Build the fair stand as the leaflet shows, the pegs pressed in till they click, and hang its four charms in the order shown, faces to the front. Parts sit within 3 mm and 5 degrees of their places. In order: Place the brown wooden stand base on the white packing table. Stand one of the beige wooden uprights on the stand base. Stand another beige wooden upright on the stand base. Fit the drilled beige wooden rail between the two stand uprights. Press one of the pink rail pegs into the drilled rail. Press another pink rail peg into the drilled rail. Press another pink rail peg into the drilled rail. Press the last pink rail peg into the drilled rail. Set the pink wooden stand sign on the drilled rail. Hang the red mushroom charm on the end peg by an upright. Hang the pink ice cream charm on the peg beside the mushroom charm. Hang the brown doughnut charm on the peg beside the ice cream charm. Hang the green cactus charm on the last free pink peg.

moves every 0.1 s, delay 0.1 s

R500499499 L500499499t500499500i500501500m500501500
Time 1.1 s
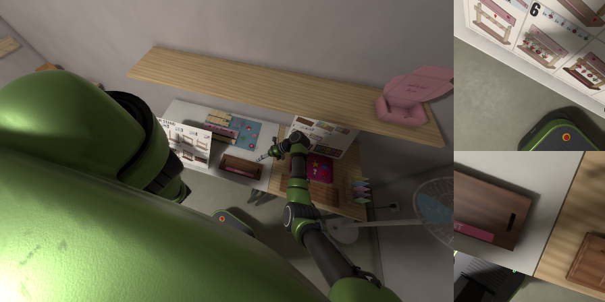C562 R563703347498599512599500514126t500425646i512574647m488574647e562641259 L399703359502596529599495511126t500575645i512426647m488426647e446652285 E534562

R500498498502498500500 L505496500t500491500i500509500m500509500
R499496498506495499500 L512492503t500488500i500512500m500512500
R498493497512489497500 L526484506t500489500i500511500m500511500
R496490497519483495500 L540475510t500489500i500511500m500511500
R493487497525477493500 L554466511502501500500t500489500i500511500m500511500
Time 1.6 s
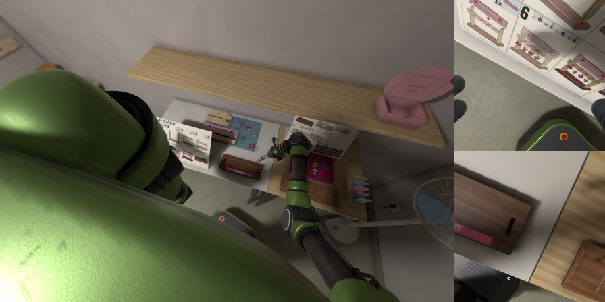C562 R563701347499597523597495524126t500425646i512574647m488574647e561644254 L406699361502596528599495511103t500561646i512441647m488441647e449653283 E534562

R491486497530472492500 L563458512504503499500t500489500i500511500m500511500
R489485498532469490500 L569454511506506498500t500489500i500511500m500511500
R487486498533467489500 L570453511507508498500t500489500i500511500m500511500
R486486499532466488500 L570453510509509498500t500489500i500511500m500511500
R485487499532466488500 L569453510510510498500t500489500i500512500m500512500
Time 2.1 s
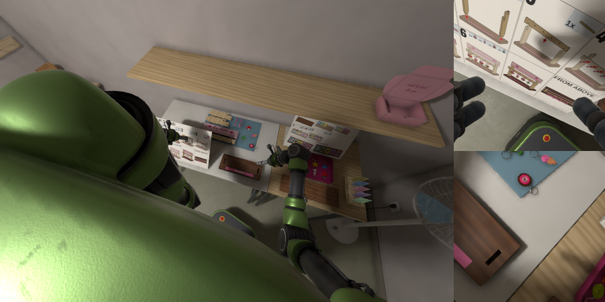C562 R558695348492577563575463555126t500425646i512574647m488574647e556650238 L434680367505593535600494503068t500543646i512458647m488458647e457654277 E534562

R485488500531466487500 L569453509510510497500t500489500i500512500m500512500
R485488500530466486500 L569453508510511497500t500488500i500512500m500512500
R485488501530465484500 L569453508511511497500t500496499i500503499m500503499
R485489501529465483500 L568453508512512497500t500484495i500512497m500512497
R484489501529465482500 L568453508512512497500t500497499i500502499m500502499
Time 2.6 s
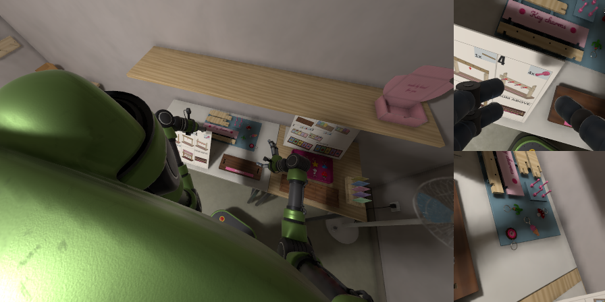C562 R551690349471551581537428559126t500425646i512574647m488574647e555652231 L461662371512588546599492488043t500530645i512470646m488470646e459654274 E534562

R484489502528465482500 L567452507512512497500t500487497i500510498m500510498
R484489502527465481500 L567452507512512496500t500503502i500500501m500500501
R484489503526465480500 L567452507512513496500t500494499i500505500m500505500
R484489503526465479500 L567453508513513497500t500505502i500497502m500497502
R484489503525465478500 L566453508513514497500
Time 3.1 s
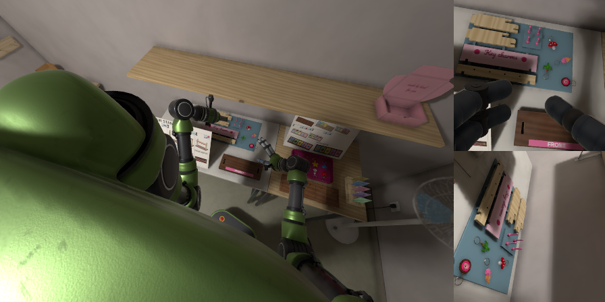C562 R544685350440532574488406531126t500425646i512574647m488574647e555652230 L490642375525578557595492470026t500521644i512478646m488478646e459654279 E534562

R484489503525466477500 L565453507513514497500i500497501m500497501
R483488503524466476500 L565452506514514496500
R483489503524467475500 L561454505514514497500
R483488504523467474500 L555458504513514497500t500501500
R483488503523467473500 L544465503511512497500
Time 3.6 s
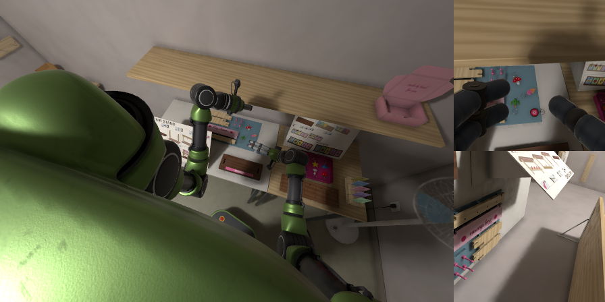C562 R535680352419536546450417476126t500425646i512574647m488574647e555651237 L520621378541564565586497449033t500526645i512475647m488475647e465651297 E534562

R483488503522467472500 L532474501509509497500
R483488503522468471500 L519484500506506498500
R483489503521469470500
R484489503521469469500 L502496498
R484490502521469468500
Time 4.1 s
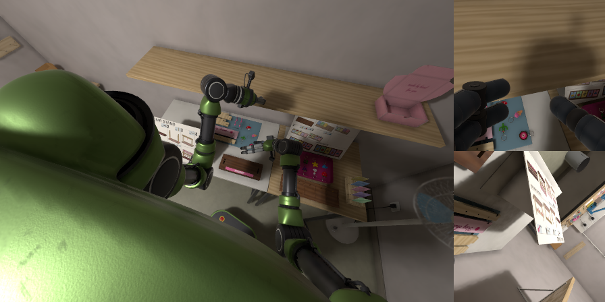C562 R528676353423560522445457428126t500425646i512574647m488574647e553649243 L529614379548558566581500441034t500526645i512475647m488475647e469649302 E534562

R487492501520471469500
R489493501518474471500
R493495500514480476500
R495496499510485482500
R497497498506491489500
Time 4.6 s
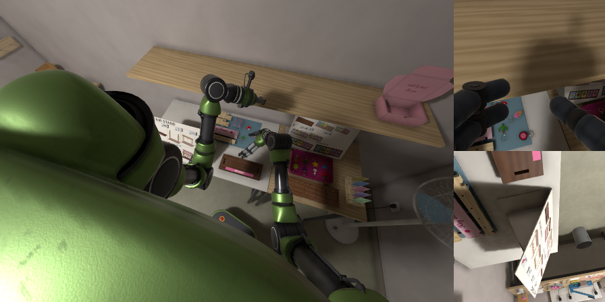C562 R524674354446583516466496406126t500425646i512574647m488574647e550648245 L529614379548557566581500441034t500526645i512475647m488475647e469649302 E534562

hold
hold
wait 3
R500499498
R500499497 L500498497
hold
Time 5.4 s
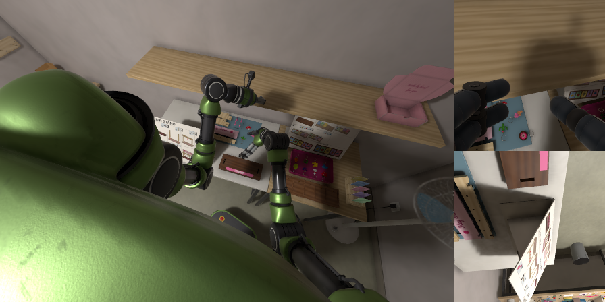C562 R524673354450585516470500405126t500425646i512574647m488574647e550648245 L529614379548557566581500441034t500526645i512475647m488475647e469649302 E534562

hold
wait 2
R500500499 L500501498
R500504499e500505501 L500504498e500505500
R500509499e500510501 L500510498e500510500
R500516498e500517501 L500515499e501517501
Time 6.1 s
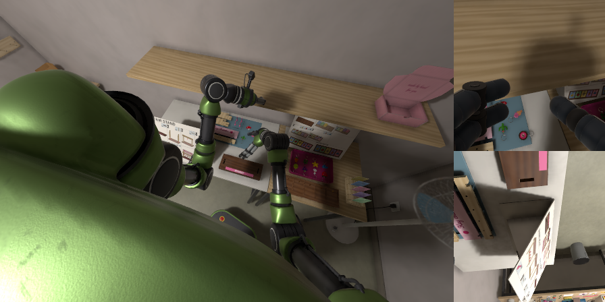C562 R524674353450585516470500405126t500425646i512574647m488574647e550649244 L529614378548557566581500441034t500526645i512475647m488475647e469650301 E534562

R500521499e500522500 L501521499e501521501
R500526499e500525500 L501526499e500525499
R500531499e500526499 L501531498e499528495
R500529498e500526499 L500530498e499527496
R500527498e500526499 L500527498e499526498
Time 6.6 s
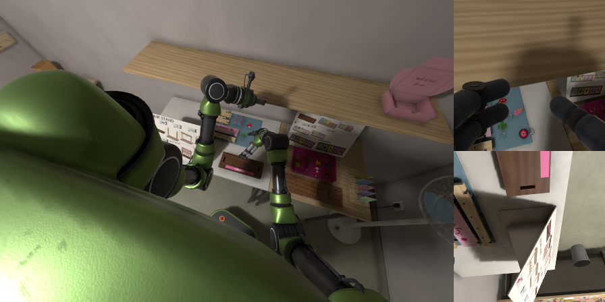C562 R524675354450585516470500405126t500425646i512574647m488574647e549650244 L529615378548557566581500441034t500526645i512475647m488475647e468651300 E534562

R500525498e500525500 L500524498e500525500
R501524499e500525501 L500523498e501525501
R501525499e500525501 L500524498e501525501
R501524499e500526501 L500524499e501525502
R500525499e500526500 L500525499e500526501
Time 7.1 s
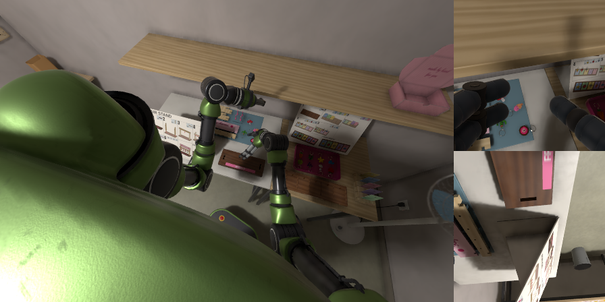C562 R524675354450585516470500405126t500425646i512574647m488574647e550649244 L529615378548557566581500441034t500526645i512475647m488475647e468650300 E534562

R500524499e500526501 L500524499e501526501
R500525499e500526500 L500525498e500526500
R500524498e500526500 L500524498e501526501
R500525498e500526500 L500525498e500526500
R500524498e500526500 L500524498e501526501
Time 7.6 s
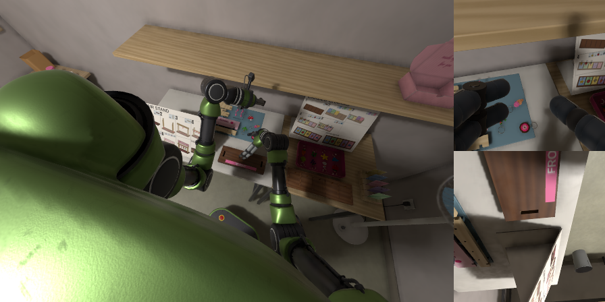C562 R524675354449585516470500405126t500425646i512574647m488574647e550648244 L529615378548557566581500441034t500526645i512475647m488475647e468650300 E534562

R500525499e500526501 L500525498e501526501
R500526499e500526501 L500526499e500527500
R500526499e500526501 L501526499e500526500
R500525499e500526500 L501525499e500526500
R500524499e500526500 L500524498e501526501
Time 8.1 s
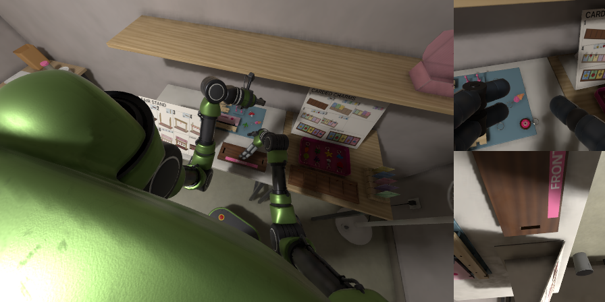C562 R524675353450585516470500405126t500425646i512574647m488574647e550650244 L529615378548557566581500441034t500526645i512475647m488475647e468651300 E534562

R500526499e500526500 L500525498e500526500
R500525499e500526500 L500525498e500526500
R500525499e500526500 L500524499e501525501
R500521499e500526501 L500522499e501525503
R500517499e500524502 L500517499e502522506
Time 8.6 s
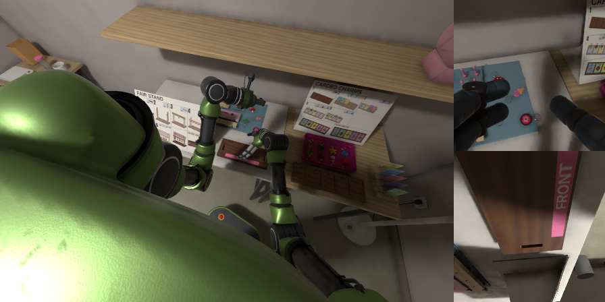C562 R524675354449585516470500405126t500425646i512574647m488574647e550650244 L529615378548557566581500441034t500526645i512475647m488475647e469651301 E534562

R500511499e500517502 L500511498e502516505
hold
hold
hold
hold
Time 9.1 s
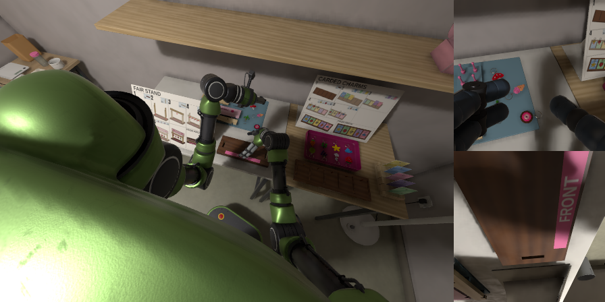C562 R524673354449585516470500405126t500425646i512574647m488574647e550648244 L529613378548557566581500441034t500526645i512475647m488475647e469649302 E534562

hold
R501501499
R501506499
R501514499501500500500
R500523499
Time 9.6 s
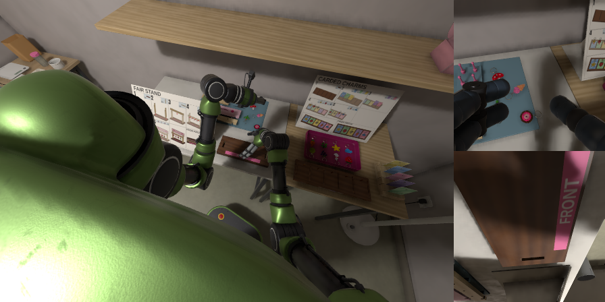C562 R524674354450585516470500405126t500425646i512574647m488574647e550648244 L529613378548557566581500441034t500526645i512475647m488475647e469649302 E534562

R500530499
R500531499
R501528499
R501522498
R501516498
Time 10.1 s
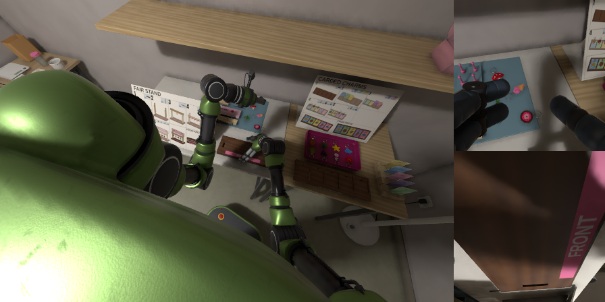C562 R524686354449585516470500405126t500425646i512574647m488574647e550649242 L529613378548557566581500441034t500526645i512475647m488475647e469649302 E534562

R500510498
R500504499
hold
Rt500504500i500496500m500496500
Rt500512500i500488500m500488500
Rt500512500i500489500m500489500
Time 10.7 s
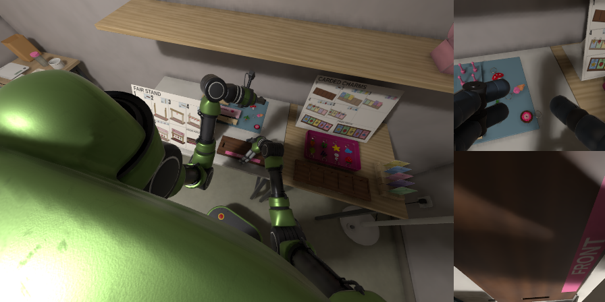C562 R524690354450585516470500405126t500426646i512572647m488573647e550649241 L529613378548557566581500441034t500526645i512475647m488475647e469649302 E534562

Rt500506502i500497501m500497501
Rt500519506i500487505m500488505
Rt500534506i500475506m500475506
R500498498t500537504i500472505m500472505
R499491498t500538502i500469503m500470503
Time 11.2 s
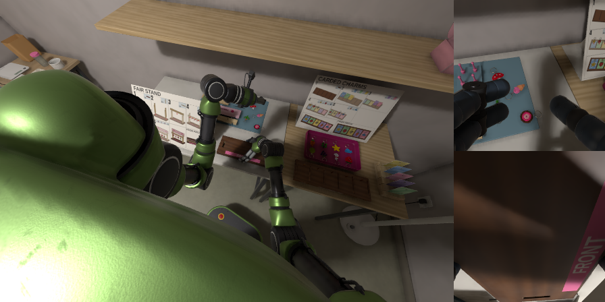C562 R524690354449585516470500405115t500434647i512566648m488566648e550649242 L529613378548557566581500441034t500526645i512475647m488475647e469649302 E534562

R499481498
R499472499 L500499499
R500468500t500536502m500469503
R501475499
hold
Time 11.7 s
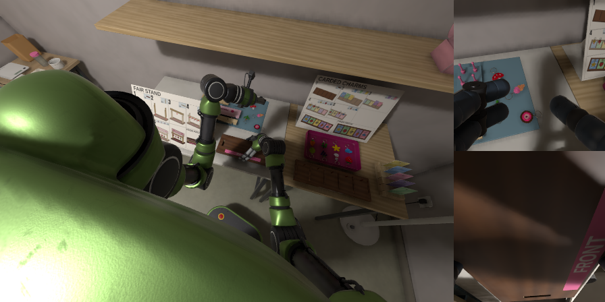C562 R524683353450585516470500405114t500435647i512567648m488567648e550649242 L529613378548557566581500441034t500526645i512475647m488475647e469649302 E534562

hold
hold
R499490499500499500500
R494484498500498500500
R481484496501494501500
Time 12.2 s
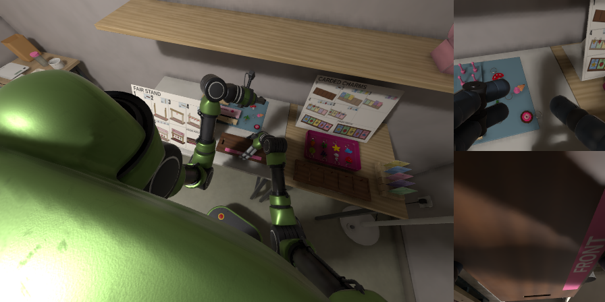C562 R524679353450585516470500405114t500435647i512567648m488567648e550649243 L529613378548557566581500441034t500526645i512475647m488475647e469649302 E534562

R468493494501491501500
R465512493500490501500
R471527494500492501500
R483532496500495501500
R493527497
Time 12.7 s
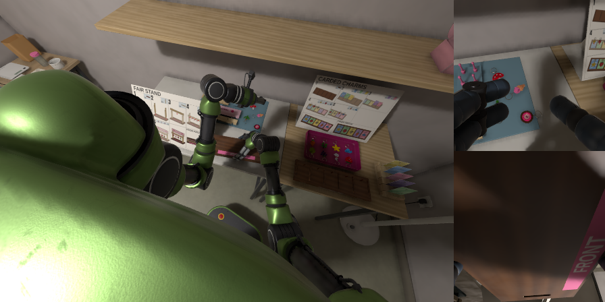C562 R513680352448584510481500402114t500435647i512567648m488567648e548649244 L529613378548557566581500441034t500526645i512475647m488475647e469649302 E534562

R499518498
R501513498t500527503i500476504m500477503
Rt500509502i500492502m500492502
R500502499t500499500i500501500m500501500
Rt500498500i500502500m500502500
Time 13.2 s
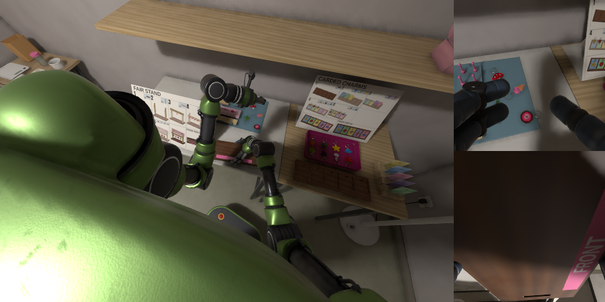C562 R511690351447584510483500402115t500435647i512567648m488567648e547649243 L529613378548557566581500441034t500526645i512475647m488475647e469649302 E534562

Rt500497501i500502501
Ri500501501
Rm500500501
hold
Ri500498501
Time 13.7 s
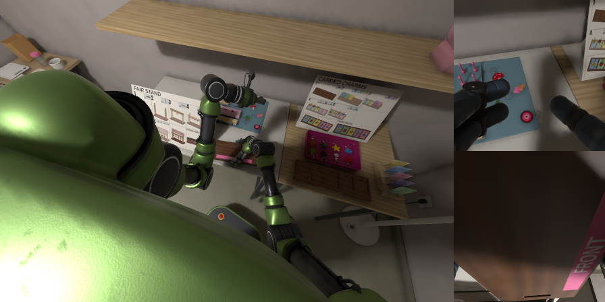C562 R511690352447584510483500402124t500430648i512572648m488570648e547649243 L529613378548557566581500441034t500526645i512475647m488475647e469649302 E534562

hold
Ri500497501
hold
Ri500497501
Rt500501500i500497501
E498500
Ri500497501 E482497
Ri500497501 E452492
E417486
Ri500497501 E389481
E377478
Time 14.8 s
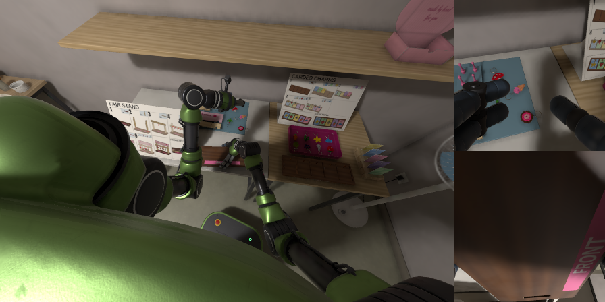C560 R487690351446584498503500400123t500430647i512571648m488570649e544649252 L498614381534557575591500459034t500526645i512475647m488475647e456650294 E522560

E383479
Ri500497501 E407484
E442490
hold
hold
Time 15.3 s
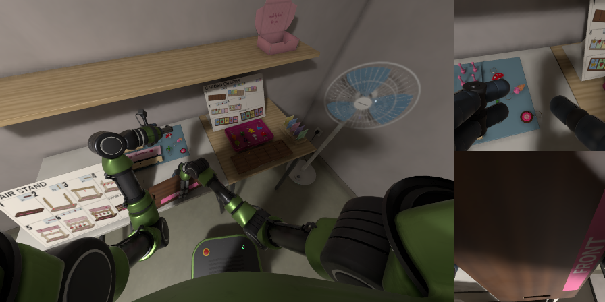C555 R430692329454584472552500415123t500430647i512571648m488570649e529651271 L425615360492557582600500510034t500526645i512475647m488475647e431651264 E492554

Ri500497501
hold
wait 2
R501494500
R501488500t500501500
R501478500
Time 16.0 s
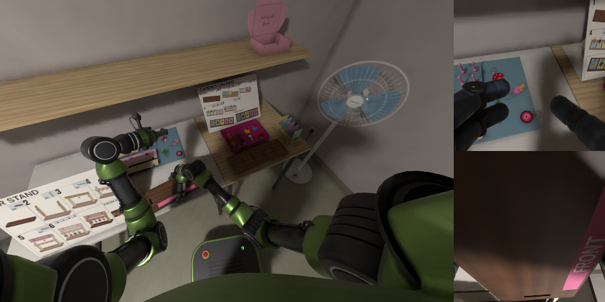C555 R429691328454584471553500415122t500431647i512570648m488570649e528651272 L424616359491557581599500511034t500526645i512475647m488475647e431651263 E491554

R501472499
R500472499t500499500
R501478500t500499498i500499499m500500498
R504484503501502498500t500507498i500493498m500492498
R510489508501504496500t500508498i500493498
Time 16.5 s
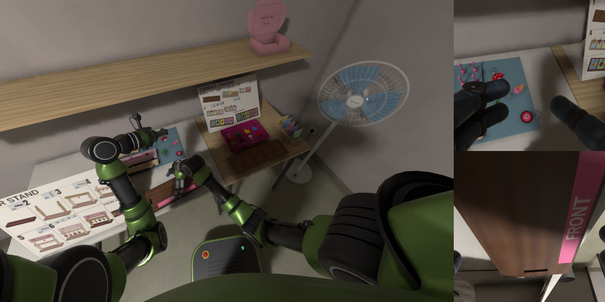C555 R429681328454584472553500415116t500433646i512565648m488567648e527651272 L424616359491557581599500511034t500526645i512475647m488475647e431651263 E491554

R519490517502508493500t500510499i500492498m500491499
R528491526502511491500t500511499i500490499m500490499
R538490537502514489500t500512500i500489500m500489500
R546489545502515488500t500513500i500488500m500488500
R551490549502516488500t500513500i500488500m500488500
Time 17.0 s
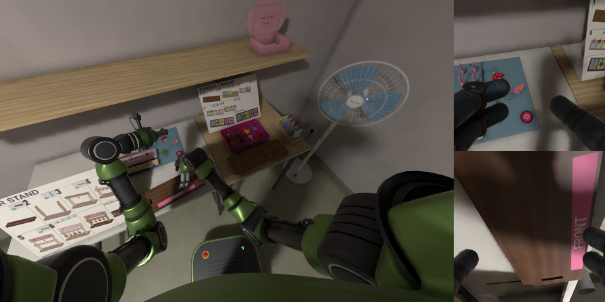C555 R441677340462590481538497408082t500451645i512549647m488550647e528650275 L424616359491557581599500511034t500526645i512475647m488475647e431651263 E491554

R552490551502516488500t500505500i500490500m500489500
R553491551502516488500t500505500i500495500m500495500
R553491552502516488500t500501500i500499500m500499500
R553492552502517488500t500507500i500496500m500496500
R552492552502517489500t500501500i500498500m500498500
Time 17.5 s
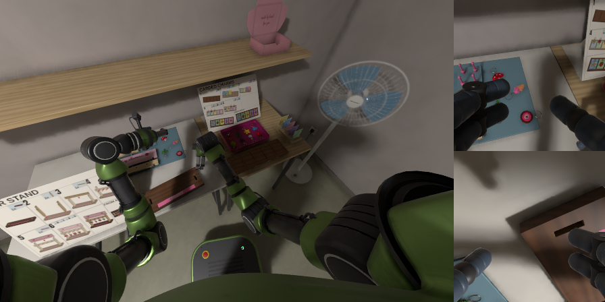C555 R462674361473596490517494402065t500459645i512541647m488541647e528648282 L424616359491557581599500511034t500526645i512475647m488475647e431651263 E491554

R552492551501517489500t500506500i500495500m500495500
R552492551501518489500t500499500i500501500m500499500
R552493550501519489500t500498500i500501500
R550493549502519489500m500501500
R545494544502519489500
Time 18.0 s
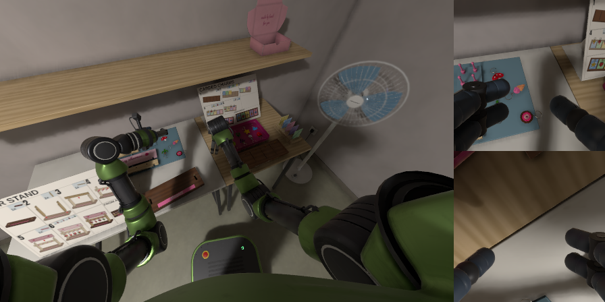C555 R484671383487599496489495401060t500461645i512539647m488538647e528643294 L424616359491557581599500511034t500526645i512475647m488475647e431651262 E491554

R538494538502518490500
R528496527502515491500
R519497517502511493500
R509498508501507496500
hold
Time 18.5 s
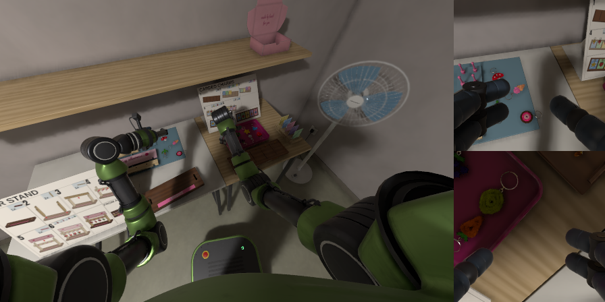C555 R498670396499600500467500406062t500460645i512539647m488538647e527636303 L424616359491557581599500511034t500526645i512475647m488475647e431651262 E491554

R501499500
hold
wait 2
B500500501
B503501507
B508504519
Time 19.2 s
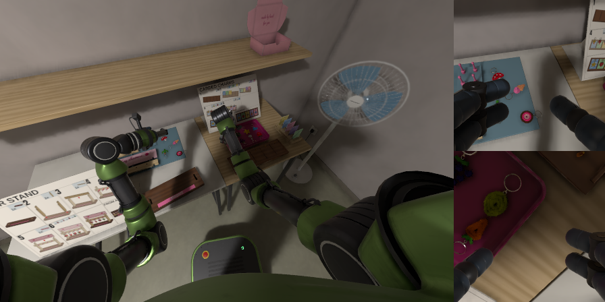C555 R498669397500600500465500406062t500460645i512539647m488538647e527636304 L424616359491557581599500511034t500526645i512475647m488475647e431651262 E491554

B515507533
B520510546
L498501501500500500500 B525513557
B528515566
B531516573
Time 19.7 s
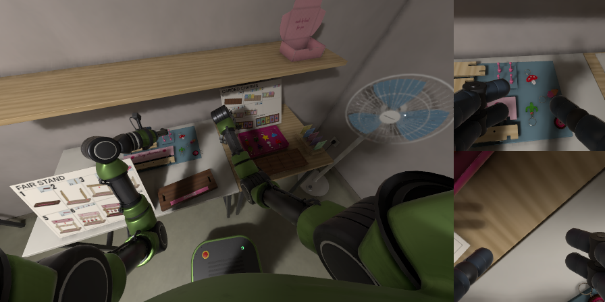C555 R498670397500600500465500406062t500460645i512539647m488538647e529636302 L423616360491557581599500511034t500526645i512475647m488475647e432651263 E491554

B533517578
B533518579
B532518577
B531517573
B528515566
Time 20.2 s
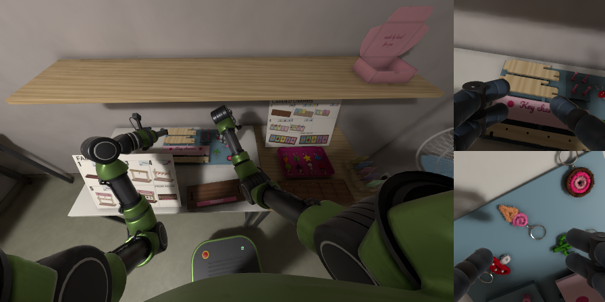C555 R498670397500600500465500406062t500460645i512539647m488538647e530636301 L424616359491557581599500511034t500526645i512475647m488475647e433651262 E491554

B524513557
B519510546
B514507533
B508503519
B505501511
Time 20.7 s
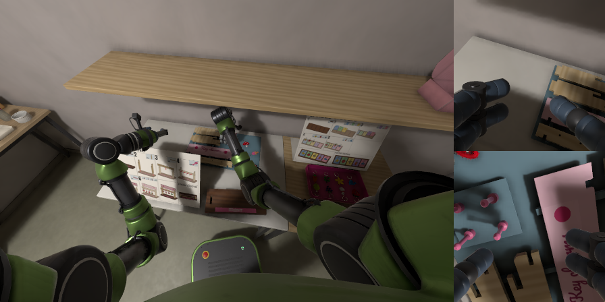C555 R499669397500600500465500406062t500460645i512539647m488538647e528636304 L424616359491557581599500511034t500526645i512475647m488475647e432651262 E491554

B509500518
B518501534
B524502547
B524502547
B518501535
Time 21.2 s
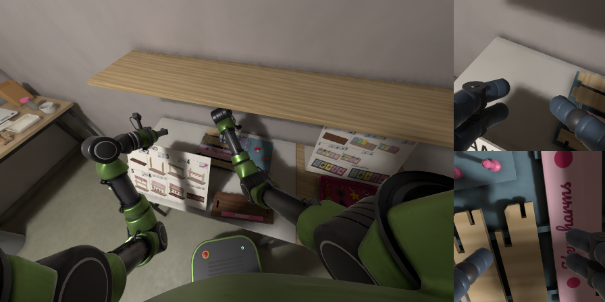C555 R498670397500600500465500406062t500460645i512539647m488538647e527635304 L423616360491558581599500511034t500526645i512475647m488475647e431651262 E491554

B509500516
hold
hold
hold
hold
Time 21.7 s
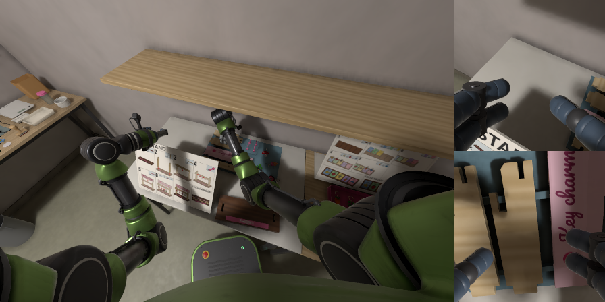C554 R498669397500600501465500406062t500460645i512539647m488538647e526636305 L424615359491557582599500511034t500526645i512475647m488475647e430651263 E491554

hold
hold
hold
hold
hold
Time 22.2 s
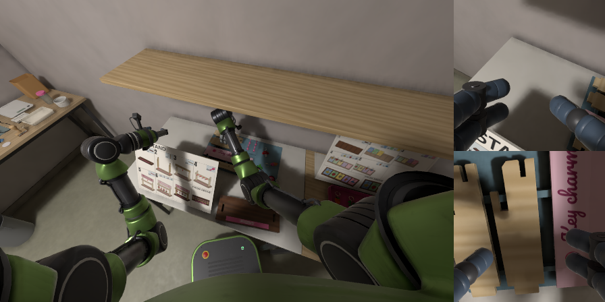C555 R498669397500600500465500406062t500460645i512539647m488538647e527636304 L424615359491557581599500511034t500526645i512475647m488475647e431651262 E491554

hold
hold
R500499500
R497498503
R492499507
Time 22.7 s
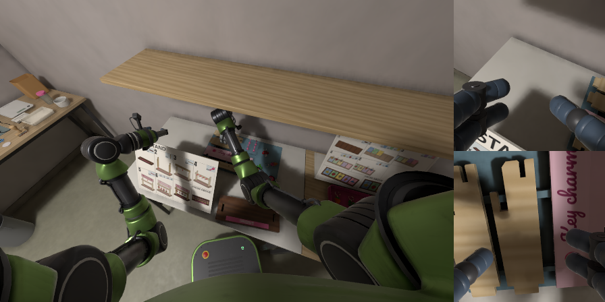C555 R498669397500600500465500406062t500460645i512539647m488538647e527636304 L424616359491557581599500511034t500526645i512475647m488475647e431651262 E491554

R487508512500499500500
R485519515
R488524512
R493522507
R498513502
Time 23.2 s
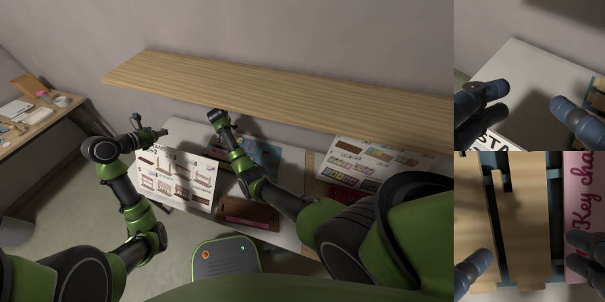C555 R493675402500600500466500406062t500460645i512539647m488538647e524632308 L424616359491557581599500511034t500526645i512475647m488475647e431651262 E491554

R500506500
hold
R501500499
hold
R501500499
R501507499
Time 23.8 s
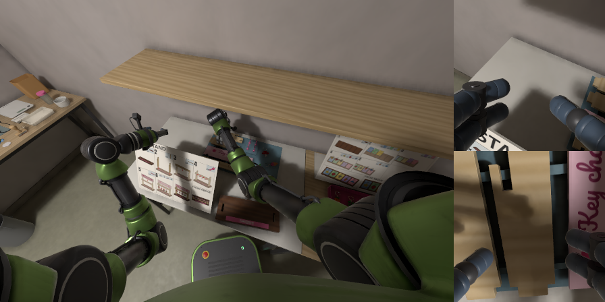C555 R493678403500600500466500406062t500460645i512539647m488538647e524631308 L424616359491557581599500511034t500526645i512475647m488475647e431651262 E491554

R501515499
R500525499
R500529499
R501526500
R501518502
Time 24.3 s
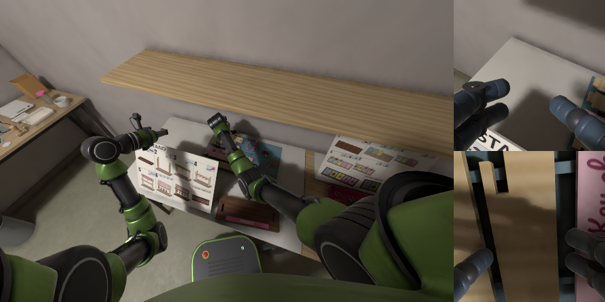C555 R492687403500600500466500406062t500460645i512539647m488538647e524632308 L424616359491557581599500511034t500526645i512475647m488475647e431651262 E491554

R502509502
hold
hold
Rt500504500i500496500m500496500
Rt500505500i500495500m500495500
Rt500505500i500495500m500495500
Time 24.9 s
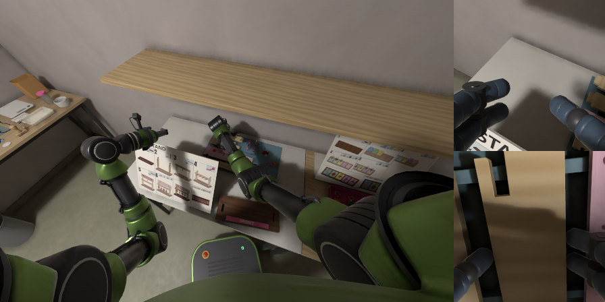C555 R493690404500600500466500406059t500462645i512537647m488537647e524631309 L424616359491557581599500511034t500526645i512475647m488475647e431651262 E491554

Rt500506499
Rt500519496i500486498m500486498
Rt500530490i500477494m500477494
R500498499t500530491i500476494m500475494
R500493499t500528492
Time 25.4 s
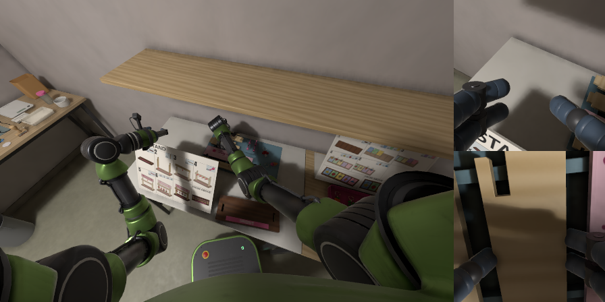C555 R493690404500600500466500406054t500465644i512536647m488536647e524631309 L424616359491557581599500511034t500526645i512475647m488475647e431651262 E491554

R500486499t500525493i500477494m500477494
R501477499t500524494i500478495m500478495
R501471499t500522495i500480496m500479496
R501471499m500480496
R501476499t500522495i500481496
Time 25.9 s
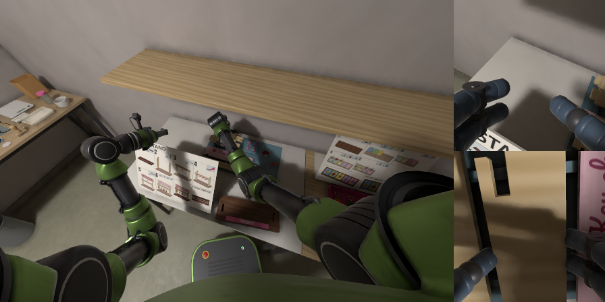C555 R493682404500600500466500406054t500465645i512536647m488536647e524631309 L424616359491557581599500511034t500526645i512475647m488475647e431651262 E491554

R501485499t500521495m500481496
hold
hold
hold
hold
B497499500
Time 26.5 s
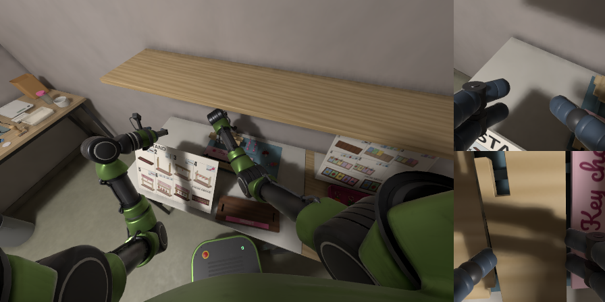C555 R493678404500600500466500406054t500465645i512536647m488536647e524631309 L424616359491557581599500511034t500526645i512475647m488475647e431651262 E491554

B489497499
B477495499
B464492499
B453489498
B444486497
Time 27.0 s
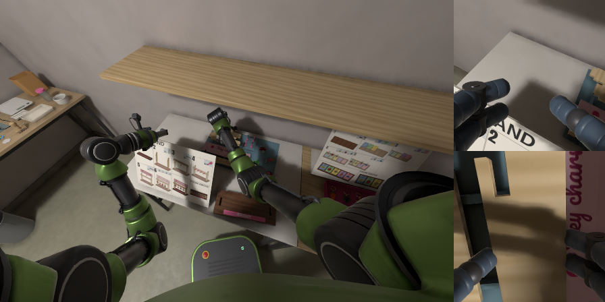C555 R493678402500600500466500406054t500465645i512536647m488536647e525631307 L424616358491558581599500511034t500526645i512475647m488475647e432651261 E491554

B439485497
B436485497
B435485497
B436485497
B441486498
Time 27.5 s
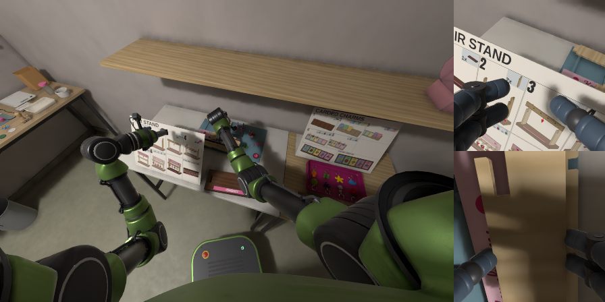C555 R493678404500600500466500406054t500465645i512536647m488536647e524631309 L424615359491557581599500511034t500526645i512475647m488475647e431651262 E491554

B448488498
B458490498
B469492498
B481495499
hold
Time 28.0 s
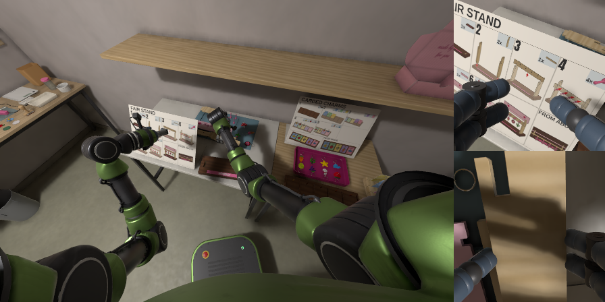C554 R493678405500600500466500406054t500465645i512536647m488536647e523631312 L423615360491557582599500511034t500526645i512475647m488475647e430651265 E491554

hold
R499500500
hold
hold
hold
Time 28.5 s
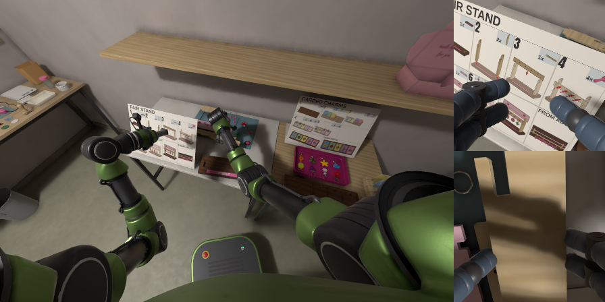C555 R493678403500600500466500406054t500465645i512536647m488536647e524631309 L424616359491557581599500511034t500526645i512475647m488475647e431651262 E491554

hold
hold
hold
hold
hold
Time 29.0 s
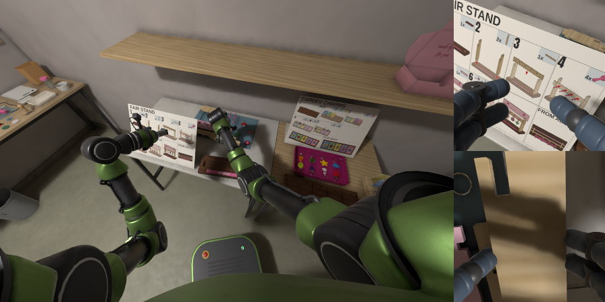C555 R493678404500600500466500406054t500465645i512536647m488536647e524631309 L424616359491557581599500511034t500526645i512475647m488475647e431651262 E491554

R500493498499502503500
R500488496498504507500
R499481495495508514500
R498478492492512520500
R496476489487518527500
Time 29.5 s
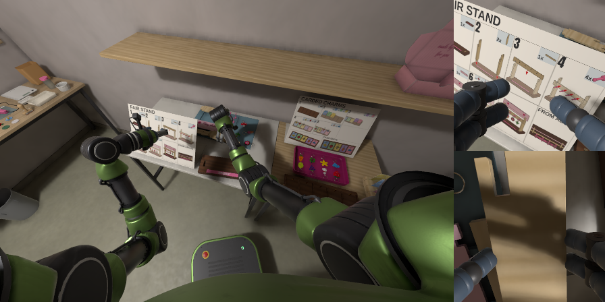C555 R492674402490599497461493408054t500465645i512536647m488536647e525631309 L424616359491557581599500511034t500526645i512475647m488475647e431651262 E491554

R495477486484522532500
R494480484480526535500
R493483482478527536500
R492485481476528535500
R491487480474528534500
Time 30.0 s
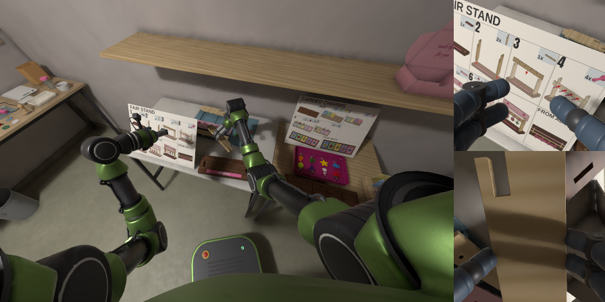C555 R487665396438577486446444437054t500465645i512536647m488536647e535633311 L424616359491557581599500511034t500526645i512475647m488475647e431651262 E491554

R490490479472528533500
R490491479470528532500
R490493478468527530500
R489493477466526529500 L501500499
R488494477464525527500 L505501498502503501500
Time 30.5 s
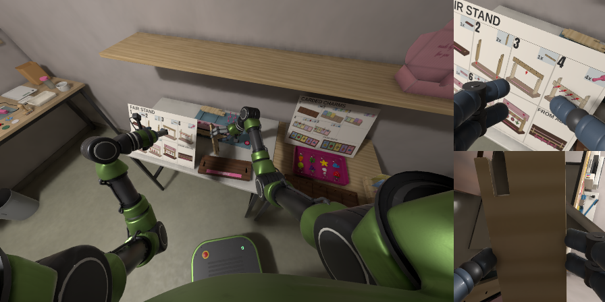C555 R482660387406535494466407491054t500465645i512536647m488536647e542639304 L424615359491557581599500511034t500526645i512475647m488475647e431651262 E491554

R488495477462523526500 L511504496503506502500
R488496478461521525500 L522509494505510502500
R488497478459519525500 L534514492507513503500
R488497478458517525500 L548520490509516504500
R488497479457515524500 L556523489510517505500
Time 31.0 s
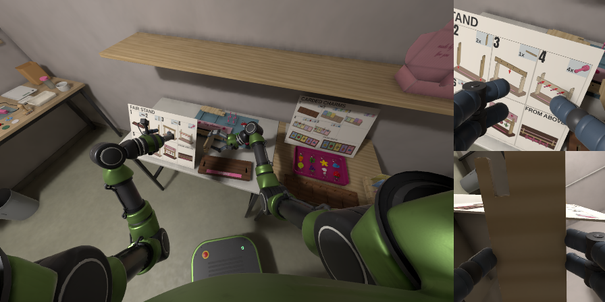C555 R476657379401501516508414551054t500465645i512536647m488536647e545646293 L434620357501551586600503497034t500526645i512475647m488475647e435654254 E491554

R489498480456512523500 L562525489510519505500
R489500481457510523500 L563526490510519504500
R491502484460507521500 L560527493510519504500
R493503488465504519500 L555526498510518504500
R496502493474502514500 L542522508508515503500
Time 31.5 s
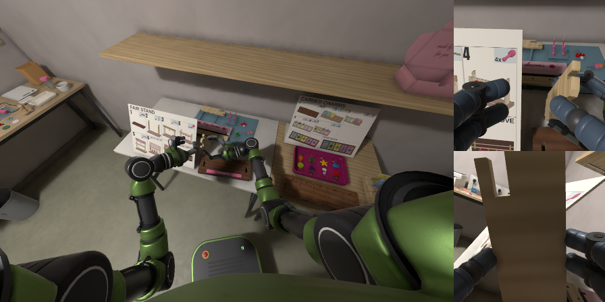C555 R472657372407486535538466586054t500465645i512536647m488536647e545651283 L460631355522538590595513471034t500526645i512475647m488475647e441656239 E491554

R497502495482500510500 L529518519505510502500
R499500497491500506500 L519515527503505501500
R499500498496500503500 L514513530
R500499499 L510510527
L508508522t500496500i500505500m500505500
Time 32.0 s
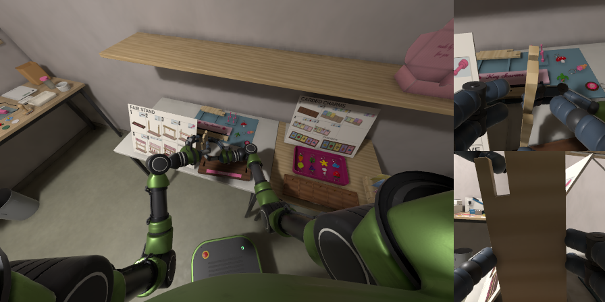C555 R471658371409484538541484590054t500465645i512536647m488536647e545651281 L470638365529534589592516464034t500526645i512475647m488475647e441656245 E491554

L504505513t500495500
L502502506i500505500m500505500
Lt500495500i500506500m500506500
Lt500495500i500505500m500505500
Lt500495500i500506500m500506500
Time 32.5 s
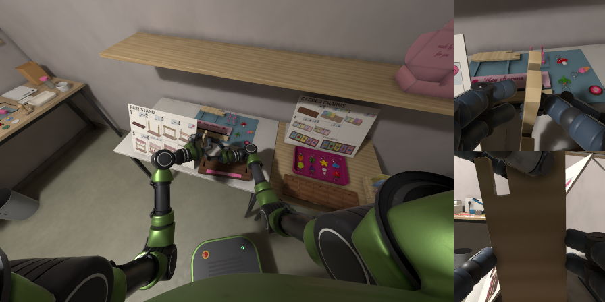C555 R471658371409483538541484590054t500465645i512536647m488536647e545651281 L471639369529534589592516464021t500520645i512482647m488482647e441655248 E491554

Lt500495500i500506500m500506500
Rt500520496 Lt500495500i500506500m500506500
Lt500495500i500506500m500506500
Lt500495500i500506500m500506500
Lt500499500i500502499m500502499
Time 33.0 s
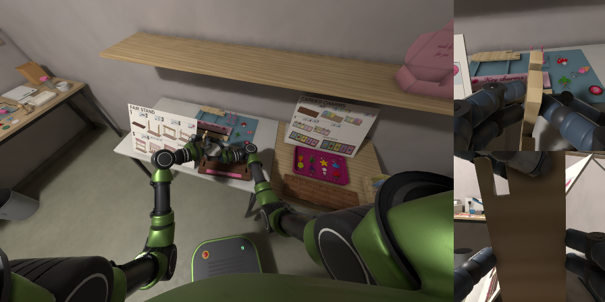C555 R471658371409483538541484590054t500464645i512536647m488536647e545651282 L471639369529534589592516464007t500513646i512490647m488489647e441655248 E491554

Lt500488494i500510495m500510495
Lt500476486i500518490m500519490
Lt500469480i500525486m500525486
Lt500471481
Lt500472482
hold
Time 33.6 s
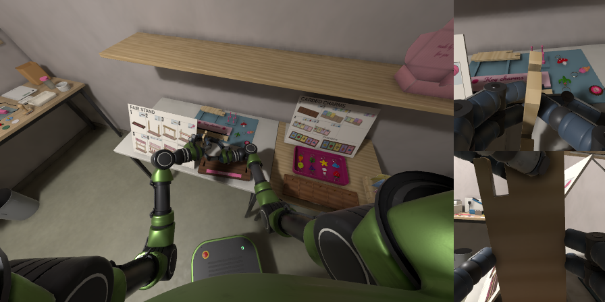C555 R471658371409483538541484590054t500464645i512535646m488535646e545651281 L471639369529534589592516464002t500510644i512491646m488491646e441655248 E491554

hold
hold
hold
L499499498
R499499499
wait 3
Rt500516497i500487497m500486497
Rt500506499i500495499m500495499
Rt500499500i500501500m500501500
Rt500498500i500502500m500502500
Rt500497500i500503500m500503500
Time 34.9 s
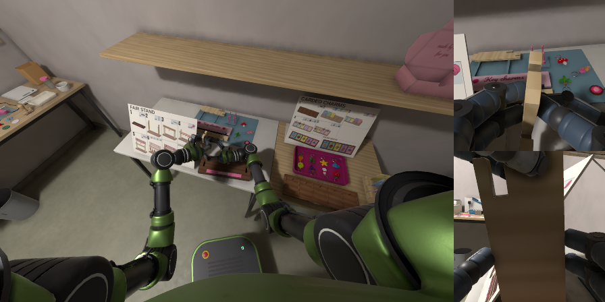C555 R471658371409483538541484590057t500462645i512536646m488536646e545651281 L471639368529534589592516464002t500510644i512491646m488491646e441655247 E491554

Rt500497500i500504500m500504500
Rt500493500i500507500m500507500
Rt500495500
hold
Rm500501500
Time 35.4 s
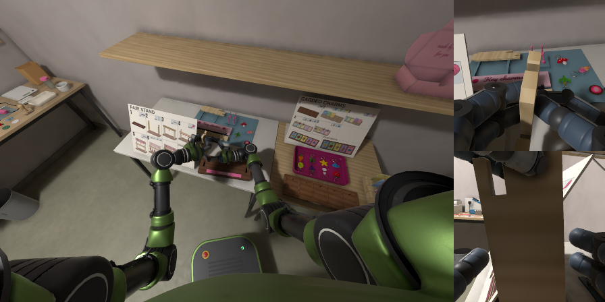C555 R471658371409483538541484590070t500456645i512543646m488543646e545651282 L471639368529534589592516464002t500510644i512491646m488491646e441655247 E491554

R502500499 Lt500473484i500525486m500526486
R507501496
R516502493
R528504487499500499500
R537504481497501496500
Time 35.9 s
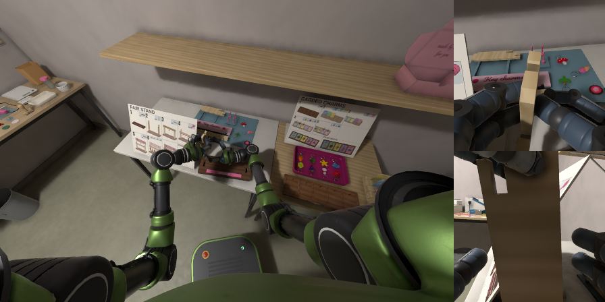C555 R475659369409484538541484590072t500455645i512544646m488544646e547652279 L471639368529534589592516464002t500510644i512491646m488491646e441655247 E491554

R542499476491505490500 L498499499498499497500
R541492471486509483500 L494500499496497494500
R537485468481514479500 L486501499492494490500
R532481467479517479500 L477503499490491486500
R526481471479520482500 L469507499487489482500
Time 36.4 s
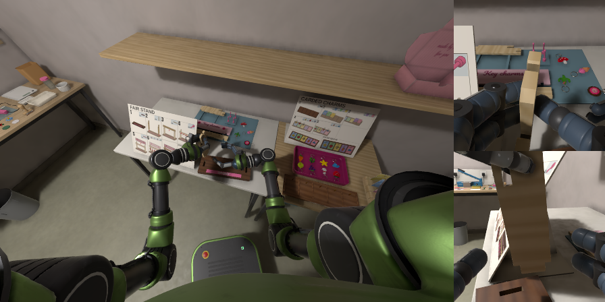C555 R491657359413510549548491587072t500455645i512544646m488544646e550655264 L468640369528537588594507467002t500510644i512491646m488491646e441655247 E491554

R521483476481520486500 L465511499486488480500
R513488483485517490500 L466516499486489480500
R508492489490513494500 L471519500488490483500
R503496494495508497500 L480519500491492487500
L489516500494494491500
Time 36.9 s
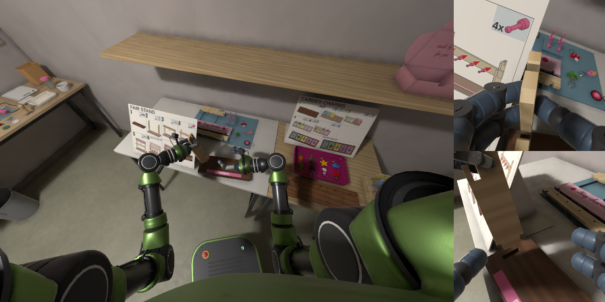C554 R498652352432537563568499573072t500455645i512544646m488544646e551656247 L455646369526547584596476484002t500510644i512491646m488491646e439655246 E491554

L496510499
hold
hold
hold
L500500498499497501500
L499501498498494502500
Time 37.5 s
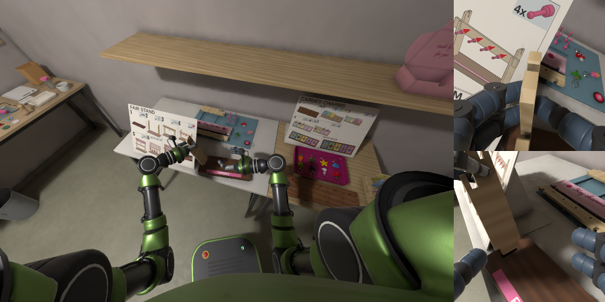C555 R498652351434538564570500572072t500455645i512544646m488544646e551656246 L453650369526549583595470489002t500510644i512491646m488491646e440656244 E491554

L499502498
L499503499
L498505499
L498507500
L497506500t500474485i500526486m500526485
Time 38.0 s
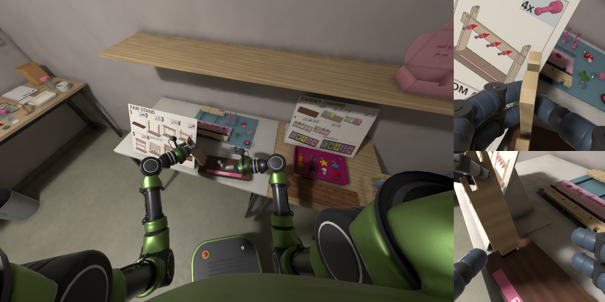C555 R498652351434538564569500572072t500455645i512544646m488544646e551656246 L452651369520551584596471494002t500510644i512491646m488491646e440656243 E491554

hold
L497501499
hold
L501499499500499503500
L507497498501499506500
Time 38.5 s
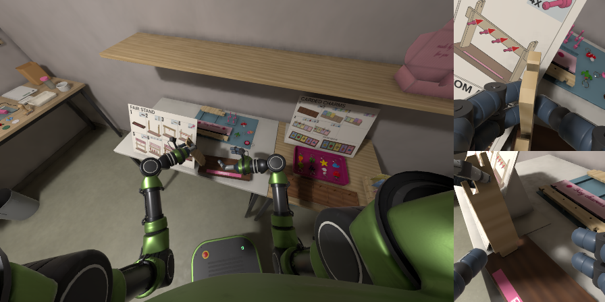C555 R498652351434538564569500572072t500455645i512544646m488544646e551656246 L451653369520551584596471494002t500510644i512491646m488491646e440656243 E491554

L514496497502500511500
L520495495503500514500
L523495494503500516500
L524495494503500516500
L522496495502500515500
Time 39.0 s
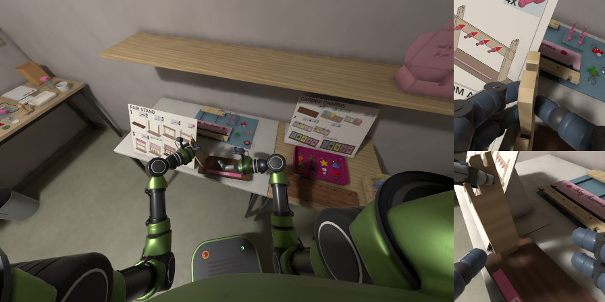C555 R498652351434538564569500572072t500455645i512544646m488544646e551656246 L457652368512551585599486494002t500510644i512491646m488491646e441656241 E491554

L519498496502500513500
L515501497502500510500
L511503497501501507500
hold
L503501498t500474486i500527485m500527485
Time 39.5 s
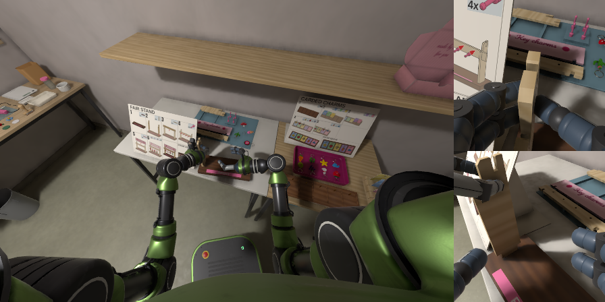C555 R498652351434538564569500572072t500455645i512544646m488544646e551656246 L464652367503550587600504494002t500510644i512491646m488491646e442656239 E491554

L501500499500500500500
hold
L500499499
hold
L500502499
L501505499
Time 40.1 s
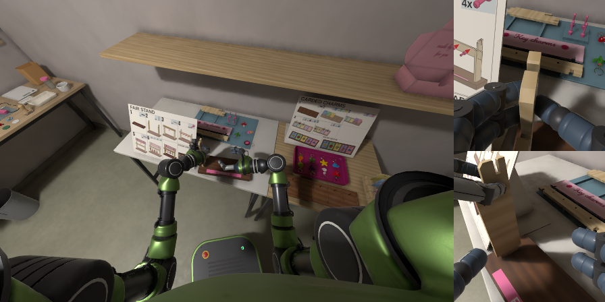C555 R498652351433538564569500572072t500455645i512544646m488544646e551656246 L465652366503550587600505494002t500510644i512491646m488491646e442656239 E491554

L501507499
L501507498500500501500t500480490i500520489m500521489
Lt500493497i500507497m500507497
Lt500501500i500499500m500499500
L501500499t500502500i500498500m500498500
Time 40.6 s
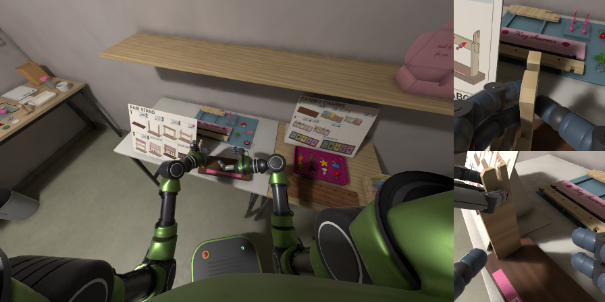C555 R498652351434538564569500572072t500455645i512544646m488544646e551656246 L465655366502550587600506494004t500511644i512490647m488490647e442656238 E491554

Lt500503500i500497500m500497500
Lt500504500i500497500m500497500
Lt500509501i500491500m500491500
Lt500506501i500493500m500493500
hold
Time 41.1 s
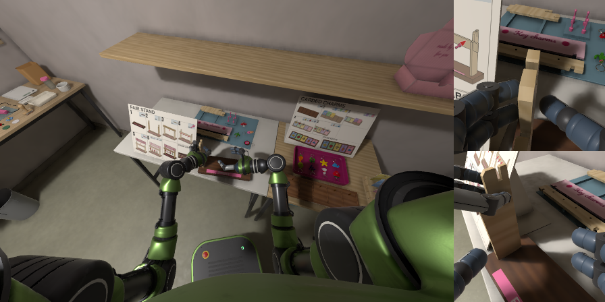C555 R498652351434538564569500572072t500455645i512544646m488544646e551656246 L465655366502550587600506494019t500519645i512483647m488483647e442656238 E491554

hold
Rt500496500i500504500m500504500 L500499498t500504500i500496500m500496500
R500499500504499498500t500488500i500512500m500512500 L499495492t500506500i500494500m500494500
R500499502509498495500t500480500i500520500m500520500 L499491484
R500499504518496490500t500483500i500518500m500518500 L499484472
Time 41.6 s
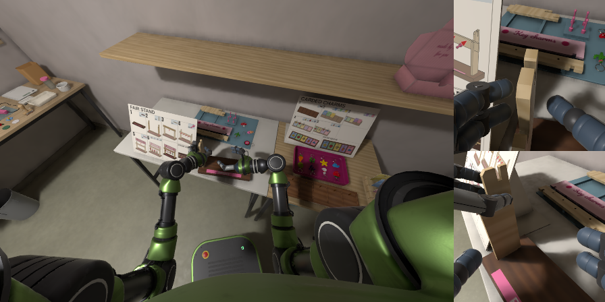C555 R498652352434537565569497572087t500447645i512551647m488551647e551656246 L465654365502550587600506494031t500525645i512477647m488477647e442656238 E491554

R500499507525494485500 L499476465
R500501511532491481500t500496500i500504500 L499460470
R500503516536488478500 L499444483
R501505520537486476500 L499436495
R501506523537484475500 L499438500
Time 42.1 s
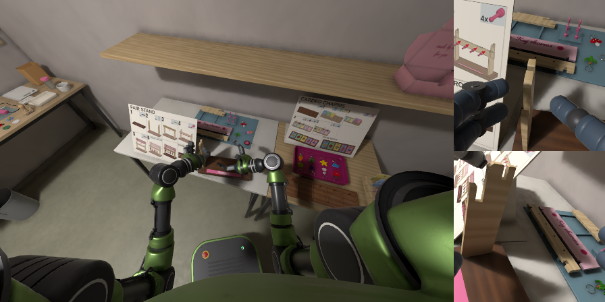C554 R498652357433525570554452569116t500433645i512566647m488566647e551656248 L465639355502550587600506494035t500526645i512475647m488475647e441656234 E491554

R501507524535482474500 L499451500
R501507524534480474500 L499464499
R501506523532478473500 L499480498
R501506524531477472500 L500490499
R501506525529476472500 L500497499
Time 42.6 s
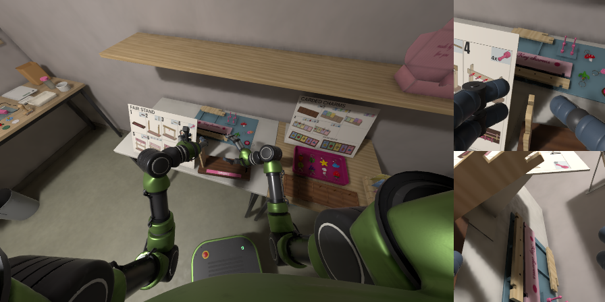C555 R499655367422519560510409541116t500433645i512566647m488566647e550656257 L464622355502550587600506494035t500526645i512475647m488475647e442655248 E491554

R501507526528474471500
R501506526526473471500
R500506525524473470500
R500506525522472469500
R500506524521472468500
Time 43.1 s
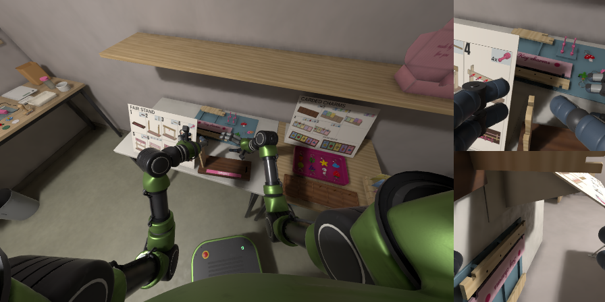C555 R499659378414535537462408497116t500433645i512566647m488566647e549653274 L464621355502550587600506494035t500526645i512475647m488475647e442655248 E491554

R500505525519471468500
R499505524517470467500
R499505524515470467500
R498505523514470466500
R498505522512470465500
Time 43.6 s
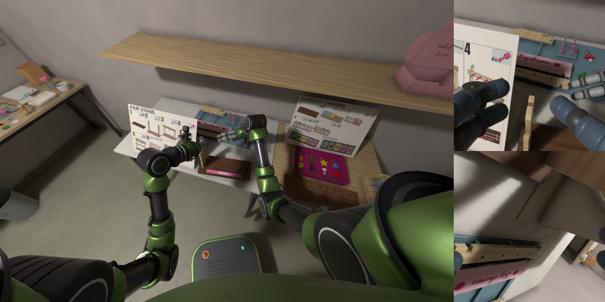C555 R499663389430571512435444448116t500433645i512566647m488566647e542645294 L464621355502550587600506494035t500526645i512475647m488475647e442655248 E491554

R497505521511470464500
R497505520509470463500
R496504518507471463500
R496503515505474464500
R497502511504477468500
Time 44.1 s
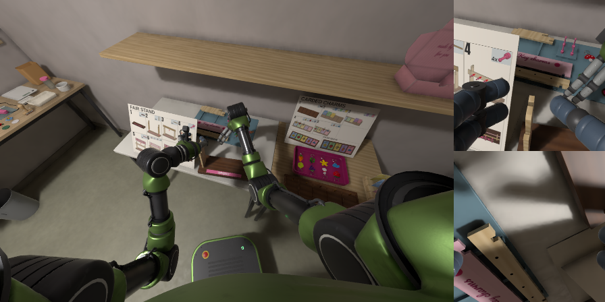C555 R499666397469595500445482418116t500433645i512566647m488566647e534638304 L464621354502550587600506494035t500526645i512475647m488475647e442655248 E491554

R498501506503482475500
R499501503502487482500
R500500501501493490500
R500500500
hold
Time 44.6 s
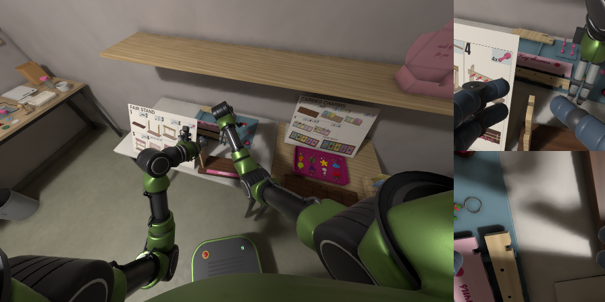C555 R499667400500600500462500407116t500433645i512566647m488566647e526634307 L465621354502550587600506494035t500526645i512475647m488475647e442655248 E491554

hold
hold
B505501500
B513503501
B524506502
B533508502
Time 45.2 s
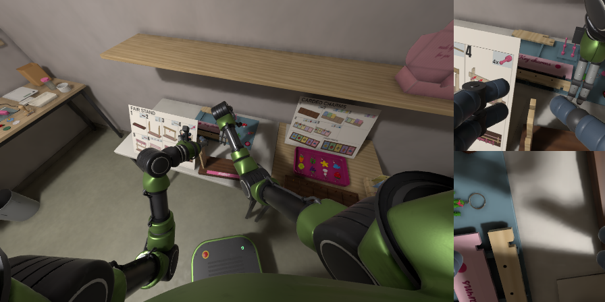C554 R499666401499600500462500407116t500433645i512566647m488566647e525634309 L464621355502550587600506494035t500526645i512475647m488475647e442655250 E491554

B542509502
B548511503
B553512503
B556513503
B557513503
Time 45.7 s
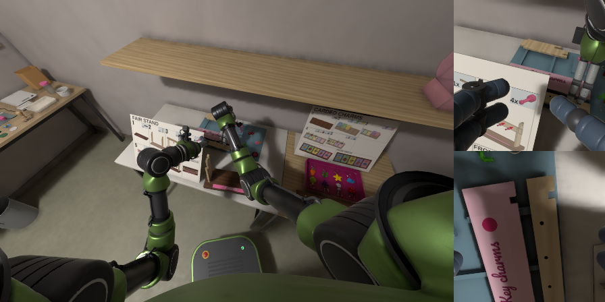C555 R499667400500600500462500407116t500433645i512566647m488566647e526633307 L464621355502550587600506494035t500526645i512475647m488475647e442655248 E491554

B557514504
B555513503
B551512503
B544510503
B537509503
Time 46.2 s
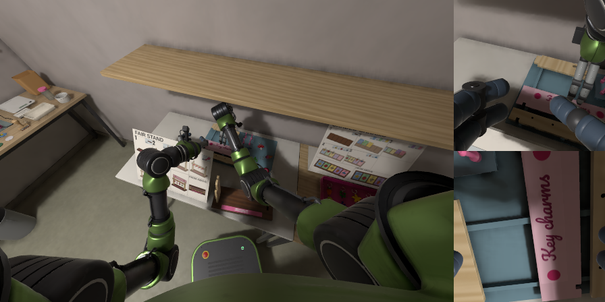C555 R499667399500600500462500407116t500433645i512566647m488566647e528634304 L465622354502550587600506494035t500526645i512475647m488475647e444655245 E491554

B528507502
B519504501
B509502500
hold
hold
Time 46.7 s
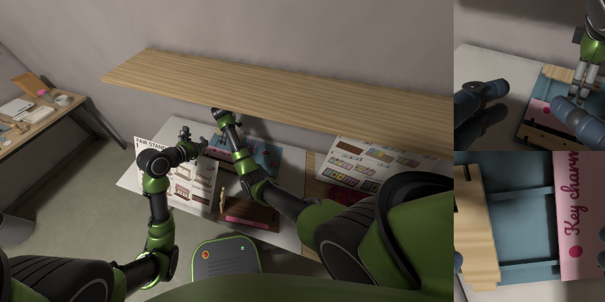C555 R499667399500600500462500407116t500433645i512566647m488566647e527634306 L465622354502550587600506494035t500526645i512475647m488475647e443655246 E491554

hold
hold
hold
hold
hold
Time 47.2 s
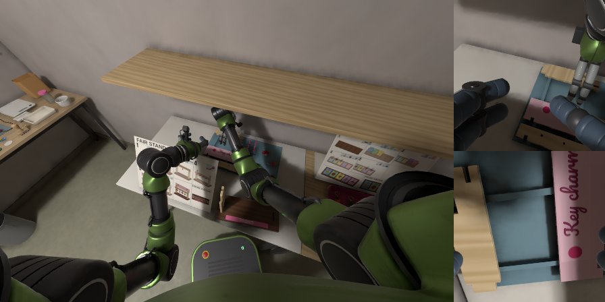C555 R499667400500600500462500407116t500433645i512566647m488566647e526633307 L465622354502550587600506494035t500526645i512475647m488475647e443655248 E491554

hold
hold
hold
hold
R500498505
R500499513
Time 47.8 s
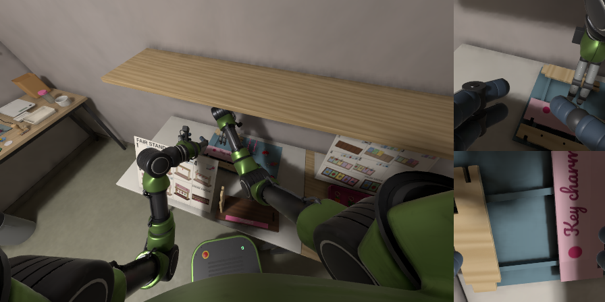C555 R499667400500600500462500407116t500433645i512566647m488566647e526633307 L465621354502550587600506494035t500526645i512475647m488475647e442655248 E491554

R499503525
R499511534
R499520538
R499526535
R499525524501499500500
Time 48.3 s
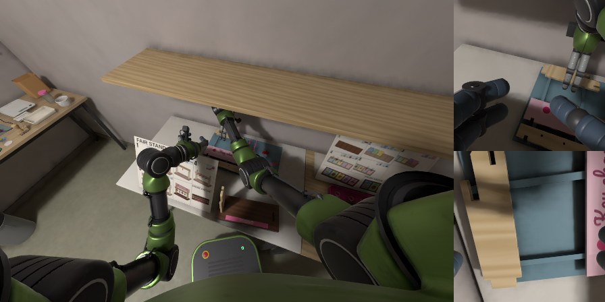C555 R498672413500600499462499408116t500433645i512566647m488566647e524623317 L465621354502550587600506494035t500526645i512475647m488475647e442655248 E491554

R499521513
R500513505
hold
hold
hold
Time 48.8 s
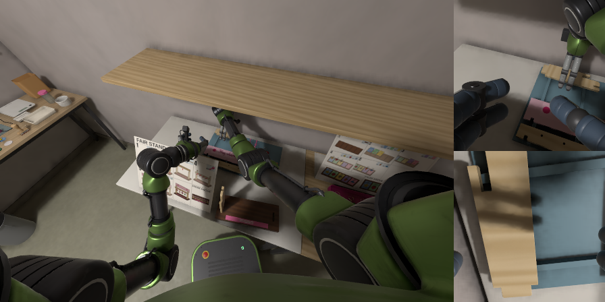C555 R498678417500600500463500407116t500433645i512566647m488566647e523619320 L465621354502550587600506494035t500526645i512475647m488475647e442655248 E491554

hold
R500505498
R500512498
R500523498
R500528499
R500527499
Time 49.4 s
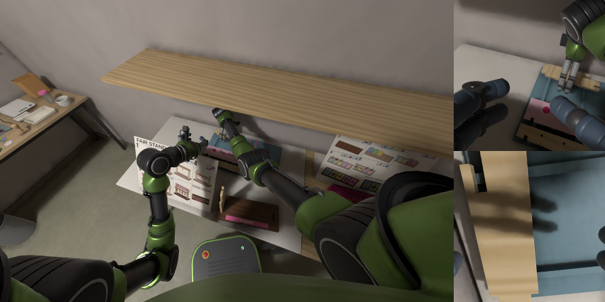C555 R498685417500600500463500407116t500433645i512566647m488566647e523619321 L465621354502550587600506494035t500526645i512475647m488475647e442655248 E491554

R500520499
R500511499
hold
hold
R501499498t500504500i500496500m500496500
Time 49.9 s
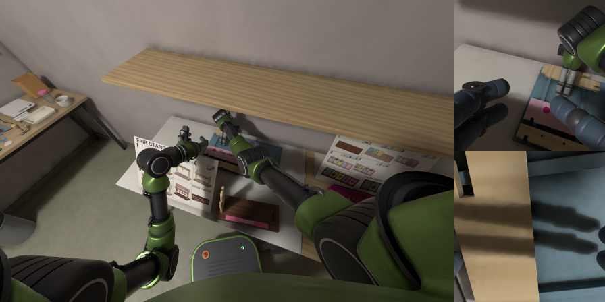C555 R498690417500600500463500407116t500433645i512566647m488566647e523617322 L465621354502550587600506494035t500526645i512475647m488475647e442655248 E491554

Rt500512500i500488500m500488500
Rt500512500i500488500m500488500
Rt500512500i500489500m500489500
Rt500512500i500488500m500488500
Rt500512500i500488500m500488500
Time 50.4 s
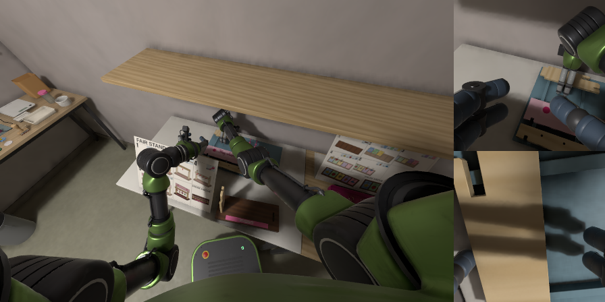C555 R498690417500600500463500407087t500447646i512552647m488552647e523618322 L465621354502550587600506494035t500526645i512475647m488475647e442655248 E491554

Rt500512500i500488500m500488500
Rt500512500i500488500m500488500
Rt500503500i500497500m500497500
Rt500515497i500489498m500489498
Rt500527493i500480496m500479496
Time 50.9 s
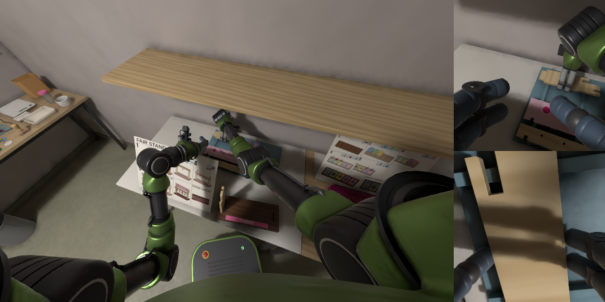C555 R498690417500600500463500407059t500461646i512537647m488538647e523618322 L465621354502550587600506494035t500526645i512475647m488475647e442655248 E491554

Rt500534488i500474493m500472493
Rt500530490i500476494m500474494
Rt500529491i500475494m500473494
R501497499t500526493i500476495m500475495
R501489499t500525493i500478495m500476495
R501479499t500524494i500479496m500477495
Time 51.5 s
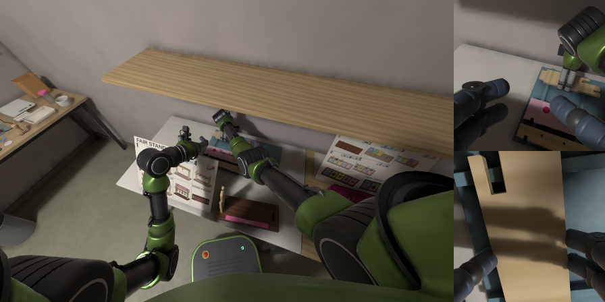C555 R498690417500600500463500407054t500466644i512536646m488537646e523618322 L465621354502550587600506494035t500526645i512475647m488475647e442655248 E491554

R500466499t500523494
R500457499i500480496m500478496
R500457499t500522495
R500464498
R500478498
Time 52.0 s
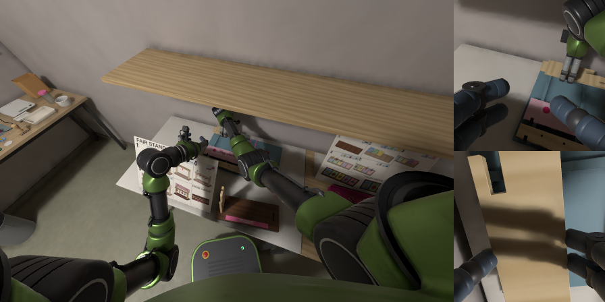C555 R498676417500600500463500407054t500465645i512536646m488537646e524620320 L465621354502550587600506494035t500526645i512475647m488475647e442655248 E491554

hold
R501496499
hold
hold
hold
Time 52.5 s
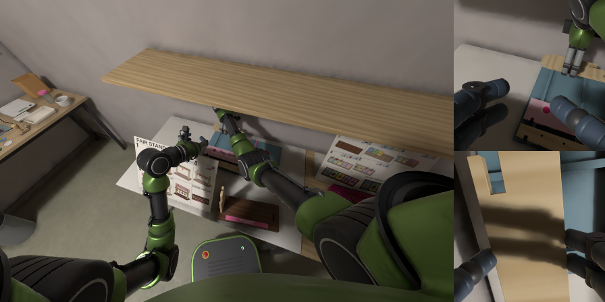C555 R498672417500600500463500407054t500465645i512535646m488537646e523620320 L465621354502550587600506494035t500526645i512475647m488475647e442655248 E491554

Rt500522495i500482496m500480496
B497499500
B489498499
B477495498
B465492498
B454489497
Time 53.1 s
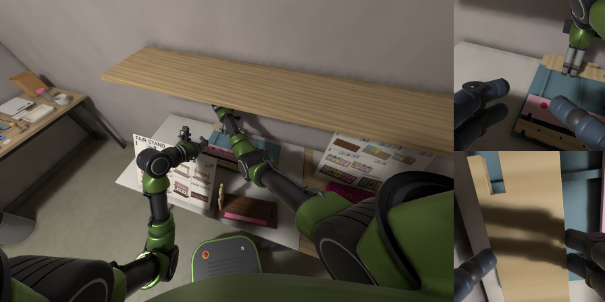C555 R499672416500600500463500407054t500465645i512535646m488537646e524620320 L465622353502550586600506494035t500526645i512475647m488475647e443655247 E491554

B445488496
B439487496
B435486496
B434485495
B435486495
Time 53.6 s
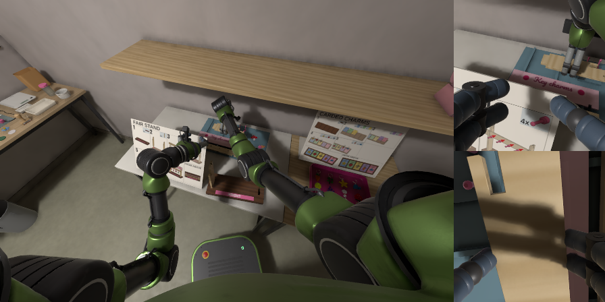C555 R498672417500600500463500407054t500465645i512535646m488537646e522620323 L465621354502550587600506494035t500526645i512475647m488475647e441655251 E491554

B438487496
R500500500 B444488497
B452489497
B462491497
B473494498
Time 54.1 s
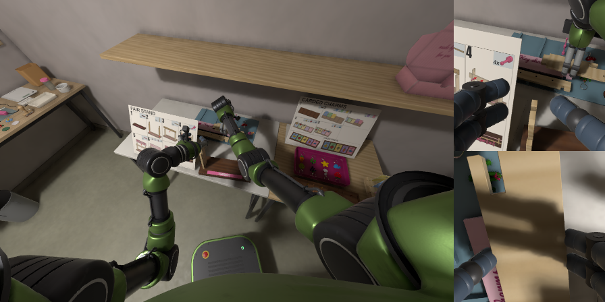C554 R498671418500600500463500407054t500465645i512535646m488537646e522619324 L464621355502550587600506494035t500526645i512475647m488475647e441655251 E491554

B486497499
hold
hold
hold
hold
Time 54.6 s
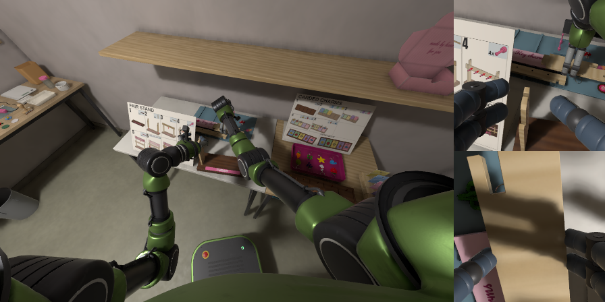C555 R498672417500600500463500407054t500465645i512535646m488537646e524619320 L465622354502550586600506494035t500526645i512475647m488475647e443655247 E491554

hold
hold
hold
hold
hold
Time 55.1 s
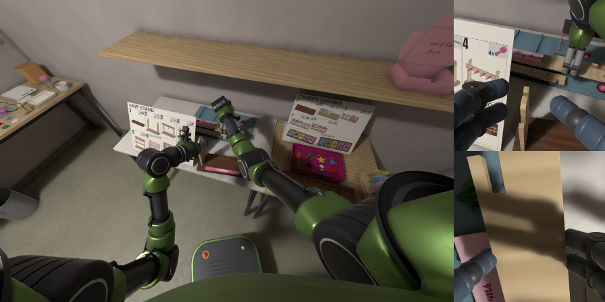C555 R498672417500600500463500407054t500465645i512535646m488537646e523620320 L465621354502550587600506494035t500526645i512475647m488475647e442655248 E491554

hold
hold
R501496498499502504500
R501493497498506508500
R502489495495511516500
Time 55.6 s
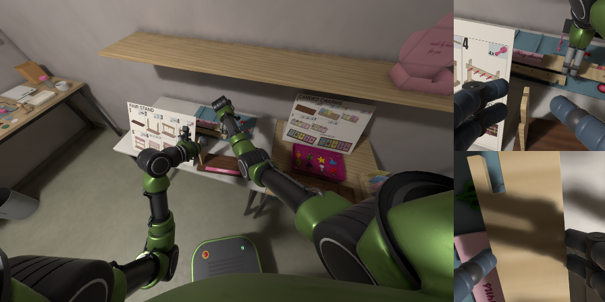C555 R498671417498600499462499408054t500465645i512535646m488537646e524620320 L465621354502550587600506494035t500526645i512475647m488475647e442655248 E491554

R502487492492516523500
R503484488489522530500
R503483484486526535500
R502484480483529537500
R501487477481530538500
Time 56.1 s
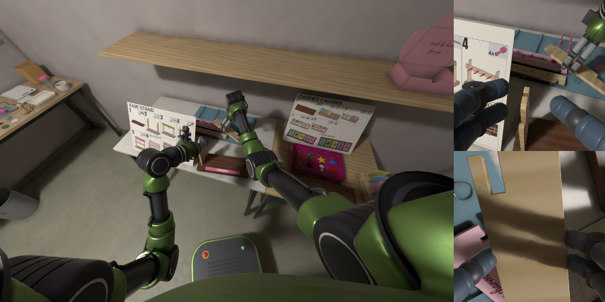C555 R498665412454588492442463427054t500465645i512535646m488537646e534623320 L465621354502550587600506494035t500526645i512475647m488475647e442655248 E491554

R500488476479531537500
R500490475477531536500
R500491474475530535500
R499493473473529534500
R499494472471528533500
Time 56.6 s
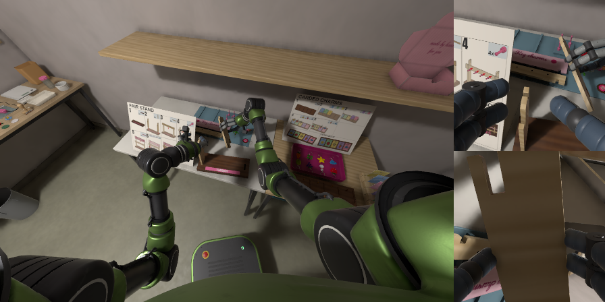C555 R496660402414550501451417474054t500465645i512535646m488537646e545633312 L464621354502550587600506494035t500526645i512475647m488475647e442655248 E491554

R498495471469527532500
R497495471467526532500
R497496471466525531500
R496496471464522531500
R497496471463520530500 L500500499
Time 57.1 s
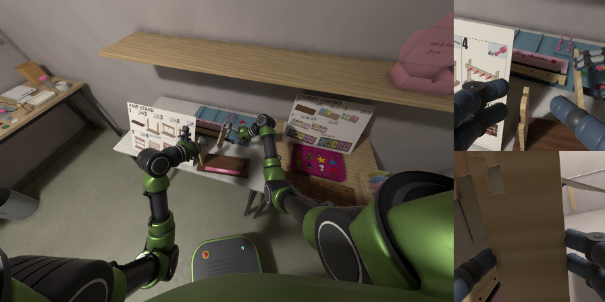C555 R495657391403512523496405531054t500465645i512535646m488537646e550644297 L464621354502550587600506494035t500526645i512475647m488475647e442655248 E491554

R496496471462517530500 L503501499502504500500
R496497471461515530500 L509504499504509501500
R496498472460512530500 L519510500507516501500
R497499473460509530500 L530516501509522502500
R498500477463506528500 L541521504511527502500
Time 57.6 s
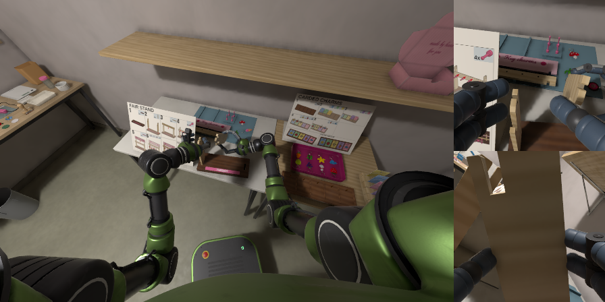C555 R493656381410492543539439570054t500465645i512535646m488537646e551650284 L469623355512546588598508482035t500526645i512475647m488475647e442655246 E491554

R498501481468503525500 L546524508511529502500
R499501487476501519500 L542522515510525502500
R499501491483500514500 L534519522507519501500
L526516527504511501500
L521514530
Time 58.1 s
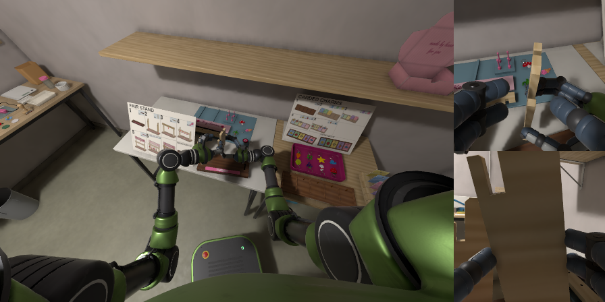C555 R493656374416484552554487583054t500465645i512535646m488537646e550653274 L488633362543534584585516450035t500526645i512475647m488475647e443655250 E491554

L516512528
L513510523t500496500i500505500m500505500
L508505514i500506500m500506500
Lt500496500i500506500m500506500
L500500501t500496501i500506500m500506500
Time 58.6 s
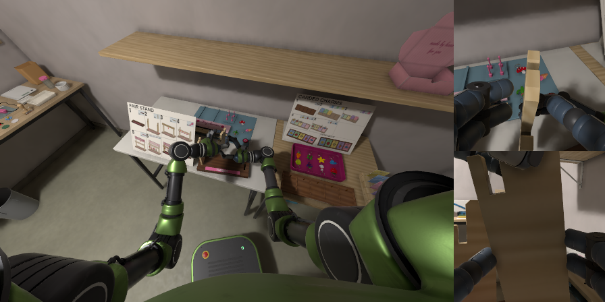C555 R493656374416484552554488583054t500465645i512535646m488537646e550653274 L493637371544534583584516449027t500523645i512479647m488479647e444654256 E491554

Lt500496501i500506500m500506500
Lt500495500i500506500m500506500
L500499499t500494500i500506500m500506500
Lt500494500i500506500m500506500
Lt500494500i500506500m500506500
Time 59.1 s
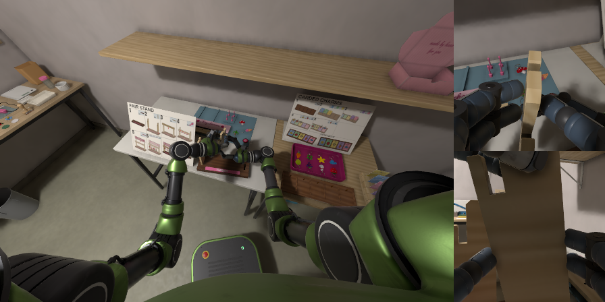C555 R493656374416484552554488583054t500465645i512535646m488537646e550653274 L493637371544534583584516449010t500515646i512488647m488488647e444653257 E491554

Lt500494500i500506500m500506500
R500499499 Lt500498499i500502499m500502499
Lt500486494i500510495m500511495
Lt500475485i500519489m500520489
Lt500468479i500526485m500526485
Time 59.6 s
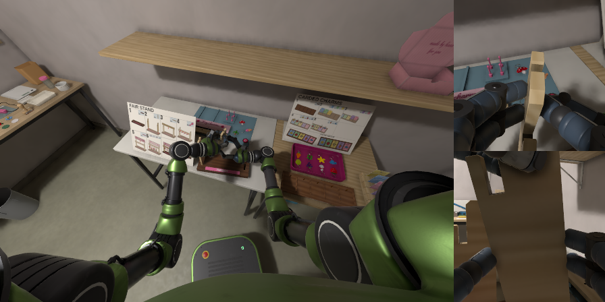C555 R493656374416484552554488583054t500465645i512535646m488537646e550653274 L493637371544534583585516449004t500512646i512491647m488491647e444653257 E491554

Li500525486
Lt500471481
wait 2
Rt500511498i500491498m500489498
Rt500501500i500500501m500499500
Rt500499500i500502500m500502500
Rt500498500i500503500m500503500
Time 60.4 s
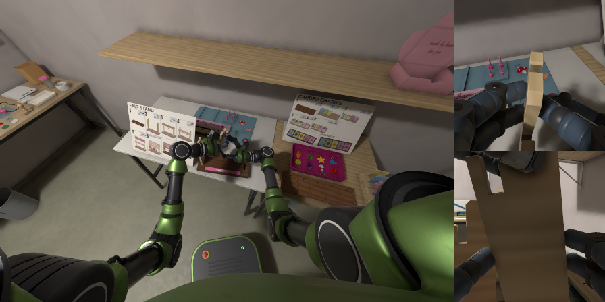C555 R493656374416484552554487583057t500463645i512537647m488538646e550653274 L493637371544534583585516449002t500511644i512491646m488491646e444653257 E491554

Rt500497500i500503500m500504500
Rt500493500i500506500m500506500
Rt500493500m500504500
Rt500496500i500504500
Rm500501500
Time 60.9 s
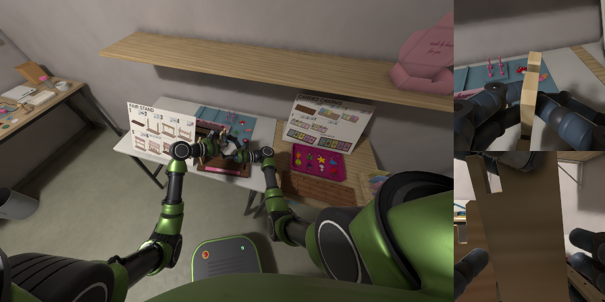C555 R493656374416484552554488583071t500455645i512543646m488543646e550653274 L493637371544534583584516449002t500510644i512491646m488491647e444653257 E491554

hold
R504500496
R511501492 Lt500472483
R523503488498501500500t500492500i500508500m500508500
R535503485496503498500t500484500i500517500m500516500
R545500490491507495500t500477500i500523500m500523500 L501499498499498499500
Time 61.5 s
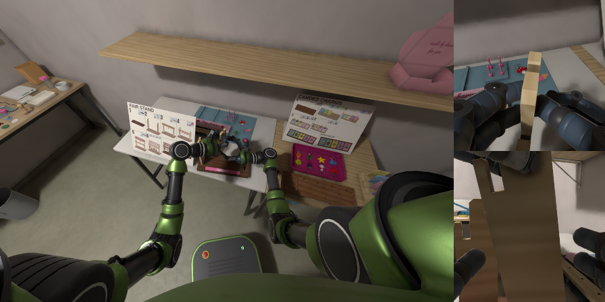C555 R498657372416484552554489583080t500451645i512548647m488548647e551654272 L493637371544534583584516449002t500510644i512491646m488491647e444653257 E491554

R551495500484513490500t500480501i500520501m500520501 L504500497497495497500
R553490509479518487500i500513500m500513500 L511502494493491494500
R554488514475521486500t500493500i500507500m500507500 L520504490489486490500
R554487516475522485500i500503499m500503499 L528507486486482487500
R554487517474522485500 L535511483485480484500
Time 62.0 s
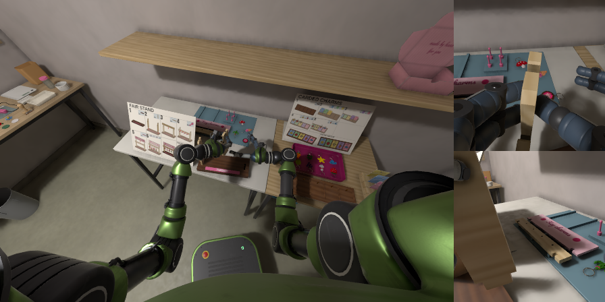C555 R520655374429513570570499571126t500426646i512573647m488573647e553655264 L497638370537539585591505459002t500510644i512491646m488491647e445654254 E491554

R554487517474522485500t500499500 L536516482485481482500
R553487517473522485500i500501500 L534520483487483481500
R549488515474522485500 L527522486489486483500
R544488513476521485500 L518521490493490487500
R534490509479518487500 L509516494496494491500
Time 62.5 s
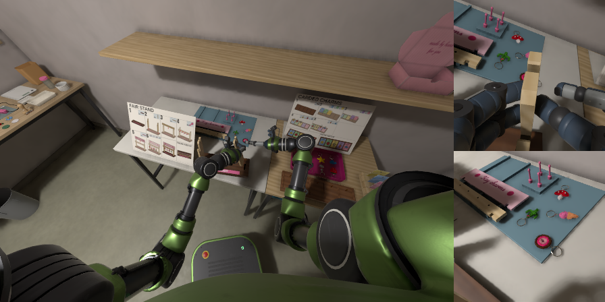C555 R543651382461555574590504544126t500425646i512574646m488574646e556654270 L511646363526548584596475485002t500510644i512491646m488491647e446655247 E491554

R524492505484514490500
R513495502489509493500 Lt500472484i500526485m500526485
hold
hold
hold
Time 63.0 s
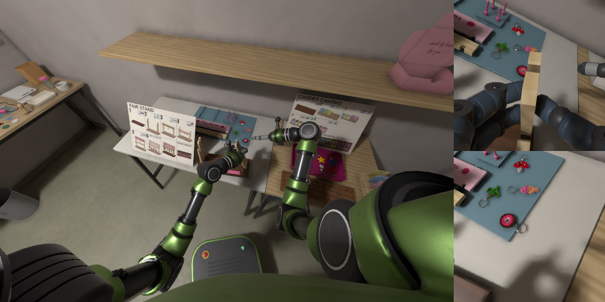C555 R552650384480572566596500529126t500425646i512574647m488574646e559652279 L512650362525549583595469489002t500511644i512491646m488491647e446656244 E491554

hold
hold
hold
L499499499
R498499499
hold
L499499499
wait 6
Lt500473484m500527484
hold
hold
hold
hold
Rt500509500i500491500m500491500 L498502499499498500500
Rt500512500i500488500m500487500 L497504499498497501500
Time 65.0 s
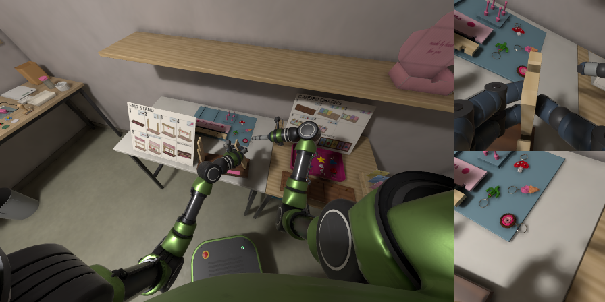C555 R552650384480572566596500529126t500425646i512574647m488574646e559651279 L512650363525549583595469489002t500511644i512491646m488491646e446656244 E491554

Rt500510499i500489499m500488500 L497507499
Rt500510499i500490499m500489500 L497507499
Rt500511500i500489500m500488500 L497506499
Rt500512500i500488500m500488500 L497504500
Rt500504500i500499500m500500499 L496502500
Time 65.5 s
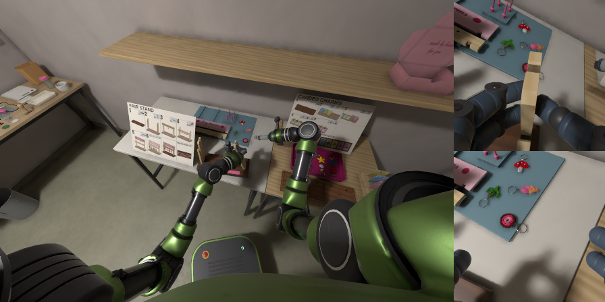C555 R552650384480572566596500529096t500442646i512556646m488555647e559651279 L511652363523551583595470492002t500511644i512491646m488491646e445656243 E491554

Rt500509500i500492500m500494500
Rt500503500i500496500m500496500 L501498498500500503500
Rt500504500i500495500 L506497497501500506500
Rt500511499i500491500m500491500 L514495496502500511500
Rt500501500i500499500m500499500 L519494496502500514500
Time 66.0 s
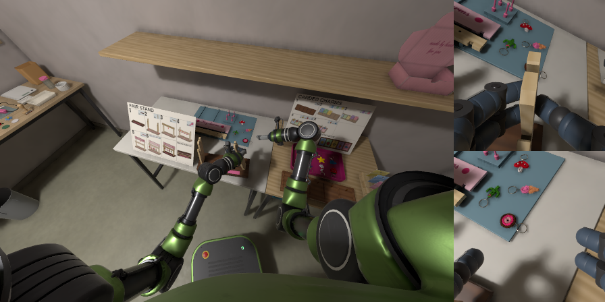C555 R552650384480572566596500529078t500452646i512547647m488547647e559652279 L511653363521551583596473492002t500511644i512491646m488491646e446656244 E491554

L523494495503500516500t500473485i500527484
L523495495503500516500
Rm500502500 L521497495502500514500
L518498496502500512500
L514500496501500509500
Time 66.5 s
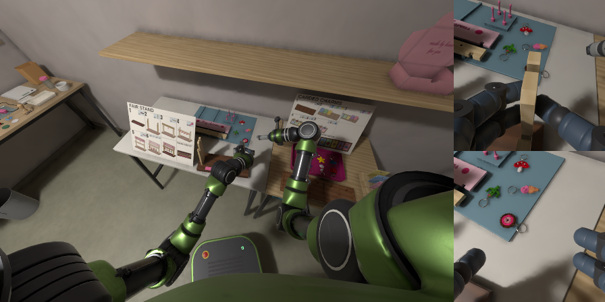C555 R552650384480572566596500529075t500453646i512546647m488545647e558651279 L521651361509551585600496492002t500511644i512491646m488491646e452654249 E491554

L511502497501500507500
hold
hold
hold
hold
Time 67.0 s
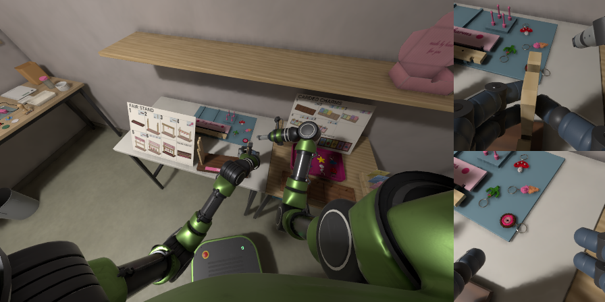C555 R552650384480572566596500529075t500453646i512546647m488546647e558651279 L524652361505551586600504492002t500511644i512492646m488491646e454654251 E491554

L500502498
L500505498
L500508498501500501500
L500508499t500480490i500521489m500521488
Lt500493497i500507497m500508497
Lt500501500i500499500m500499500
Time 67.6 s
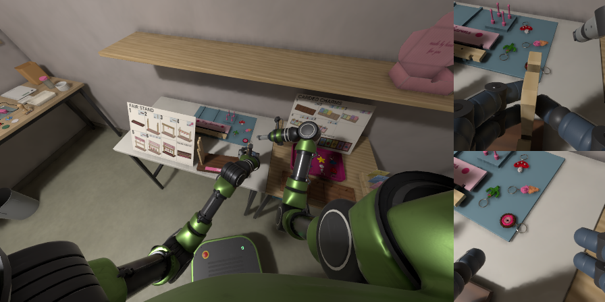C555 R552650384480572566596500529075t500453646i512546647m488546647e559651279 L524654360505550586600505492002t500511644i512491646m488491646e453654250 E491554

L499501498t500502500i500498500m500498500
Lt500502500i500497500m500497500
Lt500503500i500496500m500496500
Lt500509500i500491500m500491500
Lt500507501
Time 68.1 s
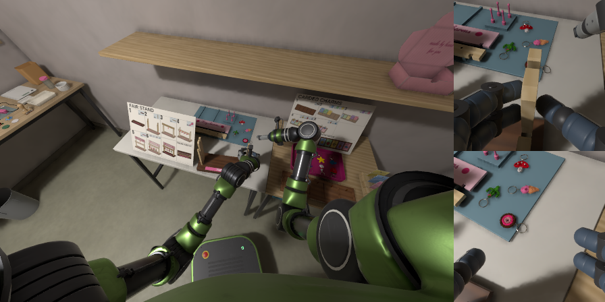C555 R552650384480572566596500529075t500453646i512546647m488546647e559651279 L524655360505550586600505492010t500515645i512488647m488488647e453654250 E491554

Lt500504501
hold
L499498498t500503500i500496500m500496500
L499495494t500505500i500495500m500495500
L499492487
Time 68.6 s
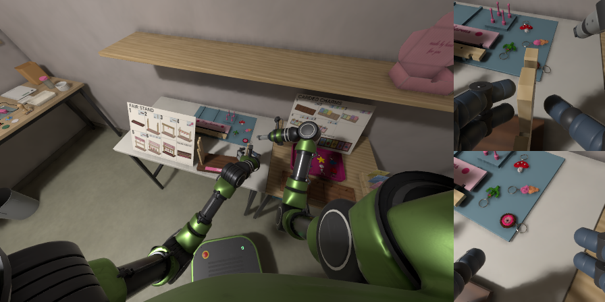C555 R552650384480572566596500529075t500453646i512546647m488546647e559651279 L524655360505550586600505492025t500522646i512479647m488479647e453654250 E491554

L498487478
R499500497 L498483471
R499503493498501500500 L498483471
R498509488496502499500 L497486476t500503500i500496500m500496500
R496517478492503498500 L495492482500502503500t500512500i500488500m500488500
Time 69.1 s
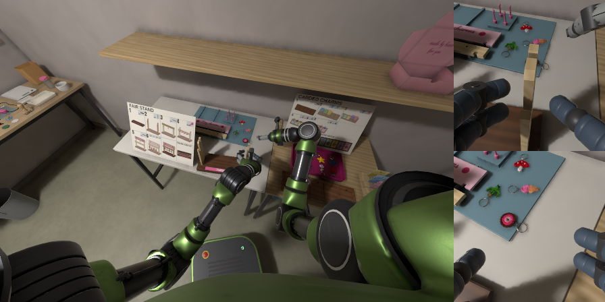C555 R552650383480573566596500528075t500453646i512546647m488546647e558652278 L524650351505550586600505492034t500526646i512475647m488475647e450655245 E491554

R494526469489504497500 L491497485501504507500t500519500i500480500m500480500
R491533458485505496500 L485502483503508514500t500525500i500475500m500475500
R490537450483505495500 L478506480505511520500t500522499i500477499m500477499
R487539445481505495500 L471510477507514526500t500514499
R484539443481506496500 L467515476507517530500
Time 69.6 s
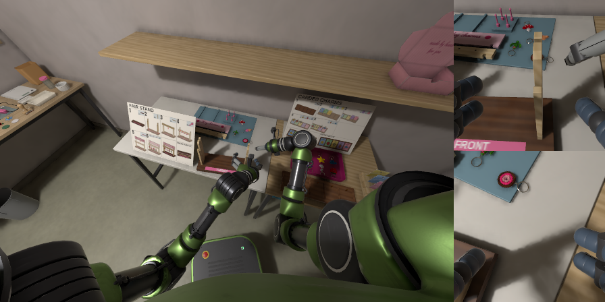C555 R549662369487583554597500523076t500453646i512546647m488546647e555654269 L520649344505548587597519484086t500552646i512449647m488449647e447656241 E491554

R477536443481505498500 L464518476508518533500
R470533443482505500500 L464520477508519534500i500499500m500499500
R462529444484503502500 L464521479508519534500
R457527444485502503500 L464521480508519534500
R454524444486501504500 L464522481508518535500
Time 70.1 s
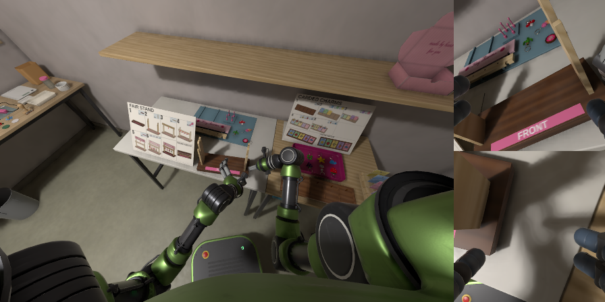C554 R537679343492596529599503515076t500453646i512546647m488546647e550656247 L504657334509539591566566465100t500559645i512442646m488442646e434655227 E491554

R454522443487501506500 L464522481508518535500
R458519442487503509500 L465522480508519535500
R463517442487505512500 L466521480508519534500
R472513447488507514500 L469518480507517532500
R479510453489508514500 L474514481507515528500
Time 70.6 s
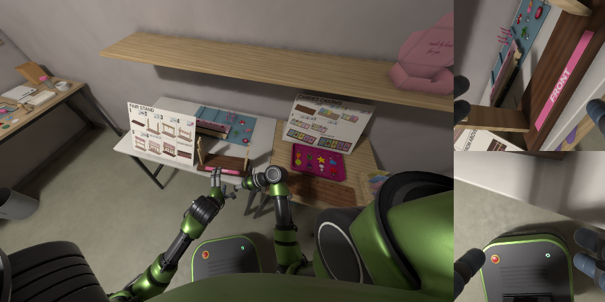C554 R521687321484598512598515510076t500453646i512546647m488546647e552654232 L490666327515534593519591463100t500559645i512442646m488442646e427653217 E491554

R486507465491507512500 L481510485505511522500
R491504476493506509500 L487507488504508515500
R496502487 L493503494502504509500
L497501497
hold
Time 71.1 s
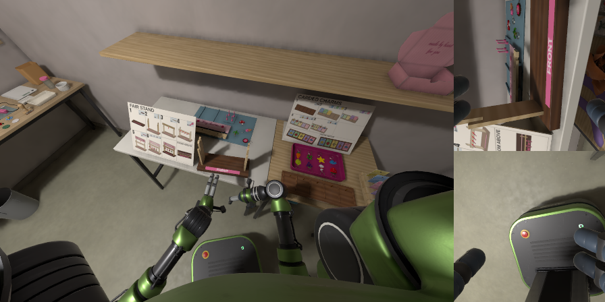C554 R514690306469595502595531497076t500453646i512546647m488546647e553650219 L482670321520533592484594470100t500559645i512442646m488442646e420650209 E491554

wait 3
R500500500 L500500500
R501501500
hold
L501500500
hold
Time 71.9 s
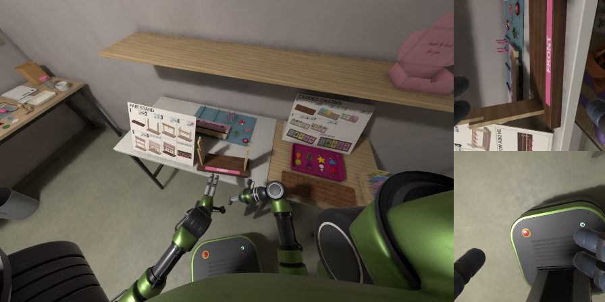C554 R514690306469595501595531497076t500453646i512546647m488546647e552650219 L482670321520533592484594470100t500559645i512442646m488442646e420650209 E491554

hold
hold
R500498500 L500499500
R500495500e500496501 L500496500e500496499
R500490500e500491501 L500490500e500490499
R500485500e500484500 L500484499e500484499
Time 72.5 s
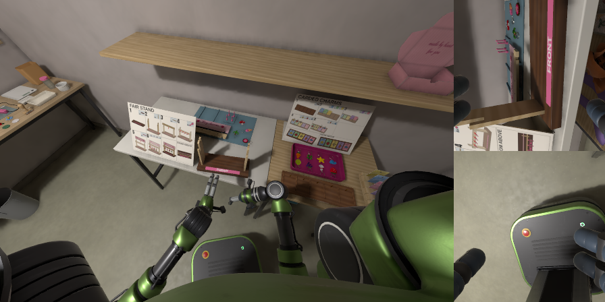C554 R514690306469595501595531497076t500453646i512546647m488546647e552650219 L482670321520533592484594470100t500559645i512442646m488442646e420650209 E491554

R500479499e500479500 L500479499e500479499
R500474499e500476501 L500474499e500476500
R500469499e500475501 L500469500e501475500
R500469500e500475501 L500469500e501475500
R500471500e500475501 L500471500e501475500
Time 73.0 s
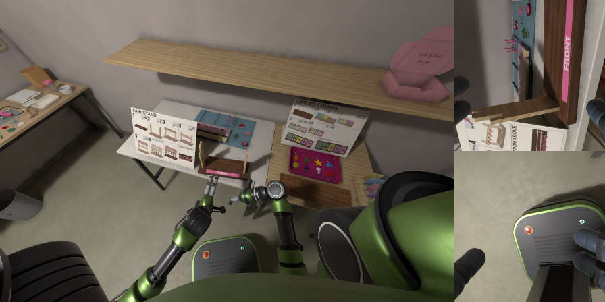C554 R514689306469595501595531497076t500453646i512546647m488546647e552651219 L482669321520533592484594470100t500559645i512442646m488442646e420651210 E491554

R500474500e500475501 L500474500e500474500
R500474500e500474501 L500474500e500474500
R500474500e500474501 L500473499e500474500
R500474499e500474500 L500474499e500474500
R500475499e500474500 L500475499e500474499
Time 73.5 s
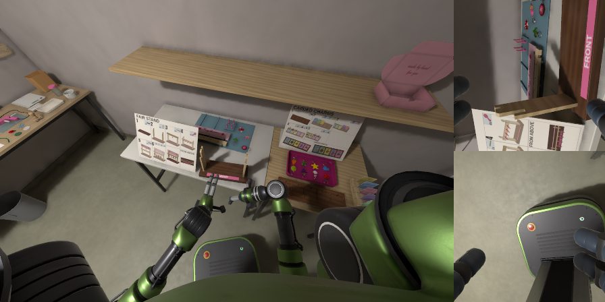C554 R514688306469595501595531497076t500453646i512546647m488546647e552651219 L482669321520533592484594470100t500559645i512442646m488442646e420651210 E491554

R500474499e500474500 L500475500e500474500
R500475500e500474500 L500475500e500474500
R500474500e500474501 L500473500e500474500
R500475500e500474500 L500474499e500474500
R500473499e500474500 L500473499e500474500
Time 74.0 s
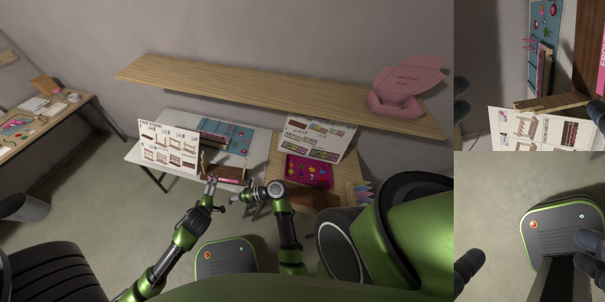C554 R514689306469595501595531497076t500453646i512546647m488546647e552650219 L482669321520533592484594470100t500559645i512442646m488442646e420650210 E491554

R500474499e500474500 L501474499e500474500
R500474499e500474500 L501474500e500474500
R500474500e499474501 L500474500e500474500
R501474500e499474501 L500474500e500474499
R501474500e499474501 L500474499e500474499
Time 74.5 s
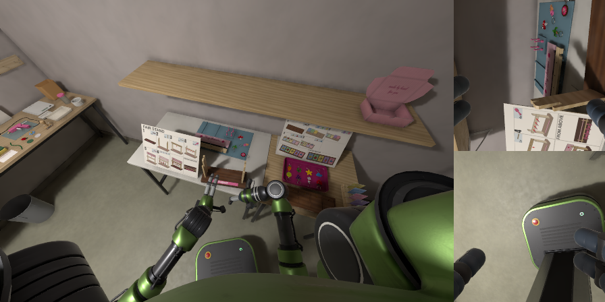C554 R514689306469595501595531497076t500453646i512546647m488546647e552650219 L482669321520533592484594470100t500559645i512442646m488442646e420650210 E491554

R500474499e500474500 L500474499e500474500
R500475499e500474500 L500475499e500474500
R500475499e500474500 L500474500e500474500
R500474500e500474501 L500474500e500474500
R500475500e500474501 L500475500e500474500
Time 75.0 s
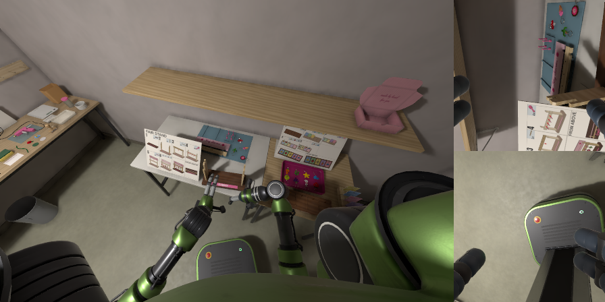C554 R514689306469595501595531497076t500453646i512546647m488546647e552651219 L482669321520533592483594470100t500559645i512442646m488442646e420651210 E491554

R500478500e500474500 L500478499e499474499
R500483499e500477500 L500483499e499477499
R500489499e500484500 L500489499e499484499
hold
hold
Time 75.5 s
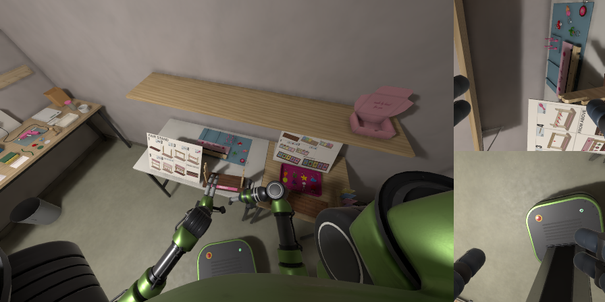C554 R514691306469595501595531497076t500453646i512546647m488546647e552650219 L482671321520533592484594470100t500559645i512442646m488442646e420650209 E491554

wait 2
B503502499
B509506495
B518512491
B526518487
B534523484
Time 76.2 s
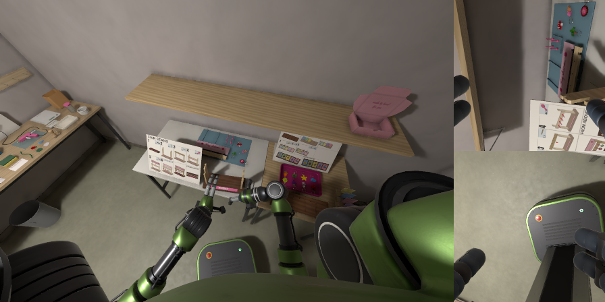C554 R513690307469595502595531497076t500453646i512546647m488546647e549650222 L481670322520533592483594470100t500559645i512442646m488442646e417650213 E491554

B540527481
B546531478
B551535476
B556537473
B559538472
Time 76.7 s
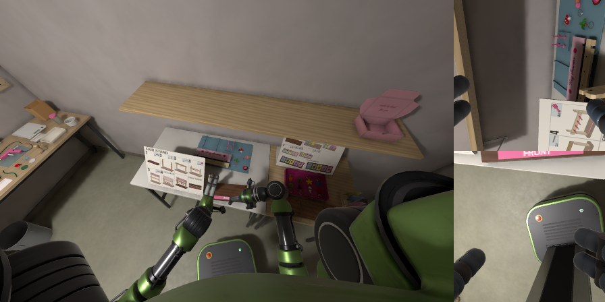C554 R514690306469595502595531497076t500453646i512546647m488546647e552650219 L482670322520533592483594470100t500559645i512442646m488442646e420650210 E491554

B560539471
B560540471
B560540471
B558538472
B555536474
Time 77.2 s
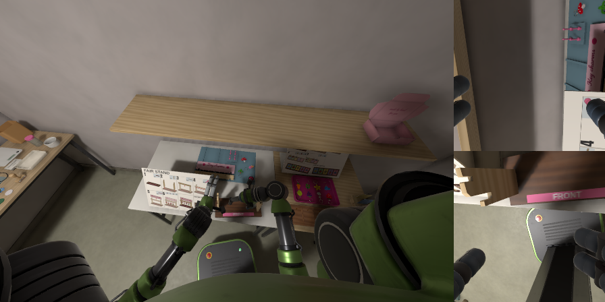C554 R514690306469595501595531497076t500453646i512546647m488546647e550650221 L482671321520533592484594470100t500559645i512442646m488442646e418650212 E491554

B550533476
B545530478
B539526481
B532522485
B525517488
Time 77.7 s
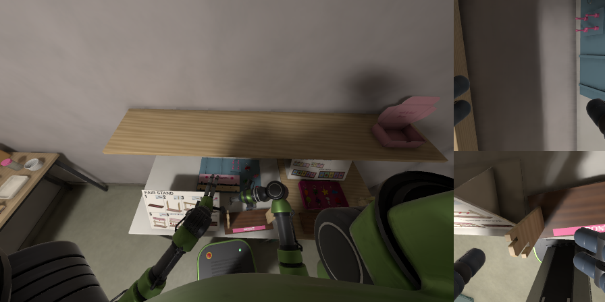C555 R514690305469595501595531497076t500453646i512546647m488546647e553650218 L482671321520533592484594470100t500559645i512442646m488442646e421650208 E491554

B517512492
hold
L503499498
hold
hold
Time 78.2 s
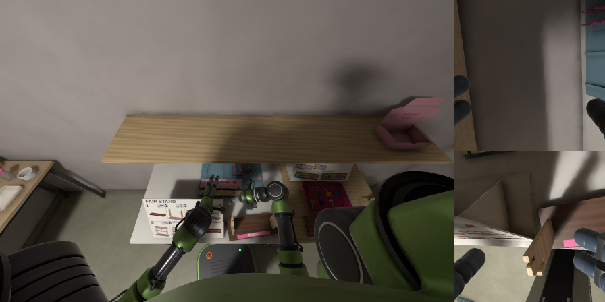C555 R515690305470595501595531497076t500453646i512546647m488546647e554650217 L482671320520533592484594470100t500559645i512442646m488442646e421650208 E491554

hold
hold
hold
hold
hold
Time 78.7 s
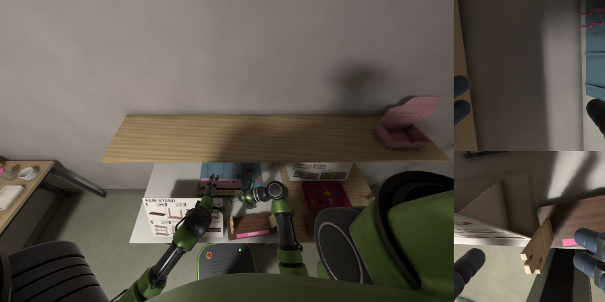C554 R514690306469595501595531497076t500453646i512546647m488546647e553650218 L482671321520533592484594470100t500559645i512442646m488442646e420650209 E491554

hold
R499507503 L500502506501500502500
R497516510 L498507515502500505500
R497531523 L495514531502501509500
R499543534 L493521543502501512500
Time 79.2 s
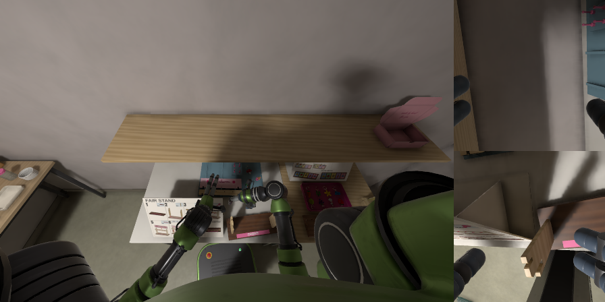C554 R513692307469595501595531497076t500453646i512546647m488546647e552651220 L482671324519533592482594471100t500559645i512442646m488442646e421650211 E491554

R501556544 L490530554500502516500
R503563550 L488538558498503518500
R505567554 L485545557495505520500
R507567554 L483549553491507520500
R508563549501499500500 L482552544487509521500
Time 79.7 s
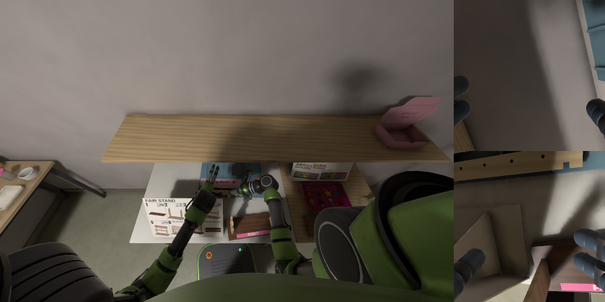C554 R514716325469595501595531497076t500453646i512546647m488546647e551655239 L477685345515537592460587472100t500559645i512442646m488442646e435655223 E491554

R509556542 L483553535484512521500
R509543531 L485553522481516522500
R509530520 L487552511479519522500
R507516509 L487550501477521521500
L487548495476522520500
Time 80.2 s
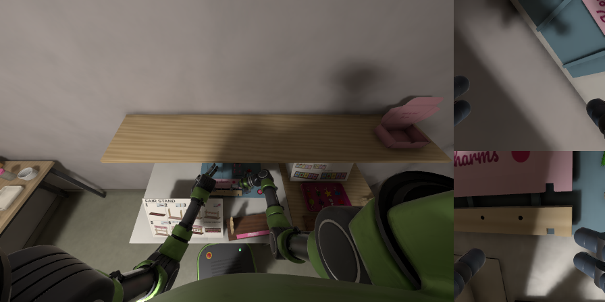C555 R518739342468595501595532498076t500453646i512546647m488546647e551655263 L470711359517565574426558466100t500559645i512442646m488442646e444656243 E491554

L487546490474524518500
R500499499 L487544486473525516500
L486541482471525514500
L485538480471525512500
L485532478472524510500
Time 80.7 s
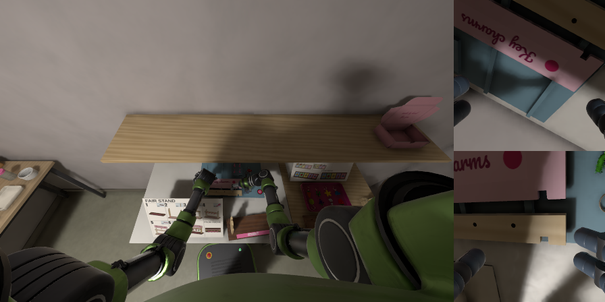C555 R518740343469595501595531498076t500453646i512546647m488546647e551655264 L465729354518589541407529479100t500559645i512442646m488442646e447654255 E491554

L487527478475522507500
L490519481480517505500
L493512486486512503500
L496506491
hold
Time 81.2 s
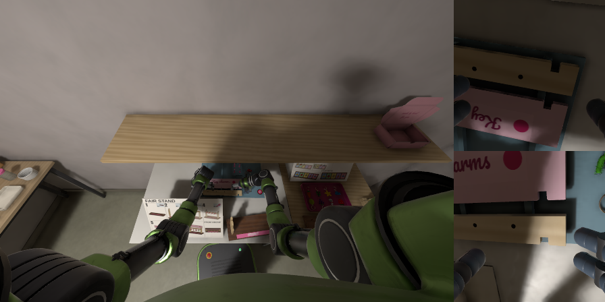C555 R518740343469595501595531498076t500453646i512546647m488546647e551655264 L460741345515599503401515501100t500559645i512442646m488442646e449651265 E491554

hold
hold
hold
R499505500 L500505500
R498512500 L500511500499500501500
R498519500 L500518500
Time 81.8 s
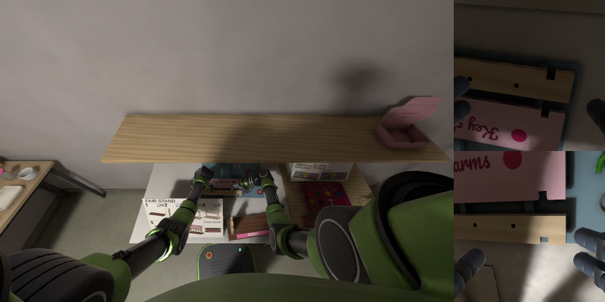C555 R518741343469595501595531498076t500453646i512546647m488546647e551655265 L460743344514599500401514502100t500559645i512442646m488442646e450650267 E491554

R498522500 L501521500
R498520499499500499500 L502520500
R497517499 L503517499
R496510499 L504511499
R495506498 L505506498
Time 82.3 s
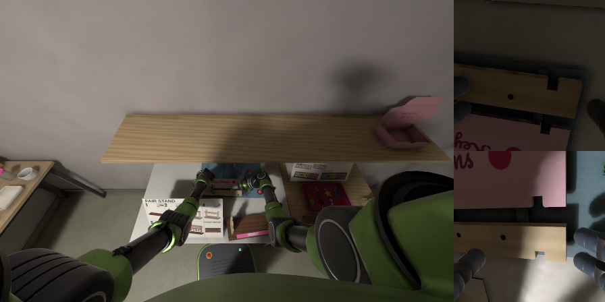C555 R517749343469595500595531498076t500453646i512546647m488546647e551654269 L460750344513599499401513502100t500559645i512442646m488442646e451647273 E491554

R494502499 L506502499
R493500499 L506500498
R493499500 L506499499
R494499500 L505499499
R495497499 L504497499t500498501
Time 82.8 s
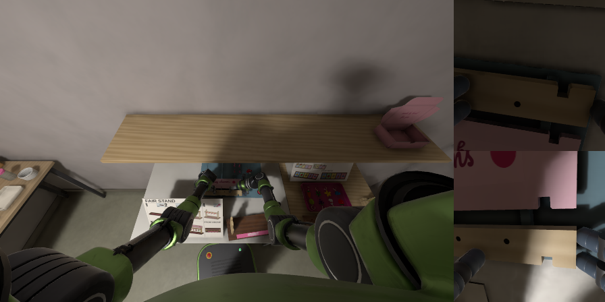C555 R515751343470595500595530498077t500453646i512547646m488547646e550654271 L462752344513599499401513502102t500561645i512442646m488442646e453646275 E491554

R497494499i500497500m500497500 L503493499
R498488499i500496500m500496500 L502487499t500495501
R499481499i500495501m500495501 L501482499t500493502
R499476498i500494501m500494501 L501476499t500491502
R499474498i500493500m500493500 L501474499t500491502
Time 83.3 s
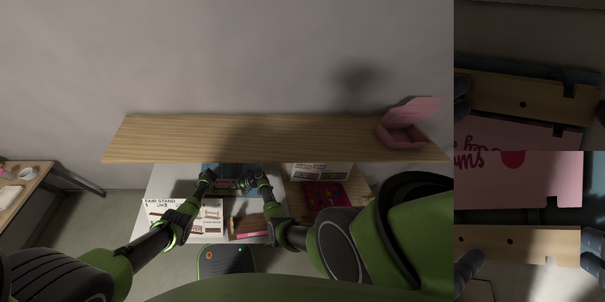C555 R514746343470595500595530498080t500453646i512550647m488550647e550655267 L463748344513599499401513502105t500564645i512442646m488442646e452648271 E491554

R498480499i500492500m500492500 L501480499t500490502
R498489499500500501500i500492500m500491500
R498496499i500492500 Lt500489501
Ri500491500m500491500 Lt500488501
Rm500490500
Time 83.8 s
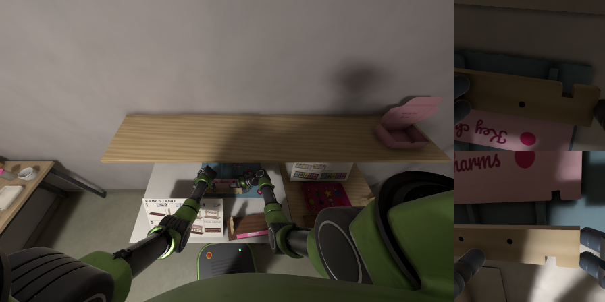C555 R515741343470595501595530498079t500453646i512549647m488549647e550655265 L463742344513599499401513502104t500562645i512442646m488442646e451650268 E491554

Ri500490500 Lt500488502
R498498499501500501500i500489500m500489500 L503498499501500499500t500488502
R501495501503500501500 L506493501504501499500t500487502
R506490504507500502500i500489500m500488500 L511487505507501500500
R514482508513500503500i500488500 L519477510513501501500t500486502
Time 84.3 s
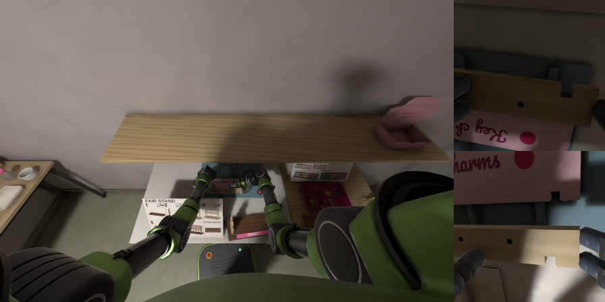C555 R515740343470595501595530498078t500453646i512548646m488549646e550655264 L463742344513599500401513502103t500562645i512442646m488442646e451650267 E491554

R521475511519500504500m500488500 L527469514519500502500
R528468515524501504500i500488500m500487500 L533461516524501503500t500485502
R531464515526501504500i500488500 L537456518526501503500
R533461516527502503500 L539454518527502502500t500484502
R533459515527502503500i500488499m500487499 L540452519527503501500
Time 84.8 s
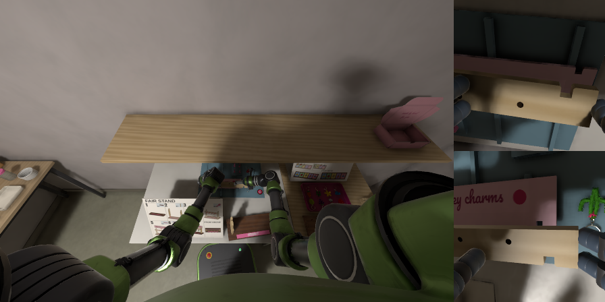C555 R525730349466590527594533506077t500453646i512547647m488547647e551656255 L472729351509596526400508506102t500561645i512442646m488442646e452653258 E491554

R533456513526502503500 L540450516526503501500
R533453510524501503500i500488499 L540446512525502501500t500484502
R533450505523499503500 L541444502524500501500
R533448500522496502500 L541444492523498500500t500483502
R531450491524493500500i500489500 L539450479525495499500
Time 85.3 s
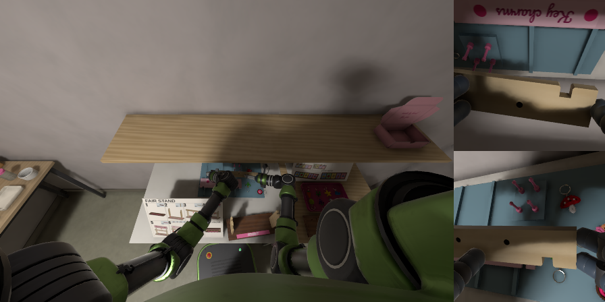C555 R540711356465573558593533516076t500453646i512546646m488546646e549656247 L488708358506580559400501510102t500561645i512442646m488442646e453654252 E491554

R527453484526492498500 L535457469527494497500
R521459478527491497500 L530466462528493496500t500483502
R516464477526492497500 L525473462527494495500
R510472479522493498500m500488500 L519480469522496495500t500483502
R505480484516495498500 L514486478516497496500
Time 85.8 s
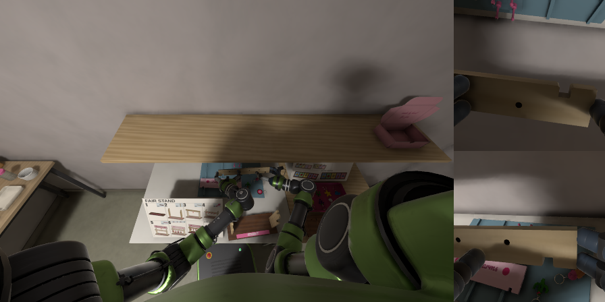C554 R553691351460549577592520535076t500453646i512546646m488546646e544655243 L500690347501553585400501500101t500560645i512442646m488442646e451655244 E491554

R501489490509496499500 L509492488509499498500t500483502
Lt500483502
Rm500487500 L505497499502501499500
Ri500488500
hold
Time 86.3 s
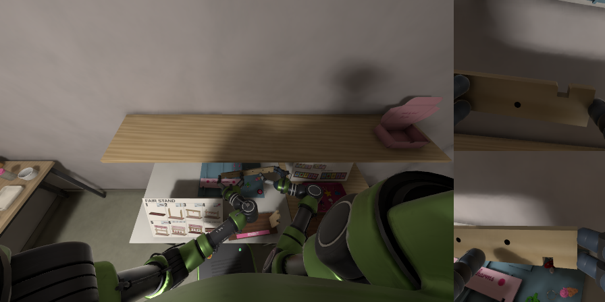C555 R556686348458539582591512541076t500453646i512546646m488547646e542655241 L503687341499541591400504497100t500559646i512442646m488442646e450655242 E491554

hold
B496497500
B489492500
B480486500
B471480500
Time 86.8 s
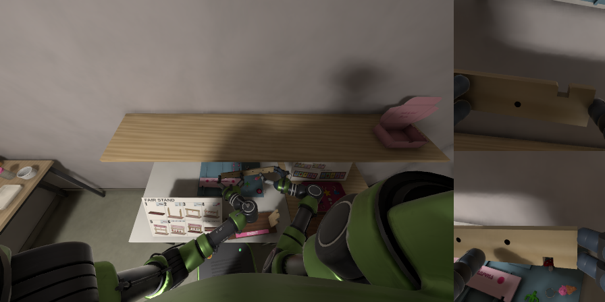C555 R556686347458539582591512541076t500453646i512546646m488547646e543655241 L504687340499541591400505497100t500559646i512442646m488442646e451655241 E491554

Rm500486500 B464475499
Lt500484501 B457470499
B452466499
B447463500
B444461499
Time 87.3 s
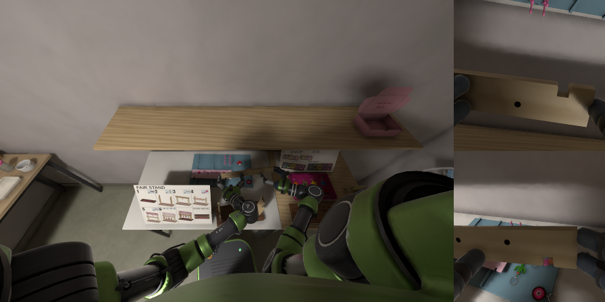C555 R556686347458539582591512541076t500453646i512546646m488546647e543655241 L503686341499540592400504497100t500559646i512442646m488442646e451655241 E491554

Ri500487500 B442460499
B442459499
B442460500
Rm500486499 B443461499
B446463499
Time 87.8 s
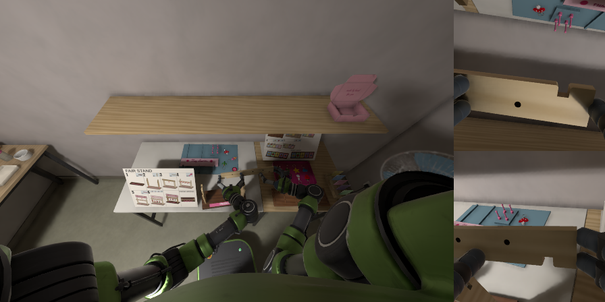C554 R556686348458538582591513541076t500453646i512546647m488546647e540655244 L503686341499540592400504497100t500559646i512442646m488442646e448655245 E491554

B451466499
Ri500488500 B457470500
B463474500
B470479500
B478485499
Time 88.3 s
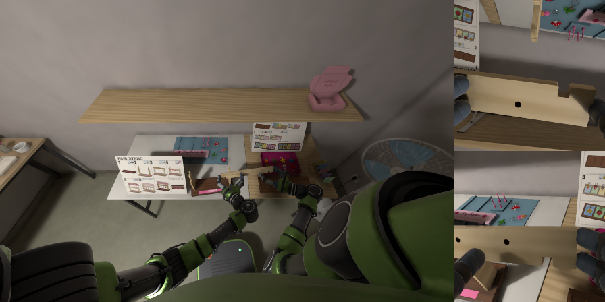C554 R555686348458538582591513541076t500453646i512546647m488546647e540655244 L502686341499540592400504497100t500559646i512442646m488442646e448655244 E491554

B487490499
hold
hold
hold
hold
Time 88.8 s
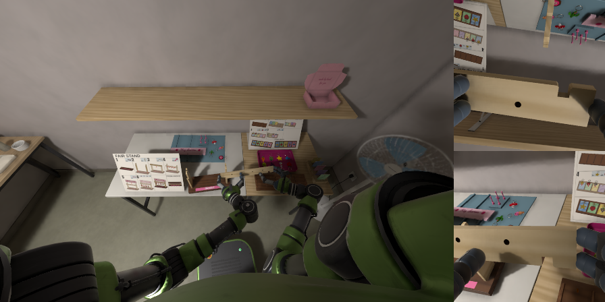C554 R555686348458538582591512541076t500453646i512546647m488546647e542655242 L503686341499540592400504497100t500559646i512442646m488442646e450655242 E491554

Lt500484501
hold
hold
hold
Rm500487500
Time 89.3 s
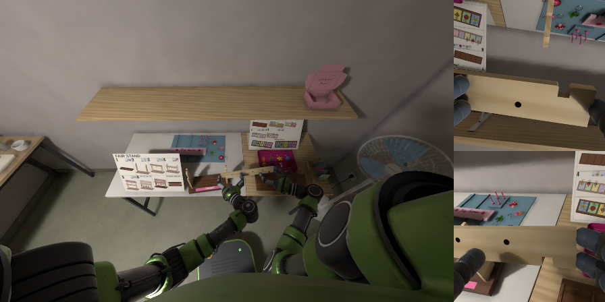C554 R556686348458538582591512541076t500453646i512546647m488546647e542655242 L503686341499540592400504497100t500559645i512442646m488442646e450655242 E491554

hold
hold
Ri500489499m500487499 L504498500
hold
R492502500501499501500 L501500503501501500500
R487506505503499501500 L496505507503501500500
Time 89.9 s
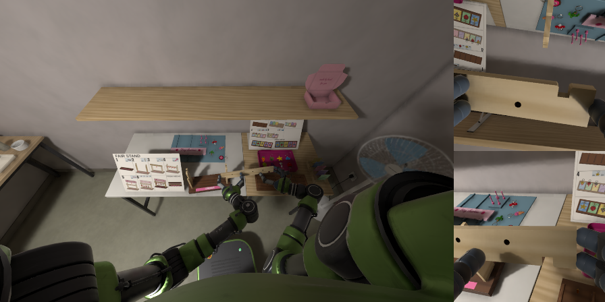C554 R556686348458539582591512541076t500453646i512546646m488546647e542655242 L503686341499540592400504497100t500559645i512442646m488442646e450655242 E491554

R475514510507499502500 L484511513507501500500
R462521514511499502500 L470519517512502501500
R448526512515499503500 L457523516516502502500
R438529507518499503500 L446526511519502503500
R432529500519499503500 L440526504520502502500
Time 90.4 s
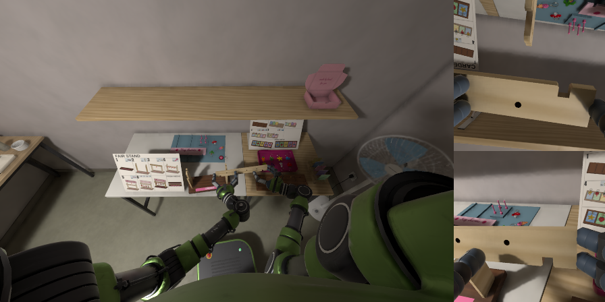C555 R543693354458526587591509542076t500453646i512546646m488546646e544655239 L491693347498527596400502498101t500559645i512442646m488442646e445656239 E491554

R429529495519499503500 L437526499519502502500
R426528492516499503500 L435525496517502502500
R425528491513499502500 L433524496513501502500
R426527494508498501500i500489500 L434523499509501501500
R430525499 L437522503
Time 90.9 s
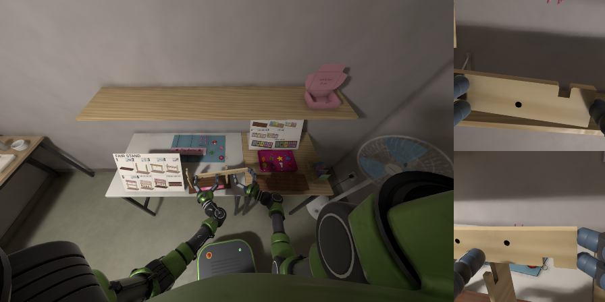C554 R515704354458502591591502542076t500453646i512546646m488546646e551655239 L463704347499503600400499499101t500559645i512442646m488442646e439656232 E491554

R442520506 L449519508
R457515510i500488500 L465515513
R474509510 L482509513
R486504506 Lt500483502
Rm500486500
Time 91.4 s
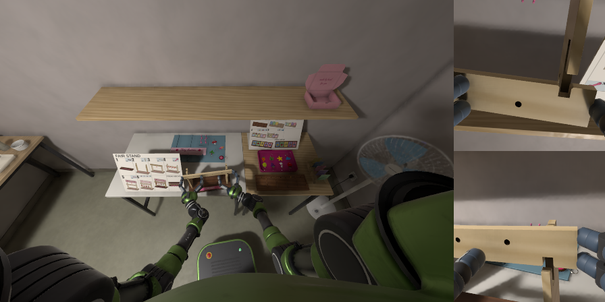C554 R497711356458500591591501542076t500453646i512546646m488546646e552656249 L444711350499501600400499499101t500559645i512442646m488442646e440656232 E491554

hold
hold
R496499498
hold
hold
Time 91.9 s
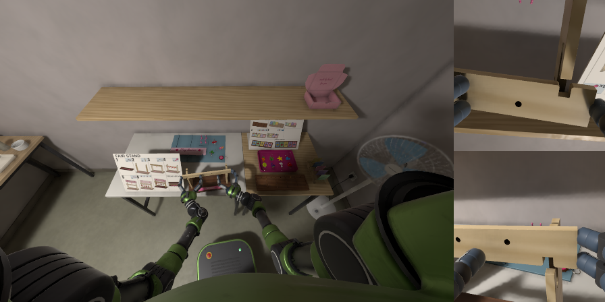C554 R496712357458500591591501542076t500453646i512546646m488546647e551656250 L444711351499501600400499499101t500560645i512442646m488442646e441656233 E491554

R496500500 L504500503
R497501502 L505501505
R497502503 L505503506
R497503503 L505503505
R496504501 L504504504
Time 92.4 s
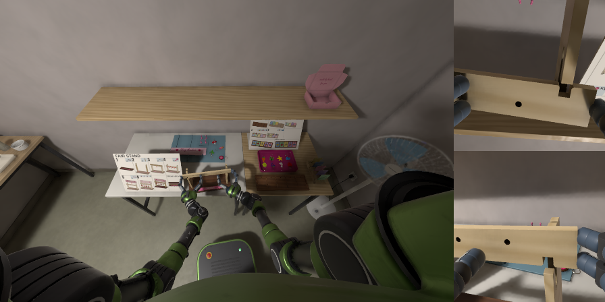C554 R496713358457500590590501543076t500453646i512546646m488547647e551656252 L444712352498501600400499498101t500560645i512442646m488442646e441656235 E491554

R496505500 L504504503t500482501
R496506499 L504505502
R496507499i500487501 L504507501
R496508498m500485500 L504508501500502500500t500482502
R496510498i500487500 L504510501
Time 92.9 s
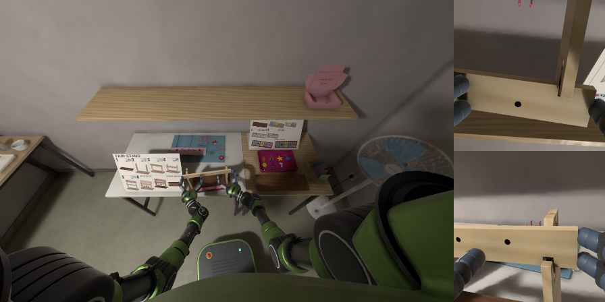C554 R496715359458500591591501542077t500453646i512547647m488547647e550656254 L444715353498501600400499498100t500559645i512442646m488442646e442656237 E491554

R496510498 L504510501
R496510498i500486499m500485499 L505509501
R497507499 L505507501
R498504498m500485499 L506504502
R497501499i500487499
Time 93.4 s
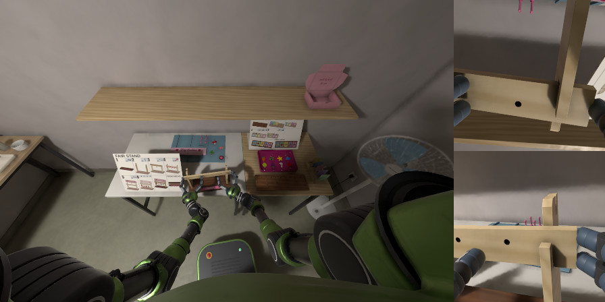C555 R496720359458500591591501542076t500453646i512546647m488546647e549656259 L444720352499501600400499499101t500559646i512442646m488442646e443656241 E491554

R496500498 L505499501
R494500498 L503499500
L502499501
R494500498 L502500501
Ri500488499 L504500501
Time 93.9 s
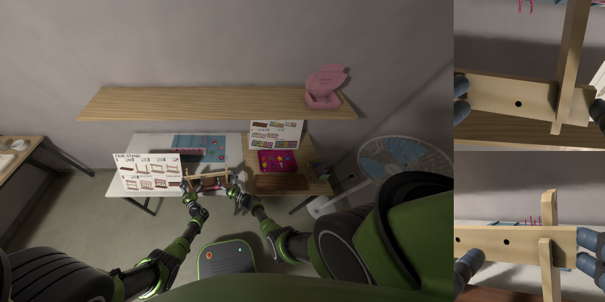C554 R496721359458500591591501542075t500453646i512546647m488546647e549656260 L443720353499501600400500499101t500559646i512442646m488442646e444656242 E491554

R496501499m500486499 L505501501
R497502499 L506501501
R497503498 L506502501
R497503498 L506502502
R496502498 L505501502
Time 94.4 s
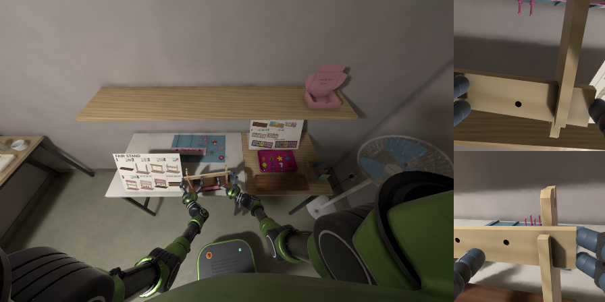C555 R496722359458501591591501542075t500453646i512546647m488546647e548656262 L443722352499501600400500499101t500559646i512442646m488442646e444656244 E491554

L505500502
Lt500481501
hold
Rm500486499
Ri500488499m500486499
R499500499 L502499500
R503500499 L497499499
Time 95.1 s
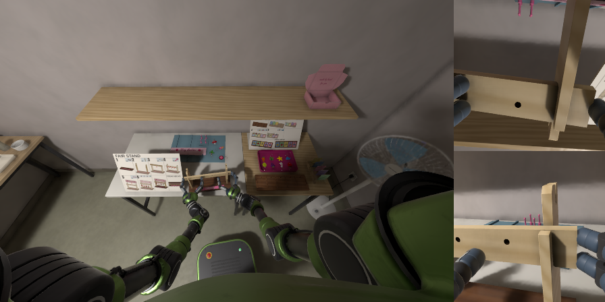C554 R496722359458500591591501542076t500453646i512546646m488546646e548655263 L444722353499501600400499499100t500559646i512442646m488442646e445656245 E491554

R507499492 L495498491t500482501
R510497481 L496497478i500502500m500502500
R510492469499500499500t500508492i500498500m500498500 L500493466502497495500t500499500i500506500m500506500
R509483463498501498500t500511487i500503500m500503500 L504489460506492489500t500506499
R506465473497503496500t500513485 L506484468510485480500t500509499i500506500m500506500
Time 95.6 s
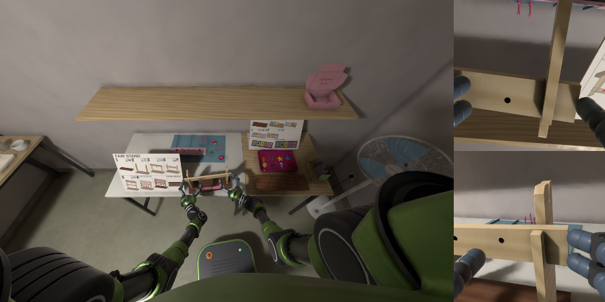C555 R499722354457501590590501543066t500455644i512539646m488538646e550656255 L442722347499501600400500499087t500548646i512444646m488444646e442656237 E491554

R503446494496505494500t500511490m500504500 L507482483514480472500t500498500i500502501m500502501
R500431514496506492500t500511495 L508479497516476467500t500485500i500508501m500508501
R498424524496506492500t500510499 L509476504517474465500t500496500i500502500m500502500
R498422527496506493500t500505500 L509473506518474465500t500494500i500508500m500508500
R497421527497506493500t500505500 L509471506518474465500t500505500i500499500m500499500
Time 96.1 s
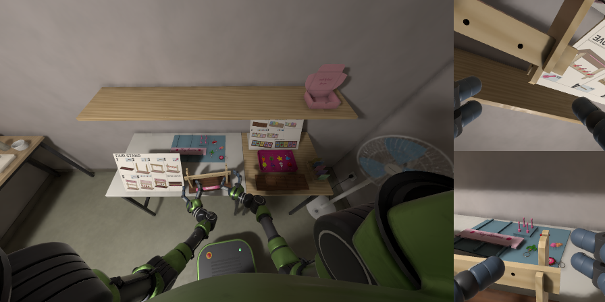C554 R500697354464511593593494537050t500476629i512543646m488543646e556654232 L444712340464488593415546473077t500546646i512452647m488452647e443656239 E491554

R497421525497506493500t500503499i500496499m500496499 L510469506518475466500i500498500m500498500
R497421525497506493500t500509495i500487497m500487497 L510467506518475466500
R497422525496506494500t500501500i500493489m500493489 L510466505518475467500
R498423526496506494500i500492486m500492486 L510465506518476467500
R498423526495506493500i500495489m500495489 L509465506518476467500
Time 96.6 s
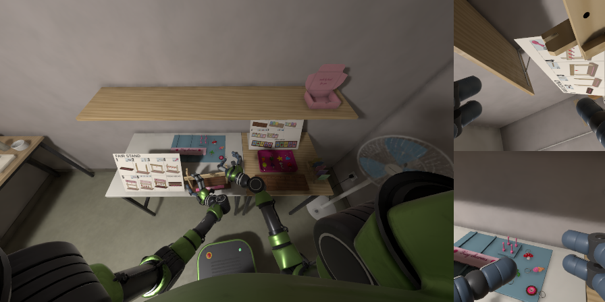C554 R499667364472519594594486531034t500482627i512533641m488533642e556654234 L447700342431492572456584467082t500550646i512451647m488451647e447656244 E491554

R498424526495506493500i500492495m500492494 L509464507518476467500
R497424526495506493500i500493498m500491498 L509463507518476466500
R497424526496506493500m500494499 L509462507518476466500
R497428524496506492500i500495500m500495500 L508461506517477466500
R497434521495506492500t500505498i500497499m500497499 L508461506516478466500
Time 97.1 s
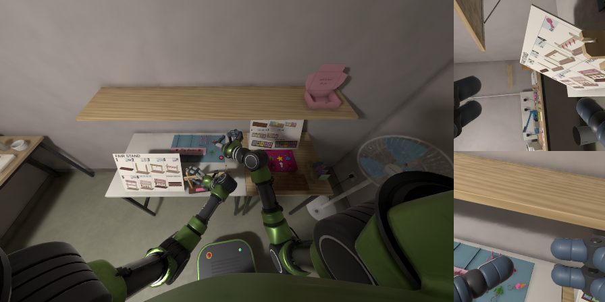C555 R498631377483528595595478523026t500479629i512523630m488523630e547656261 L451684344411521541518598489082t500550646i512451647m488451647e451654251 E491554

R498448516495506493500t500511494i500493497m500493497 L508461505516478465500
R498462511496505494500t500502499i500498499m500498499 L507460506515479465500
R499477506498504496500t500495502i500500501m500500501 L507460505515480464500
R499488502499502498500t500493504 L507459505514481464500
L507459504514482463500
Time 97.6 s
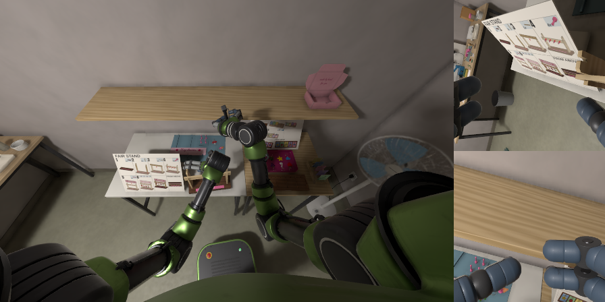C555 R498614382493534594594471518018t500484627i512519629m488518629e540652277 L455670346420555524560578519082t500550646i512451647m488451647e452653256 E491554

L506459505513483462500
L506459505513485461500
L506459505512487461500
L505460504511489460500
L505460504511491459500
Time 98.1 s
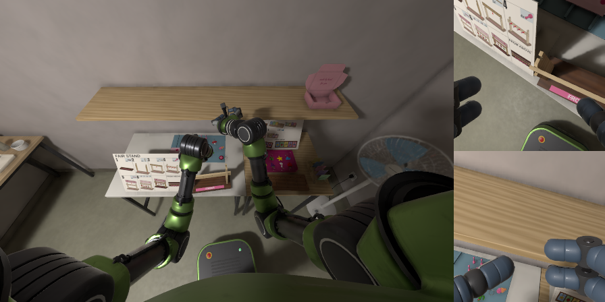C555 R498613383494535594594470517022t500480630i512520630m488519630e540651279 L459652349462589523584523550082t500550646i512451647m488451647e448652262 E491554

L505461504510494459500
L505461504510497458500
R500499498 L505463503509501458500
L505464503509504457500
L505469503509508460500
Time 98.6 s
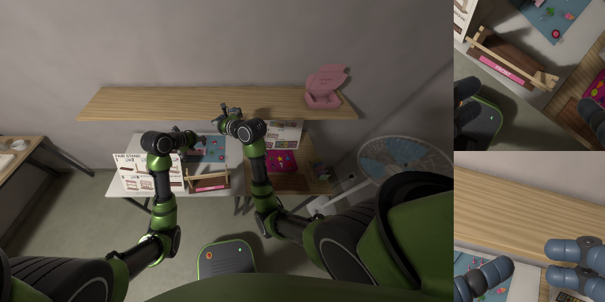C555 R498613383494535594594470517022t500480630i512520630m488519630e540651279 L462637352512593534578470555082t500550646i512451647m488451647e442652262 E491554

L503474503508510463500
L502482502507510470500
L501488501505508477500
L502493499503506486500
L502495497502503493500
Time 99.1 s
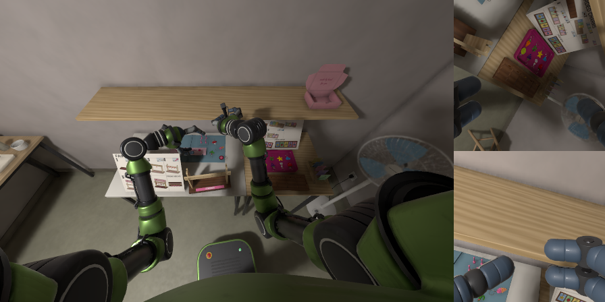C555 R498613383494535594594470517022t500480630i512520630m488519630e540651279 L465626353560571538557429541082t500550646i512451647m488451647e436653258 E491554

hold
hold
hold
hold
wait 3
R501499498
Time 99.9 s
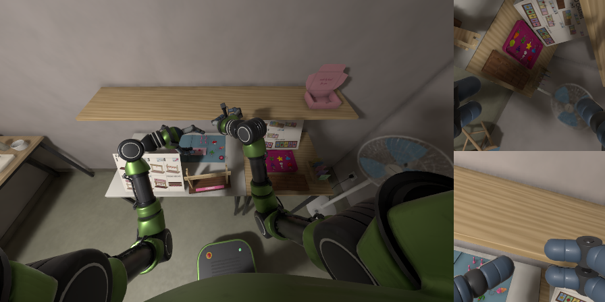C555 R498613383494535594594470517022t500480630i512520630m488519630e540651279 L465625353565566538554425539082t500550646i512451647m488451647e436653258 E491554

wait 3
B500499501
B502494508
B504486521
B508476536
B511467550
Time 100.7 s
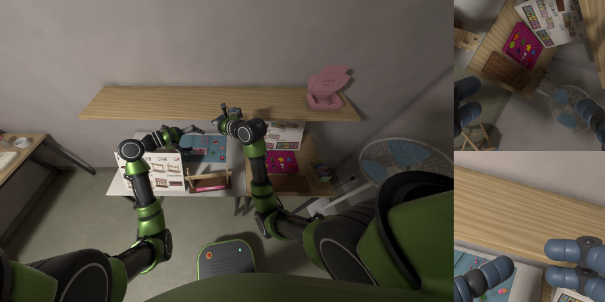C554 R498613383494535594594470517022t500480630i512520630m488519630e541651280 L465625353565566538554425539082t500550646i512451647m488451647e437653258 E491554

B514460561
B516455569
B517451574
B518449577
B518450576
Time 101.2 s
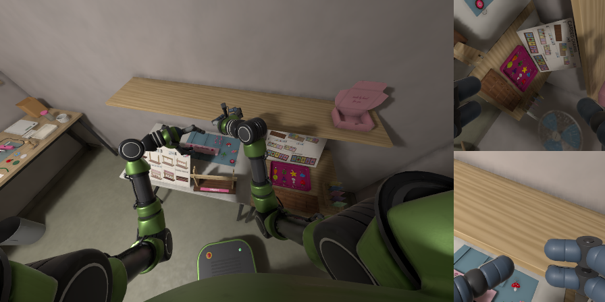C554 R498613383494535594594470517022t500480630i512520630m488519630e540651279 L465625353565566538554425539082t500550646i512451647m488451647e436653258 E491554

B518453573
B516457566
B513463557
B510471545
B507479532
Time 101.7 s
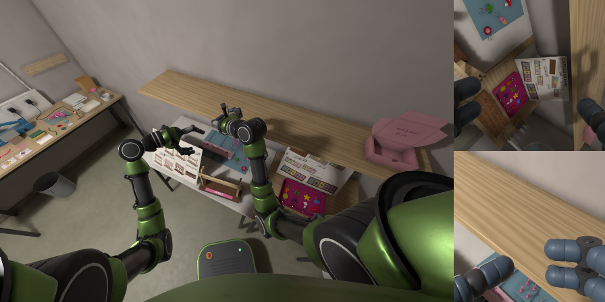C555 R498613383494535594594471517022t500480630i512520630m488519630e539651278 L465625353565566538554425539082t500550646i512451647m488451647e435653257 E491554

B503489517
hold
hold
hold
hold
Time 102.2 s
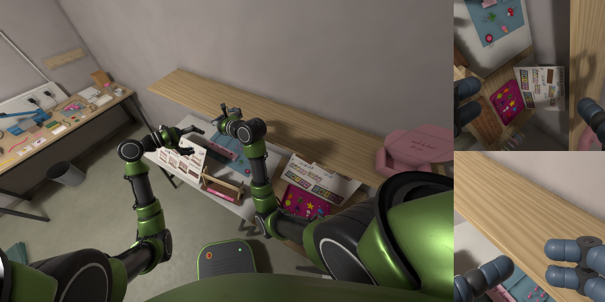C555 R498613383494535594594470517022t500480630i512520630m488519630e540651279 L465625352565566538554425539082t500550646i512451647m488451647e436653258 E491554

hold
hold
hold
hold
hold
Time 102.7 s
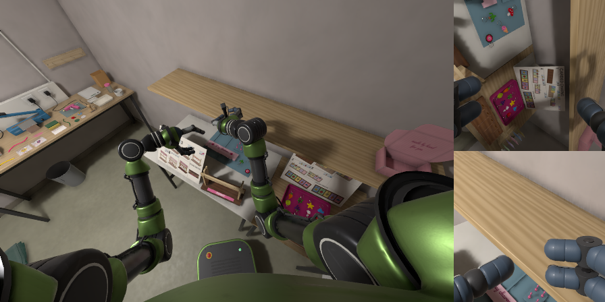C555 R498613383494535594594470517022t500480630i512520630m488519630e540651279 L465625353565566538554425539082t500550646i512451647m488451647e436653257 E491554

hold
hold
hold
hold
R501502499 L501502499
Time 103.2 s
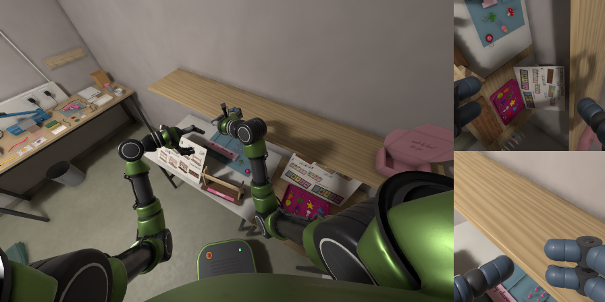C555 R498613383494535594594470517022t500480630i512520630m488519630e540651279 L465625353565566538554425539082t500550646i512451647m488451647e436653258 E491554

R501505498e500506501 L501505498e500506501
R500510498e500511501 L500510498e500511501
R500515498e499517502 L500515498e499517502
R500520499e499521502 L500520499e499521502
R501525499e500525501 L501525499e500525501
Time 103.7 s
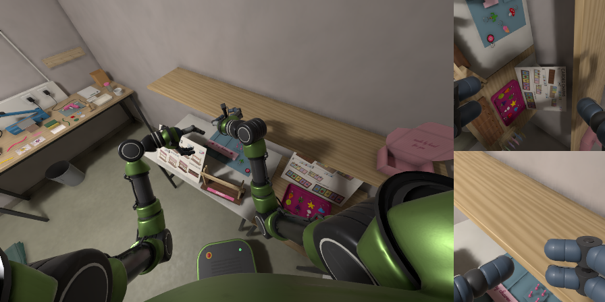C555 R498613383494535594594470517022t500480630i512520630m488519630e540651279 L465625353565566538554425539082t500550646i512451647m488451647e436653258 E491554

R501529499e501527499 L501529499e500527499
R501531499e501528497 L501531499e501527498
R500530499e501527497 L500530499e500527498
R500528499e501526499 L500528499e500526500
R500526499e500526500 L500526499e500526501
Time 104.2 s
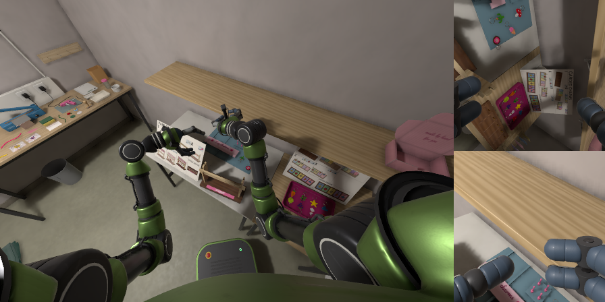C555 R498614383494535594594470517022t500480630i512520630m488519630e540652278 L465626353565566538554425539082t500550646i512451647m488451647e436653257 E491554

R501525499e500526501 L501526499e500526501
R501524499e500526502 L501524499e500526502
R501525499e500526501 L501525499e500526501
R500524498e499526501 L500524499e500526502
R500526498e500526500 L500526498e500526501
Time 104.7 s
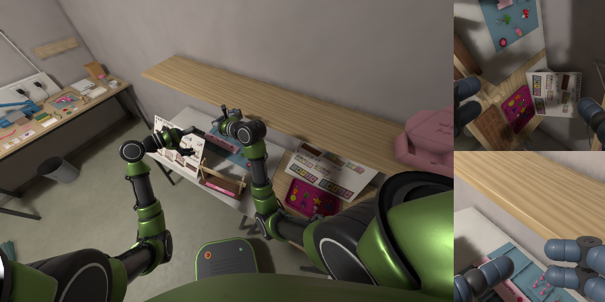C555 R498614383494535594594470517022t500480630i512520630m488519630e540652278 L465627353565566538554425539082t500550646i512451647m488451647e436653257 E491554

R500525498e500526501 L500525498e500526501
R501526499e500526500 L500526499e500526500
R501525499e500526501 L501525499e500526501
R501525499e500526502 L501525499e500526502
R500526499e500526501 L501526499e500527501
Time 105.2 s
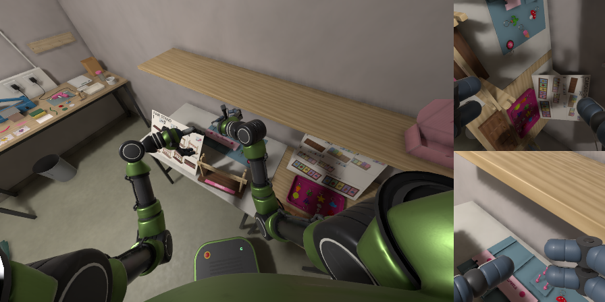C555 R498615383494535594594470517022t500480630i512520630m488519630e540652278 L465627353565566538554425539082t500550646i512451647m488451647e436653257 E491554

R500525499e499526501 L500525499e500526501
R500526499e500526500 L500526499e500526500
R501525499e500526501 L500525499e500526501
R501525499e500526501 L501525499e500526501
R501525499e500526501 L501525499e500526501
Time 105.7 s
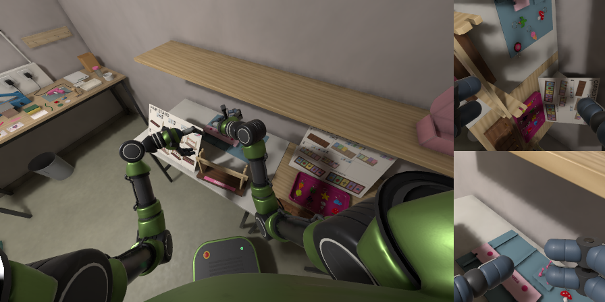C555 R498615383494535594594470517022t500480630i512520630m488519630e540652278 L465627353565566538554425539082t500550646i512451647m488451647e436653257 E491554

R500525499e500526501 L501525499e500526501
R500525499e500526501 L500525499e500526501
R500526499e500526500 L500526499e500526501
R500526499e500526500 L500526499e500526500
R500525499e500526501 L500525499e500526501
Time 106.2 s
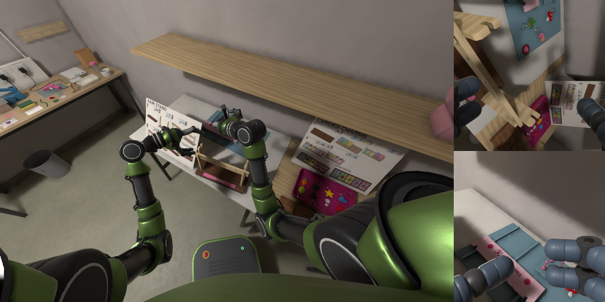C555 R498614383494535594594470517022t500480630i512520630m488519630e540652278 L465627353565566538554425539082t500550646i512451647m488451647e436653257 E491554

R501524499e500526501 L500525499e500526501
R501524499e500526501 L500524499e500526501
R501524499e500526501 L501524499e500526501
R500522499e499525503 L501522499e499525503
R500518499e498524505 L501518499e499524504
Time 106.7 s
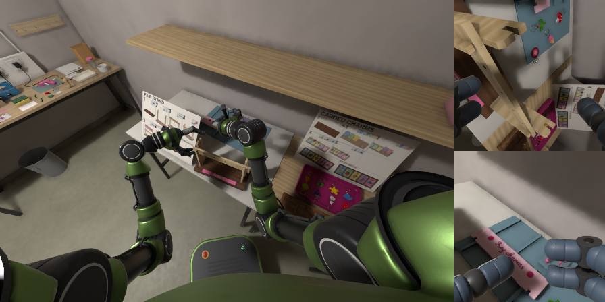C555 R498614383494535594594470517022t500480630i512520630m488519630e540653278 L465626353565566538554425539082t500550646i512451647m488451647e436654257 E491554

R500513499e498518504 L500513499e499518504
R500509499e499511502 L500508499e499511502
hold
hold
R501500498
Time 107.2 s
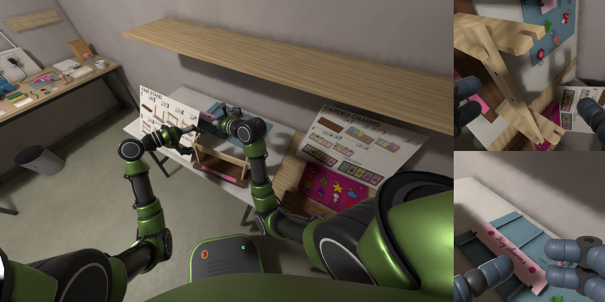C555 R498613383494535594594470517022t500480630i512520630m488519630e540651279 L465625353565566538554425539082t500550646i512451647m488451647e436653258 E491554

hold
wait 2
R502504506500499500500 L501506500
R503510513499498500500 L501514502
R507520526498496501500 L501526505500501500500
R509528537497494501500 L501535508
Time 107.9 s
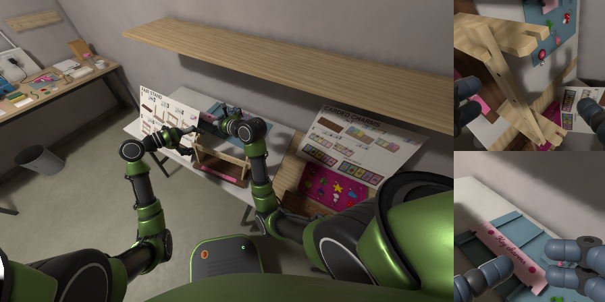C555 R498614385493535593594470518022t500480630i512520630m488519630e540651280 L465627353565566538554425539082t500550646i512451647m488451647e436653257 E491554

R515538548496492503500 L501540508500501499500
R519544554496491506500 L501539506
R525549555497491509500 L500534503
R528550553499491511500 L499530501
R532553549502493512500 L499525500
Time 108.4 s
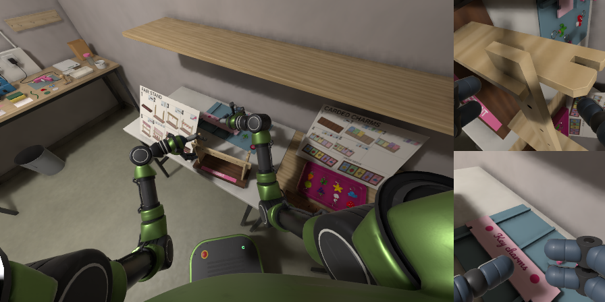C555 R504630404480539590593477530022t500480630i512520630m488519630e544649287 L465642356566566537554425538082t500550646i512451647m488451647e438654252 E491554

R535554545504495513500 L499520500
R538556540506499514500 L499512499
R541555536507502514500 L499506499
R540551529508505512500
R537544523508507510500
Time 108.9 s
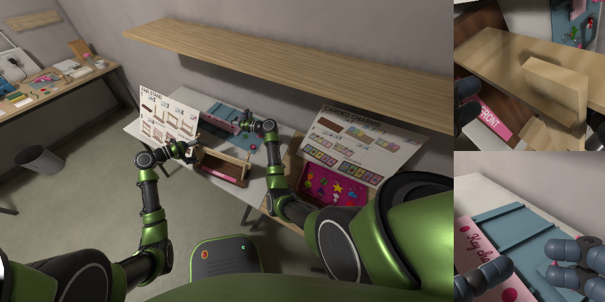C555 R520656425468528591594495535022t500480630i512520630m488519630e553645295 L465650356566566537554425538082t500550646i512451647m488451647e438655249 E491554

R529533515507507507500
R521522510505506504500
R511512505503504502500
hold
hold
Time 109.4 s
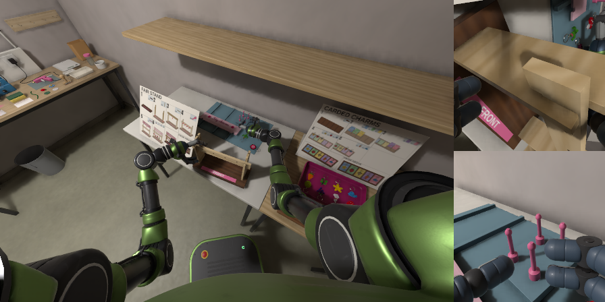C555 R530667431473518595596500527022t500480630i512520630m488519630e555643298 L465650356566566537554425538082t500550646i512451647m488451647e438655249 E491554

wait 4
R499499499
hold
hold
R498502503
R497506507
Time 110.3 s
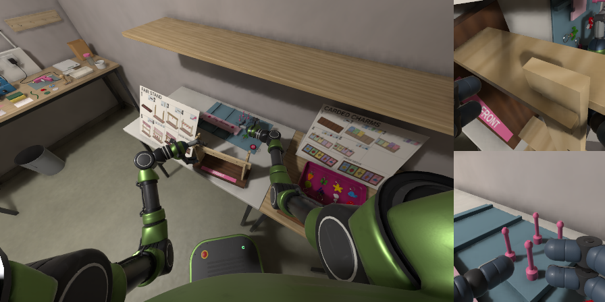C555 R530668432474517595596500526022t500480630i512520630m488519630e555643299 L465650356566566537554425538082t500550646i512451647m488451647e438655249 E491554

R495511512
R495513515
R495511516
R496508514
R497504508
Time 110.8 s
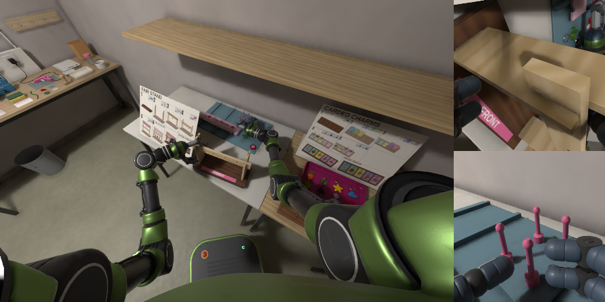C555 R528673438474517595596500526022t500480630i512520630m488519630e555637307 L465650356566566537554425538082t500550646i512451647m488451647e438655249 E491554

hold
hold
Rt500504500i500496500m500496500
Rt500505500
Rt500505500i500495500m500495500
Rt500505500i500495500m500495500
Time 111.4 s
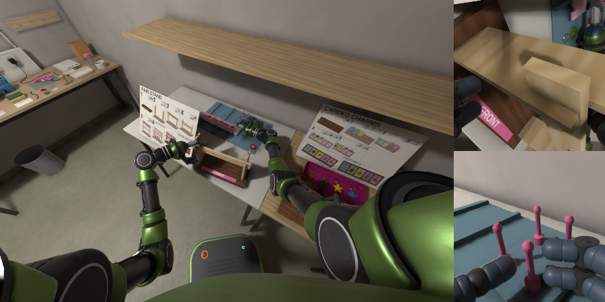C555 R528673439474517595596500526017t500483630i512517630m488517630e555636309 L465650356566566537554425538082t500550646i512451647m488451647e438655249 E491554

Rt500505500i500495500m500495500
Rt500505500i500495500m500495500
Rt500505500i500495500m500495500
Rt500505500i500495500m500498500
Rt500501499i500499500m500499499
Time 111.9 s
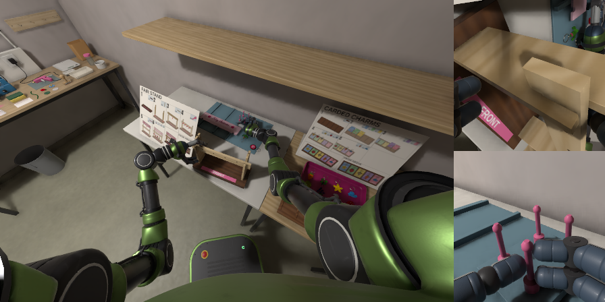C555 R528673439474517595596500526004t500490630i512510630m488511631e555636309 L465650356566566537554425538082t500550646i512451647m488451647e438655249 E491554

Rt500502498i500499499m500498499
Rt500503497i500498498m500497498
hold
Rt500504498m500496498
R500498499
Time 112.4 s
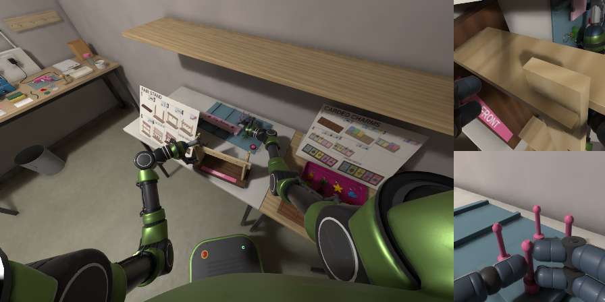C555 R528673439474517595596500526002t500491629i512510630m488511631e555636309 L465650356566566537554425538082t500550646i512451647m488451647e438655249 E491554

R500496499
R500493499
R500489499
R500484499
R499480499
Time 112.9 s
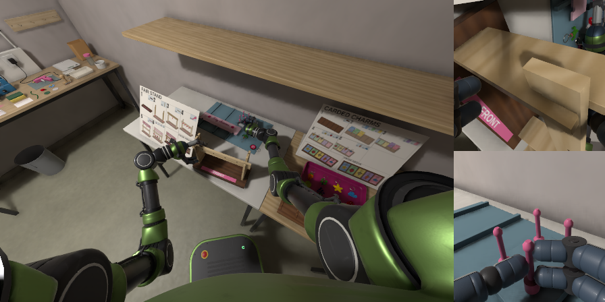C555 R528672439474517595596500526002t500491629i512510630m488510631e554637308 L465650356566566537554425538082t500550646i512451647m488451647e438655249 E491554

R499478499
R499479499
R500485498
hold
hold
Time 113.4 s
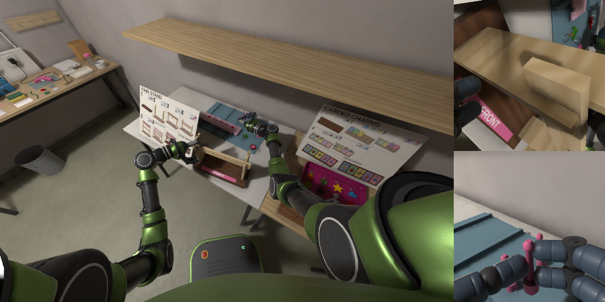C555 R528664439474518595596500526002t500491629i512510631m488510631e554638306 L465650356566566537554425538082t500550646i512451647m488451647e438655249 E491554

Rt500502499i500496498
hold
R499498499501500499500t500503499m500496498
R496495496501498497500t500506497i500494497m500494497
R491491492502495495500
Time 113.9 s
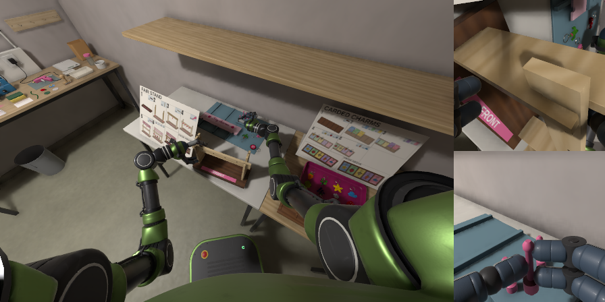C555 R528663439474517595596500526002t500491629i512510630m488510631e554639305 L465650356566566537554425538082t500550646i512451647m488451647e438655249 E491554

R483484485504491491500
R475478478506487486500
R467472469509484481500
R463466463510481477500
R461464458511481474500
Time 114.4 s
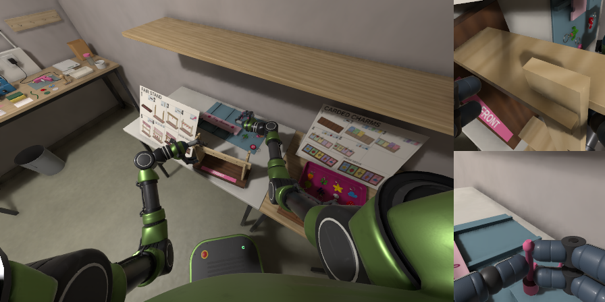C555 R520657433464516592591483539001t500491629i512510630m488509631e553641302 L465650356566566537554425538082t500550646i512451647m488451647e438655249 E491554

R463462456511482473500
R464462453511483473500
R465461450511485473500
R465461447511486473500
R466462444512488473500
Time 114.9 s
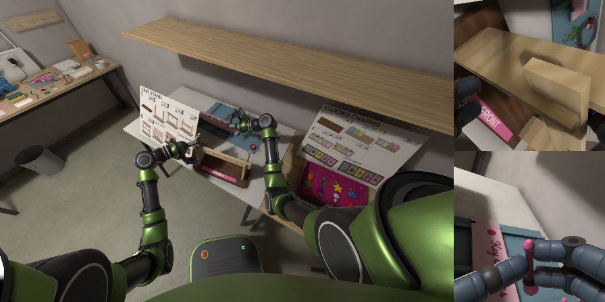C555 R504641414448520583564445553001t500491629i512510630m488509631e549646294 L465650356566566537554425538082t500550646i512451647m488451647e438655249 E491554

R465464442512489474500
R463467440512491475500
R461470437513492477500
R460474434513493478500
R461480431514492480500
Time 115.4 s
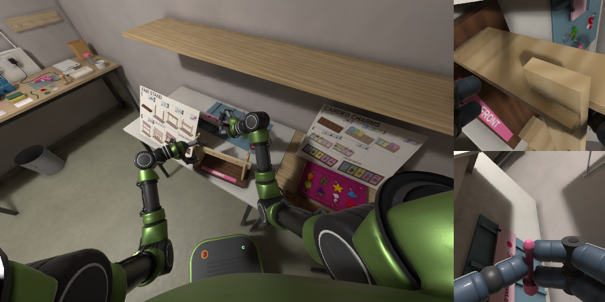C555 R488627389445526579529417548001t500491629i512510630m488509631e542649286 L465650356566566537554425538082t500550646i512451647m488451647e438655250 E491554

R463486429513491482500
R467499428514488484500 L500499498
R471512430513484485500 L500499497
R476529438513479486500
R480539450513476488500
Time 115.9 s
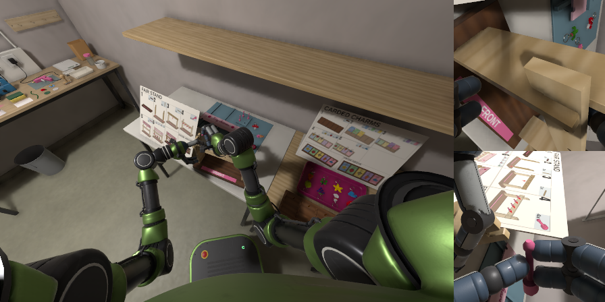C555 R472624356438526574496405530001t500491629i512510630m488509631e540654267 L465650356566566537554425538082t500550646i512451647m488451647e438655249 E491554

R484546469513475491500
R487545486513477494500
R490536500511482498500
R494525506509488500500
R497513505
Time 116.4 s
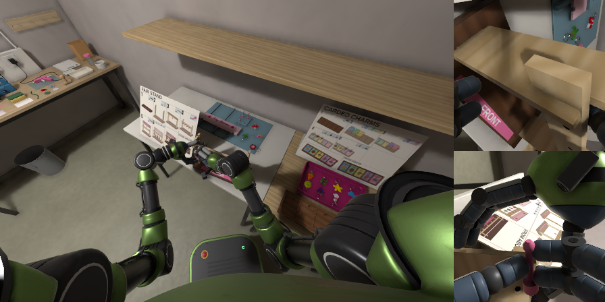C555 R464642347420521556479402508001t500491629i512510630m488509631e548656255 L465650356566566537554425538082t500550646i512451647m488451647e438655250 E491554

hold
hold
hold
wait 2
R501499501501499500500
R501499502502498500500t500505498i500494496m500494496 L500499498
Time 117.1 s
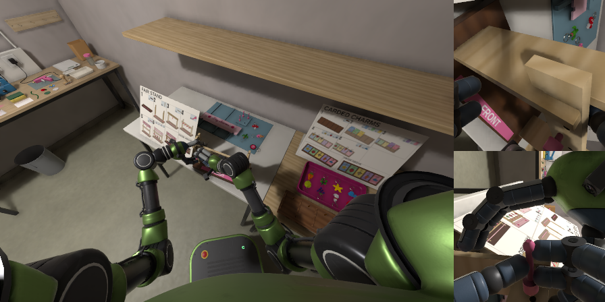C555 R464644348418519554480402504001t500491629i512510630m488509631e549656255 L465650356566566537554425538082t500550646i512451647m488451647e438655249 E491554

R502499503
R502499503
R502499502
R502499502
R502499503
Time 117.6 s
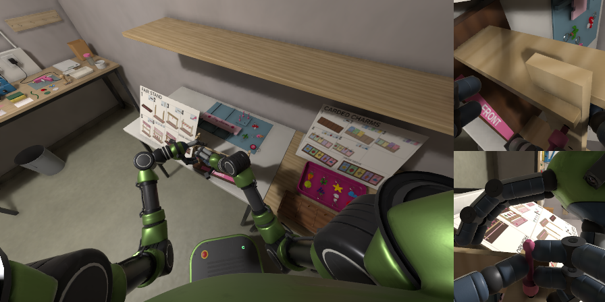C555 R465644349417518553479402502001t500491629i512510630m488509630e548656255 L465650356566566537554425538082t500550646i512451647m488451647e438655249 E491554

R502499504
Lt500499499
hold
hold
R501500500 L500499499501500500500t500497500
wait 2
R502500502 L500500498t500497501
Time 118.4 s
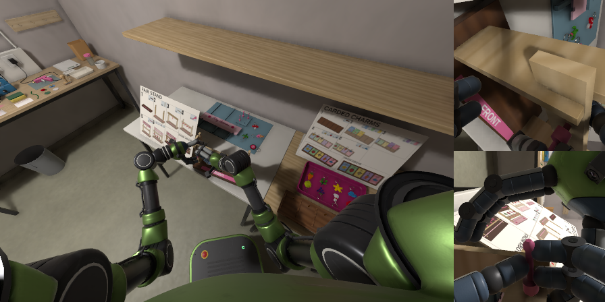C554 R465644350417518553479402502001t500491629i512510630m488509630e548656256 L465650356566566537554425538083t500551645i512451647m488451647e438655249 E491554

R503499504 L500500497t500496501
R503499505 L499500496
R503499506 L499500495t500495500
R503500506500500500500 L498500495t500494500
R504500506 L498500494t500493500
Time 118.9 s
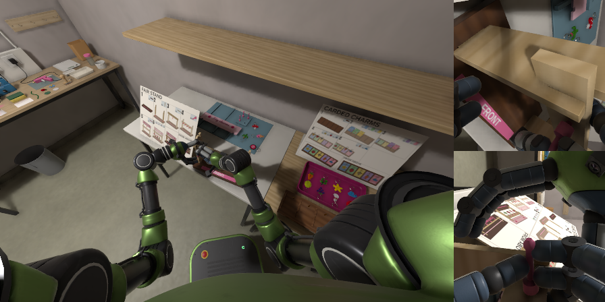C554 R465644351417518552479402502001t500491629i512510630m488509630e548656257 L464650356565566537553425538085t500553645i512451647m488451647e438655249 E491554

hold
Lt500491500
Lt500490500
Lt500489500
Lt500489500
Lt500488500
R502500501 L500501499
R501500499 L501501501t500487501
R500500498 L502501502
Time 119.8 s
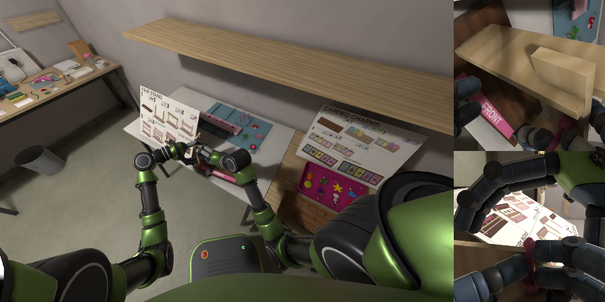C554 R466644352417519552479402502001t500491629i512510630m488509630e548656257 L464650355565566537553425539084t500553645i512451647m488451647e438655249 E491554

R500500498t500503498i500495497m500495497 L502501502
R500499498t500501499i500498499m500498499 Lt500491500
Rt500499500i500501500m500501500
R500499499t500498500i500502500m500502500 Lt500495500
Rt500497500i500503500m500504500 Lt500497500
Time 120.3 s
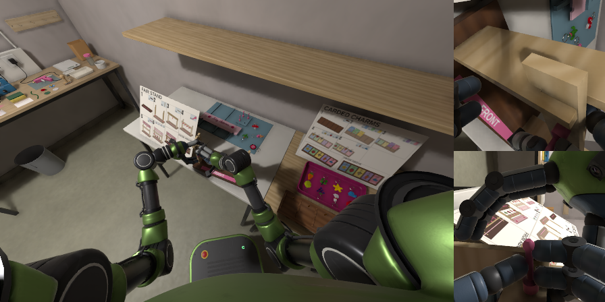C555 R465644351417519552479402502002t500490629i512510630m488510630e548656257 L465650356566565537554425538077t500545646i512451647m488451647e438655249 E491554

Rt500496500i500504500m500505500 Lt500499500
Rt500492500i500507500m500508500
Ri500505500m500507500 Lt500501500
Rm500503500 Lt500502500
Lt500503500
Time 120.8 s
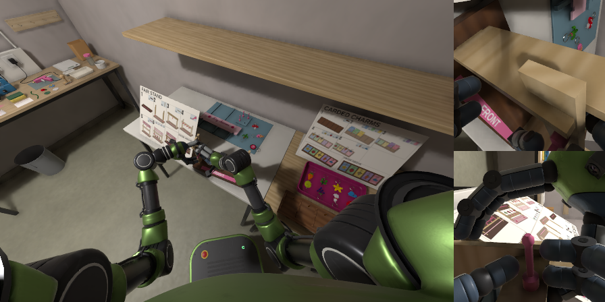C555 R465644351417519552479402502019t500482629i512517630m488519630e548656257 L465650356566565537554425538076t500545646i512451647m488451647e438655249 E491554

R502499498t500498500i500502500m500501500 L501499499t500504500
R507496494500501500500m500501500 L507498498t500504500
R513491490499502499500 L515497496
R518476488498507498500 L523497492
R520461489497513498500 L528498488
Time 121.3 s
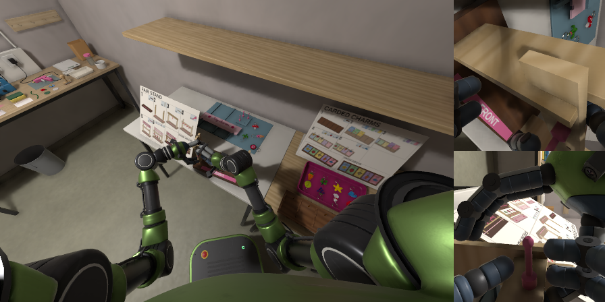C555 R467643350417519553479402502023t500480629i512519630m488520631e549656255 L467650356566565537554424538081t500549646i512451647m488451647e439655248 E491554

R521446500496518501500 L527500487
R520440514495521504500 L523502488
R521446534494521507500 L514502492500500500500
R521460550492520510500
R522480563490518513500 L502500498500500500500
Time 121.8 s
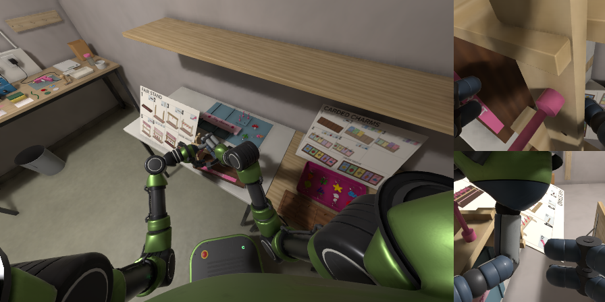C554 R477621355434521572485402515023t500479629i512519630m488520631e541654269 L477650351566566537554425538082t500550646i512451647m488451647e441656243 E491554

R524496567488516515500
R526509567488513518500
R527516565488511520500
R528522562488510522500
R529524559488510524500
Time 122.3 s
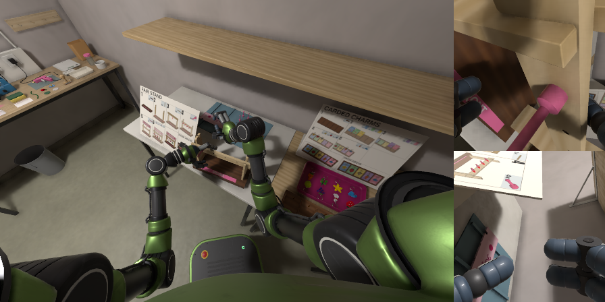C555 R487620380444520581510405531023t500479629i512519630m488520631e540651281 L477650351566566537554425538082t500550646i512451647m488451647e441656243 E491554

R529527556488511526500
R528528553488511528500
R526531551488512528500
R523533549489513529500
R522535547489515529500
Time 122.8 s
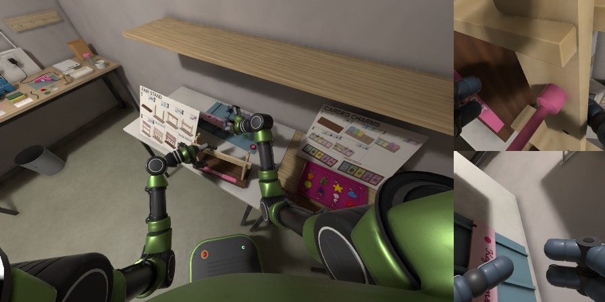C555 R499633407452515586553427543023t500479629i512519630m488520631e546648290 L477650351566566537554425538082t500550646i512451647m488451647e441656242 E491554

R521537544489516530500
R521538541490518529500 L500499499
R521541537490519529500
R522542533491521528500
R524543529491522527500
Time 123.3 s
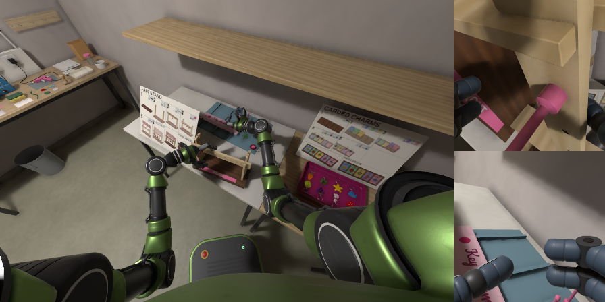C555 R508647425466512593584460536023t500479629i512519630m488520631e548646294 L477650351566566537554425538082t500550646i512451647m488451647e441656242 E491554

R525542524492522524500
R524539519493521520500
R519531513494517515500
R513522507496513510500
R507512503497507506500
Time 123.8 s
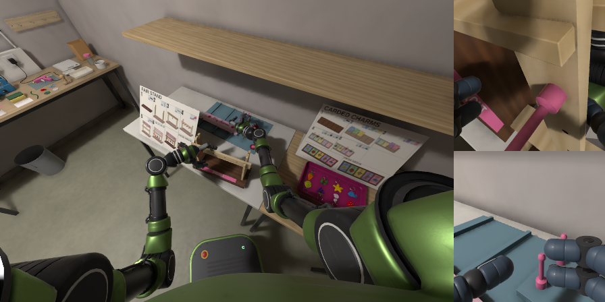C555 R519665436492516598600497508023t500479629i512519630m488520631e547644297 L477650351566566537554425538082t500550646i512451647m488451647e441656242 E491554

hold
hold
hold
hold
R499503503
R499507507
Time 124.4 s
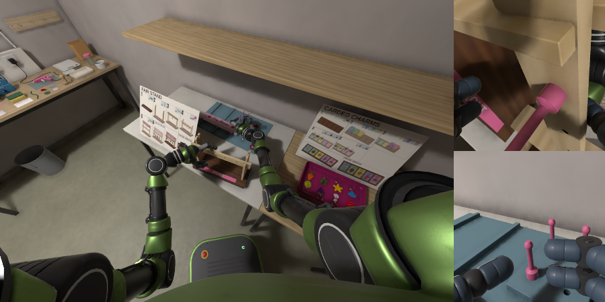C555 R521668437496518598600500504023t500479629i512519630m488520631e547644297 L477650351566566537554425538082t500550646i512451647m488451647e441656242 E491554

R499511513501500499500
R499513516
R499511516
R499508514
R500503509
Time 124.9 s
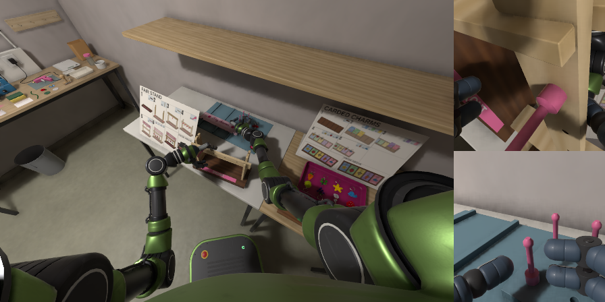C555 R520672442496517598600500504023t500479629i512519630m488520631e547639305 L477650351566566537554425538082t500550646i512451647m488451647e441656242 E491554

hold
R500499500
Rt500504500i500496500m500496500
Rt500505500i500495500m500495500
Rt500505500i500495500m500495500
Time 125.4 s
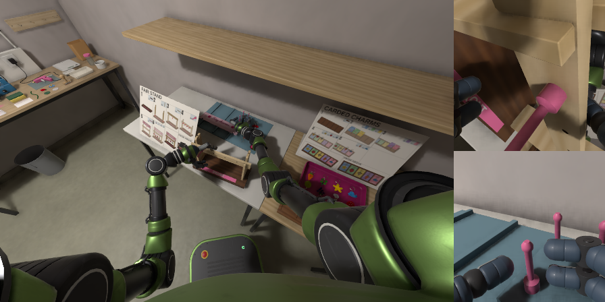C555 R520673445496517598600500504021t500480629i512519630m488519631e546637308 L477650351566566537554425538082t500550646i512451647m488451647e441656242 E491554

Rt500505500i500495500m500495500
Rt500505500i500495500m500495500
Rt500505500i500495500m500495500
Rt500505500i500495500m500495500
Rt500505500i500495500m500495500
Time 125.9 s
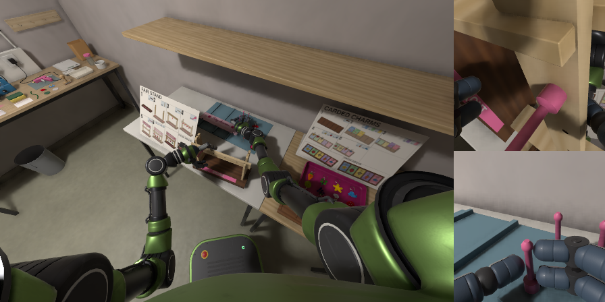C555 R520673445496517598600500504006t500488629i512511631m488511631e546637308 L477650351566566537554425538082t500550646i512451647m488451647e441656242 E491554

Rt500501500i500499500m500499500
Rt500502498i500498498m500498498
Rt500503497
Rt500504497i500496498m500496498
Rt500504498
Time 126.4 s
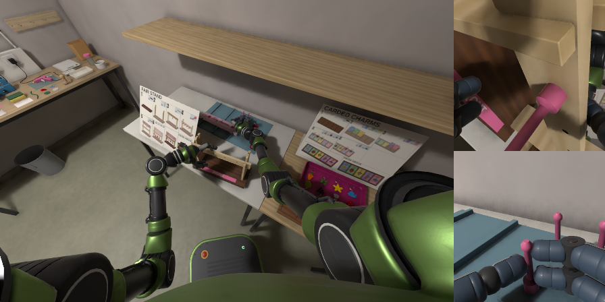C555 R520673445496517598600500504002t500490629i512509631m488510631e546637308 L477650351566566537554425538082t500550646i512451647m488451647e441656242 E491554

R500498499
R500497499
R500493499
R500489499
R500484499
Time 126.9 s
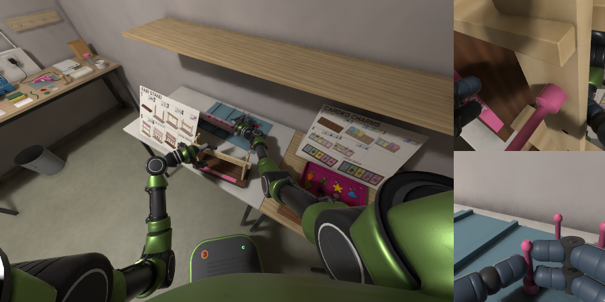C555 R520673445496517598600499504002t500490629i512509631m488510631e546637308 L477650351566566537554425538082t500550646i512451647m488451647e441656242 E491554

R500480498
R500478498
R500478498
R500484499
hold
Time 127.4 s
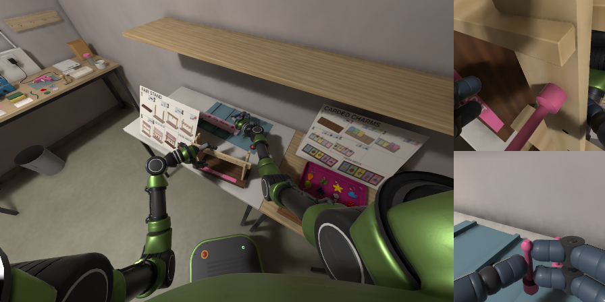C555 R520665445496517598600500504002t500490629i512509631m488509631e547639306 L477650351566566537554425538082t500550646i512451647m488451647e441656242 E491554

hold
hold
R497495496502498498500i500496498m500496498
R493491492503495496500t500506497i500494497m500494497
R487483486505490492500
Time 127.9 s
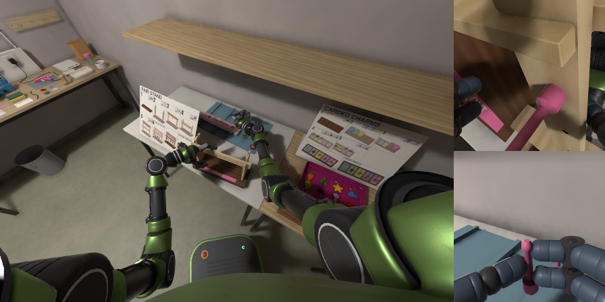C555 R520663444495516599600498505002t500490629i512509631m488509631e547639305 L477650351566566537554425538082t500550646i512451647m488451647e441656242 E491554

R482477480507486488500i500495497m500495497
R477469472510482484500t500504498i500496498m500496498
R474464466511479480500
R473461460512478477500t500505497i500495497m500495497
R474460458512478475500
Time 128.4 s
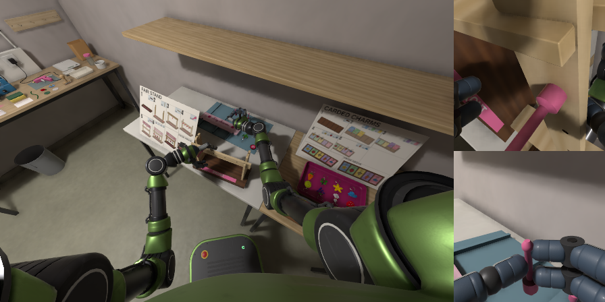C555 R510651434475508596593476526001t500491629i512509631m488509631e547643299 L477650351566566537554425538082t500550646i512451647m488451647e441656242 E491554

R475460455513480475500t500506496i500494496m500494496
R476460453512481474500t500506497
R477461451512482473500
R478461449512483473500i500494497
R478463447513485473500
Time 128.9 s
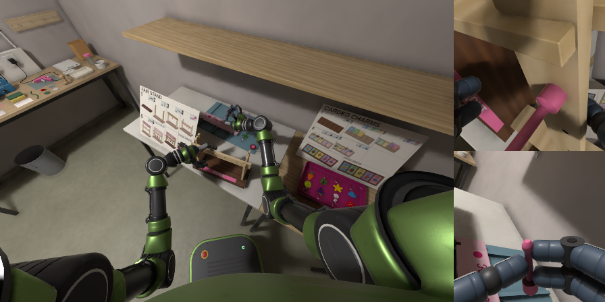C555 R498633412449507586563435542001t500491629i512509631m488509631e547647291 L477650351566566537554425538082t500550646i512451647m488451647e441656242 E491554

R477464444513487473500
R477465441513489474500
R478467438513490475500
R480469435513490476500
R481474432513490477500
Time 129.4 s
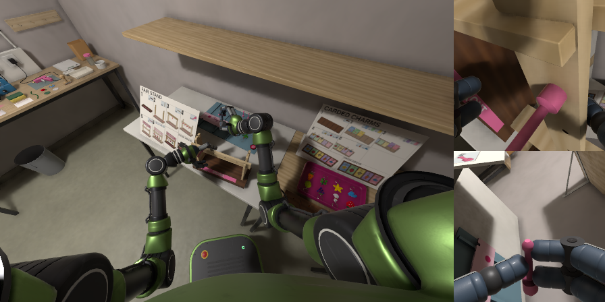C555 R489619387439513578526410535001t500491629i512509631m488509631e543650284 L477650351566566537554425538082t500550646i512451647m488451647e441656243 E491554

R484482428512490479500
R486494425511489481500
R489512426509487484500 L500499498
R491529429506485487500 L499499497
R492544436503482489500
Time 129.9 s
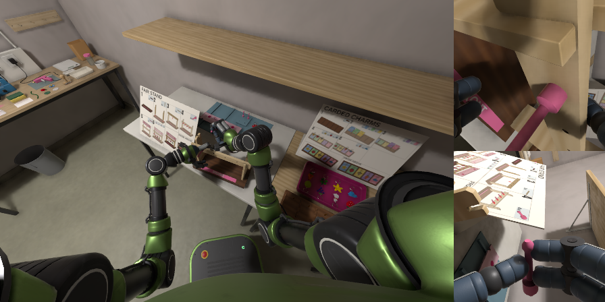C555 R483619357431519570495403522001t500491629i512509631m488509631e544654268 L477650351566566537554425538082t500550646i512451647m488451647e441656243 E491554

R491552445502481491500t500504498m500495497
R489553461505483493500t500503499i500495497m500496498
R488550477508486496500 L500500500
R489538492510491498500
R492526500509495499500t500504498
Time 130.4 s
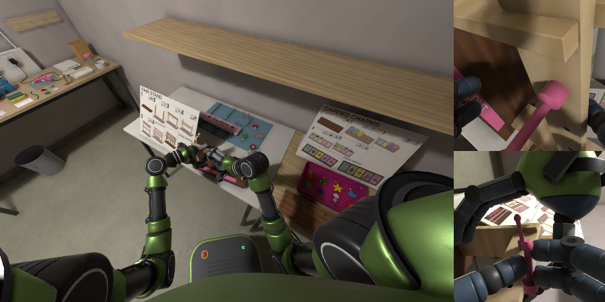C554 R479639341419522555482402513001t500490629i512509631m488509631e552656249 L477650351566566537554425538082t500550646i512451647m488451647e441656243 E491554

R495513503506498499500
hold
R500500500501500500500
hold
hold
hold
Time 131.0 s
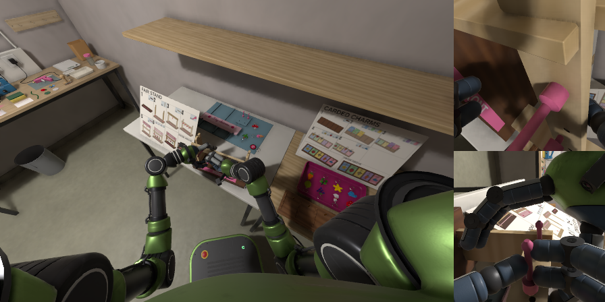C554 R477643342418519554481402506001t500490629i512509631m488509631e554656245 L477650351566566537554425538082t500550646i512451647m488451647e441656243 E491554

hold
R501500499
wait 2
R501499501
R502499502501499500500 L500499498
R502499503
R502500503
R502500502
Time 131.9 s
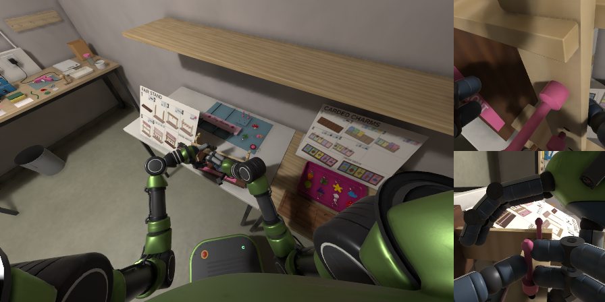C555 R478644343418519553481402505001t500490629i512509631m488509631e554656245 L477650350566566537554425538082t500550646i512451647m488451647e441656242 E491554

R502500502
R502499503
R502499504
Rm500495497
Rt500505498
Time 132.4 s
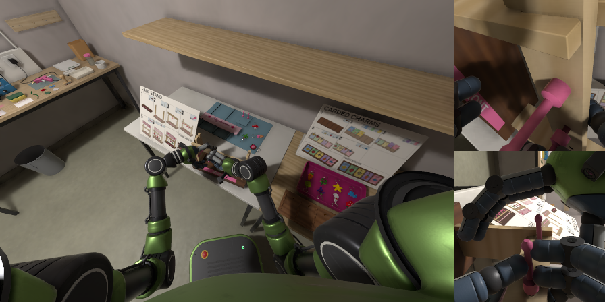C554 R478644344417519553481402505001t500490629i512509631m488509631e553656246 L477650351566566537554425538083t500551646i512451647m488451647e441656243 E491554

Rt500506497i500494496m500494496
L500500498500500500500t500498500
Lt500497500
R501500501
R502500502
R503500504 L499500497
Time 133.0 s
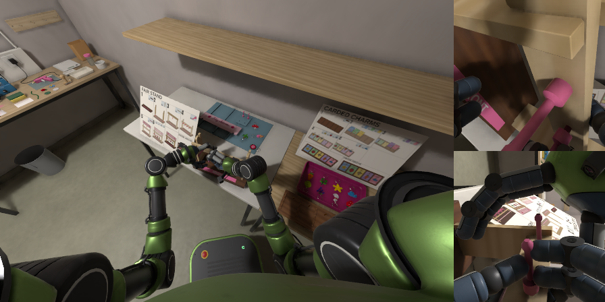C554 R478643344417519553481402505001t500491629i512509630m488509631e553656246 L477650351565566537554425539083t500552646i512451647m488451647e441656243 E491554

R503500506 Lt500496500
R503500506 L498500495
R503500506 L498500495t500494500
R503500506 L498500494t500493500
R503500505 Lt500491500
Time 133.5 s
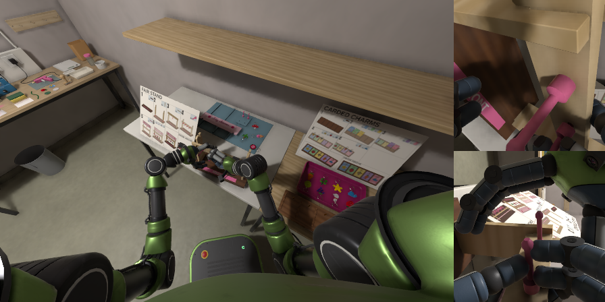C554 R479644346417519553481402504001t500491629i512509630m488510631e553656248 L476650350565566537553425539086t500554645i512451647m488451647e441656242 E491554

Lt500491500
Lt500490501
Lt500489501
Lt500488501
Lt500487500
R501500501 L500501498t500487500
R501500499 L501501500t500486500
R500500498 L502501502
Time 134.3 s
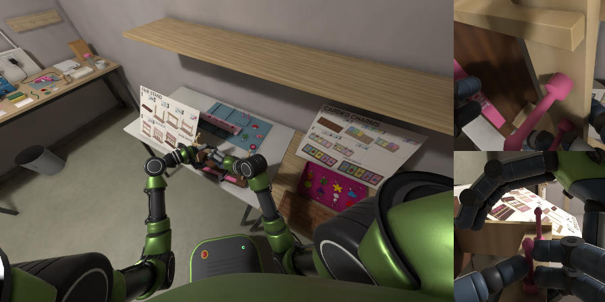C554 R479644346417519553481402504001t500491629i512509630m488509631e553656247 L476649350565566537553425539084t500552645i512451647m488451647e441656242 E491554

R500500497t500504498i500495497m500495497 L502502502t500488500
Rt500501499i500498499m500498499 L501502501
Rt500499500i500501500m500501500
R500499499t500498500i500502500m500502500 Lt500495501
Rt500497500i500503500m500503500 Lt500496501
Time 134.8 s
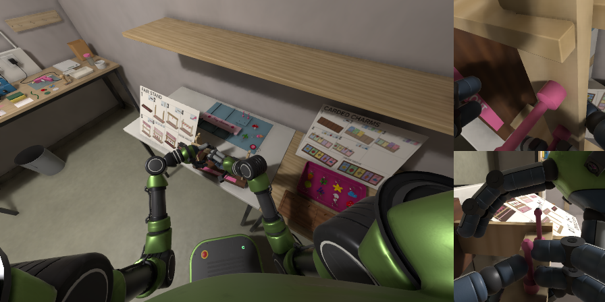C554 R479644345418519553481402505002t500490629i512509631m488510631e553656246 L477650351566566537553425539077t500545645i512451647m488451647e441656243 E491554

Rt500496500i500504500m500504500 Lt500498501
Rt500492500i500507500m500508500 Lt500499500
Rm500508499 Lt500501500
Rt500496500m500504500 Lt500502500
Rm500501500 Lt500503500
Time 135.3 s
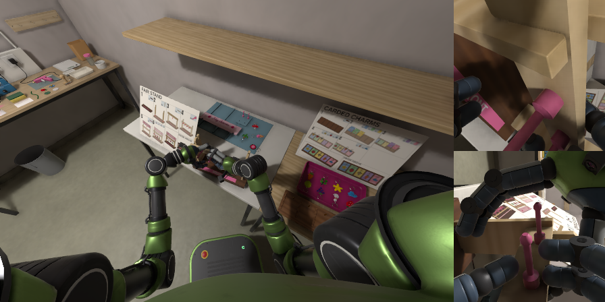C555 R479644345418519553481402505019t500482629i512517631m488519630e553656247 L477650351566566537554425539076t500545646i512451647m488451647e441656242 E491554

R501498498t500498500i500502500 Lt500503500
R506495495 Lt500504500
R510487493499499500500 L501499499t500503499
R510470493498498501500 L505498499
R507452497497497503500 L511497499
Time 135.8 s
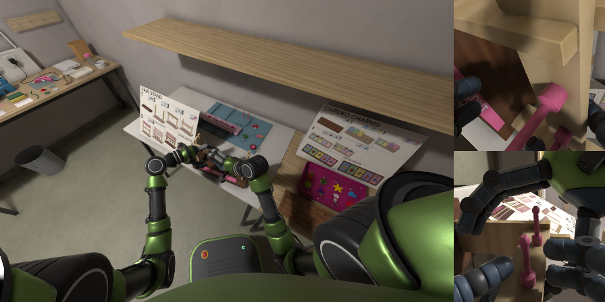C555 R480642344417519553481402505022t500480629i512519631m488519631e553656246 L477650351566566537554425539081t500549646i512451647m488451647e441656242 E491554

R504436506500497504500 L517497496
R504429518504497504500 L521499492
R506433535508499503500 L524499489
R510445550509503504500 L524500487
R512466564505507506500 L522500489
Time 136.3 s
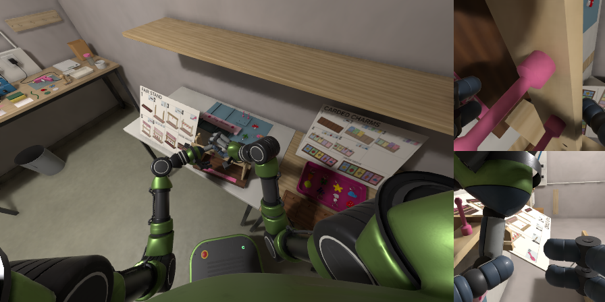C555 R483617349415514550485401502023t500479629i512519631m488519631e546655265 L484649349565566537554425539082t500550645i512451647m488451647e441656240 E491554

R513486571500510509500 L517502490
R513503573495512512500 L510502493
R514515571492514515500
R515523568490515517500 L502500498
R517527564488515519500
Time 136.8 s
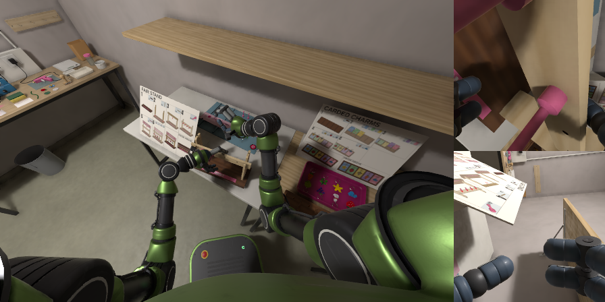C555 R489611381422502563501400505023t500479629i512519631m488519631e545650284 L490650345565566537554425539082t500550645i512451647m488451647e442656236 E491554

R518529560487515520500
R519531557486516522500
R521533553486516523500
R522533550486517525500
R524534547486517526500
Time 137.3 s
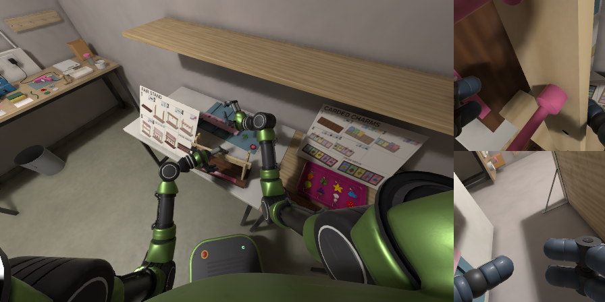C555 R497624407439494579535408520023t500479629i512519631m488519631e547648290 L490650345565566537554425539082t500550645i512451647m488451647e442656236 E491554

R525535544486518526500
R527536540486518527500
R528537536486519528500
R528537532486520528500
R529538529486520528500
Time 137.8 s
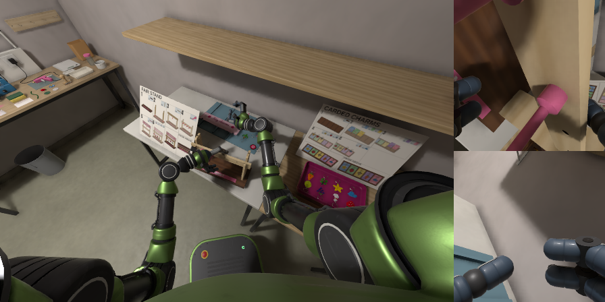C555 R507637425461492592569431523023t500479629i512519631m488519631e548646293 L490650345565566537554425539082t500550645i512451647m488451647e442656236 E491554

R531539525486521528500
R533540523487521528500
R534540520488522528500
R534539518488523527500
R532537514489522524500
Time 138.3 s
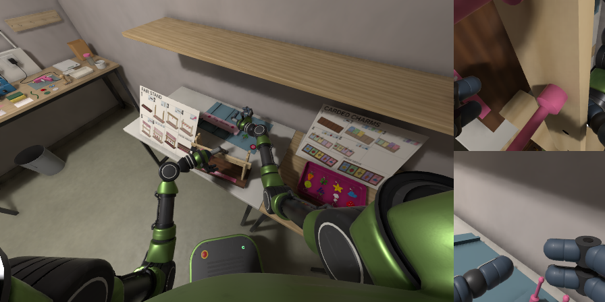C555 R522653437492501600595469508023t500479629i512519631m488519631e548645296 L490650345565566537554425539082t500550645i512451647m488451647e442656236 E491554

R528533511490520521500
R522526507492516516500
R516517504494511511500
R509509501497506506500
hold
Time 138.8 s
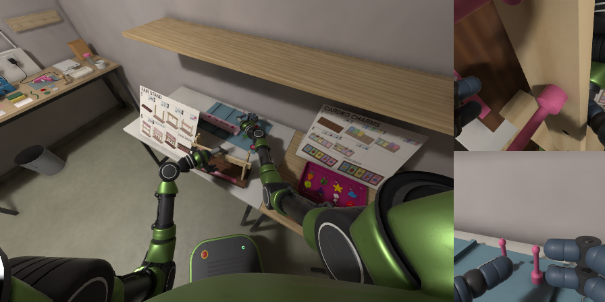C555 R534666442516516597599498484023t500479629i512519631m488519631e548643299 L490650345566566537554425539082t500550645i512451647m488451647e442656236 E491554

hold
R500499499500501500500
hold
hold
R500502503
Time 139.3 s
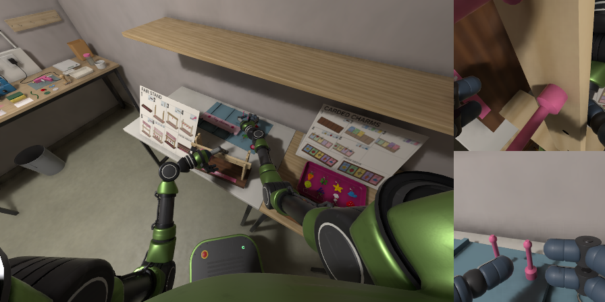C555 R535668442519517597598500481023t500479629i512519631m488519631e547643300 L490650345566566537554425539082t500550645i512451647m488451647e441656236 E491554

R501506508
R502511514
R503513517
R503512517
R503508514
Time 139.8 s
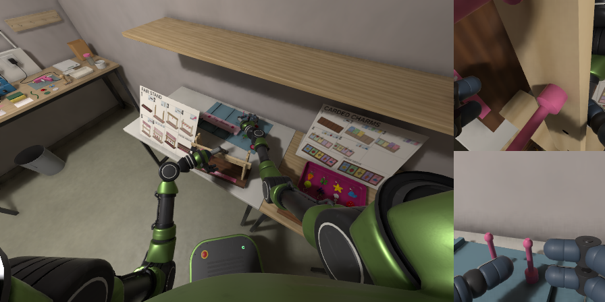C555 R535671446519517597598500481023t500479629i512519631m488519631e547639305 L490650345566566537554425539082t500550645i512451647m488451647e442656236 E491554

hold
R500500503
hold
Rt500504500i500496500m500496500
Rt500505500i500495500m500495500
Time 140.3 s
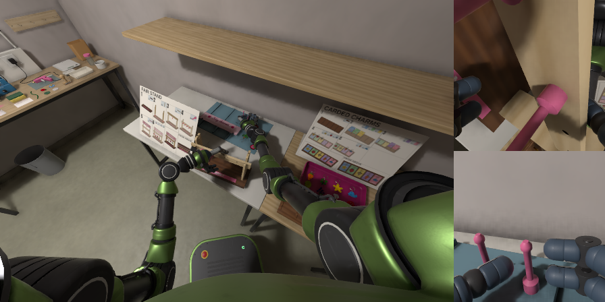C555 R536673450519517597598500481022t500479629i512519631m488519631e547634311 L490650345566566537554425539082t500550645i512451647m488451647e441656236 E491554

Rt500505500i500495500m500495500
Rt500505500i500495500m500495500
Rt500505500i500495500m500495500
Rt500505500i500495500m500495500
Rt500505500i500495500m500495500
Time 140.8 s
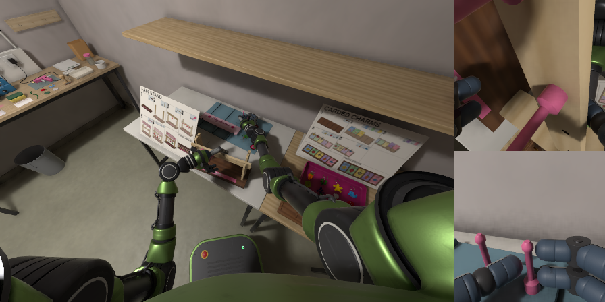C555 R536673450519517597598500481007t500488629i512511631m488511631e547634311 L490650345566566537554425539082t500550645i512451647m488451647e442656236 E491554

Rt500505500i500495500m500500499
Rt500501499i500499499m500499499
Rt500502498i500498498m500497499
Rm500496499
Rm500497499
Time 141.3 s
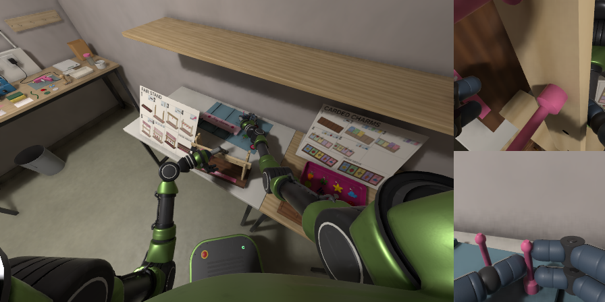C555 R536673450519517597598500481003t500490630i512509631m488510631e547634311 L490650345566566537554425539082t500550645i512451647m488451647e442656236 E491554

Rm500498499
R500498499
R500496499
R500493499
R500489498
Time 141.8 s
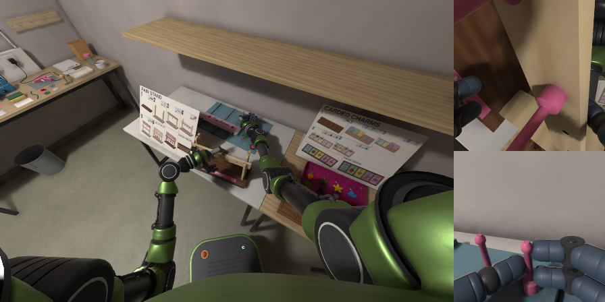C555 R536673450519518597598500481002t500490629i512509631m488510631e547635311 L490650345566566537554425539082t500550645i512451647m488451647e441656236 E491554

R500484498
R500480498
R500477499
R500478499
R500484499
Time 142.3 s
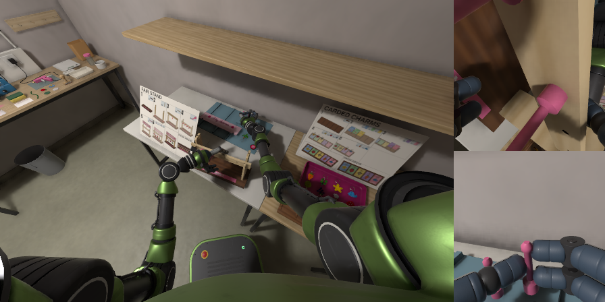C555 R536665450519518597598500481002t500490629i512509631m488510631e548637308 L490650345566566537554425539082t500550645i512451647m488451647e442656236 E491554

hold
hold
R500498499
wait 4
R499498499
hold
hold
hold
R498494496502497497500t500503498
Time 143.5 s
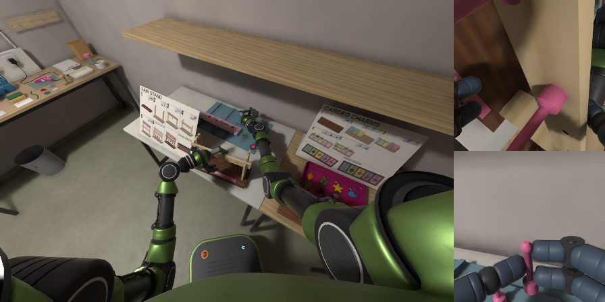C555 R536663450519517597598500481002t500490629i512509631m488510631e548637308 L490650345566566537554425539082t500550645i512451647m488451647e442656236 E491554

R495489493504495494500t500504497i500497498m500497498
R489481489507490489500
R484474484509486485500t500504498i500496498m500496498
R477465479512482480500
R472460473514480477500t500504498
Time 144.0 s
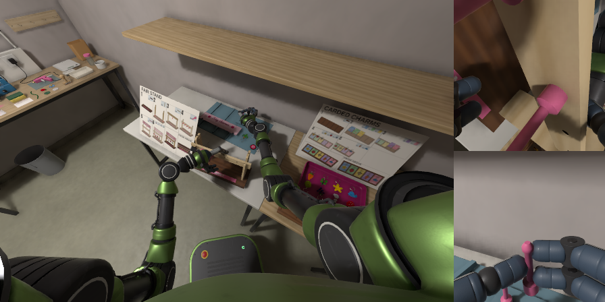C555 R532658447511509599599490490002t500490628i512509630m488509630e548639305 L490650345566566537554425539082t500550645i512451647m488451647e442656236 E491554

R468457469515478475500t500505497
R466457466515478475500t500506497i500495498m500496498
R465457463515478475500m500495498
R465457461515479475500
R466458458515480475500i500495497
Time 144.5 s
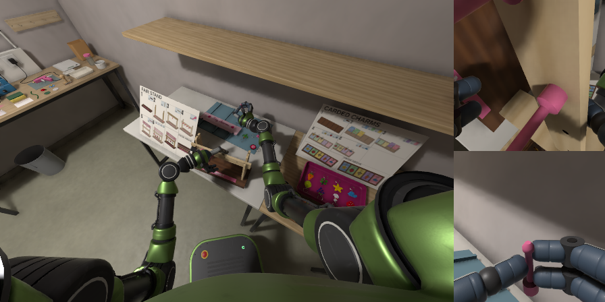C555 R518640435480490597588456514001t500491628i512509631m488509630e549644297 L490650345566566537554425539082t500550645i512451647m488451647e441656236 E491554

R467458456515480475500
R468460452515481476500
R469460450516481476500
R470462447516482477500
R472463445517483477500
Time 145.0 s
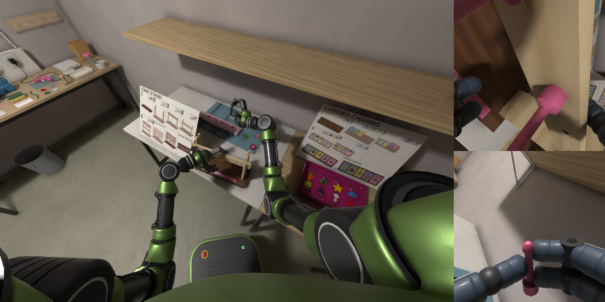C555 R504623415448484584560423522001t500491628i512509630m488509630e548647291 L490650345566566537554425539082t500550645i512451647m488451647e442656236 E491554

R474464442517483478500
R475466439518484478500
R477468436518484480500
R479470434518484481500
R481474431518484483500
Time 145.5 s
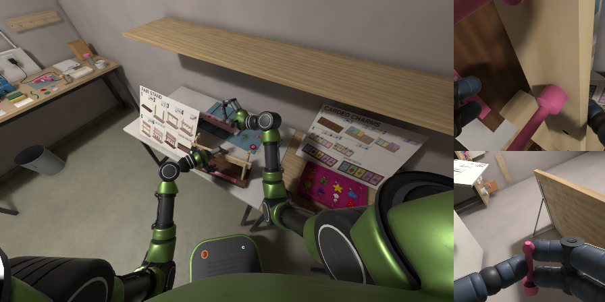C555 R492608390425486565527404511001t500491628i512509630m488509630e547649286 L490650345566566537554425539082t500550645i512451647m488451647e442656236 E491554

R483478428518484485500
R484486424516483488500
R486496421514483492500
R490513421508484499500
R493529423502485505500
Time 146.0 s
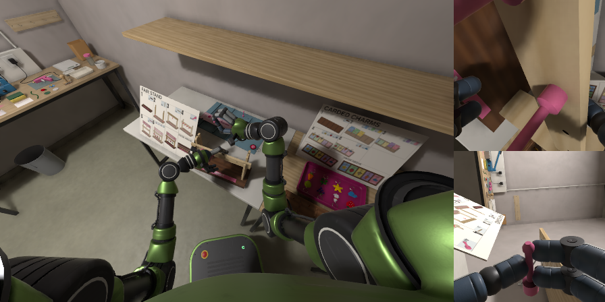C555 R484601356409491541505401489001t500491628i512509630m488509630e547654272 L490650345566566537554425539082t500550645i512451647m488451647e442656236 E491554

R499546430496489508500 L499499498
R504558440493494508500 L499499497
R510567460492504502500
R513569479492512496500t500503499i500496498m500497498
R514563499494517491500
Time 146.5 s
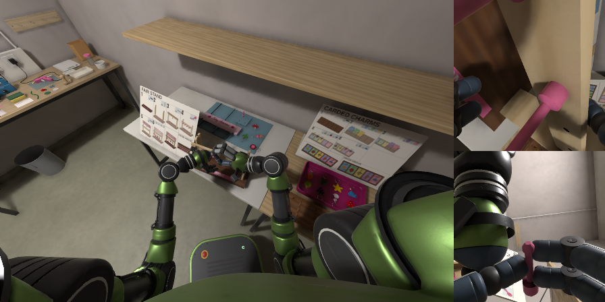C554 R484620332407485533514401495001t500491628i512509630m488509630e553655240 L490650345566566537554425538082t500550645i512451647m488451647e441656236 E491554

R514553511497518489500
R511538515499515490500t500504498m500496498
R508525512500511492500t500505497i500495497
R504513507m500495497
R502505503500503498500t500503498i500496498m500497498
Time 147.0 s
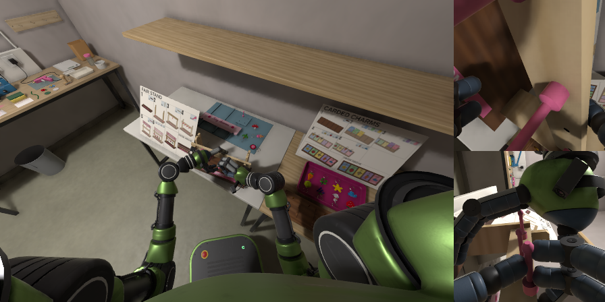C554 R490642335416499554500400499001t500491629i512509630m488509630e557652226 L490650345566566537554425539082t500550645i512451647m488451647e441656236 E491554

hold
hold
hold
R500499500502500499500
R501499501503499498500 L500499499501500500500
R501499502 L500499498
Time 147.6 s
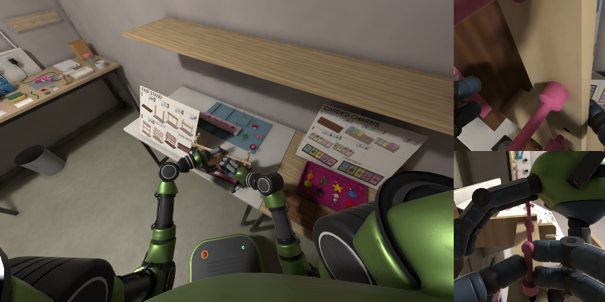C554 R490643336417500555499400498001t500490629i512509630m488509630e557652226 L490650345566566537554425539082t500550645i512451647m488451647e441656236 E491554

R502499502
R502499502
R502500502
R501500503
R501499503
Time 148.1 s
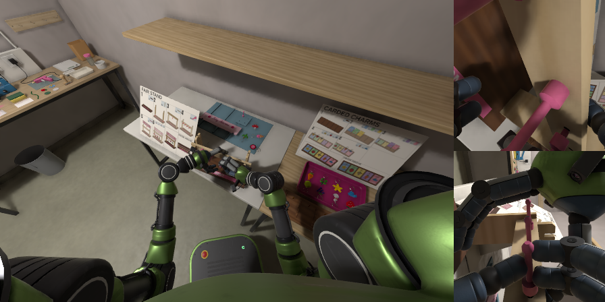C554 R491643338416500555497400496001t500490629i512509630m488509630e557653227 L490650345566566538554425538082t500550645i512451647m488451647e441656236 E491554

R501499502 Lt500500501
hold
Rt500505498
Rt500505497i500495497m500496498 Lt500498500
Rt500506497
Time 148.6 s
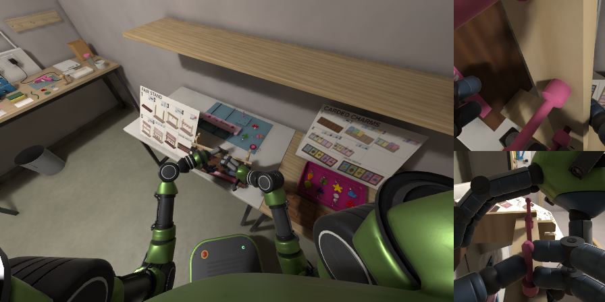C554 R491643338416500555497400496001t500490629i512509630m488509630e556653228 L490650345566566538554425538084t500552646i512451647m488451647e442656236 E491554

R501500501 Lt500497500
R501500502 L499500498
R502499504
R503499505 L499500496t500497500
R503499506 L499500496
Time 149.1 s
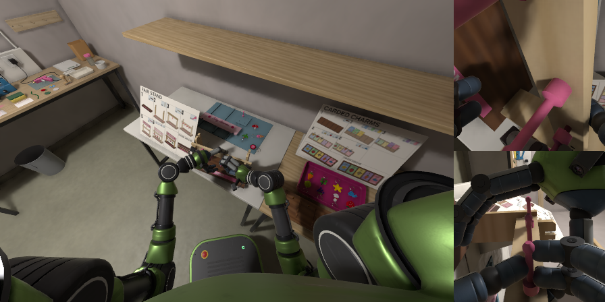C554 R491643339416500554497400496001t500491628i512509630m488509630e556653228 L490650345565566538554425538083t500552646i512451647m488451647e442656236 E491554

R503499506 L498499495t500495500
R503500506 L498500494
Lt500493501
Lt500491501
hold
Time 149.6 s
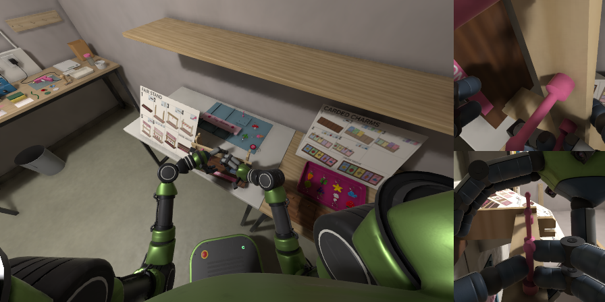C554 R492643340416500554497400496001t500491628i512509630m488509630e555653230 L489650344565566538553425539087t500555645i512451647m488451647e442656235 E491554

Lt500488500
R501499503 Lt500487500
R501499502 Lt500487500
R500499501 L500500499t500486500
R500499499 L501500501t500486500
R499499497 L501501502t500486500
R499499497t500503498 L501501502
Rt500501499i500498499m500499499
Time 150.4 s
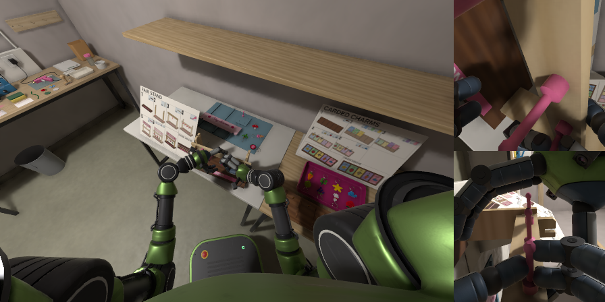C554 R492643340416500555497400496001t500491628i512509630m488509630e556653229 L490649344565566537553425539081t500549645i512451647m488451647e441656236 E491554

R500499499t500499500i500501500m500501500
Rt500498500i500502500m500502500 Lt500496501
Rt500497500i500504500m500504500 L500501499t500497501
Rt500496500i500505500m500505500 Lt500499501
Rt500492500i500507500m500508500 Lt500500501
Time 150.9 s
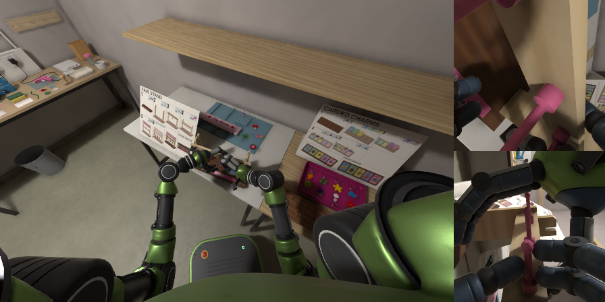C554 R492643339416500555497400496008t500487629i512513630m488513630e556653229 L490650345566566538554425538076t500544646i512451647m488451647e441656236 E491554

Rt500494500m500506500 Lt500502500
Rm500503500 Lt500504500
Lt500504499
R501499498t500498500i500502500m500501500 Lt500504499
R507498495500500501500 L500499499t500503499
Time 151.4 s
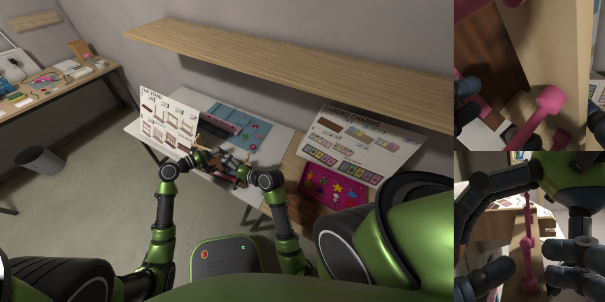C554 R492643339416500555497400496020t500481629i512518630m488518630e556653229 L490650345566566538554425538080t500548646i512451647m488451647e441656236 E491554

R513495491498501503500 Lt500503500
R518486490493503509500 Lt500501500
R518475491488505516500
R513466496482506524500
R506461502478506529500
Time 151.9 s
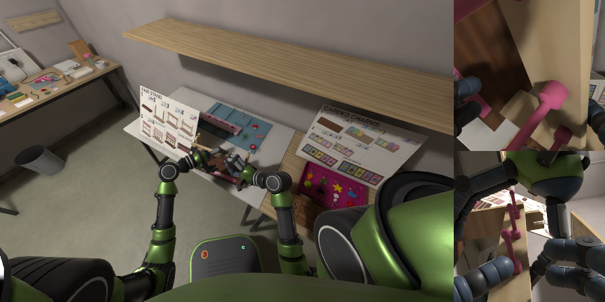C554 R497638337419495558509401505022t500479629i512519631m488519630e554652225 L490650345566566538554425538082t500551645i512451647m488451647e441656236 E491554

R499458511476506531500
R493457519475506531500
R489457527475507527500
R486457534475509523500
R488458541476513517500
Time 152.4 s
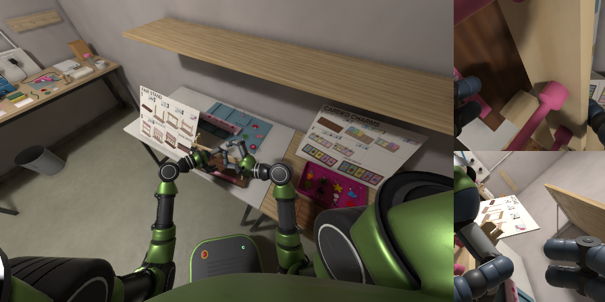C554 R496618346432486572554424537022t500479629i512519631m488519630e552655238 L490650345565566538554425538082t500550645i512451647m488451647e441656236 E491554

R491459548477516512500
R496464555479517508500
R501470561480517506500 L501499499
R506482567481516506500 L505498499
R509495570483515507500 L511497499
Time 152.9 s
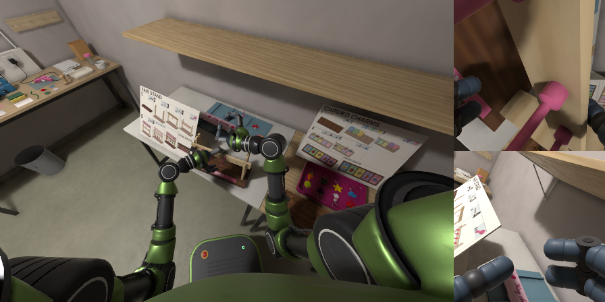C555 R495604370451503587573446543022t500479629i512519631m488519630e547654270 L490650345565566538554425538082t500550645i512451647m488451647e442656236 E491554

R511510571485513509500 L518497495
R513521570487512511500 L522498492
R515530568490511513500 L524499489
R517536566492510513500 L524499489
R519542563494511514500 L522500490
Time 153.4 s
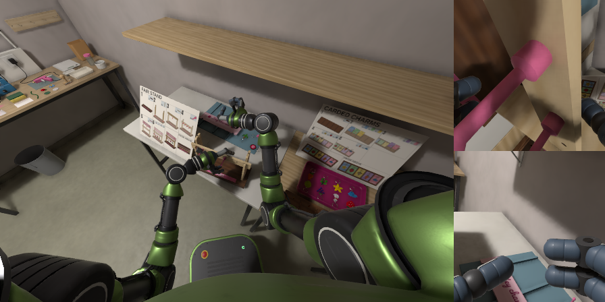C555 R499611398464514592586465538022t500479629i512519630m488519630e545650284 L498649342565566538554425538082t500550645i512451647m488451647e441656235 E491554

R521545561495511514500 L517502492
R522548558496513514500 L511502494
R525550555497514514500
R526552552498516513500
R528553549498517512500
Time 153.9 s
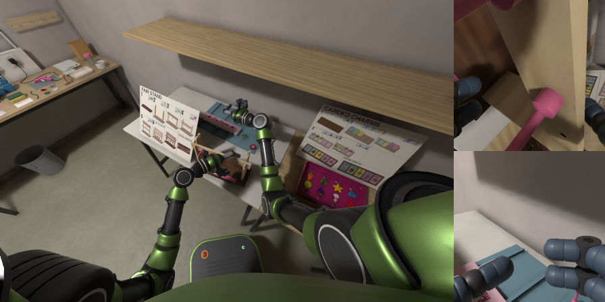C555 R508630424478514596596486524022t500479629i512519630m488519630e546647292 L504650340565566538554425538082t500550645i512451647m488451647e441656233 E491554

R530554545499520510500
R531554541498521508500
R529552534498522506500
R526546528498521503500
R520537518498518501500
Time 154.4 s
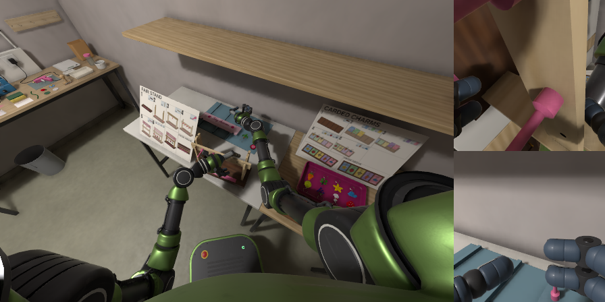C555 R521652443504516599600500496022t500479629i512519630m488519630e546642300 L504650340565566538554425538082t500550645i512451647m488451647e441656232 E491554

R514526511498513499500
R508515504499508499500
R504507501
hold
hold
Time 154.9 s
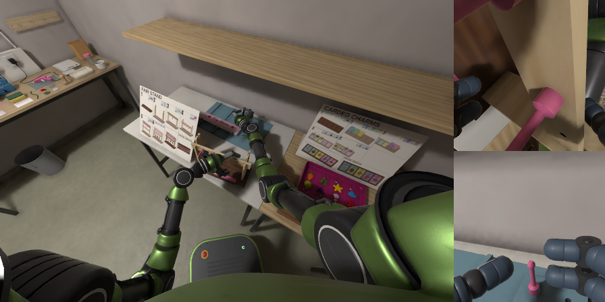C555 R526661447518517597598500481022t500479629i512519630m488519630e544639305 L504650340566566538554425538082t500550645i512451647m488451647e441656232 E491554

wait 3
R500500499 L500499499
R500504499e500505501 Le501506505
R500509499e500510501 Le501511507
R500514499e500515501 Le501516508
R500514499e500515501 Le502516509
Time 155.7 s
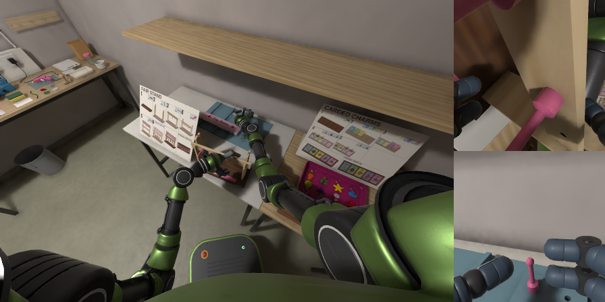C555 R526661447518517597598500481022t500479629i512519630m488519630e544640305 L504648340565566538554425538082t500550645i512451647m488451647e441657234 E491554

R500511499e500512501 L500500499
hold
L500499499
hold
hold
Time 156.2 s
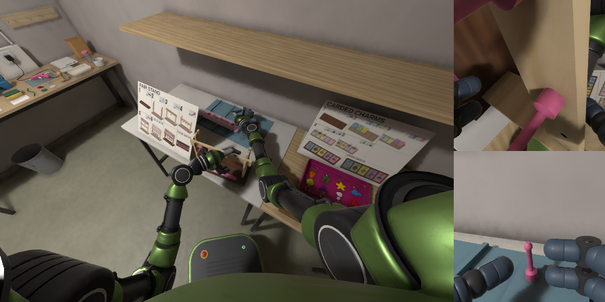C555 R526661447518517597598500481022t500479629i512519630m488519630e544639305 L504644340566566538554425538082t500550645i512451647m488451647e441656235 E491554

hold
R500504503
R501508507
R501512513
R502514516
R502512516
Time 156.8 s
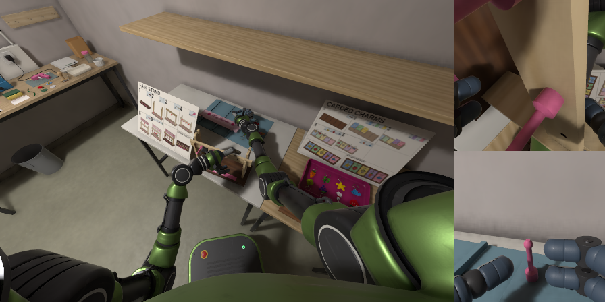C555 R526664450518517597598500481022t500479629i512519630m488519630e544637308 L504644340566566538554425538082t500550645i512451647m488451647e441656235 E491554

R503508514
R502503508
hold
hold
Rt500503500i500496500m500496500
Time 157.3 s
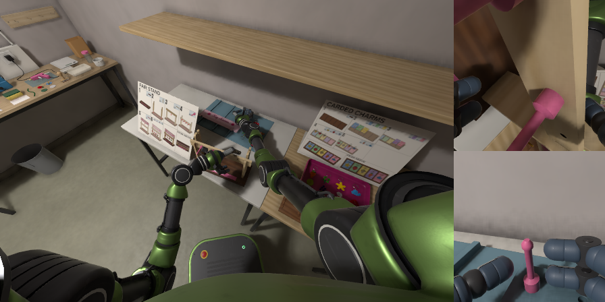C555 R527667455518517597598500481022t500479629i512519630m488519630e544629316 L504644340566566538554425538082t500550645i512451647m488451647e441656235 E491554

Rt500504500i500495500
R500499499i500495500m500495500
Rt500504501i500495500m500495500
Rt500504500i500495500m500495500
Rt500504500i500495500m500495500
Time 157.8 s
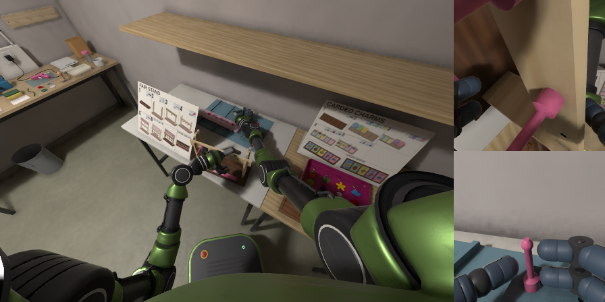C555 R527668455518517597598500481013t500484629i512514631m488514630e543629317 L504644340566566538554425538082t500550645i512451647m488451647e441656235 E491554

Rt500505500i500495500m500495500
Rt500504500i500495500m500501500
Rt500499500i500495500
Rt500501499i500499499m500498499
Rt500503498m500495498
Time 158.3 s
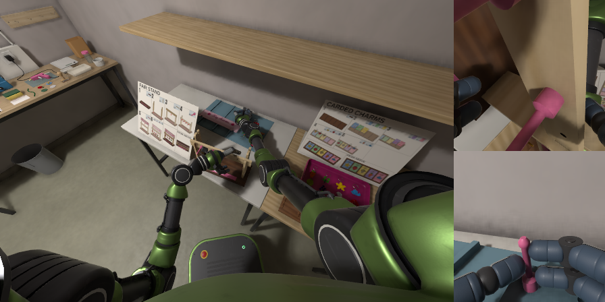C555 R527668455518517597598500481005t500487630i512507631m488512631e543629317 L504644340566566538554425538082t500550645i512451647m488451647e441656235 E491554

Rm500497499
hold
Rt500502499i500499499m500498500
hold
R500497499
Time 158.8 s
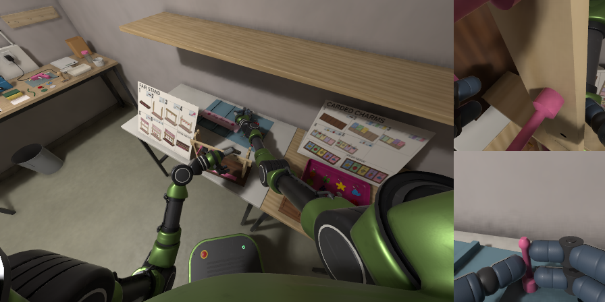C555 R527668455518517597598500481003t500489629i512508630m488510630e543629317 L504644340566566538554425538082t500550645i512451647m488451647e441656235 E491554

R500496499
R500493499
R500489498
R500484498
R500480498
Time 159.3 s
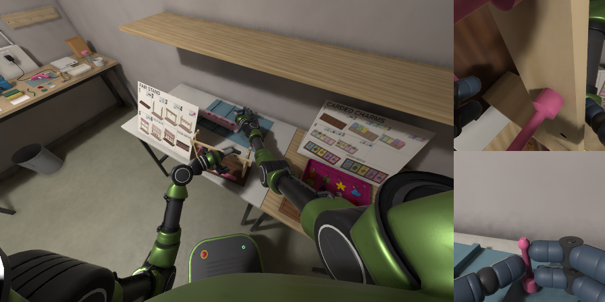C555 R527665455518517597598500481003t500489629i512508630m488510631e544630315 L504644340566566538554425538082t500550645i512451647m488451647e441656235 E491554

R500478498m500498499
R500478499
R500484499
R500491499
hold
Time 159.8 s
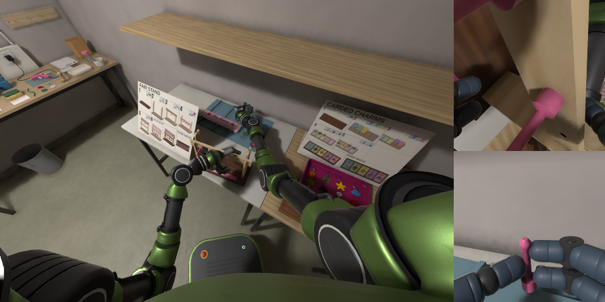C555 R527658455518517597598500481003t500489629i512508630m488510631e544632313 L504644340566566538554425538082t500550645i512451647m488451647e441656235 E491554

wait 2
R500498498
R500496498 L500500499
R500492498e500493501 Le499495499
R500488499e500488502 Le500489498
R500485499e500483502 Le499485496
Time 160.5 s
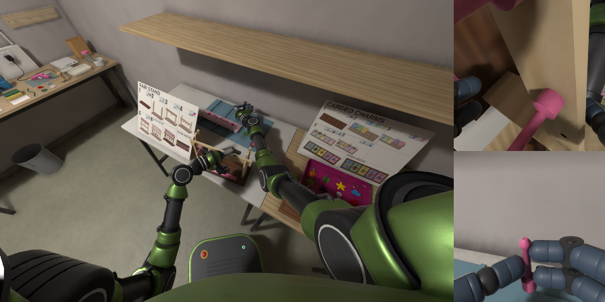C555 R528657455518517597598500481003t500489629i512508630m488510631e544633313 L504644340566566538554425538082t500550645i512451647m488451647e441656235 E491554

R500482499e500481502 Le499482495
R500479499e500479501 L500501499499500500500e499480494
R499476499e500476501 Le499477494
R499475498e500475501 Le499475494
R500473498e500474501 Le499474493
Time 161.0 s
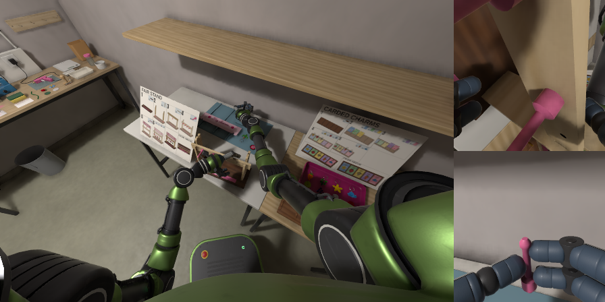C555 R528657455518517597598500481003t500489629i512508630m488510631e544632313 L504652340566566537554425538082t500550645i512451647m488451647e441656232 E491554

R500472498e500473501 Le499474494
R500472499e500473501 Le499474495
R500472499e500473501 Le499474495
R500473499e500473501 Le499474496
R500474498e500473501 L499499499e499474497
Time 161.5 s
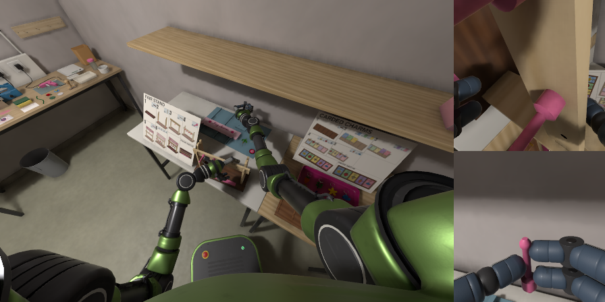C555 R527657455518517597598500481003t500489629i512508630m488510631e544633313 L504663340566566537554425539082t500550645i512451647m488451647e440656229 E491554

R500476498e500474502 Le500475498
R500479498e500477502 Le500478499
R500482499e500480502 L500499499e500482500
R500485499e500485502 Le500486500
R500488499e500489502
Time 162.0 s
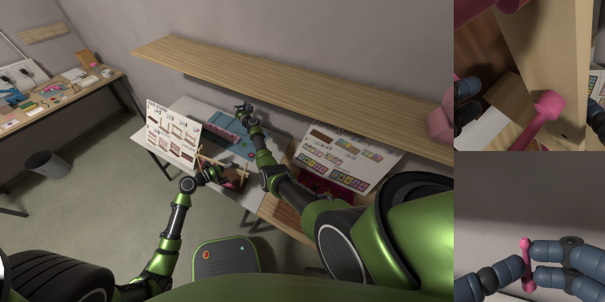C555 R528658455518517597598500481003t500489629i512508630m488510631e544632313 L504674340566566537554425539082t500550645i512451647m488451647e440655228 E491554

R500492499e500493501 L500498499
hold
hold
L500499499
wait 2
R497496494501497498500m500497498
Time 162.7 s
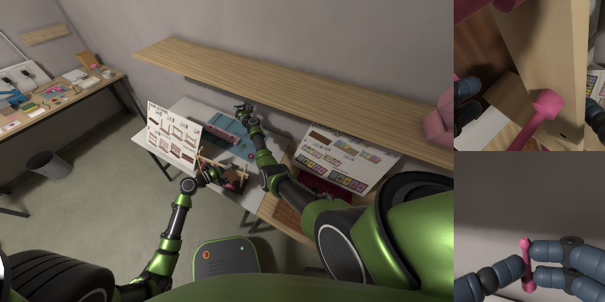C555 R528657455518517597598500481003t500489629i512508630m488510631e544632313 L504675340566566537554425539082t500550645i512451647m488451647e440656227 E491554

R494494489502494496500t500504498i500497499m500496497
R490492479505488491500
R486489470508483487500
R483486459510479483500
R481483450512476480500t500504498i500496498
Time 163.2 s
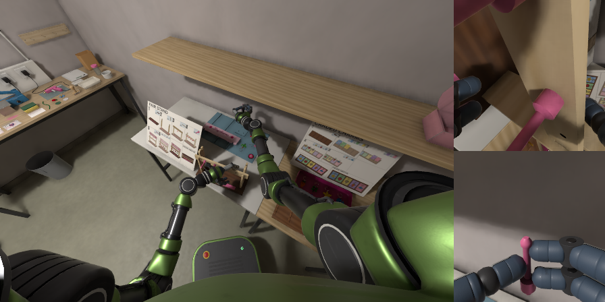C555 R523655448506510599599490496002t500489629i512508631m488509630e545637308 L504675340566566537554425539082t500550645i512451647m488451647e440656227 E491554

R481481444512475478500t500505497m500496498
R481481440513475477500i500495497
R482481438513477477500
R483481437513477477500t500505497
R485482435513478477500
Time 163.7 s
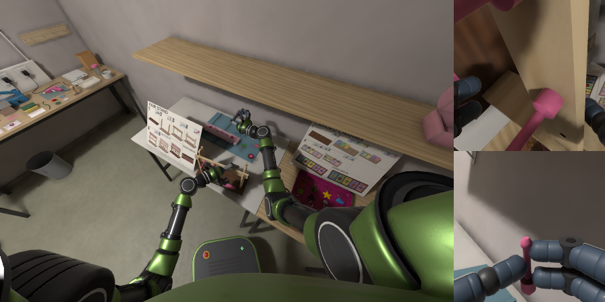C555 R514646422469496595585453526002t500490628i512508630m488509630e549649287 L504675340566566537554425539082t500550645i512451647m488451647e440656228 E491554

R487482435513479477500
R487483433514480477500
R488482433514480477500
R489483431514480477500
R491484431514481478500
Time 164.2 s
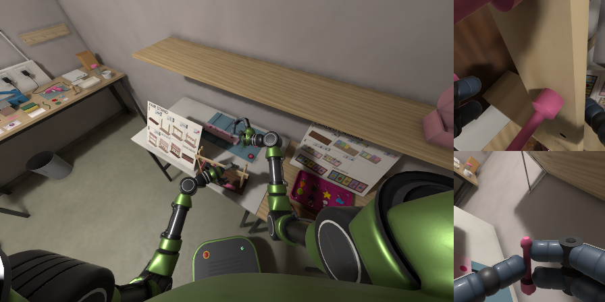C555 R508640396443494582557426535001t500490628i512508630m488509630e551653275 L504675340566566537554425539082t500550645i512451647m488451647e440656228 E491554

R491487430514481478500
R492488430514481479500
R492490428513481479500
R493494427513481479500
R494500426511481479500
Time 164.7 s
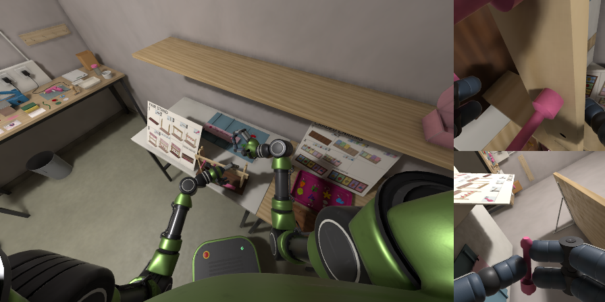C555 R504635366422502563521407529001t500490628i512508630m488509630e551656260 L504675340566566537554425539082t500550645i512451647m488451647e440656228 E491554

R495507427510481480500
R497518428507482480500 L498499497501500500500
R498530432504484480500 L497499495
R501546442501490480500 L497499495
R503558455500496481500
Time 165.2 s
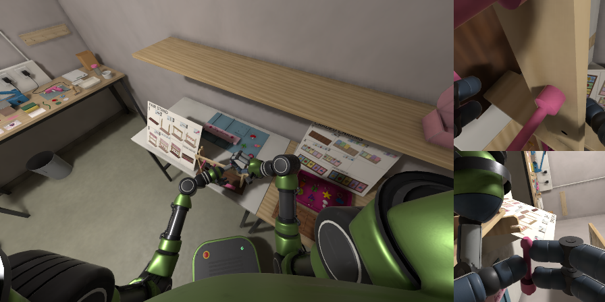C554 R503642336412521543486403519001t500490628i512508630m488509630e551656242 L503675339566566537554425538082t500550645i512451647m488451647e440656227 E491554

R503561475503503485500t500504499m500496499
R502557493506507488500t500503499i500496498m500497499
R501544504508507492500
R500530507507506495500t500504497i500495497
R500515505505504498500t500505497m500496498
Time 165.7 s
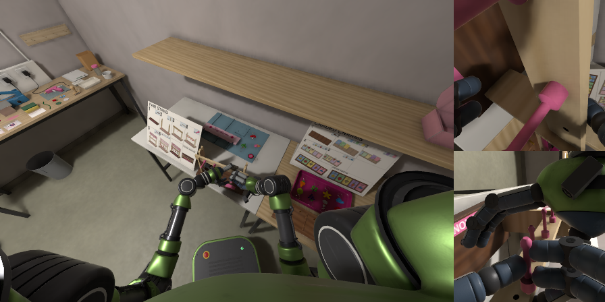C554 R504666329420535549468406514002t500489629i512508630m488509630e555651222 L503675339566566537554425538082t500550645i512451647m488451647e440656227 E491554

R500506502
Rt500503499i500496498m500497499
hold
hold
Rm500497498
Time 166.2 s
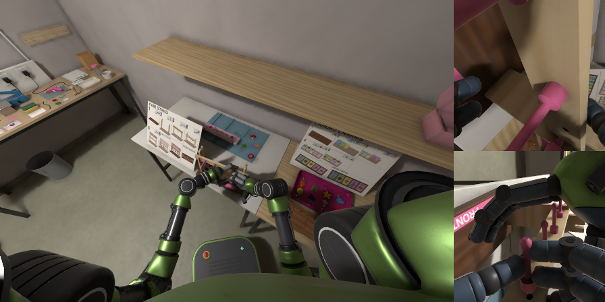C554 R504668330421534552468406512002t500489629i512508630m488509631e556650220 L503675339566566537554425538082t500550645i512451647m488451647e440656227 E491554

hold
R500500500
hold
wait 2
R500500501502499499500
R501500503503497498500 L500499498
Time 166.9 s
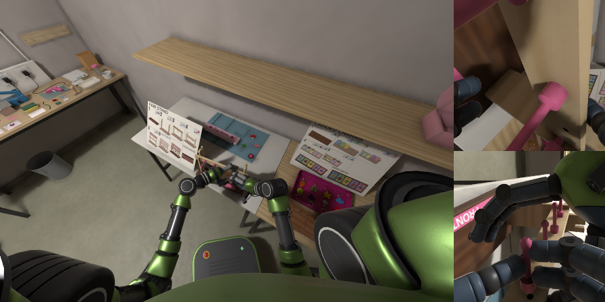C554 R504669330421534552468406512002t500489629i512508630m488509630e556650220 L503675339566566537554425538082t500550645i512451647m488451647e440656227 E491554

R502500503503497498500
R502499503 L500500498
R502499502
R501499503
R501500503
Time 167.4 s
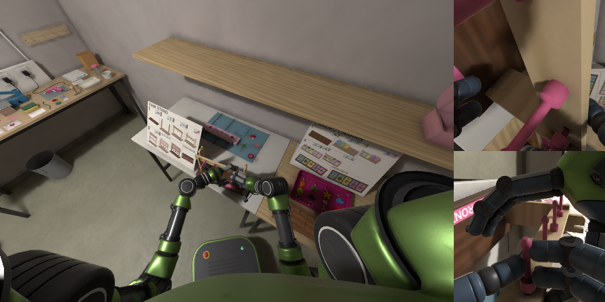C554 R505669332421534551466407508002t500489629i512508630m488508630e555651222 L503675339566566537554425538082t500551645i512451647m488451647e440656227 E491554

R501499503
R501499502 Lt500499500
hold
R501500501t500505497
Ri500495497m500496498
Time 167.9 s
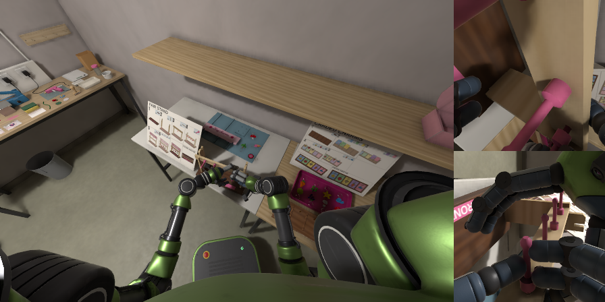C554 R505669333421534551466407508002t500489629i512508630m488508630e555651222 L503675339566566537554425538083t500551645i512451647m488451647e440656227 E491554

Rt500506497 Lt500498501
Rt500505497
R501499502 L500499498t500497500
R502499504 L499499497
R502499505 Lt500496500
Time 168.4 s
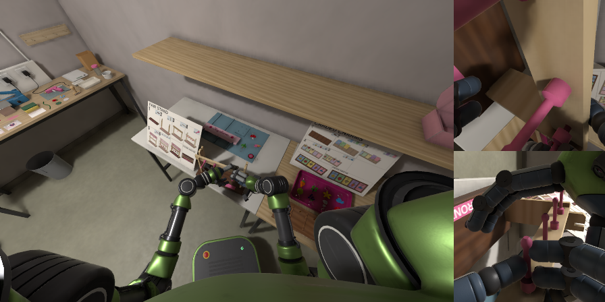C554 R505669333421534551466407508001t500490628i512508630m488509630e554651223 L503675339566566537554425538084t500552646i512451647m488451647e440656227 E491554

R503500506 L499500496
R503500506 L498500495
R503500506 L498501494t500494500
Lt500493500
Ri500497499m500494497 Lt500493500
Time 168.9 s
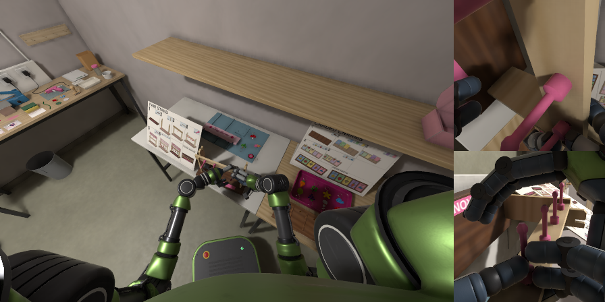C554 R506669335421534551466406509000t500491628i512505629m488509630e554652224 L502675338565566537554425539085t500553645i512451647m488451647e440656226 E491554

Lt500492500
hold
Lt500491500
hold
R502499503 L499500496t500491500
R502499505 Lt500490500
L499501495
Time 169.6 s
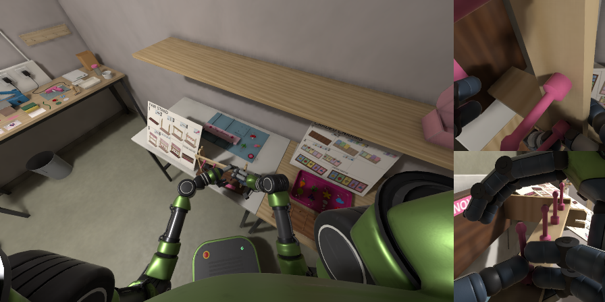C554 R506669335420534550466406509000t500491628i512505629m488509630e554652225 L502675338565566537554425539084t500552645i512451647m488451647e439656226 E491554

hold
Lt500489500
L499501496
Lt500488500
hold
R502498505t500503499 L498501495t500487500
R503498506 L498501494
hold
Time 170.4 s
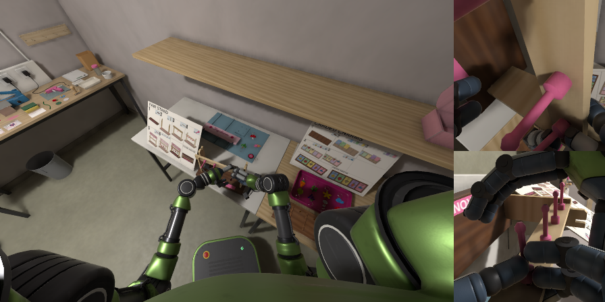C554 R506669335420534550466406509000t500491628i512505629m488509630e554652225 L502675338565566537553425539084t500552645i512451647m488451647e439656226 E491554

Rt500505497i500498499 Lt500486500
hold
Lt500485500
hold
Lt500484500
R501499501 L500502498
R499499497 L501502502t500483500
R498499495 L502502503
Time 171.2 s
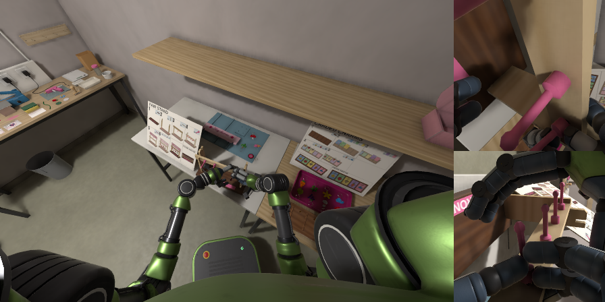C554 R506669335421534551466406509000t500491628i512504629m488509630e554652224 L503675338565566537553425539081t500549645i512451647m488451647e439656226 E491554

R498499495 L502502503
R498499495t500504498i500499500m500496498 L501501502
R498499495t500502499i500501501m500497499 L500501500t500495500
R498499494 Lt500498501
R497500493 Lt500501501
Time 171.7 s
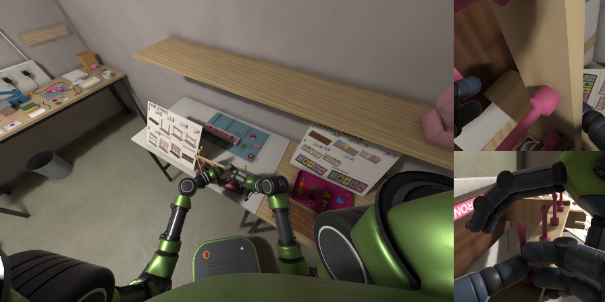C554 R505669333421534551466407508000t500491628i512504629m488509631e555651222 L503675339566566537554425538071t500539646i512451647m488451647e440656227 E491554

R497500493 Lt500504500
R497500493 Lt500506500
Ri500499500m500496498 Lt500508500
Rt500502500 Lt500507500
Rt500501500
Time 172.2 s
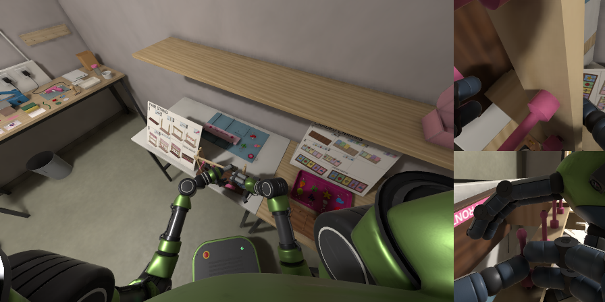C554 R504669331421534551466407508000t500492628i512504629m488508630e556651220 L503675339566566537554425538079t500547646i512451647m488451647e440656227 E491554

Rt500501500m500498499
Rt500501500m500498500
Rt500502500
R501499498t500499500i500502500m500501500
Rt500497501i500504501m500504501
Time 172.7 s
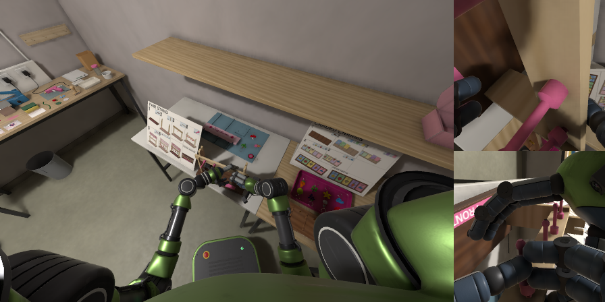C554 R504669331421534551466406508000t500493628i512504630m488505630e556651220 L503675339566566537554425538081t500549646i512451647m488451647e440656227 E491554

R502499498t500487502i500514501m500514501
Rt500487501i500514501m500513501
hold
Rt500496500
Rm500502500
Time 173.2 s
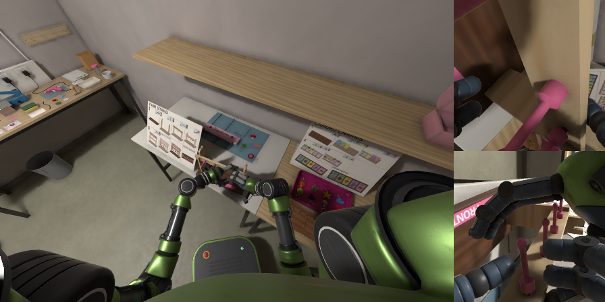C554 R505669330421534551466406508022t500480629i512519631m488519631e555650220 L503675339566566537554425538081t500549646i512451647m488451647e440656227 E491554

R499499499501500500500
R499500500502502499500
R499501500503503499500
R499502502505505498500
R499502502505505498500
R499503502506506498500
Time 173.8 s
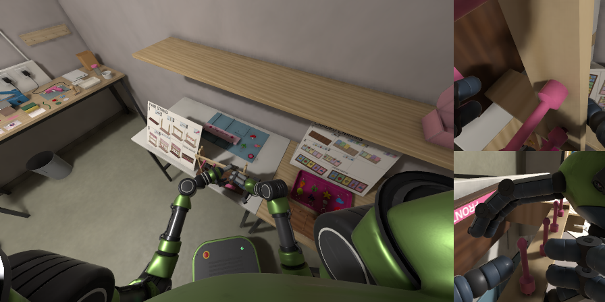C554 R504669331423533555464407506023t500479629i512520631m488519631e558649218 L503675339566566537554425538081t500549646i512451647m488451647e440656227 E491554

R499503502506506498500
R498503502506506498500
R498502502506506498500
R499502502505506499500
R499502502505505499500
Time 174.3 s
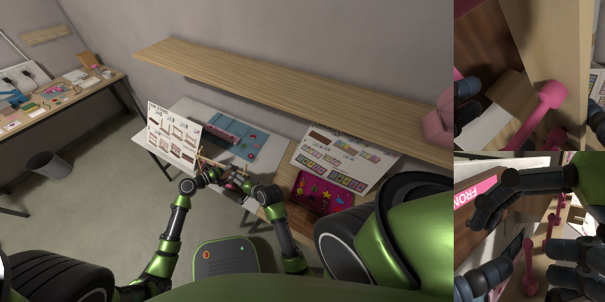C554 R504670332429530563462407502023t500479629i512520631m488519631e561648216 L503675339566566537554425538081t500549646i512451647m488451647e440656227 E491554

hold
hold
hold
hold
R500499499501500501500
R500499499501500503500
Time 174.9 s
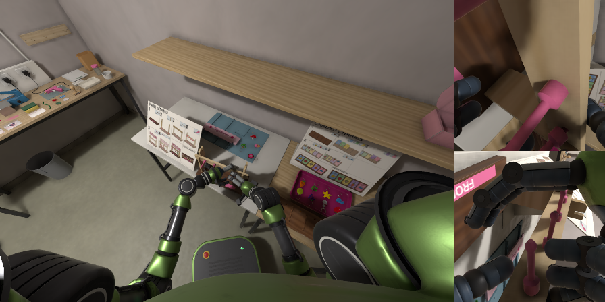C554 R504671333432528567461408499023t500479629i512520631m488519631e564647215 L503675339566566537554425538081t500549646i512451647m488451647e440656227 E491554

R499499500501500504500
R499499500501500505500
R499499500501500505500
R499499499501500505500
hold
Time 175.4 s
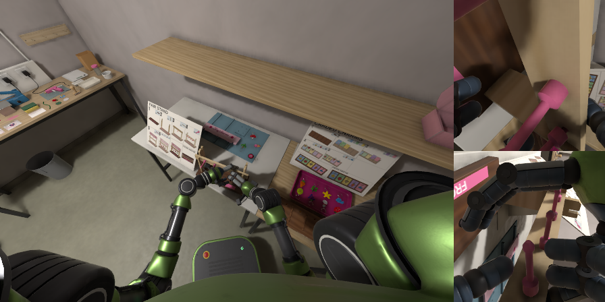C554 R503670333430522568468405498023t500479629i512520631m488519631e563647213 L503675339566566537554425538081t500549646i512451647m488451647e440656227 E491554

hold
R500499500
Rt500504500i500495500m500496500
Rt500505500m500495500
Rt500505500i500495500m500495500
Rt500505500i500495500m500495500
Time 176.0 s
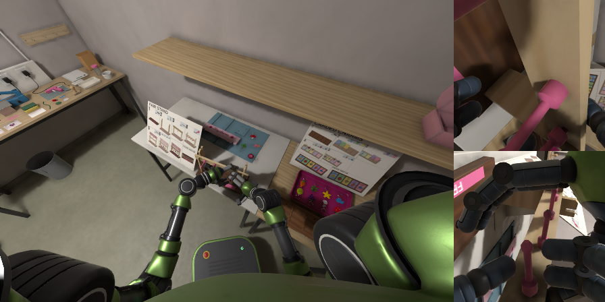C554 R503670333430521568469405498017t500482629i512516631m488517631e563647213 L503675339566566537554425538081t500549646i512451647m488451647e440656227 E491554

Rt500505500i500495500m500495500
Rt500505500i500495500m500495500
Rt500505500i500495500m500495500
Rt500505500i500495500m500495500
Rt500501499i500499499m500499499
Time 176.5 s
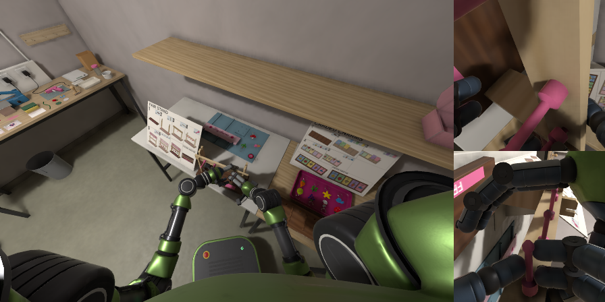C554 R503670333430521568469405498003t500490630i512510631m488510631e563647213 L503675339566566537554425538081t500550646i512451647m488451647e440656227 E491554

Rt500502498i500498498m500498498
Rt500503497
Rt500504497i500497498m500497498
Rt500504498m500497499
R500499499499499501500
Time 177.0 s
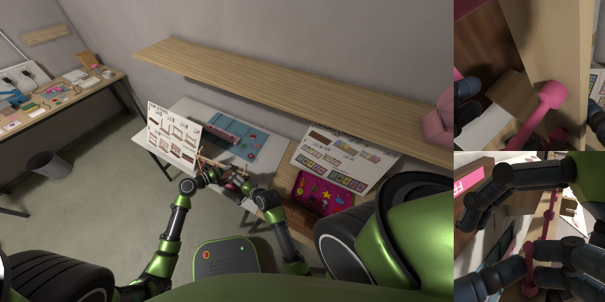C554 R503670333430521568469405498002t500490629i512509631m488509630e563647213 L503675339566566537554425538081t500550646i512451647m488451647e440656227 E491554

R500499498498497501500
R501499498496496501500
R502499499495494501500
R502498499494493502500 Lt500501499
R502498499494492502500
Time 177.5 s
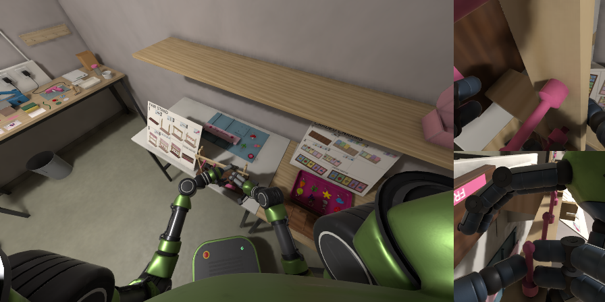C554 R504670333425523562471404501001t500490629i512509631m488509631e559648215 L503675339566566537554425538082t500550646i512451647m488451647e440656227 E491554

R502498499494492503500 L500500499500501500500
R502498499494493502500
R502498499494494502500 L499499499t500499500
R501498499496495502500
hold
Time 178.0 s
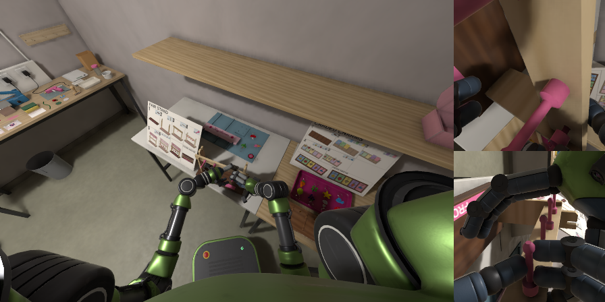C554 R504669332419526553473404506001t500490629i512509631m488509631e555650219 L503675339566566537554425538083t500551645i512451647m488451647e440656227 E491554

R500499499499498501500
L500500499
hold
Lt500499501
Ri500496499m500496498 Lt500498501
R500500500501501499500t500506497i500495498m500495497
R500500500503502498500
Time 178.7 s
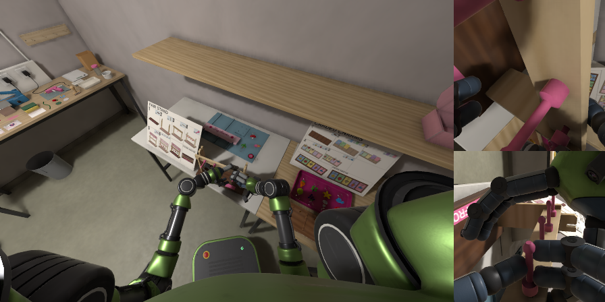C554 R504669332418525551474404507001t500490629i512509631m488509631e554651220 L503675339566566537554425538082t500550646i512451647m488451647e440656227 E491554

R500500500503502498500i500495497m500495497
R500500501503501498500
R500500502
R501500503 Lt500498500
hold
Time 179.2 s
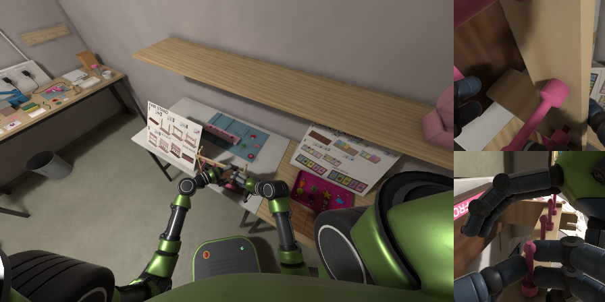C554 R504669333419526553472404504001t500491629i512509631m488509630e555650219 L503675339566566537554425538082t500550646i512451647m488451647e440656227 E491554

hold
hold
R501499502 L500500498t500497500
R502499504 L499500497t500497499
R502499506 L499500496
R502500506 L498500495
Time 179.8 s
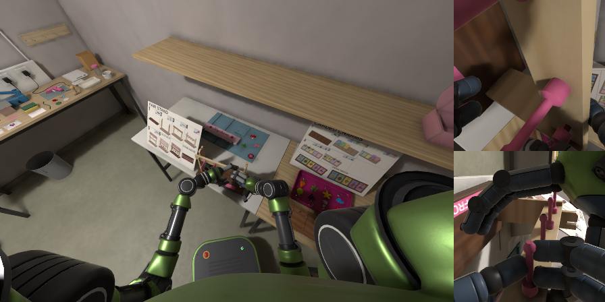C554 R505669333419526553472404504001t500491629i512509631m488509630e554650220 L503675339566566537554425538083t500552645i512451647m488451647e440656227 E491554

R502500506 L498500495t500494500
R503500506 L498500494
Lt500491501
hold
Lt500489501
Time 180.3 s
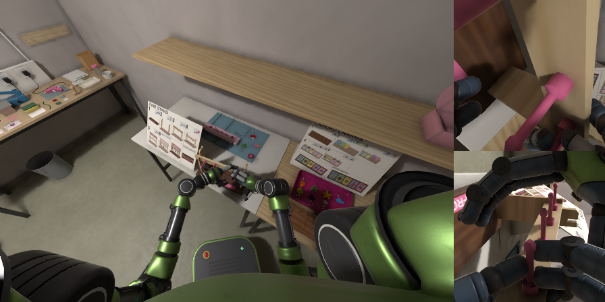C554 R505669335419526553472404504001t500491629i512509631m488509630e554651221 L502675338565566537554425539086t500555645i512451647m488451647e440656226 E491554

hold
Lt500488501
Lt500487501
R500500501 L500502499
R500500499 L501502501t500486500
R499499498 L502502502
R499499497500500500500t500504498m500496499 L501502502t500487500
Rt500501499i500498499m500499499 L501502501
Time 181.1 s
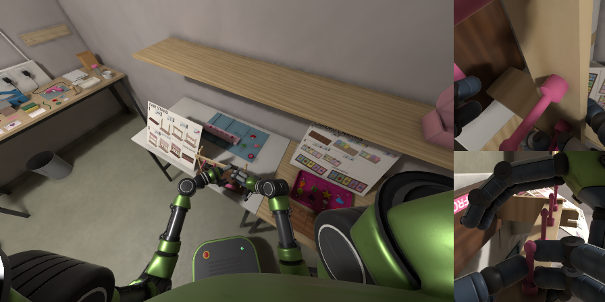C554 R505669334419526553472404504001t500491629i512509631m488509630e554651221 L503675339566566537554425538081t500549645i512451647m488451647e440656227 E491554

Rt500499500i500501500m500501500 Lt500492500
Rt500498500i500502500m500502500 Lt500495500
Rt500497500i500504500m500504500 Lt500497500
Rt500496500i500504500m500505500 Lt500498501
Rt500492500i500507500m500508500 Lt500500501
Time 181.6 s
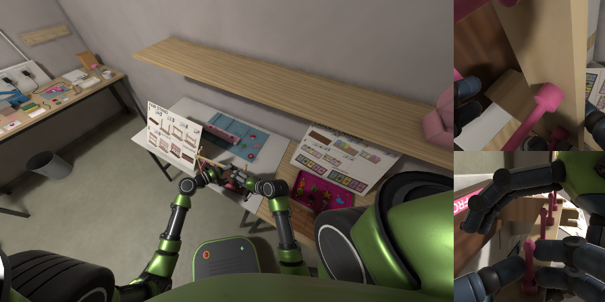C554 R505669334420526553472404504006t500488629i512511631m488511630e554650220 L503675339566566537554425538076t500544645i512451647m488451647e440656228 E491554

Rm500506500 Lt500501500
Rt500496500m500503500 Lt500503500
Lt500504500
R501499498t500498500i500502500m500501500 L499498499t500504500
R505498494499501501500 L496492499t500504500
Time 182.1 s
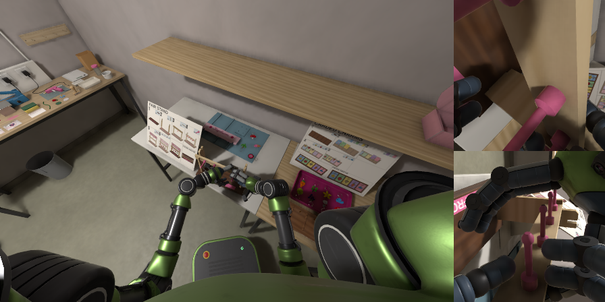C554 R505669334419526553472404504020t500481629i512518631m488518630e554651220 L503675339566566537554425538078t500546646i512451647m488451647e440656227 E491554

R510495489496503501500t500496500i500504500m500504500 L492485497500499500500
R512493482489509504500t500488500i500512500m500512500 L484475492
R510492476480515506500t500481510i500519510m500519510 L475470485501500501500t500498500i500503500m500503500
R507495472472521510500t500480515i500523515m500522516 L464474475503504507500i500502500m500502500
R505498471467525512500m500516513 L456485467505508515500i500502500m500502500
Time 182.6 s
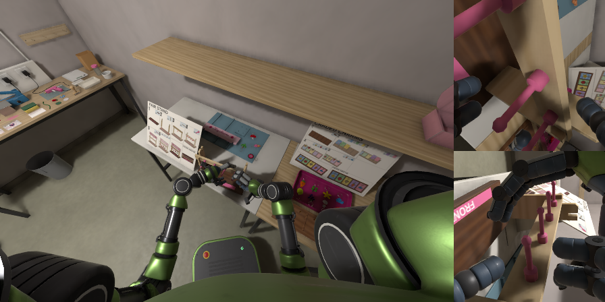C554 R508667329423529557476404517043t500469632i512529634m488529633e553649215 L498668337565566537554425538081t500549646i512452647m488452647e440655224 E491554

R504504472464527513500t500492507i500508506m500508506 L451495461505512522500i500502500m500502500
R503508474462527513500 L449500459505514526500t500495500i500505500m500505500
R502511477462528513500t500498501 L448503458503515529500t500500499i500501500m500501500
R501513480462528512500 L448504459501514530500i500499500m500499500
R499512485462530512500 L450506462498513528500t500502500
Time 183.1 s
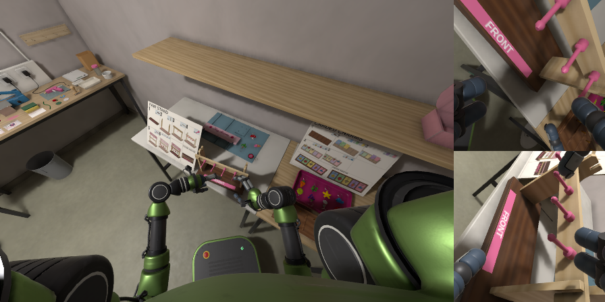C554 R510669318440549564510425566076t500453645i512546646m488546646e556646210 L478665322550580534578442522073t500545646i512456647m488456647e443654216 E491554

R498511489462531511500 L455507466496511525500
R496509494462532511500 L464507474496509519500
R495508497462532511500 L474506482496506514500
R494506500462532510500 L485504490
R494504503462533509500
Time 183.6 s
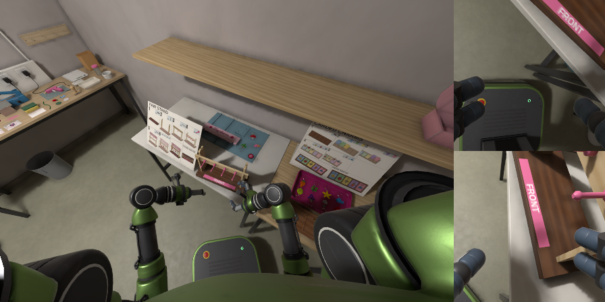C554 R510675313458574553555474580076t500453645i512546647m488546646e557648215 L459668308525593526595472510076t500547646i512454647m488454647e446654214 E491554

R493501506462533508500
R493499508463533507500
R493497509465531506500
R493495509469528505500
R495495507476521504500
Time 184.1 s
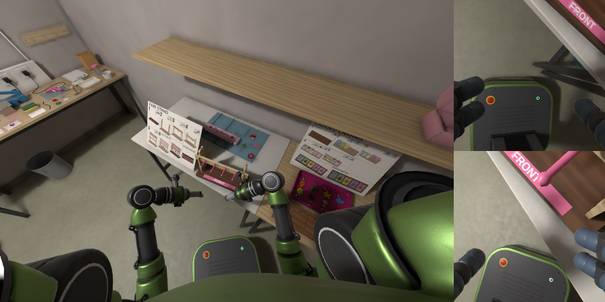C554 R507675315468592521589522541076t500453645i512546647m488546646e554654231 L458669307522594524596475510076t500547646i512454647m488454647e447654214 E491554

R496496505483515503500
R499498502490508502500
hold
R500499499499501500500
hold
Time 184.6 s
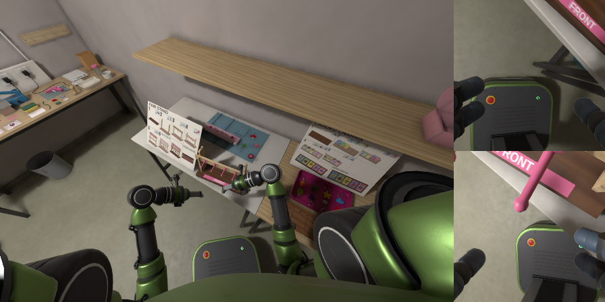C554 R506674317467594507593531519076t500453645i512546647m488546646e553655235 L458669307523594524596475510076t500547646i512454647m488454647e447654214 E491554

hold
L500499499
R500497499e500496500 L500496499e500496499
R500491499e500490500 L500491499e500490499
R500483499e500483500 L500483499e500482499
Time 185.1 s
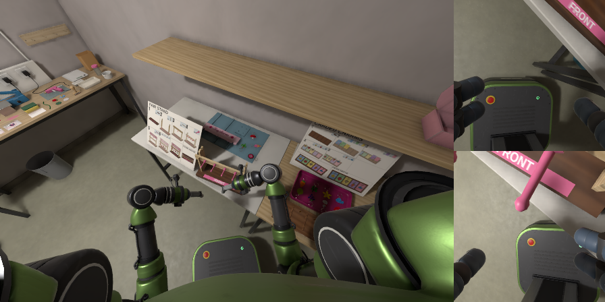C554 R505674317467594508593531519076t500453645i512546647m488546646e553655235 L458669307523594524596475510076t500547646i512454647m488454647e447654214 E491554

R500476499e500477500 L500476499e500477500
R500470499e500474502 L500469499e499475502
R500467500e499474502 L500467499e499474503
R500469500e499474502 L500469499e499474502
R501471500e500474501 L500472499e500474501
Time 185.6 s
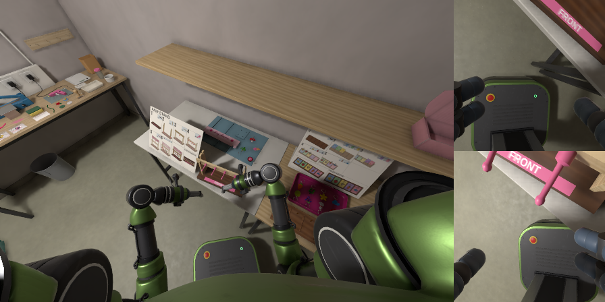C554 R505673317467594508593531519076t500453645i512546647m488546646e553655236 L458667307523594524596475510076t500547646i512454647m488454647e446654215 E491554

R501473499e500474500 L500473500e500474500
R500473499e500474500 L500473500e500474500
R500475499e500474499 L500475499e500474499
R500475499e500474500 L500475499e500474499
R500474499e500474500 L500474499e500474499
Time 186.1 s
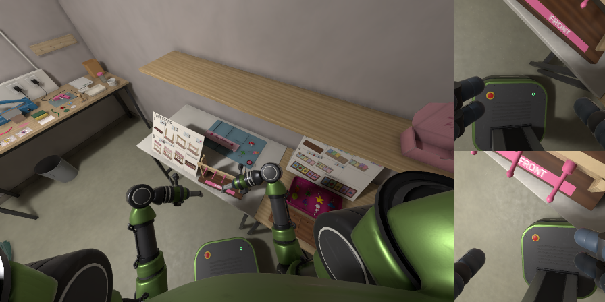C554 R505673317467594508593531519076t500453645i512546647m488546646e553656236 L457667307523594524596475510076t500547646i512454647m488454647e446655215 E491554

R500474499e500474500 L501474499e500474500
R500474499e500474500 L501474499e500474500
R500475499e500474500 L500475499e500474499
R500474499e500474500 L500475499e500474500
R500477499e500474499 L500477499e500474499
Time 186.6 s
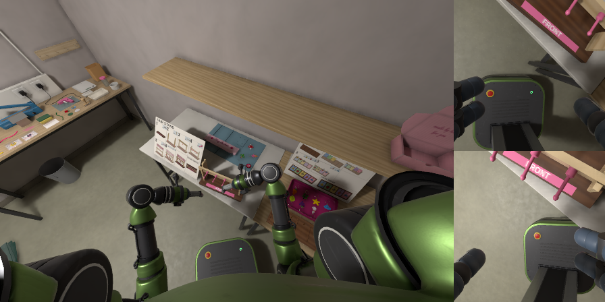C554 R505673317467594508593531519076t500453645i512546647m488546646e553655236 L458667307523594524596475510076t500547646i512454647m488454647e446654215 E491554

R500482499e500476498 L500482499e500475497
R500490499e500484498 L500489499e500483497
hold
hold
hold
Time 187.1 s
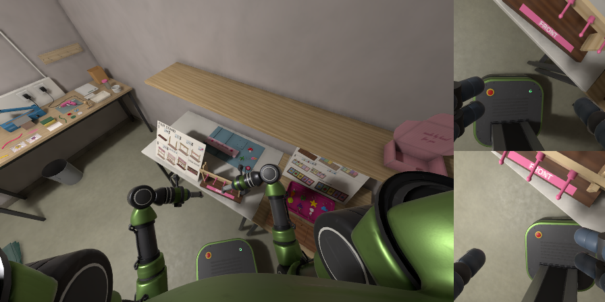C554 R505675317467594508593531519076t500453645i512546647m488546646e553655235 L457669307522594524596475510076t500547646i512454647m488454647e447653214 E491554

B502502497
B508509487
R500499500 B519521472
B530532457
B537539447
B539541443
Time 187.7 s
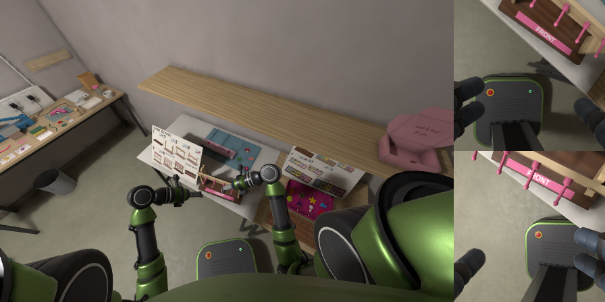C554 R504674318467594508593531520076t500453645i512546647m488546646e550655237 L456668308522594525596475510076t500547646i512454647m488454647e444654216 E491554

B538540446
B532533454
B522523467
B510510484
B505506492
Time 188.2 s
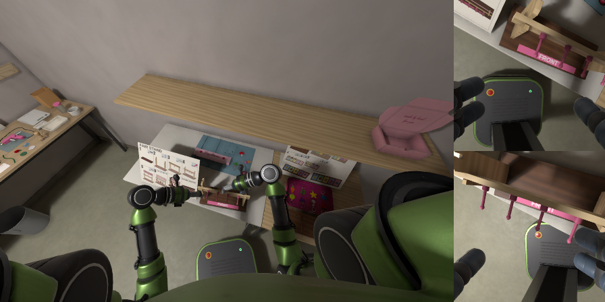C555 R507675316468594508593530519076t500453645i512546647m488546646e556654233 L459669306523594524596474510076t500547646i512454647m488454647e449653212 E491554

B509510488
B518520476
L494502504 B527529466
B534537458
B541542451
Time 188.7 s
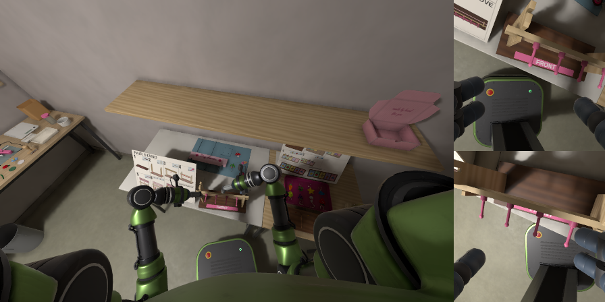C554 R504674318466594508593531520076t500453645i512546647m488546646e550655238 L456668308522594525596475510076t500547646i512454647m488454647e443654217 E491554

B545546445
B548548441
B548549440
B547547441
B545545444
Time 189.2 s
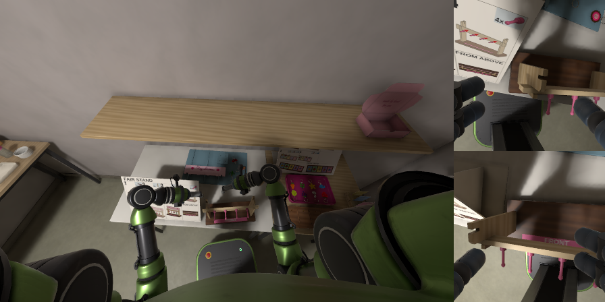C554 R505674317467594508593531519076t500453645i512546647m488546646e551655236 L458669307523594524596475510076t500547646i512454647m488454647e444654218 E491554

B541542449
B535537456
B528529465
B521521475
B512513485
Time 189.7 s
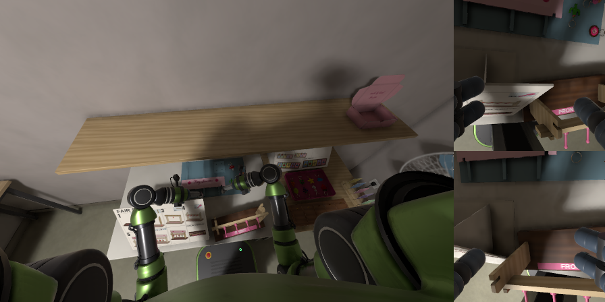C555 R506675316468594508593531519076t500453645i512546647m488546646e555655234 L458669306523594524596474510076t500547646i512454647m488454647e449653213 E491554

hold
hold
hold
hold
hold
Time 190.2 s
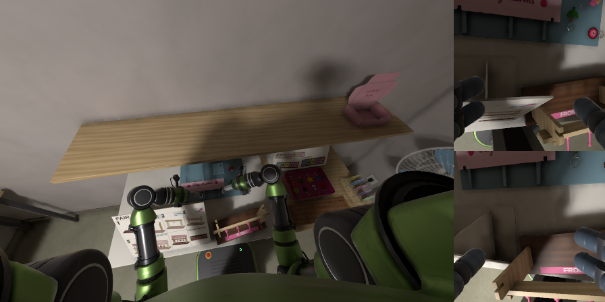C554 R505674317467594508593531519076t500453645i512546647m488546646e553655235 L458669307522594524596475510076t500547646i512454647m488454647e446653214 E491554

hold
hold
hold
hold
R500507499 L501503504503502501500
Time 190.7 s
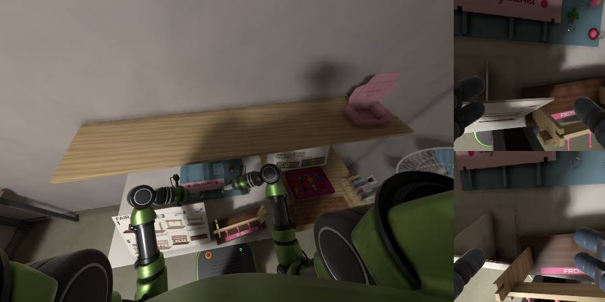C554 R506675317467594508593531519076t500453645i512546647m488546646e554655235 L458669307523594524596475510076t500547646i512454647m488454647e447654214 E491554

R498517501 L500508511505504502500
R494534507 L499519523509506503500
R490546515 L498530532511508503500
R486557527 L495547537509506501500
R483563536499500500500 L491561538
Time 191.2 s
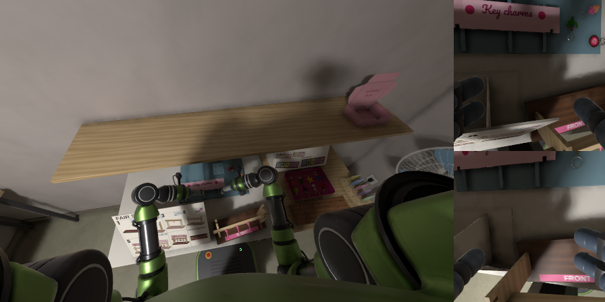C554 R503686320467594508593531519076t500453645i512546647m488546646e554655237 L457676315522592532597477500076t500547646i512454647m488454647e445654218 E491554

R481564545498501500500 L485569538500499497500
R480563549497501499500 L478570537495497497500
R479560553496501499500 L470564540491496497500
R479556555494501499500 L464557542487496499500
R480548553494501499500 L457549544484497500500
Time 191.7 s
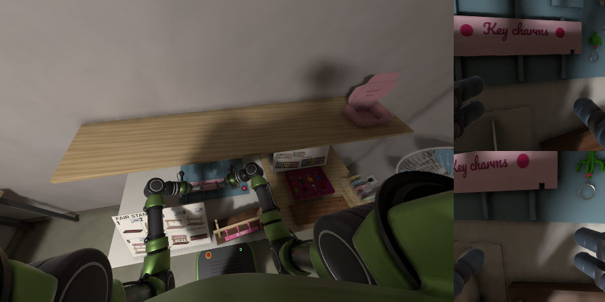C554 R495714340468595503593531517076t500453645i512546647m488546646e548656261 L449705332525593528596473502076t500547646i512454647m488454647e441656236 E491554

R482540549494502499500 L453544543482498501500
R486527538496501499500 L454540537484498501500
R490516528497501499500 L458538529487498500500
R495506515 L469532517491498500500
R498501506 L479524508495498499500
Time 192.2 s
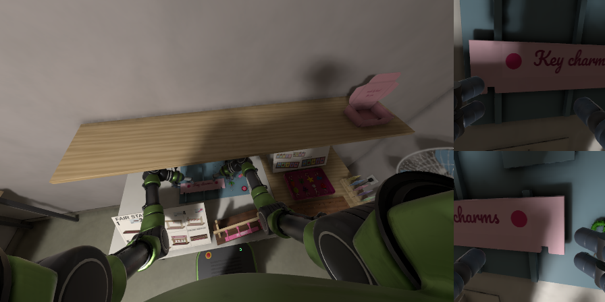C555 R489728356469595496594531514076t500453645i512546647m488546646e543651281 L432722346525597508596474511076t500547646i512454647m488454647e431651261 E491554

L490513502
L496505500
hold
hold
hold
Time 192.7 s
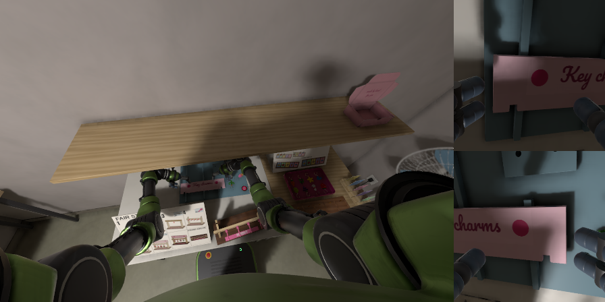C555 R488728358470595496594531513076t500453645i512546647m488546646e542650285 L426729349526597504596474513076t500547646i512454647m488454647e427648271 E491554

R500506500 L500506500
R499512500 L500512501
R499519500 L501519501
R498522500 L502521501
R498520499 L503520499
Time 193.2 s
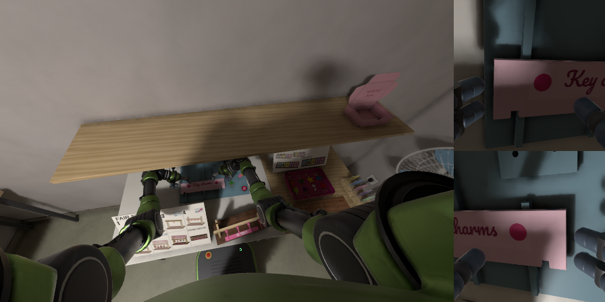C555 R488733358470595496594531513076t500453645i512546647m488546646e541648288 L426733350526597504596474513076t500547646i512454647m488454647e425646274 E491554

R498517498 L503516500
R497510498 L505511499
R496506498 L506506499
R494502498 L507502499
R494500498 L507500499
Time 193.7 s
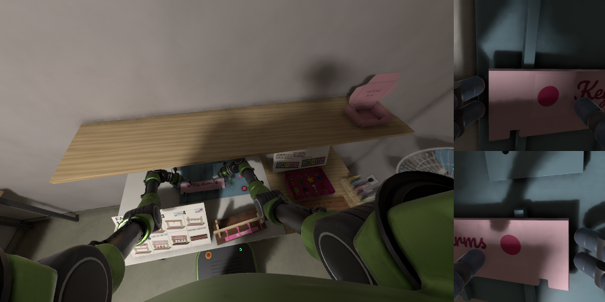C555 R486739358470595496594531513076t500453645i512546647m488546646e540646291 L428739350526597504596474513076t500547646i512454647m488454647e425644277 E491554

R494499498 L507499500
R495499499 L506498500
R496497499 L505496500i500502500m500502500
R498494499i500496500 L503494499i500504500m500504500
R499487498m500495500 L503488499i500506500m500506500
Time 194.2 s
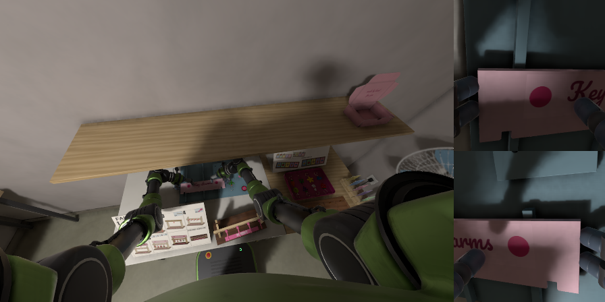C555 R484739358470595496594530513080t500453645i512550646m488550646e539646291 L430739350525597504596474514081t500547646i512450646m488450646e426645276 E491554

R499481498i500494500m500494500 L502482499m500507500
R499475498i500493500m500493500 L502476499i500507500
R499474498500500501500i500492501m500492501 L502473498i500508500m500508500
R499480499i500491501m500491501 L503480498i500509500m500509500
Rm500490501 L503489499i500509500m500509500
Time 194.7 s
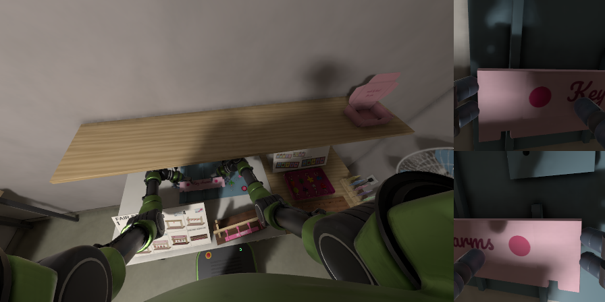C555 R484731358470595496594530513080t500453645i512550646m488550646e541649286 L430731350525597504596475514080t500547646i512450646m488450646e428648271 E491554

Ri500490500 Li500510500m500510500
Ri500489500m500489500 Lm500511500
L503499499i500511500
Ri500489500m500488500 Lm500512500
R499497498i500488500 L504497499i500512500
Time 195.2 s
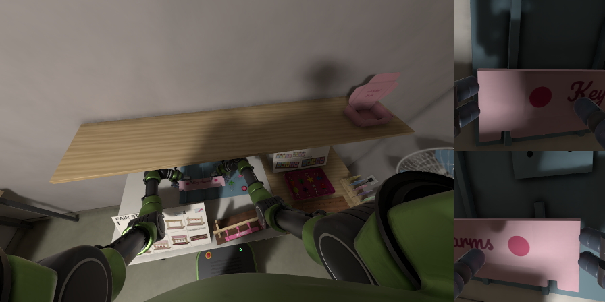C555 R484729358470595496594530513079t500453645i512549647m488549647e541649285 L430730350525597504596475514080t500547646i512451646m488451646e428648270 E491554

R504492500501500501500m500488500 L509492500501500500500i500512500m500513500
R510485503504500502500i500487499m500487499 L515485502503500500500i500513500
R520475504508499503500 L526476502508500501500m500513500
R528467503513498504500 L535467501514499502500m500513500
R536462499519497505500i500488500m500488500 L544461496520498503500i500513501m500514500
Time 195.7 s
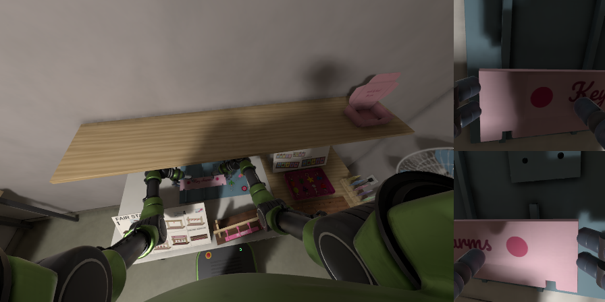C555 R489724359469595501594531515077t500453645i512547646m488547646e545651279 L434724351523597509596476513078t500547646i512452646m488452646e433651263 E491554

R540460494524497506500 L549458490524498504500
R543460490527497507500m500488500 L551457486527498504500i500514500
R544460488528497507500m500487500 L552458483529498504500m500514500
R544462487529496507500i500487500 L552460481530497504500i500515499m500515499
R543463486529496507500 L552462480530497504500
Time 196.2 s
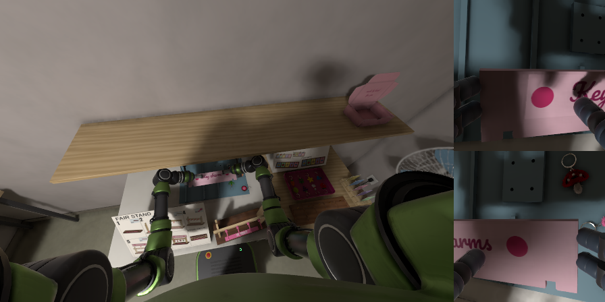C555 R505709359462588530591530528077t500453645i512547646m488547646e550656262 L450709349516590540597479509078t500547646i512453647m488453647e440656241 E491554

R542463485529496507500 L552462479530498505500
R542463484529496506500m500486500 L552462479530498505500
R541463483528496506500i500486500 L550463478530498504500
R540463483527496506500m500485500 L548464479528498504500
R537462485524496506500i500485500 L545463481525499503500
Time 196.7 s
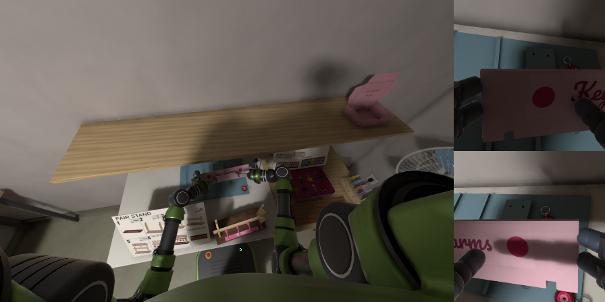C554 R525693355454564561587522544077t500453645i512548646m488548646e549656244 L470693342505567574599486506077t500547646i512453647m488454646e438654214 E491554

R533462487520497505500 L542461484520499503500i500514499
R523465490m500485499 L532464490514500501500
R513471494506498502500 L522468495m500514500
R504481497 L513479499
hold
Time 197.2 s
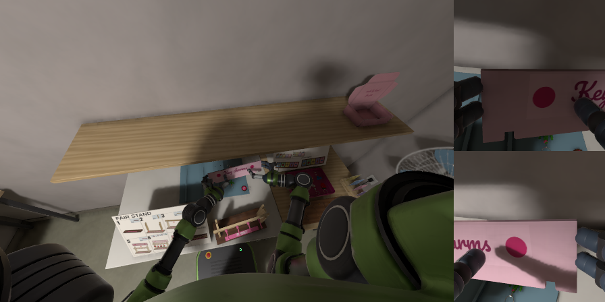C554 R539677351449545574585514551076t500453645i512546647m488546647e545655241 L484678336500545589599489505077t500547646i512454646m488454646e428651209 E491554

hold
Li500515500
Ri500486499
hold
Li500515499 B494500500
Lm500515499 B484499499
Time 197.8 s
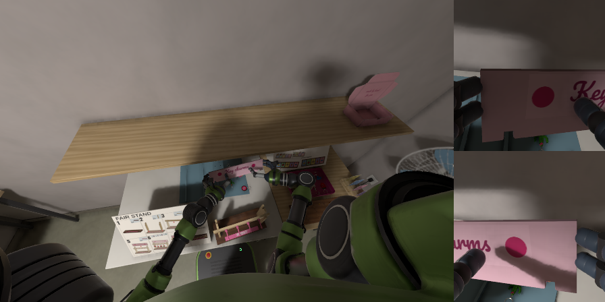C554 R540675351449544574585514551076t500453645i512546647m488546647e545655241 L486676336501545589599488505077t500547646i512453647m488453647e427651209 E491554

B472498499
B461498499
L505496495 B451497499
R496498493 Li500515499m500515499 B443497498
Rm500485499 B437496497
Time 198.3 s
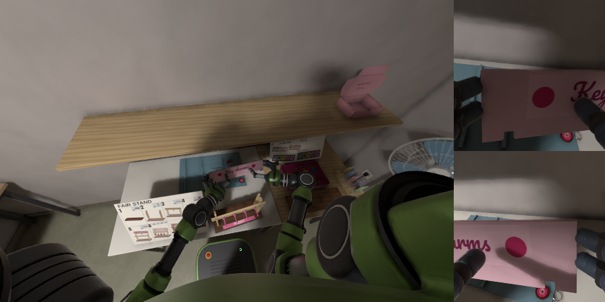C555 R540675350449544574585514551076t500453645i512546647m488546647e545655243 L486675335501544590599488505077t500547646i512454647m488454647e426651210 E491554

Li500516499 B433496497
B431496498
B431496498
Lm500515499 B434496498
B438497497
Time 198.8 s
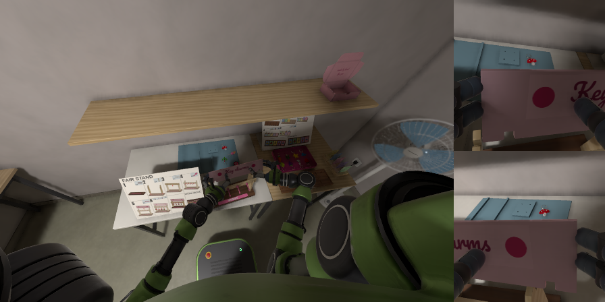C554 R540675351449544574585514551076t500453645i512546647m488546646e545655242 L485675336501544590599488505077t500547646i512454647m488454647e427651209 E491554

B444497498
B452497498
B462498499
B473499499
Ri500487499 B485499499
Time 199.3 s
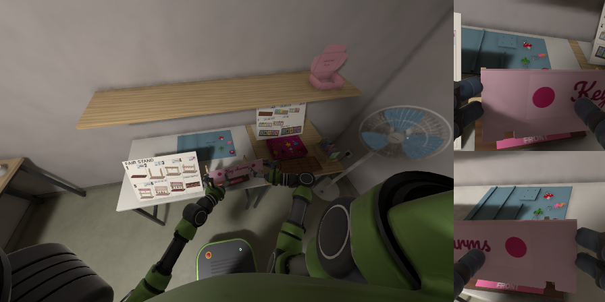C554 R540674351449543574585514551076t500453645i512546647m488546646e545655243 L485675337501544590599488505077t500547646i512454647m488454647e427651211 E491554

hold
hold
hold
hold
hold
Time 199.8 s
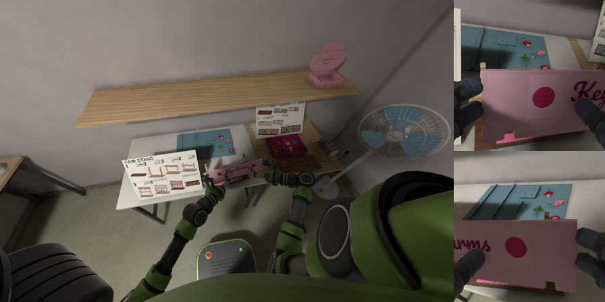C555 R540675350449544574585514551076t500453645i512546646m488546646e546655240 L485676335501545589599488505077t500547646i512454647m488454647e427651208 E491554

hold
hold
hold
hold
R490503501502498501500 L499500505503501501500
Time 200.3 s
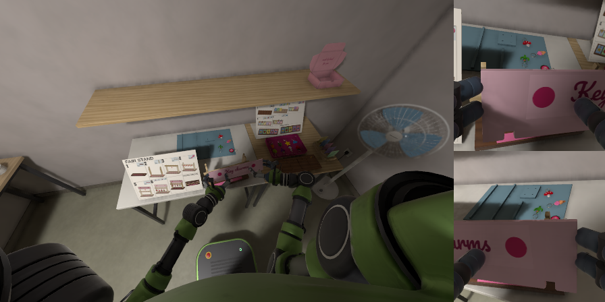C554 R540675351449544574585514551076t500453645i512546646m488546646e545655241 L485676336501545590599488505077t500547646i512454647m488454647e427651209 E491554

R485504505505498502500 L494502507505501501500
R482506509508498503500 L491503511508501502500
R482505511510498504500 L491503513510500503500
R483505513511497504500i500486500 L492503516512500503500
R485505514511497504500 L494503517512500503500i500516499m500515499
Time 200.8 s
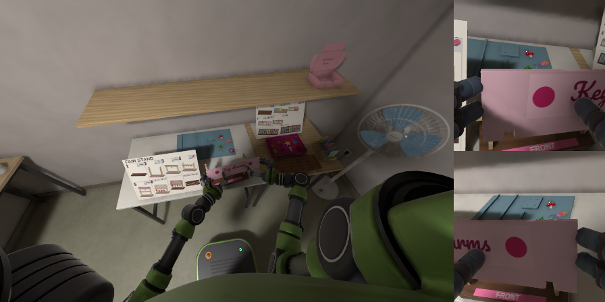C554 R535676356447534578584511553076t500453645i512546646m488546646e547656242 L481677340499535594600492505077t500547646i512454646m488454646e429651209 E491554

R486505515511497504500 L495503517511500503500
R487505515510498504500 L496502517511500503500
R488505515510498504500m500484499 L496503517510500503500
R488505515509498503500 L496503517510501503500
R487506517509497503500 L496504519510501503500
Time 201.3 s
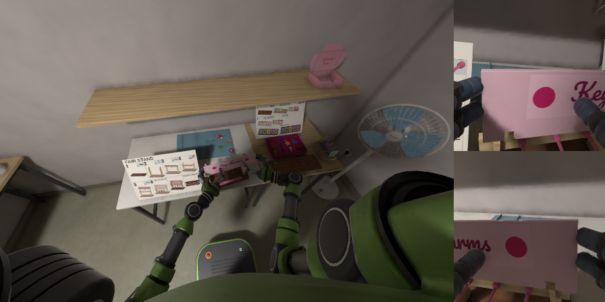C554 R532678362445520581583507555076t500453645i512546647m488546646e548656246 L478678347496521598600495505076t500547646i512454646m488454646e432652211 E491554

R486507519509497503500 L495505521510501503500
R484509523510497504500 L494507525510500503500
R482511525510498504500 L492509528510501503500
R482511524508498503500m500484500 L491509527509501502500
R483510520506498502500 L492507523507501502500
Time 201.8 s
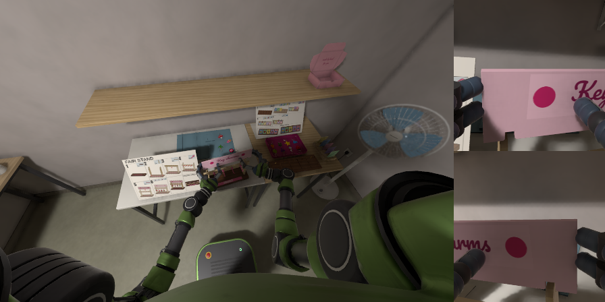C555 R527682374443505582582503557076t500453645i512546647m488546646e552656258 L473682357494506600600499506076t500547646i512454646m488454646e437655220 E491554

R487506512 L496504515m500514500
Ri500486499
L503498502
hold
hold
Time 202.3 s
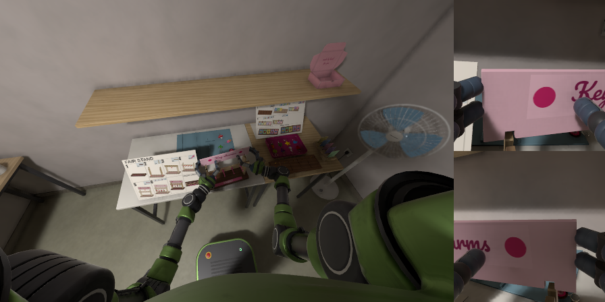C555 R525683378443502582582502557075t500453645i512545647m488546647e553656262 L471684361494503600600500506076t500547646i512454646m488454647e439655224 E491554

R495500497
Li500515500
R495501498m500485499 L505500502
R495503498499498499500 L505501501
R495504498i500488499 L505502501500501499500m500514499
R495505497 L505503501
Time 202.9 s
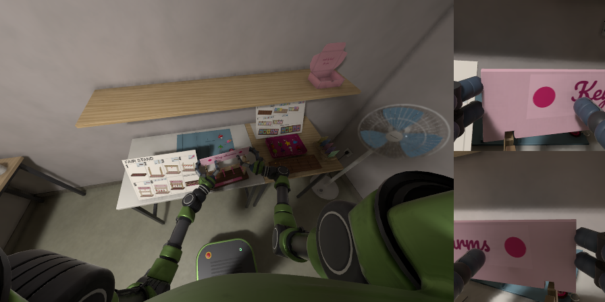C555 R525684378443502582582502557075t500453645i512545647m488546647e553655262 L471684361494503600600500506076t500547646i512454647m488454647e439655224 E491554

R495507497 L505505501
R495509497i500488500 L504507500500502500500i500515499
R495510497 L504508500
R495510497 L504509500
R496510497 L505508501m500513499
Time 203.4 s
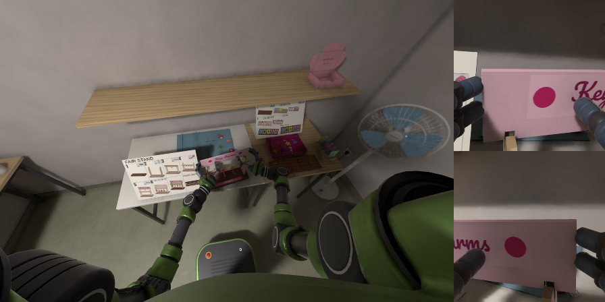C555 R525687378443503582582501557075t500453645i512546646m488546647e553655263 L471687361493504600600500507076t500547646i512454647m488454647e439656225 E491554

R496509497m500486499 L505507501
R496506497 L505503501
R496503497 L506501501
L505499501
R495501497 L504499500i500514499
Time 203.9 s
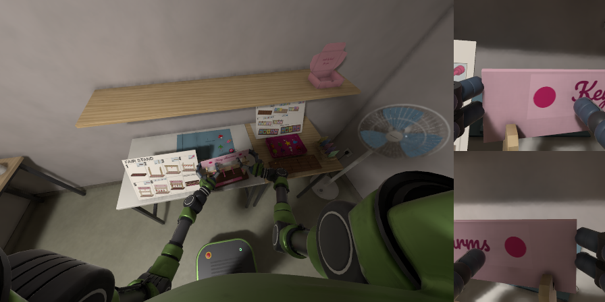C555 R525691378443503582582501557076t500453645i512546647m488546647e554655265 L471691361494504600600500506076t500547646i512454647m488455647e439656226 E491554

R493501496 L502498500
L502499500m500512499
R494501496
R495501497 L504499501
R496503497 L505500501
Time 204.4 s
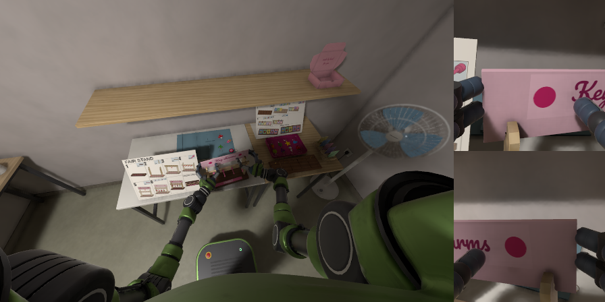C555 R525691378443503582582501557076t500453645i512546647m488546647e554655265 L470691361494504600600500506076t500547646i512454647m488455646e439656226 E491554

R496504497 L505502501
R496504497 L505503501
R496504497 L505502501i500513499
hold
Lm500512500
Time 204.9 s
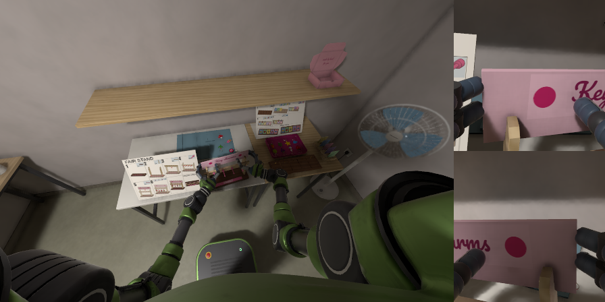C555 R525693378443503582582501557076t500453645i512546647m488546647e554655266 L471693361494504600600500506076t500547646i512454646m488454646e440656227 E491554

L504499500
hold
Ri500488499 Lm500512500
hold
R500500498 L500499499
R504500498 L496499496
R509499489m500487499 L497498486
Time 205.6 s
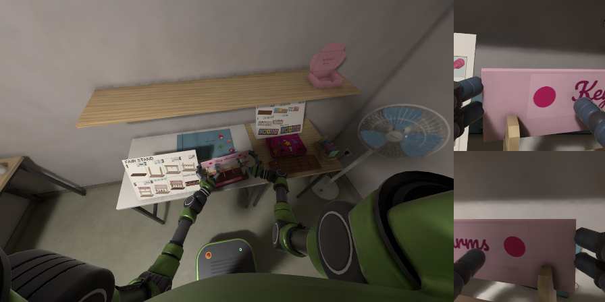C554 R526693378443503582582501557073t500453645i512543646m488543646e554655266 L470693361494504600600500506074t500547646i512456646m488456647e440656227 E491554

R514498478t500504498i500495500m500494500 L499496476t500497500i500507500m500505500
R522496468498500499500t500512486i500502500m500502500 L501493466501502499500t500496500i500499501m500498500
R529495468496501498500t500513484i500504500m500505500 L498490463502504497500t500496500i500496501m500495500
R535499490492502495500t500511488i500505500 L483487476501510495500t500496500i500495500
R538506518488504493500t500511495i500503500 L467486492499517494500t500495500
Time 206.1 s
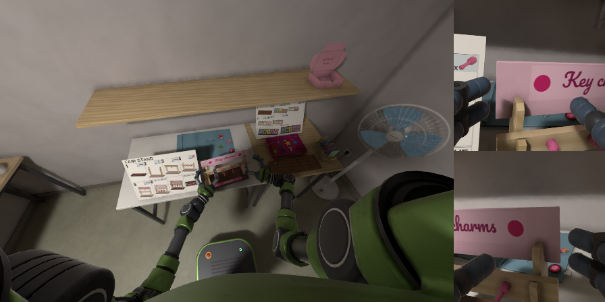C554 R535692369443508582582502557058t500467631i512542646m488542646e553656259 L469690349499503600600497501069t500543646i512458647m488457647e438654216 E491554

R538513544486505491500t500500501i500499499m500499499 L452490500494522498500t500499500i500503500m500503500
R536518558484506490500t500502498i500493495m500493495 L444496497488523503500t500499500i500502500m500501500
R532520563484506490500t500505499i500495492m500495492 L439500487484521507500t500498500i500505500m500505500
R528520564484506490500i500490486m500490486 L437501477482517509500i500501500m500501500
R521519559486505491500i500491489m500491489 L442502471482513509500t500494499i500504500m500504500
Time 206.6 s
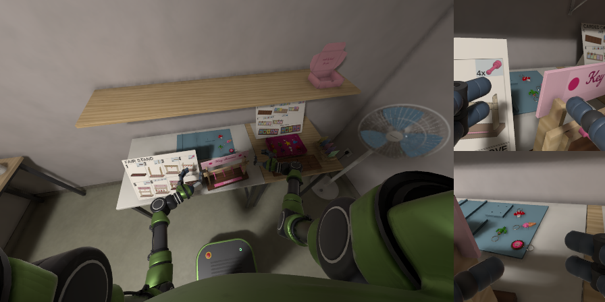C555 R550700391452533581586503550042t500475629i512534637m488534637e562651279 L447688345529519594596497471063t500540646i512460647m488459647e447655222 E491554

R515517553488504492500i500491493m500491493 L449501470483509509500t500499500i500501500m500501500
R508514542491503494500i500500499m500500499 L461501475487506507500t500501500i500501500m500502500
R501510531494502496500t500503499i500500499m500500499 L472499482491504505500
R497506517t500500501i500495500m500495500 L484499489495502503500
Rt500502499i500497499m500497499
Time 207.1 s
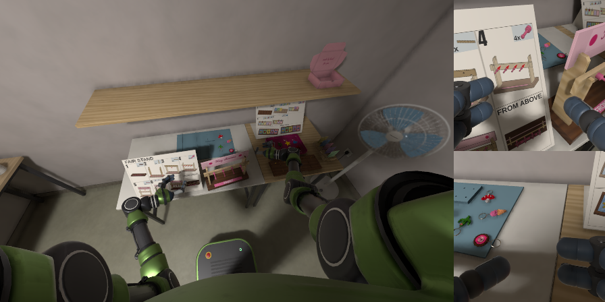C555 R554707409458547578589502547033t500478629i512527631m488527631e568639302 L431689336535538585592500462060t500539646i512462647m488461647e447656227 E491554

R499500500500501499500t500504498i500495499m500495499 L498499498
Rt500499500i500500501m500499500
Ri500498500m500498500
R500499499
Ri500498500 B503499504
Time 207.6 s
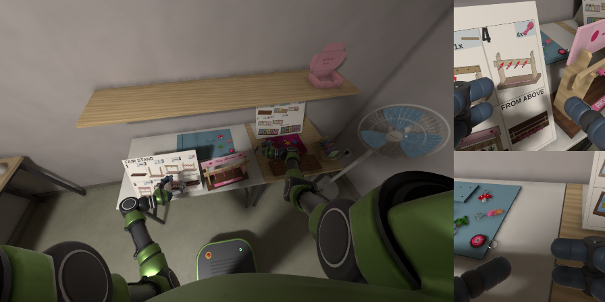C555 R554707409459547578589501546029t500477629i512524630m488523630e568639302 L430689336535539585592500462060t500539646i512462647m488461647e447656228 E491554

B508496514
B514492527
B520488538
B526485549
B532482558
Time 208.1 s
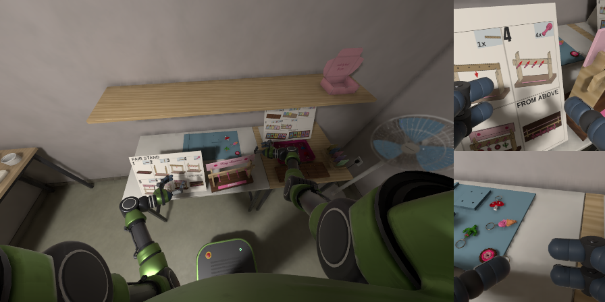C554 R554707410459547578589501546029t500477629i512523631m488523630e569639301 L431689336535539585592500462060t500539646i512462647m488461647e447656228 E491554

B536480567
B540479573
B542478578
B544477581
B544477582
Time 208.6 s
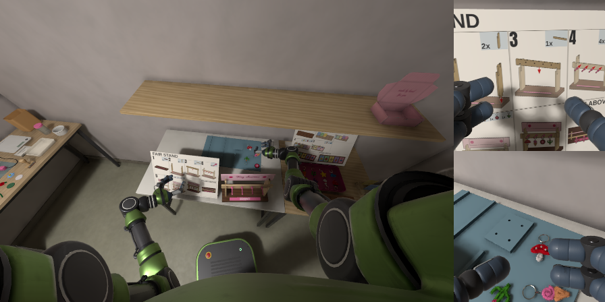C555 R554707410459547578589501546029t500477629i512522631m488523630e569639298 L430689336535539585592500462060t500539646i512462647m488461647e446656227 E491554

B544477581
B542478577
B539479573
B535482566
B530484557
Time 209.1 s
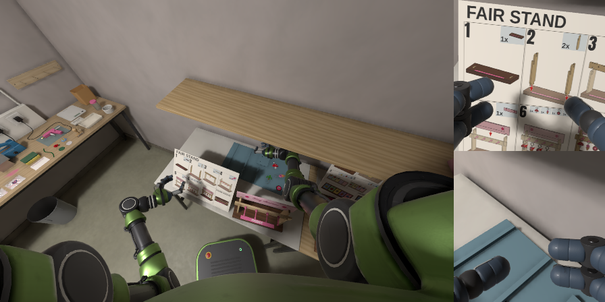C555 R554707409459547578589501546029t500477629i512522631m488523630e569639298 L430689335535539585592500462060t500539646i512462647m488461647e446656226 E491554

B525486547
B519488537
B513492525
B507496512
hold
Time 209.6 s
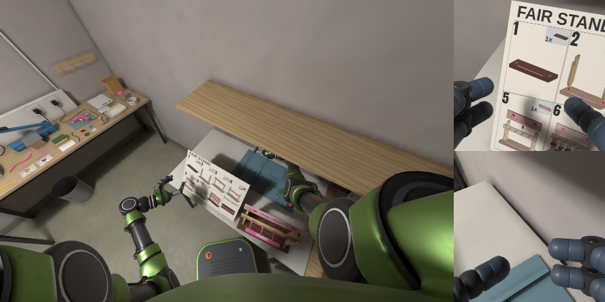C555 R554707409459547578589501546029t500477629i512522631m488523630e568640300 L430689335535539585592500462060t500539646i512462647m488461647e447655226 E491554

hold
hold
hold
hold
hold
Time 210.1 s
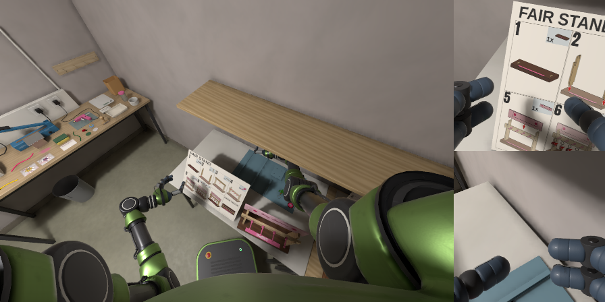C554 R554707410459547578589501546029t500477629i512522631m488523630e568639302 L430689336535539585592500462060t500539646i512462647m488461647e448656228 E491554

hold
hold
hold
L500500499
R500504499e500504502 L500505499e499505501
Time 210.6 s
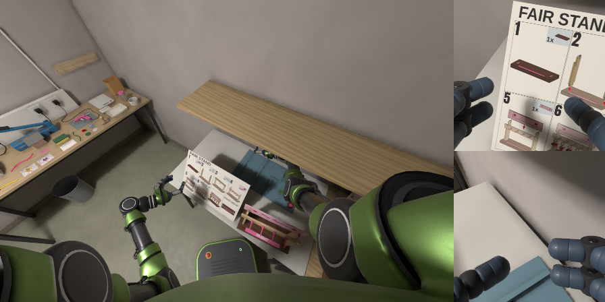C555 R554707409459547578589501546029t500477629i512522631m488523630e568639302 L430689336535539585592500462060t500539646i512462647m488461647e447656227 E491554

R500512499e500512502 L500513499e499513501
R500522499e501519503 L499522499e499521501
R500528499e502521506 L499529499e499525501
R499529500e502521506 L499530499e499526501
R499528499e501522505 L500529499e499526501
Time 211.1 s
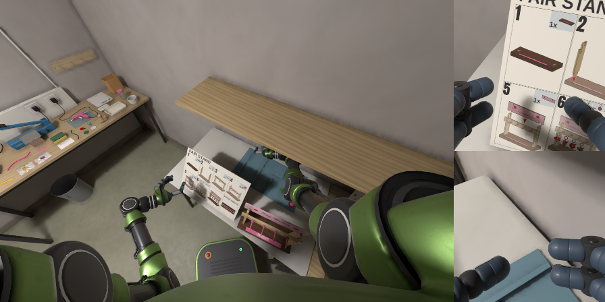C555 R554708409459547578589501546029t500477629i512522631m488523630e569638303 L430690336535539585592500462060t500539646i512462647m488461647e447656228 E491554

R499525499e501524503 L500525499e499526501
R500525499e500524502 L500525499e499526501
R500524499e500525501 L500524499e499526501
R500524499e500526501 L500524499e499526501
R500523499e500527499 L500523499e500526500
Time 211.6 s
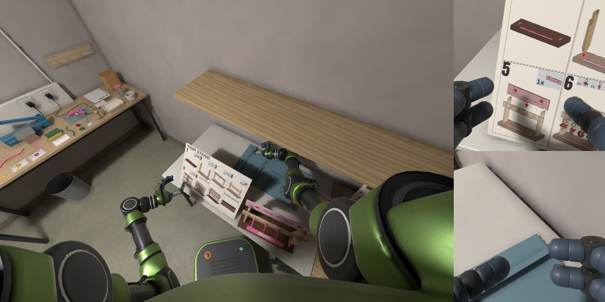C555 R554709410459547578589501546029t500477629i512522631m488523630e569638304 L430690336535539585592500462060t500539646i512462647m488461647e447656228 E491554

R500519499e498530495 L500520499e500526500
R500512499e498522496 L500513499e500519500
hold
hold
hold
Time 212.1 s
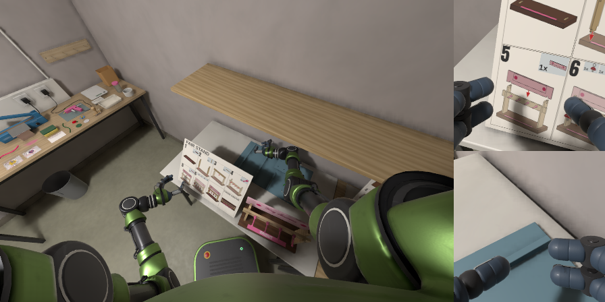C555 R554707410459547578589501546029t500477629i512522631m488523630e568639302 L430688336535539585592500462060t500539646i512462647m488461647e447656227 E491554

L499500499
hold
hold
R503499497497500500500
R508501494494501499500
R519502489487502498500
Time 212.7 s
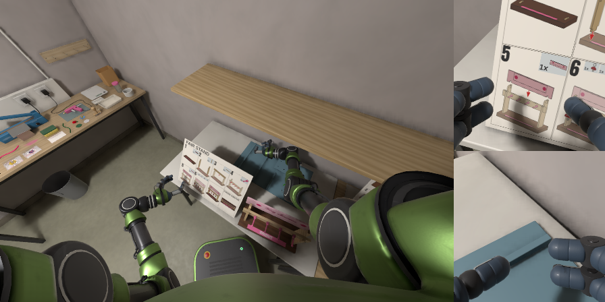C555 R555707409459548577589502546029t500477629i512522631m488523630e568639302 L430689336535539585592500462060t500539646i512462647m488461647e447656227 E491554

R530504483480503497500
R542504477473506495500
R549505472469508494500
R554504467467512493500
R556503464467515493500
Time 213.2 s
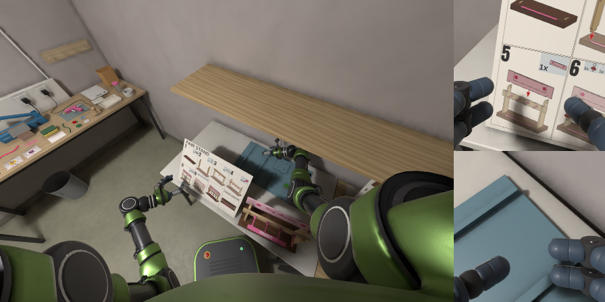C555 R572710399470577556593512534029t500477629i512522631m488523630e572640299 L430689336535539585592500462060t500539646i512462647m488461647e447656228 E491554

R555502462468518493500
R554502460470521493500
R552502459471524494500
R551503459473526494500
R548500462475525494500
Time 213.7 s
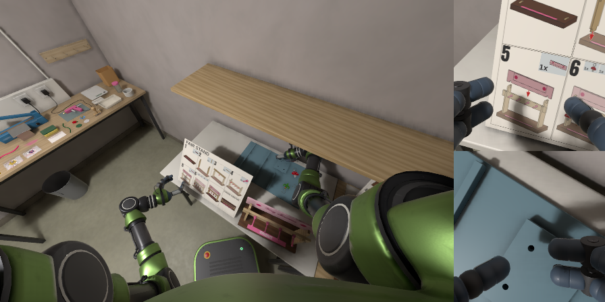C555 R594712383488596526599512502029t500477629i512522631m488523630e576641296 L430689336535539585592500462060t500539646i512462647m488461647e447656228 E491554

R544497468479524494500
R535494476484519495500
R526494484489515496500
R515495491493509497500
hold
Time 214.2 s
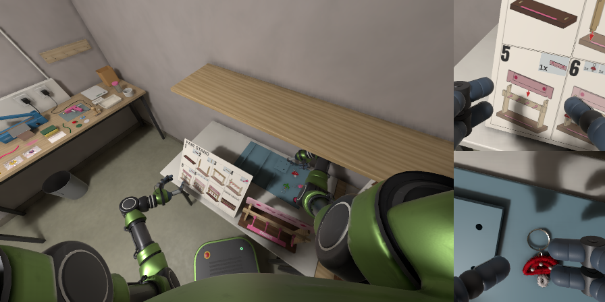C555 R610711371499600502596502471029t500477629i512522631m488523630e580640295 L430689336535539585592500462060t500539646i512462647m488461647e447656228 E491554

hold
hold
R499499499
hold
hold
R499499498
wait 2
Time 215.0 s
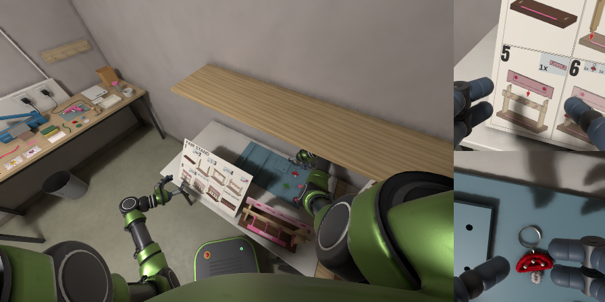C555 R611711371500600500595500468029t500477629i512522631m488523630e580640295 L430689336535539585592500462060t500539646i512462647m488461647e447656228 E491554

R499499499
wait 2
R499507499
R499516499
R500524499
R500526499
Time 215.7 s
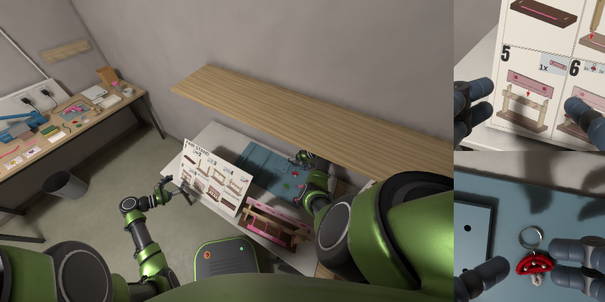C555 R611714371500600500595500468029t500477629i512522631m488523630e581639296 L430689336535539585592500462060t500539646i512462647m488461647e447656228 E491554

R500522499
R499515499
R499507499
hold
hold
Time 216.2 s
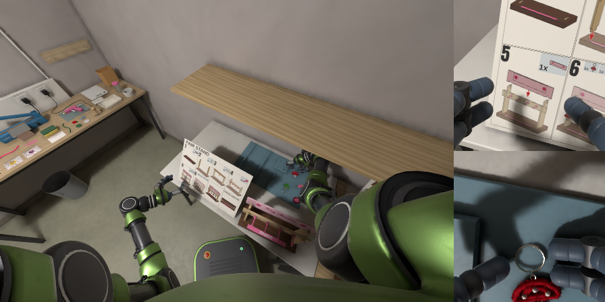C555 R611722371500600500595500469029t500477629i512522631m488523630e582638297 L430689336535539585592500462060t500539646i512462647m488461647e447656228 E491554

Rt500503501i500496500m500496500
Rt500504501i500495500m500495500
Rt500504500i500495500
R500501499t500505500i500495500m500495500
Rt500505500i500495500m500495500
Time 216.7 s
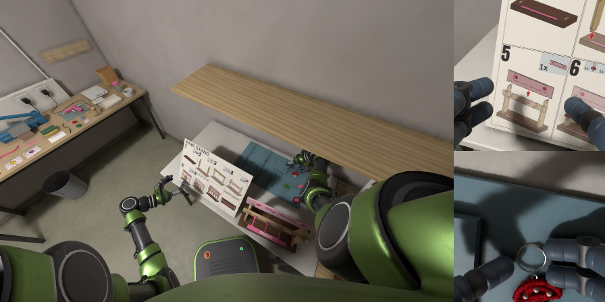C555 R611722371500600500595500469020t500481629i512518631m488518630e582638297 L430689336535539585592500462060t500539646i512462647m488461647e447656228 E491554

Ri500495500m500495500
R500500499t500504501i500495500m500495500
Rt500499501i500500499m500495501
Rm500495500
Rt500498500m500495500
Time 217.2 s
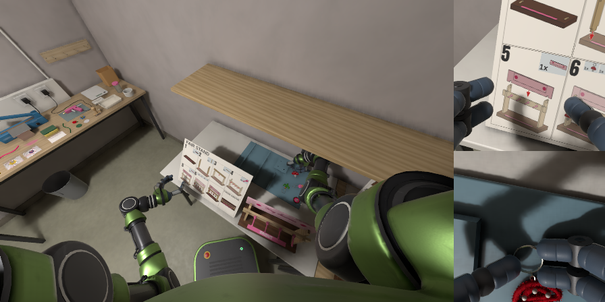C555 R611721371500600500595500469011t500485629i512514631m488512631e582638298 L430689336535539585592500462060t500539646i512462647m488461647e447656228 E491554

Rm500494499
hold
Rm500494499
Rt500501500m500498499
Rt500503498i500498499m500497498
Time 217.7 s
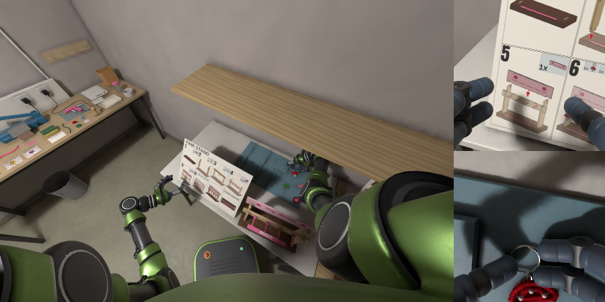C554 R612721371500600500595500469012t500483629i512515630m488509631e582638298 L430689336535539585592500462060t500539646i512462647m488461647e447656228 E491554

Rt500504498
hold
hold
hold
R499498499
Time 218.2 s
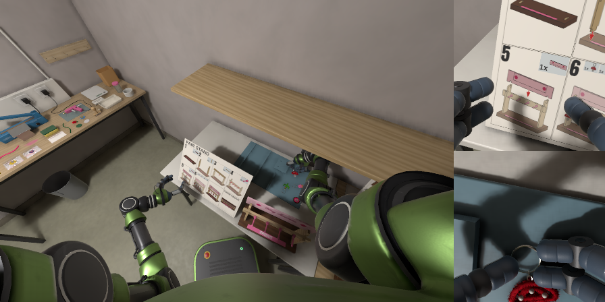C555 R611722371500600500595500469011t500483629i512514630m488510631e582638298 L430689336535539585592500462060t500539646i512462647m488461647e447656228 E491554

R499496499
R499492499
R499488499
R499483499
R500480499
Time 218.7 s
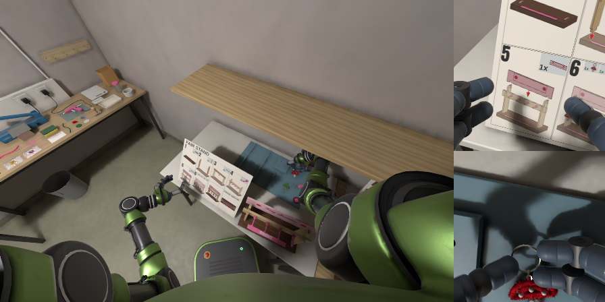C555 R611719371500600500595500469011t500483629i512514630m488510631e581638296 L430689336535539585592500462060t500539646i512462647m488461647e447656227 E491554

R500479499
R500482499
R499488499
hold
hold
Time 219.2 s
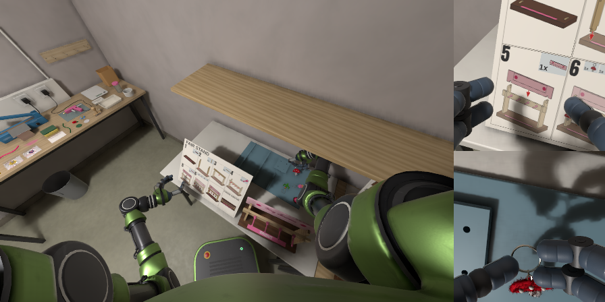C555 R611712371500600500595500468011t500483629i512514630m488510631e580640295 L430689336535539585592500462060t500539646i512462647m488461647e447656228 E491554

hold
R500498499
R500494499e501494501 L500495499e500495500
R500486499e501486501 L500487499e500487500
R500476499e500478501 L500477499e500479500
R499469499e500475500 L499470499e500475500
R499468499e500474500 L499468499e500474500
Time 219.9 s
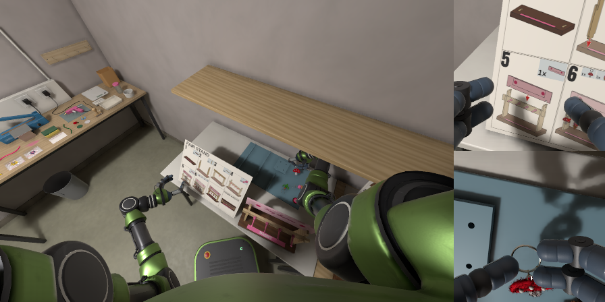C555 R611712371500600500595500469011t500483629i512514630m488510631e580639295 L430688336535539585592500462060t500539646i512462647m488461647e447654227 E491554

R499470499e500474500 L499470499e500474500
R499472499e500473501 L499473499e500474500
R500475499e501473501 L499476499e499474501
R500482499e501475502 L499483499e499477501
hold
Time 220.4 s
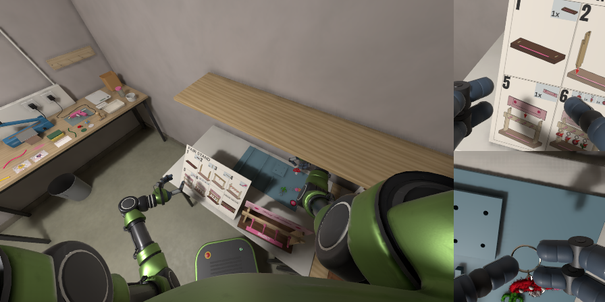C555 R611711371500600500595500469011t500483629i512514630m488510631e580639295 L430687336535539585592500462060t500539646i512462647m488461647e447655228 E491554

hold
hold
L500499499
hold
hold
R494497500503500502500
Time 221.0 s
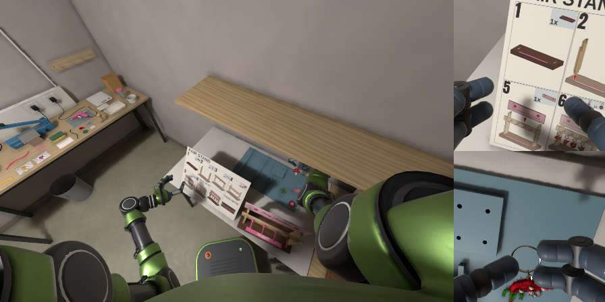C555 R611712371500600500595500468011t500483629i512514630m488510631e580640295 L430689336535539585592500462060t500539646i512462647m488461647e447656227 E491554

R488495501506500505500
R478490505511500510500
R471484510516500514500
R463476516520500517500
R459468522522501518500
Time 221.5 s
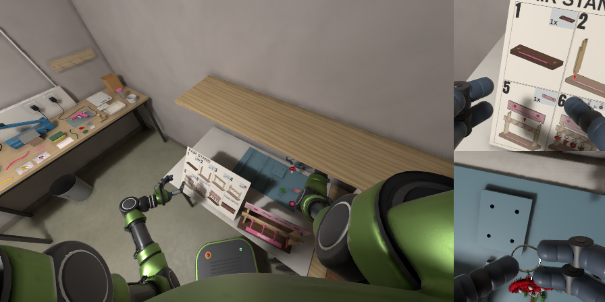C555 R604709374488598514594515470011t500484629i512514630m488509631e578643291 L430689336535539585592500462060t500539646i512462647m488461647e447656227 E491554

R456463526523501519500
R455461528523500519500t500501500i500499500m500498499
R457460528522500519500t500501502i500498501m500498501
R470471520515500514500t500502502i500497501m500498501
R485484510508500508500t500503501i500496501m500498501
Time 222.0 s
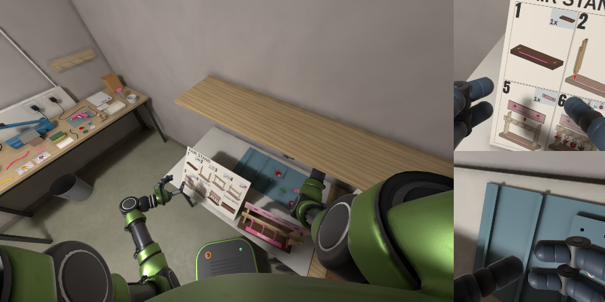C555 R584692387462581545584550480004t500487629i512511630m488505630e573647286 L430689336535539585592500462060t500539646i512462647m488461647e447656228 E491554

Rt500504501i500496501
R499498499t500505500i500495500
Rt500505500i500495500
Rt500501499i500499499
Rt500502498i500499499m500498499
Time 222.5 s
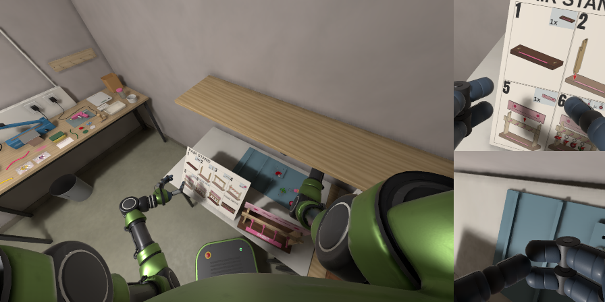C555 R583690387460579547583553482000t500493629i512506630m488504630e573647286 L430689336535539585592500462060t500539646i512462647m488461647e447656228 E491554

R500502497498499498500t500499499i500502499m500501499
R500505494496497495500t500492501i500509501m500509501
R500513492491493490500t500485501i500515501m500517501
R501521491487490484500t500486501i500514501m500517501
R502530491483487480500t500491500m500511500
R503535491481486477500
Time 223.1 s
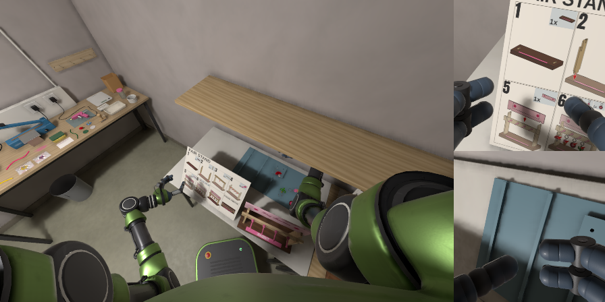C555 R583696385468588535590540484023t500479630i512519631m488519631e573645290 L430689336535539585592500462060t500539646i512462647m488461647e447656228 E491554

R504534491481485477500i500502500
R504532491481485477500
R505524492484487480500
R506515493488490484500
R505506495492494490500
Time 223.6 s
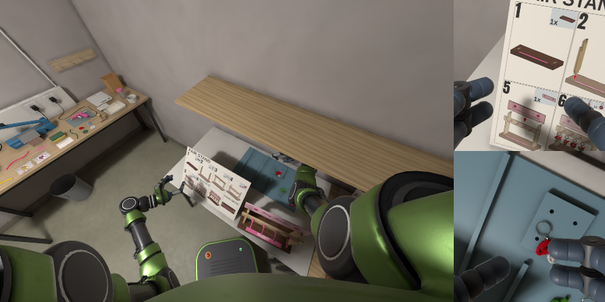C555 R586710381494600505600506498028t500477629i512522631m488522631e572639300 L430689336535539585592500462060t500539646i512462647m488461647e447656227 E491554

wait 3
R500499499
hold
hold
R500500499 L499501499
R500505499e500506500 L500506499e499507501
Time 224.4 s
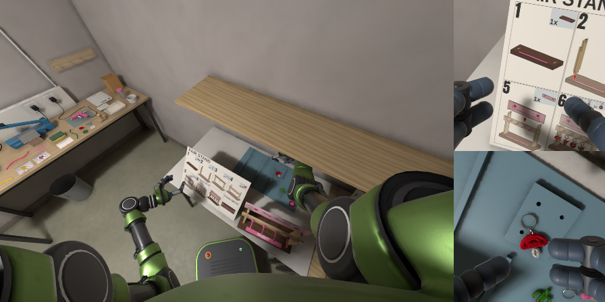C555 R587712380500600500600500501029t500477629i512522631m488522631e572638302 L430689336535539585592500462060t500539646i512462647m488461647e447656227 E491554

R500514499e500515500 L500515499e499516501
R500524499e500523501 L500524499e499524501
R499529499e500526501 L499529499e499527501
R499530499e500526501 L499530499e499527501
R499526499e500526500 L499526499e499527501
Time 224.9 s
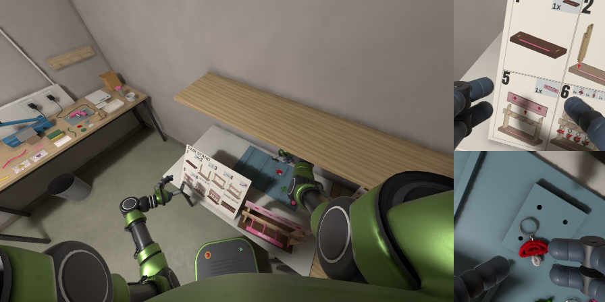C555 R587712380500600500600500501029t500477629i512522631m488522631e572638302 L430689336535539585592500462060t500539646i512462647m488461647e447656228 E491554

R500518499e500524500 L500519499e500524500
hold
hold
hold
hold
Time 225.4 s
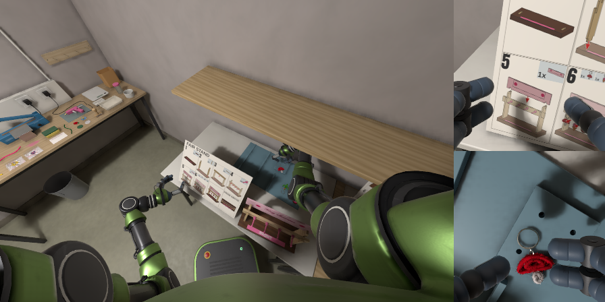C555 R587711380500600500600500501029t500477629i512522631m488522631e572638302 L430688336535539585592500462060t500539646i512462647m488461647e447656227 E491554

hold
R499508498500499500500
R498517498501498500500
R498525497501497500500
R498527497501497500500
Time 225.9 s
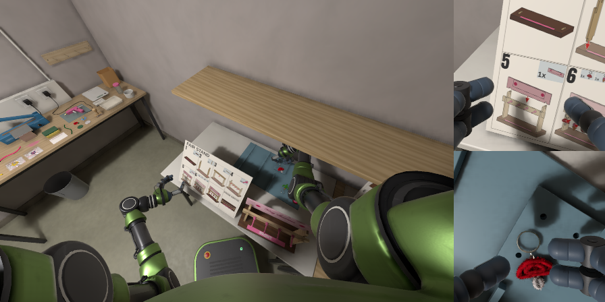C555 R587716380500600500600500503029t500477629i512522631m488522631e572638303 L430689336535539585592500462060t500539646i512462647m488461647e447656227 E491554

R499523498500497500500
R499516499
R499508499
hold
hold
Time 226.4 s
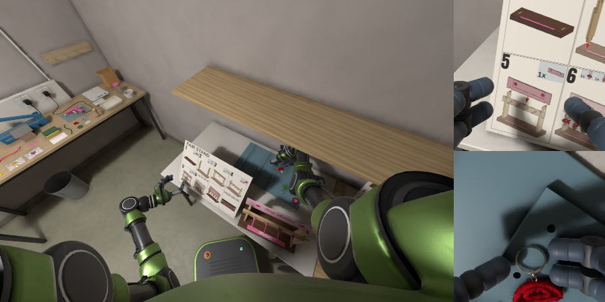C555 R587723379500600500600500506028t500477629i512522631m488522631e574635306 L431689336535539585592500462060t500539646i512462647m488461647e447656227 E491554

R500501499t500503501i500495500m500495500
Rt500504501
Ri500495500m500495500
Rt500504501i500495500m500495500
Rt500504501i500495500m500495500
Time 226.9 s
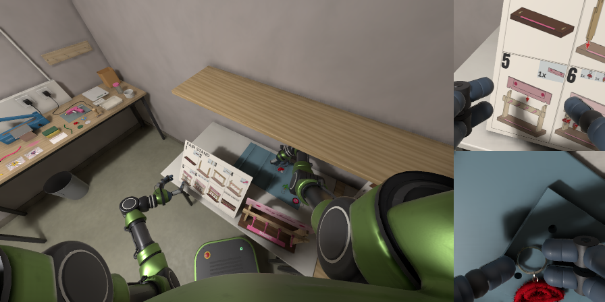C555 R587723380500600500600500506019t500481629i512517631m488517631e574635306 L431689336535539585592500462060t500539646i512462647m488461647e447656228 E491554

Rt500504501i500495500m500495500
Rt500504501i500495500m500495500
Rt500499500i500499499m500499499
Rt500501498i500498498m500498498
R500502498t500502498
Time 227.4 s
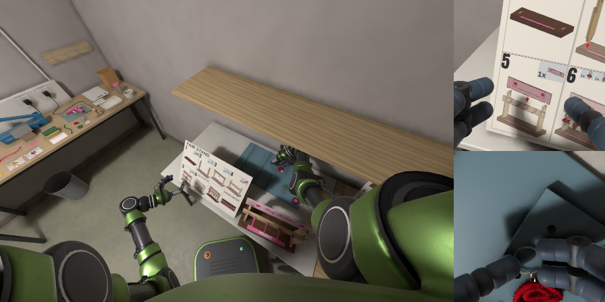C555 R587723380500600500600500506012t500484629i512513631m488513630e574635307 L431689336535539585592500462060t500539646i512462647m488461647e447656228 E491554

Rt500503499i500497499m500498499
hold
hold
R500499498
R500496498
R500492498
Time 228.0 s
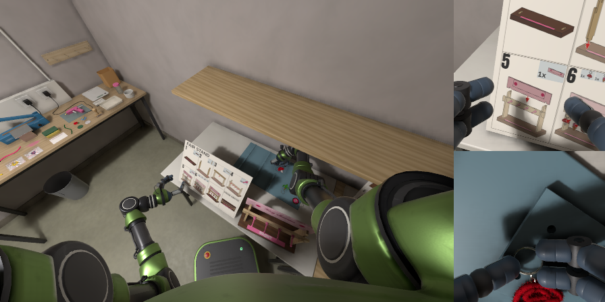C555 R587723380500600500600500506011t500484628i512513631m488513630e574635306 L431689336535539585592500462060t500539646i512462647m488461647e447656228 E491554

R500488499
R499483499
R499481499
R499480499
R500482499
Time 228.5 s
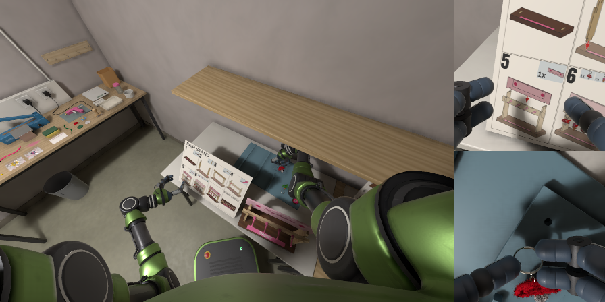C555 R587717379500600500600500506011t500484629i512513631m488512630e572637303 L430689336535539585592500462060t500539646i512462647m488461647e447656227 E491554

R500488499
hold
hold
hold
R499498499 L499499499
R499493499e500494500 L499494499e499495501
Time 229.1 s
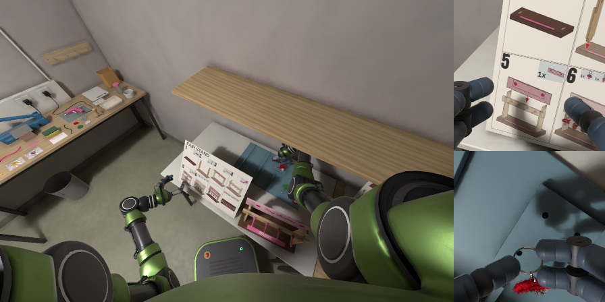C555 R587713379500600500600500506011t500484629i512513631m488512630e572638302 L430689336535539585592500462060t500539646i512462647m488461647e447656227 E491554

R499485499e500486500 L499486499e499486501
R500476499e500478500 L500476499e500478500
R500470498e500474500 L500470499e500474500
R500468498e500473500 L500468499e500473500
R499470499e500473501 L499471499e499473501
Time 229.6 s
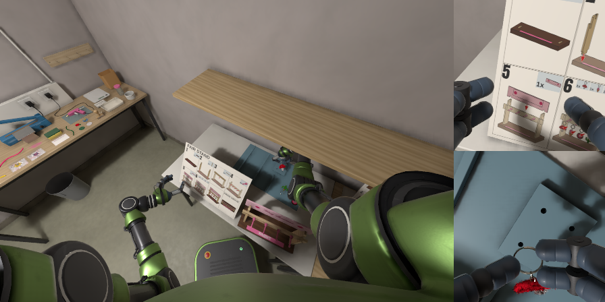C555 R587712379500600500600500506011t500484629i512513631m488512630e572638302 L430688336535539585592500462060t500539646i512462647m488461647e447656227 E491554

R499478499e501472503 L499478499e499474501
R499487499e501480503 Le499483501
R500495499
hold
hold
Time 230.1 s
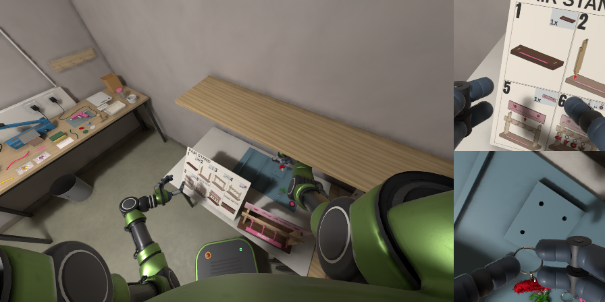C555 R587713379500600500600500506011t500484629i512513631m488512630e572638302 L430689336535539585592500462060t500539646i512462647m488461647e447656228 E491554

hold
hold
B499500500
B492502497
B481504491
B467508485
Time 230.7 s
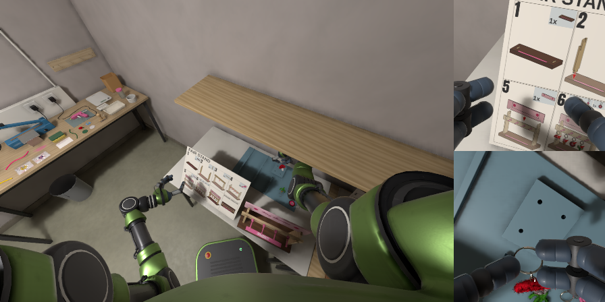C555 R587714378500600499600500506011t500484629i512513631m488512630e572638300 L430689334535539585592500462060t500539646i512462647m488461647e447655225 E491554

B455511481
B445513477
B440514474
B436515473
B436516473
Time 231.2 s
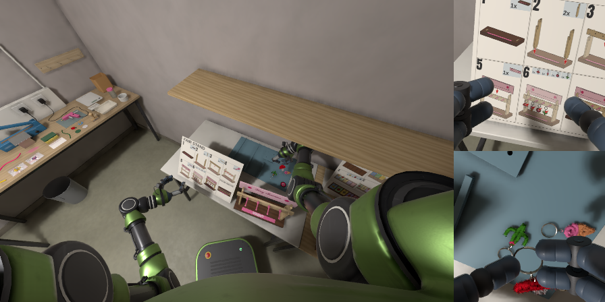C554 R587713379500600500600500506011t500484629i512513631m488512630e572638303 L430688336535539585592500462060t500539646i512462647m488461647e447656228 E491554

B439515474
L499500500 B446514476
B454511479
B464509484
B476505490
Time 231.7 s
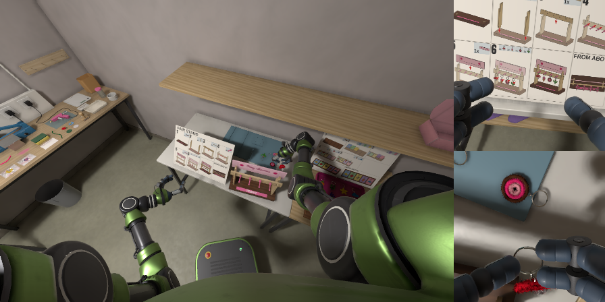C554 R587713380500600500600500506011t500484629i512513631m488512630e572638305 L430688337535539585592500462060t500539646i512462647m488461647e447656230 E491554

Rt500503498i500497498m500499500
hold
hold
hold
hold
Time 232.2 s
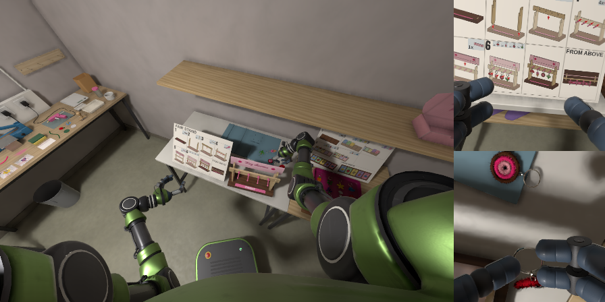C555 R587714379500600500600500506011t500485628i512513630m488513631e572638302 L430689336535539585592500462060t500539646i512462647m488461647e447656227 E491554

hold
hold
hold
hold
hold
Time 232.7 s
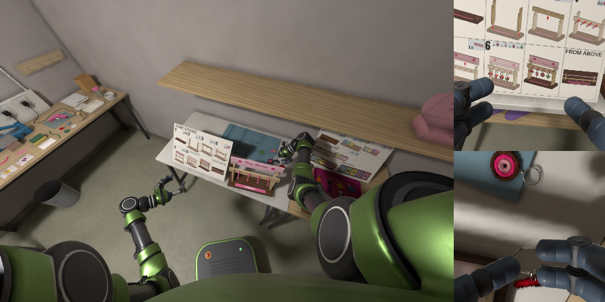C554 R587713380500600500600500506011t500485628i512513630m488513631e572638303 L430688336535539585592500462060t500539646i512462647m488461647e447656228 E491554

hold
hold
hold
R501498499505500502500
R502497499510500505500
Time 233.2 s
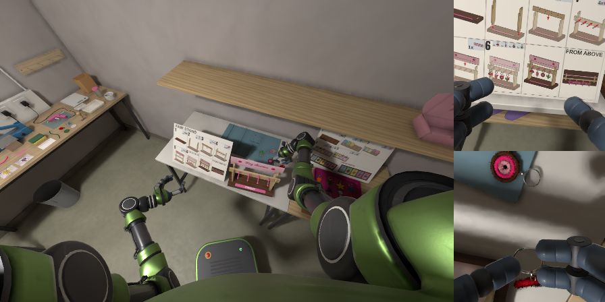C555 R587713379500600500600500506011t500485628i512513630m488513631e572638302 L430689336535539585592500462060t500539646i512462647m488461647e447656227 E491554

R505498500517500508500
R508498500522500510500
R510500501526502510500
R511501501528503509500
R512503502528505508500
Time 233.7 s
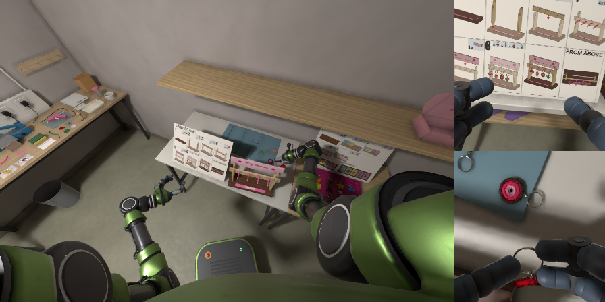C555 R589713381488595528599510506011t500485628i512513630m488513631e573643293 L430689336535539585592500462060t500539646i512462647m488461647e447656227 E491554

R512504503528507506500
R513505503527509504500
R512506504527511503500
R512506504526513501500
R512507504525515500500
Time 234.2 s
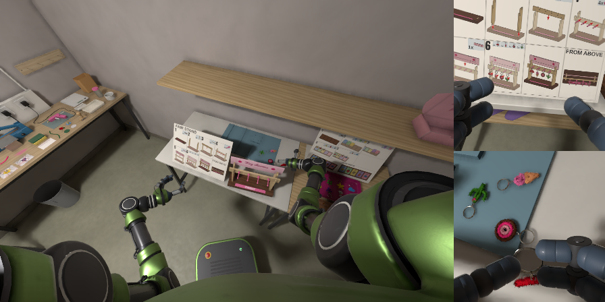C555 R595715384488573568599517499011t500485628i512513630m488513631e571649280 L430689336535539585592500462060t500539646i512462647m488461647e447656228 E491554

R512507504524517497500
R511508504522519496500
R510510504519521494500
R509511504517522493500
R505514501513519493500
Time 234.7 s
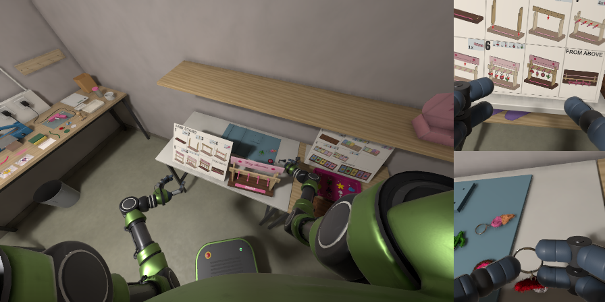C555 R600718387510550586597515480011t500485628i512513630m488513631e567652274 L430689336535539585592500462060t500539646i512462647m488461647e447656228 E491554

R502517497508515494500
R499517495
R498516493502504498500
R496514491
R495512488
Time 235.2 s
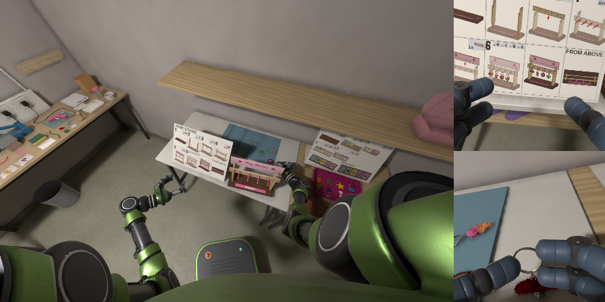C555 R602725385528540587593511465011t500485628i512513630m488513631e565653273 L430689336535539585592500462060t500539646i512462647m488461647e447656228 E491554

R494510486
R494508485
R494509484
R494508485t500503499i500497499m500498498
R495507486
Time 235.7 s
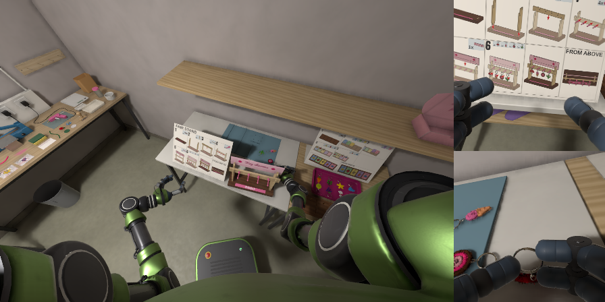C554 R599729380528540587593511465011t500485628i512513630m488512631e563653270 L430689336535539585592500462060t500539646i512462647m488461647e447656228 E491554

R495506488
R497503491
Rt500502499i500498500m500499499
Rt500501500i500499500
Rt500499500i500501500m500501500
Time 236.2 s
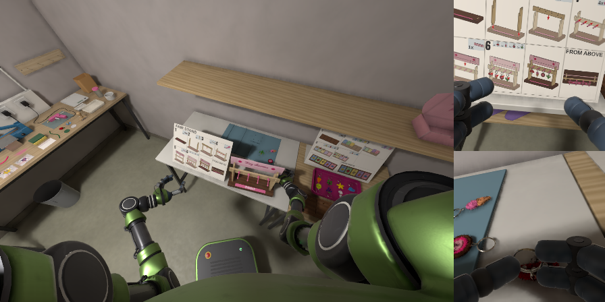C554 R598731376528540587593511465011t500485629i512513629m488512631e562654268 L430689336535539585592500462060t500539646i512462647m488461647e447656228 E491554

Rt500498500i500502500m500503500
Rt500496500i500504501m500504500
Rt500495500i500505501m500505500
Rt500495501i500507501m500508500
Rt500496501
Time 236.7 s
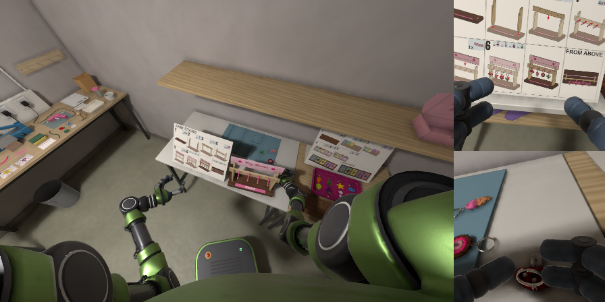C555 R598731376528540587593511465020t500480629i512517630m488517631e562654267 L430689336535539585592500462060t500539646i512462647m488461647e447656228 E491554

Ri500504500
Ri500502500
Rt500499500
R499494496
R498488494
R497479492
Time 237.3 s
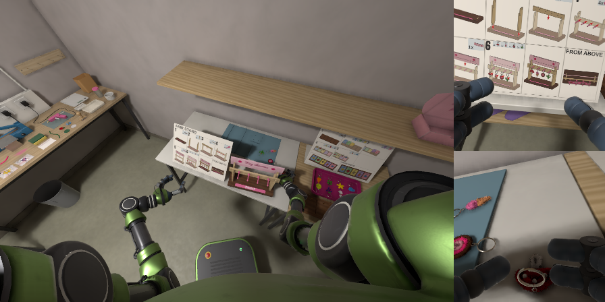C555 R598730376528540587593511465028t500477630i512522630m488523631e560655265 L430689336535539585592500462060t500539646i512462647m488461647e447656228 E491554

R497474491
R497473492
R498476494
R499484497
hold
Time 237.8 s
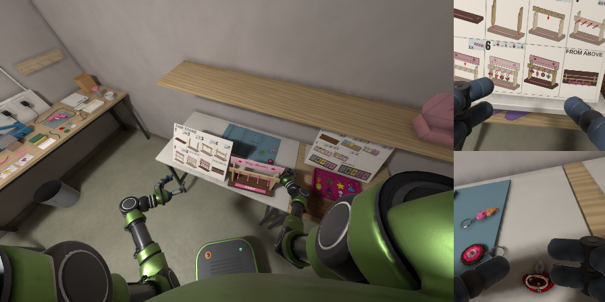C554 R597720373528541587593511465029t500476630i512522630m488523631e555656257 L430689336535539585592500462060t500539646i512462647m488461647e447656228 E491554

R500498499
hold
hold
hold
hold
R505500500498502502500
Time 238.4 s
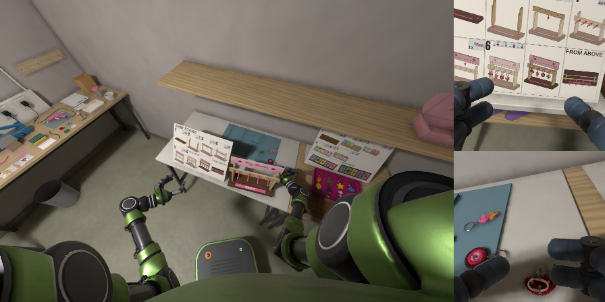C554 R597719373528540587593511465029t500476630i512522630m488523631e554656257 L430689336535539585592500462060t500539646i512462647m488461647e447656228 E491554

R510501501495505505500
R512502505489510511500
R510503508482514516500
R506504511477519520500
R502505513473522523500
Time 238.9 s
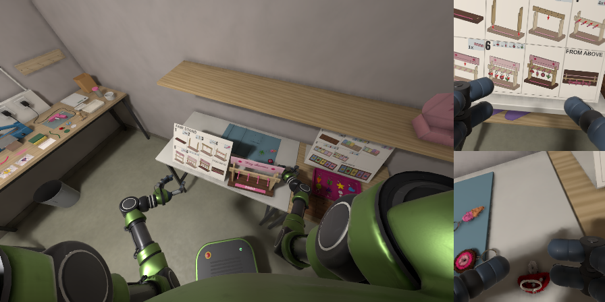C554 R601722375531560573584518449029t500476630i512522630m488523631e555656259 L430689336535539585592500462060t500539646i512462647m488461647e447656228 E491554

R500505514472524525500
R499505516472524525500
R499506517472525525500
R498507517471524525500
R499507517471524525500
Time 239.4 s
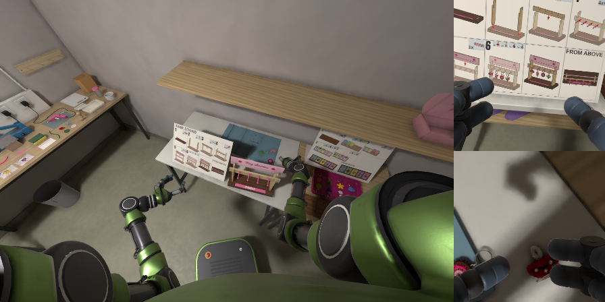C554 R601726381522593531553515417029t500476630i512522630m488523631e562653274 L430689336535539585592500462060t500539646i512462647m488461647e447656228 E491554

R501508517473522524500
R502513514479518518500
R501519508486512512500
R499522499493506506500
R496519492
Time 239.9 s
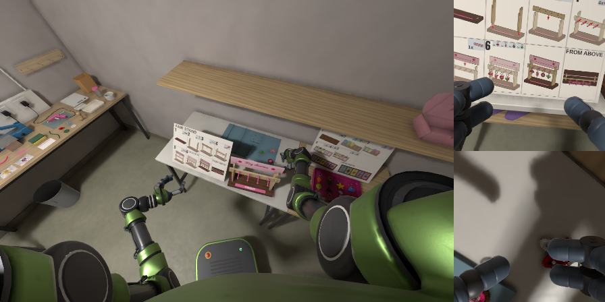C555 R600733385501600500530500405029t500476630i512522630m488523631e572642296 L430689336535539585592500462060t500539646i512462647m488461647e447656227 E491554

R494512487
R491505483
R491501482
R491498481
R491491482500499500500
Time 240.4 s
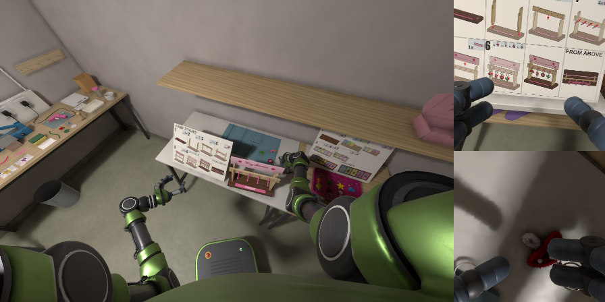C555 R597736379500600500530500404029t500476630i512522630m488523631e569646291 L430689336535539585592500462060t500539646i512462647m488461647e447656228 E491554

R492484483500497500500
R494483483500492500500
R495487481500487500500
R496492482500485501500
R497495484500486501500
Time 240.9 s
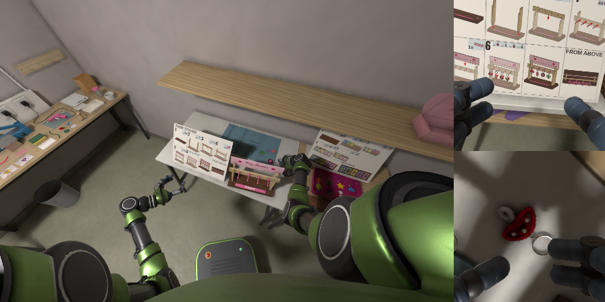C555 R595731373501600500539500408029t500476630i512522630m488523631e566649283 L430689336535539585592500462060t500539646i512462647m488461647e447656228 E491554

R498497491500491501500
R499499495500495500500
hold
hold
hold
R500507498
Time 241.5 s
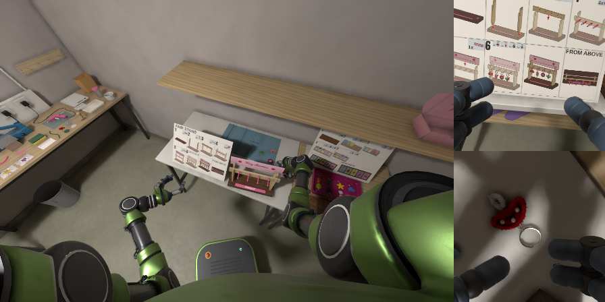C555 R594730370500600500549500413029t500476630i512522630m488523631e565650280 L430689336535539585592500462060t500539646i512462647m488461647e447656228 E491554

R500516498
R500525498
R501527499
R501522499
R500515499
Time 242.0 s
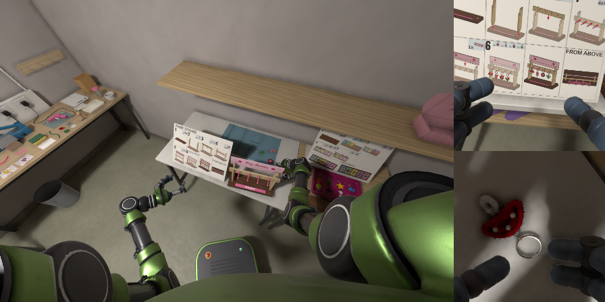C555 R594737370500600500549500413029t500476630i512522630m488523631e567649283 L430689336535539585592500462060t500539646i512462647m488461647e447656228 E491554

hold
R499502499
R499500499500501500500
Rt500504500i500496500m500495499
Rt500505500i500495500
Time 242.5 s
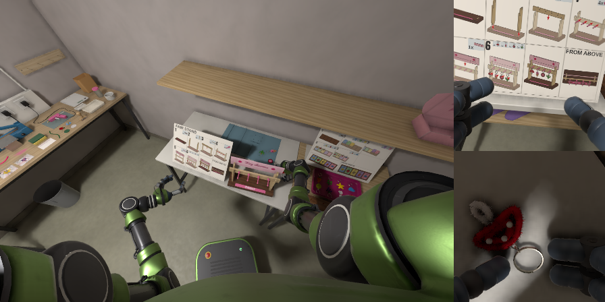C555 R594741370500600500549500413028t500477629i512522630m488523631e568649284 L430689336535539585592500462060t500539646i512462647m488461647e447656228 E491554

R500500499t500505500i500495500m500495500
Rt500505500i500495500m500495500
Rt500504500i500495500m500495500
Rt500504500i500495500m500495500
Rt500499500i500495500m500500499
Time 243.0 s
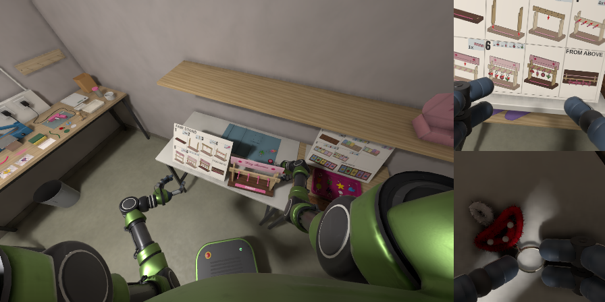C555 R594741370500600500548500412014t500484629i512515631m488516631e568649284 L430689336535539585592500462060t500539646i512462647m488461647e447656228 E491554

Rt500500501i500499500m500499499
Rt500502499i500499499m500498498
Rt500504499i500498499m500497499
hold
Rt500503499i500498499
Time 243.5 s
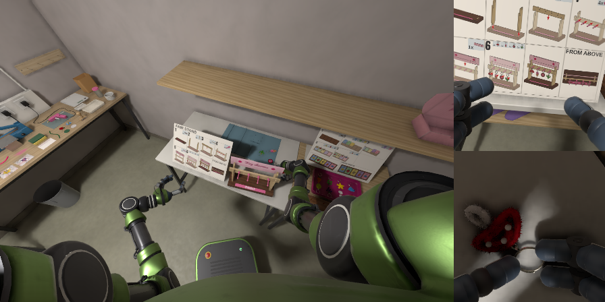C555 R594741370500600500548500412012t500485629i512513631m488515630e567649284 L430689336535539585592500462060t500539646i512462647m488461647e447656228 E491554

Rm500496499
R500498499
R500496499
R500492499t500502499
R500488499t500501499i500499499m500497499
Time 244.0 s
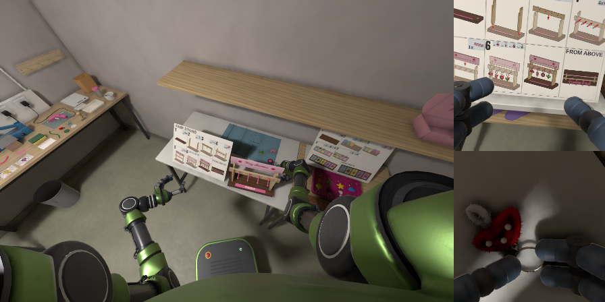C555 R594741369500600500548500412012t500485629i512513631m488515631e567649284 L430689336535539585592500462060t500539646i512462647m488461647e447656228 E491554

R500483499
R499479499t500502499
R499474499
R499470499
R500468499
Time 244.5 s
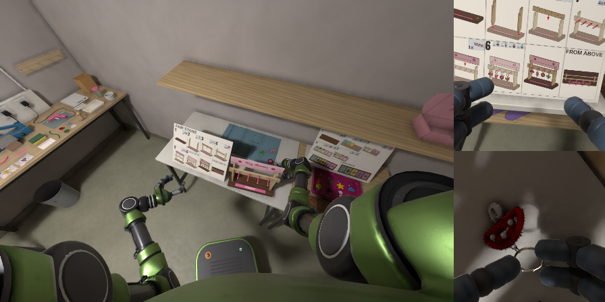C555 R594734369500600500548500412012t500485629i512513630m488515631e566650281 L430689336535539585592500462060t500539646i512462647m488461647e447656228 E491554

R500469499
R500478499
R500488500
hold
hold
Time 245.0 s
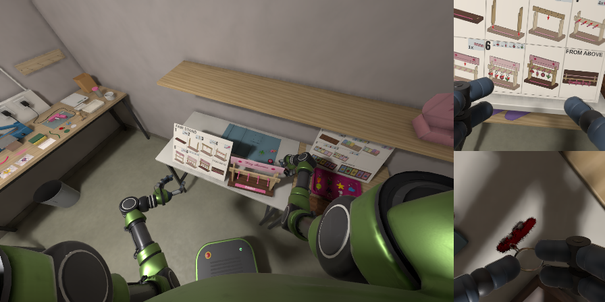C555 R594723369500600500548500412012t500485629i512513630m488515631e564651278 L430689336535539585592500462060t500539646i512462647m488461647e447656228 E491554

hold
R500499499
hold
hold
R500499499
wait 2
R495496501499497499500t500502499i500501500m500498498
R488491504497494497500
R477484509495488494500
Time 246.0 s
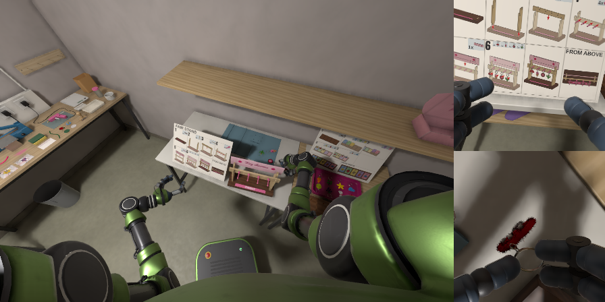C555 R594723370500600500549500413012t500485629i512513630m488515631e564651278 L430689336535539585592500462060t500539646i512462647m488461647e447656228 E491554

R467477512492483492500i500499499
R457469514491479489500
R450463515489478487500
R445459514490478485500
R444456513490479484500i500499500
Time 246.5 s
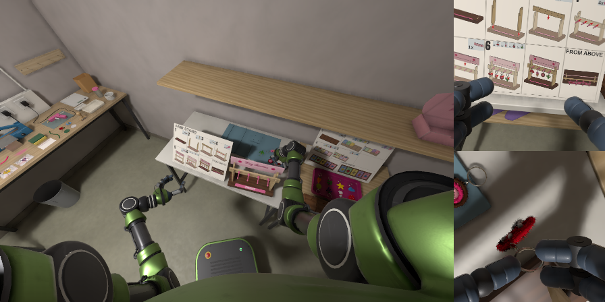C555 R580713374514599490567483428012t500485629i512513630m488515630e560650284 L430689336535539585592500462060t500539646i512462647m488461647e447656228 E491554

R443454509492480484500
R443451508493481483500
R443450505495482483500m500498500
R442449504497483483500
R442450501499484484500
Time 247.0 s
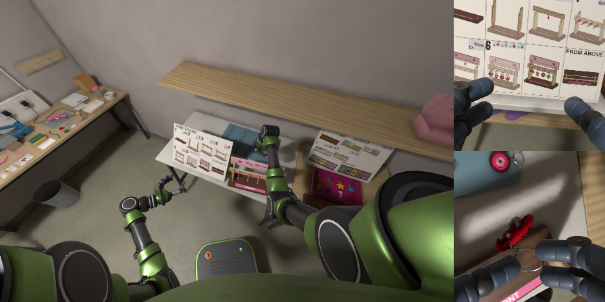C555 R557693379542590488578458453012t500485629i512513630m488515630e550647292 L430689336535539585592500462060t500539646i512462647m488461647e447656227 E491554

R441450499500484484500
R441451496501483485500
R440453494503482485500
R439458493504480486500
R438464492504477486500
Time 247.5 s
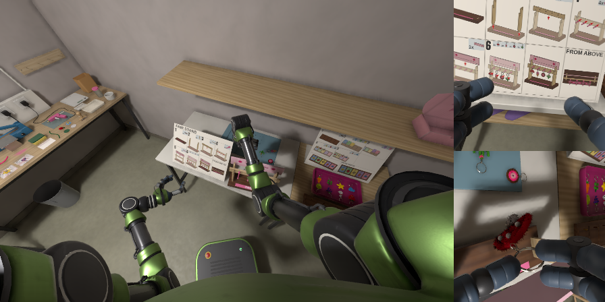C555 R532672379563577502575440472012t500485629i512513630m488515631e536644295 L431689336535539585592500462060t500539646i512462647m488461647e448656227 E491554

R439472492504473486500
R441481492503470486500
R445492490502468485500
R450503487500467483500
R458515481498467480500
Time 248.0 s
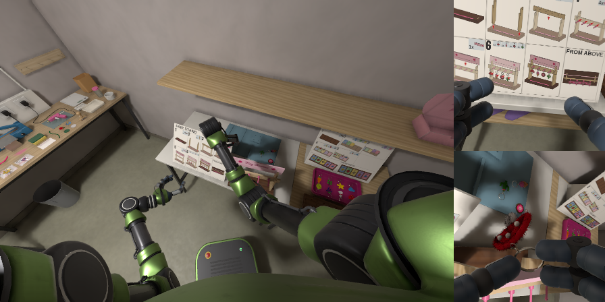C555 R507660377571562533566425497012t500485629i512513630m488515631e524643291 L431689336535539585592500462060t500539646i512462647m488461647e448656227 E491554

R466524477496467478500
R475533472494469475500
R483537468493471474500
R491541465493473473500
R497541464492474472500
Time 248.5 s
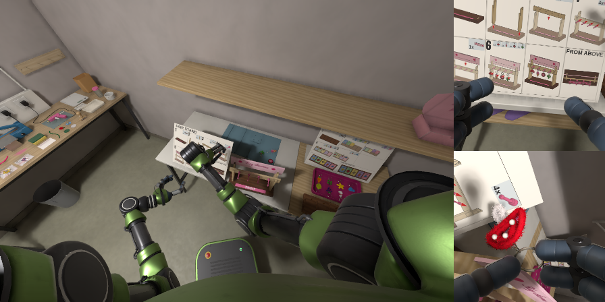C555 R492670369565542563532409527012t500485629i512513630m488515631e522647279 L431689336535539585592500462060t500539646i512462647m488461647e448656228 E491554

R504542464492476471500
R510541465492477470500
R517540466494478469500
R524538467494479468500
R532534469496481467500
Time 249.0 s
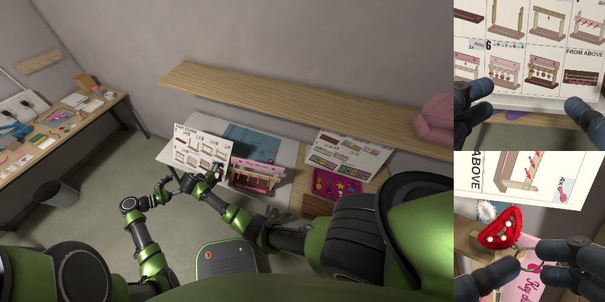C554 R494689353551522583473412540012t500485629i512513630m488515631e532653264 L431689336535539585592500462060t500539646i512462647m488461647e448656228 E491554

R538529472498484467500
R541523476500487468500
R541516480502489472500
R534510485503492478500
R525505490503495485500
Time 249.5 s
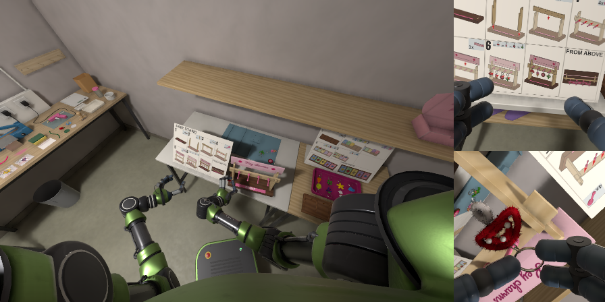C554 R509700343538503593429437531012t500485629i512513630m488515631e546656255 L431689336535539585592500462060t500539646i512462647m488461647e448656228 E491554

R514502495502498492500
hold
hold
hold
hold
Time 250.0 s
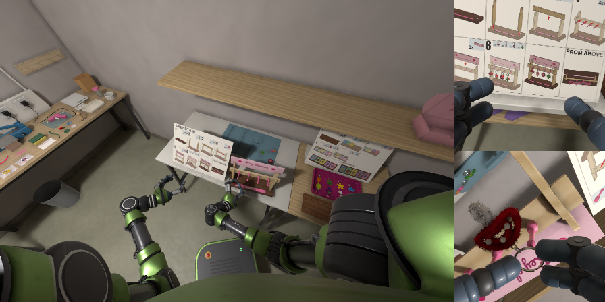C554 R513701341535497594422444527012t500485629i512513630m488515631e548656254 L431689336535539585592500462060t500539646i512462647m488461647e448656228 E491554

hold
hold
R502500499
hold
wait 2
R502499504502499499500
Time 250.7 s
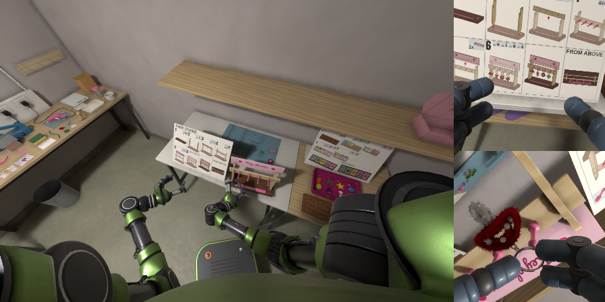C554 R514701341535497594422443527012t500485629i512513630m488515631e548656254 L431689336535539585592500462060t500539646i512462647m488461647e448656228 E491554

R504500510504499499500
R505500516506498498500
R505500519506498498500
R505501518
R504502515
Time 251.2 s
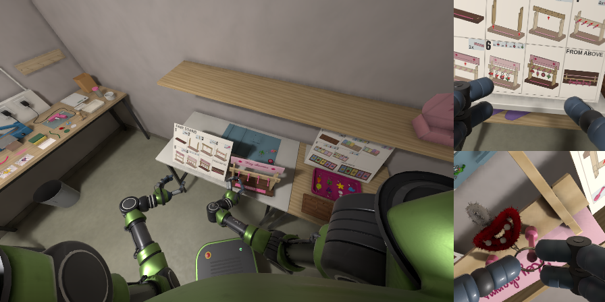C554 R515701347533490594420444522012t500485629i512513630m488515631e546656255 L431689336535539585592500462060t500539646i512462647m488461647e448656228 E491554

R502504509501500500500
R500505503
hold
hold
R500500499
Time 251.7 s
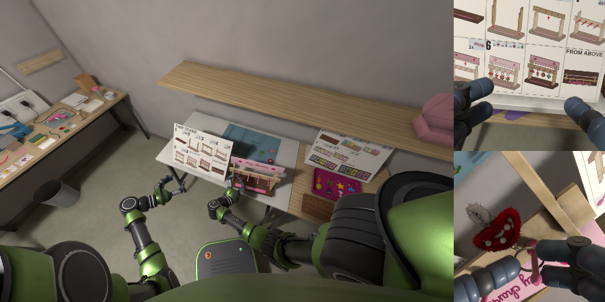C554 R516703350533489594420444521012t500485629i512513630m488515631e544656257 L431689336535539585592500462060t500539646i512462647m488461647e448656228 E491554

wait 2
Rt500501500i500500501m500498499
Ri500500501m500499500
Rt500499500i500501500m500501500
Rt500498500i500502499m500503500
Rt500496500i500504499m500504500
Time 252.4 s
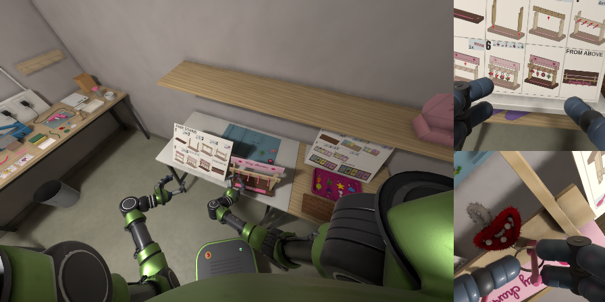C554 R516703350533489594420444521013t500484629i512514631m488515631e544656257 L431689336535539585592500462060t500539646i512462647m488461647e448656228 E491554

Rt500496500i500506500m500504500
hold
hold
R500500498i500501500
R499500493
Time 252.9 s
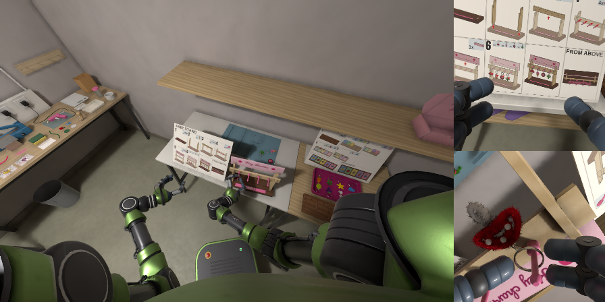C554 R516703350533489594420444521022t500480629i512520631m488520631e544656257 L431689336535539585592500462060t500539646i512462647m488461647e448656228 E491554

R497500486
R495499479
R494499474
R494499474
R495498478t500496501i500503500m500503500
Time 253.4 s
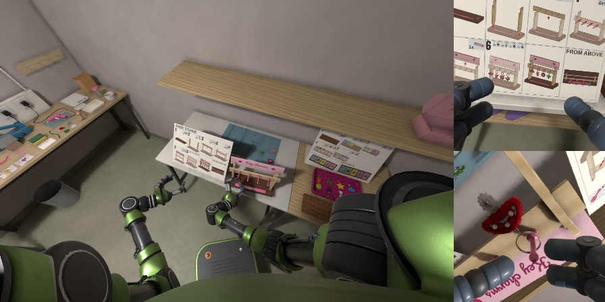C554 R513703342533489594420444521022t500480629i512519631m488520631e546656255 L431689336535539585592500462060t500539646i512462647m488461647e448656228 E491554

R499493485499500501500
R505486491497500502500t500497500
R514474498495501504500
R523462504493501505500
R532451511492501506500 L501499499
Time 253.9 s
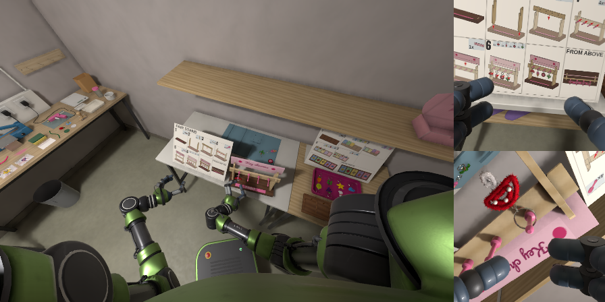C554 R516695339533496594423442525029t500476629i512522631m488523631e554656250 L431689336535539585592500462060t500539646i512462647m488461647e448656228 E491554

R539444516491501506500
R543440521491501506500
R544439523491501506500
R545440524491501506500
R544441524491502506500
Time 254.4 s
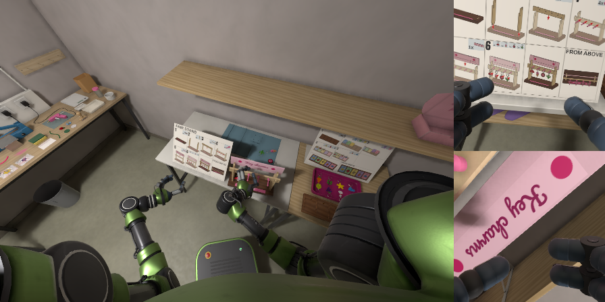C554 R532674346534511593428439534029t500476629i512522631m488523631e562655242 L430689336535539585592500462060t500539646i512462647m488461647e447656228 E491554

R540446523492502505500
R535453520493502505500
R527465515494501504500
R519476510495501504500
R510487505
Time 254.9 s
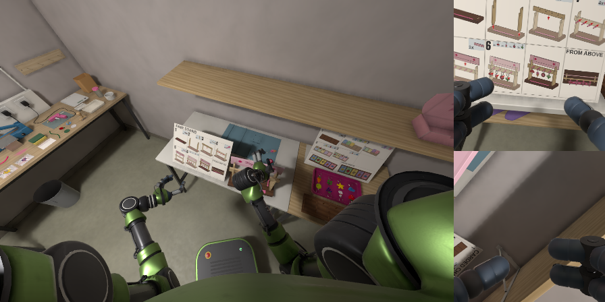C554 R547654355534525591433438542029t500476629i512522631m488523631e558655240 L430689336535539585592500462060t500539646i512462647m488461647e447656228 E491554

hold
R501498500
hold
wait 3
B503500503
B511500512
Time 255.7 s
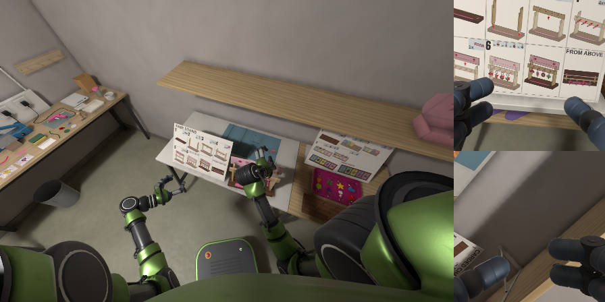C554 R548652356534527590435438544029t500476629i512522631m488523631e556656243 L430689336535539585592500462060t500539646i512462647m488461647e447656228 E491554

B523499526
R500501502499500500500 B535499540
B545500551
B552501559
B557501565
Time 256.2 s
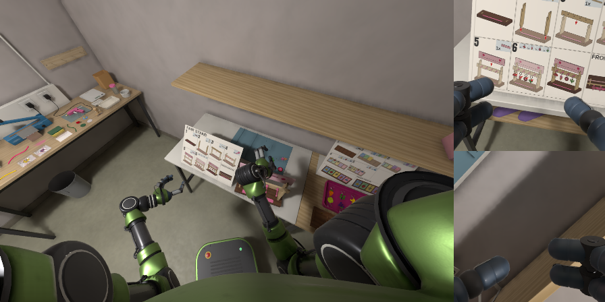C554 R548652357534527590435438544029t500476629i512522631m488523631e555656244 L430688337535539585592500462060t500539646i512462647m488461647e447656230 E491554

B559501568
B558501566
B554501562
B547500554
B538500544
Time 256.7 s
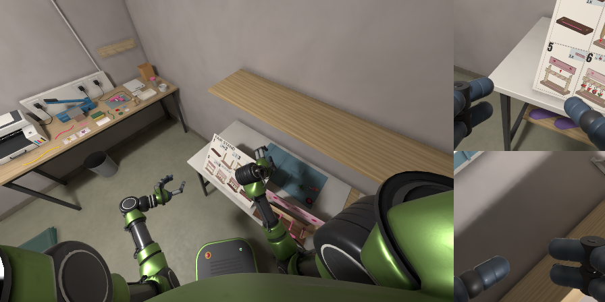C555 R549652356534528590435439544029t500476629i512522631m488523631e555655244 L430689336535539585592500462060t500539646i512462647m488461647e447656228 E491554

B527500531
B515500518
hold
hold
hold
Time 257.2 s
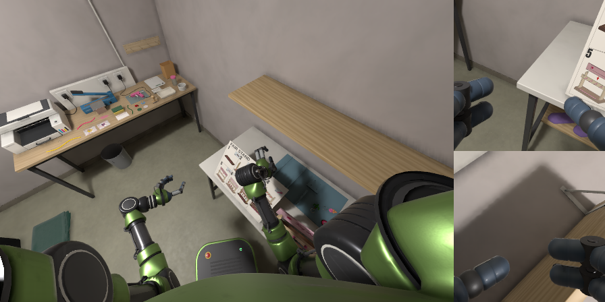C555 R549652355534528590435439544029t500476629i512522631m488523631e557655240 L431689335535539585592500462060t500539646i512462647m488461647e448655226 E491554

hold
hold
hold
hold
R500499498
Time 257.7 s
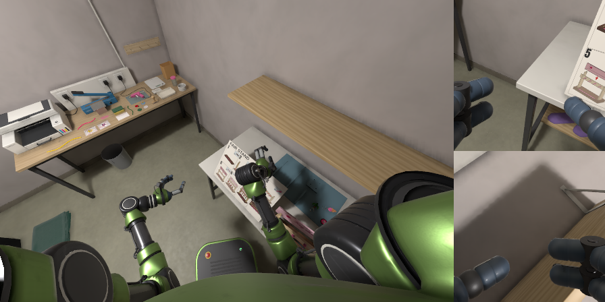C555 R549652356534528590435439544029t500476629i512522631m488523631e556656242 L430689336535539585592500462060t500539646i512462647m488461647e447656228 E491554

hold
hold
hold
hold
R506501503499502498500
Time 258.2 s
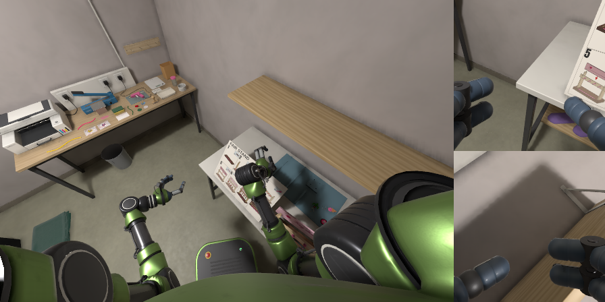C554 R548652356534528590435438544029t500476629i512522631m488523631e556656243 L430689336535539585592500462060t500539646i512462647m488461647e447656228 E491554

R512502507499505496500
R524505514497510493500
R534508520496514490500
R545513527492517486500
R554517530488518485500
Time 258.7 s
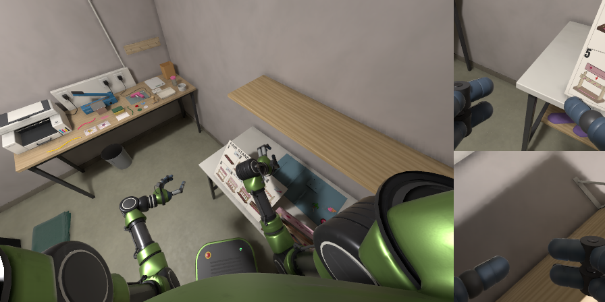C554 R557654362547528584435446554029t500476629i512522631m488523631e551656251 L430689336535539585592500462060t500539646i512462647m488461647e447656228 E491554

R559522529484518485500
R562528525480517487500
R561535518477514491500
R560540511474512495500
R558544503472509500500
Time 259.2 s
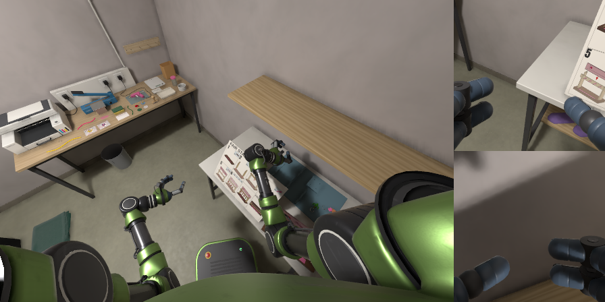C555 R580664372569534564442473577029t500476629i512522631m488523631e548655266 L431689336535539585592500462060t500539646i512462647m488461647e448656228 E491554

R557545497472508504500
R555546490472508509500
R554545485474508512500
R552544478475508516500
R551542472477507519500
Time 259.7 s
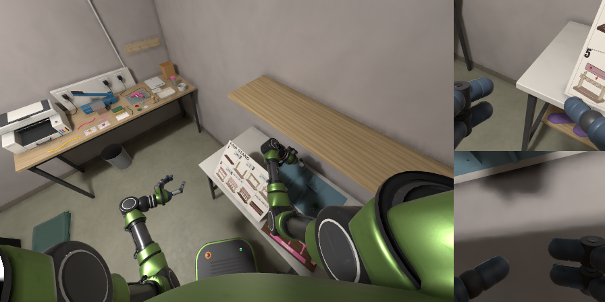C555 R607687369572562533454507589029t500476629i512522631m488523631e554651281 L430689336535539585592500462060t500539646i512462647m488461647e447656228 E491554

R549540465480507522500
R547539460482507523500
R545538455485507524500
R543538451488507524500
R540538447491507524500
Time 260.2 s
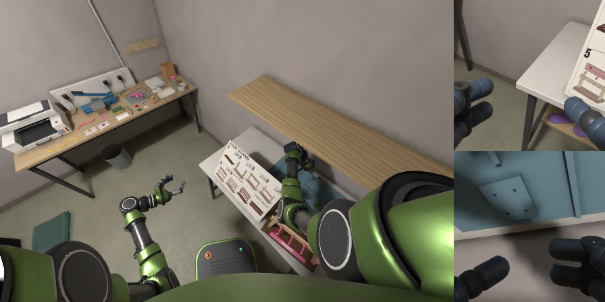C555 R625703355552585507459517589029t500476629i512522631m488523631e562649285 L430689336535539585592500462060t500539646i512462647m488461647e447656228 E491554

R538538443494507524500
R536537440497507524500
R534536438500508523500
R530531441503507520500
R525526447504507516500
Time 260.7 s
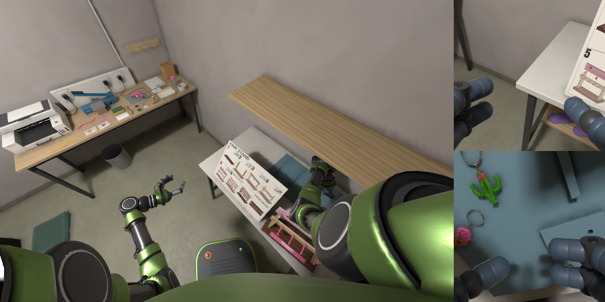C555 R641720331518598496463511592029t500476629i512522631m488523631e574648282 L430689336535539585592500462060t500539646i512462647m488461647e447656228 E491554

R518518459504505511500
R512512471503504507500
R506506484
hold
R500500497500500500500
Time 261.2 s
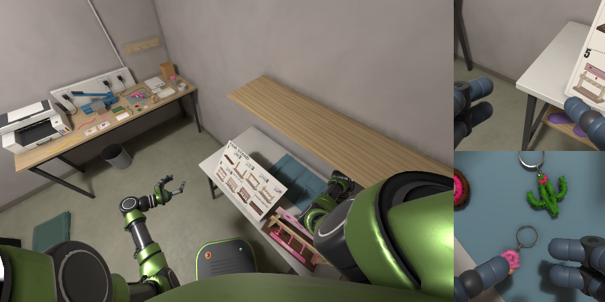C554 R648729314500600500469500595029t500476629i512522631m488523631e580648277 L430689336535539585592500462060t500539646i512462647m488461647e447656228 E491554

R499499499
hold
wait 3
R498498499
hold
hold
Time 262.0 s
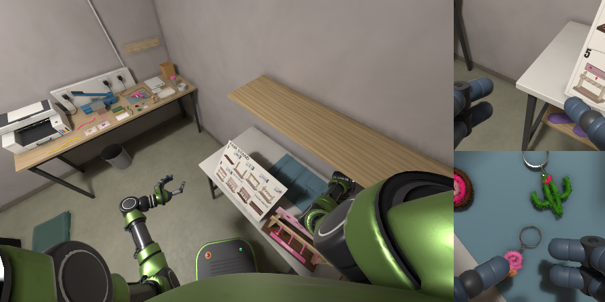C555 R648729314500600500469500595029t500476629i512522631m488523631e580648277 L430689336535539585592500462060t500539646i512462647m488461647e447656228 E491554

hold
R499508500
R500517500500501500500
R500525500
R500526500
R499522500500501500500
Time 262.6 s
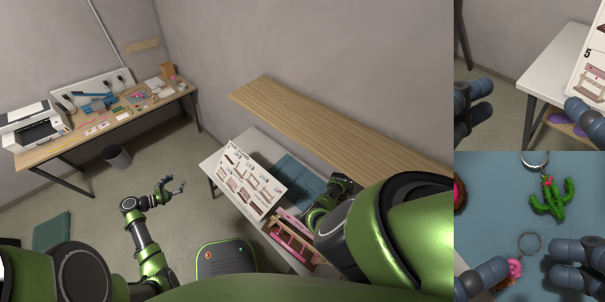C554 R648734314500600500470500595029t500476629i512522631m488523631e582647279 L430689336535539585592500462060t500539646i512462647m488461647e447656228 E491554

R500515500
R499508499
hold
hold
Rt500503501i500496500m500495500
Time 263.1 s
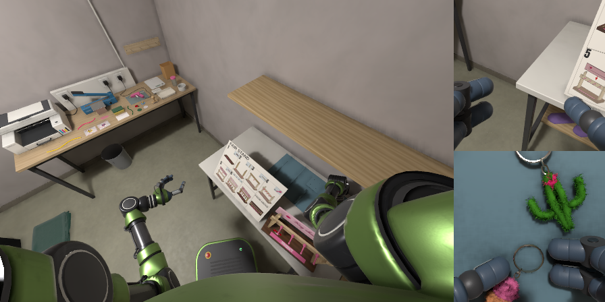C554 R648740314500600500470500596029t500477629i512522631m488523631e585644281 L430689336535539585592500462060t500539646i512462647m488461647e447656228 E491554

Rt500504501i500495500
Rt500504501i500495500m500494500
Rt500504501i500495500m500494500
Rt500504501i500495500m500494500
Rt500504501i500495500m500494500
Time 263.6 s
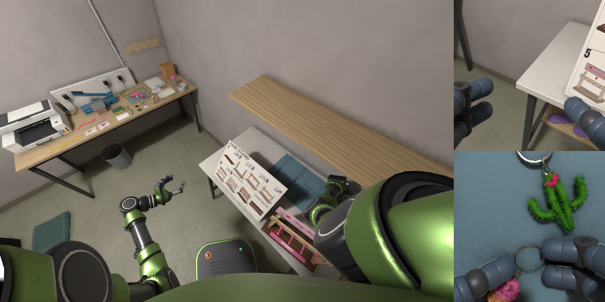C554 R648740314500600500470501596018t500481629i512517631m488516631e585644281 L430689336535539585592500462060t500539646i512462647m488461647e447656228 E491554

Ri500499500m500494500
Rt500500501i500499499m500499499
R499501499t500501499i500498499m500499499
Rt500503498i500497498m500498498
hold
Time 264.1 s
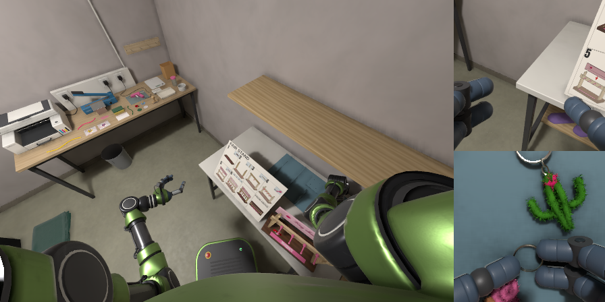C554 R648740315500600500470501596011t500484629i512514631m488511631e585644281 L430689336535539585592500462060t500539646i512462647m488461647e447656228 E491554

Ri500497499
hold
R499498499
R499496499
R499492499
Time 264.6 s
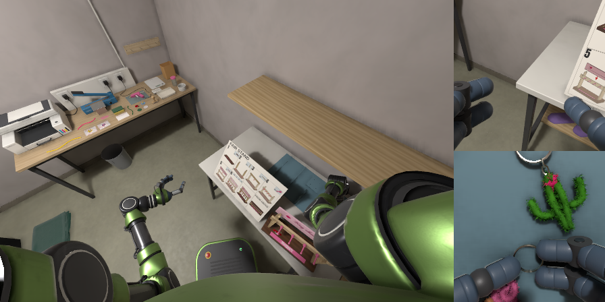C554 R648740314500600500470500596011t500485629i512514631m488511631e585644281 L430689336535539585592500462060t500539646i512462647m488461647e447656228 E491554

R499488499
R499482499
R499478499
R499474499
R500471499
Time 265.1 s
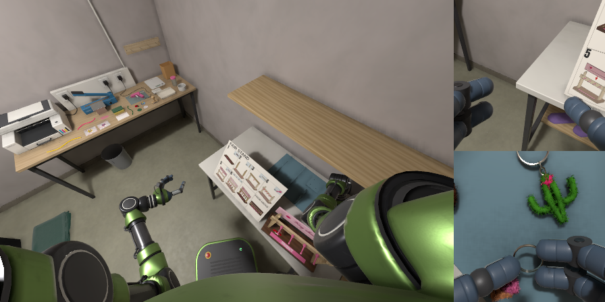C555 R648735314500600500470500596011t500485629i512514631m488511630e582646279 L430689336535539585592500462060t500539646i512462647m488461647e447656228 E491554

R500468499
R499469499
R499478499
R499489499
hold
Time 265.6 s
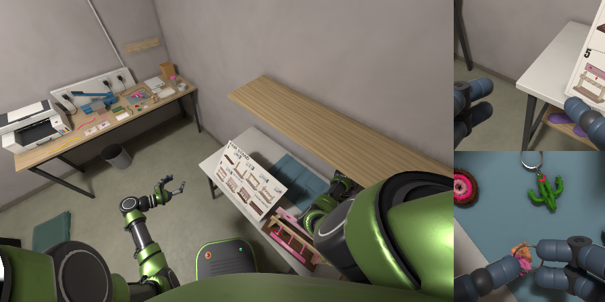C554 R648723314500600500470500596011t500485629i512514631m488511630e579648276 L430689336535539585592500462060t500539646i512462647m488461647e447656228 E491554

hold
hold
R499496505501502498500
R498493512502504495500t500502499
R496488524503508489500t500502500
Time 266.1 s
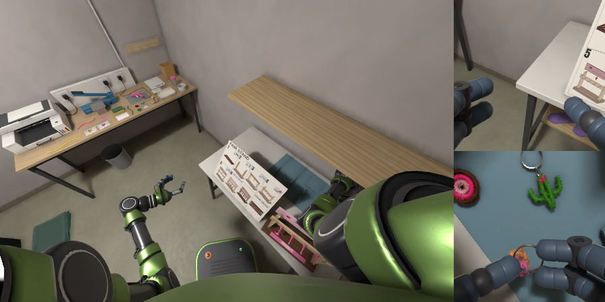C555 R648722315500600500471500596011t500485629i512514631m488511630e579648276 L430689336535539585592500462060t500539646i512462647m488461647e447656228 E491554

R495485534504511484500m500499500
R492480543506515480500i500498499
R491476548508517476500t500502499
R488473550511518474500
R486472549513518473500
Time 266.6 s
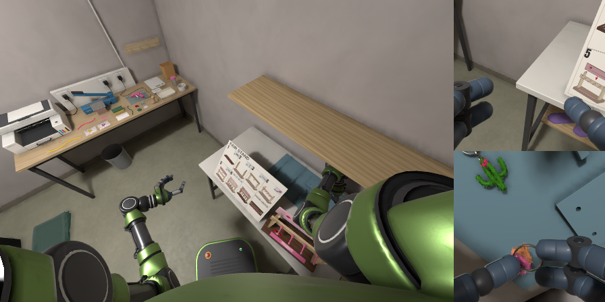C555 R647715330524597504488499599011t500484630i512513631m488511631e575648280 L430689336535539585592500462060t500539646i512462647m488461647e447656228 E491554

R482470546515517474500
R480468543517517474500
R476467539519516474500
R473467535521515474500
R468467529523514475500
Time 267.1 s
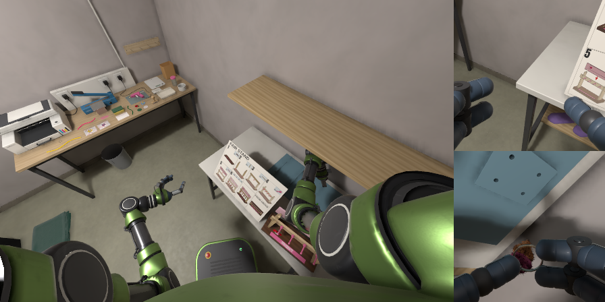C555 R639701351565575513510474596011t500484630i512513631m488511631e566649284 L430689336535539585592500462060t500539646i512462647m488461647e447656228 E491554

R465467524525513475500
R462467519527511476500
R460467515528509477500
R457468510530507480500
R455468506532505482500
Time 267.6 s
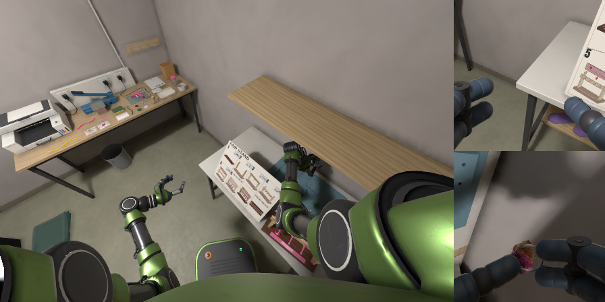C555 R626687361588544521511441580011t500484630i512513631m488511631e558651280 L430689336535539585592500462060t500539646i512462647m488461647e447656228 E491554

R454468503533502485500
R453467501534500488500
R451468498533498491500
R450468496533496494500
R448468494532493497500
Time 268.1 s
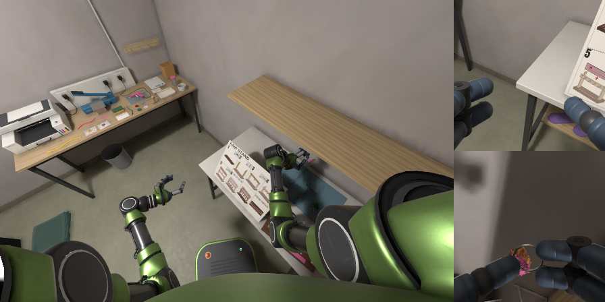C555 R606673363595511530497409542011t500484630i512513631m488511631e551655268 L430689336535539585592500462060t500539646i512462647m488461647e447656228 E491554

R447468492532491500500
R446469490530489503500
R444471488528487505500
R443475486525485508500
R441478483522483511500
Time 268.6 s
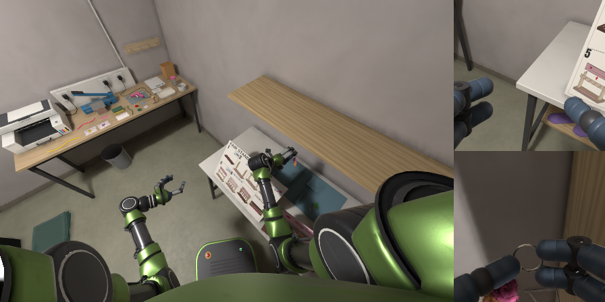C554 R583659361590495543496400497011t500484630i512513631m488511631e551656252 L430689336535539585592500462060t500539646i512462647m488461647e447656228 E491554

R440482480518481513500
R441484479515479514500
R446487479512480514500
R453489480509482513500
R464492484506485511500
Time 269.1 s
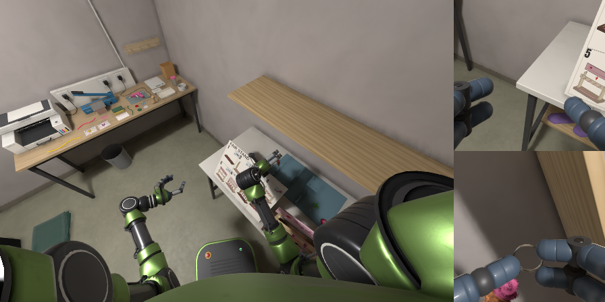C554 R555651353574497567522407472011t500484630i512513631m488511631e560654236 L430689336535539585592500462060t500539646i512462647m488461647e447656228 E491554

R474494489504489507500
R486497494502494504500
hold
hold
hold
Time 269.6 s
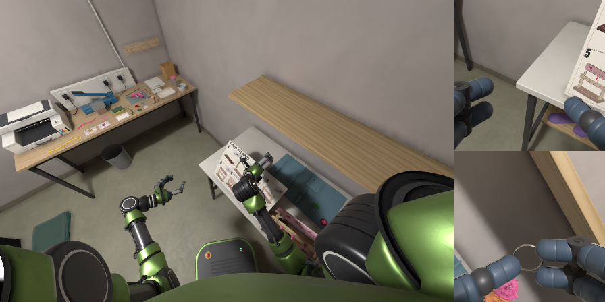C554 R546649350566500575534411471011t500484630i512513631m488511631e563654234 L430689336535539585592500462060t500539646i512462647m488461647e447656228 E491554

hold
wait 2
R501500498
hold
Ri500499500
hold
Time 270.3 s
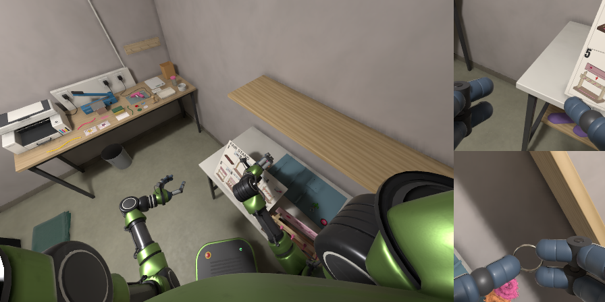C554 R546649349566500575534411471011t500484630i512513631m488511631e564653233 L430689336535539585592500462060t500539646i512462647m488461647e447656228 E491554

hold
hold
B498499500
B492497500
B482495500
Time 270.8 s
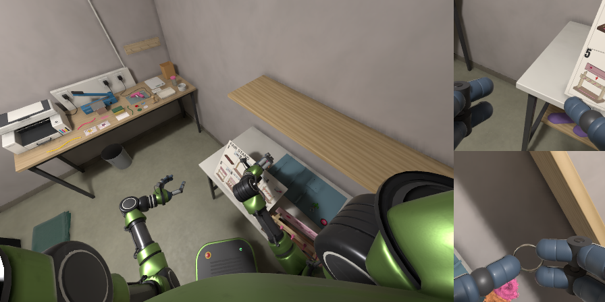C555 R547649349566500575534410471011t500484629i512514631m488511631e564653232 L431689336535539585592500462060t500539646i512462647m488461647e448656227 E491554

B472492499
R503498495 L502497495 B463489499
B454486499
B447484499
B442482499
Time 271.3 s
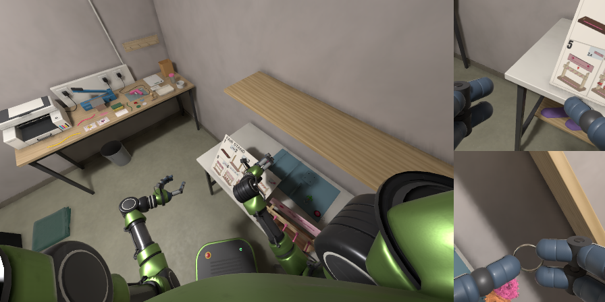C555 R547649348566500575534410471011t500484629i512514631m488511631e566653229 L431689335535539585592500462060t500539646i512462647m488461647e449656224 E491554

B437481499
B434480499
B432479499
B431479499
B431479499
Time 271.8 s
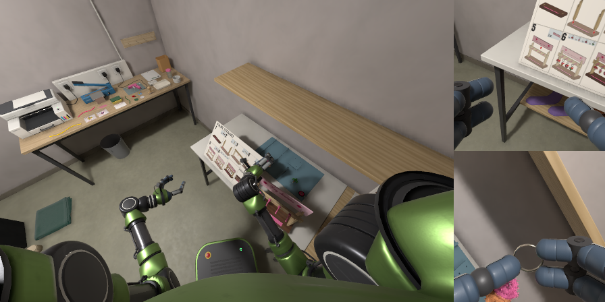C554 R547649349566500575534410471011t500484629i512514631m488511631e564653233 L431689336535539585592500462060t500539646i512462647m488461647e448656228 E491554

B434480499
B439481499
B444483499
B450485499
B457487499
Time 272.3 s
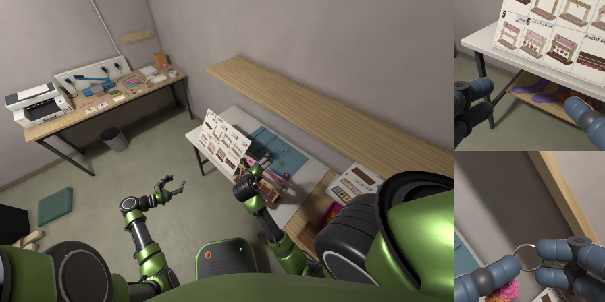C554 R546649350566500575534411471011t500484629i512514631m488511631e563653234 L430688337535539585592500462060t500539646i512462647m488461647e447656229 E491554

B465489500
B474492500
B484495500
hold
hold
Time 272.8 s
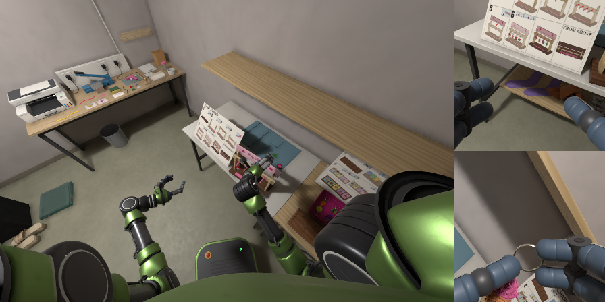C554 R546649350566500575534411470011t500484629i512514631m488511631e563654235 L430688337535539585592500462060t500539646i512462647m488461647e447656230 E491554

hold
hold
hold
hold
R497504497501500502500
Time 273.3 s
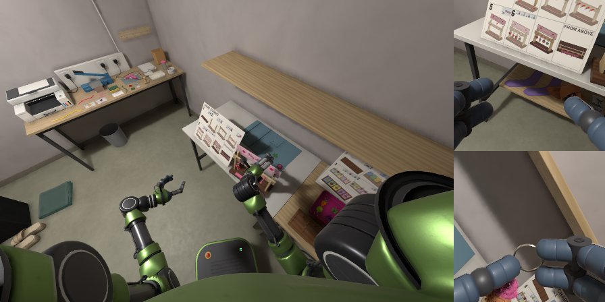C555 R547650349566500575534410471011t500484629i512514631m488511631e564653233 L431689336535539585592500462060t500539646i512462647m488461647e448656227 E491554

R490511497502499503500
R481522495503498506500
R473532492504497508500
R466543488505497511500
R462551485506497512500
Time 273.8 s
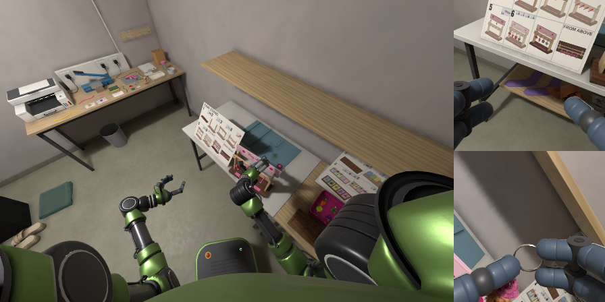C554 R541656348565502576539414469011t500484629i512514631m488511631e565653233 L430689336535539585592500462060t500539646i512462647m488461647e447656228 E491554

R461558486506496513500
R462561489506496513500
R465565496506496513500
R471565503505496512500
R482559515504497510500
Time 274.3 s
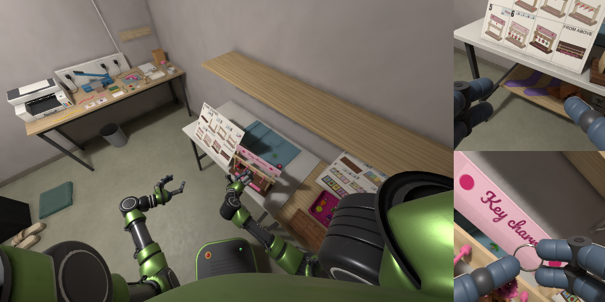C554 R525680344560506579555425463011t500484629i512514631m488511631e567654239 L430689336535539585592500462060t500539646i512462647m488461647e447656228 E491554

R493549523502497507500
R502534525
R505521521500499502500
R505510512
hold
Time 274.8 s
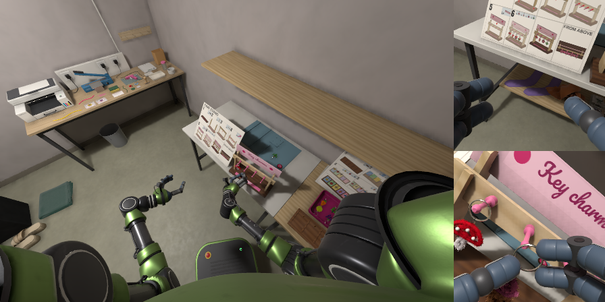C554 R521700353557508581563432462011t500484629i512514631m488511631e558656244 L430689336535539585592500462060t500539646i512462647m488461647e448656228 E491554

hold
hold
R504499504
R508500510501501500500
R512500515501502499500
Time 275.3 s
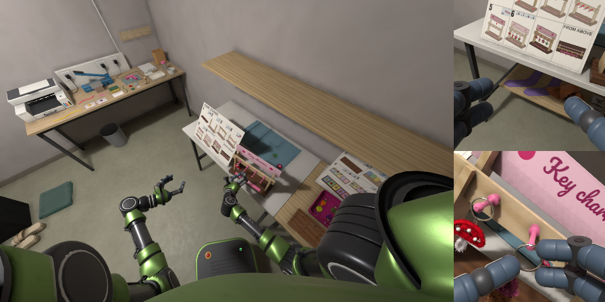C554 R522701354557508582564433462011t500484629i512514631m488511631e558656244 L430689336535539585592500462060t500539646i512462647m488461647e447656228 E491554

R513500516502502499500
R512501514
R511502510
R507503505
R505504500
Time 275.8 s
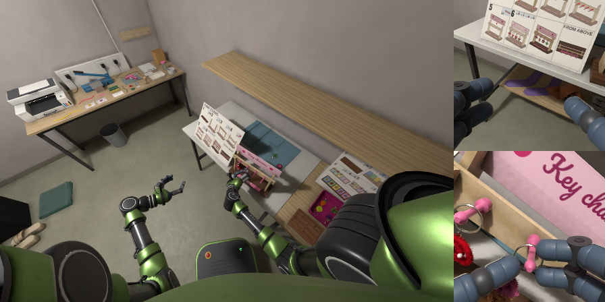C554 R527702360559506580562433460011t500484629i512514631m488511631e556656245 L430689336535539585592500462060t500539646i512462647m488461647e448656228 E491554

hold
R501502498
hold
hold
hold
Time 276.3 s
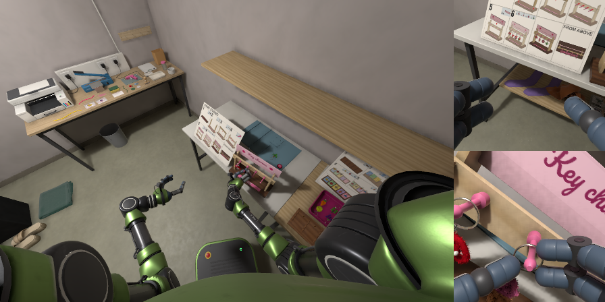C554 R528703361559506581562433460011t500484629i512514631m488511631e556656246 L430689336535539585592500462060t500539646i512462647m488461647e447656228 E491554

Rm500500499
Rt500501500i500499500m500500499
Rt500499500i500501500m500501500
Rt500497500i500502500m500502500
Rt500496500i500504500m500504501
Rt500496500i500505500m500508500
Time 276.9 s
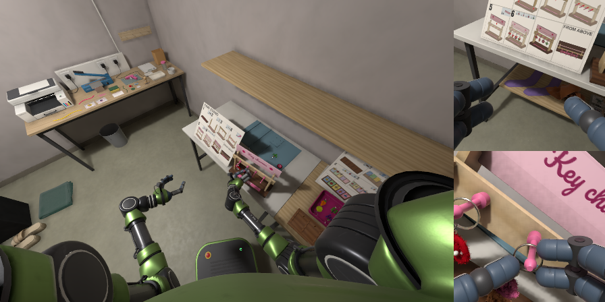C554 R528703361559506581562433460013t500483630i512514631m488512631e556656246 L430689336535539585592500462060t500539646i512462647m488461647e447656228 E491554

hold
hold
R500499498
R495499493
R489500486i500500499
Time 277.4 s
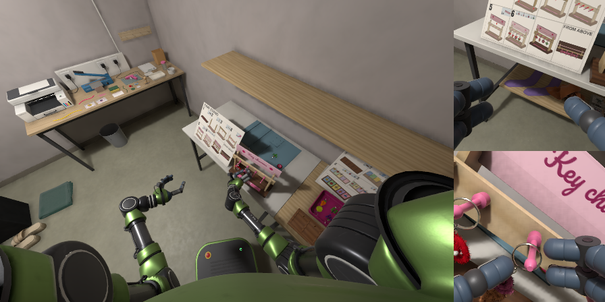C554 R528703360559506581562433460023t500480630i512519631m488520631e556656246 L430689336535539585592500462060t500539646i512462647m488461647e447656228 E491554

R483499478500501501500
R480497475500502503500t500497500i500503500m500503500
R484487484501508510500
R491477497502515519500i500503500
R497466511503522528500
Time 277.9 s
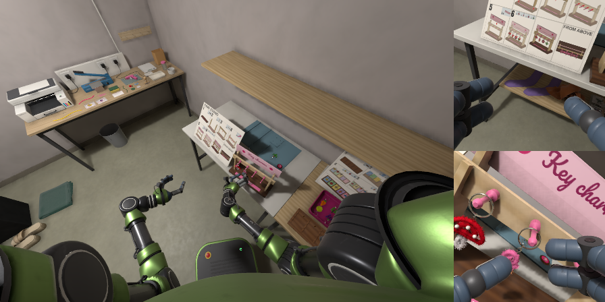C554 R521701353562510578564437457027t500477630i512521631m488522631e556656247 L430689336535539585592500462060t500539646i512462647m488461647e447656228 E491554

R502462518503525534500
R505458523503527536500
R509458526503527536500
R514456530503526535500
R521456534502524533500
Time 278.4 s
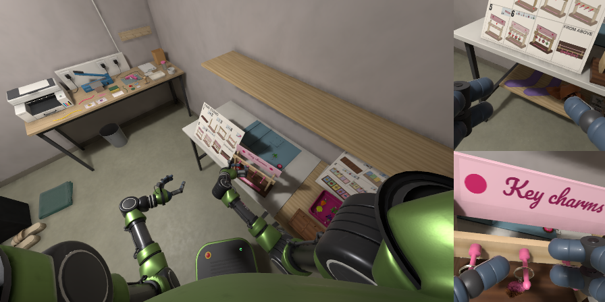C554 R522687360574539555567469432029t500477630i512523631m488523631e550656253 L431689336535539585592500462060t500539646i512462647m488461647e448656228 E491554

R531458540500521529500
R541465544496517526500
R553483544492512521500
R561504541488507518500
R564527533486504517500
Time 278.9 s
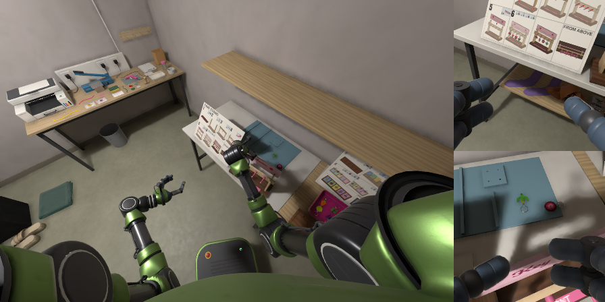C554 R536672376564570532551493414029t500477630i512523631m488523631e544654268 L431689336535539585592500462060t500539646i512462647m488461647e448656228 E491554

R562543524487502518500
R559553515489504520500
R557557508491506521500
R556557504494509522500
R555557499496511523500
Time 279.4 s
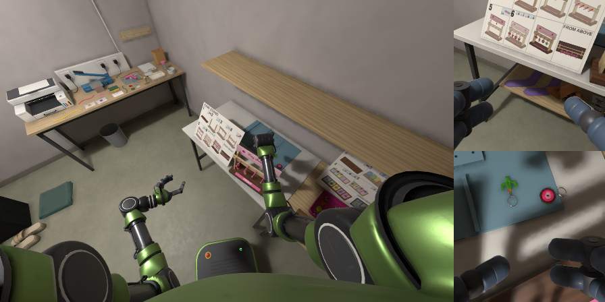C555 R563693387540591511547490412029t500477630i512523631m488523631e551652280 L430689336535539585592500462060t500539646i512462647m488461647e447656228 E491554

R555555496499514524500
R555553492501517524500
R555549488503520523500
R554545486505522522500
R549539484505522520500
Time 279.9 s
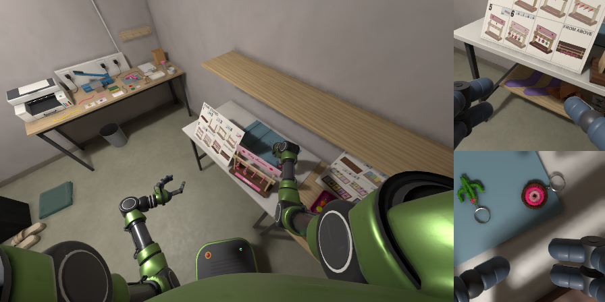C555 R586717384508600505526503404029t500477630i512523631m488523631e562650283 L430689336535539585592500462060t500539646i512462647m488461647e447656227 E491554

R543533485505520516500
R532523488504516512500
R522516490503512508500
R512508494502507504500
hold
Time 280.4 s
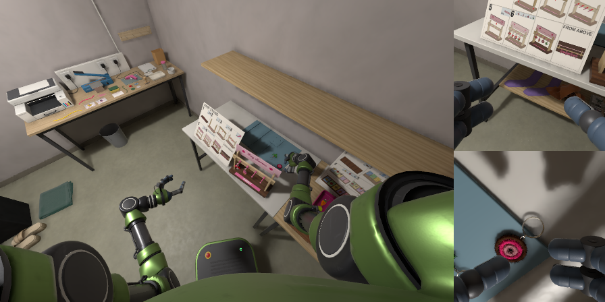C555 R601729379488599512499512401029t500477630i512523631m488523631e568649283 L430689336535539585592500462060t500539646i512462647m488461647e447656228 E491554

R501499499
hold
hold
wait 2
R498498500
hold
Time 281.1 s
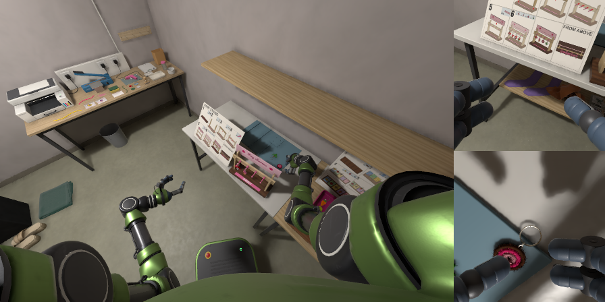C555 R602729379488599512498512401029t500477630i512523631m488523631e568649283 L430689336535539585592500462060t500539646i512462647m488461647e447656228 E491554

hold
hold
hold
R499507499
R499516500499499499500
R498524500498498498500
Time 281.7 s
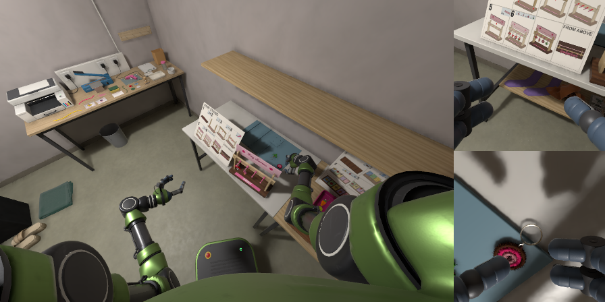C555 R601730379488599512498512401029t500477630i512523631m488523631e568649283 L430689336535539585592500462060t500539646i512462647m488461647e447656228 E491554

R499526502
R498523500
R499516500
hold
R500502499500500499500
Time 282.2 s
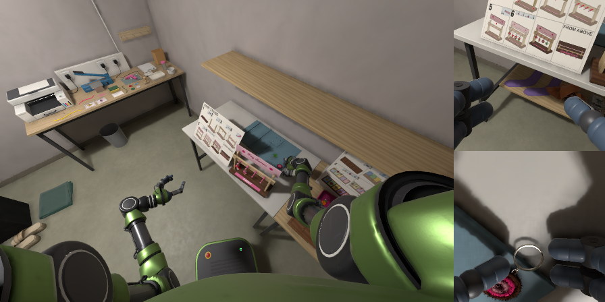C555 R601740380490599510500510401029t500477630i512523631m488523631e571646289 L430689336535539585592500462060t500539646i512462647m488461647e447656227 E491554

hold
Rt500504500i500496500m500496500
Rt500505500i500495500m500495500
Rt500505500i500495500m500495500
Rt500505500i500495500m500495500
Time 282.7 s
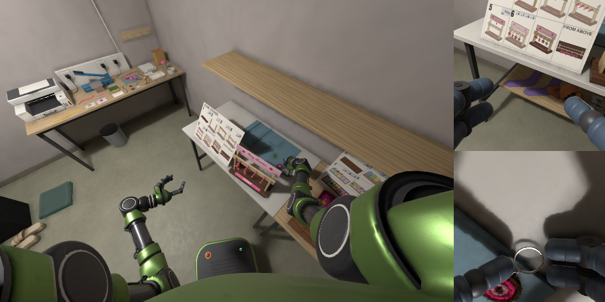C555 R601740380491599510500510401022t500480629i512519631m488519631e571646289 L430689336535539585592500462060t500539646i512462647m488461647e447656228 E491554

Rt500505500i500495500m500495500
Rt500505500i500495500m500495500
Rt500504500i500495500m500495500
Rt500504501i500495500m500495500
Rt500504500i500495500m500495500
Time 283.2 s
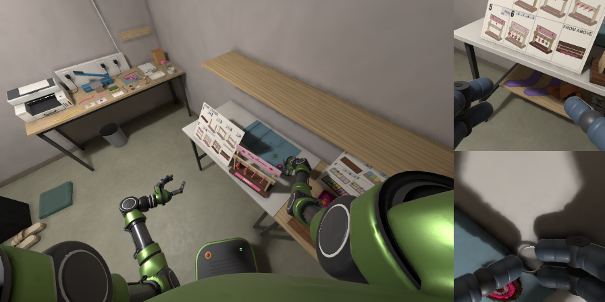C555 R601740380491599510500510401008t500487629i512512631m488512630e571646289 L430689336535539585592500462060t500539646i512462647m488461647e447656228 E491554

Rt500499500i500495500m500495500
Ri500495500m500495500
Rt500501500i500498500m500498500
Rt500503499i500500499
Rt500505498i500499498m500500499
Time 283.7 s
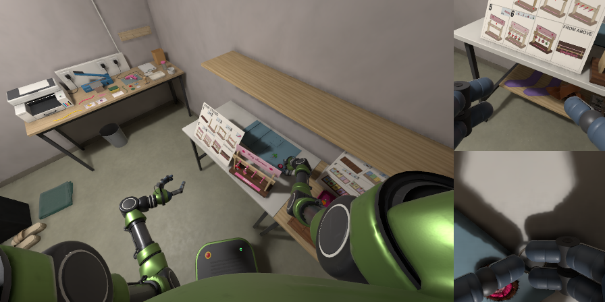C555 R601740380490599510500510401000t500489629i512506630m488506630e571646289 L430689336535539585592500462060t500539646i512462647m488461647e447656228 E491554

hold
hold
Ri500499500
R500496499t500501500
R500494499
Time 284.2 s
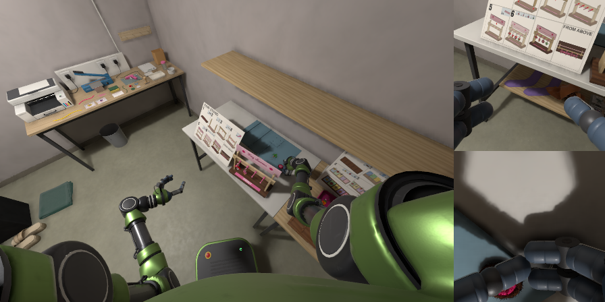C555 R601740380490599510500510401000t500492627i512505629m488506629e571646289 L430689336535539585592500462060t500539646i512462647m488461647e447656228 E491554

R500491499m500499500
R499488499t500501500
R500486499i500499500
R499490499
hold
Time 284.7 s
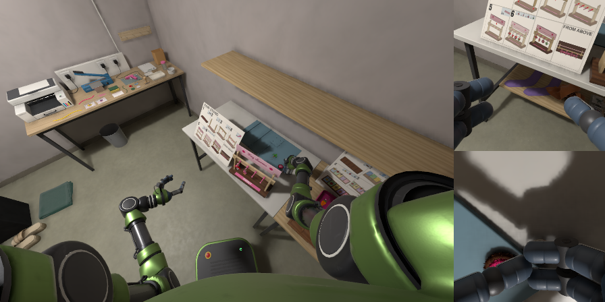C555 R601736380491599510500510401000t500493628i512505629m488505629e570647287 L430689336535539585592500462060t500539646i512462647m488461647e447656228 E491554

Rt500501500i500499500
hold
R497499500499499499500t500499500i500502500m500501501
R492498502498497498500t500492501i500508501m500508502
R487497504497495496500t500487502i500514501m500513502
R483497505497493496500t500488502i500513501m500513501
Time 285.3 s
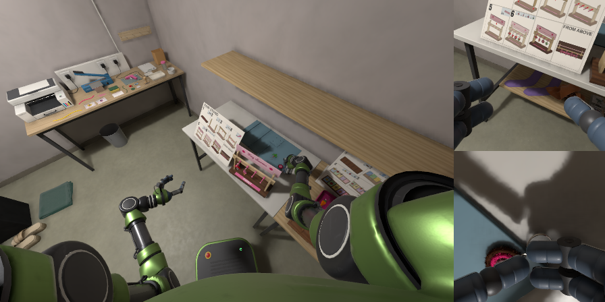C555 R599736380492599508503508400008t500487629i512511630m488512631e568647287 L430689336535539585592500462060t500539646i512462647m488461647e447656228 E491554

R482497505496493495500
R481497505496493495500
R482498505496493495500i500502500
R483500504496493496500
R488505503
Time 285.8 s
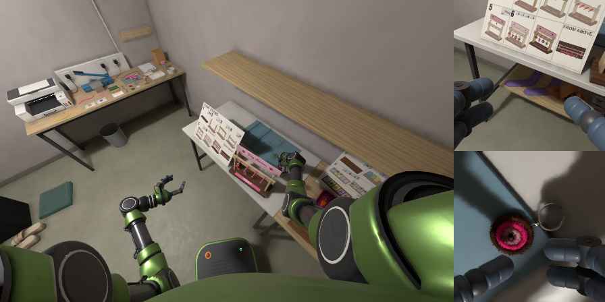C555 R592735383499600502514502401023t500479630i512520631m488520631e566647290 L430689336535539585592500462060t500539646i512462647m488461647e447656228 E491554

R493510501
R498512500
R500510500500499500500
R503506501
R506502502
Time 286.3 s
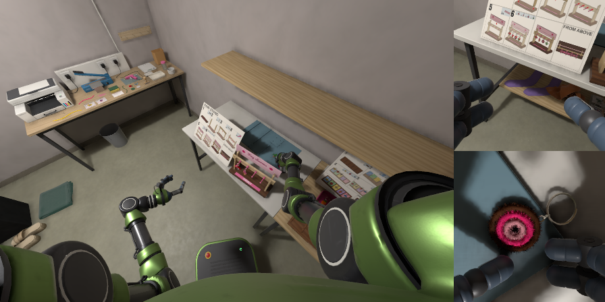C555 R590739383500600500516500401023t500479630i512520631m488520631e566645293 L430689336535539585592500462060t500539646i512462647m488461647e447656227 E491554

R509500501500499499500
R509499497500497500500
R510499495500495500500t500499500
R510499494500494500500
R510499494500494500500
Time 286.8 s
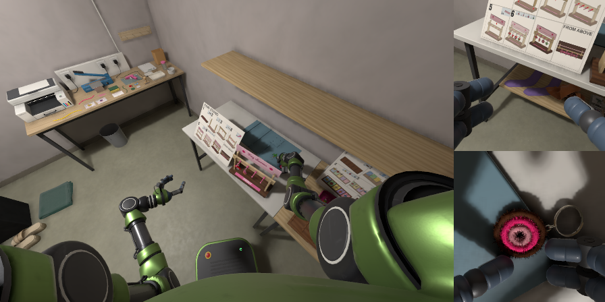C555 R594740383500600500520500402024t500479630i512520631m488520631e568644295 L430689336535539585592500462060t500539646i512462647m488461647e447656227 E491554

R510499494500494500500
R510499494500495500500
R510499494500495500500
R510499495500494500500t500500499
R510499495500494500500
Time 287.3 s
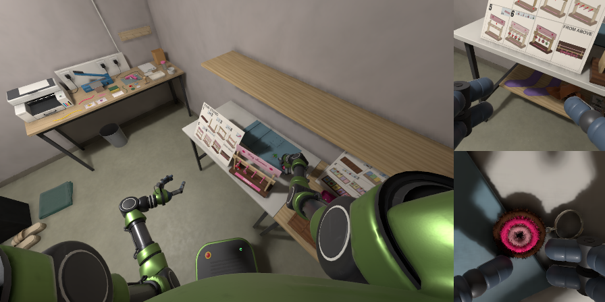C555 R599740381500600500529500404024t500479630i512520631m488520631e571643295 L430689336535539585592500462060t500539646i512462647m488461647e447656228 E491554

R511499495500494500500
R510499495500494500500
R511498495500494500500t500500501
R511497495500495500500t500498501i500502500m500502500
R508492495500496500500
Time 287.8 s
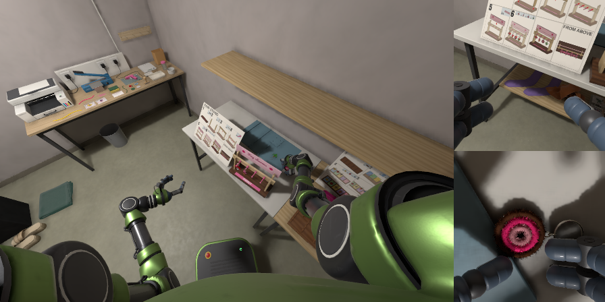C555 R603740379500600500537500407024t500479629i512520631m488520631e574642296 L430689336535539585592500462060t500539646i512462647m488461647e447656227 E491554

R504484496t500498500i500502500m500502500
R504481495500505500500
R507482494500514500500
R512487492500521500500
R515490493500525500500
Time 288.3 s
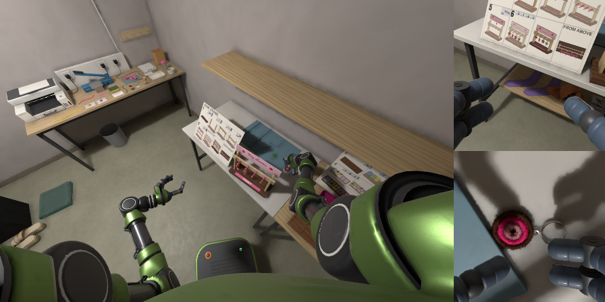C555 R606734377500600500531500405029t500476630i512522631m488522631e573644292 L430689336535539585592500462060t500539646i512462647m488461647e447656228 E491554

R516492493500526500500
R516492493500526500500
R514493494500523499500
R512494495500519499500
R507496496500512499500
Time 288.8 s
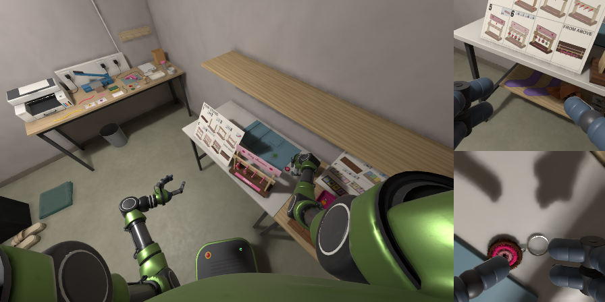C555 R613731375500600500492500400029t500476630i512522631m488522631e571647286 L430689336535539585592500462060t500539646i512462647m488461647e447656228 E491554

hold
hold
R500499499
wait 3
B502499500
B508494500
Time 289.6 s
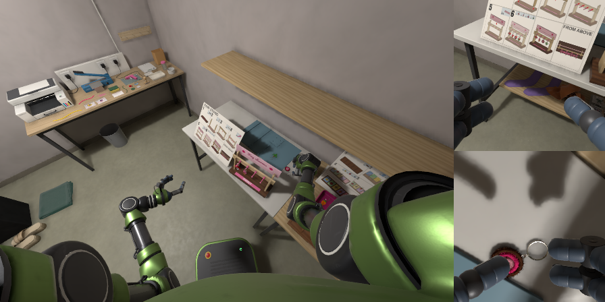C555 R614730374500600500487500401029t500476630i512522631m488522631e570647286 L430689336535539585592500462060t500539646i512462647m488461647e447656228 E491554

B517488500
B520487500
B513491500
hold
hold
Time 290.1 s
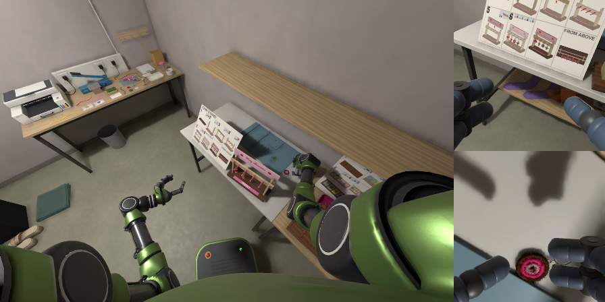C555 R614731374500600499487499401029t500476630i512522631m488522631e570647284 L430689335535539585592500462060t500539646i512462647m488461647e446656226 E491554

hold
hold
hold
hold
hold
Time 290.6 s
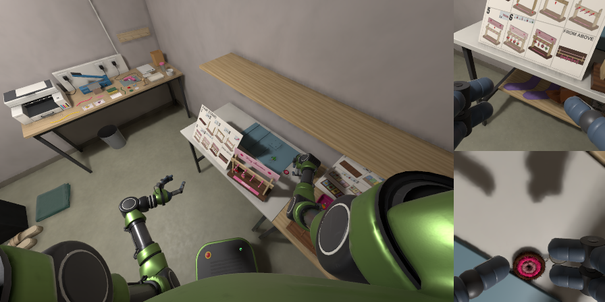C554 R614730375501600500487500401029t500476630i512522631m488522631e571647287 L431689336535539585592500462060t500539646i512462647m488461647e448656229 E491554

hold
hold
hold
hold
hold
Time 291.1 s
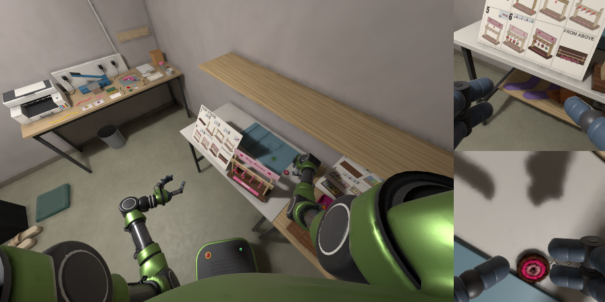C555 R614730374500600500487500401029t500476630i512522631m488522631e570647286 L430688336535539585592500462060t500539646i512462647m488461647e447656228 E491554

R499499500498496500500
R498499498497491500500
R495499495495482500500
R492499492493475500500
R490499490493468500500
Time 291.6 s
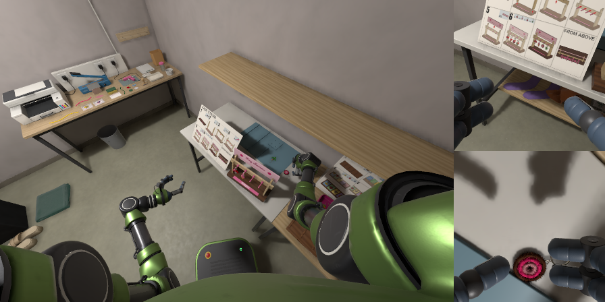C555 R613730374501600497496497400029t500476630i512522631m488522631e571647287 L430689336535539585592500462060t500539646i512462647m488461647e447656227 E491554

R488500488495464501500
R488501487498462502500
R487502486501462503500
R489502488504464504500
R490502489506467504500
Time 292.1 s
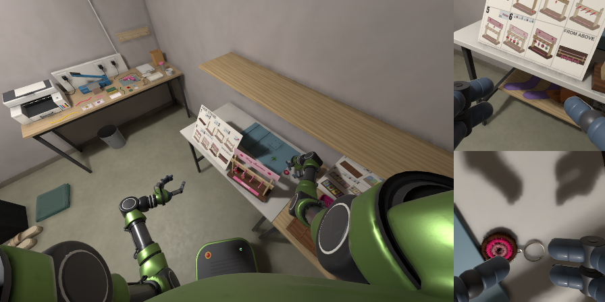C555 R608731368503600492551491414029t500476630i512522631m488522631e573646287 L430689336535539585592500462060t500539646i512462647m488461647e447656227 E491554

R494502492506474504500
R496501495505482503500
R498500497503490502500
hold
hold
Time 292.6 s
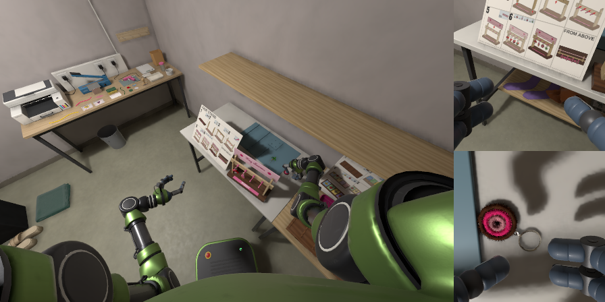C555 R606732366501600500575499434029t500476630i512522631m488522631e574646287 L430689336535539585592500462060t500539646i512462647m488461647e447656228 E491554

hold
hold
R500506499500499500500
R500514498500497500500
R500521498500496500500
R500522498500496500500
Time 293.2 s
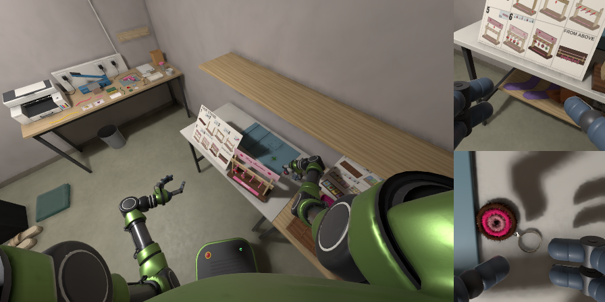C555 R606734366500600500576500435029t500476630i512522631m488522631e575645288 L430689336535539585592500462060t500539646i512462647m488461647e447656228 E491554

R499518499
R499513499
R499507499
hold
hold
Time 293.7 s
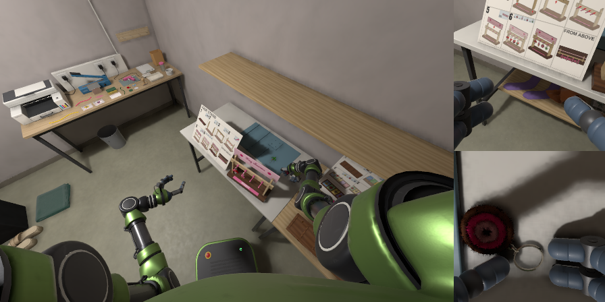C555 R606741366500600500579500438028t500477629i512522631m488522631e578642293 L430689336535539585592500462060t500539646i512462647m488461647e447656227 E491554

hold
hold
Rt500504501i500495500m500495500
hold
Rt500505500i500495500m500495500
Rt500505500i500495500m500495500
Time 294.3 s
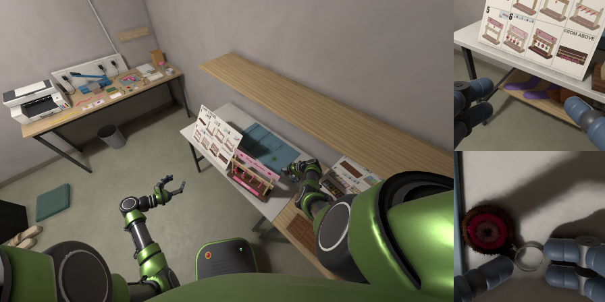C555 R606741366500600500579500438021t500480630i512518631m488518631e579642293 L430689336535539585592500462060t500539646i512462647m488461647e447656228 E491554

R500500498t500505500i500495500m500495500
Rt500505501i500495500m500495500
Rt500499501i500495500m500500499
Rt500501500i500499500m500498499
Rt500502499i500498499m500497498
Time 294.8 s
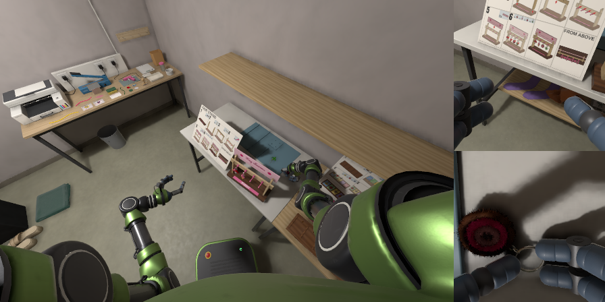C555 R606741366500600500579500438013t500484630i512513631m488515631e579642293 L430689336535539585592500462060t500539646i512462647m488461647e447656228 E491554

Rt500504498i500498498m500496498
hold
hold
R499499499
R499497499
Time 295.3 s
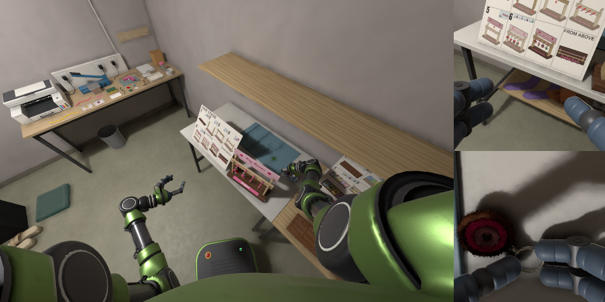C555 R606741366500600500579500438011t500485629i512513631m488515631e579642293 L430689336535539585592500462060t500539646i512462647m488461647e447656228 E491554

R499494499
R500490499
R500485499
R500480499
R499476498
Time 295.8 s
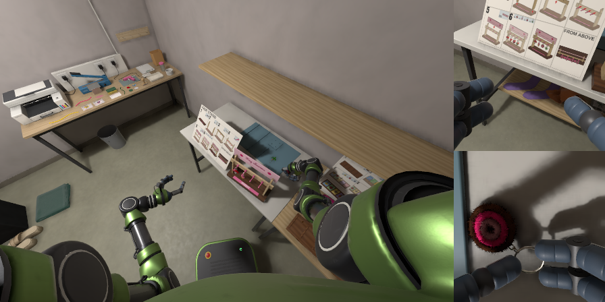C555 R606738366500600500579500438011t500485629i512513630m488514631e577643291 L430689336535539585592500462060t500539646i512462647m488461647e447656227 E491554

R500472499
R499469499
R500467500
R499473499
R500483499
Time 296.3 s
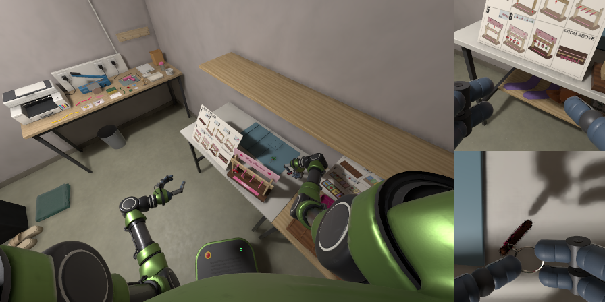C555 R606725366500600500579500438011t500485629i512513630m488514631e573647285 L430689336535539585592500462060t500539646i512462647m488461647e447656228 E491554

hold
hold
hold
hold
R494497501499498498500
R487493503498495496500t500502499
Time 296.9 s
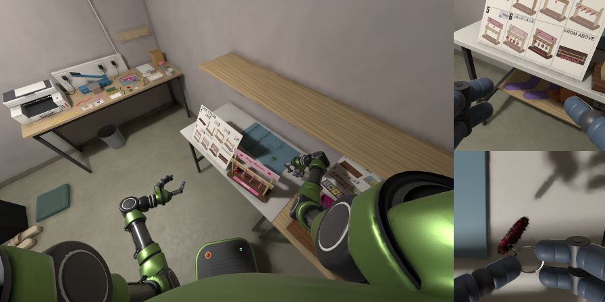C555 R606723366500600500579500438011t500485629i512513630m488514631e573647285 L430689336535539585592500462060t500539646i512462647m488461647e447656228 E491554

R475487506496490491500
R465481508494486487500
R455473510493483483500i500499499m500498499
R449467511493482480500
R446460510495483478500
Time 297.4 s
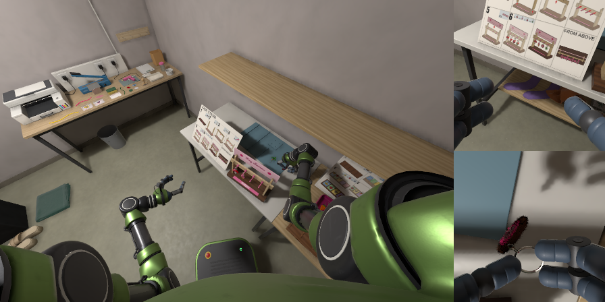C555 R594716369517598494587482453011t500485629i512513630m488514631e567648285 L430689336535539585592500462060t500539646i512462647m488461647e447656228 E491554

R447455509497485478500t500501500i500499500
R448450507499487478500
R450446506501489479500
R451443504503491480500
R452442502505493480500
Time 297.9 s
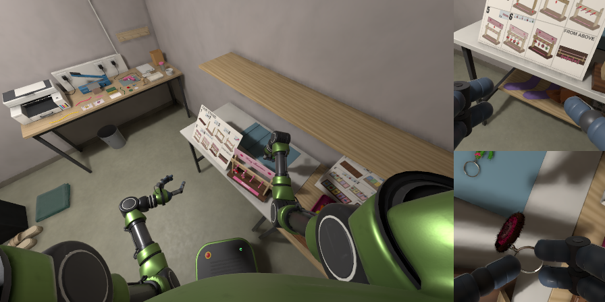C555 R573696373549587498583452472011t500485629i512512630m488514630e554650284 L430689336535539585592500462060t500539646i512462647m488461647e447656228 E491554

R452441499507494481500
R452441496509495481500
R452442492510495482500
R451445488511495483500
R448451481510494484500
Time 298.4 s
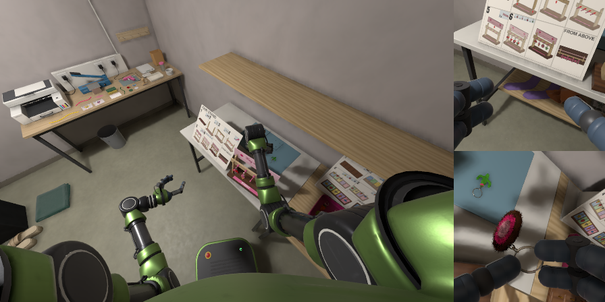C555 R552670373571569513570434472011t500485629i512512630m488514630e545651282 L431689336535539585592500462060t500539646i512462647m488461647e448656227 E491554

R444460474509493484500
R442479466505490485500
R443500460500487485500
R450521457494484486500
R457534458490482486500
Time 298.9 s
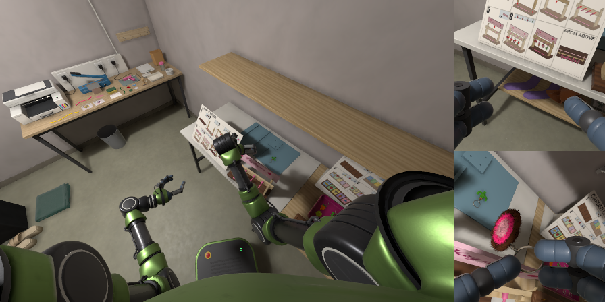C555 R529659361581550530557422476011t500485629i512512630m488514630e537652275 L431689336535539585592500462060t500539646i512462647m488461647e448656228 E491554

R467543460487480485500
R474547462486479484500
R483549464484478482500
R491549467483478480500
R501547472483477477500
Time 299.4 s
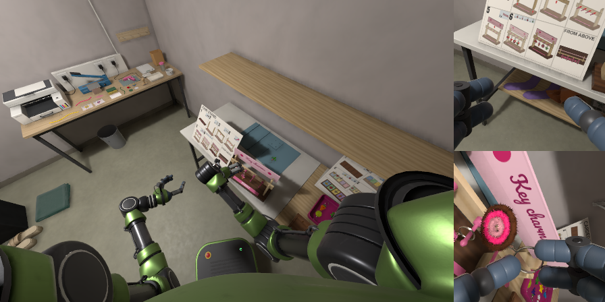C554 R515678345580538546539408508011t500485629i512512630m488514630e539655263 L431689336535539585592500462060t500539646i512462647m488461647e448656228 E491554

R509545478483477475500
R518542485484477473500
R525538490485479471500
R529532494488481472500t500502498m500499500
R529524496490484474500
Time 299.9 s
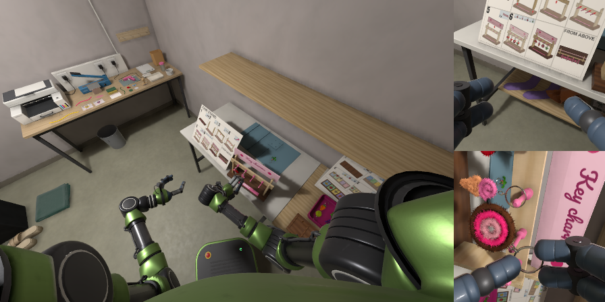C554 R521696338573520565493407536011t500485629i512512630m488514630e545656256 L431689336535539585592500462060t500539646i512462647m488461647e448656228 E491554

R525517498493488479500
R518511499496492485500
R511505499498496492500
hold
hold
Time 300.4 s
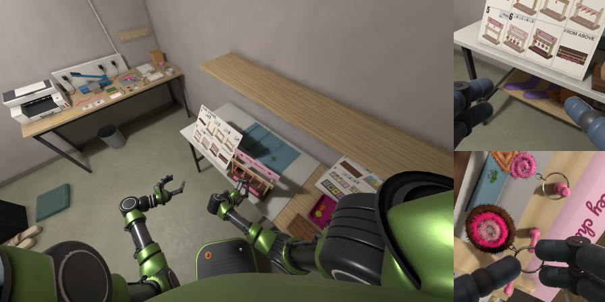C554 R529701338567508574465416540011t500485629i512513631m488514631e550656252 L430689336535539585592500462060t500539646i512462647m488461647e447656228 E491554

hold
R500500499
hold
R502500502499500499500
R507500506498501496500
R511499511497501494500
R514499514497501493500
R514500515497501493500
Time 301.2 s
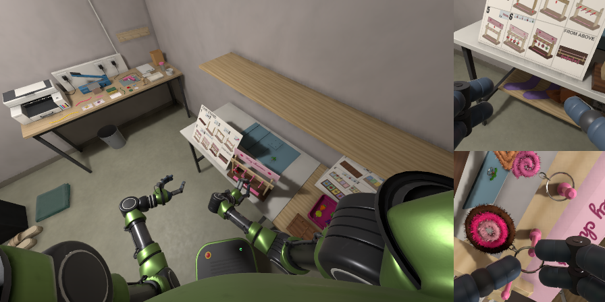C554 R531702340567507574462418542011t500485629i512513631m488514631e549656253 L430689336535539585592500462060t500539646i512462647m488461647e448656228 E491554

R512502513497501495500
R508503509498500497500
R503503504498500498500
R500503501498500498500
hold
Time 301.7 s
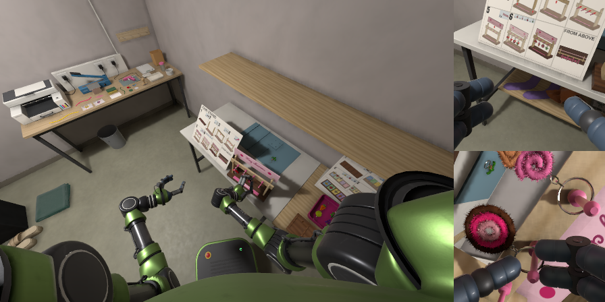C554 R535702345568505573457423546011t500485629i512513631m488514631e547656255 L431689336535539585592500462060t500539646i512462647m488461647e448656228 E491554

hold
R501500499
hold
Rt500501500i500499499
hold
Rt500500499i500500501m500499500
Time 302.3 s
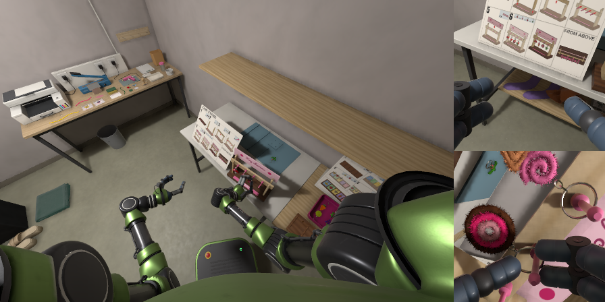C554 R535703345569505573456424547011t500485629i512513631m488514631e546656256 L431689336535539585592500462060t500539646i512462647m488461647e448656228 E491554

Rt500498500i500502500m500502500
Rt500497500i500503500m500503500
Rt500496500i500505500m500505500
Rt500497500i500505500
Rt500498501i500504500
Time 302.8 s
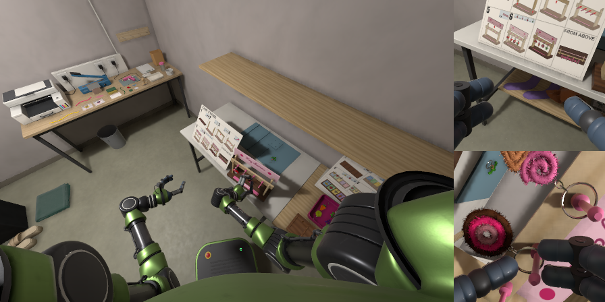C554 R535703345569505573456424547017t500482629i512515631m488517631e546656256 L431689336535539585592500462060t500539646i512462647m488461647e448656228 E491554

hold
R498500496t500499501
R494500492
R489500486
R485500480
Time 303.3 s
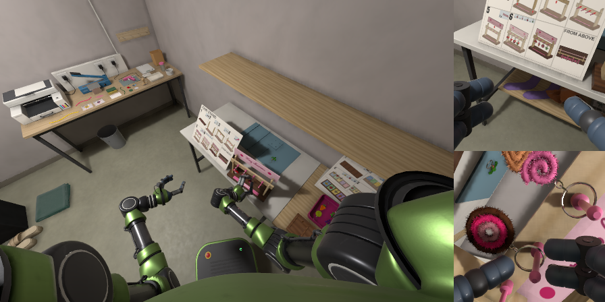C554 R534703344569505573456424547022t500480630i512519631m488519631e546656256 L431689336535539585592500462060t500539646i512462647m488461647e448656228 E491554

R484499478
R485499480
R488497487501500502500t500496500i500503500m500503500
R491493495502500504500
R493485504503499509500
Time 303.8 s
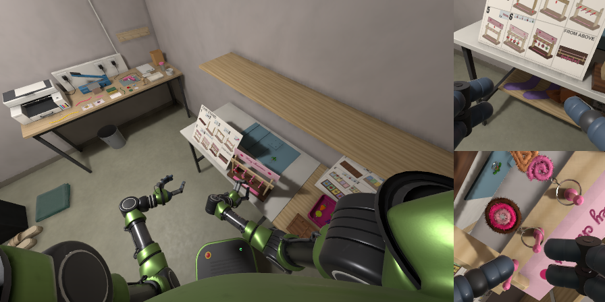C554 R528703336568505573456424547024t500479630i512520631m488520631e546656255 L431689336535539585592500462060t500539646i512462647m488461647e448656228 E491554

R492475510504498514500t500499500
R497462516504497517500
R508450520503496516500
R524443521500494511500
R537442520496492505500
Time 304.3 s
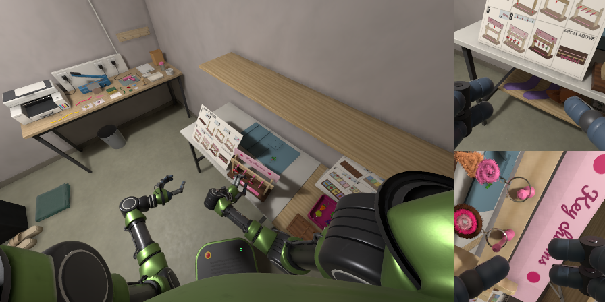C554 R526692341564515575470414542029t500476630i512522631m488522631e550656252 L431689336535539585592500462060t500539646i512462647m488461647e448656228 E491554

R547445516493490498500
R553449510490490493500
R556454504488490489500
R557457497486490487500
R554462493486491487500
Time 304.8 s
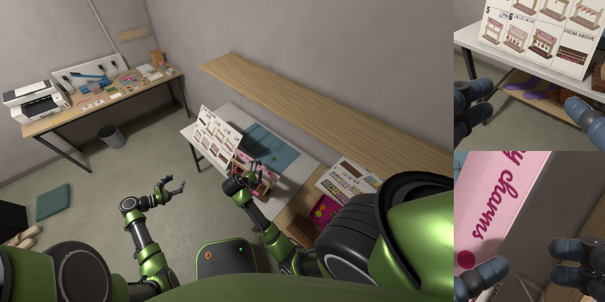C554 R544669348554523581464420547029t500476630i512522631m488522631e558655242 L430689336535539585592500462060t500539646i512462647m488461647e447656228 E491554

R548467489487492487500
R539474489490494489500
R529481490493496492500
R518487493496498495500
R509493496
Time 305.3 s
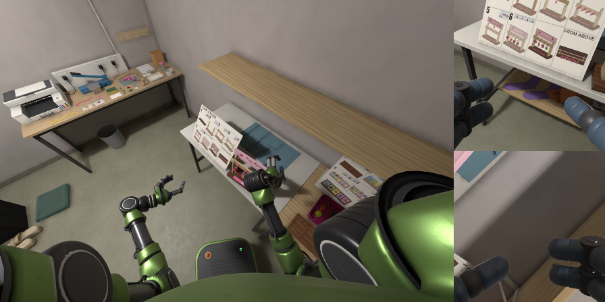C554 R563656345548530582446436555029t500476630i512522631m488522631e559654233 L430689336535539585592500462060t500539646i512462647m488461647e447656228 E491554

hold
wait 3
R501500499
hold
hold
R501500499
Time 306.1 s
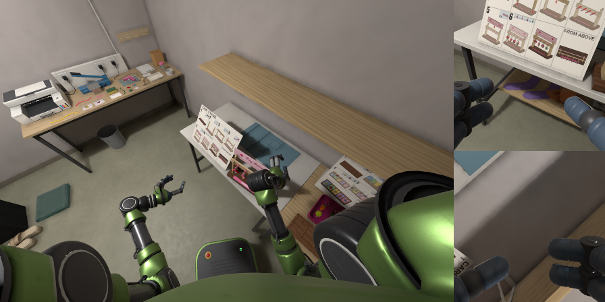C554 R566654344549530582444439556029t500476630i512522631m488522631e559654232 L430689336535539585592500462060t500539646i512462647m488461647e447656228 E491554

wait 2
B503501500
B512506500
B525512500
B538518499
R495501506499500499500 B548522499
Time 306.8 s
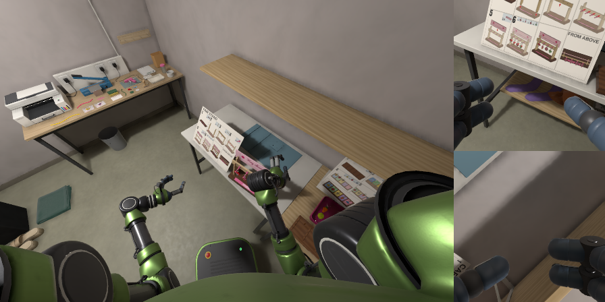C554 R565654345548530582444438555029t500476630i512522631m488522631e557654234 L430688337535539585592501462060t500539646i512462647m488461647e446656231 E491554

B554526499
B557528500
B556527500
B552525499
R502499496 B544521499
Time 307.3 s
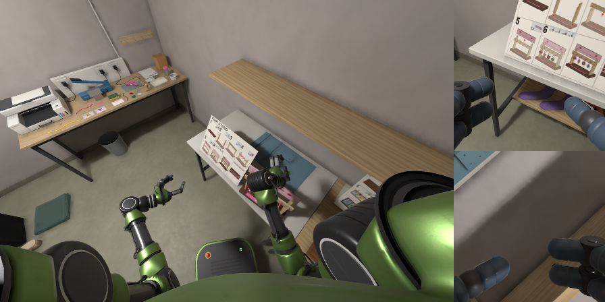C555 R566654343549530582444439556029t500476630i512522631m488522631e560654231 L431689336535539585592500462060t500539646i512462647m488461647e448656227 E491554

B534516500
B522510500
hold
hold
hold
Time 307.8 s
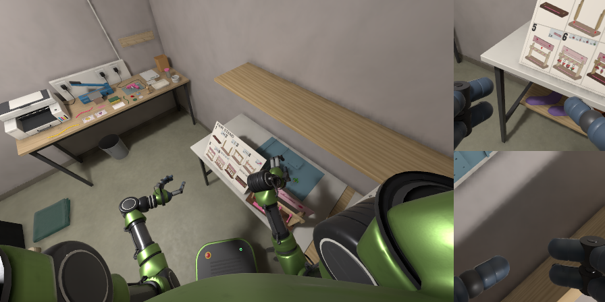C555 R566654343549530582444439556029t500476630i512522631m488522631e560653230 L431689335535539585592500462060t500539646i512462647m488461647e449656226 E491554

hold
hold
hold
hold
hold
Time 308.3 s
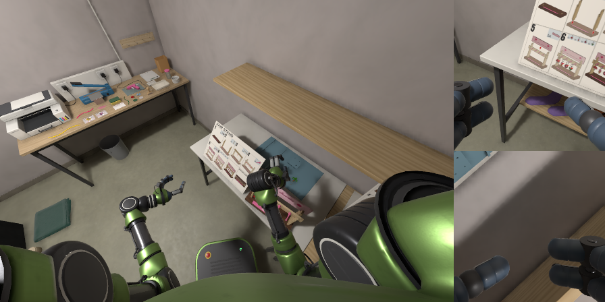C555 R566654344549530582444439556029t500476630i512522631m488522631e559654231 L430689336535539585592500462060t500539646i512462647m488461647e448656228 E491554

hold
R502500498
R505504502498499501500
R510511507495498502500
R519520512490497504500
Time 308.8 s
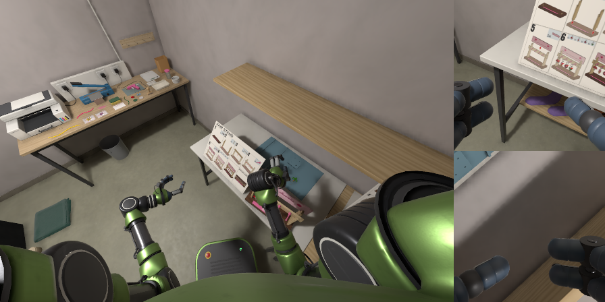C554 R567656345548532582444440557029t500476630i512522631m488522631e558654232 L430689336535539585592500462060t500539646i512462647m488461647e447656228 E491554

R526530515484496505500
R534541517478494507500
R538548518474493509500
R539554517472492510500
R539556515470492511500
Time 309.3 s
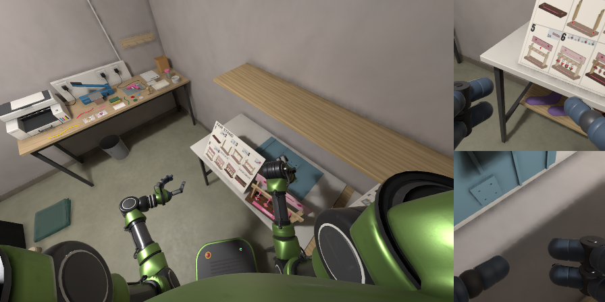C554 R579671351538557573444451567029t500476630i512522631m488522631e552655238 L430689336535539585592500462060t500539646i512462647m488461647e447656228 E491554

R538558513470491511500
R537558512469491511500
R536559510470491510500
R535560508470491510500
R534561505470492510500
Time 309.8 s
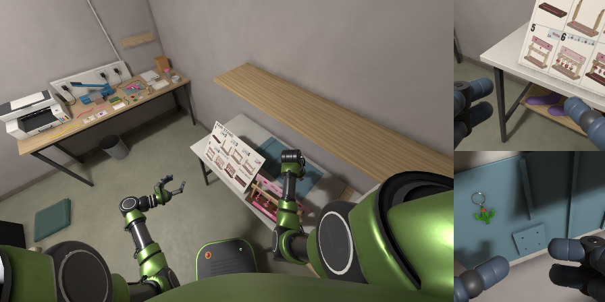C555 R596701357516590540439477576029t500476630i512522631m488522631e554655265 L430689336535539585592500462060t500539646i512462647m488461647e447656228 E491554

R533561503470492510500
R529557498473493509500
R523551494477494507500
R516540491484495505500
R510528491490497503500
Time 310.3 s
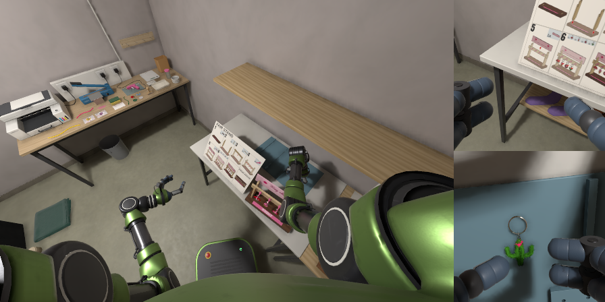C555 R606723356502600506434497575029t500476630i512522631m488522631e563649284 L430689336535539585592500462060t500539646i512462647m488461647e447656227 E491554

R505515492
hold
hold
hold
hold
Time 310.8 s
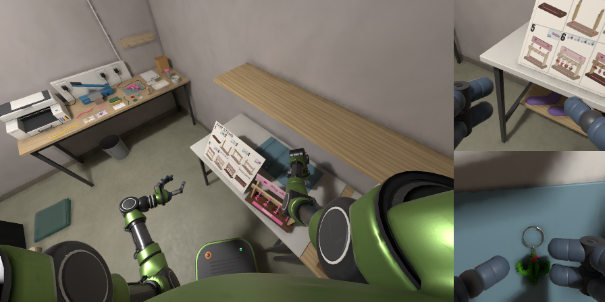C555 R608729354500600500432500574029t500476630i512522631m488522631e566646290 L430689336535539585592500462060t500539646i512462647m488461647e447656228 E491554

hold
hold
R499499500
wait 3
R499507499
R499516499
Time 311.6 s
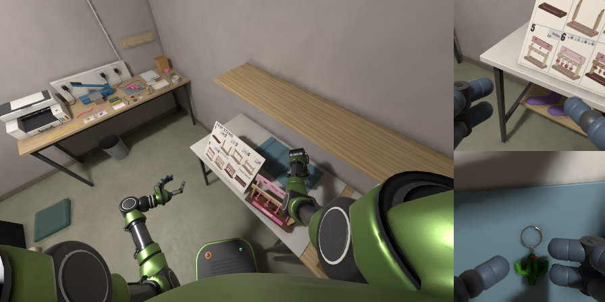C555 R608729354500600500432500574029t500476630i512522631m488522631e566646290 L430689336535539585592500462060t500539646i512462647m488461647e447656228 E491554

R499525500
R499527500
R499523500
R499516499
hold
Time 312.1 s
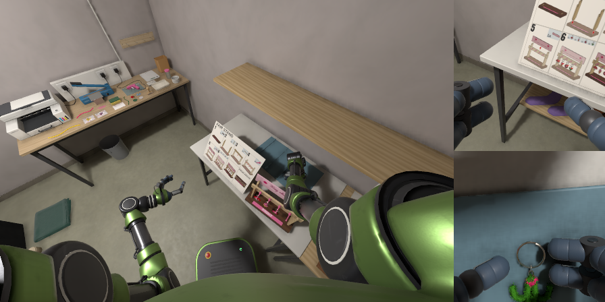C555 R608739354500600500432500574029t500476630i512522631m488522631e568644295 L430689336535539585592500462060t500539646i512462647m488461647e447656227 E491554

hold
hold
Rt500504500i500495499m500495499
Rt500505500m500494499
Ri500495500
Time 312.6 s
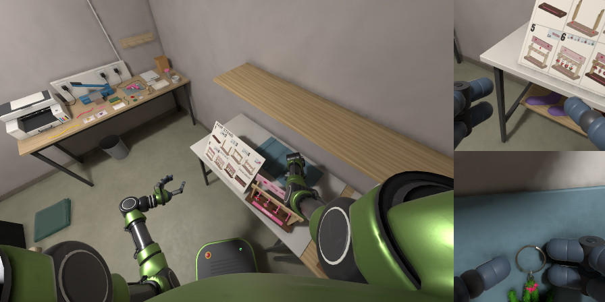C555 R608740354500600500432500574024t500478629i512520630m488520631e568643297 L430689336535539585592500462060t500539646i512462647m488461647e447656228 E491554

Rt500504500i500495500m500495500
Rt500504500i500495500m500495500
Rt500504501i500495500m500495500
R500500499t500502501i500495500m500495500
Rt500500499i500499499m500499499
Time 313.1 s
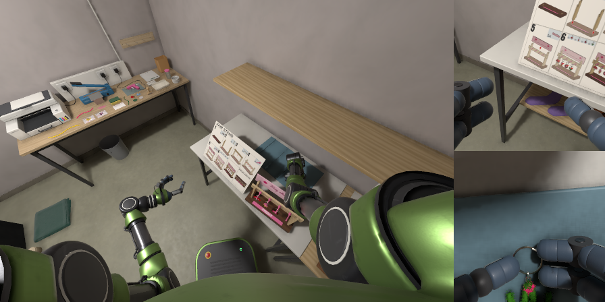C555 R608740354500600500432500574012t500484629i512514631m488513631e568643296 L430689336535539585592500462060t500539646i512462647m488461647e447656228 E491554

Rt500502498i500499498m500498498
Ri500499498
Rt500503499i500498499m500497499
hold
hold
R500498499
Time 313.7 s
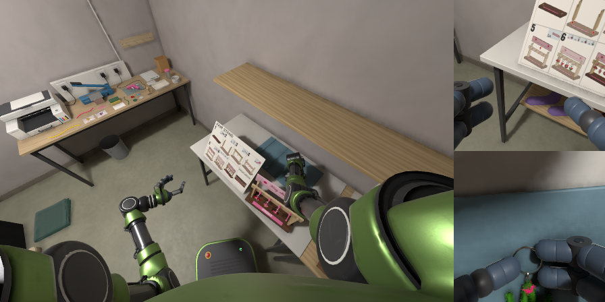C555 R608740354500600500432500574011t500485628i512513631m488513630e568643296 L430689336535539585592500462060t500539646i512462647m488461647e447656228 E491554

R500496499
R500492499t500502500
R500487499t500501500i500499499m500498500
R500482499
R499478499t500502499
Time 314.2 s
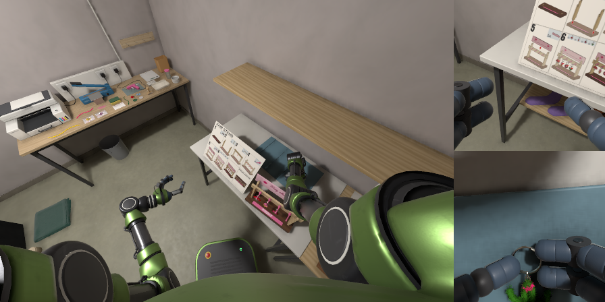C555 R608737354500600500432500574011t500484629i512513630m488513630e568644295 L430689336535539585592500462060t500539646i512462647m488461647e447656227 E491554

R499474499
R499471499
R500468499
R500470499
R500478499t500503498m500498499
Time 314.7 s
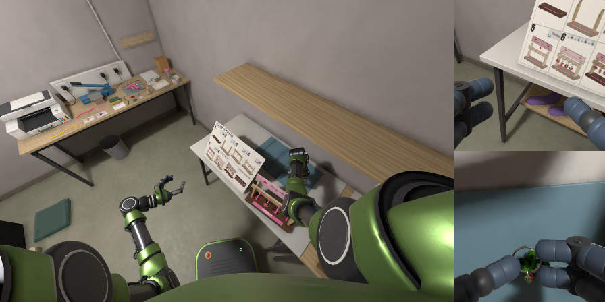C555 R608726354500600500432500574011t500484629i512513630m488513630e566647290 L430689336535539585592500462060t500539646i512462647m488461647e447656228 E491554

Ri500498499
hold
Rt500503499
R500499500
R500498500500499500500
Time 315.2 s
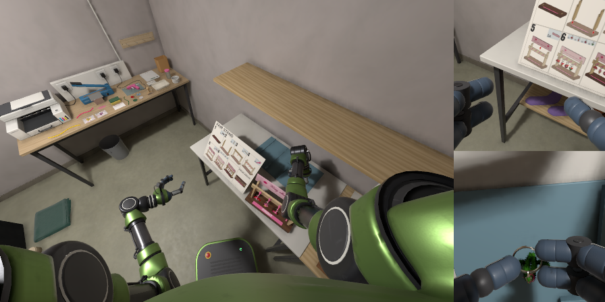C555 R608722354500600500432500574011t500485629i512513630m488513630e565647288 L430689336535539585592500462060t500539646i512462647m488461647e447656228 E491554

R499495499499497498500t500502499
R499491497499493496500i500499499
R498483494498487493500
R498476491498481489500t500501500
R497467487497475485500
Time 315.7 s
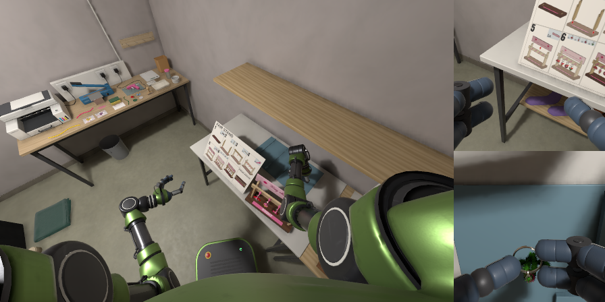C555 R608718353505600499426505567011t500485629i512513630m488513630e563648286 L430689336535539585592500462060t500539646i512462647m488461647e447656227 E491554

R496462483495472483500
R496457481494471481500i500499500
R496456480492471480500
R496456479491472478500
R496457479490473477500
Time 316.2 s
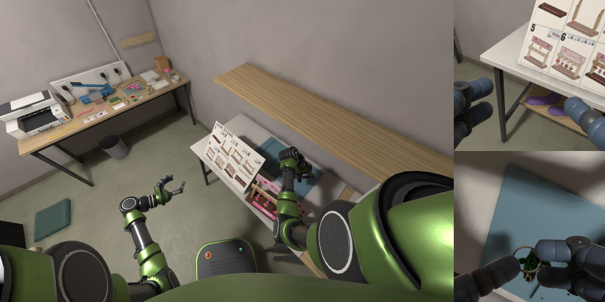C555 R607702347531595498410530531011t500484629i512513630m488513630e555654270 L430689336535539585592500462060t500539646i512462647m488461647e447656228 E491554

R496459479490473476500
R497461479489474475500
R497466481489477476500
R497472485490481477500
R498481490493486481500
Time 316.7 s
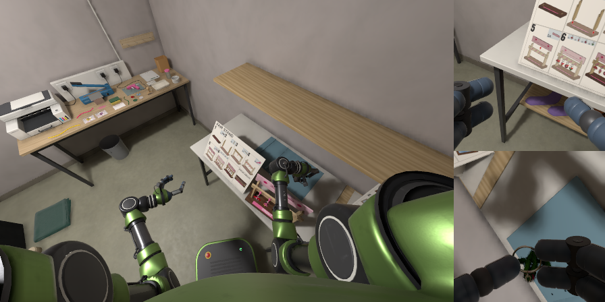C554 R606683338564577503424564488011t500484629i512513631m488513630e551656249 L430689336535539585592500462060t500539646i512462647m488461647e447656228 E491554

R499489493495490486500
R500495496497494492500
hold
hold
hold
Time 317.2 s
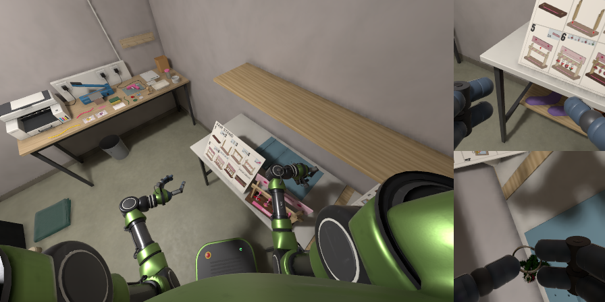C554 R606680337573568506435572478011t500484629i512513631m488513630e550656243 L430689336535539585592500462060t500539646i512462647m488461647e447656228 E491554

hold
hold
R500500498
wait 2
B498499500
B490496500
B478491500
B466487501
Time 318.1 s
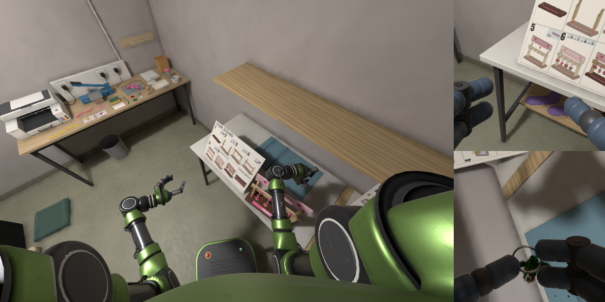C555 R607681335573568505435572477011t500484629i512513631m488513630e552656240 L431689335535539585592500462060t500539646i512462647m488461647e449655224 E491554

R504499494 B456483501
B448480501
B442477500
B439475501
B437475501
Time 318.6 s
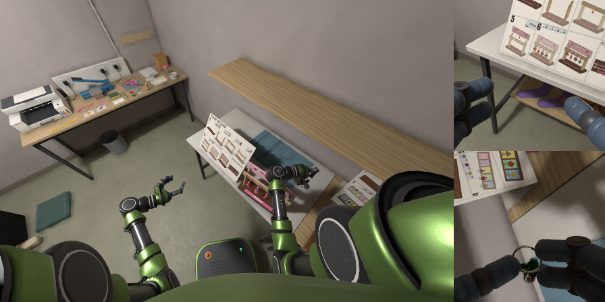C554 R606680336573568506435572478011t500484629i512513631m488513630e550656243 L431688336535539585592500462060t500539646i512462647m488461647e448656228 E491554

B438476501
B442477500
B448479500
B456482501
B465486501
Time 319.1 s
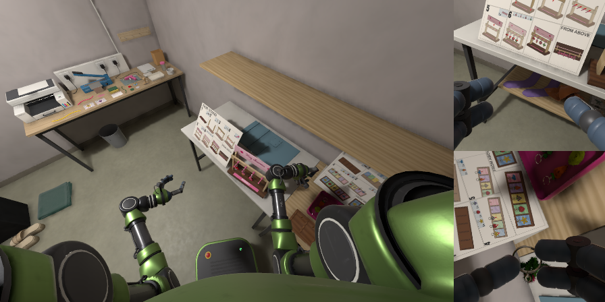C554 R606680337573568506435572478011t500484629i512513631m488513630e551656243 L430688337535539585592500462060t500539646i512462647m488461647e448656227 E491554

B476491500
B488496500
hold
hold
hold
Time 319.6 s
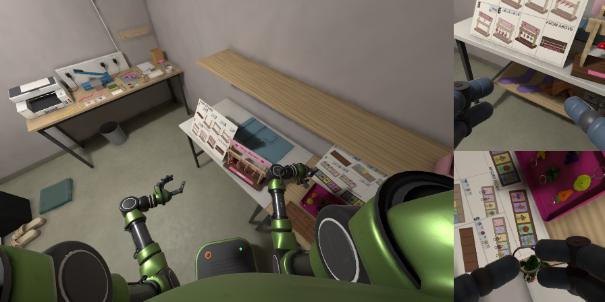C554 R606681337573568506435572478011t500484629i512513631m488513630e550656244 L430688337535539585592500462060t500539646i512462647m488461647e447656229 E491554

hold
hold
hold
R495500494499498498500
R487501491497496496500
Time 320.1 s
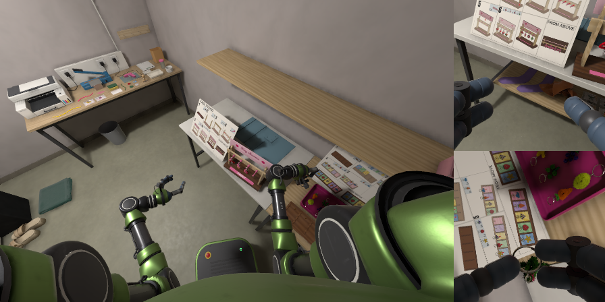C554 R606681336573568506435572478011t500484629i512513631m488513630e550656243 L430688336535539585592500462060t500539646i512462647m488461647e447656228 E491554

R475504486493491491500
R466505483489487487500
R456508482485482482500
R451510483483479479500
R448512486481477477500
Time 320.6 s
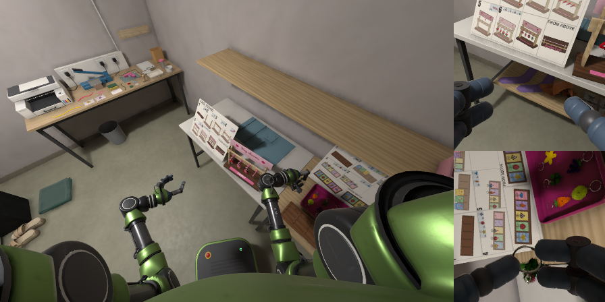C554 R594682331583556510453577457011t500484629i512513631m488512630e555654232 L430689336535539585592500462060t500539646i512462647m488461647e447656228 E491554

R447513490480476476500
R447513493480476476500
R447514495480476476500
R447514497480476476500
R448514498480476476500
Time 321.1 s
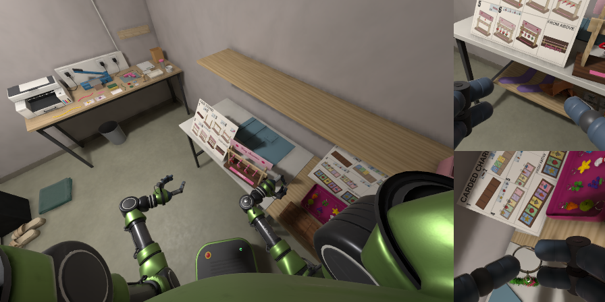C554 R573687328591532527496571429011t500484629i512513631m488512630e563653231 L430689336535539585592500462060t500539646i512462647m488461647e447656228 E491554

R449514501480475476500
R450515503480475476500
R452515507479475475500
R454515511479475475500
R457515516479475475500
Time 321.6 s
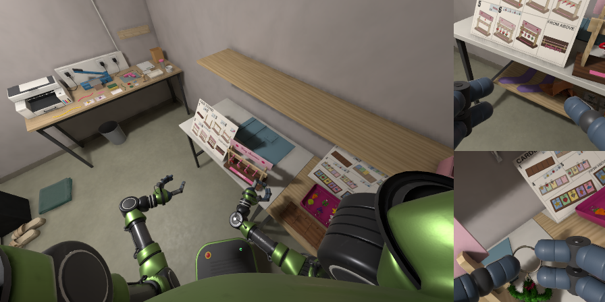C554 R551693329584511553545540420011t500484629i512513631m488512630e569653236 L430689336535539585592500462060t500539646i512462647m488461647e447656228 E491554

R461516521479475476500
R470516527481477478500
R479515532483480481500
R488511531488485486500
R495508525492489491500
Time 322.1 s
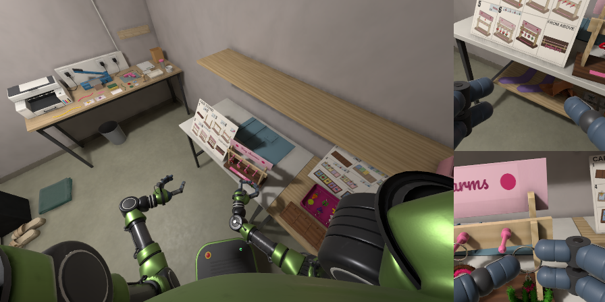C554 R535700341563504578578493438011t500484629i512513631m488512630e568653235 L430689336535539585592500462060t500539646i512462647m488461647e447656228 E491554

R499504515495494495500
hold
R500500502499499500500
hold
hold
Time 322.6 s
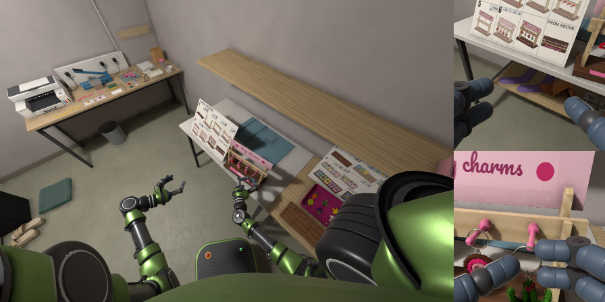C554 R534701346557505582581485444011t500484629i512513631m488512630e566653235 L430689336535539585592500462060t500539646i512462647m488461647e447656228 E491554

R504499504500499500500
R509499509
R513500513501498499500
R515500515
R514501513
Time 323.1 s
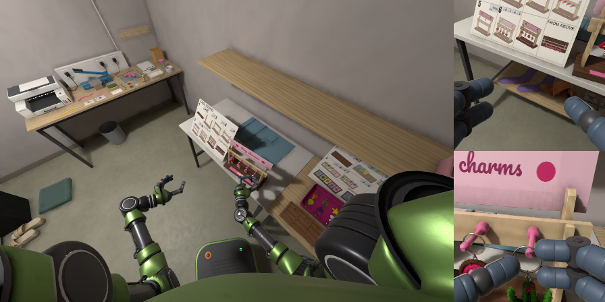C554 R536701349556504583582485445011t500484629i512513631m488512630e565653234 L430689336535539585592500462060t500539646i512462647m488461647e447656228 E491554

R511502509
R507504504
R504504500
R502503499
hold
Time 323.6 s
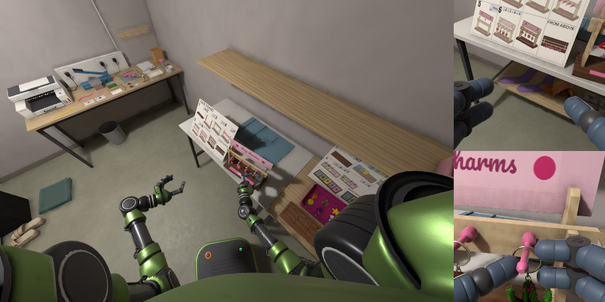C554 R541703353556504583582485446011t500484629i512513631m488512630e562654233 L430689336535539585592500462060t500539646i512462647m488461647e447656228 E491554

hold
hold
hold
Rm500499500
Rt500500499i500501499m500501500
Rt500497500i500504500m500504500
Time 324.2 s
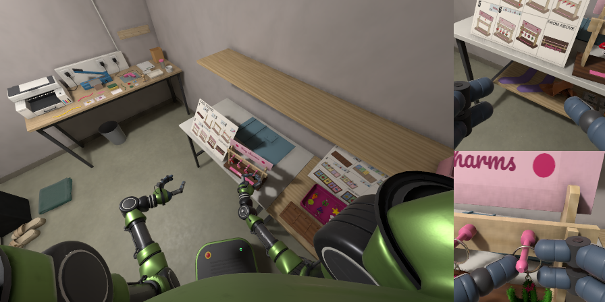C554 R541703353556504583582485445011t500484629i512513630m488513630e562654233 L430689336535539585592500462060t500539646i512462647m488461647e447656228 E491554

Rt500495500i500506500m500507500
Ri500506500
hold
R500500498
R495500492
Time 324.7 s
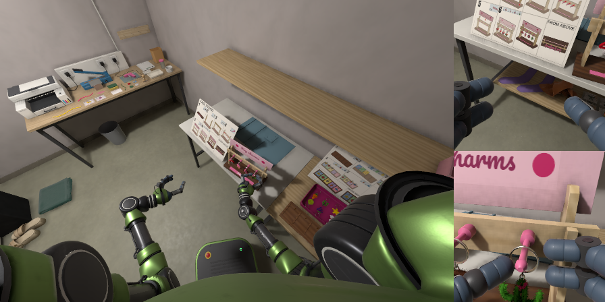C554 R541703353556504583582485445022t500480629i512519630m488519630e562654233 L430689336535539585592500462060t500539646i512462647m488461647e447656228 E491554

R490500486
R483500478
R479500474501501502500t500495500i500504500m500504500
R476497475502504509500t500487501i500513501m500513501
R475492480504508518500t500483508i500516508m500517508
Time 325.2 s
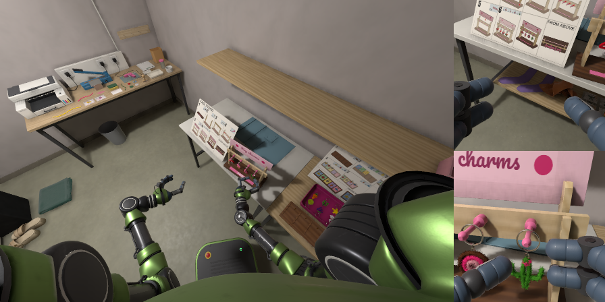C554 R535703346556504583582486445028t500477629i512522630m488522630e565653234 L430689336535539585592500462060t500539646i512462647m488461647e447656228 E491554

R476483491505512529500i500513508
R478477501506515536500i500508505m500508505
R481471510506516540500i500503502
R485470515505516541500
R489471517505514539500
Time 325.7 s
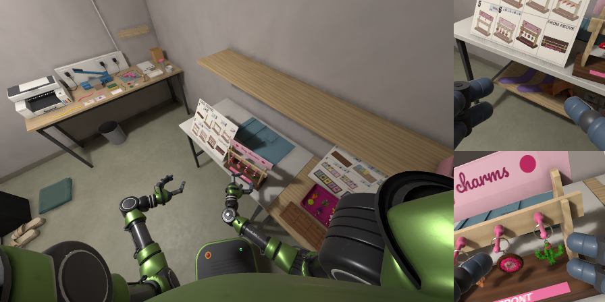C554 R525694345564530571564531430059t500461637i512538639m488538638e564655241 L430689336535539585592500462060t500539646i512462647m488461647e448656228 E491554

R493475516504512536500
R496482512503509528500
R498488507502506520500
R499494503501504511500
hold
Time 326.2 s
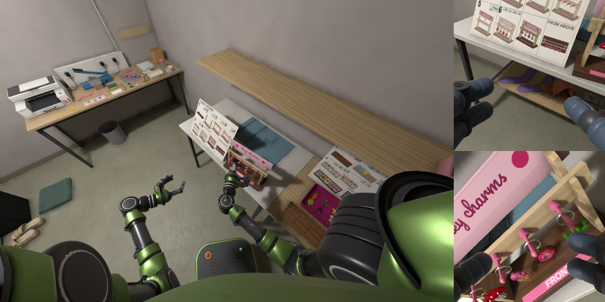C554 R523688349557551565538554425060t500461637i512538639m488538638e561655243 L430689336535539585592500462060t500539646i512462647m488461647e447656228 E491554

R500499499
hold
hold
hold
hold
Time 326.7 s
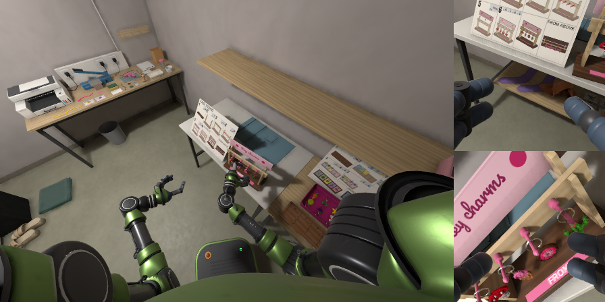C554 R522688350556552564536555424060t500461637i512538639m488538638e561655243 L430689336535539585592500462060t500539646i512462647m488461647e447656228 E491554

hold
hold
hold
hold
hold
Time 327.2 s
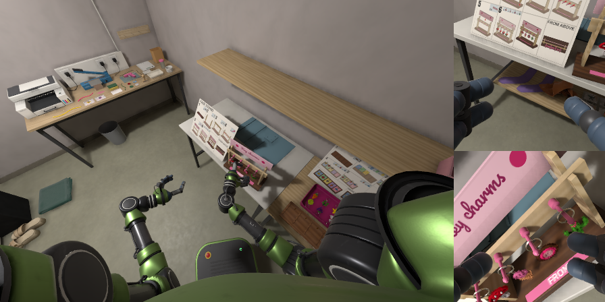C554 R522688350556552564536555424060t500461637i512538639m488538638e561655243 L430689336535539585592500462060t500539646i512462647m488461647e447656228 E491554

done
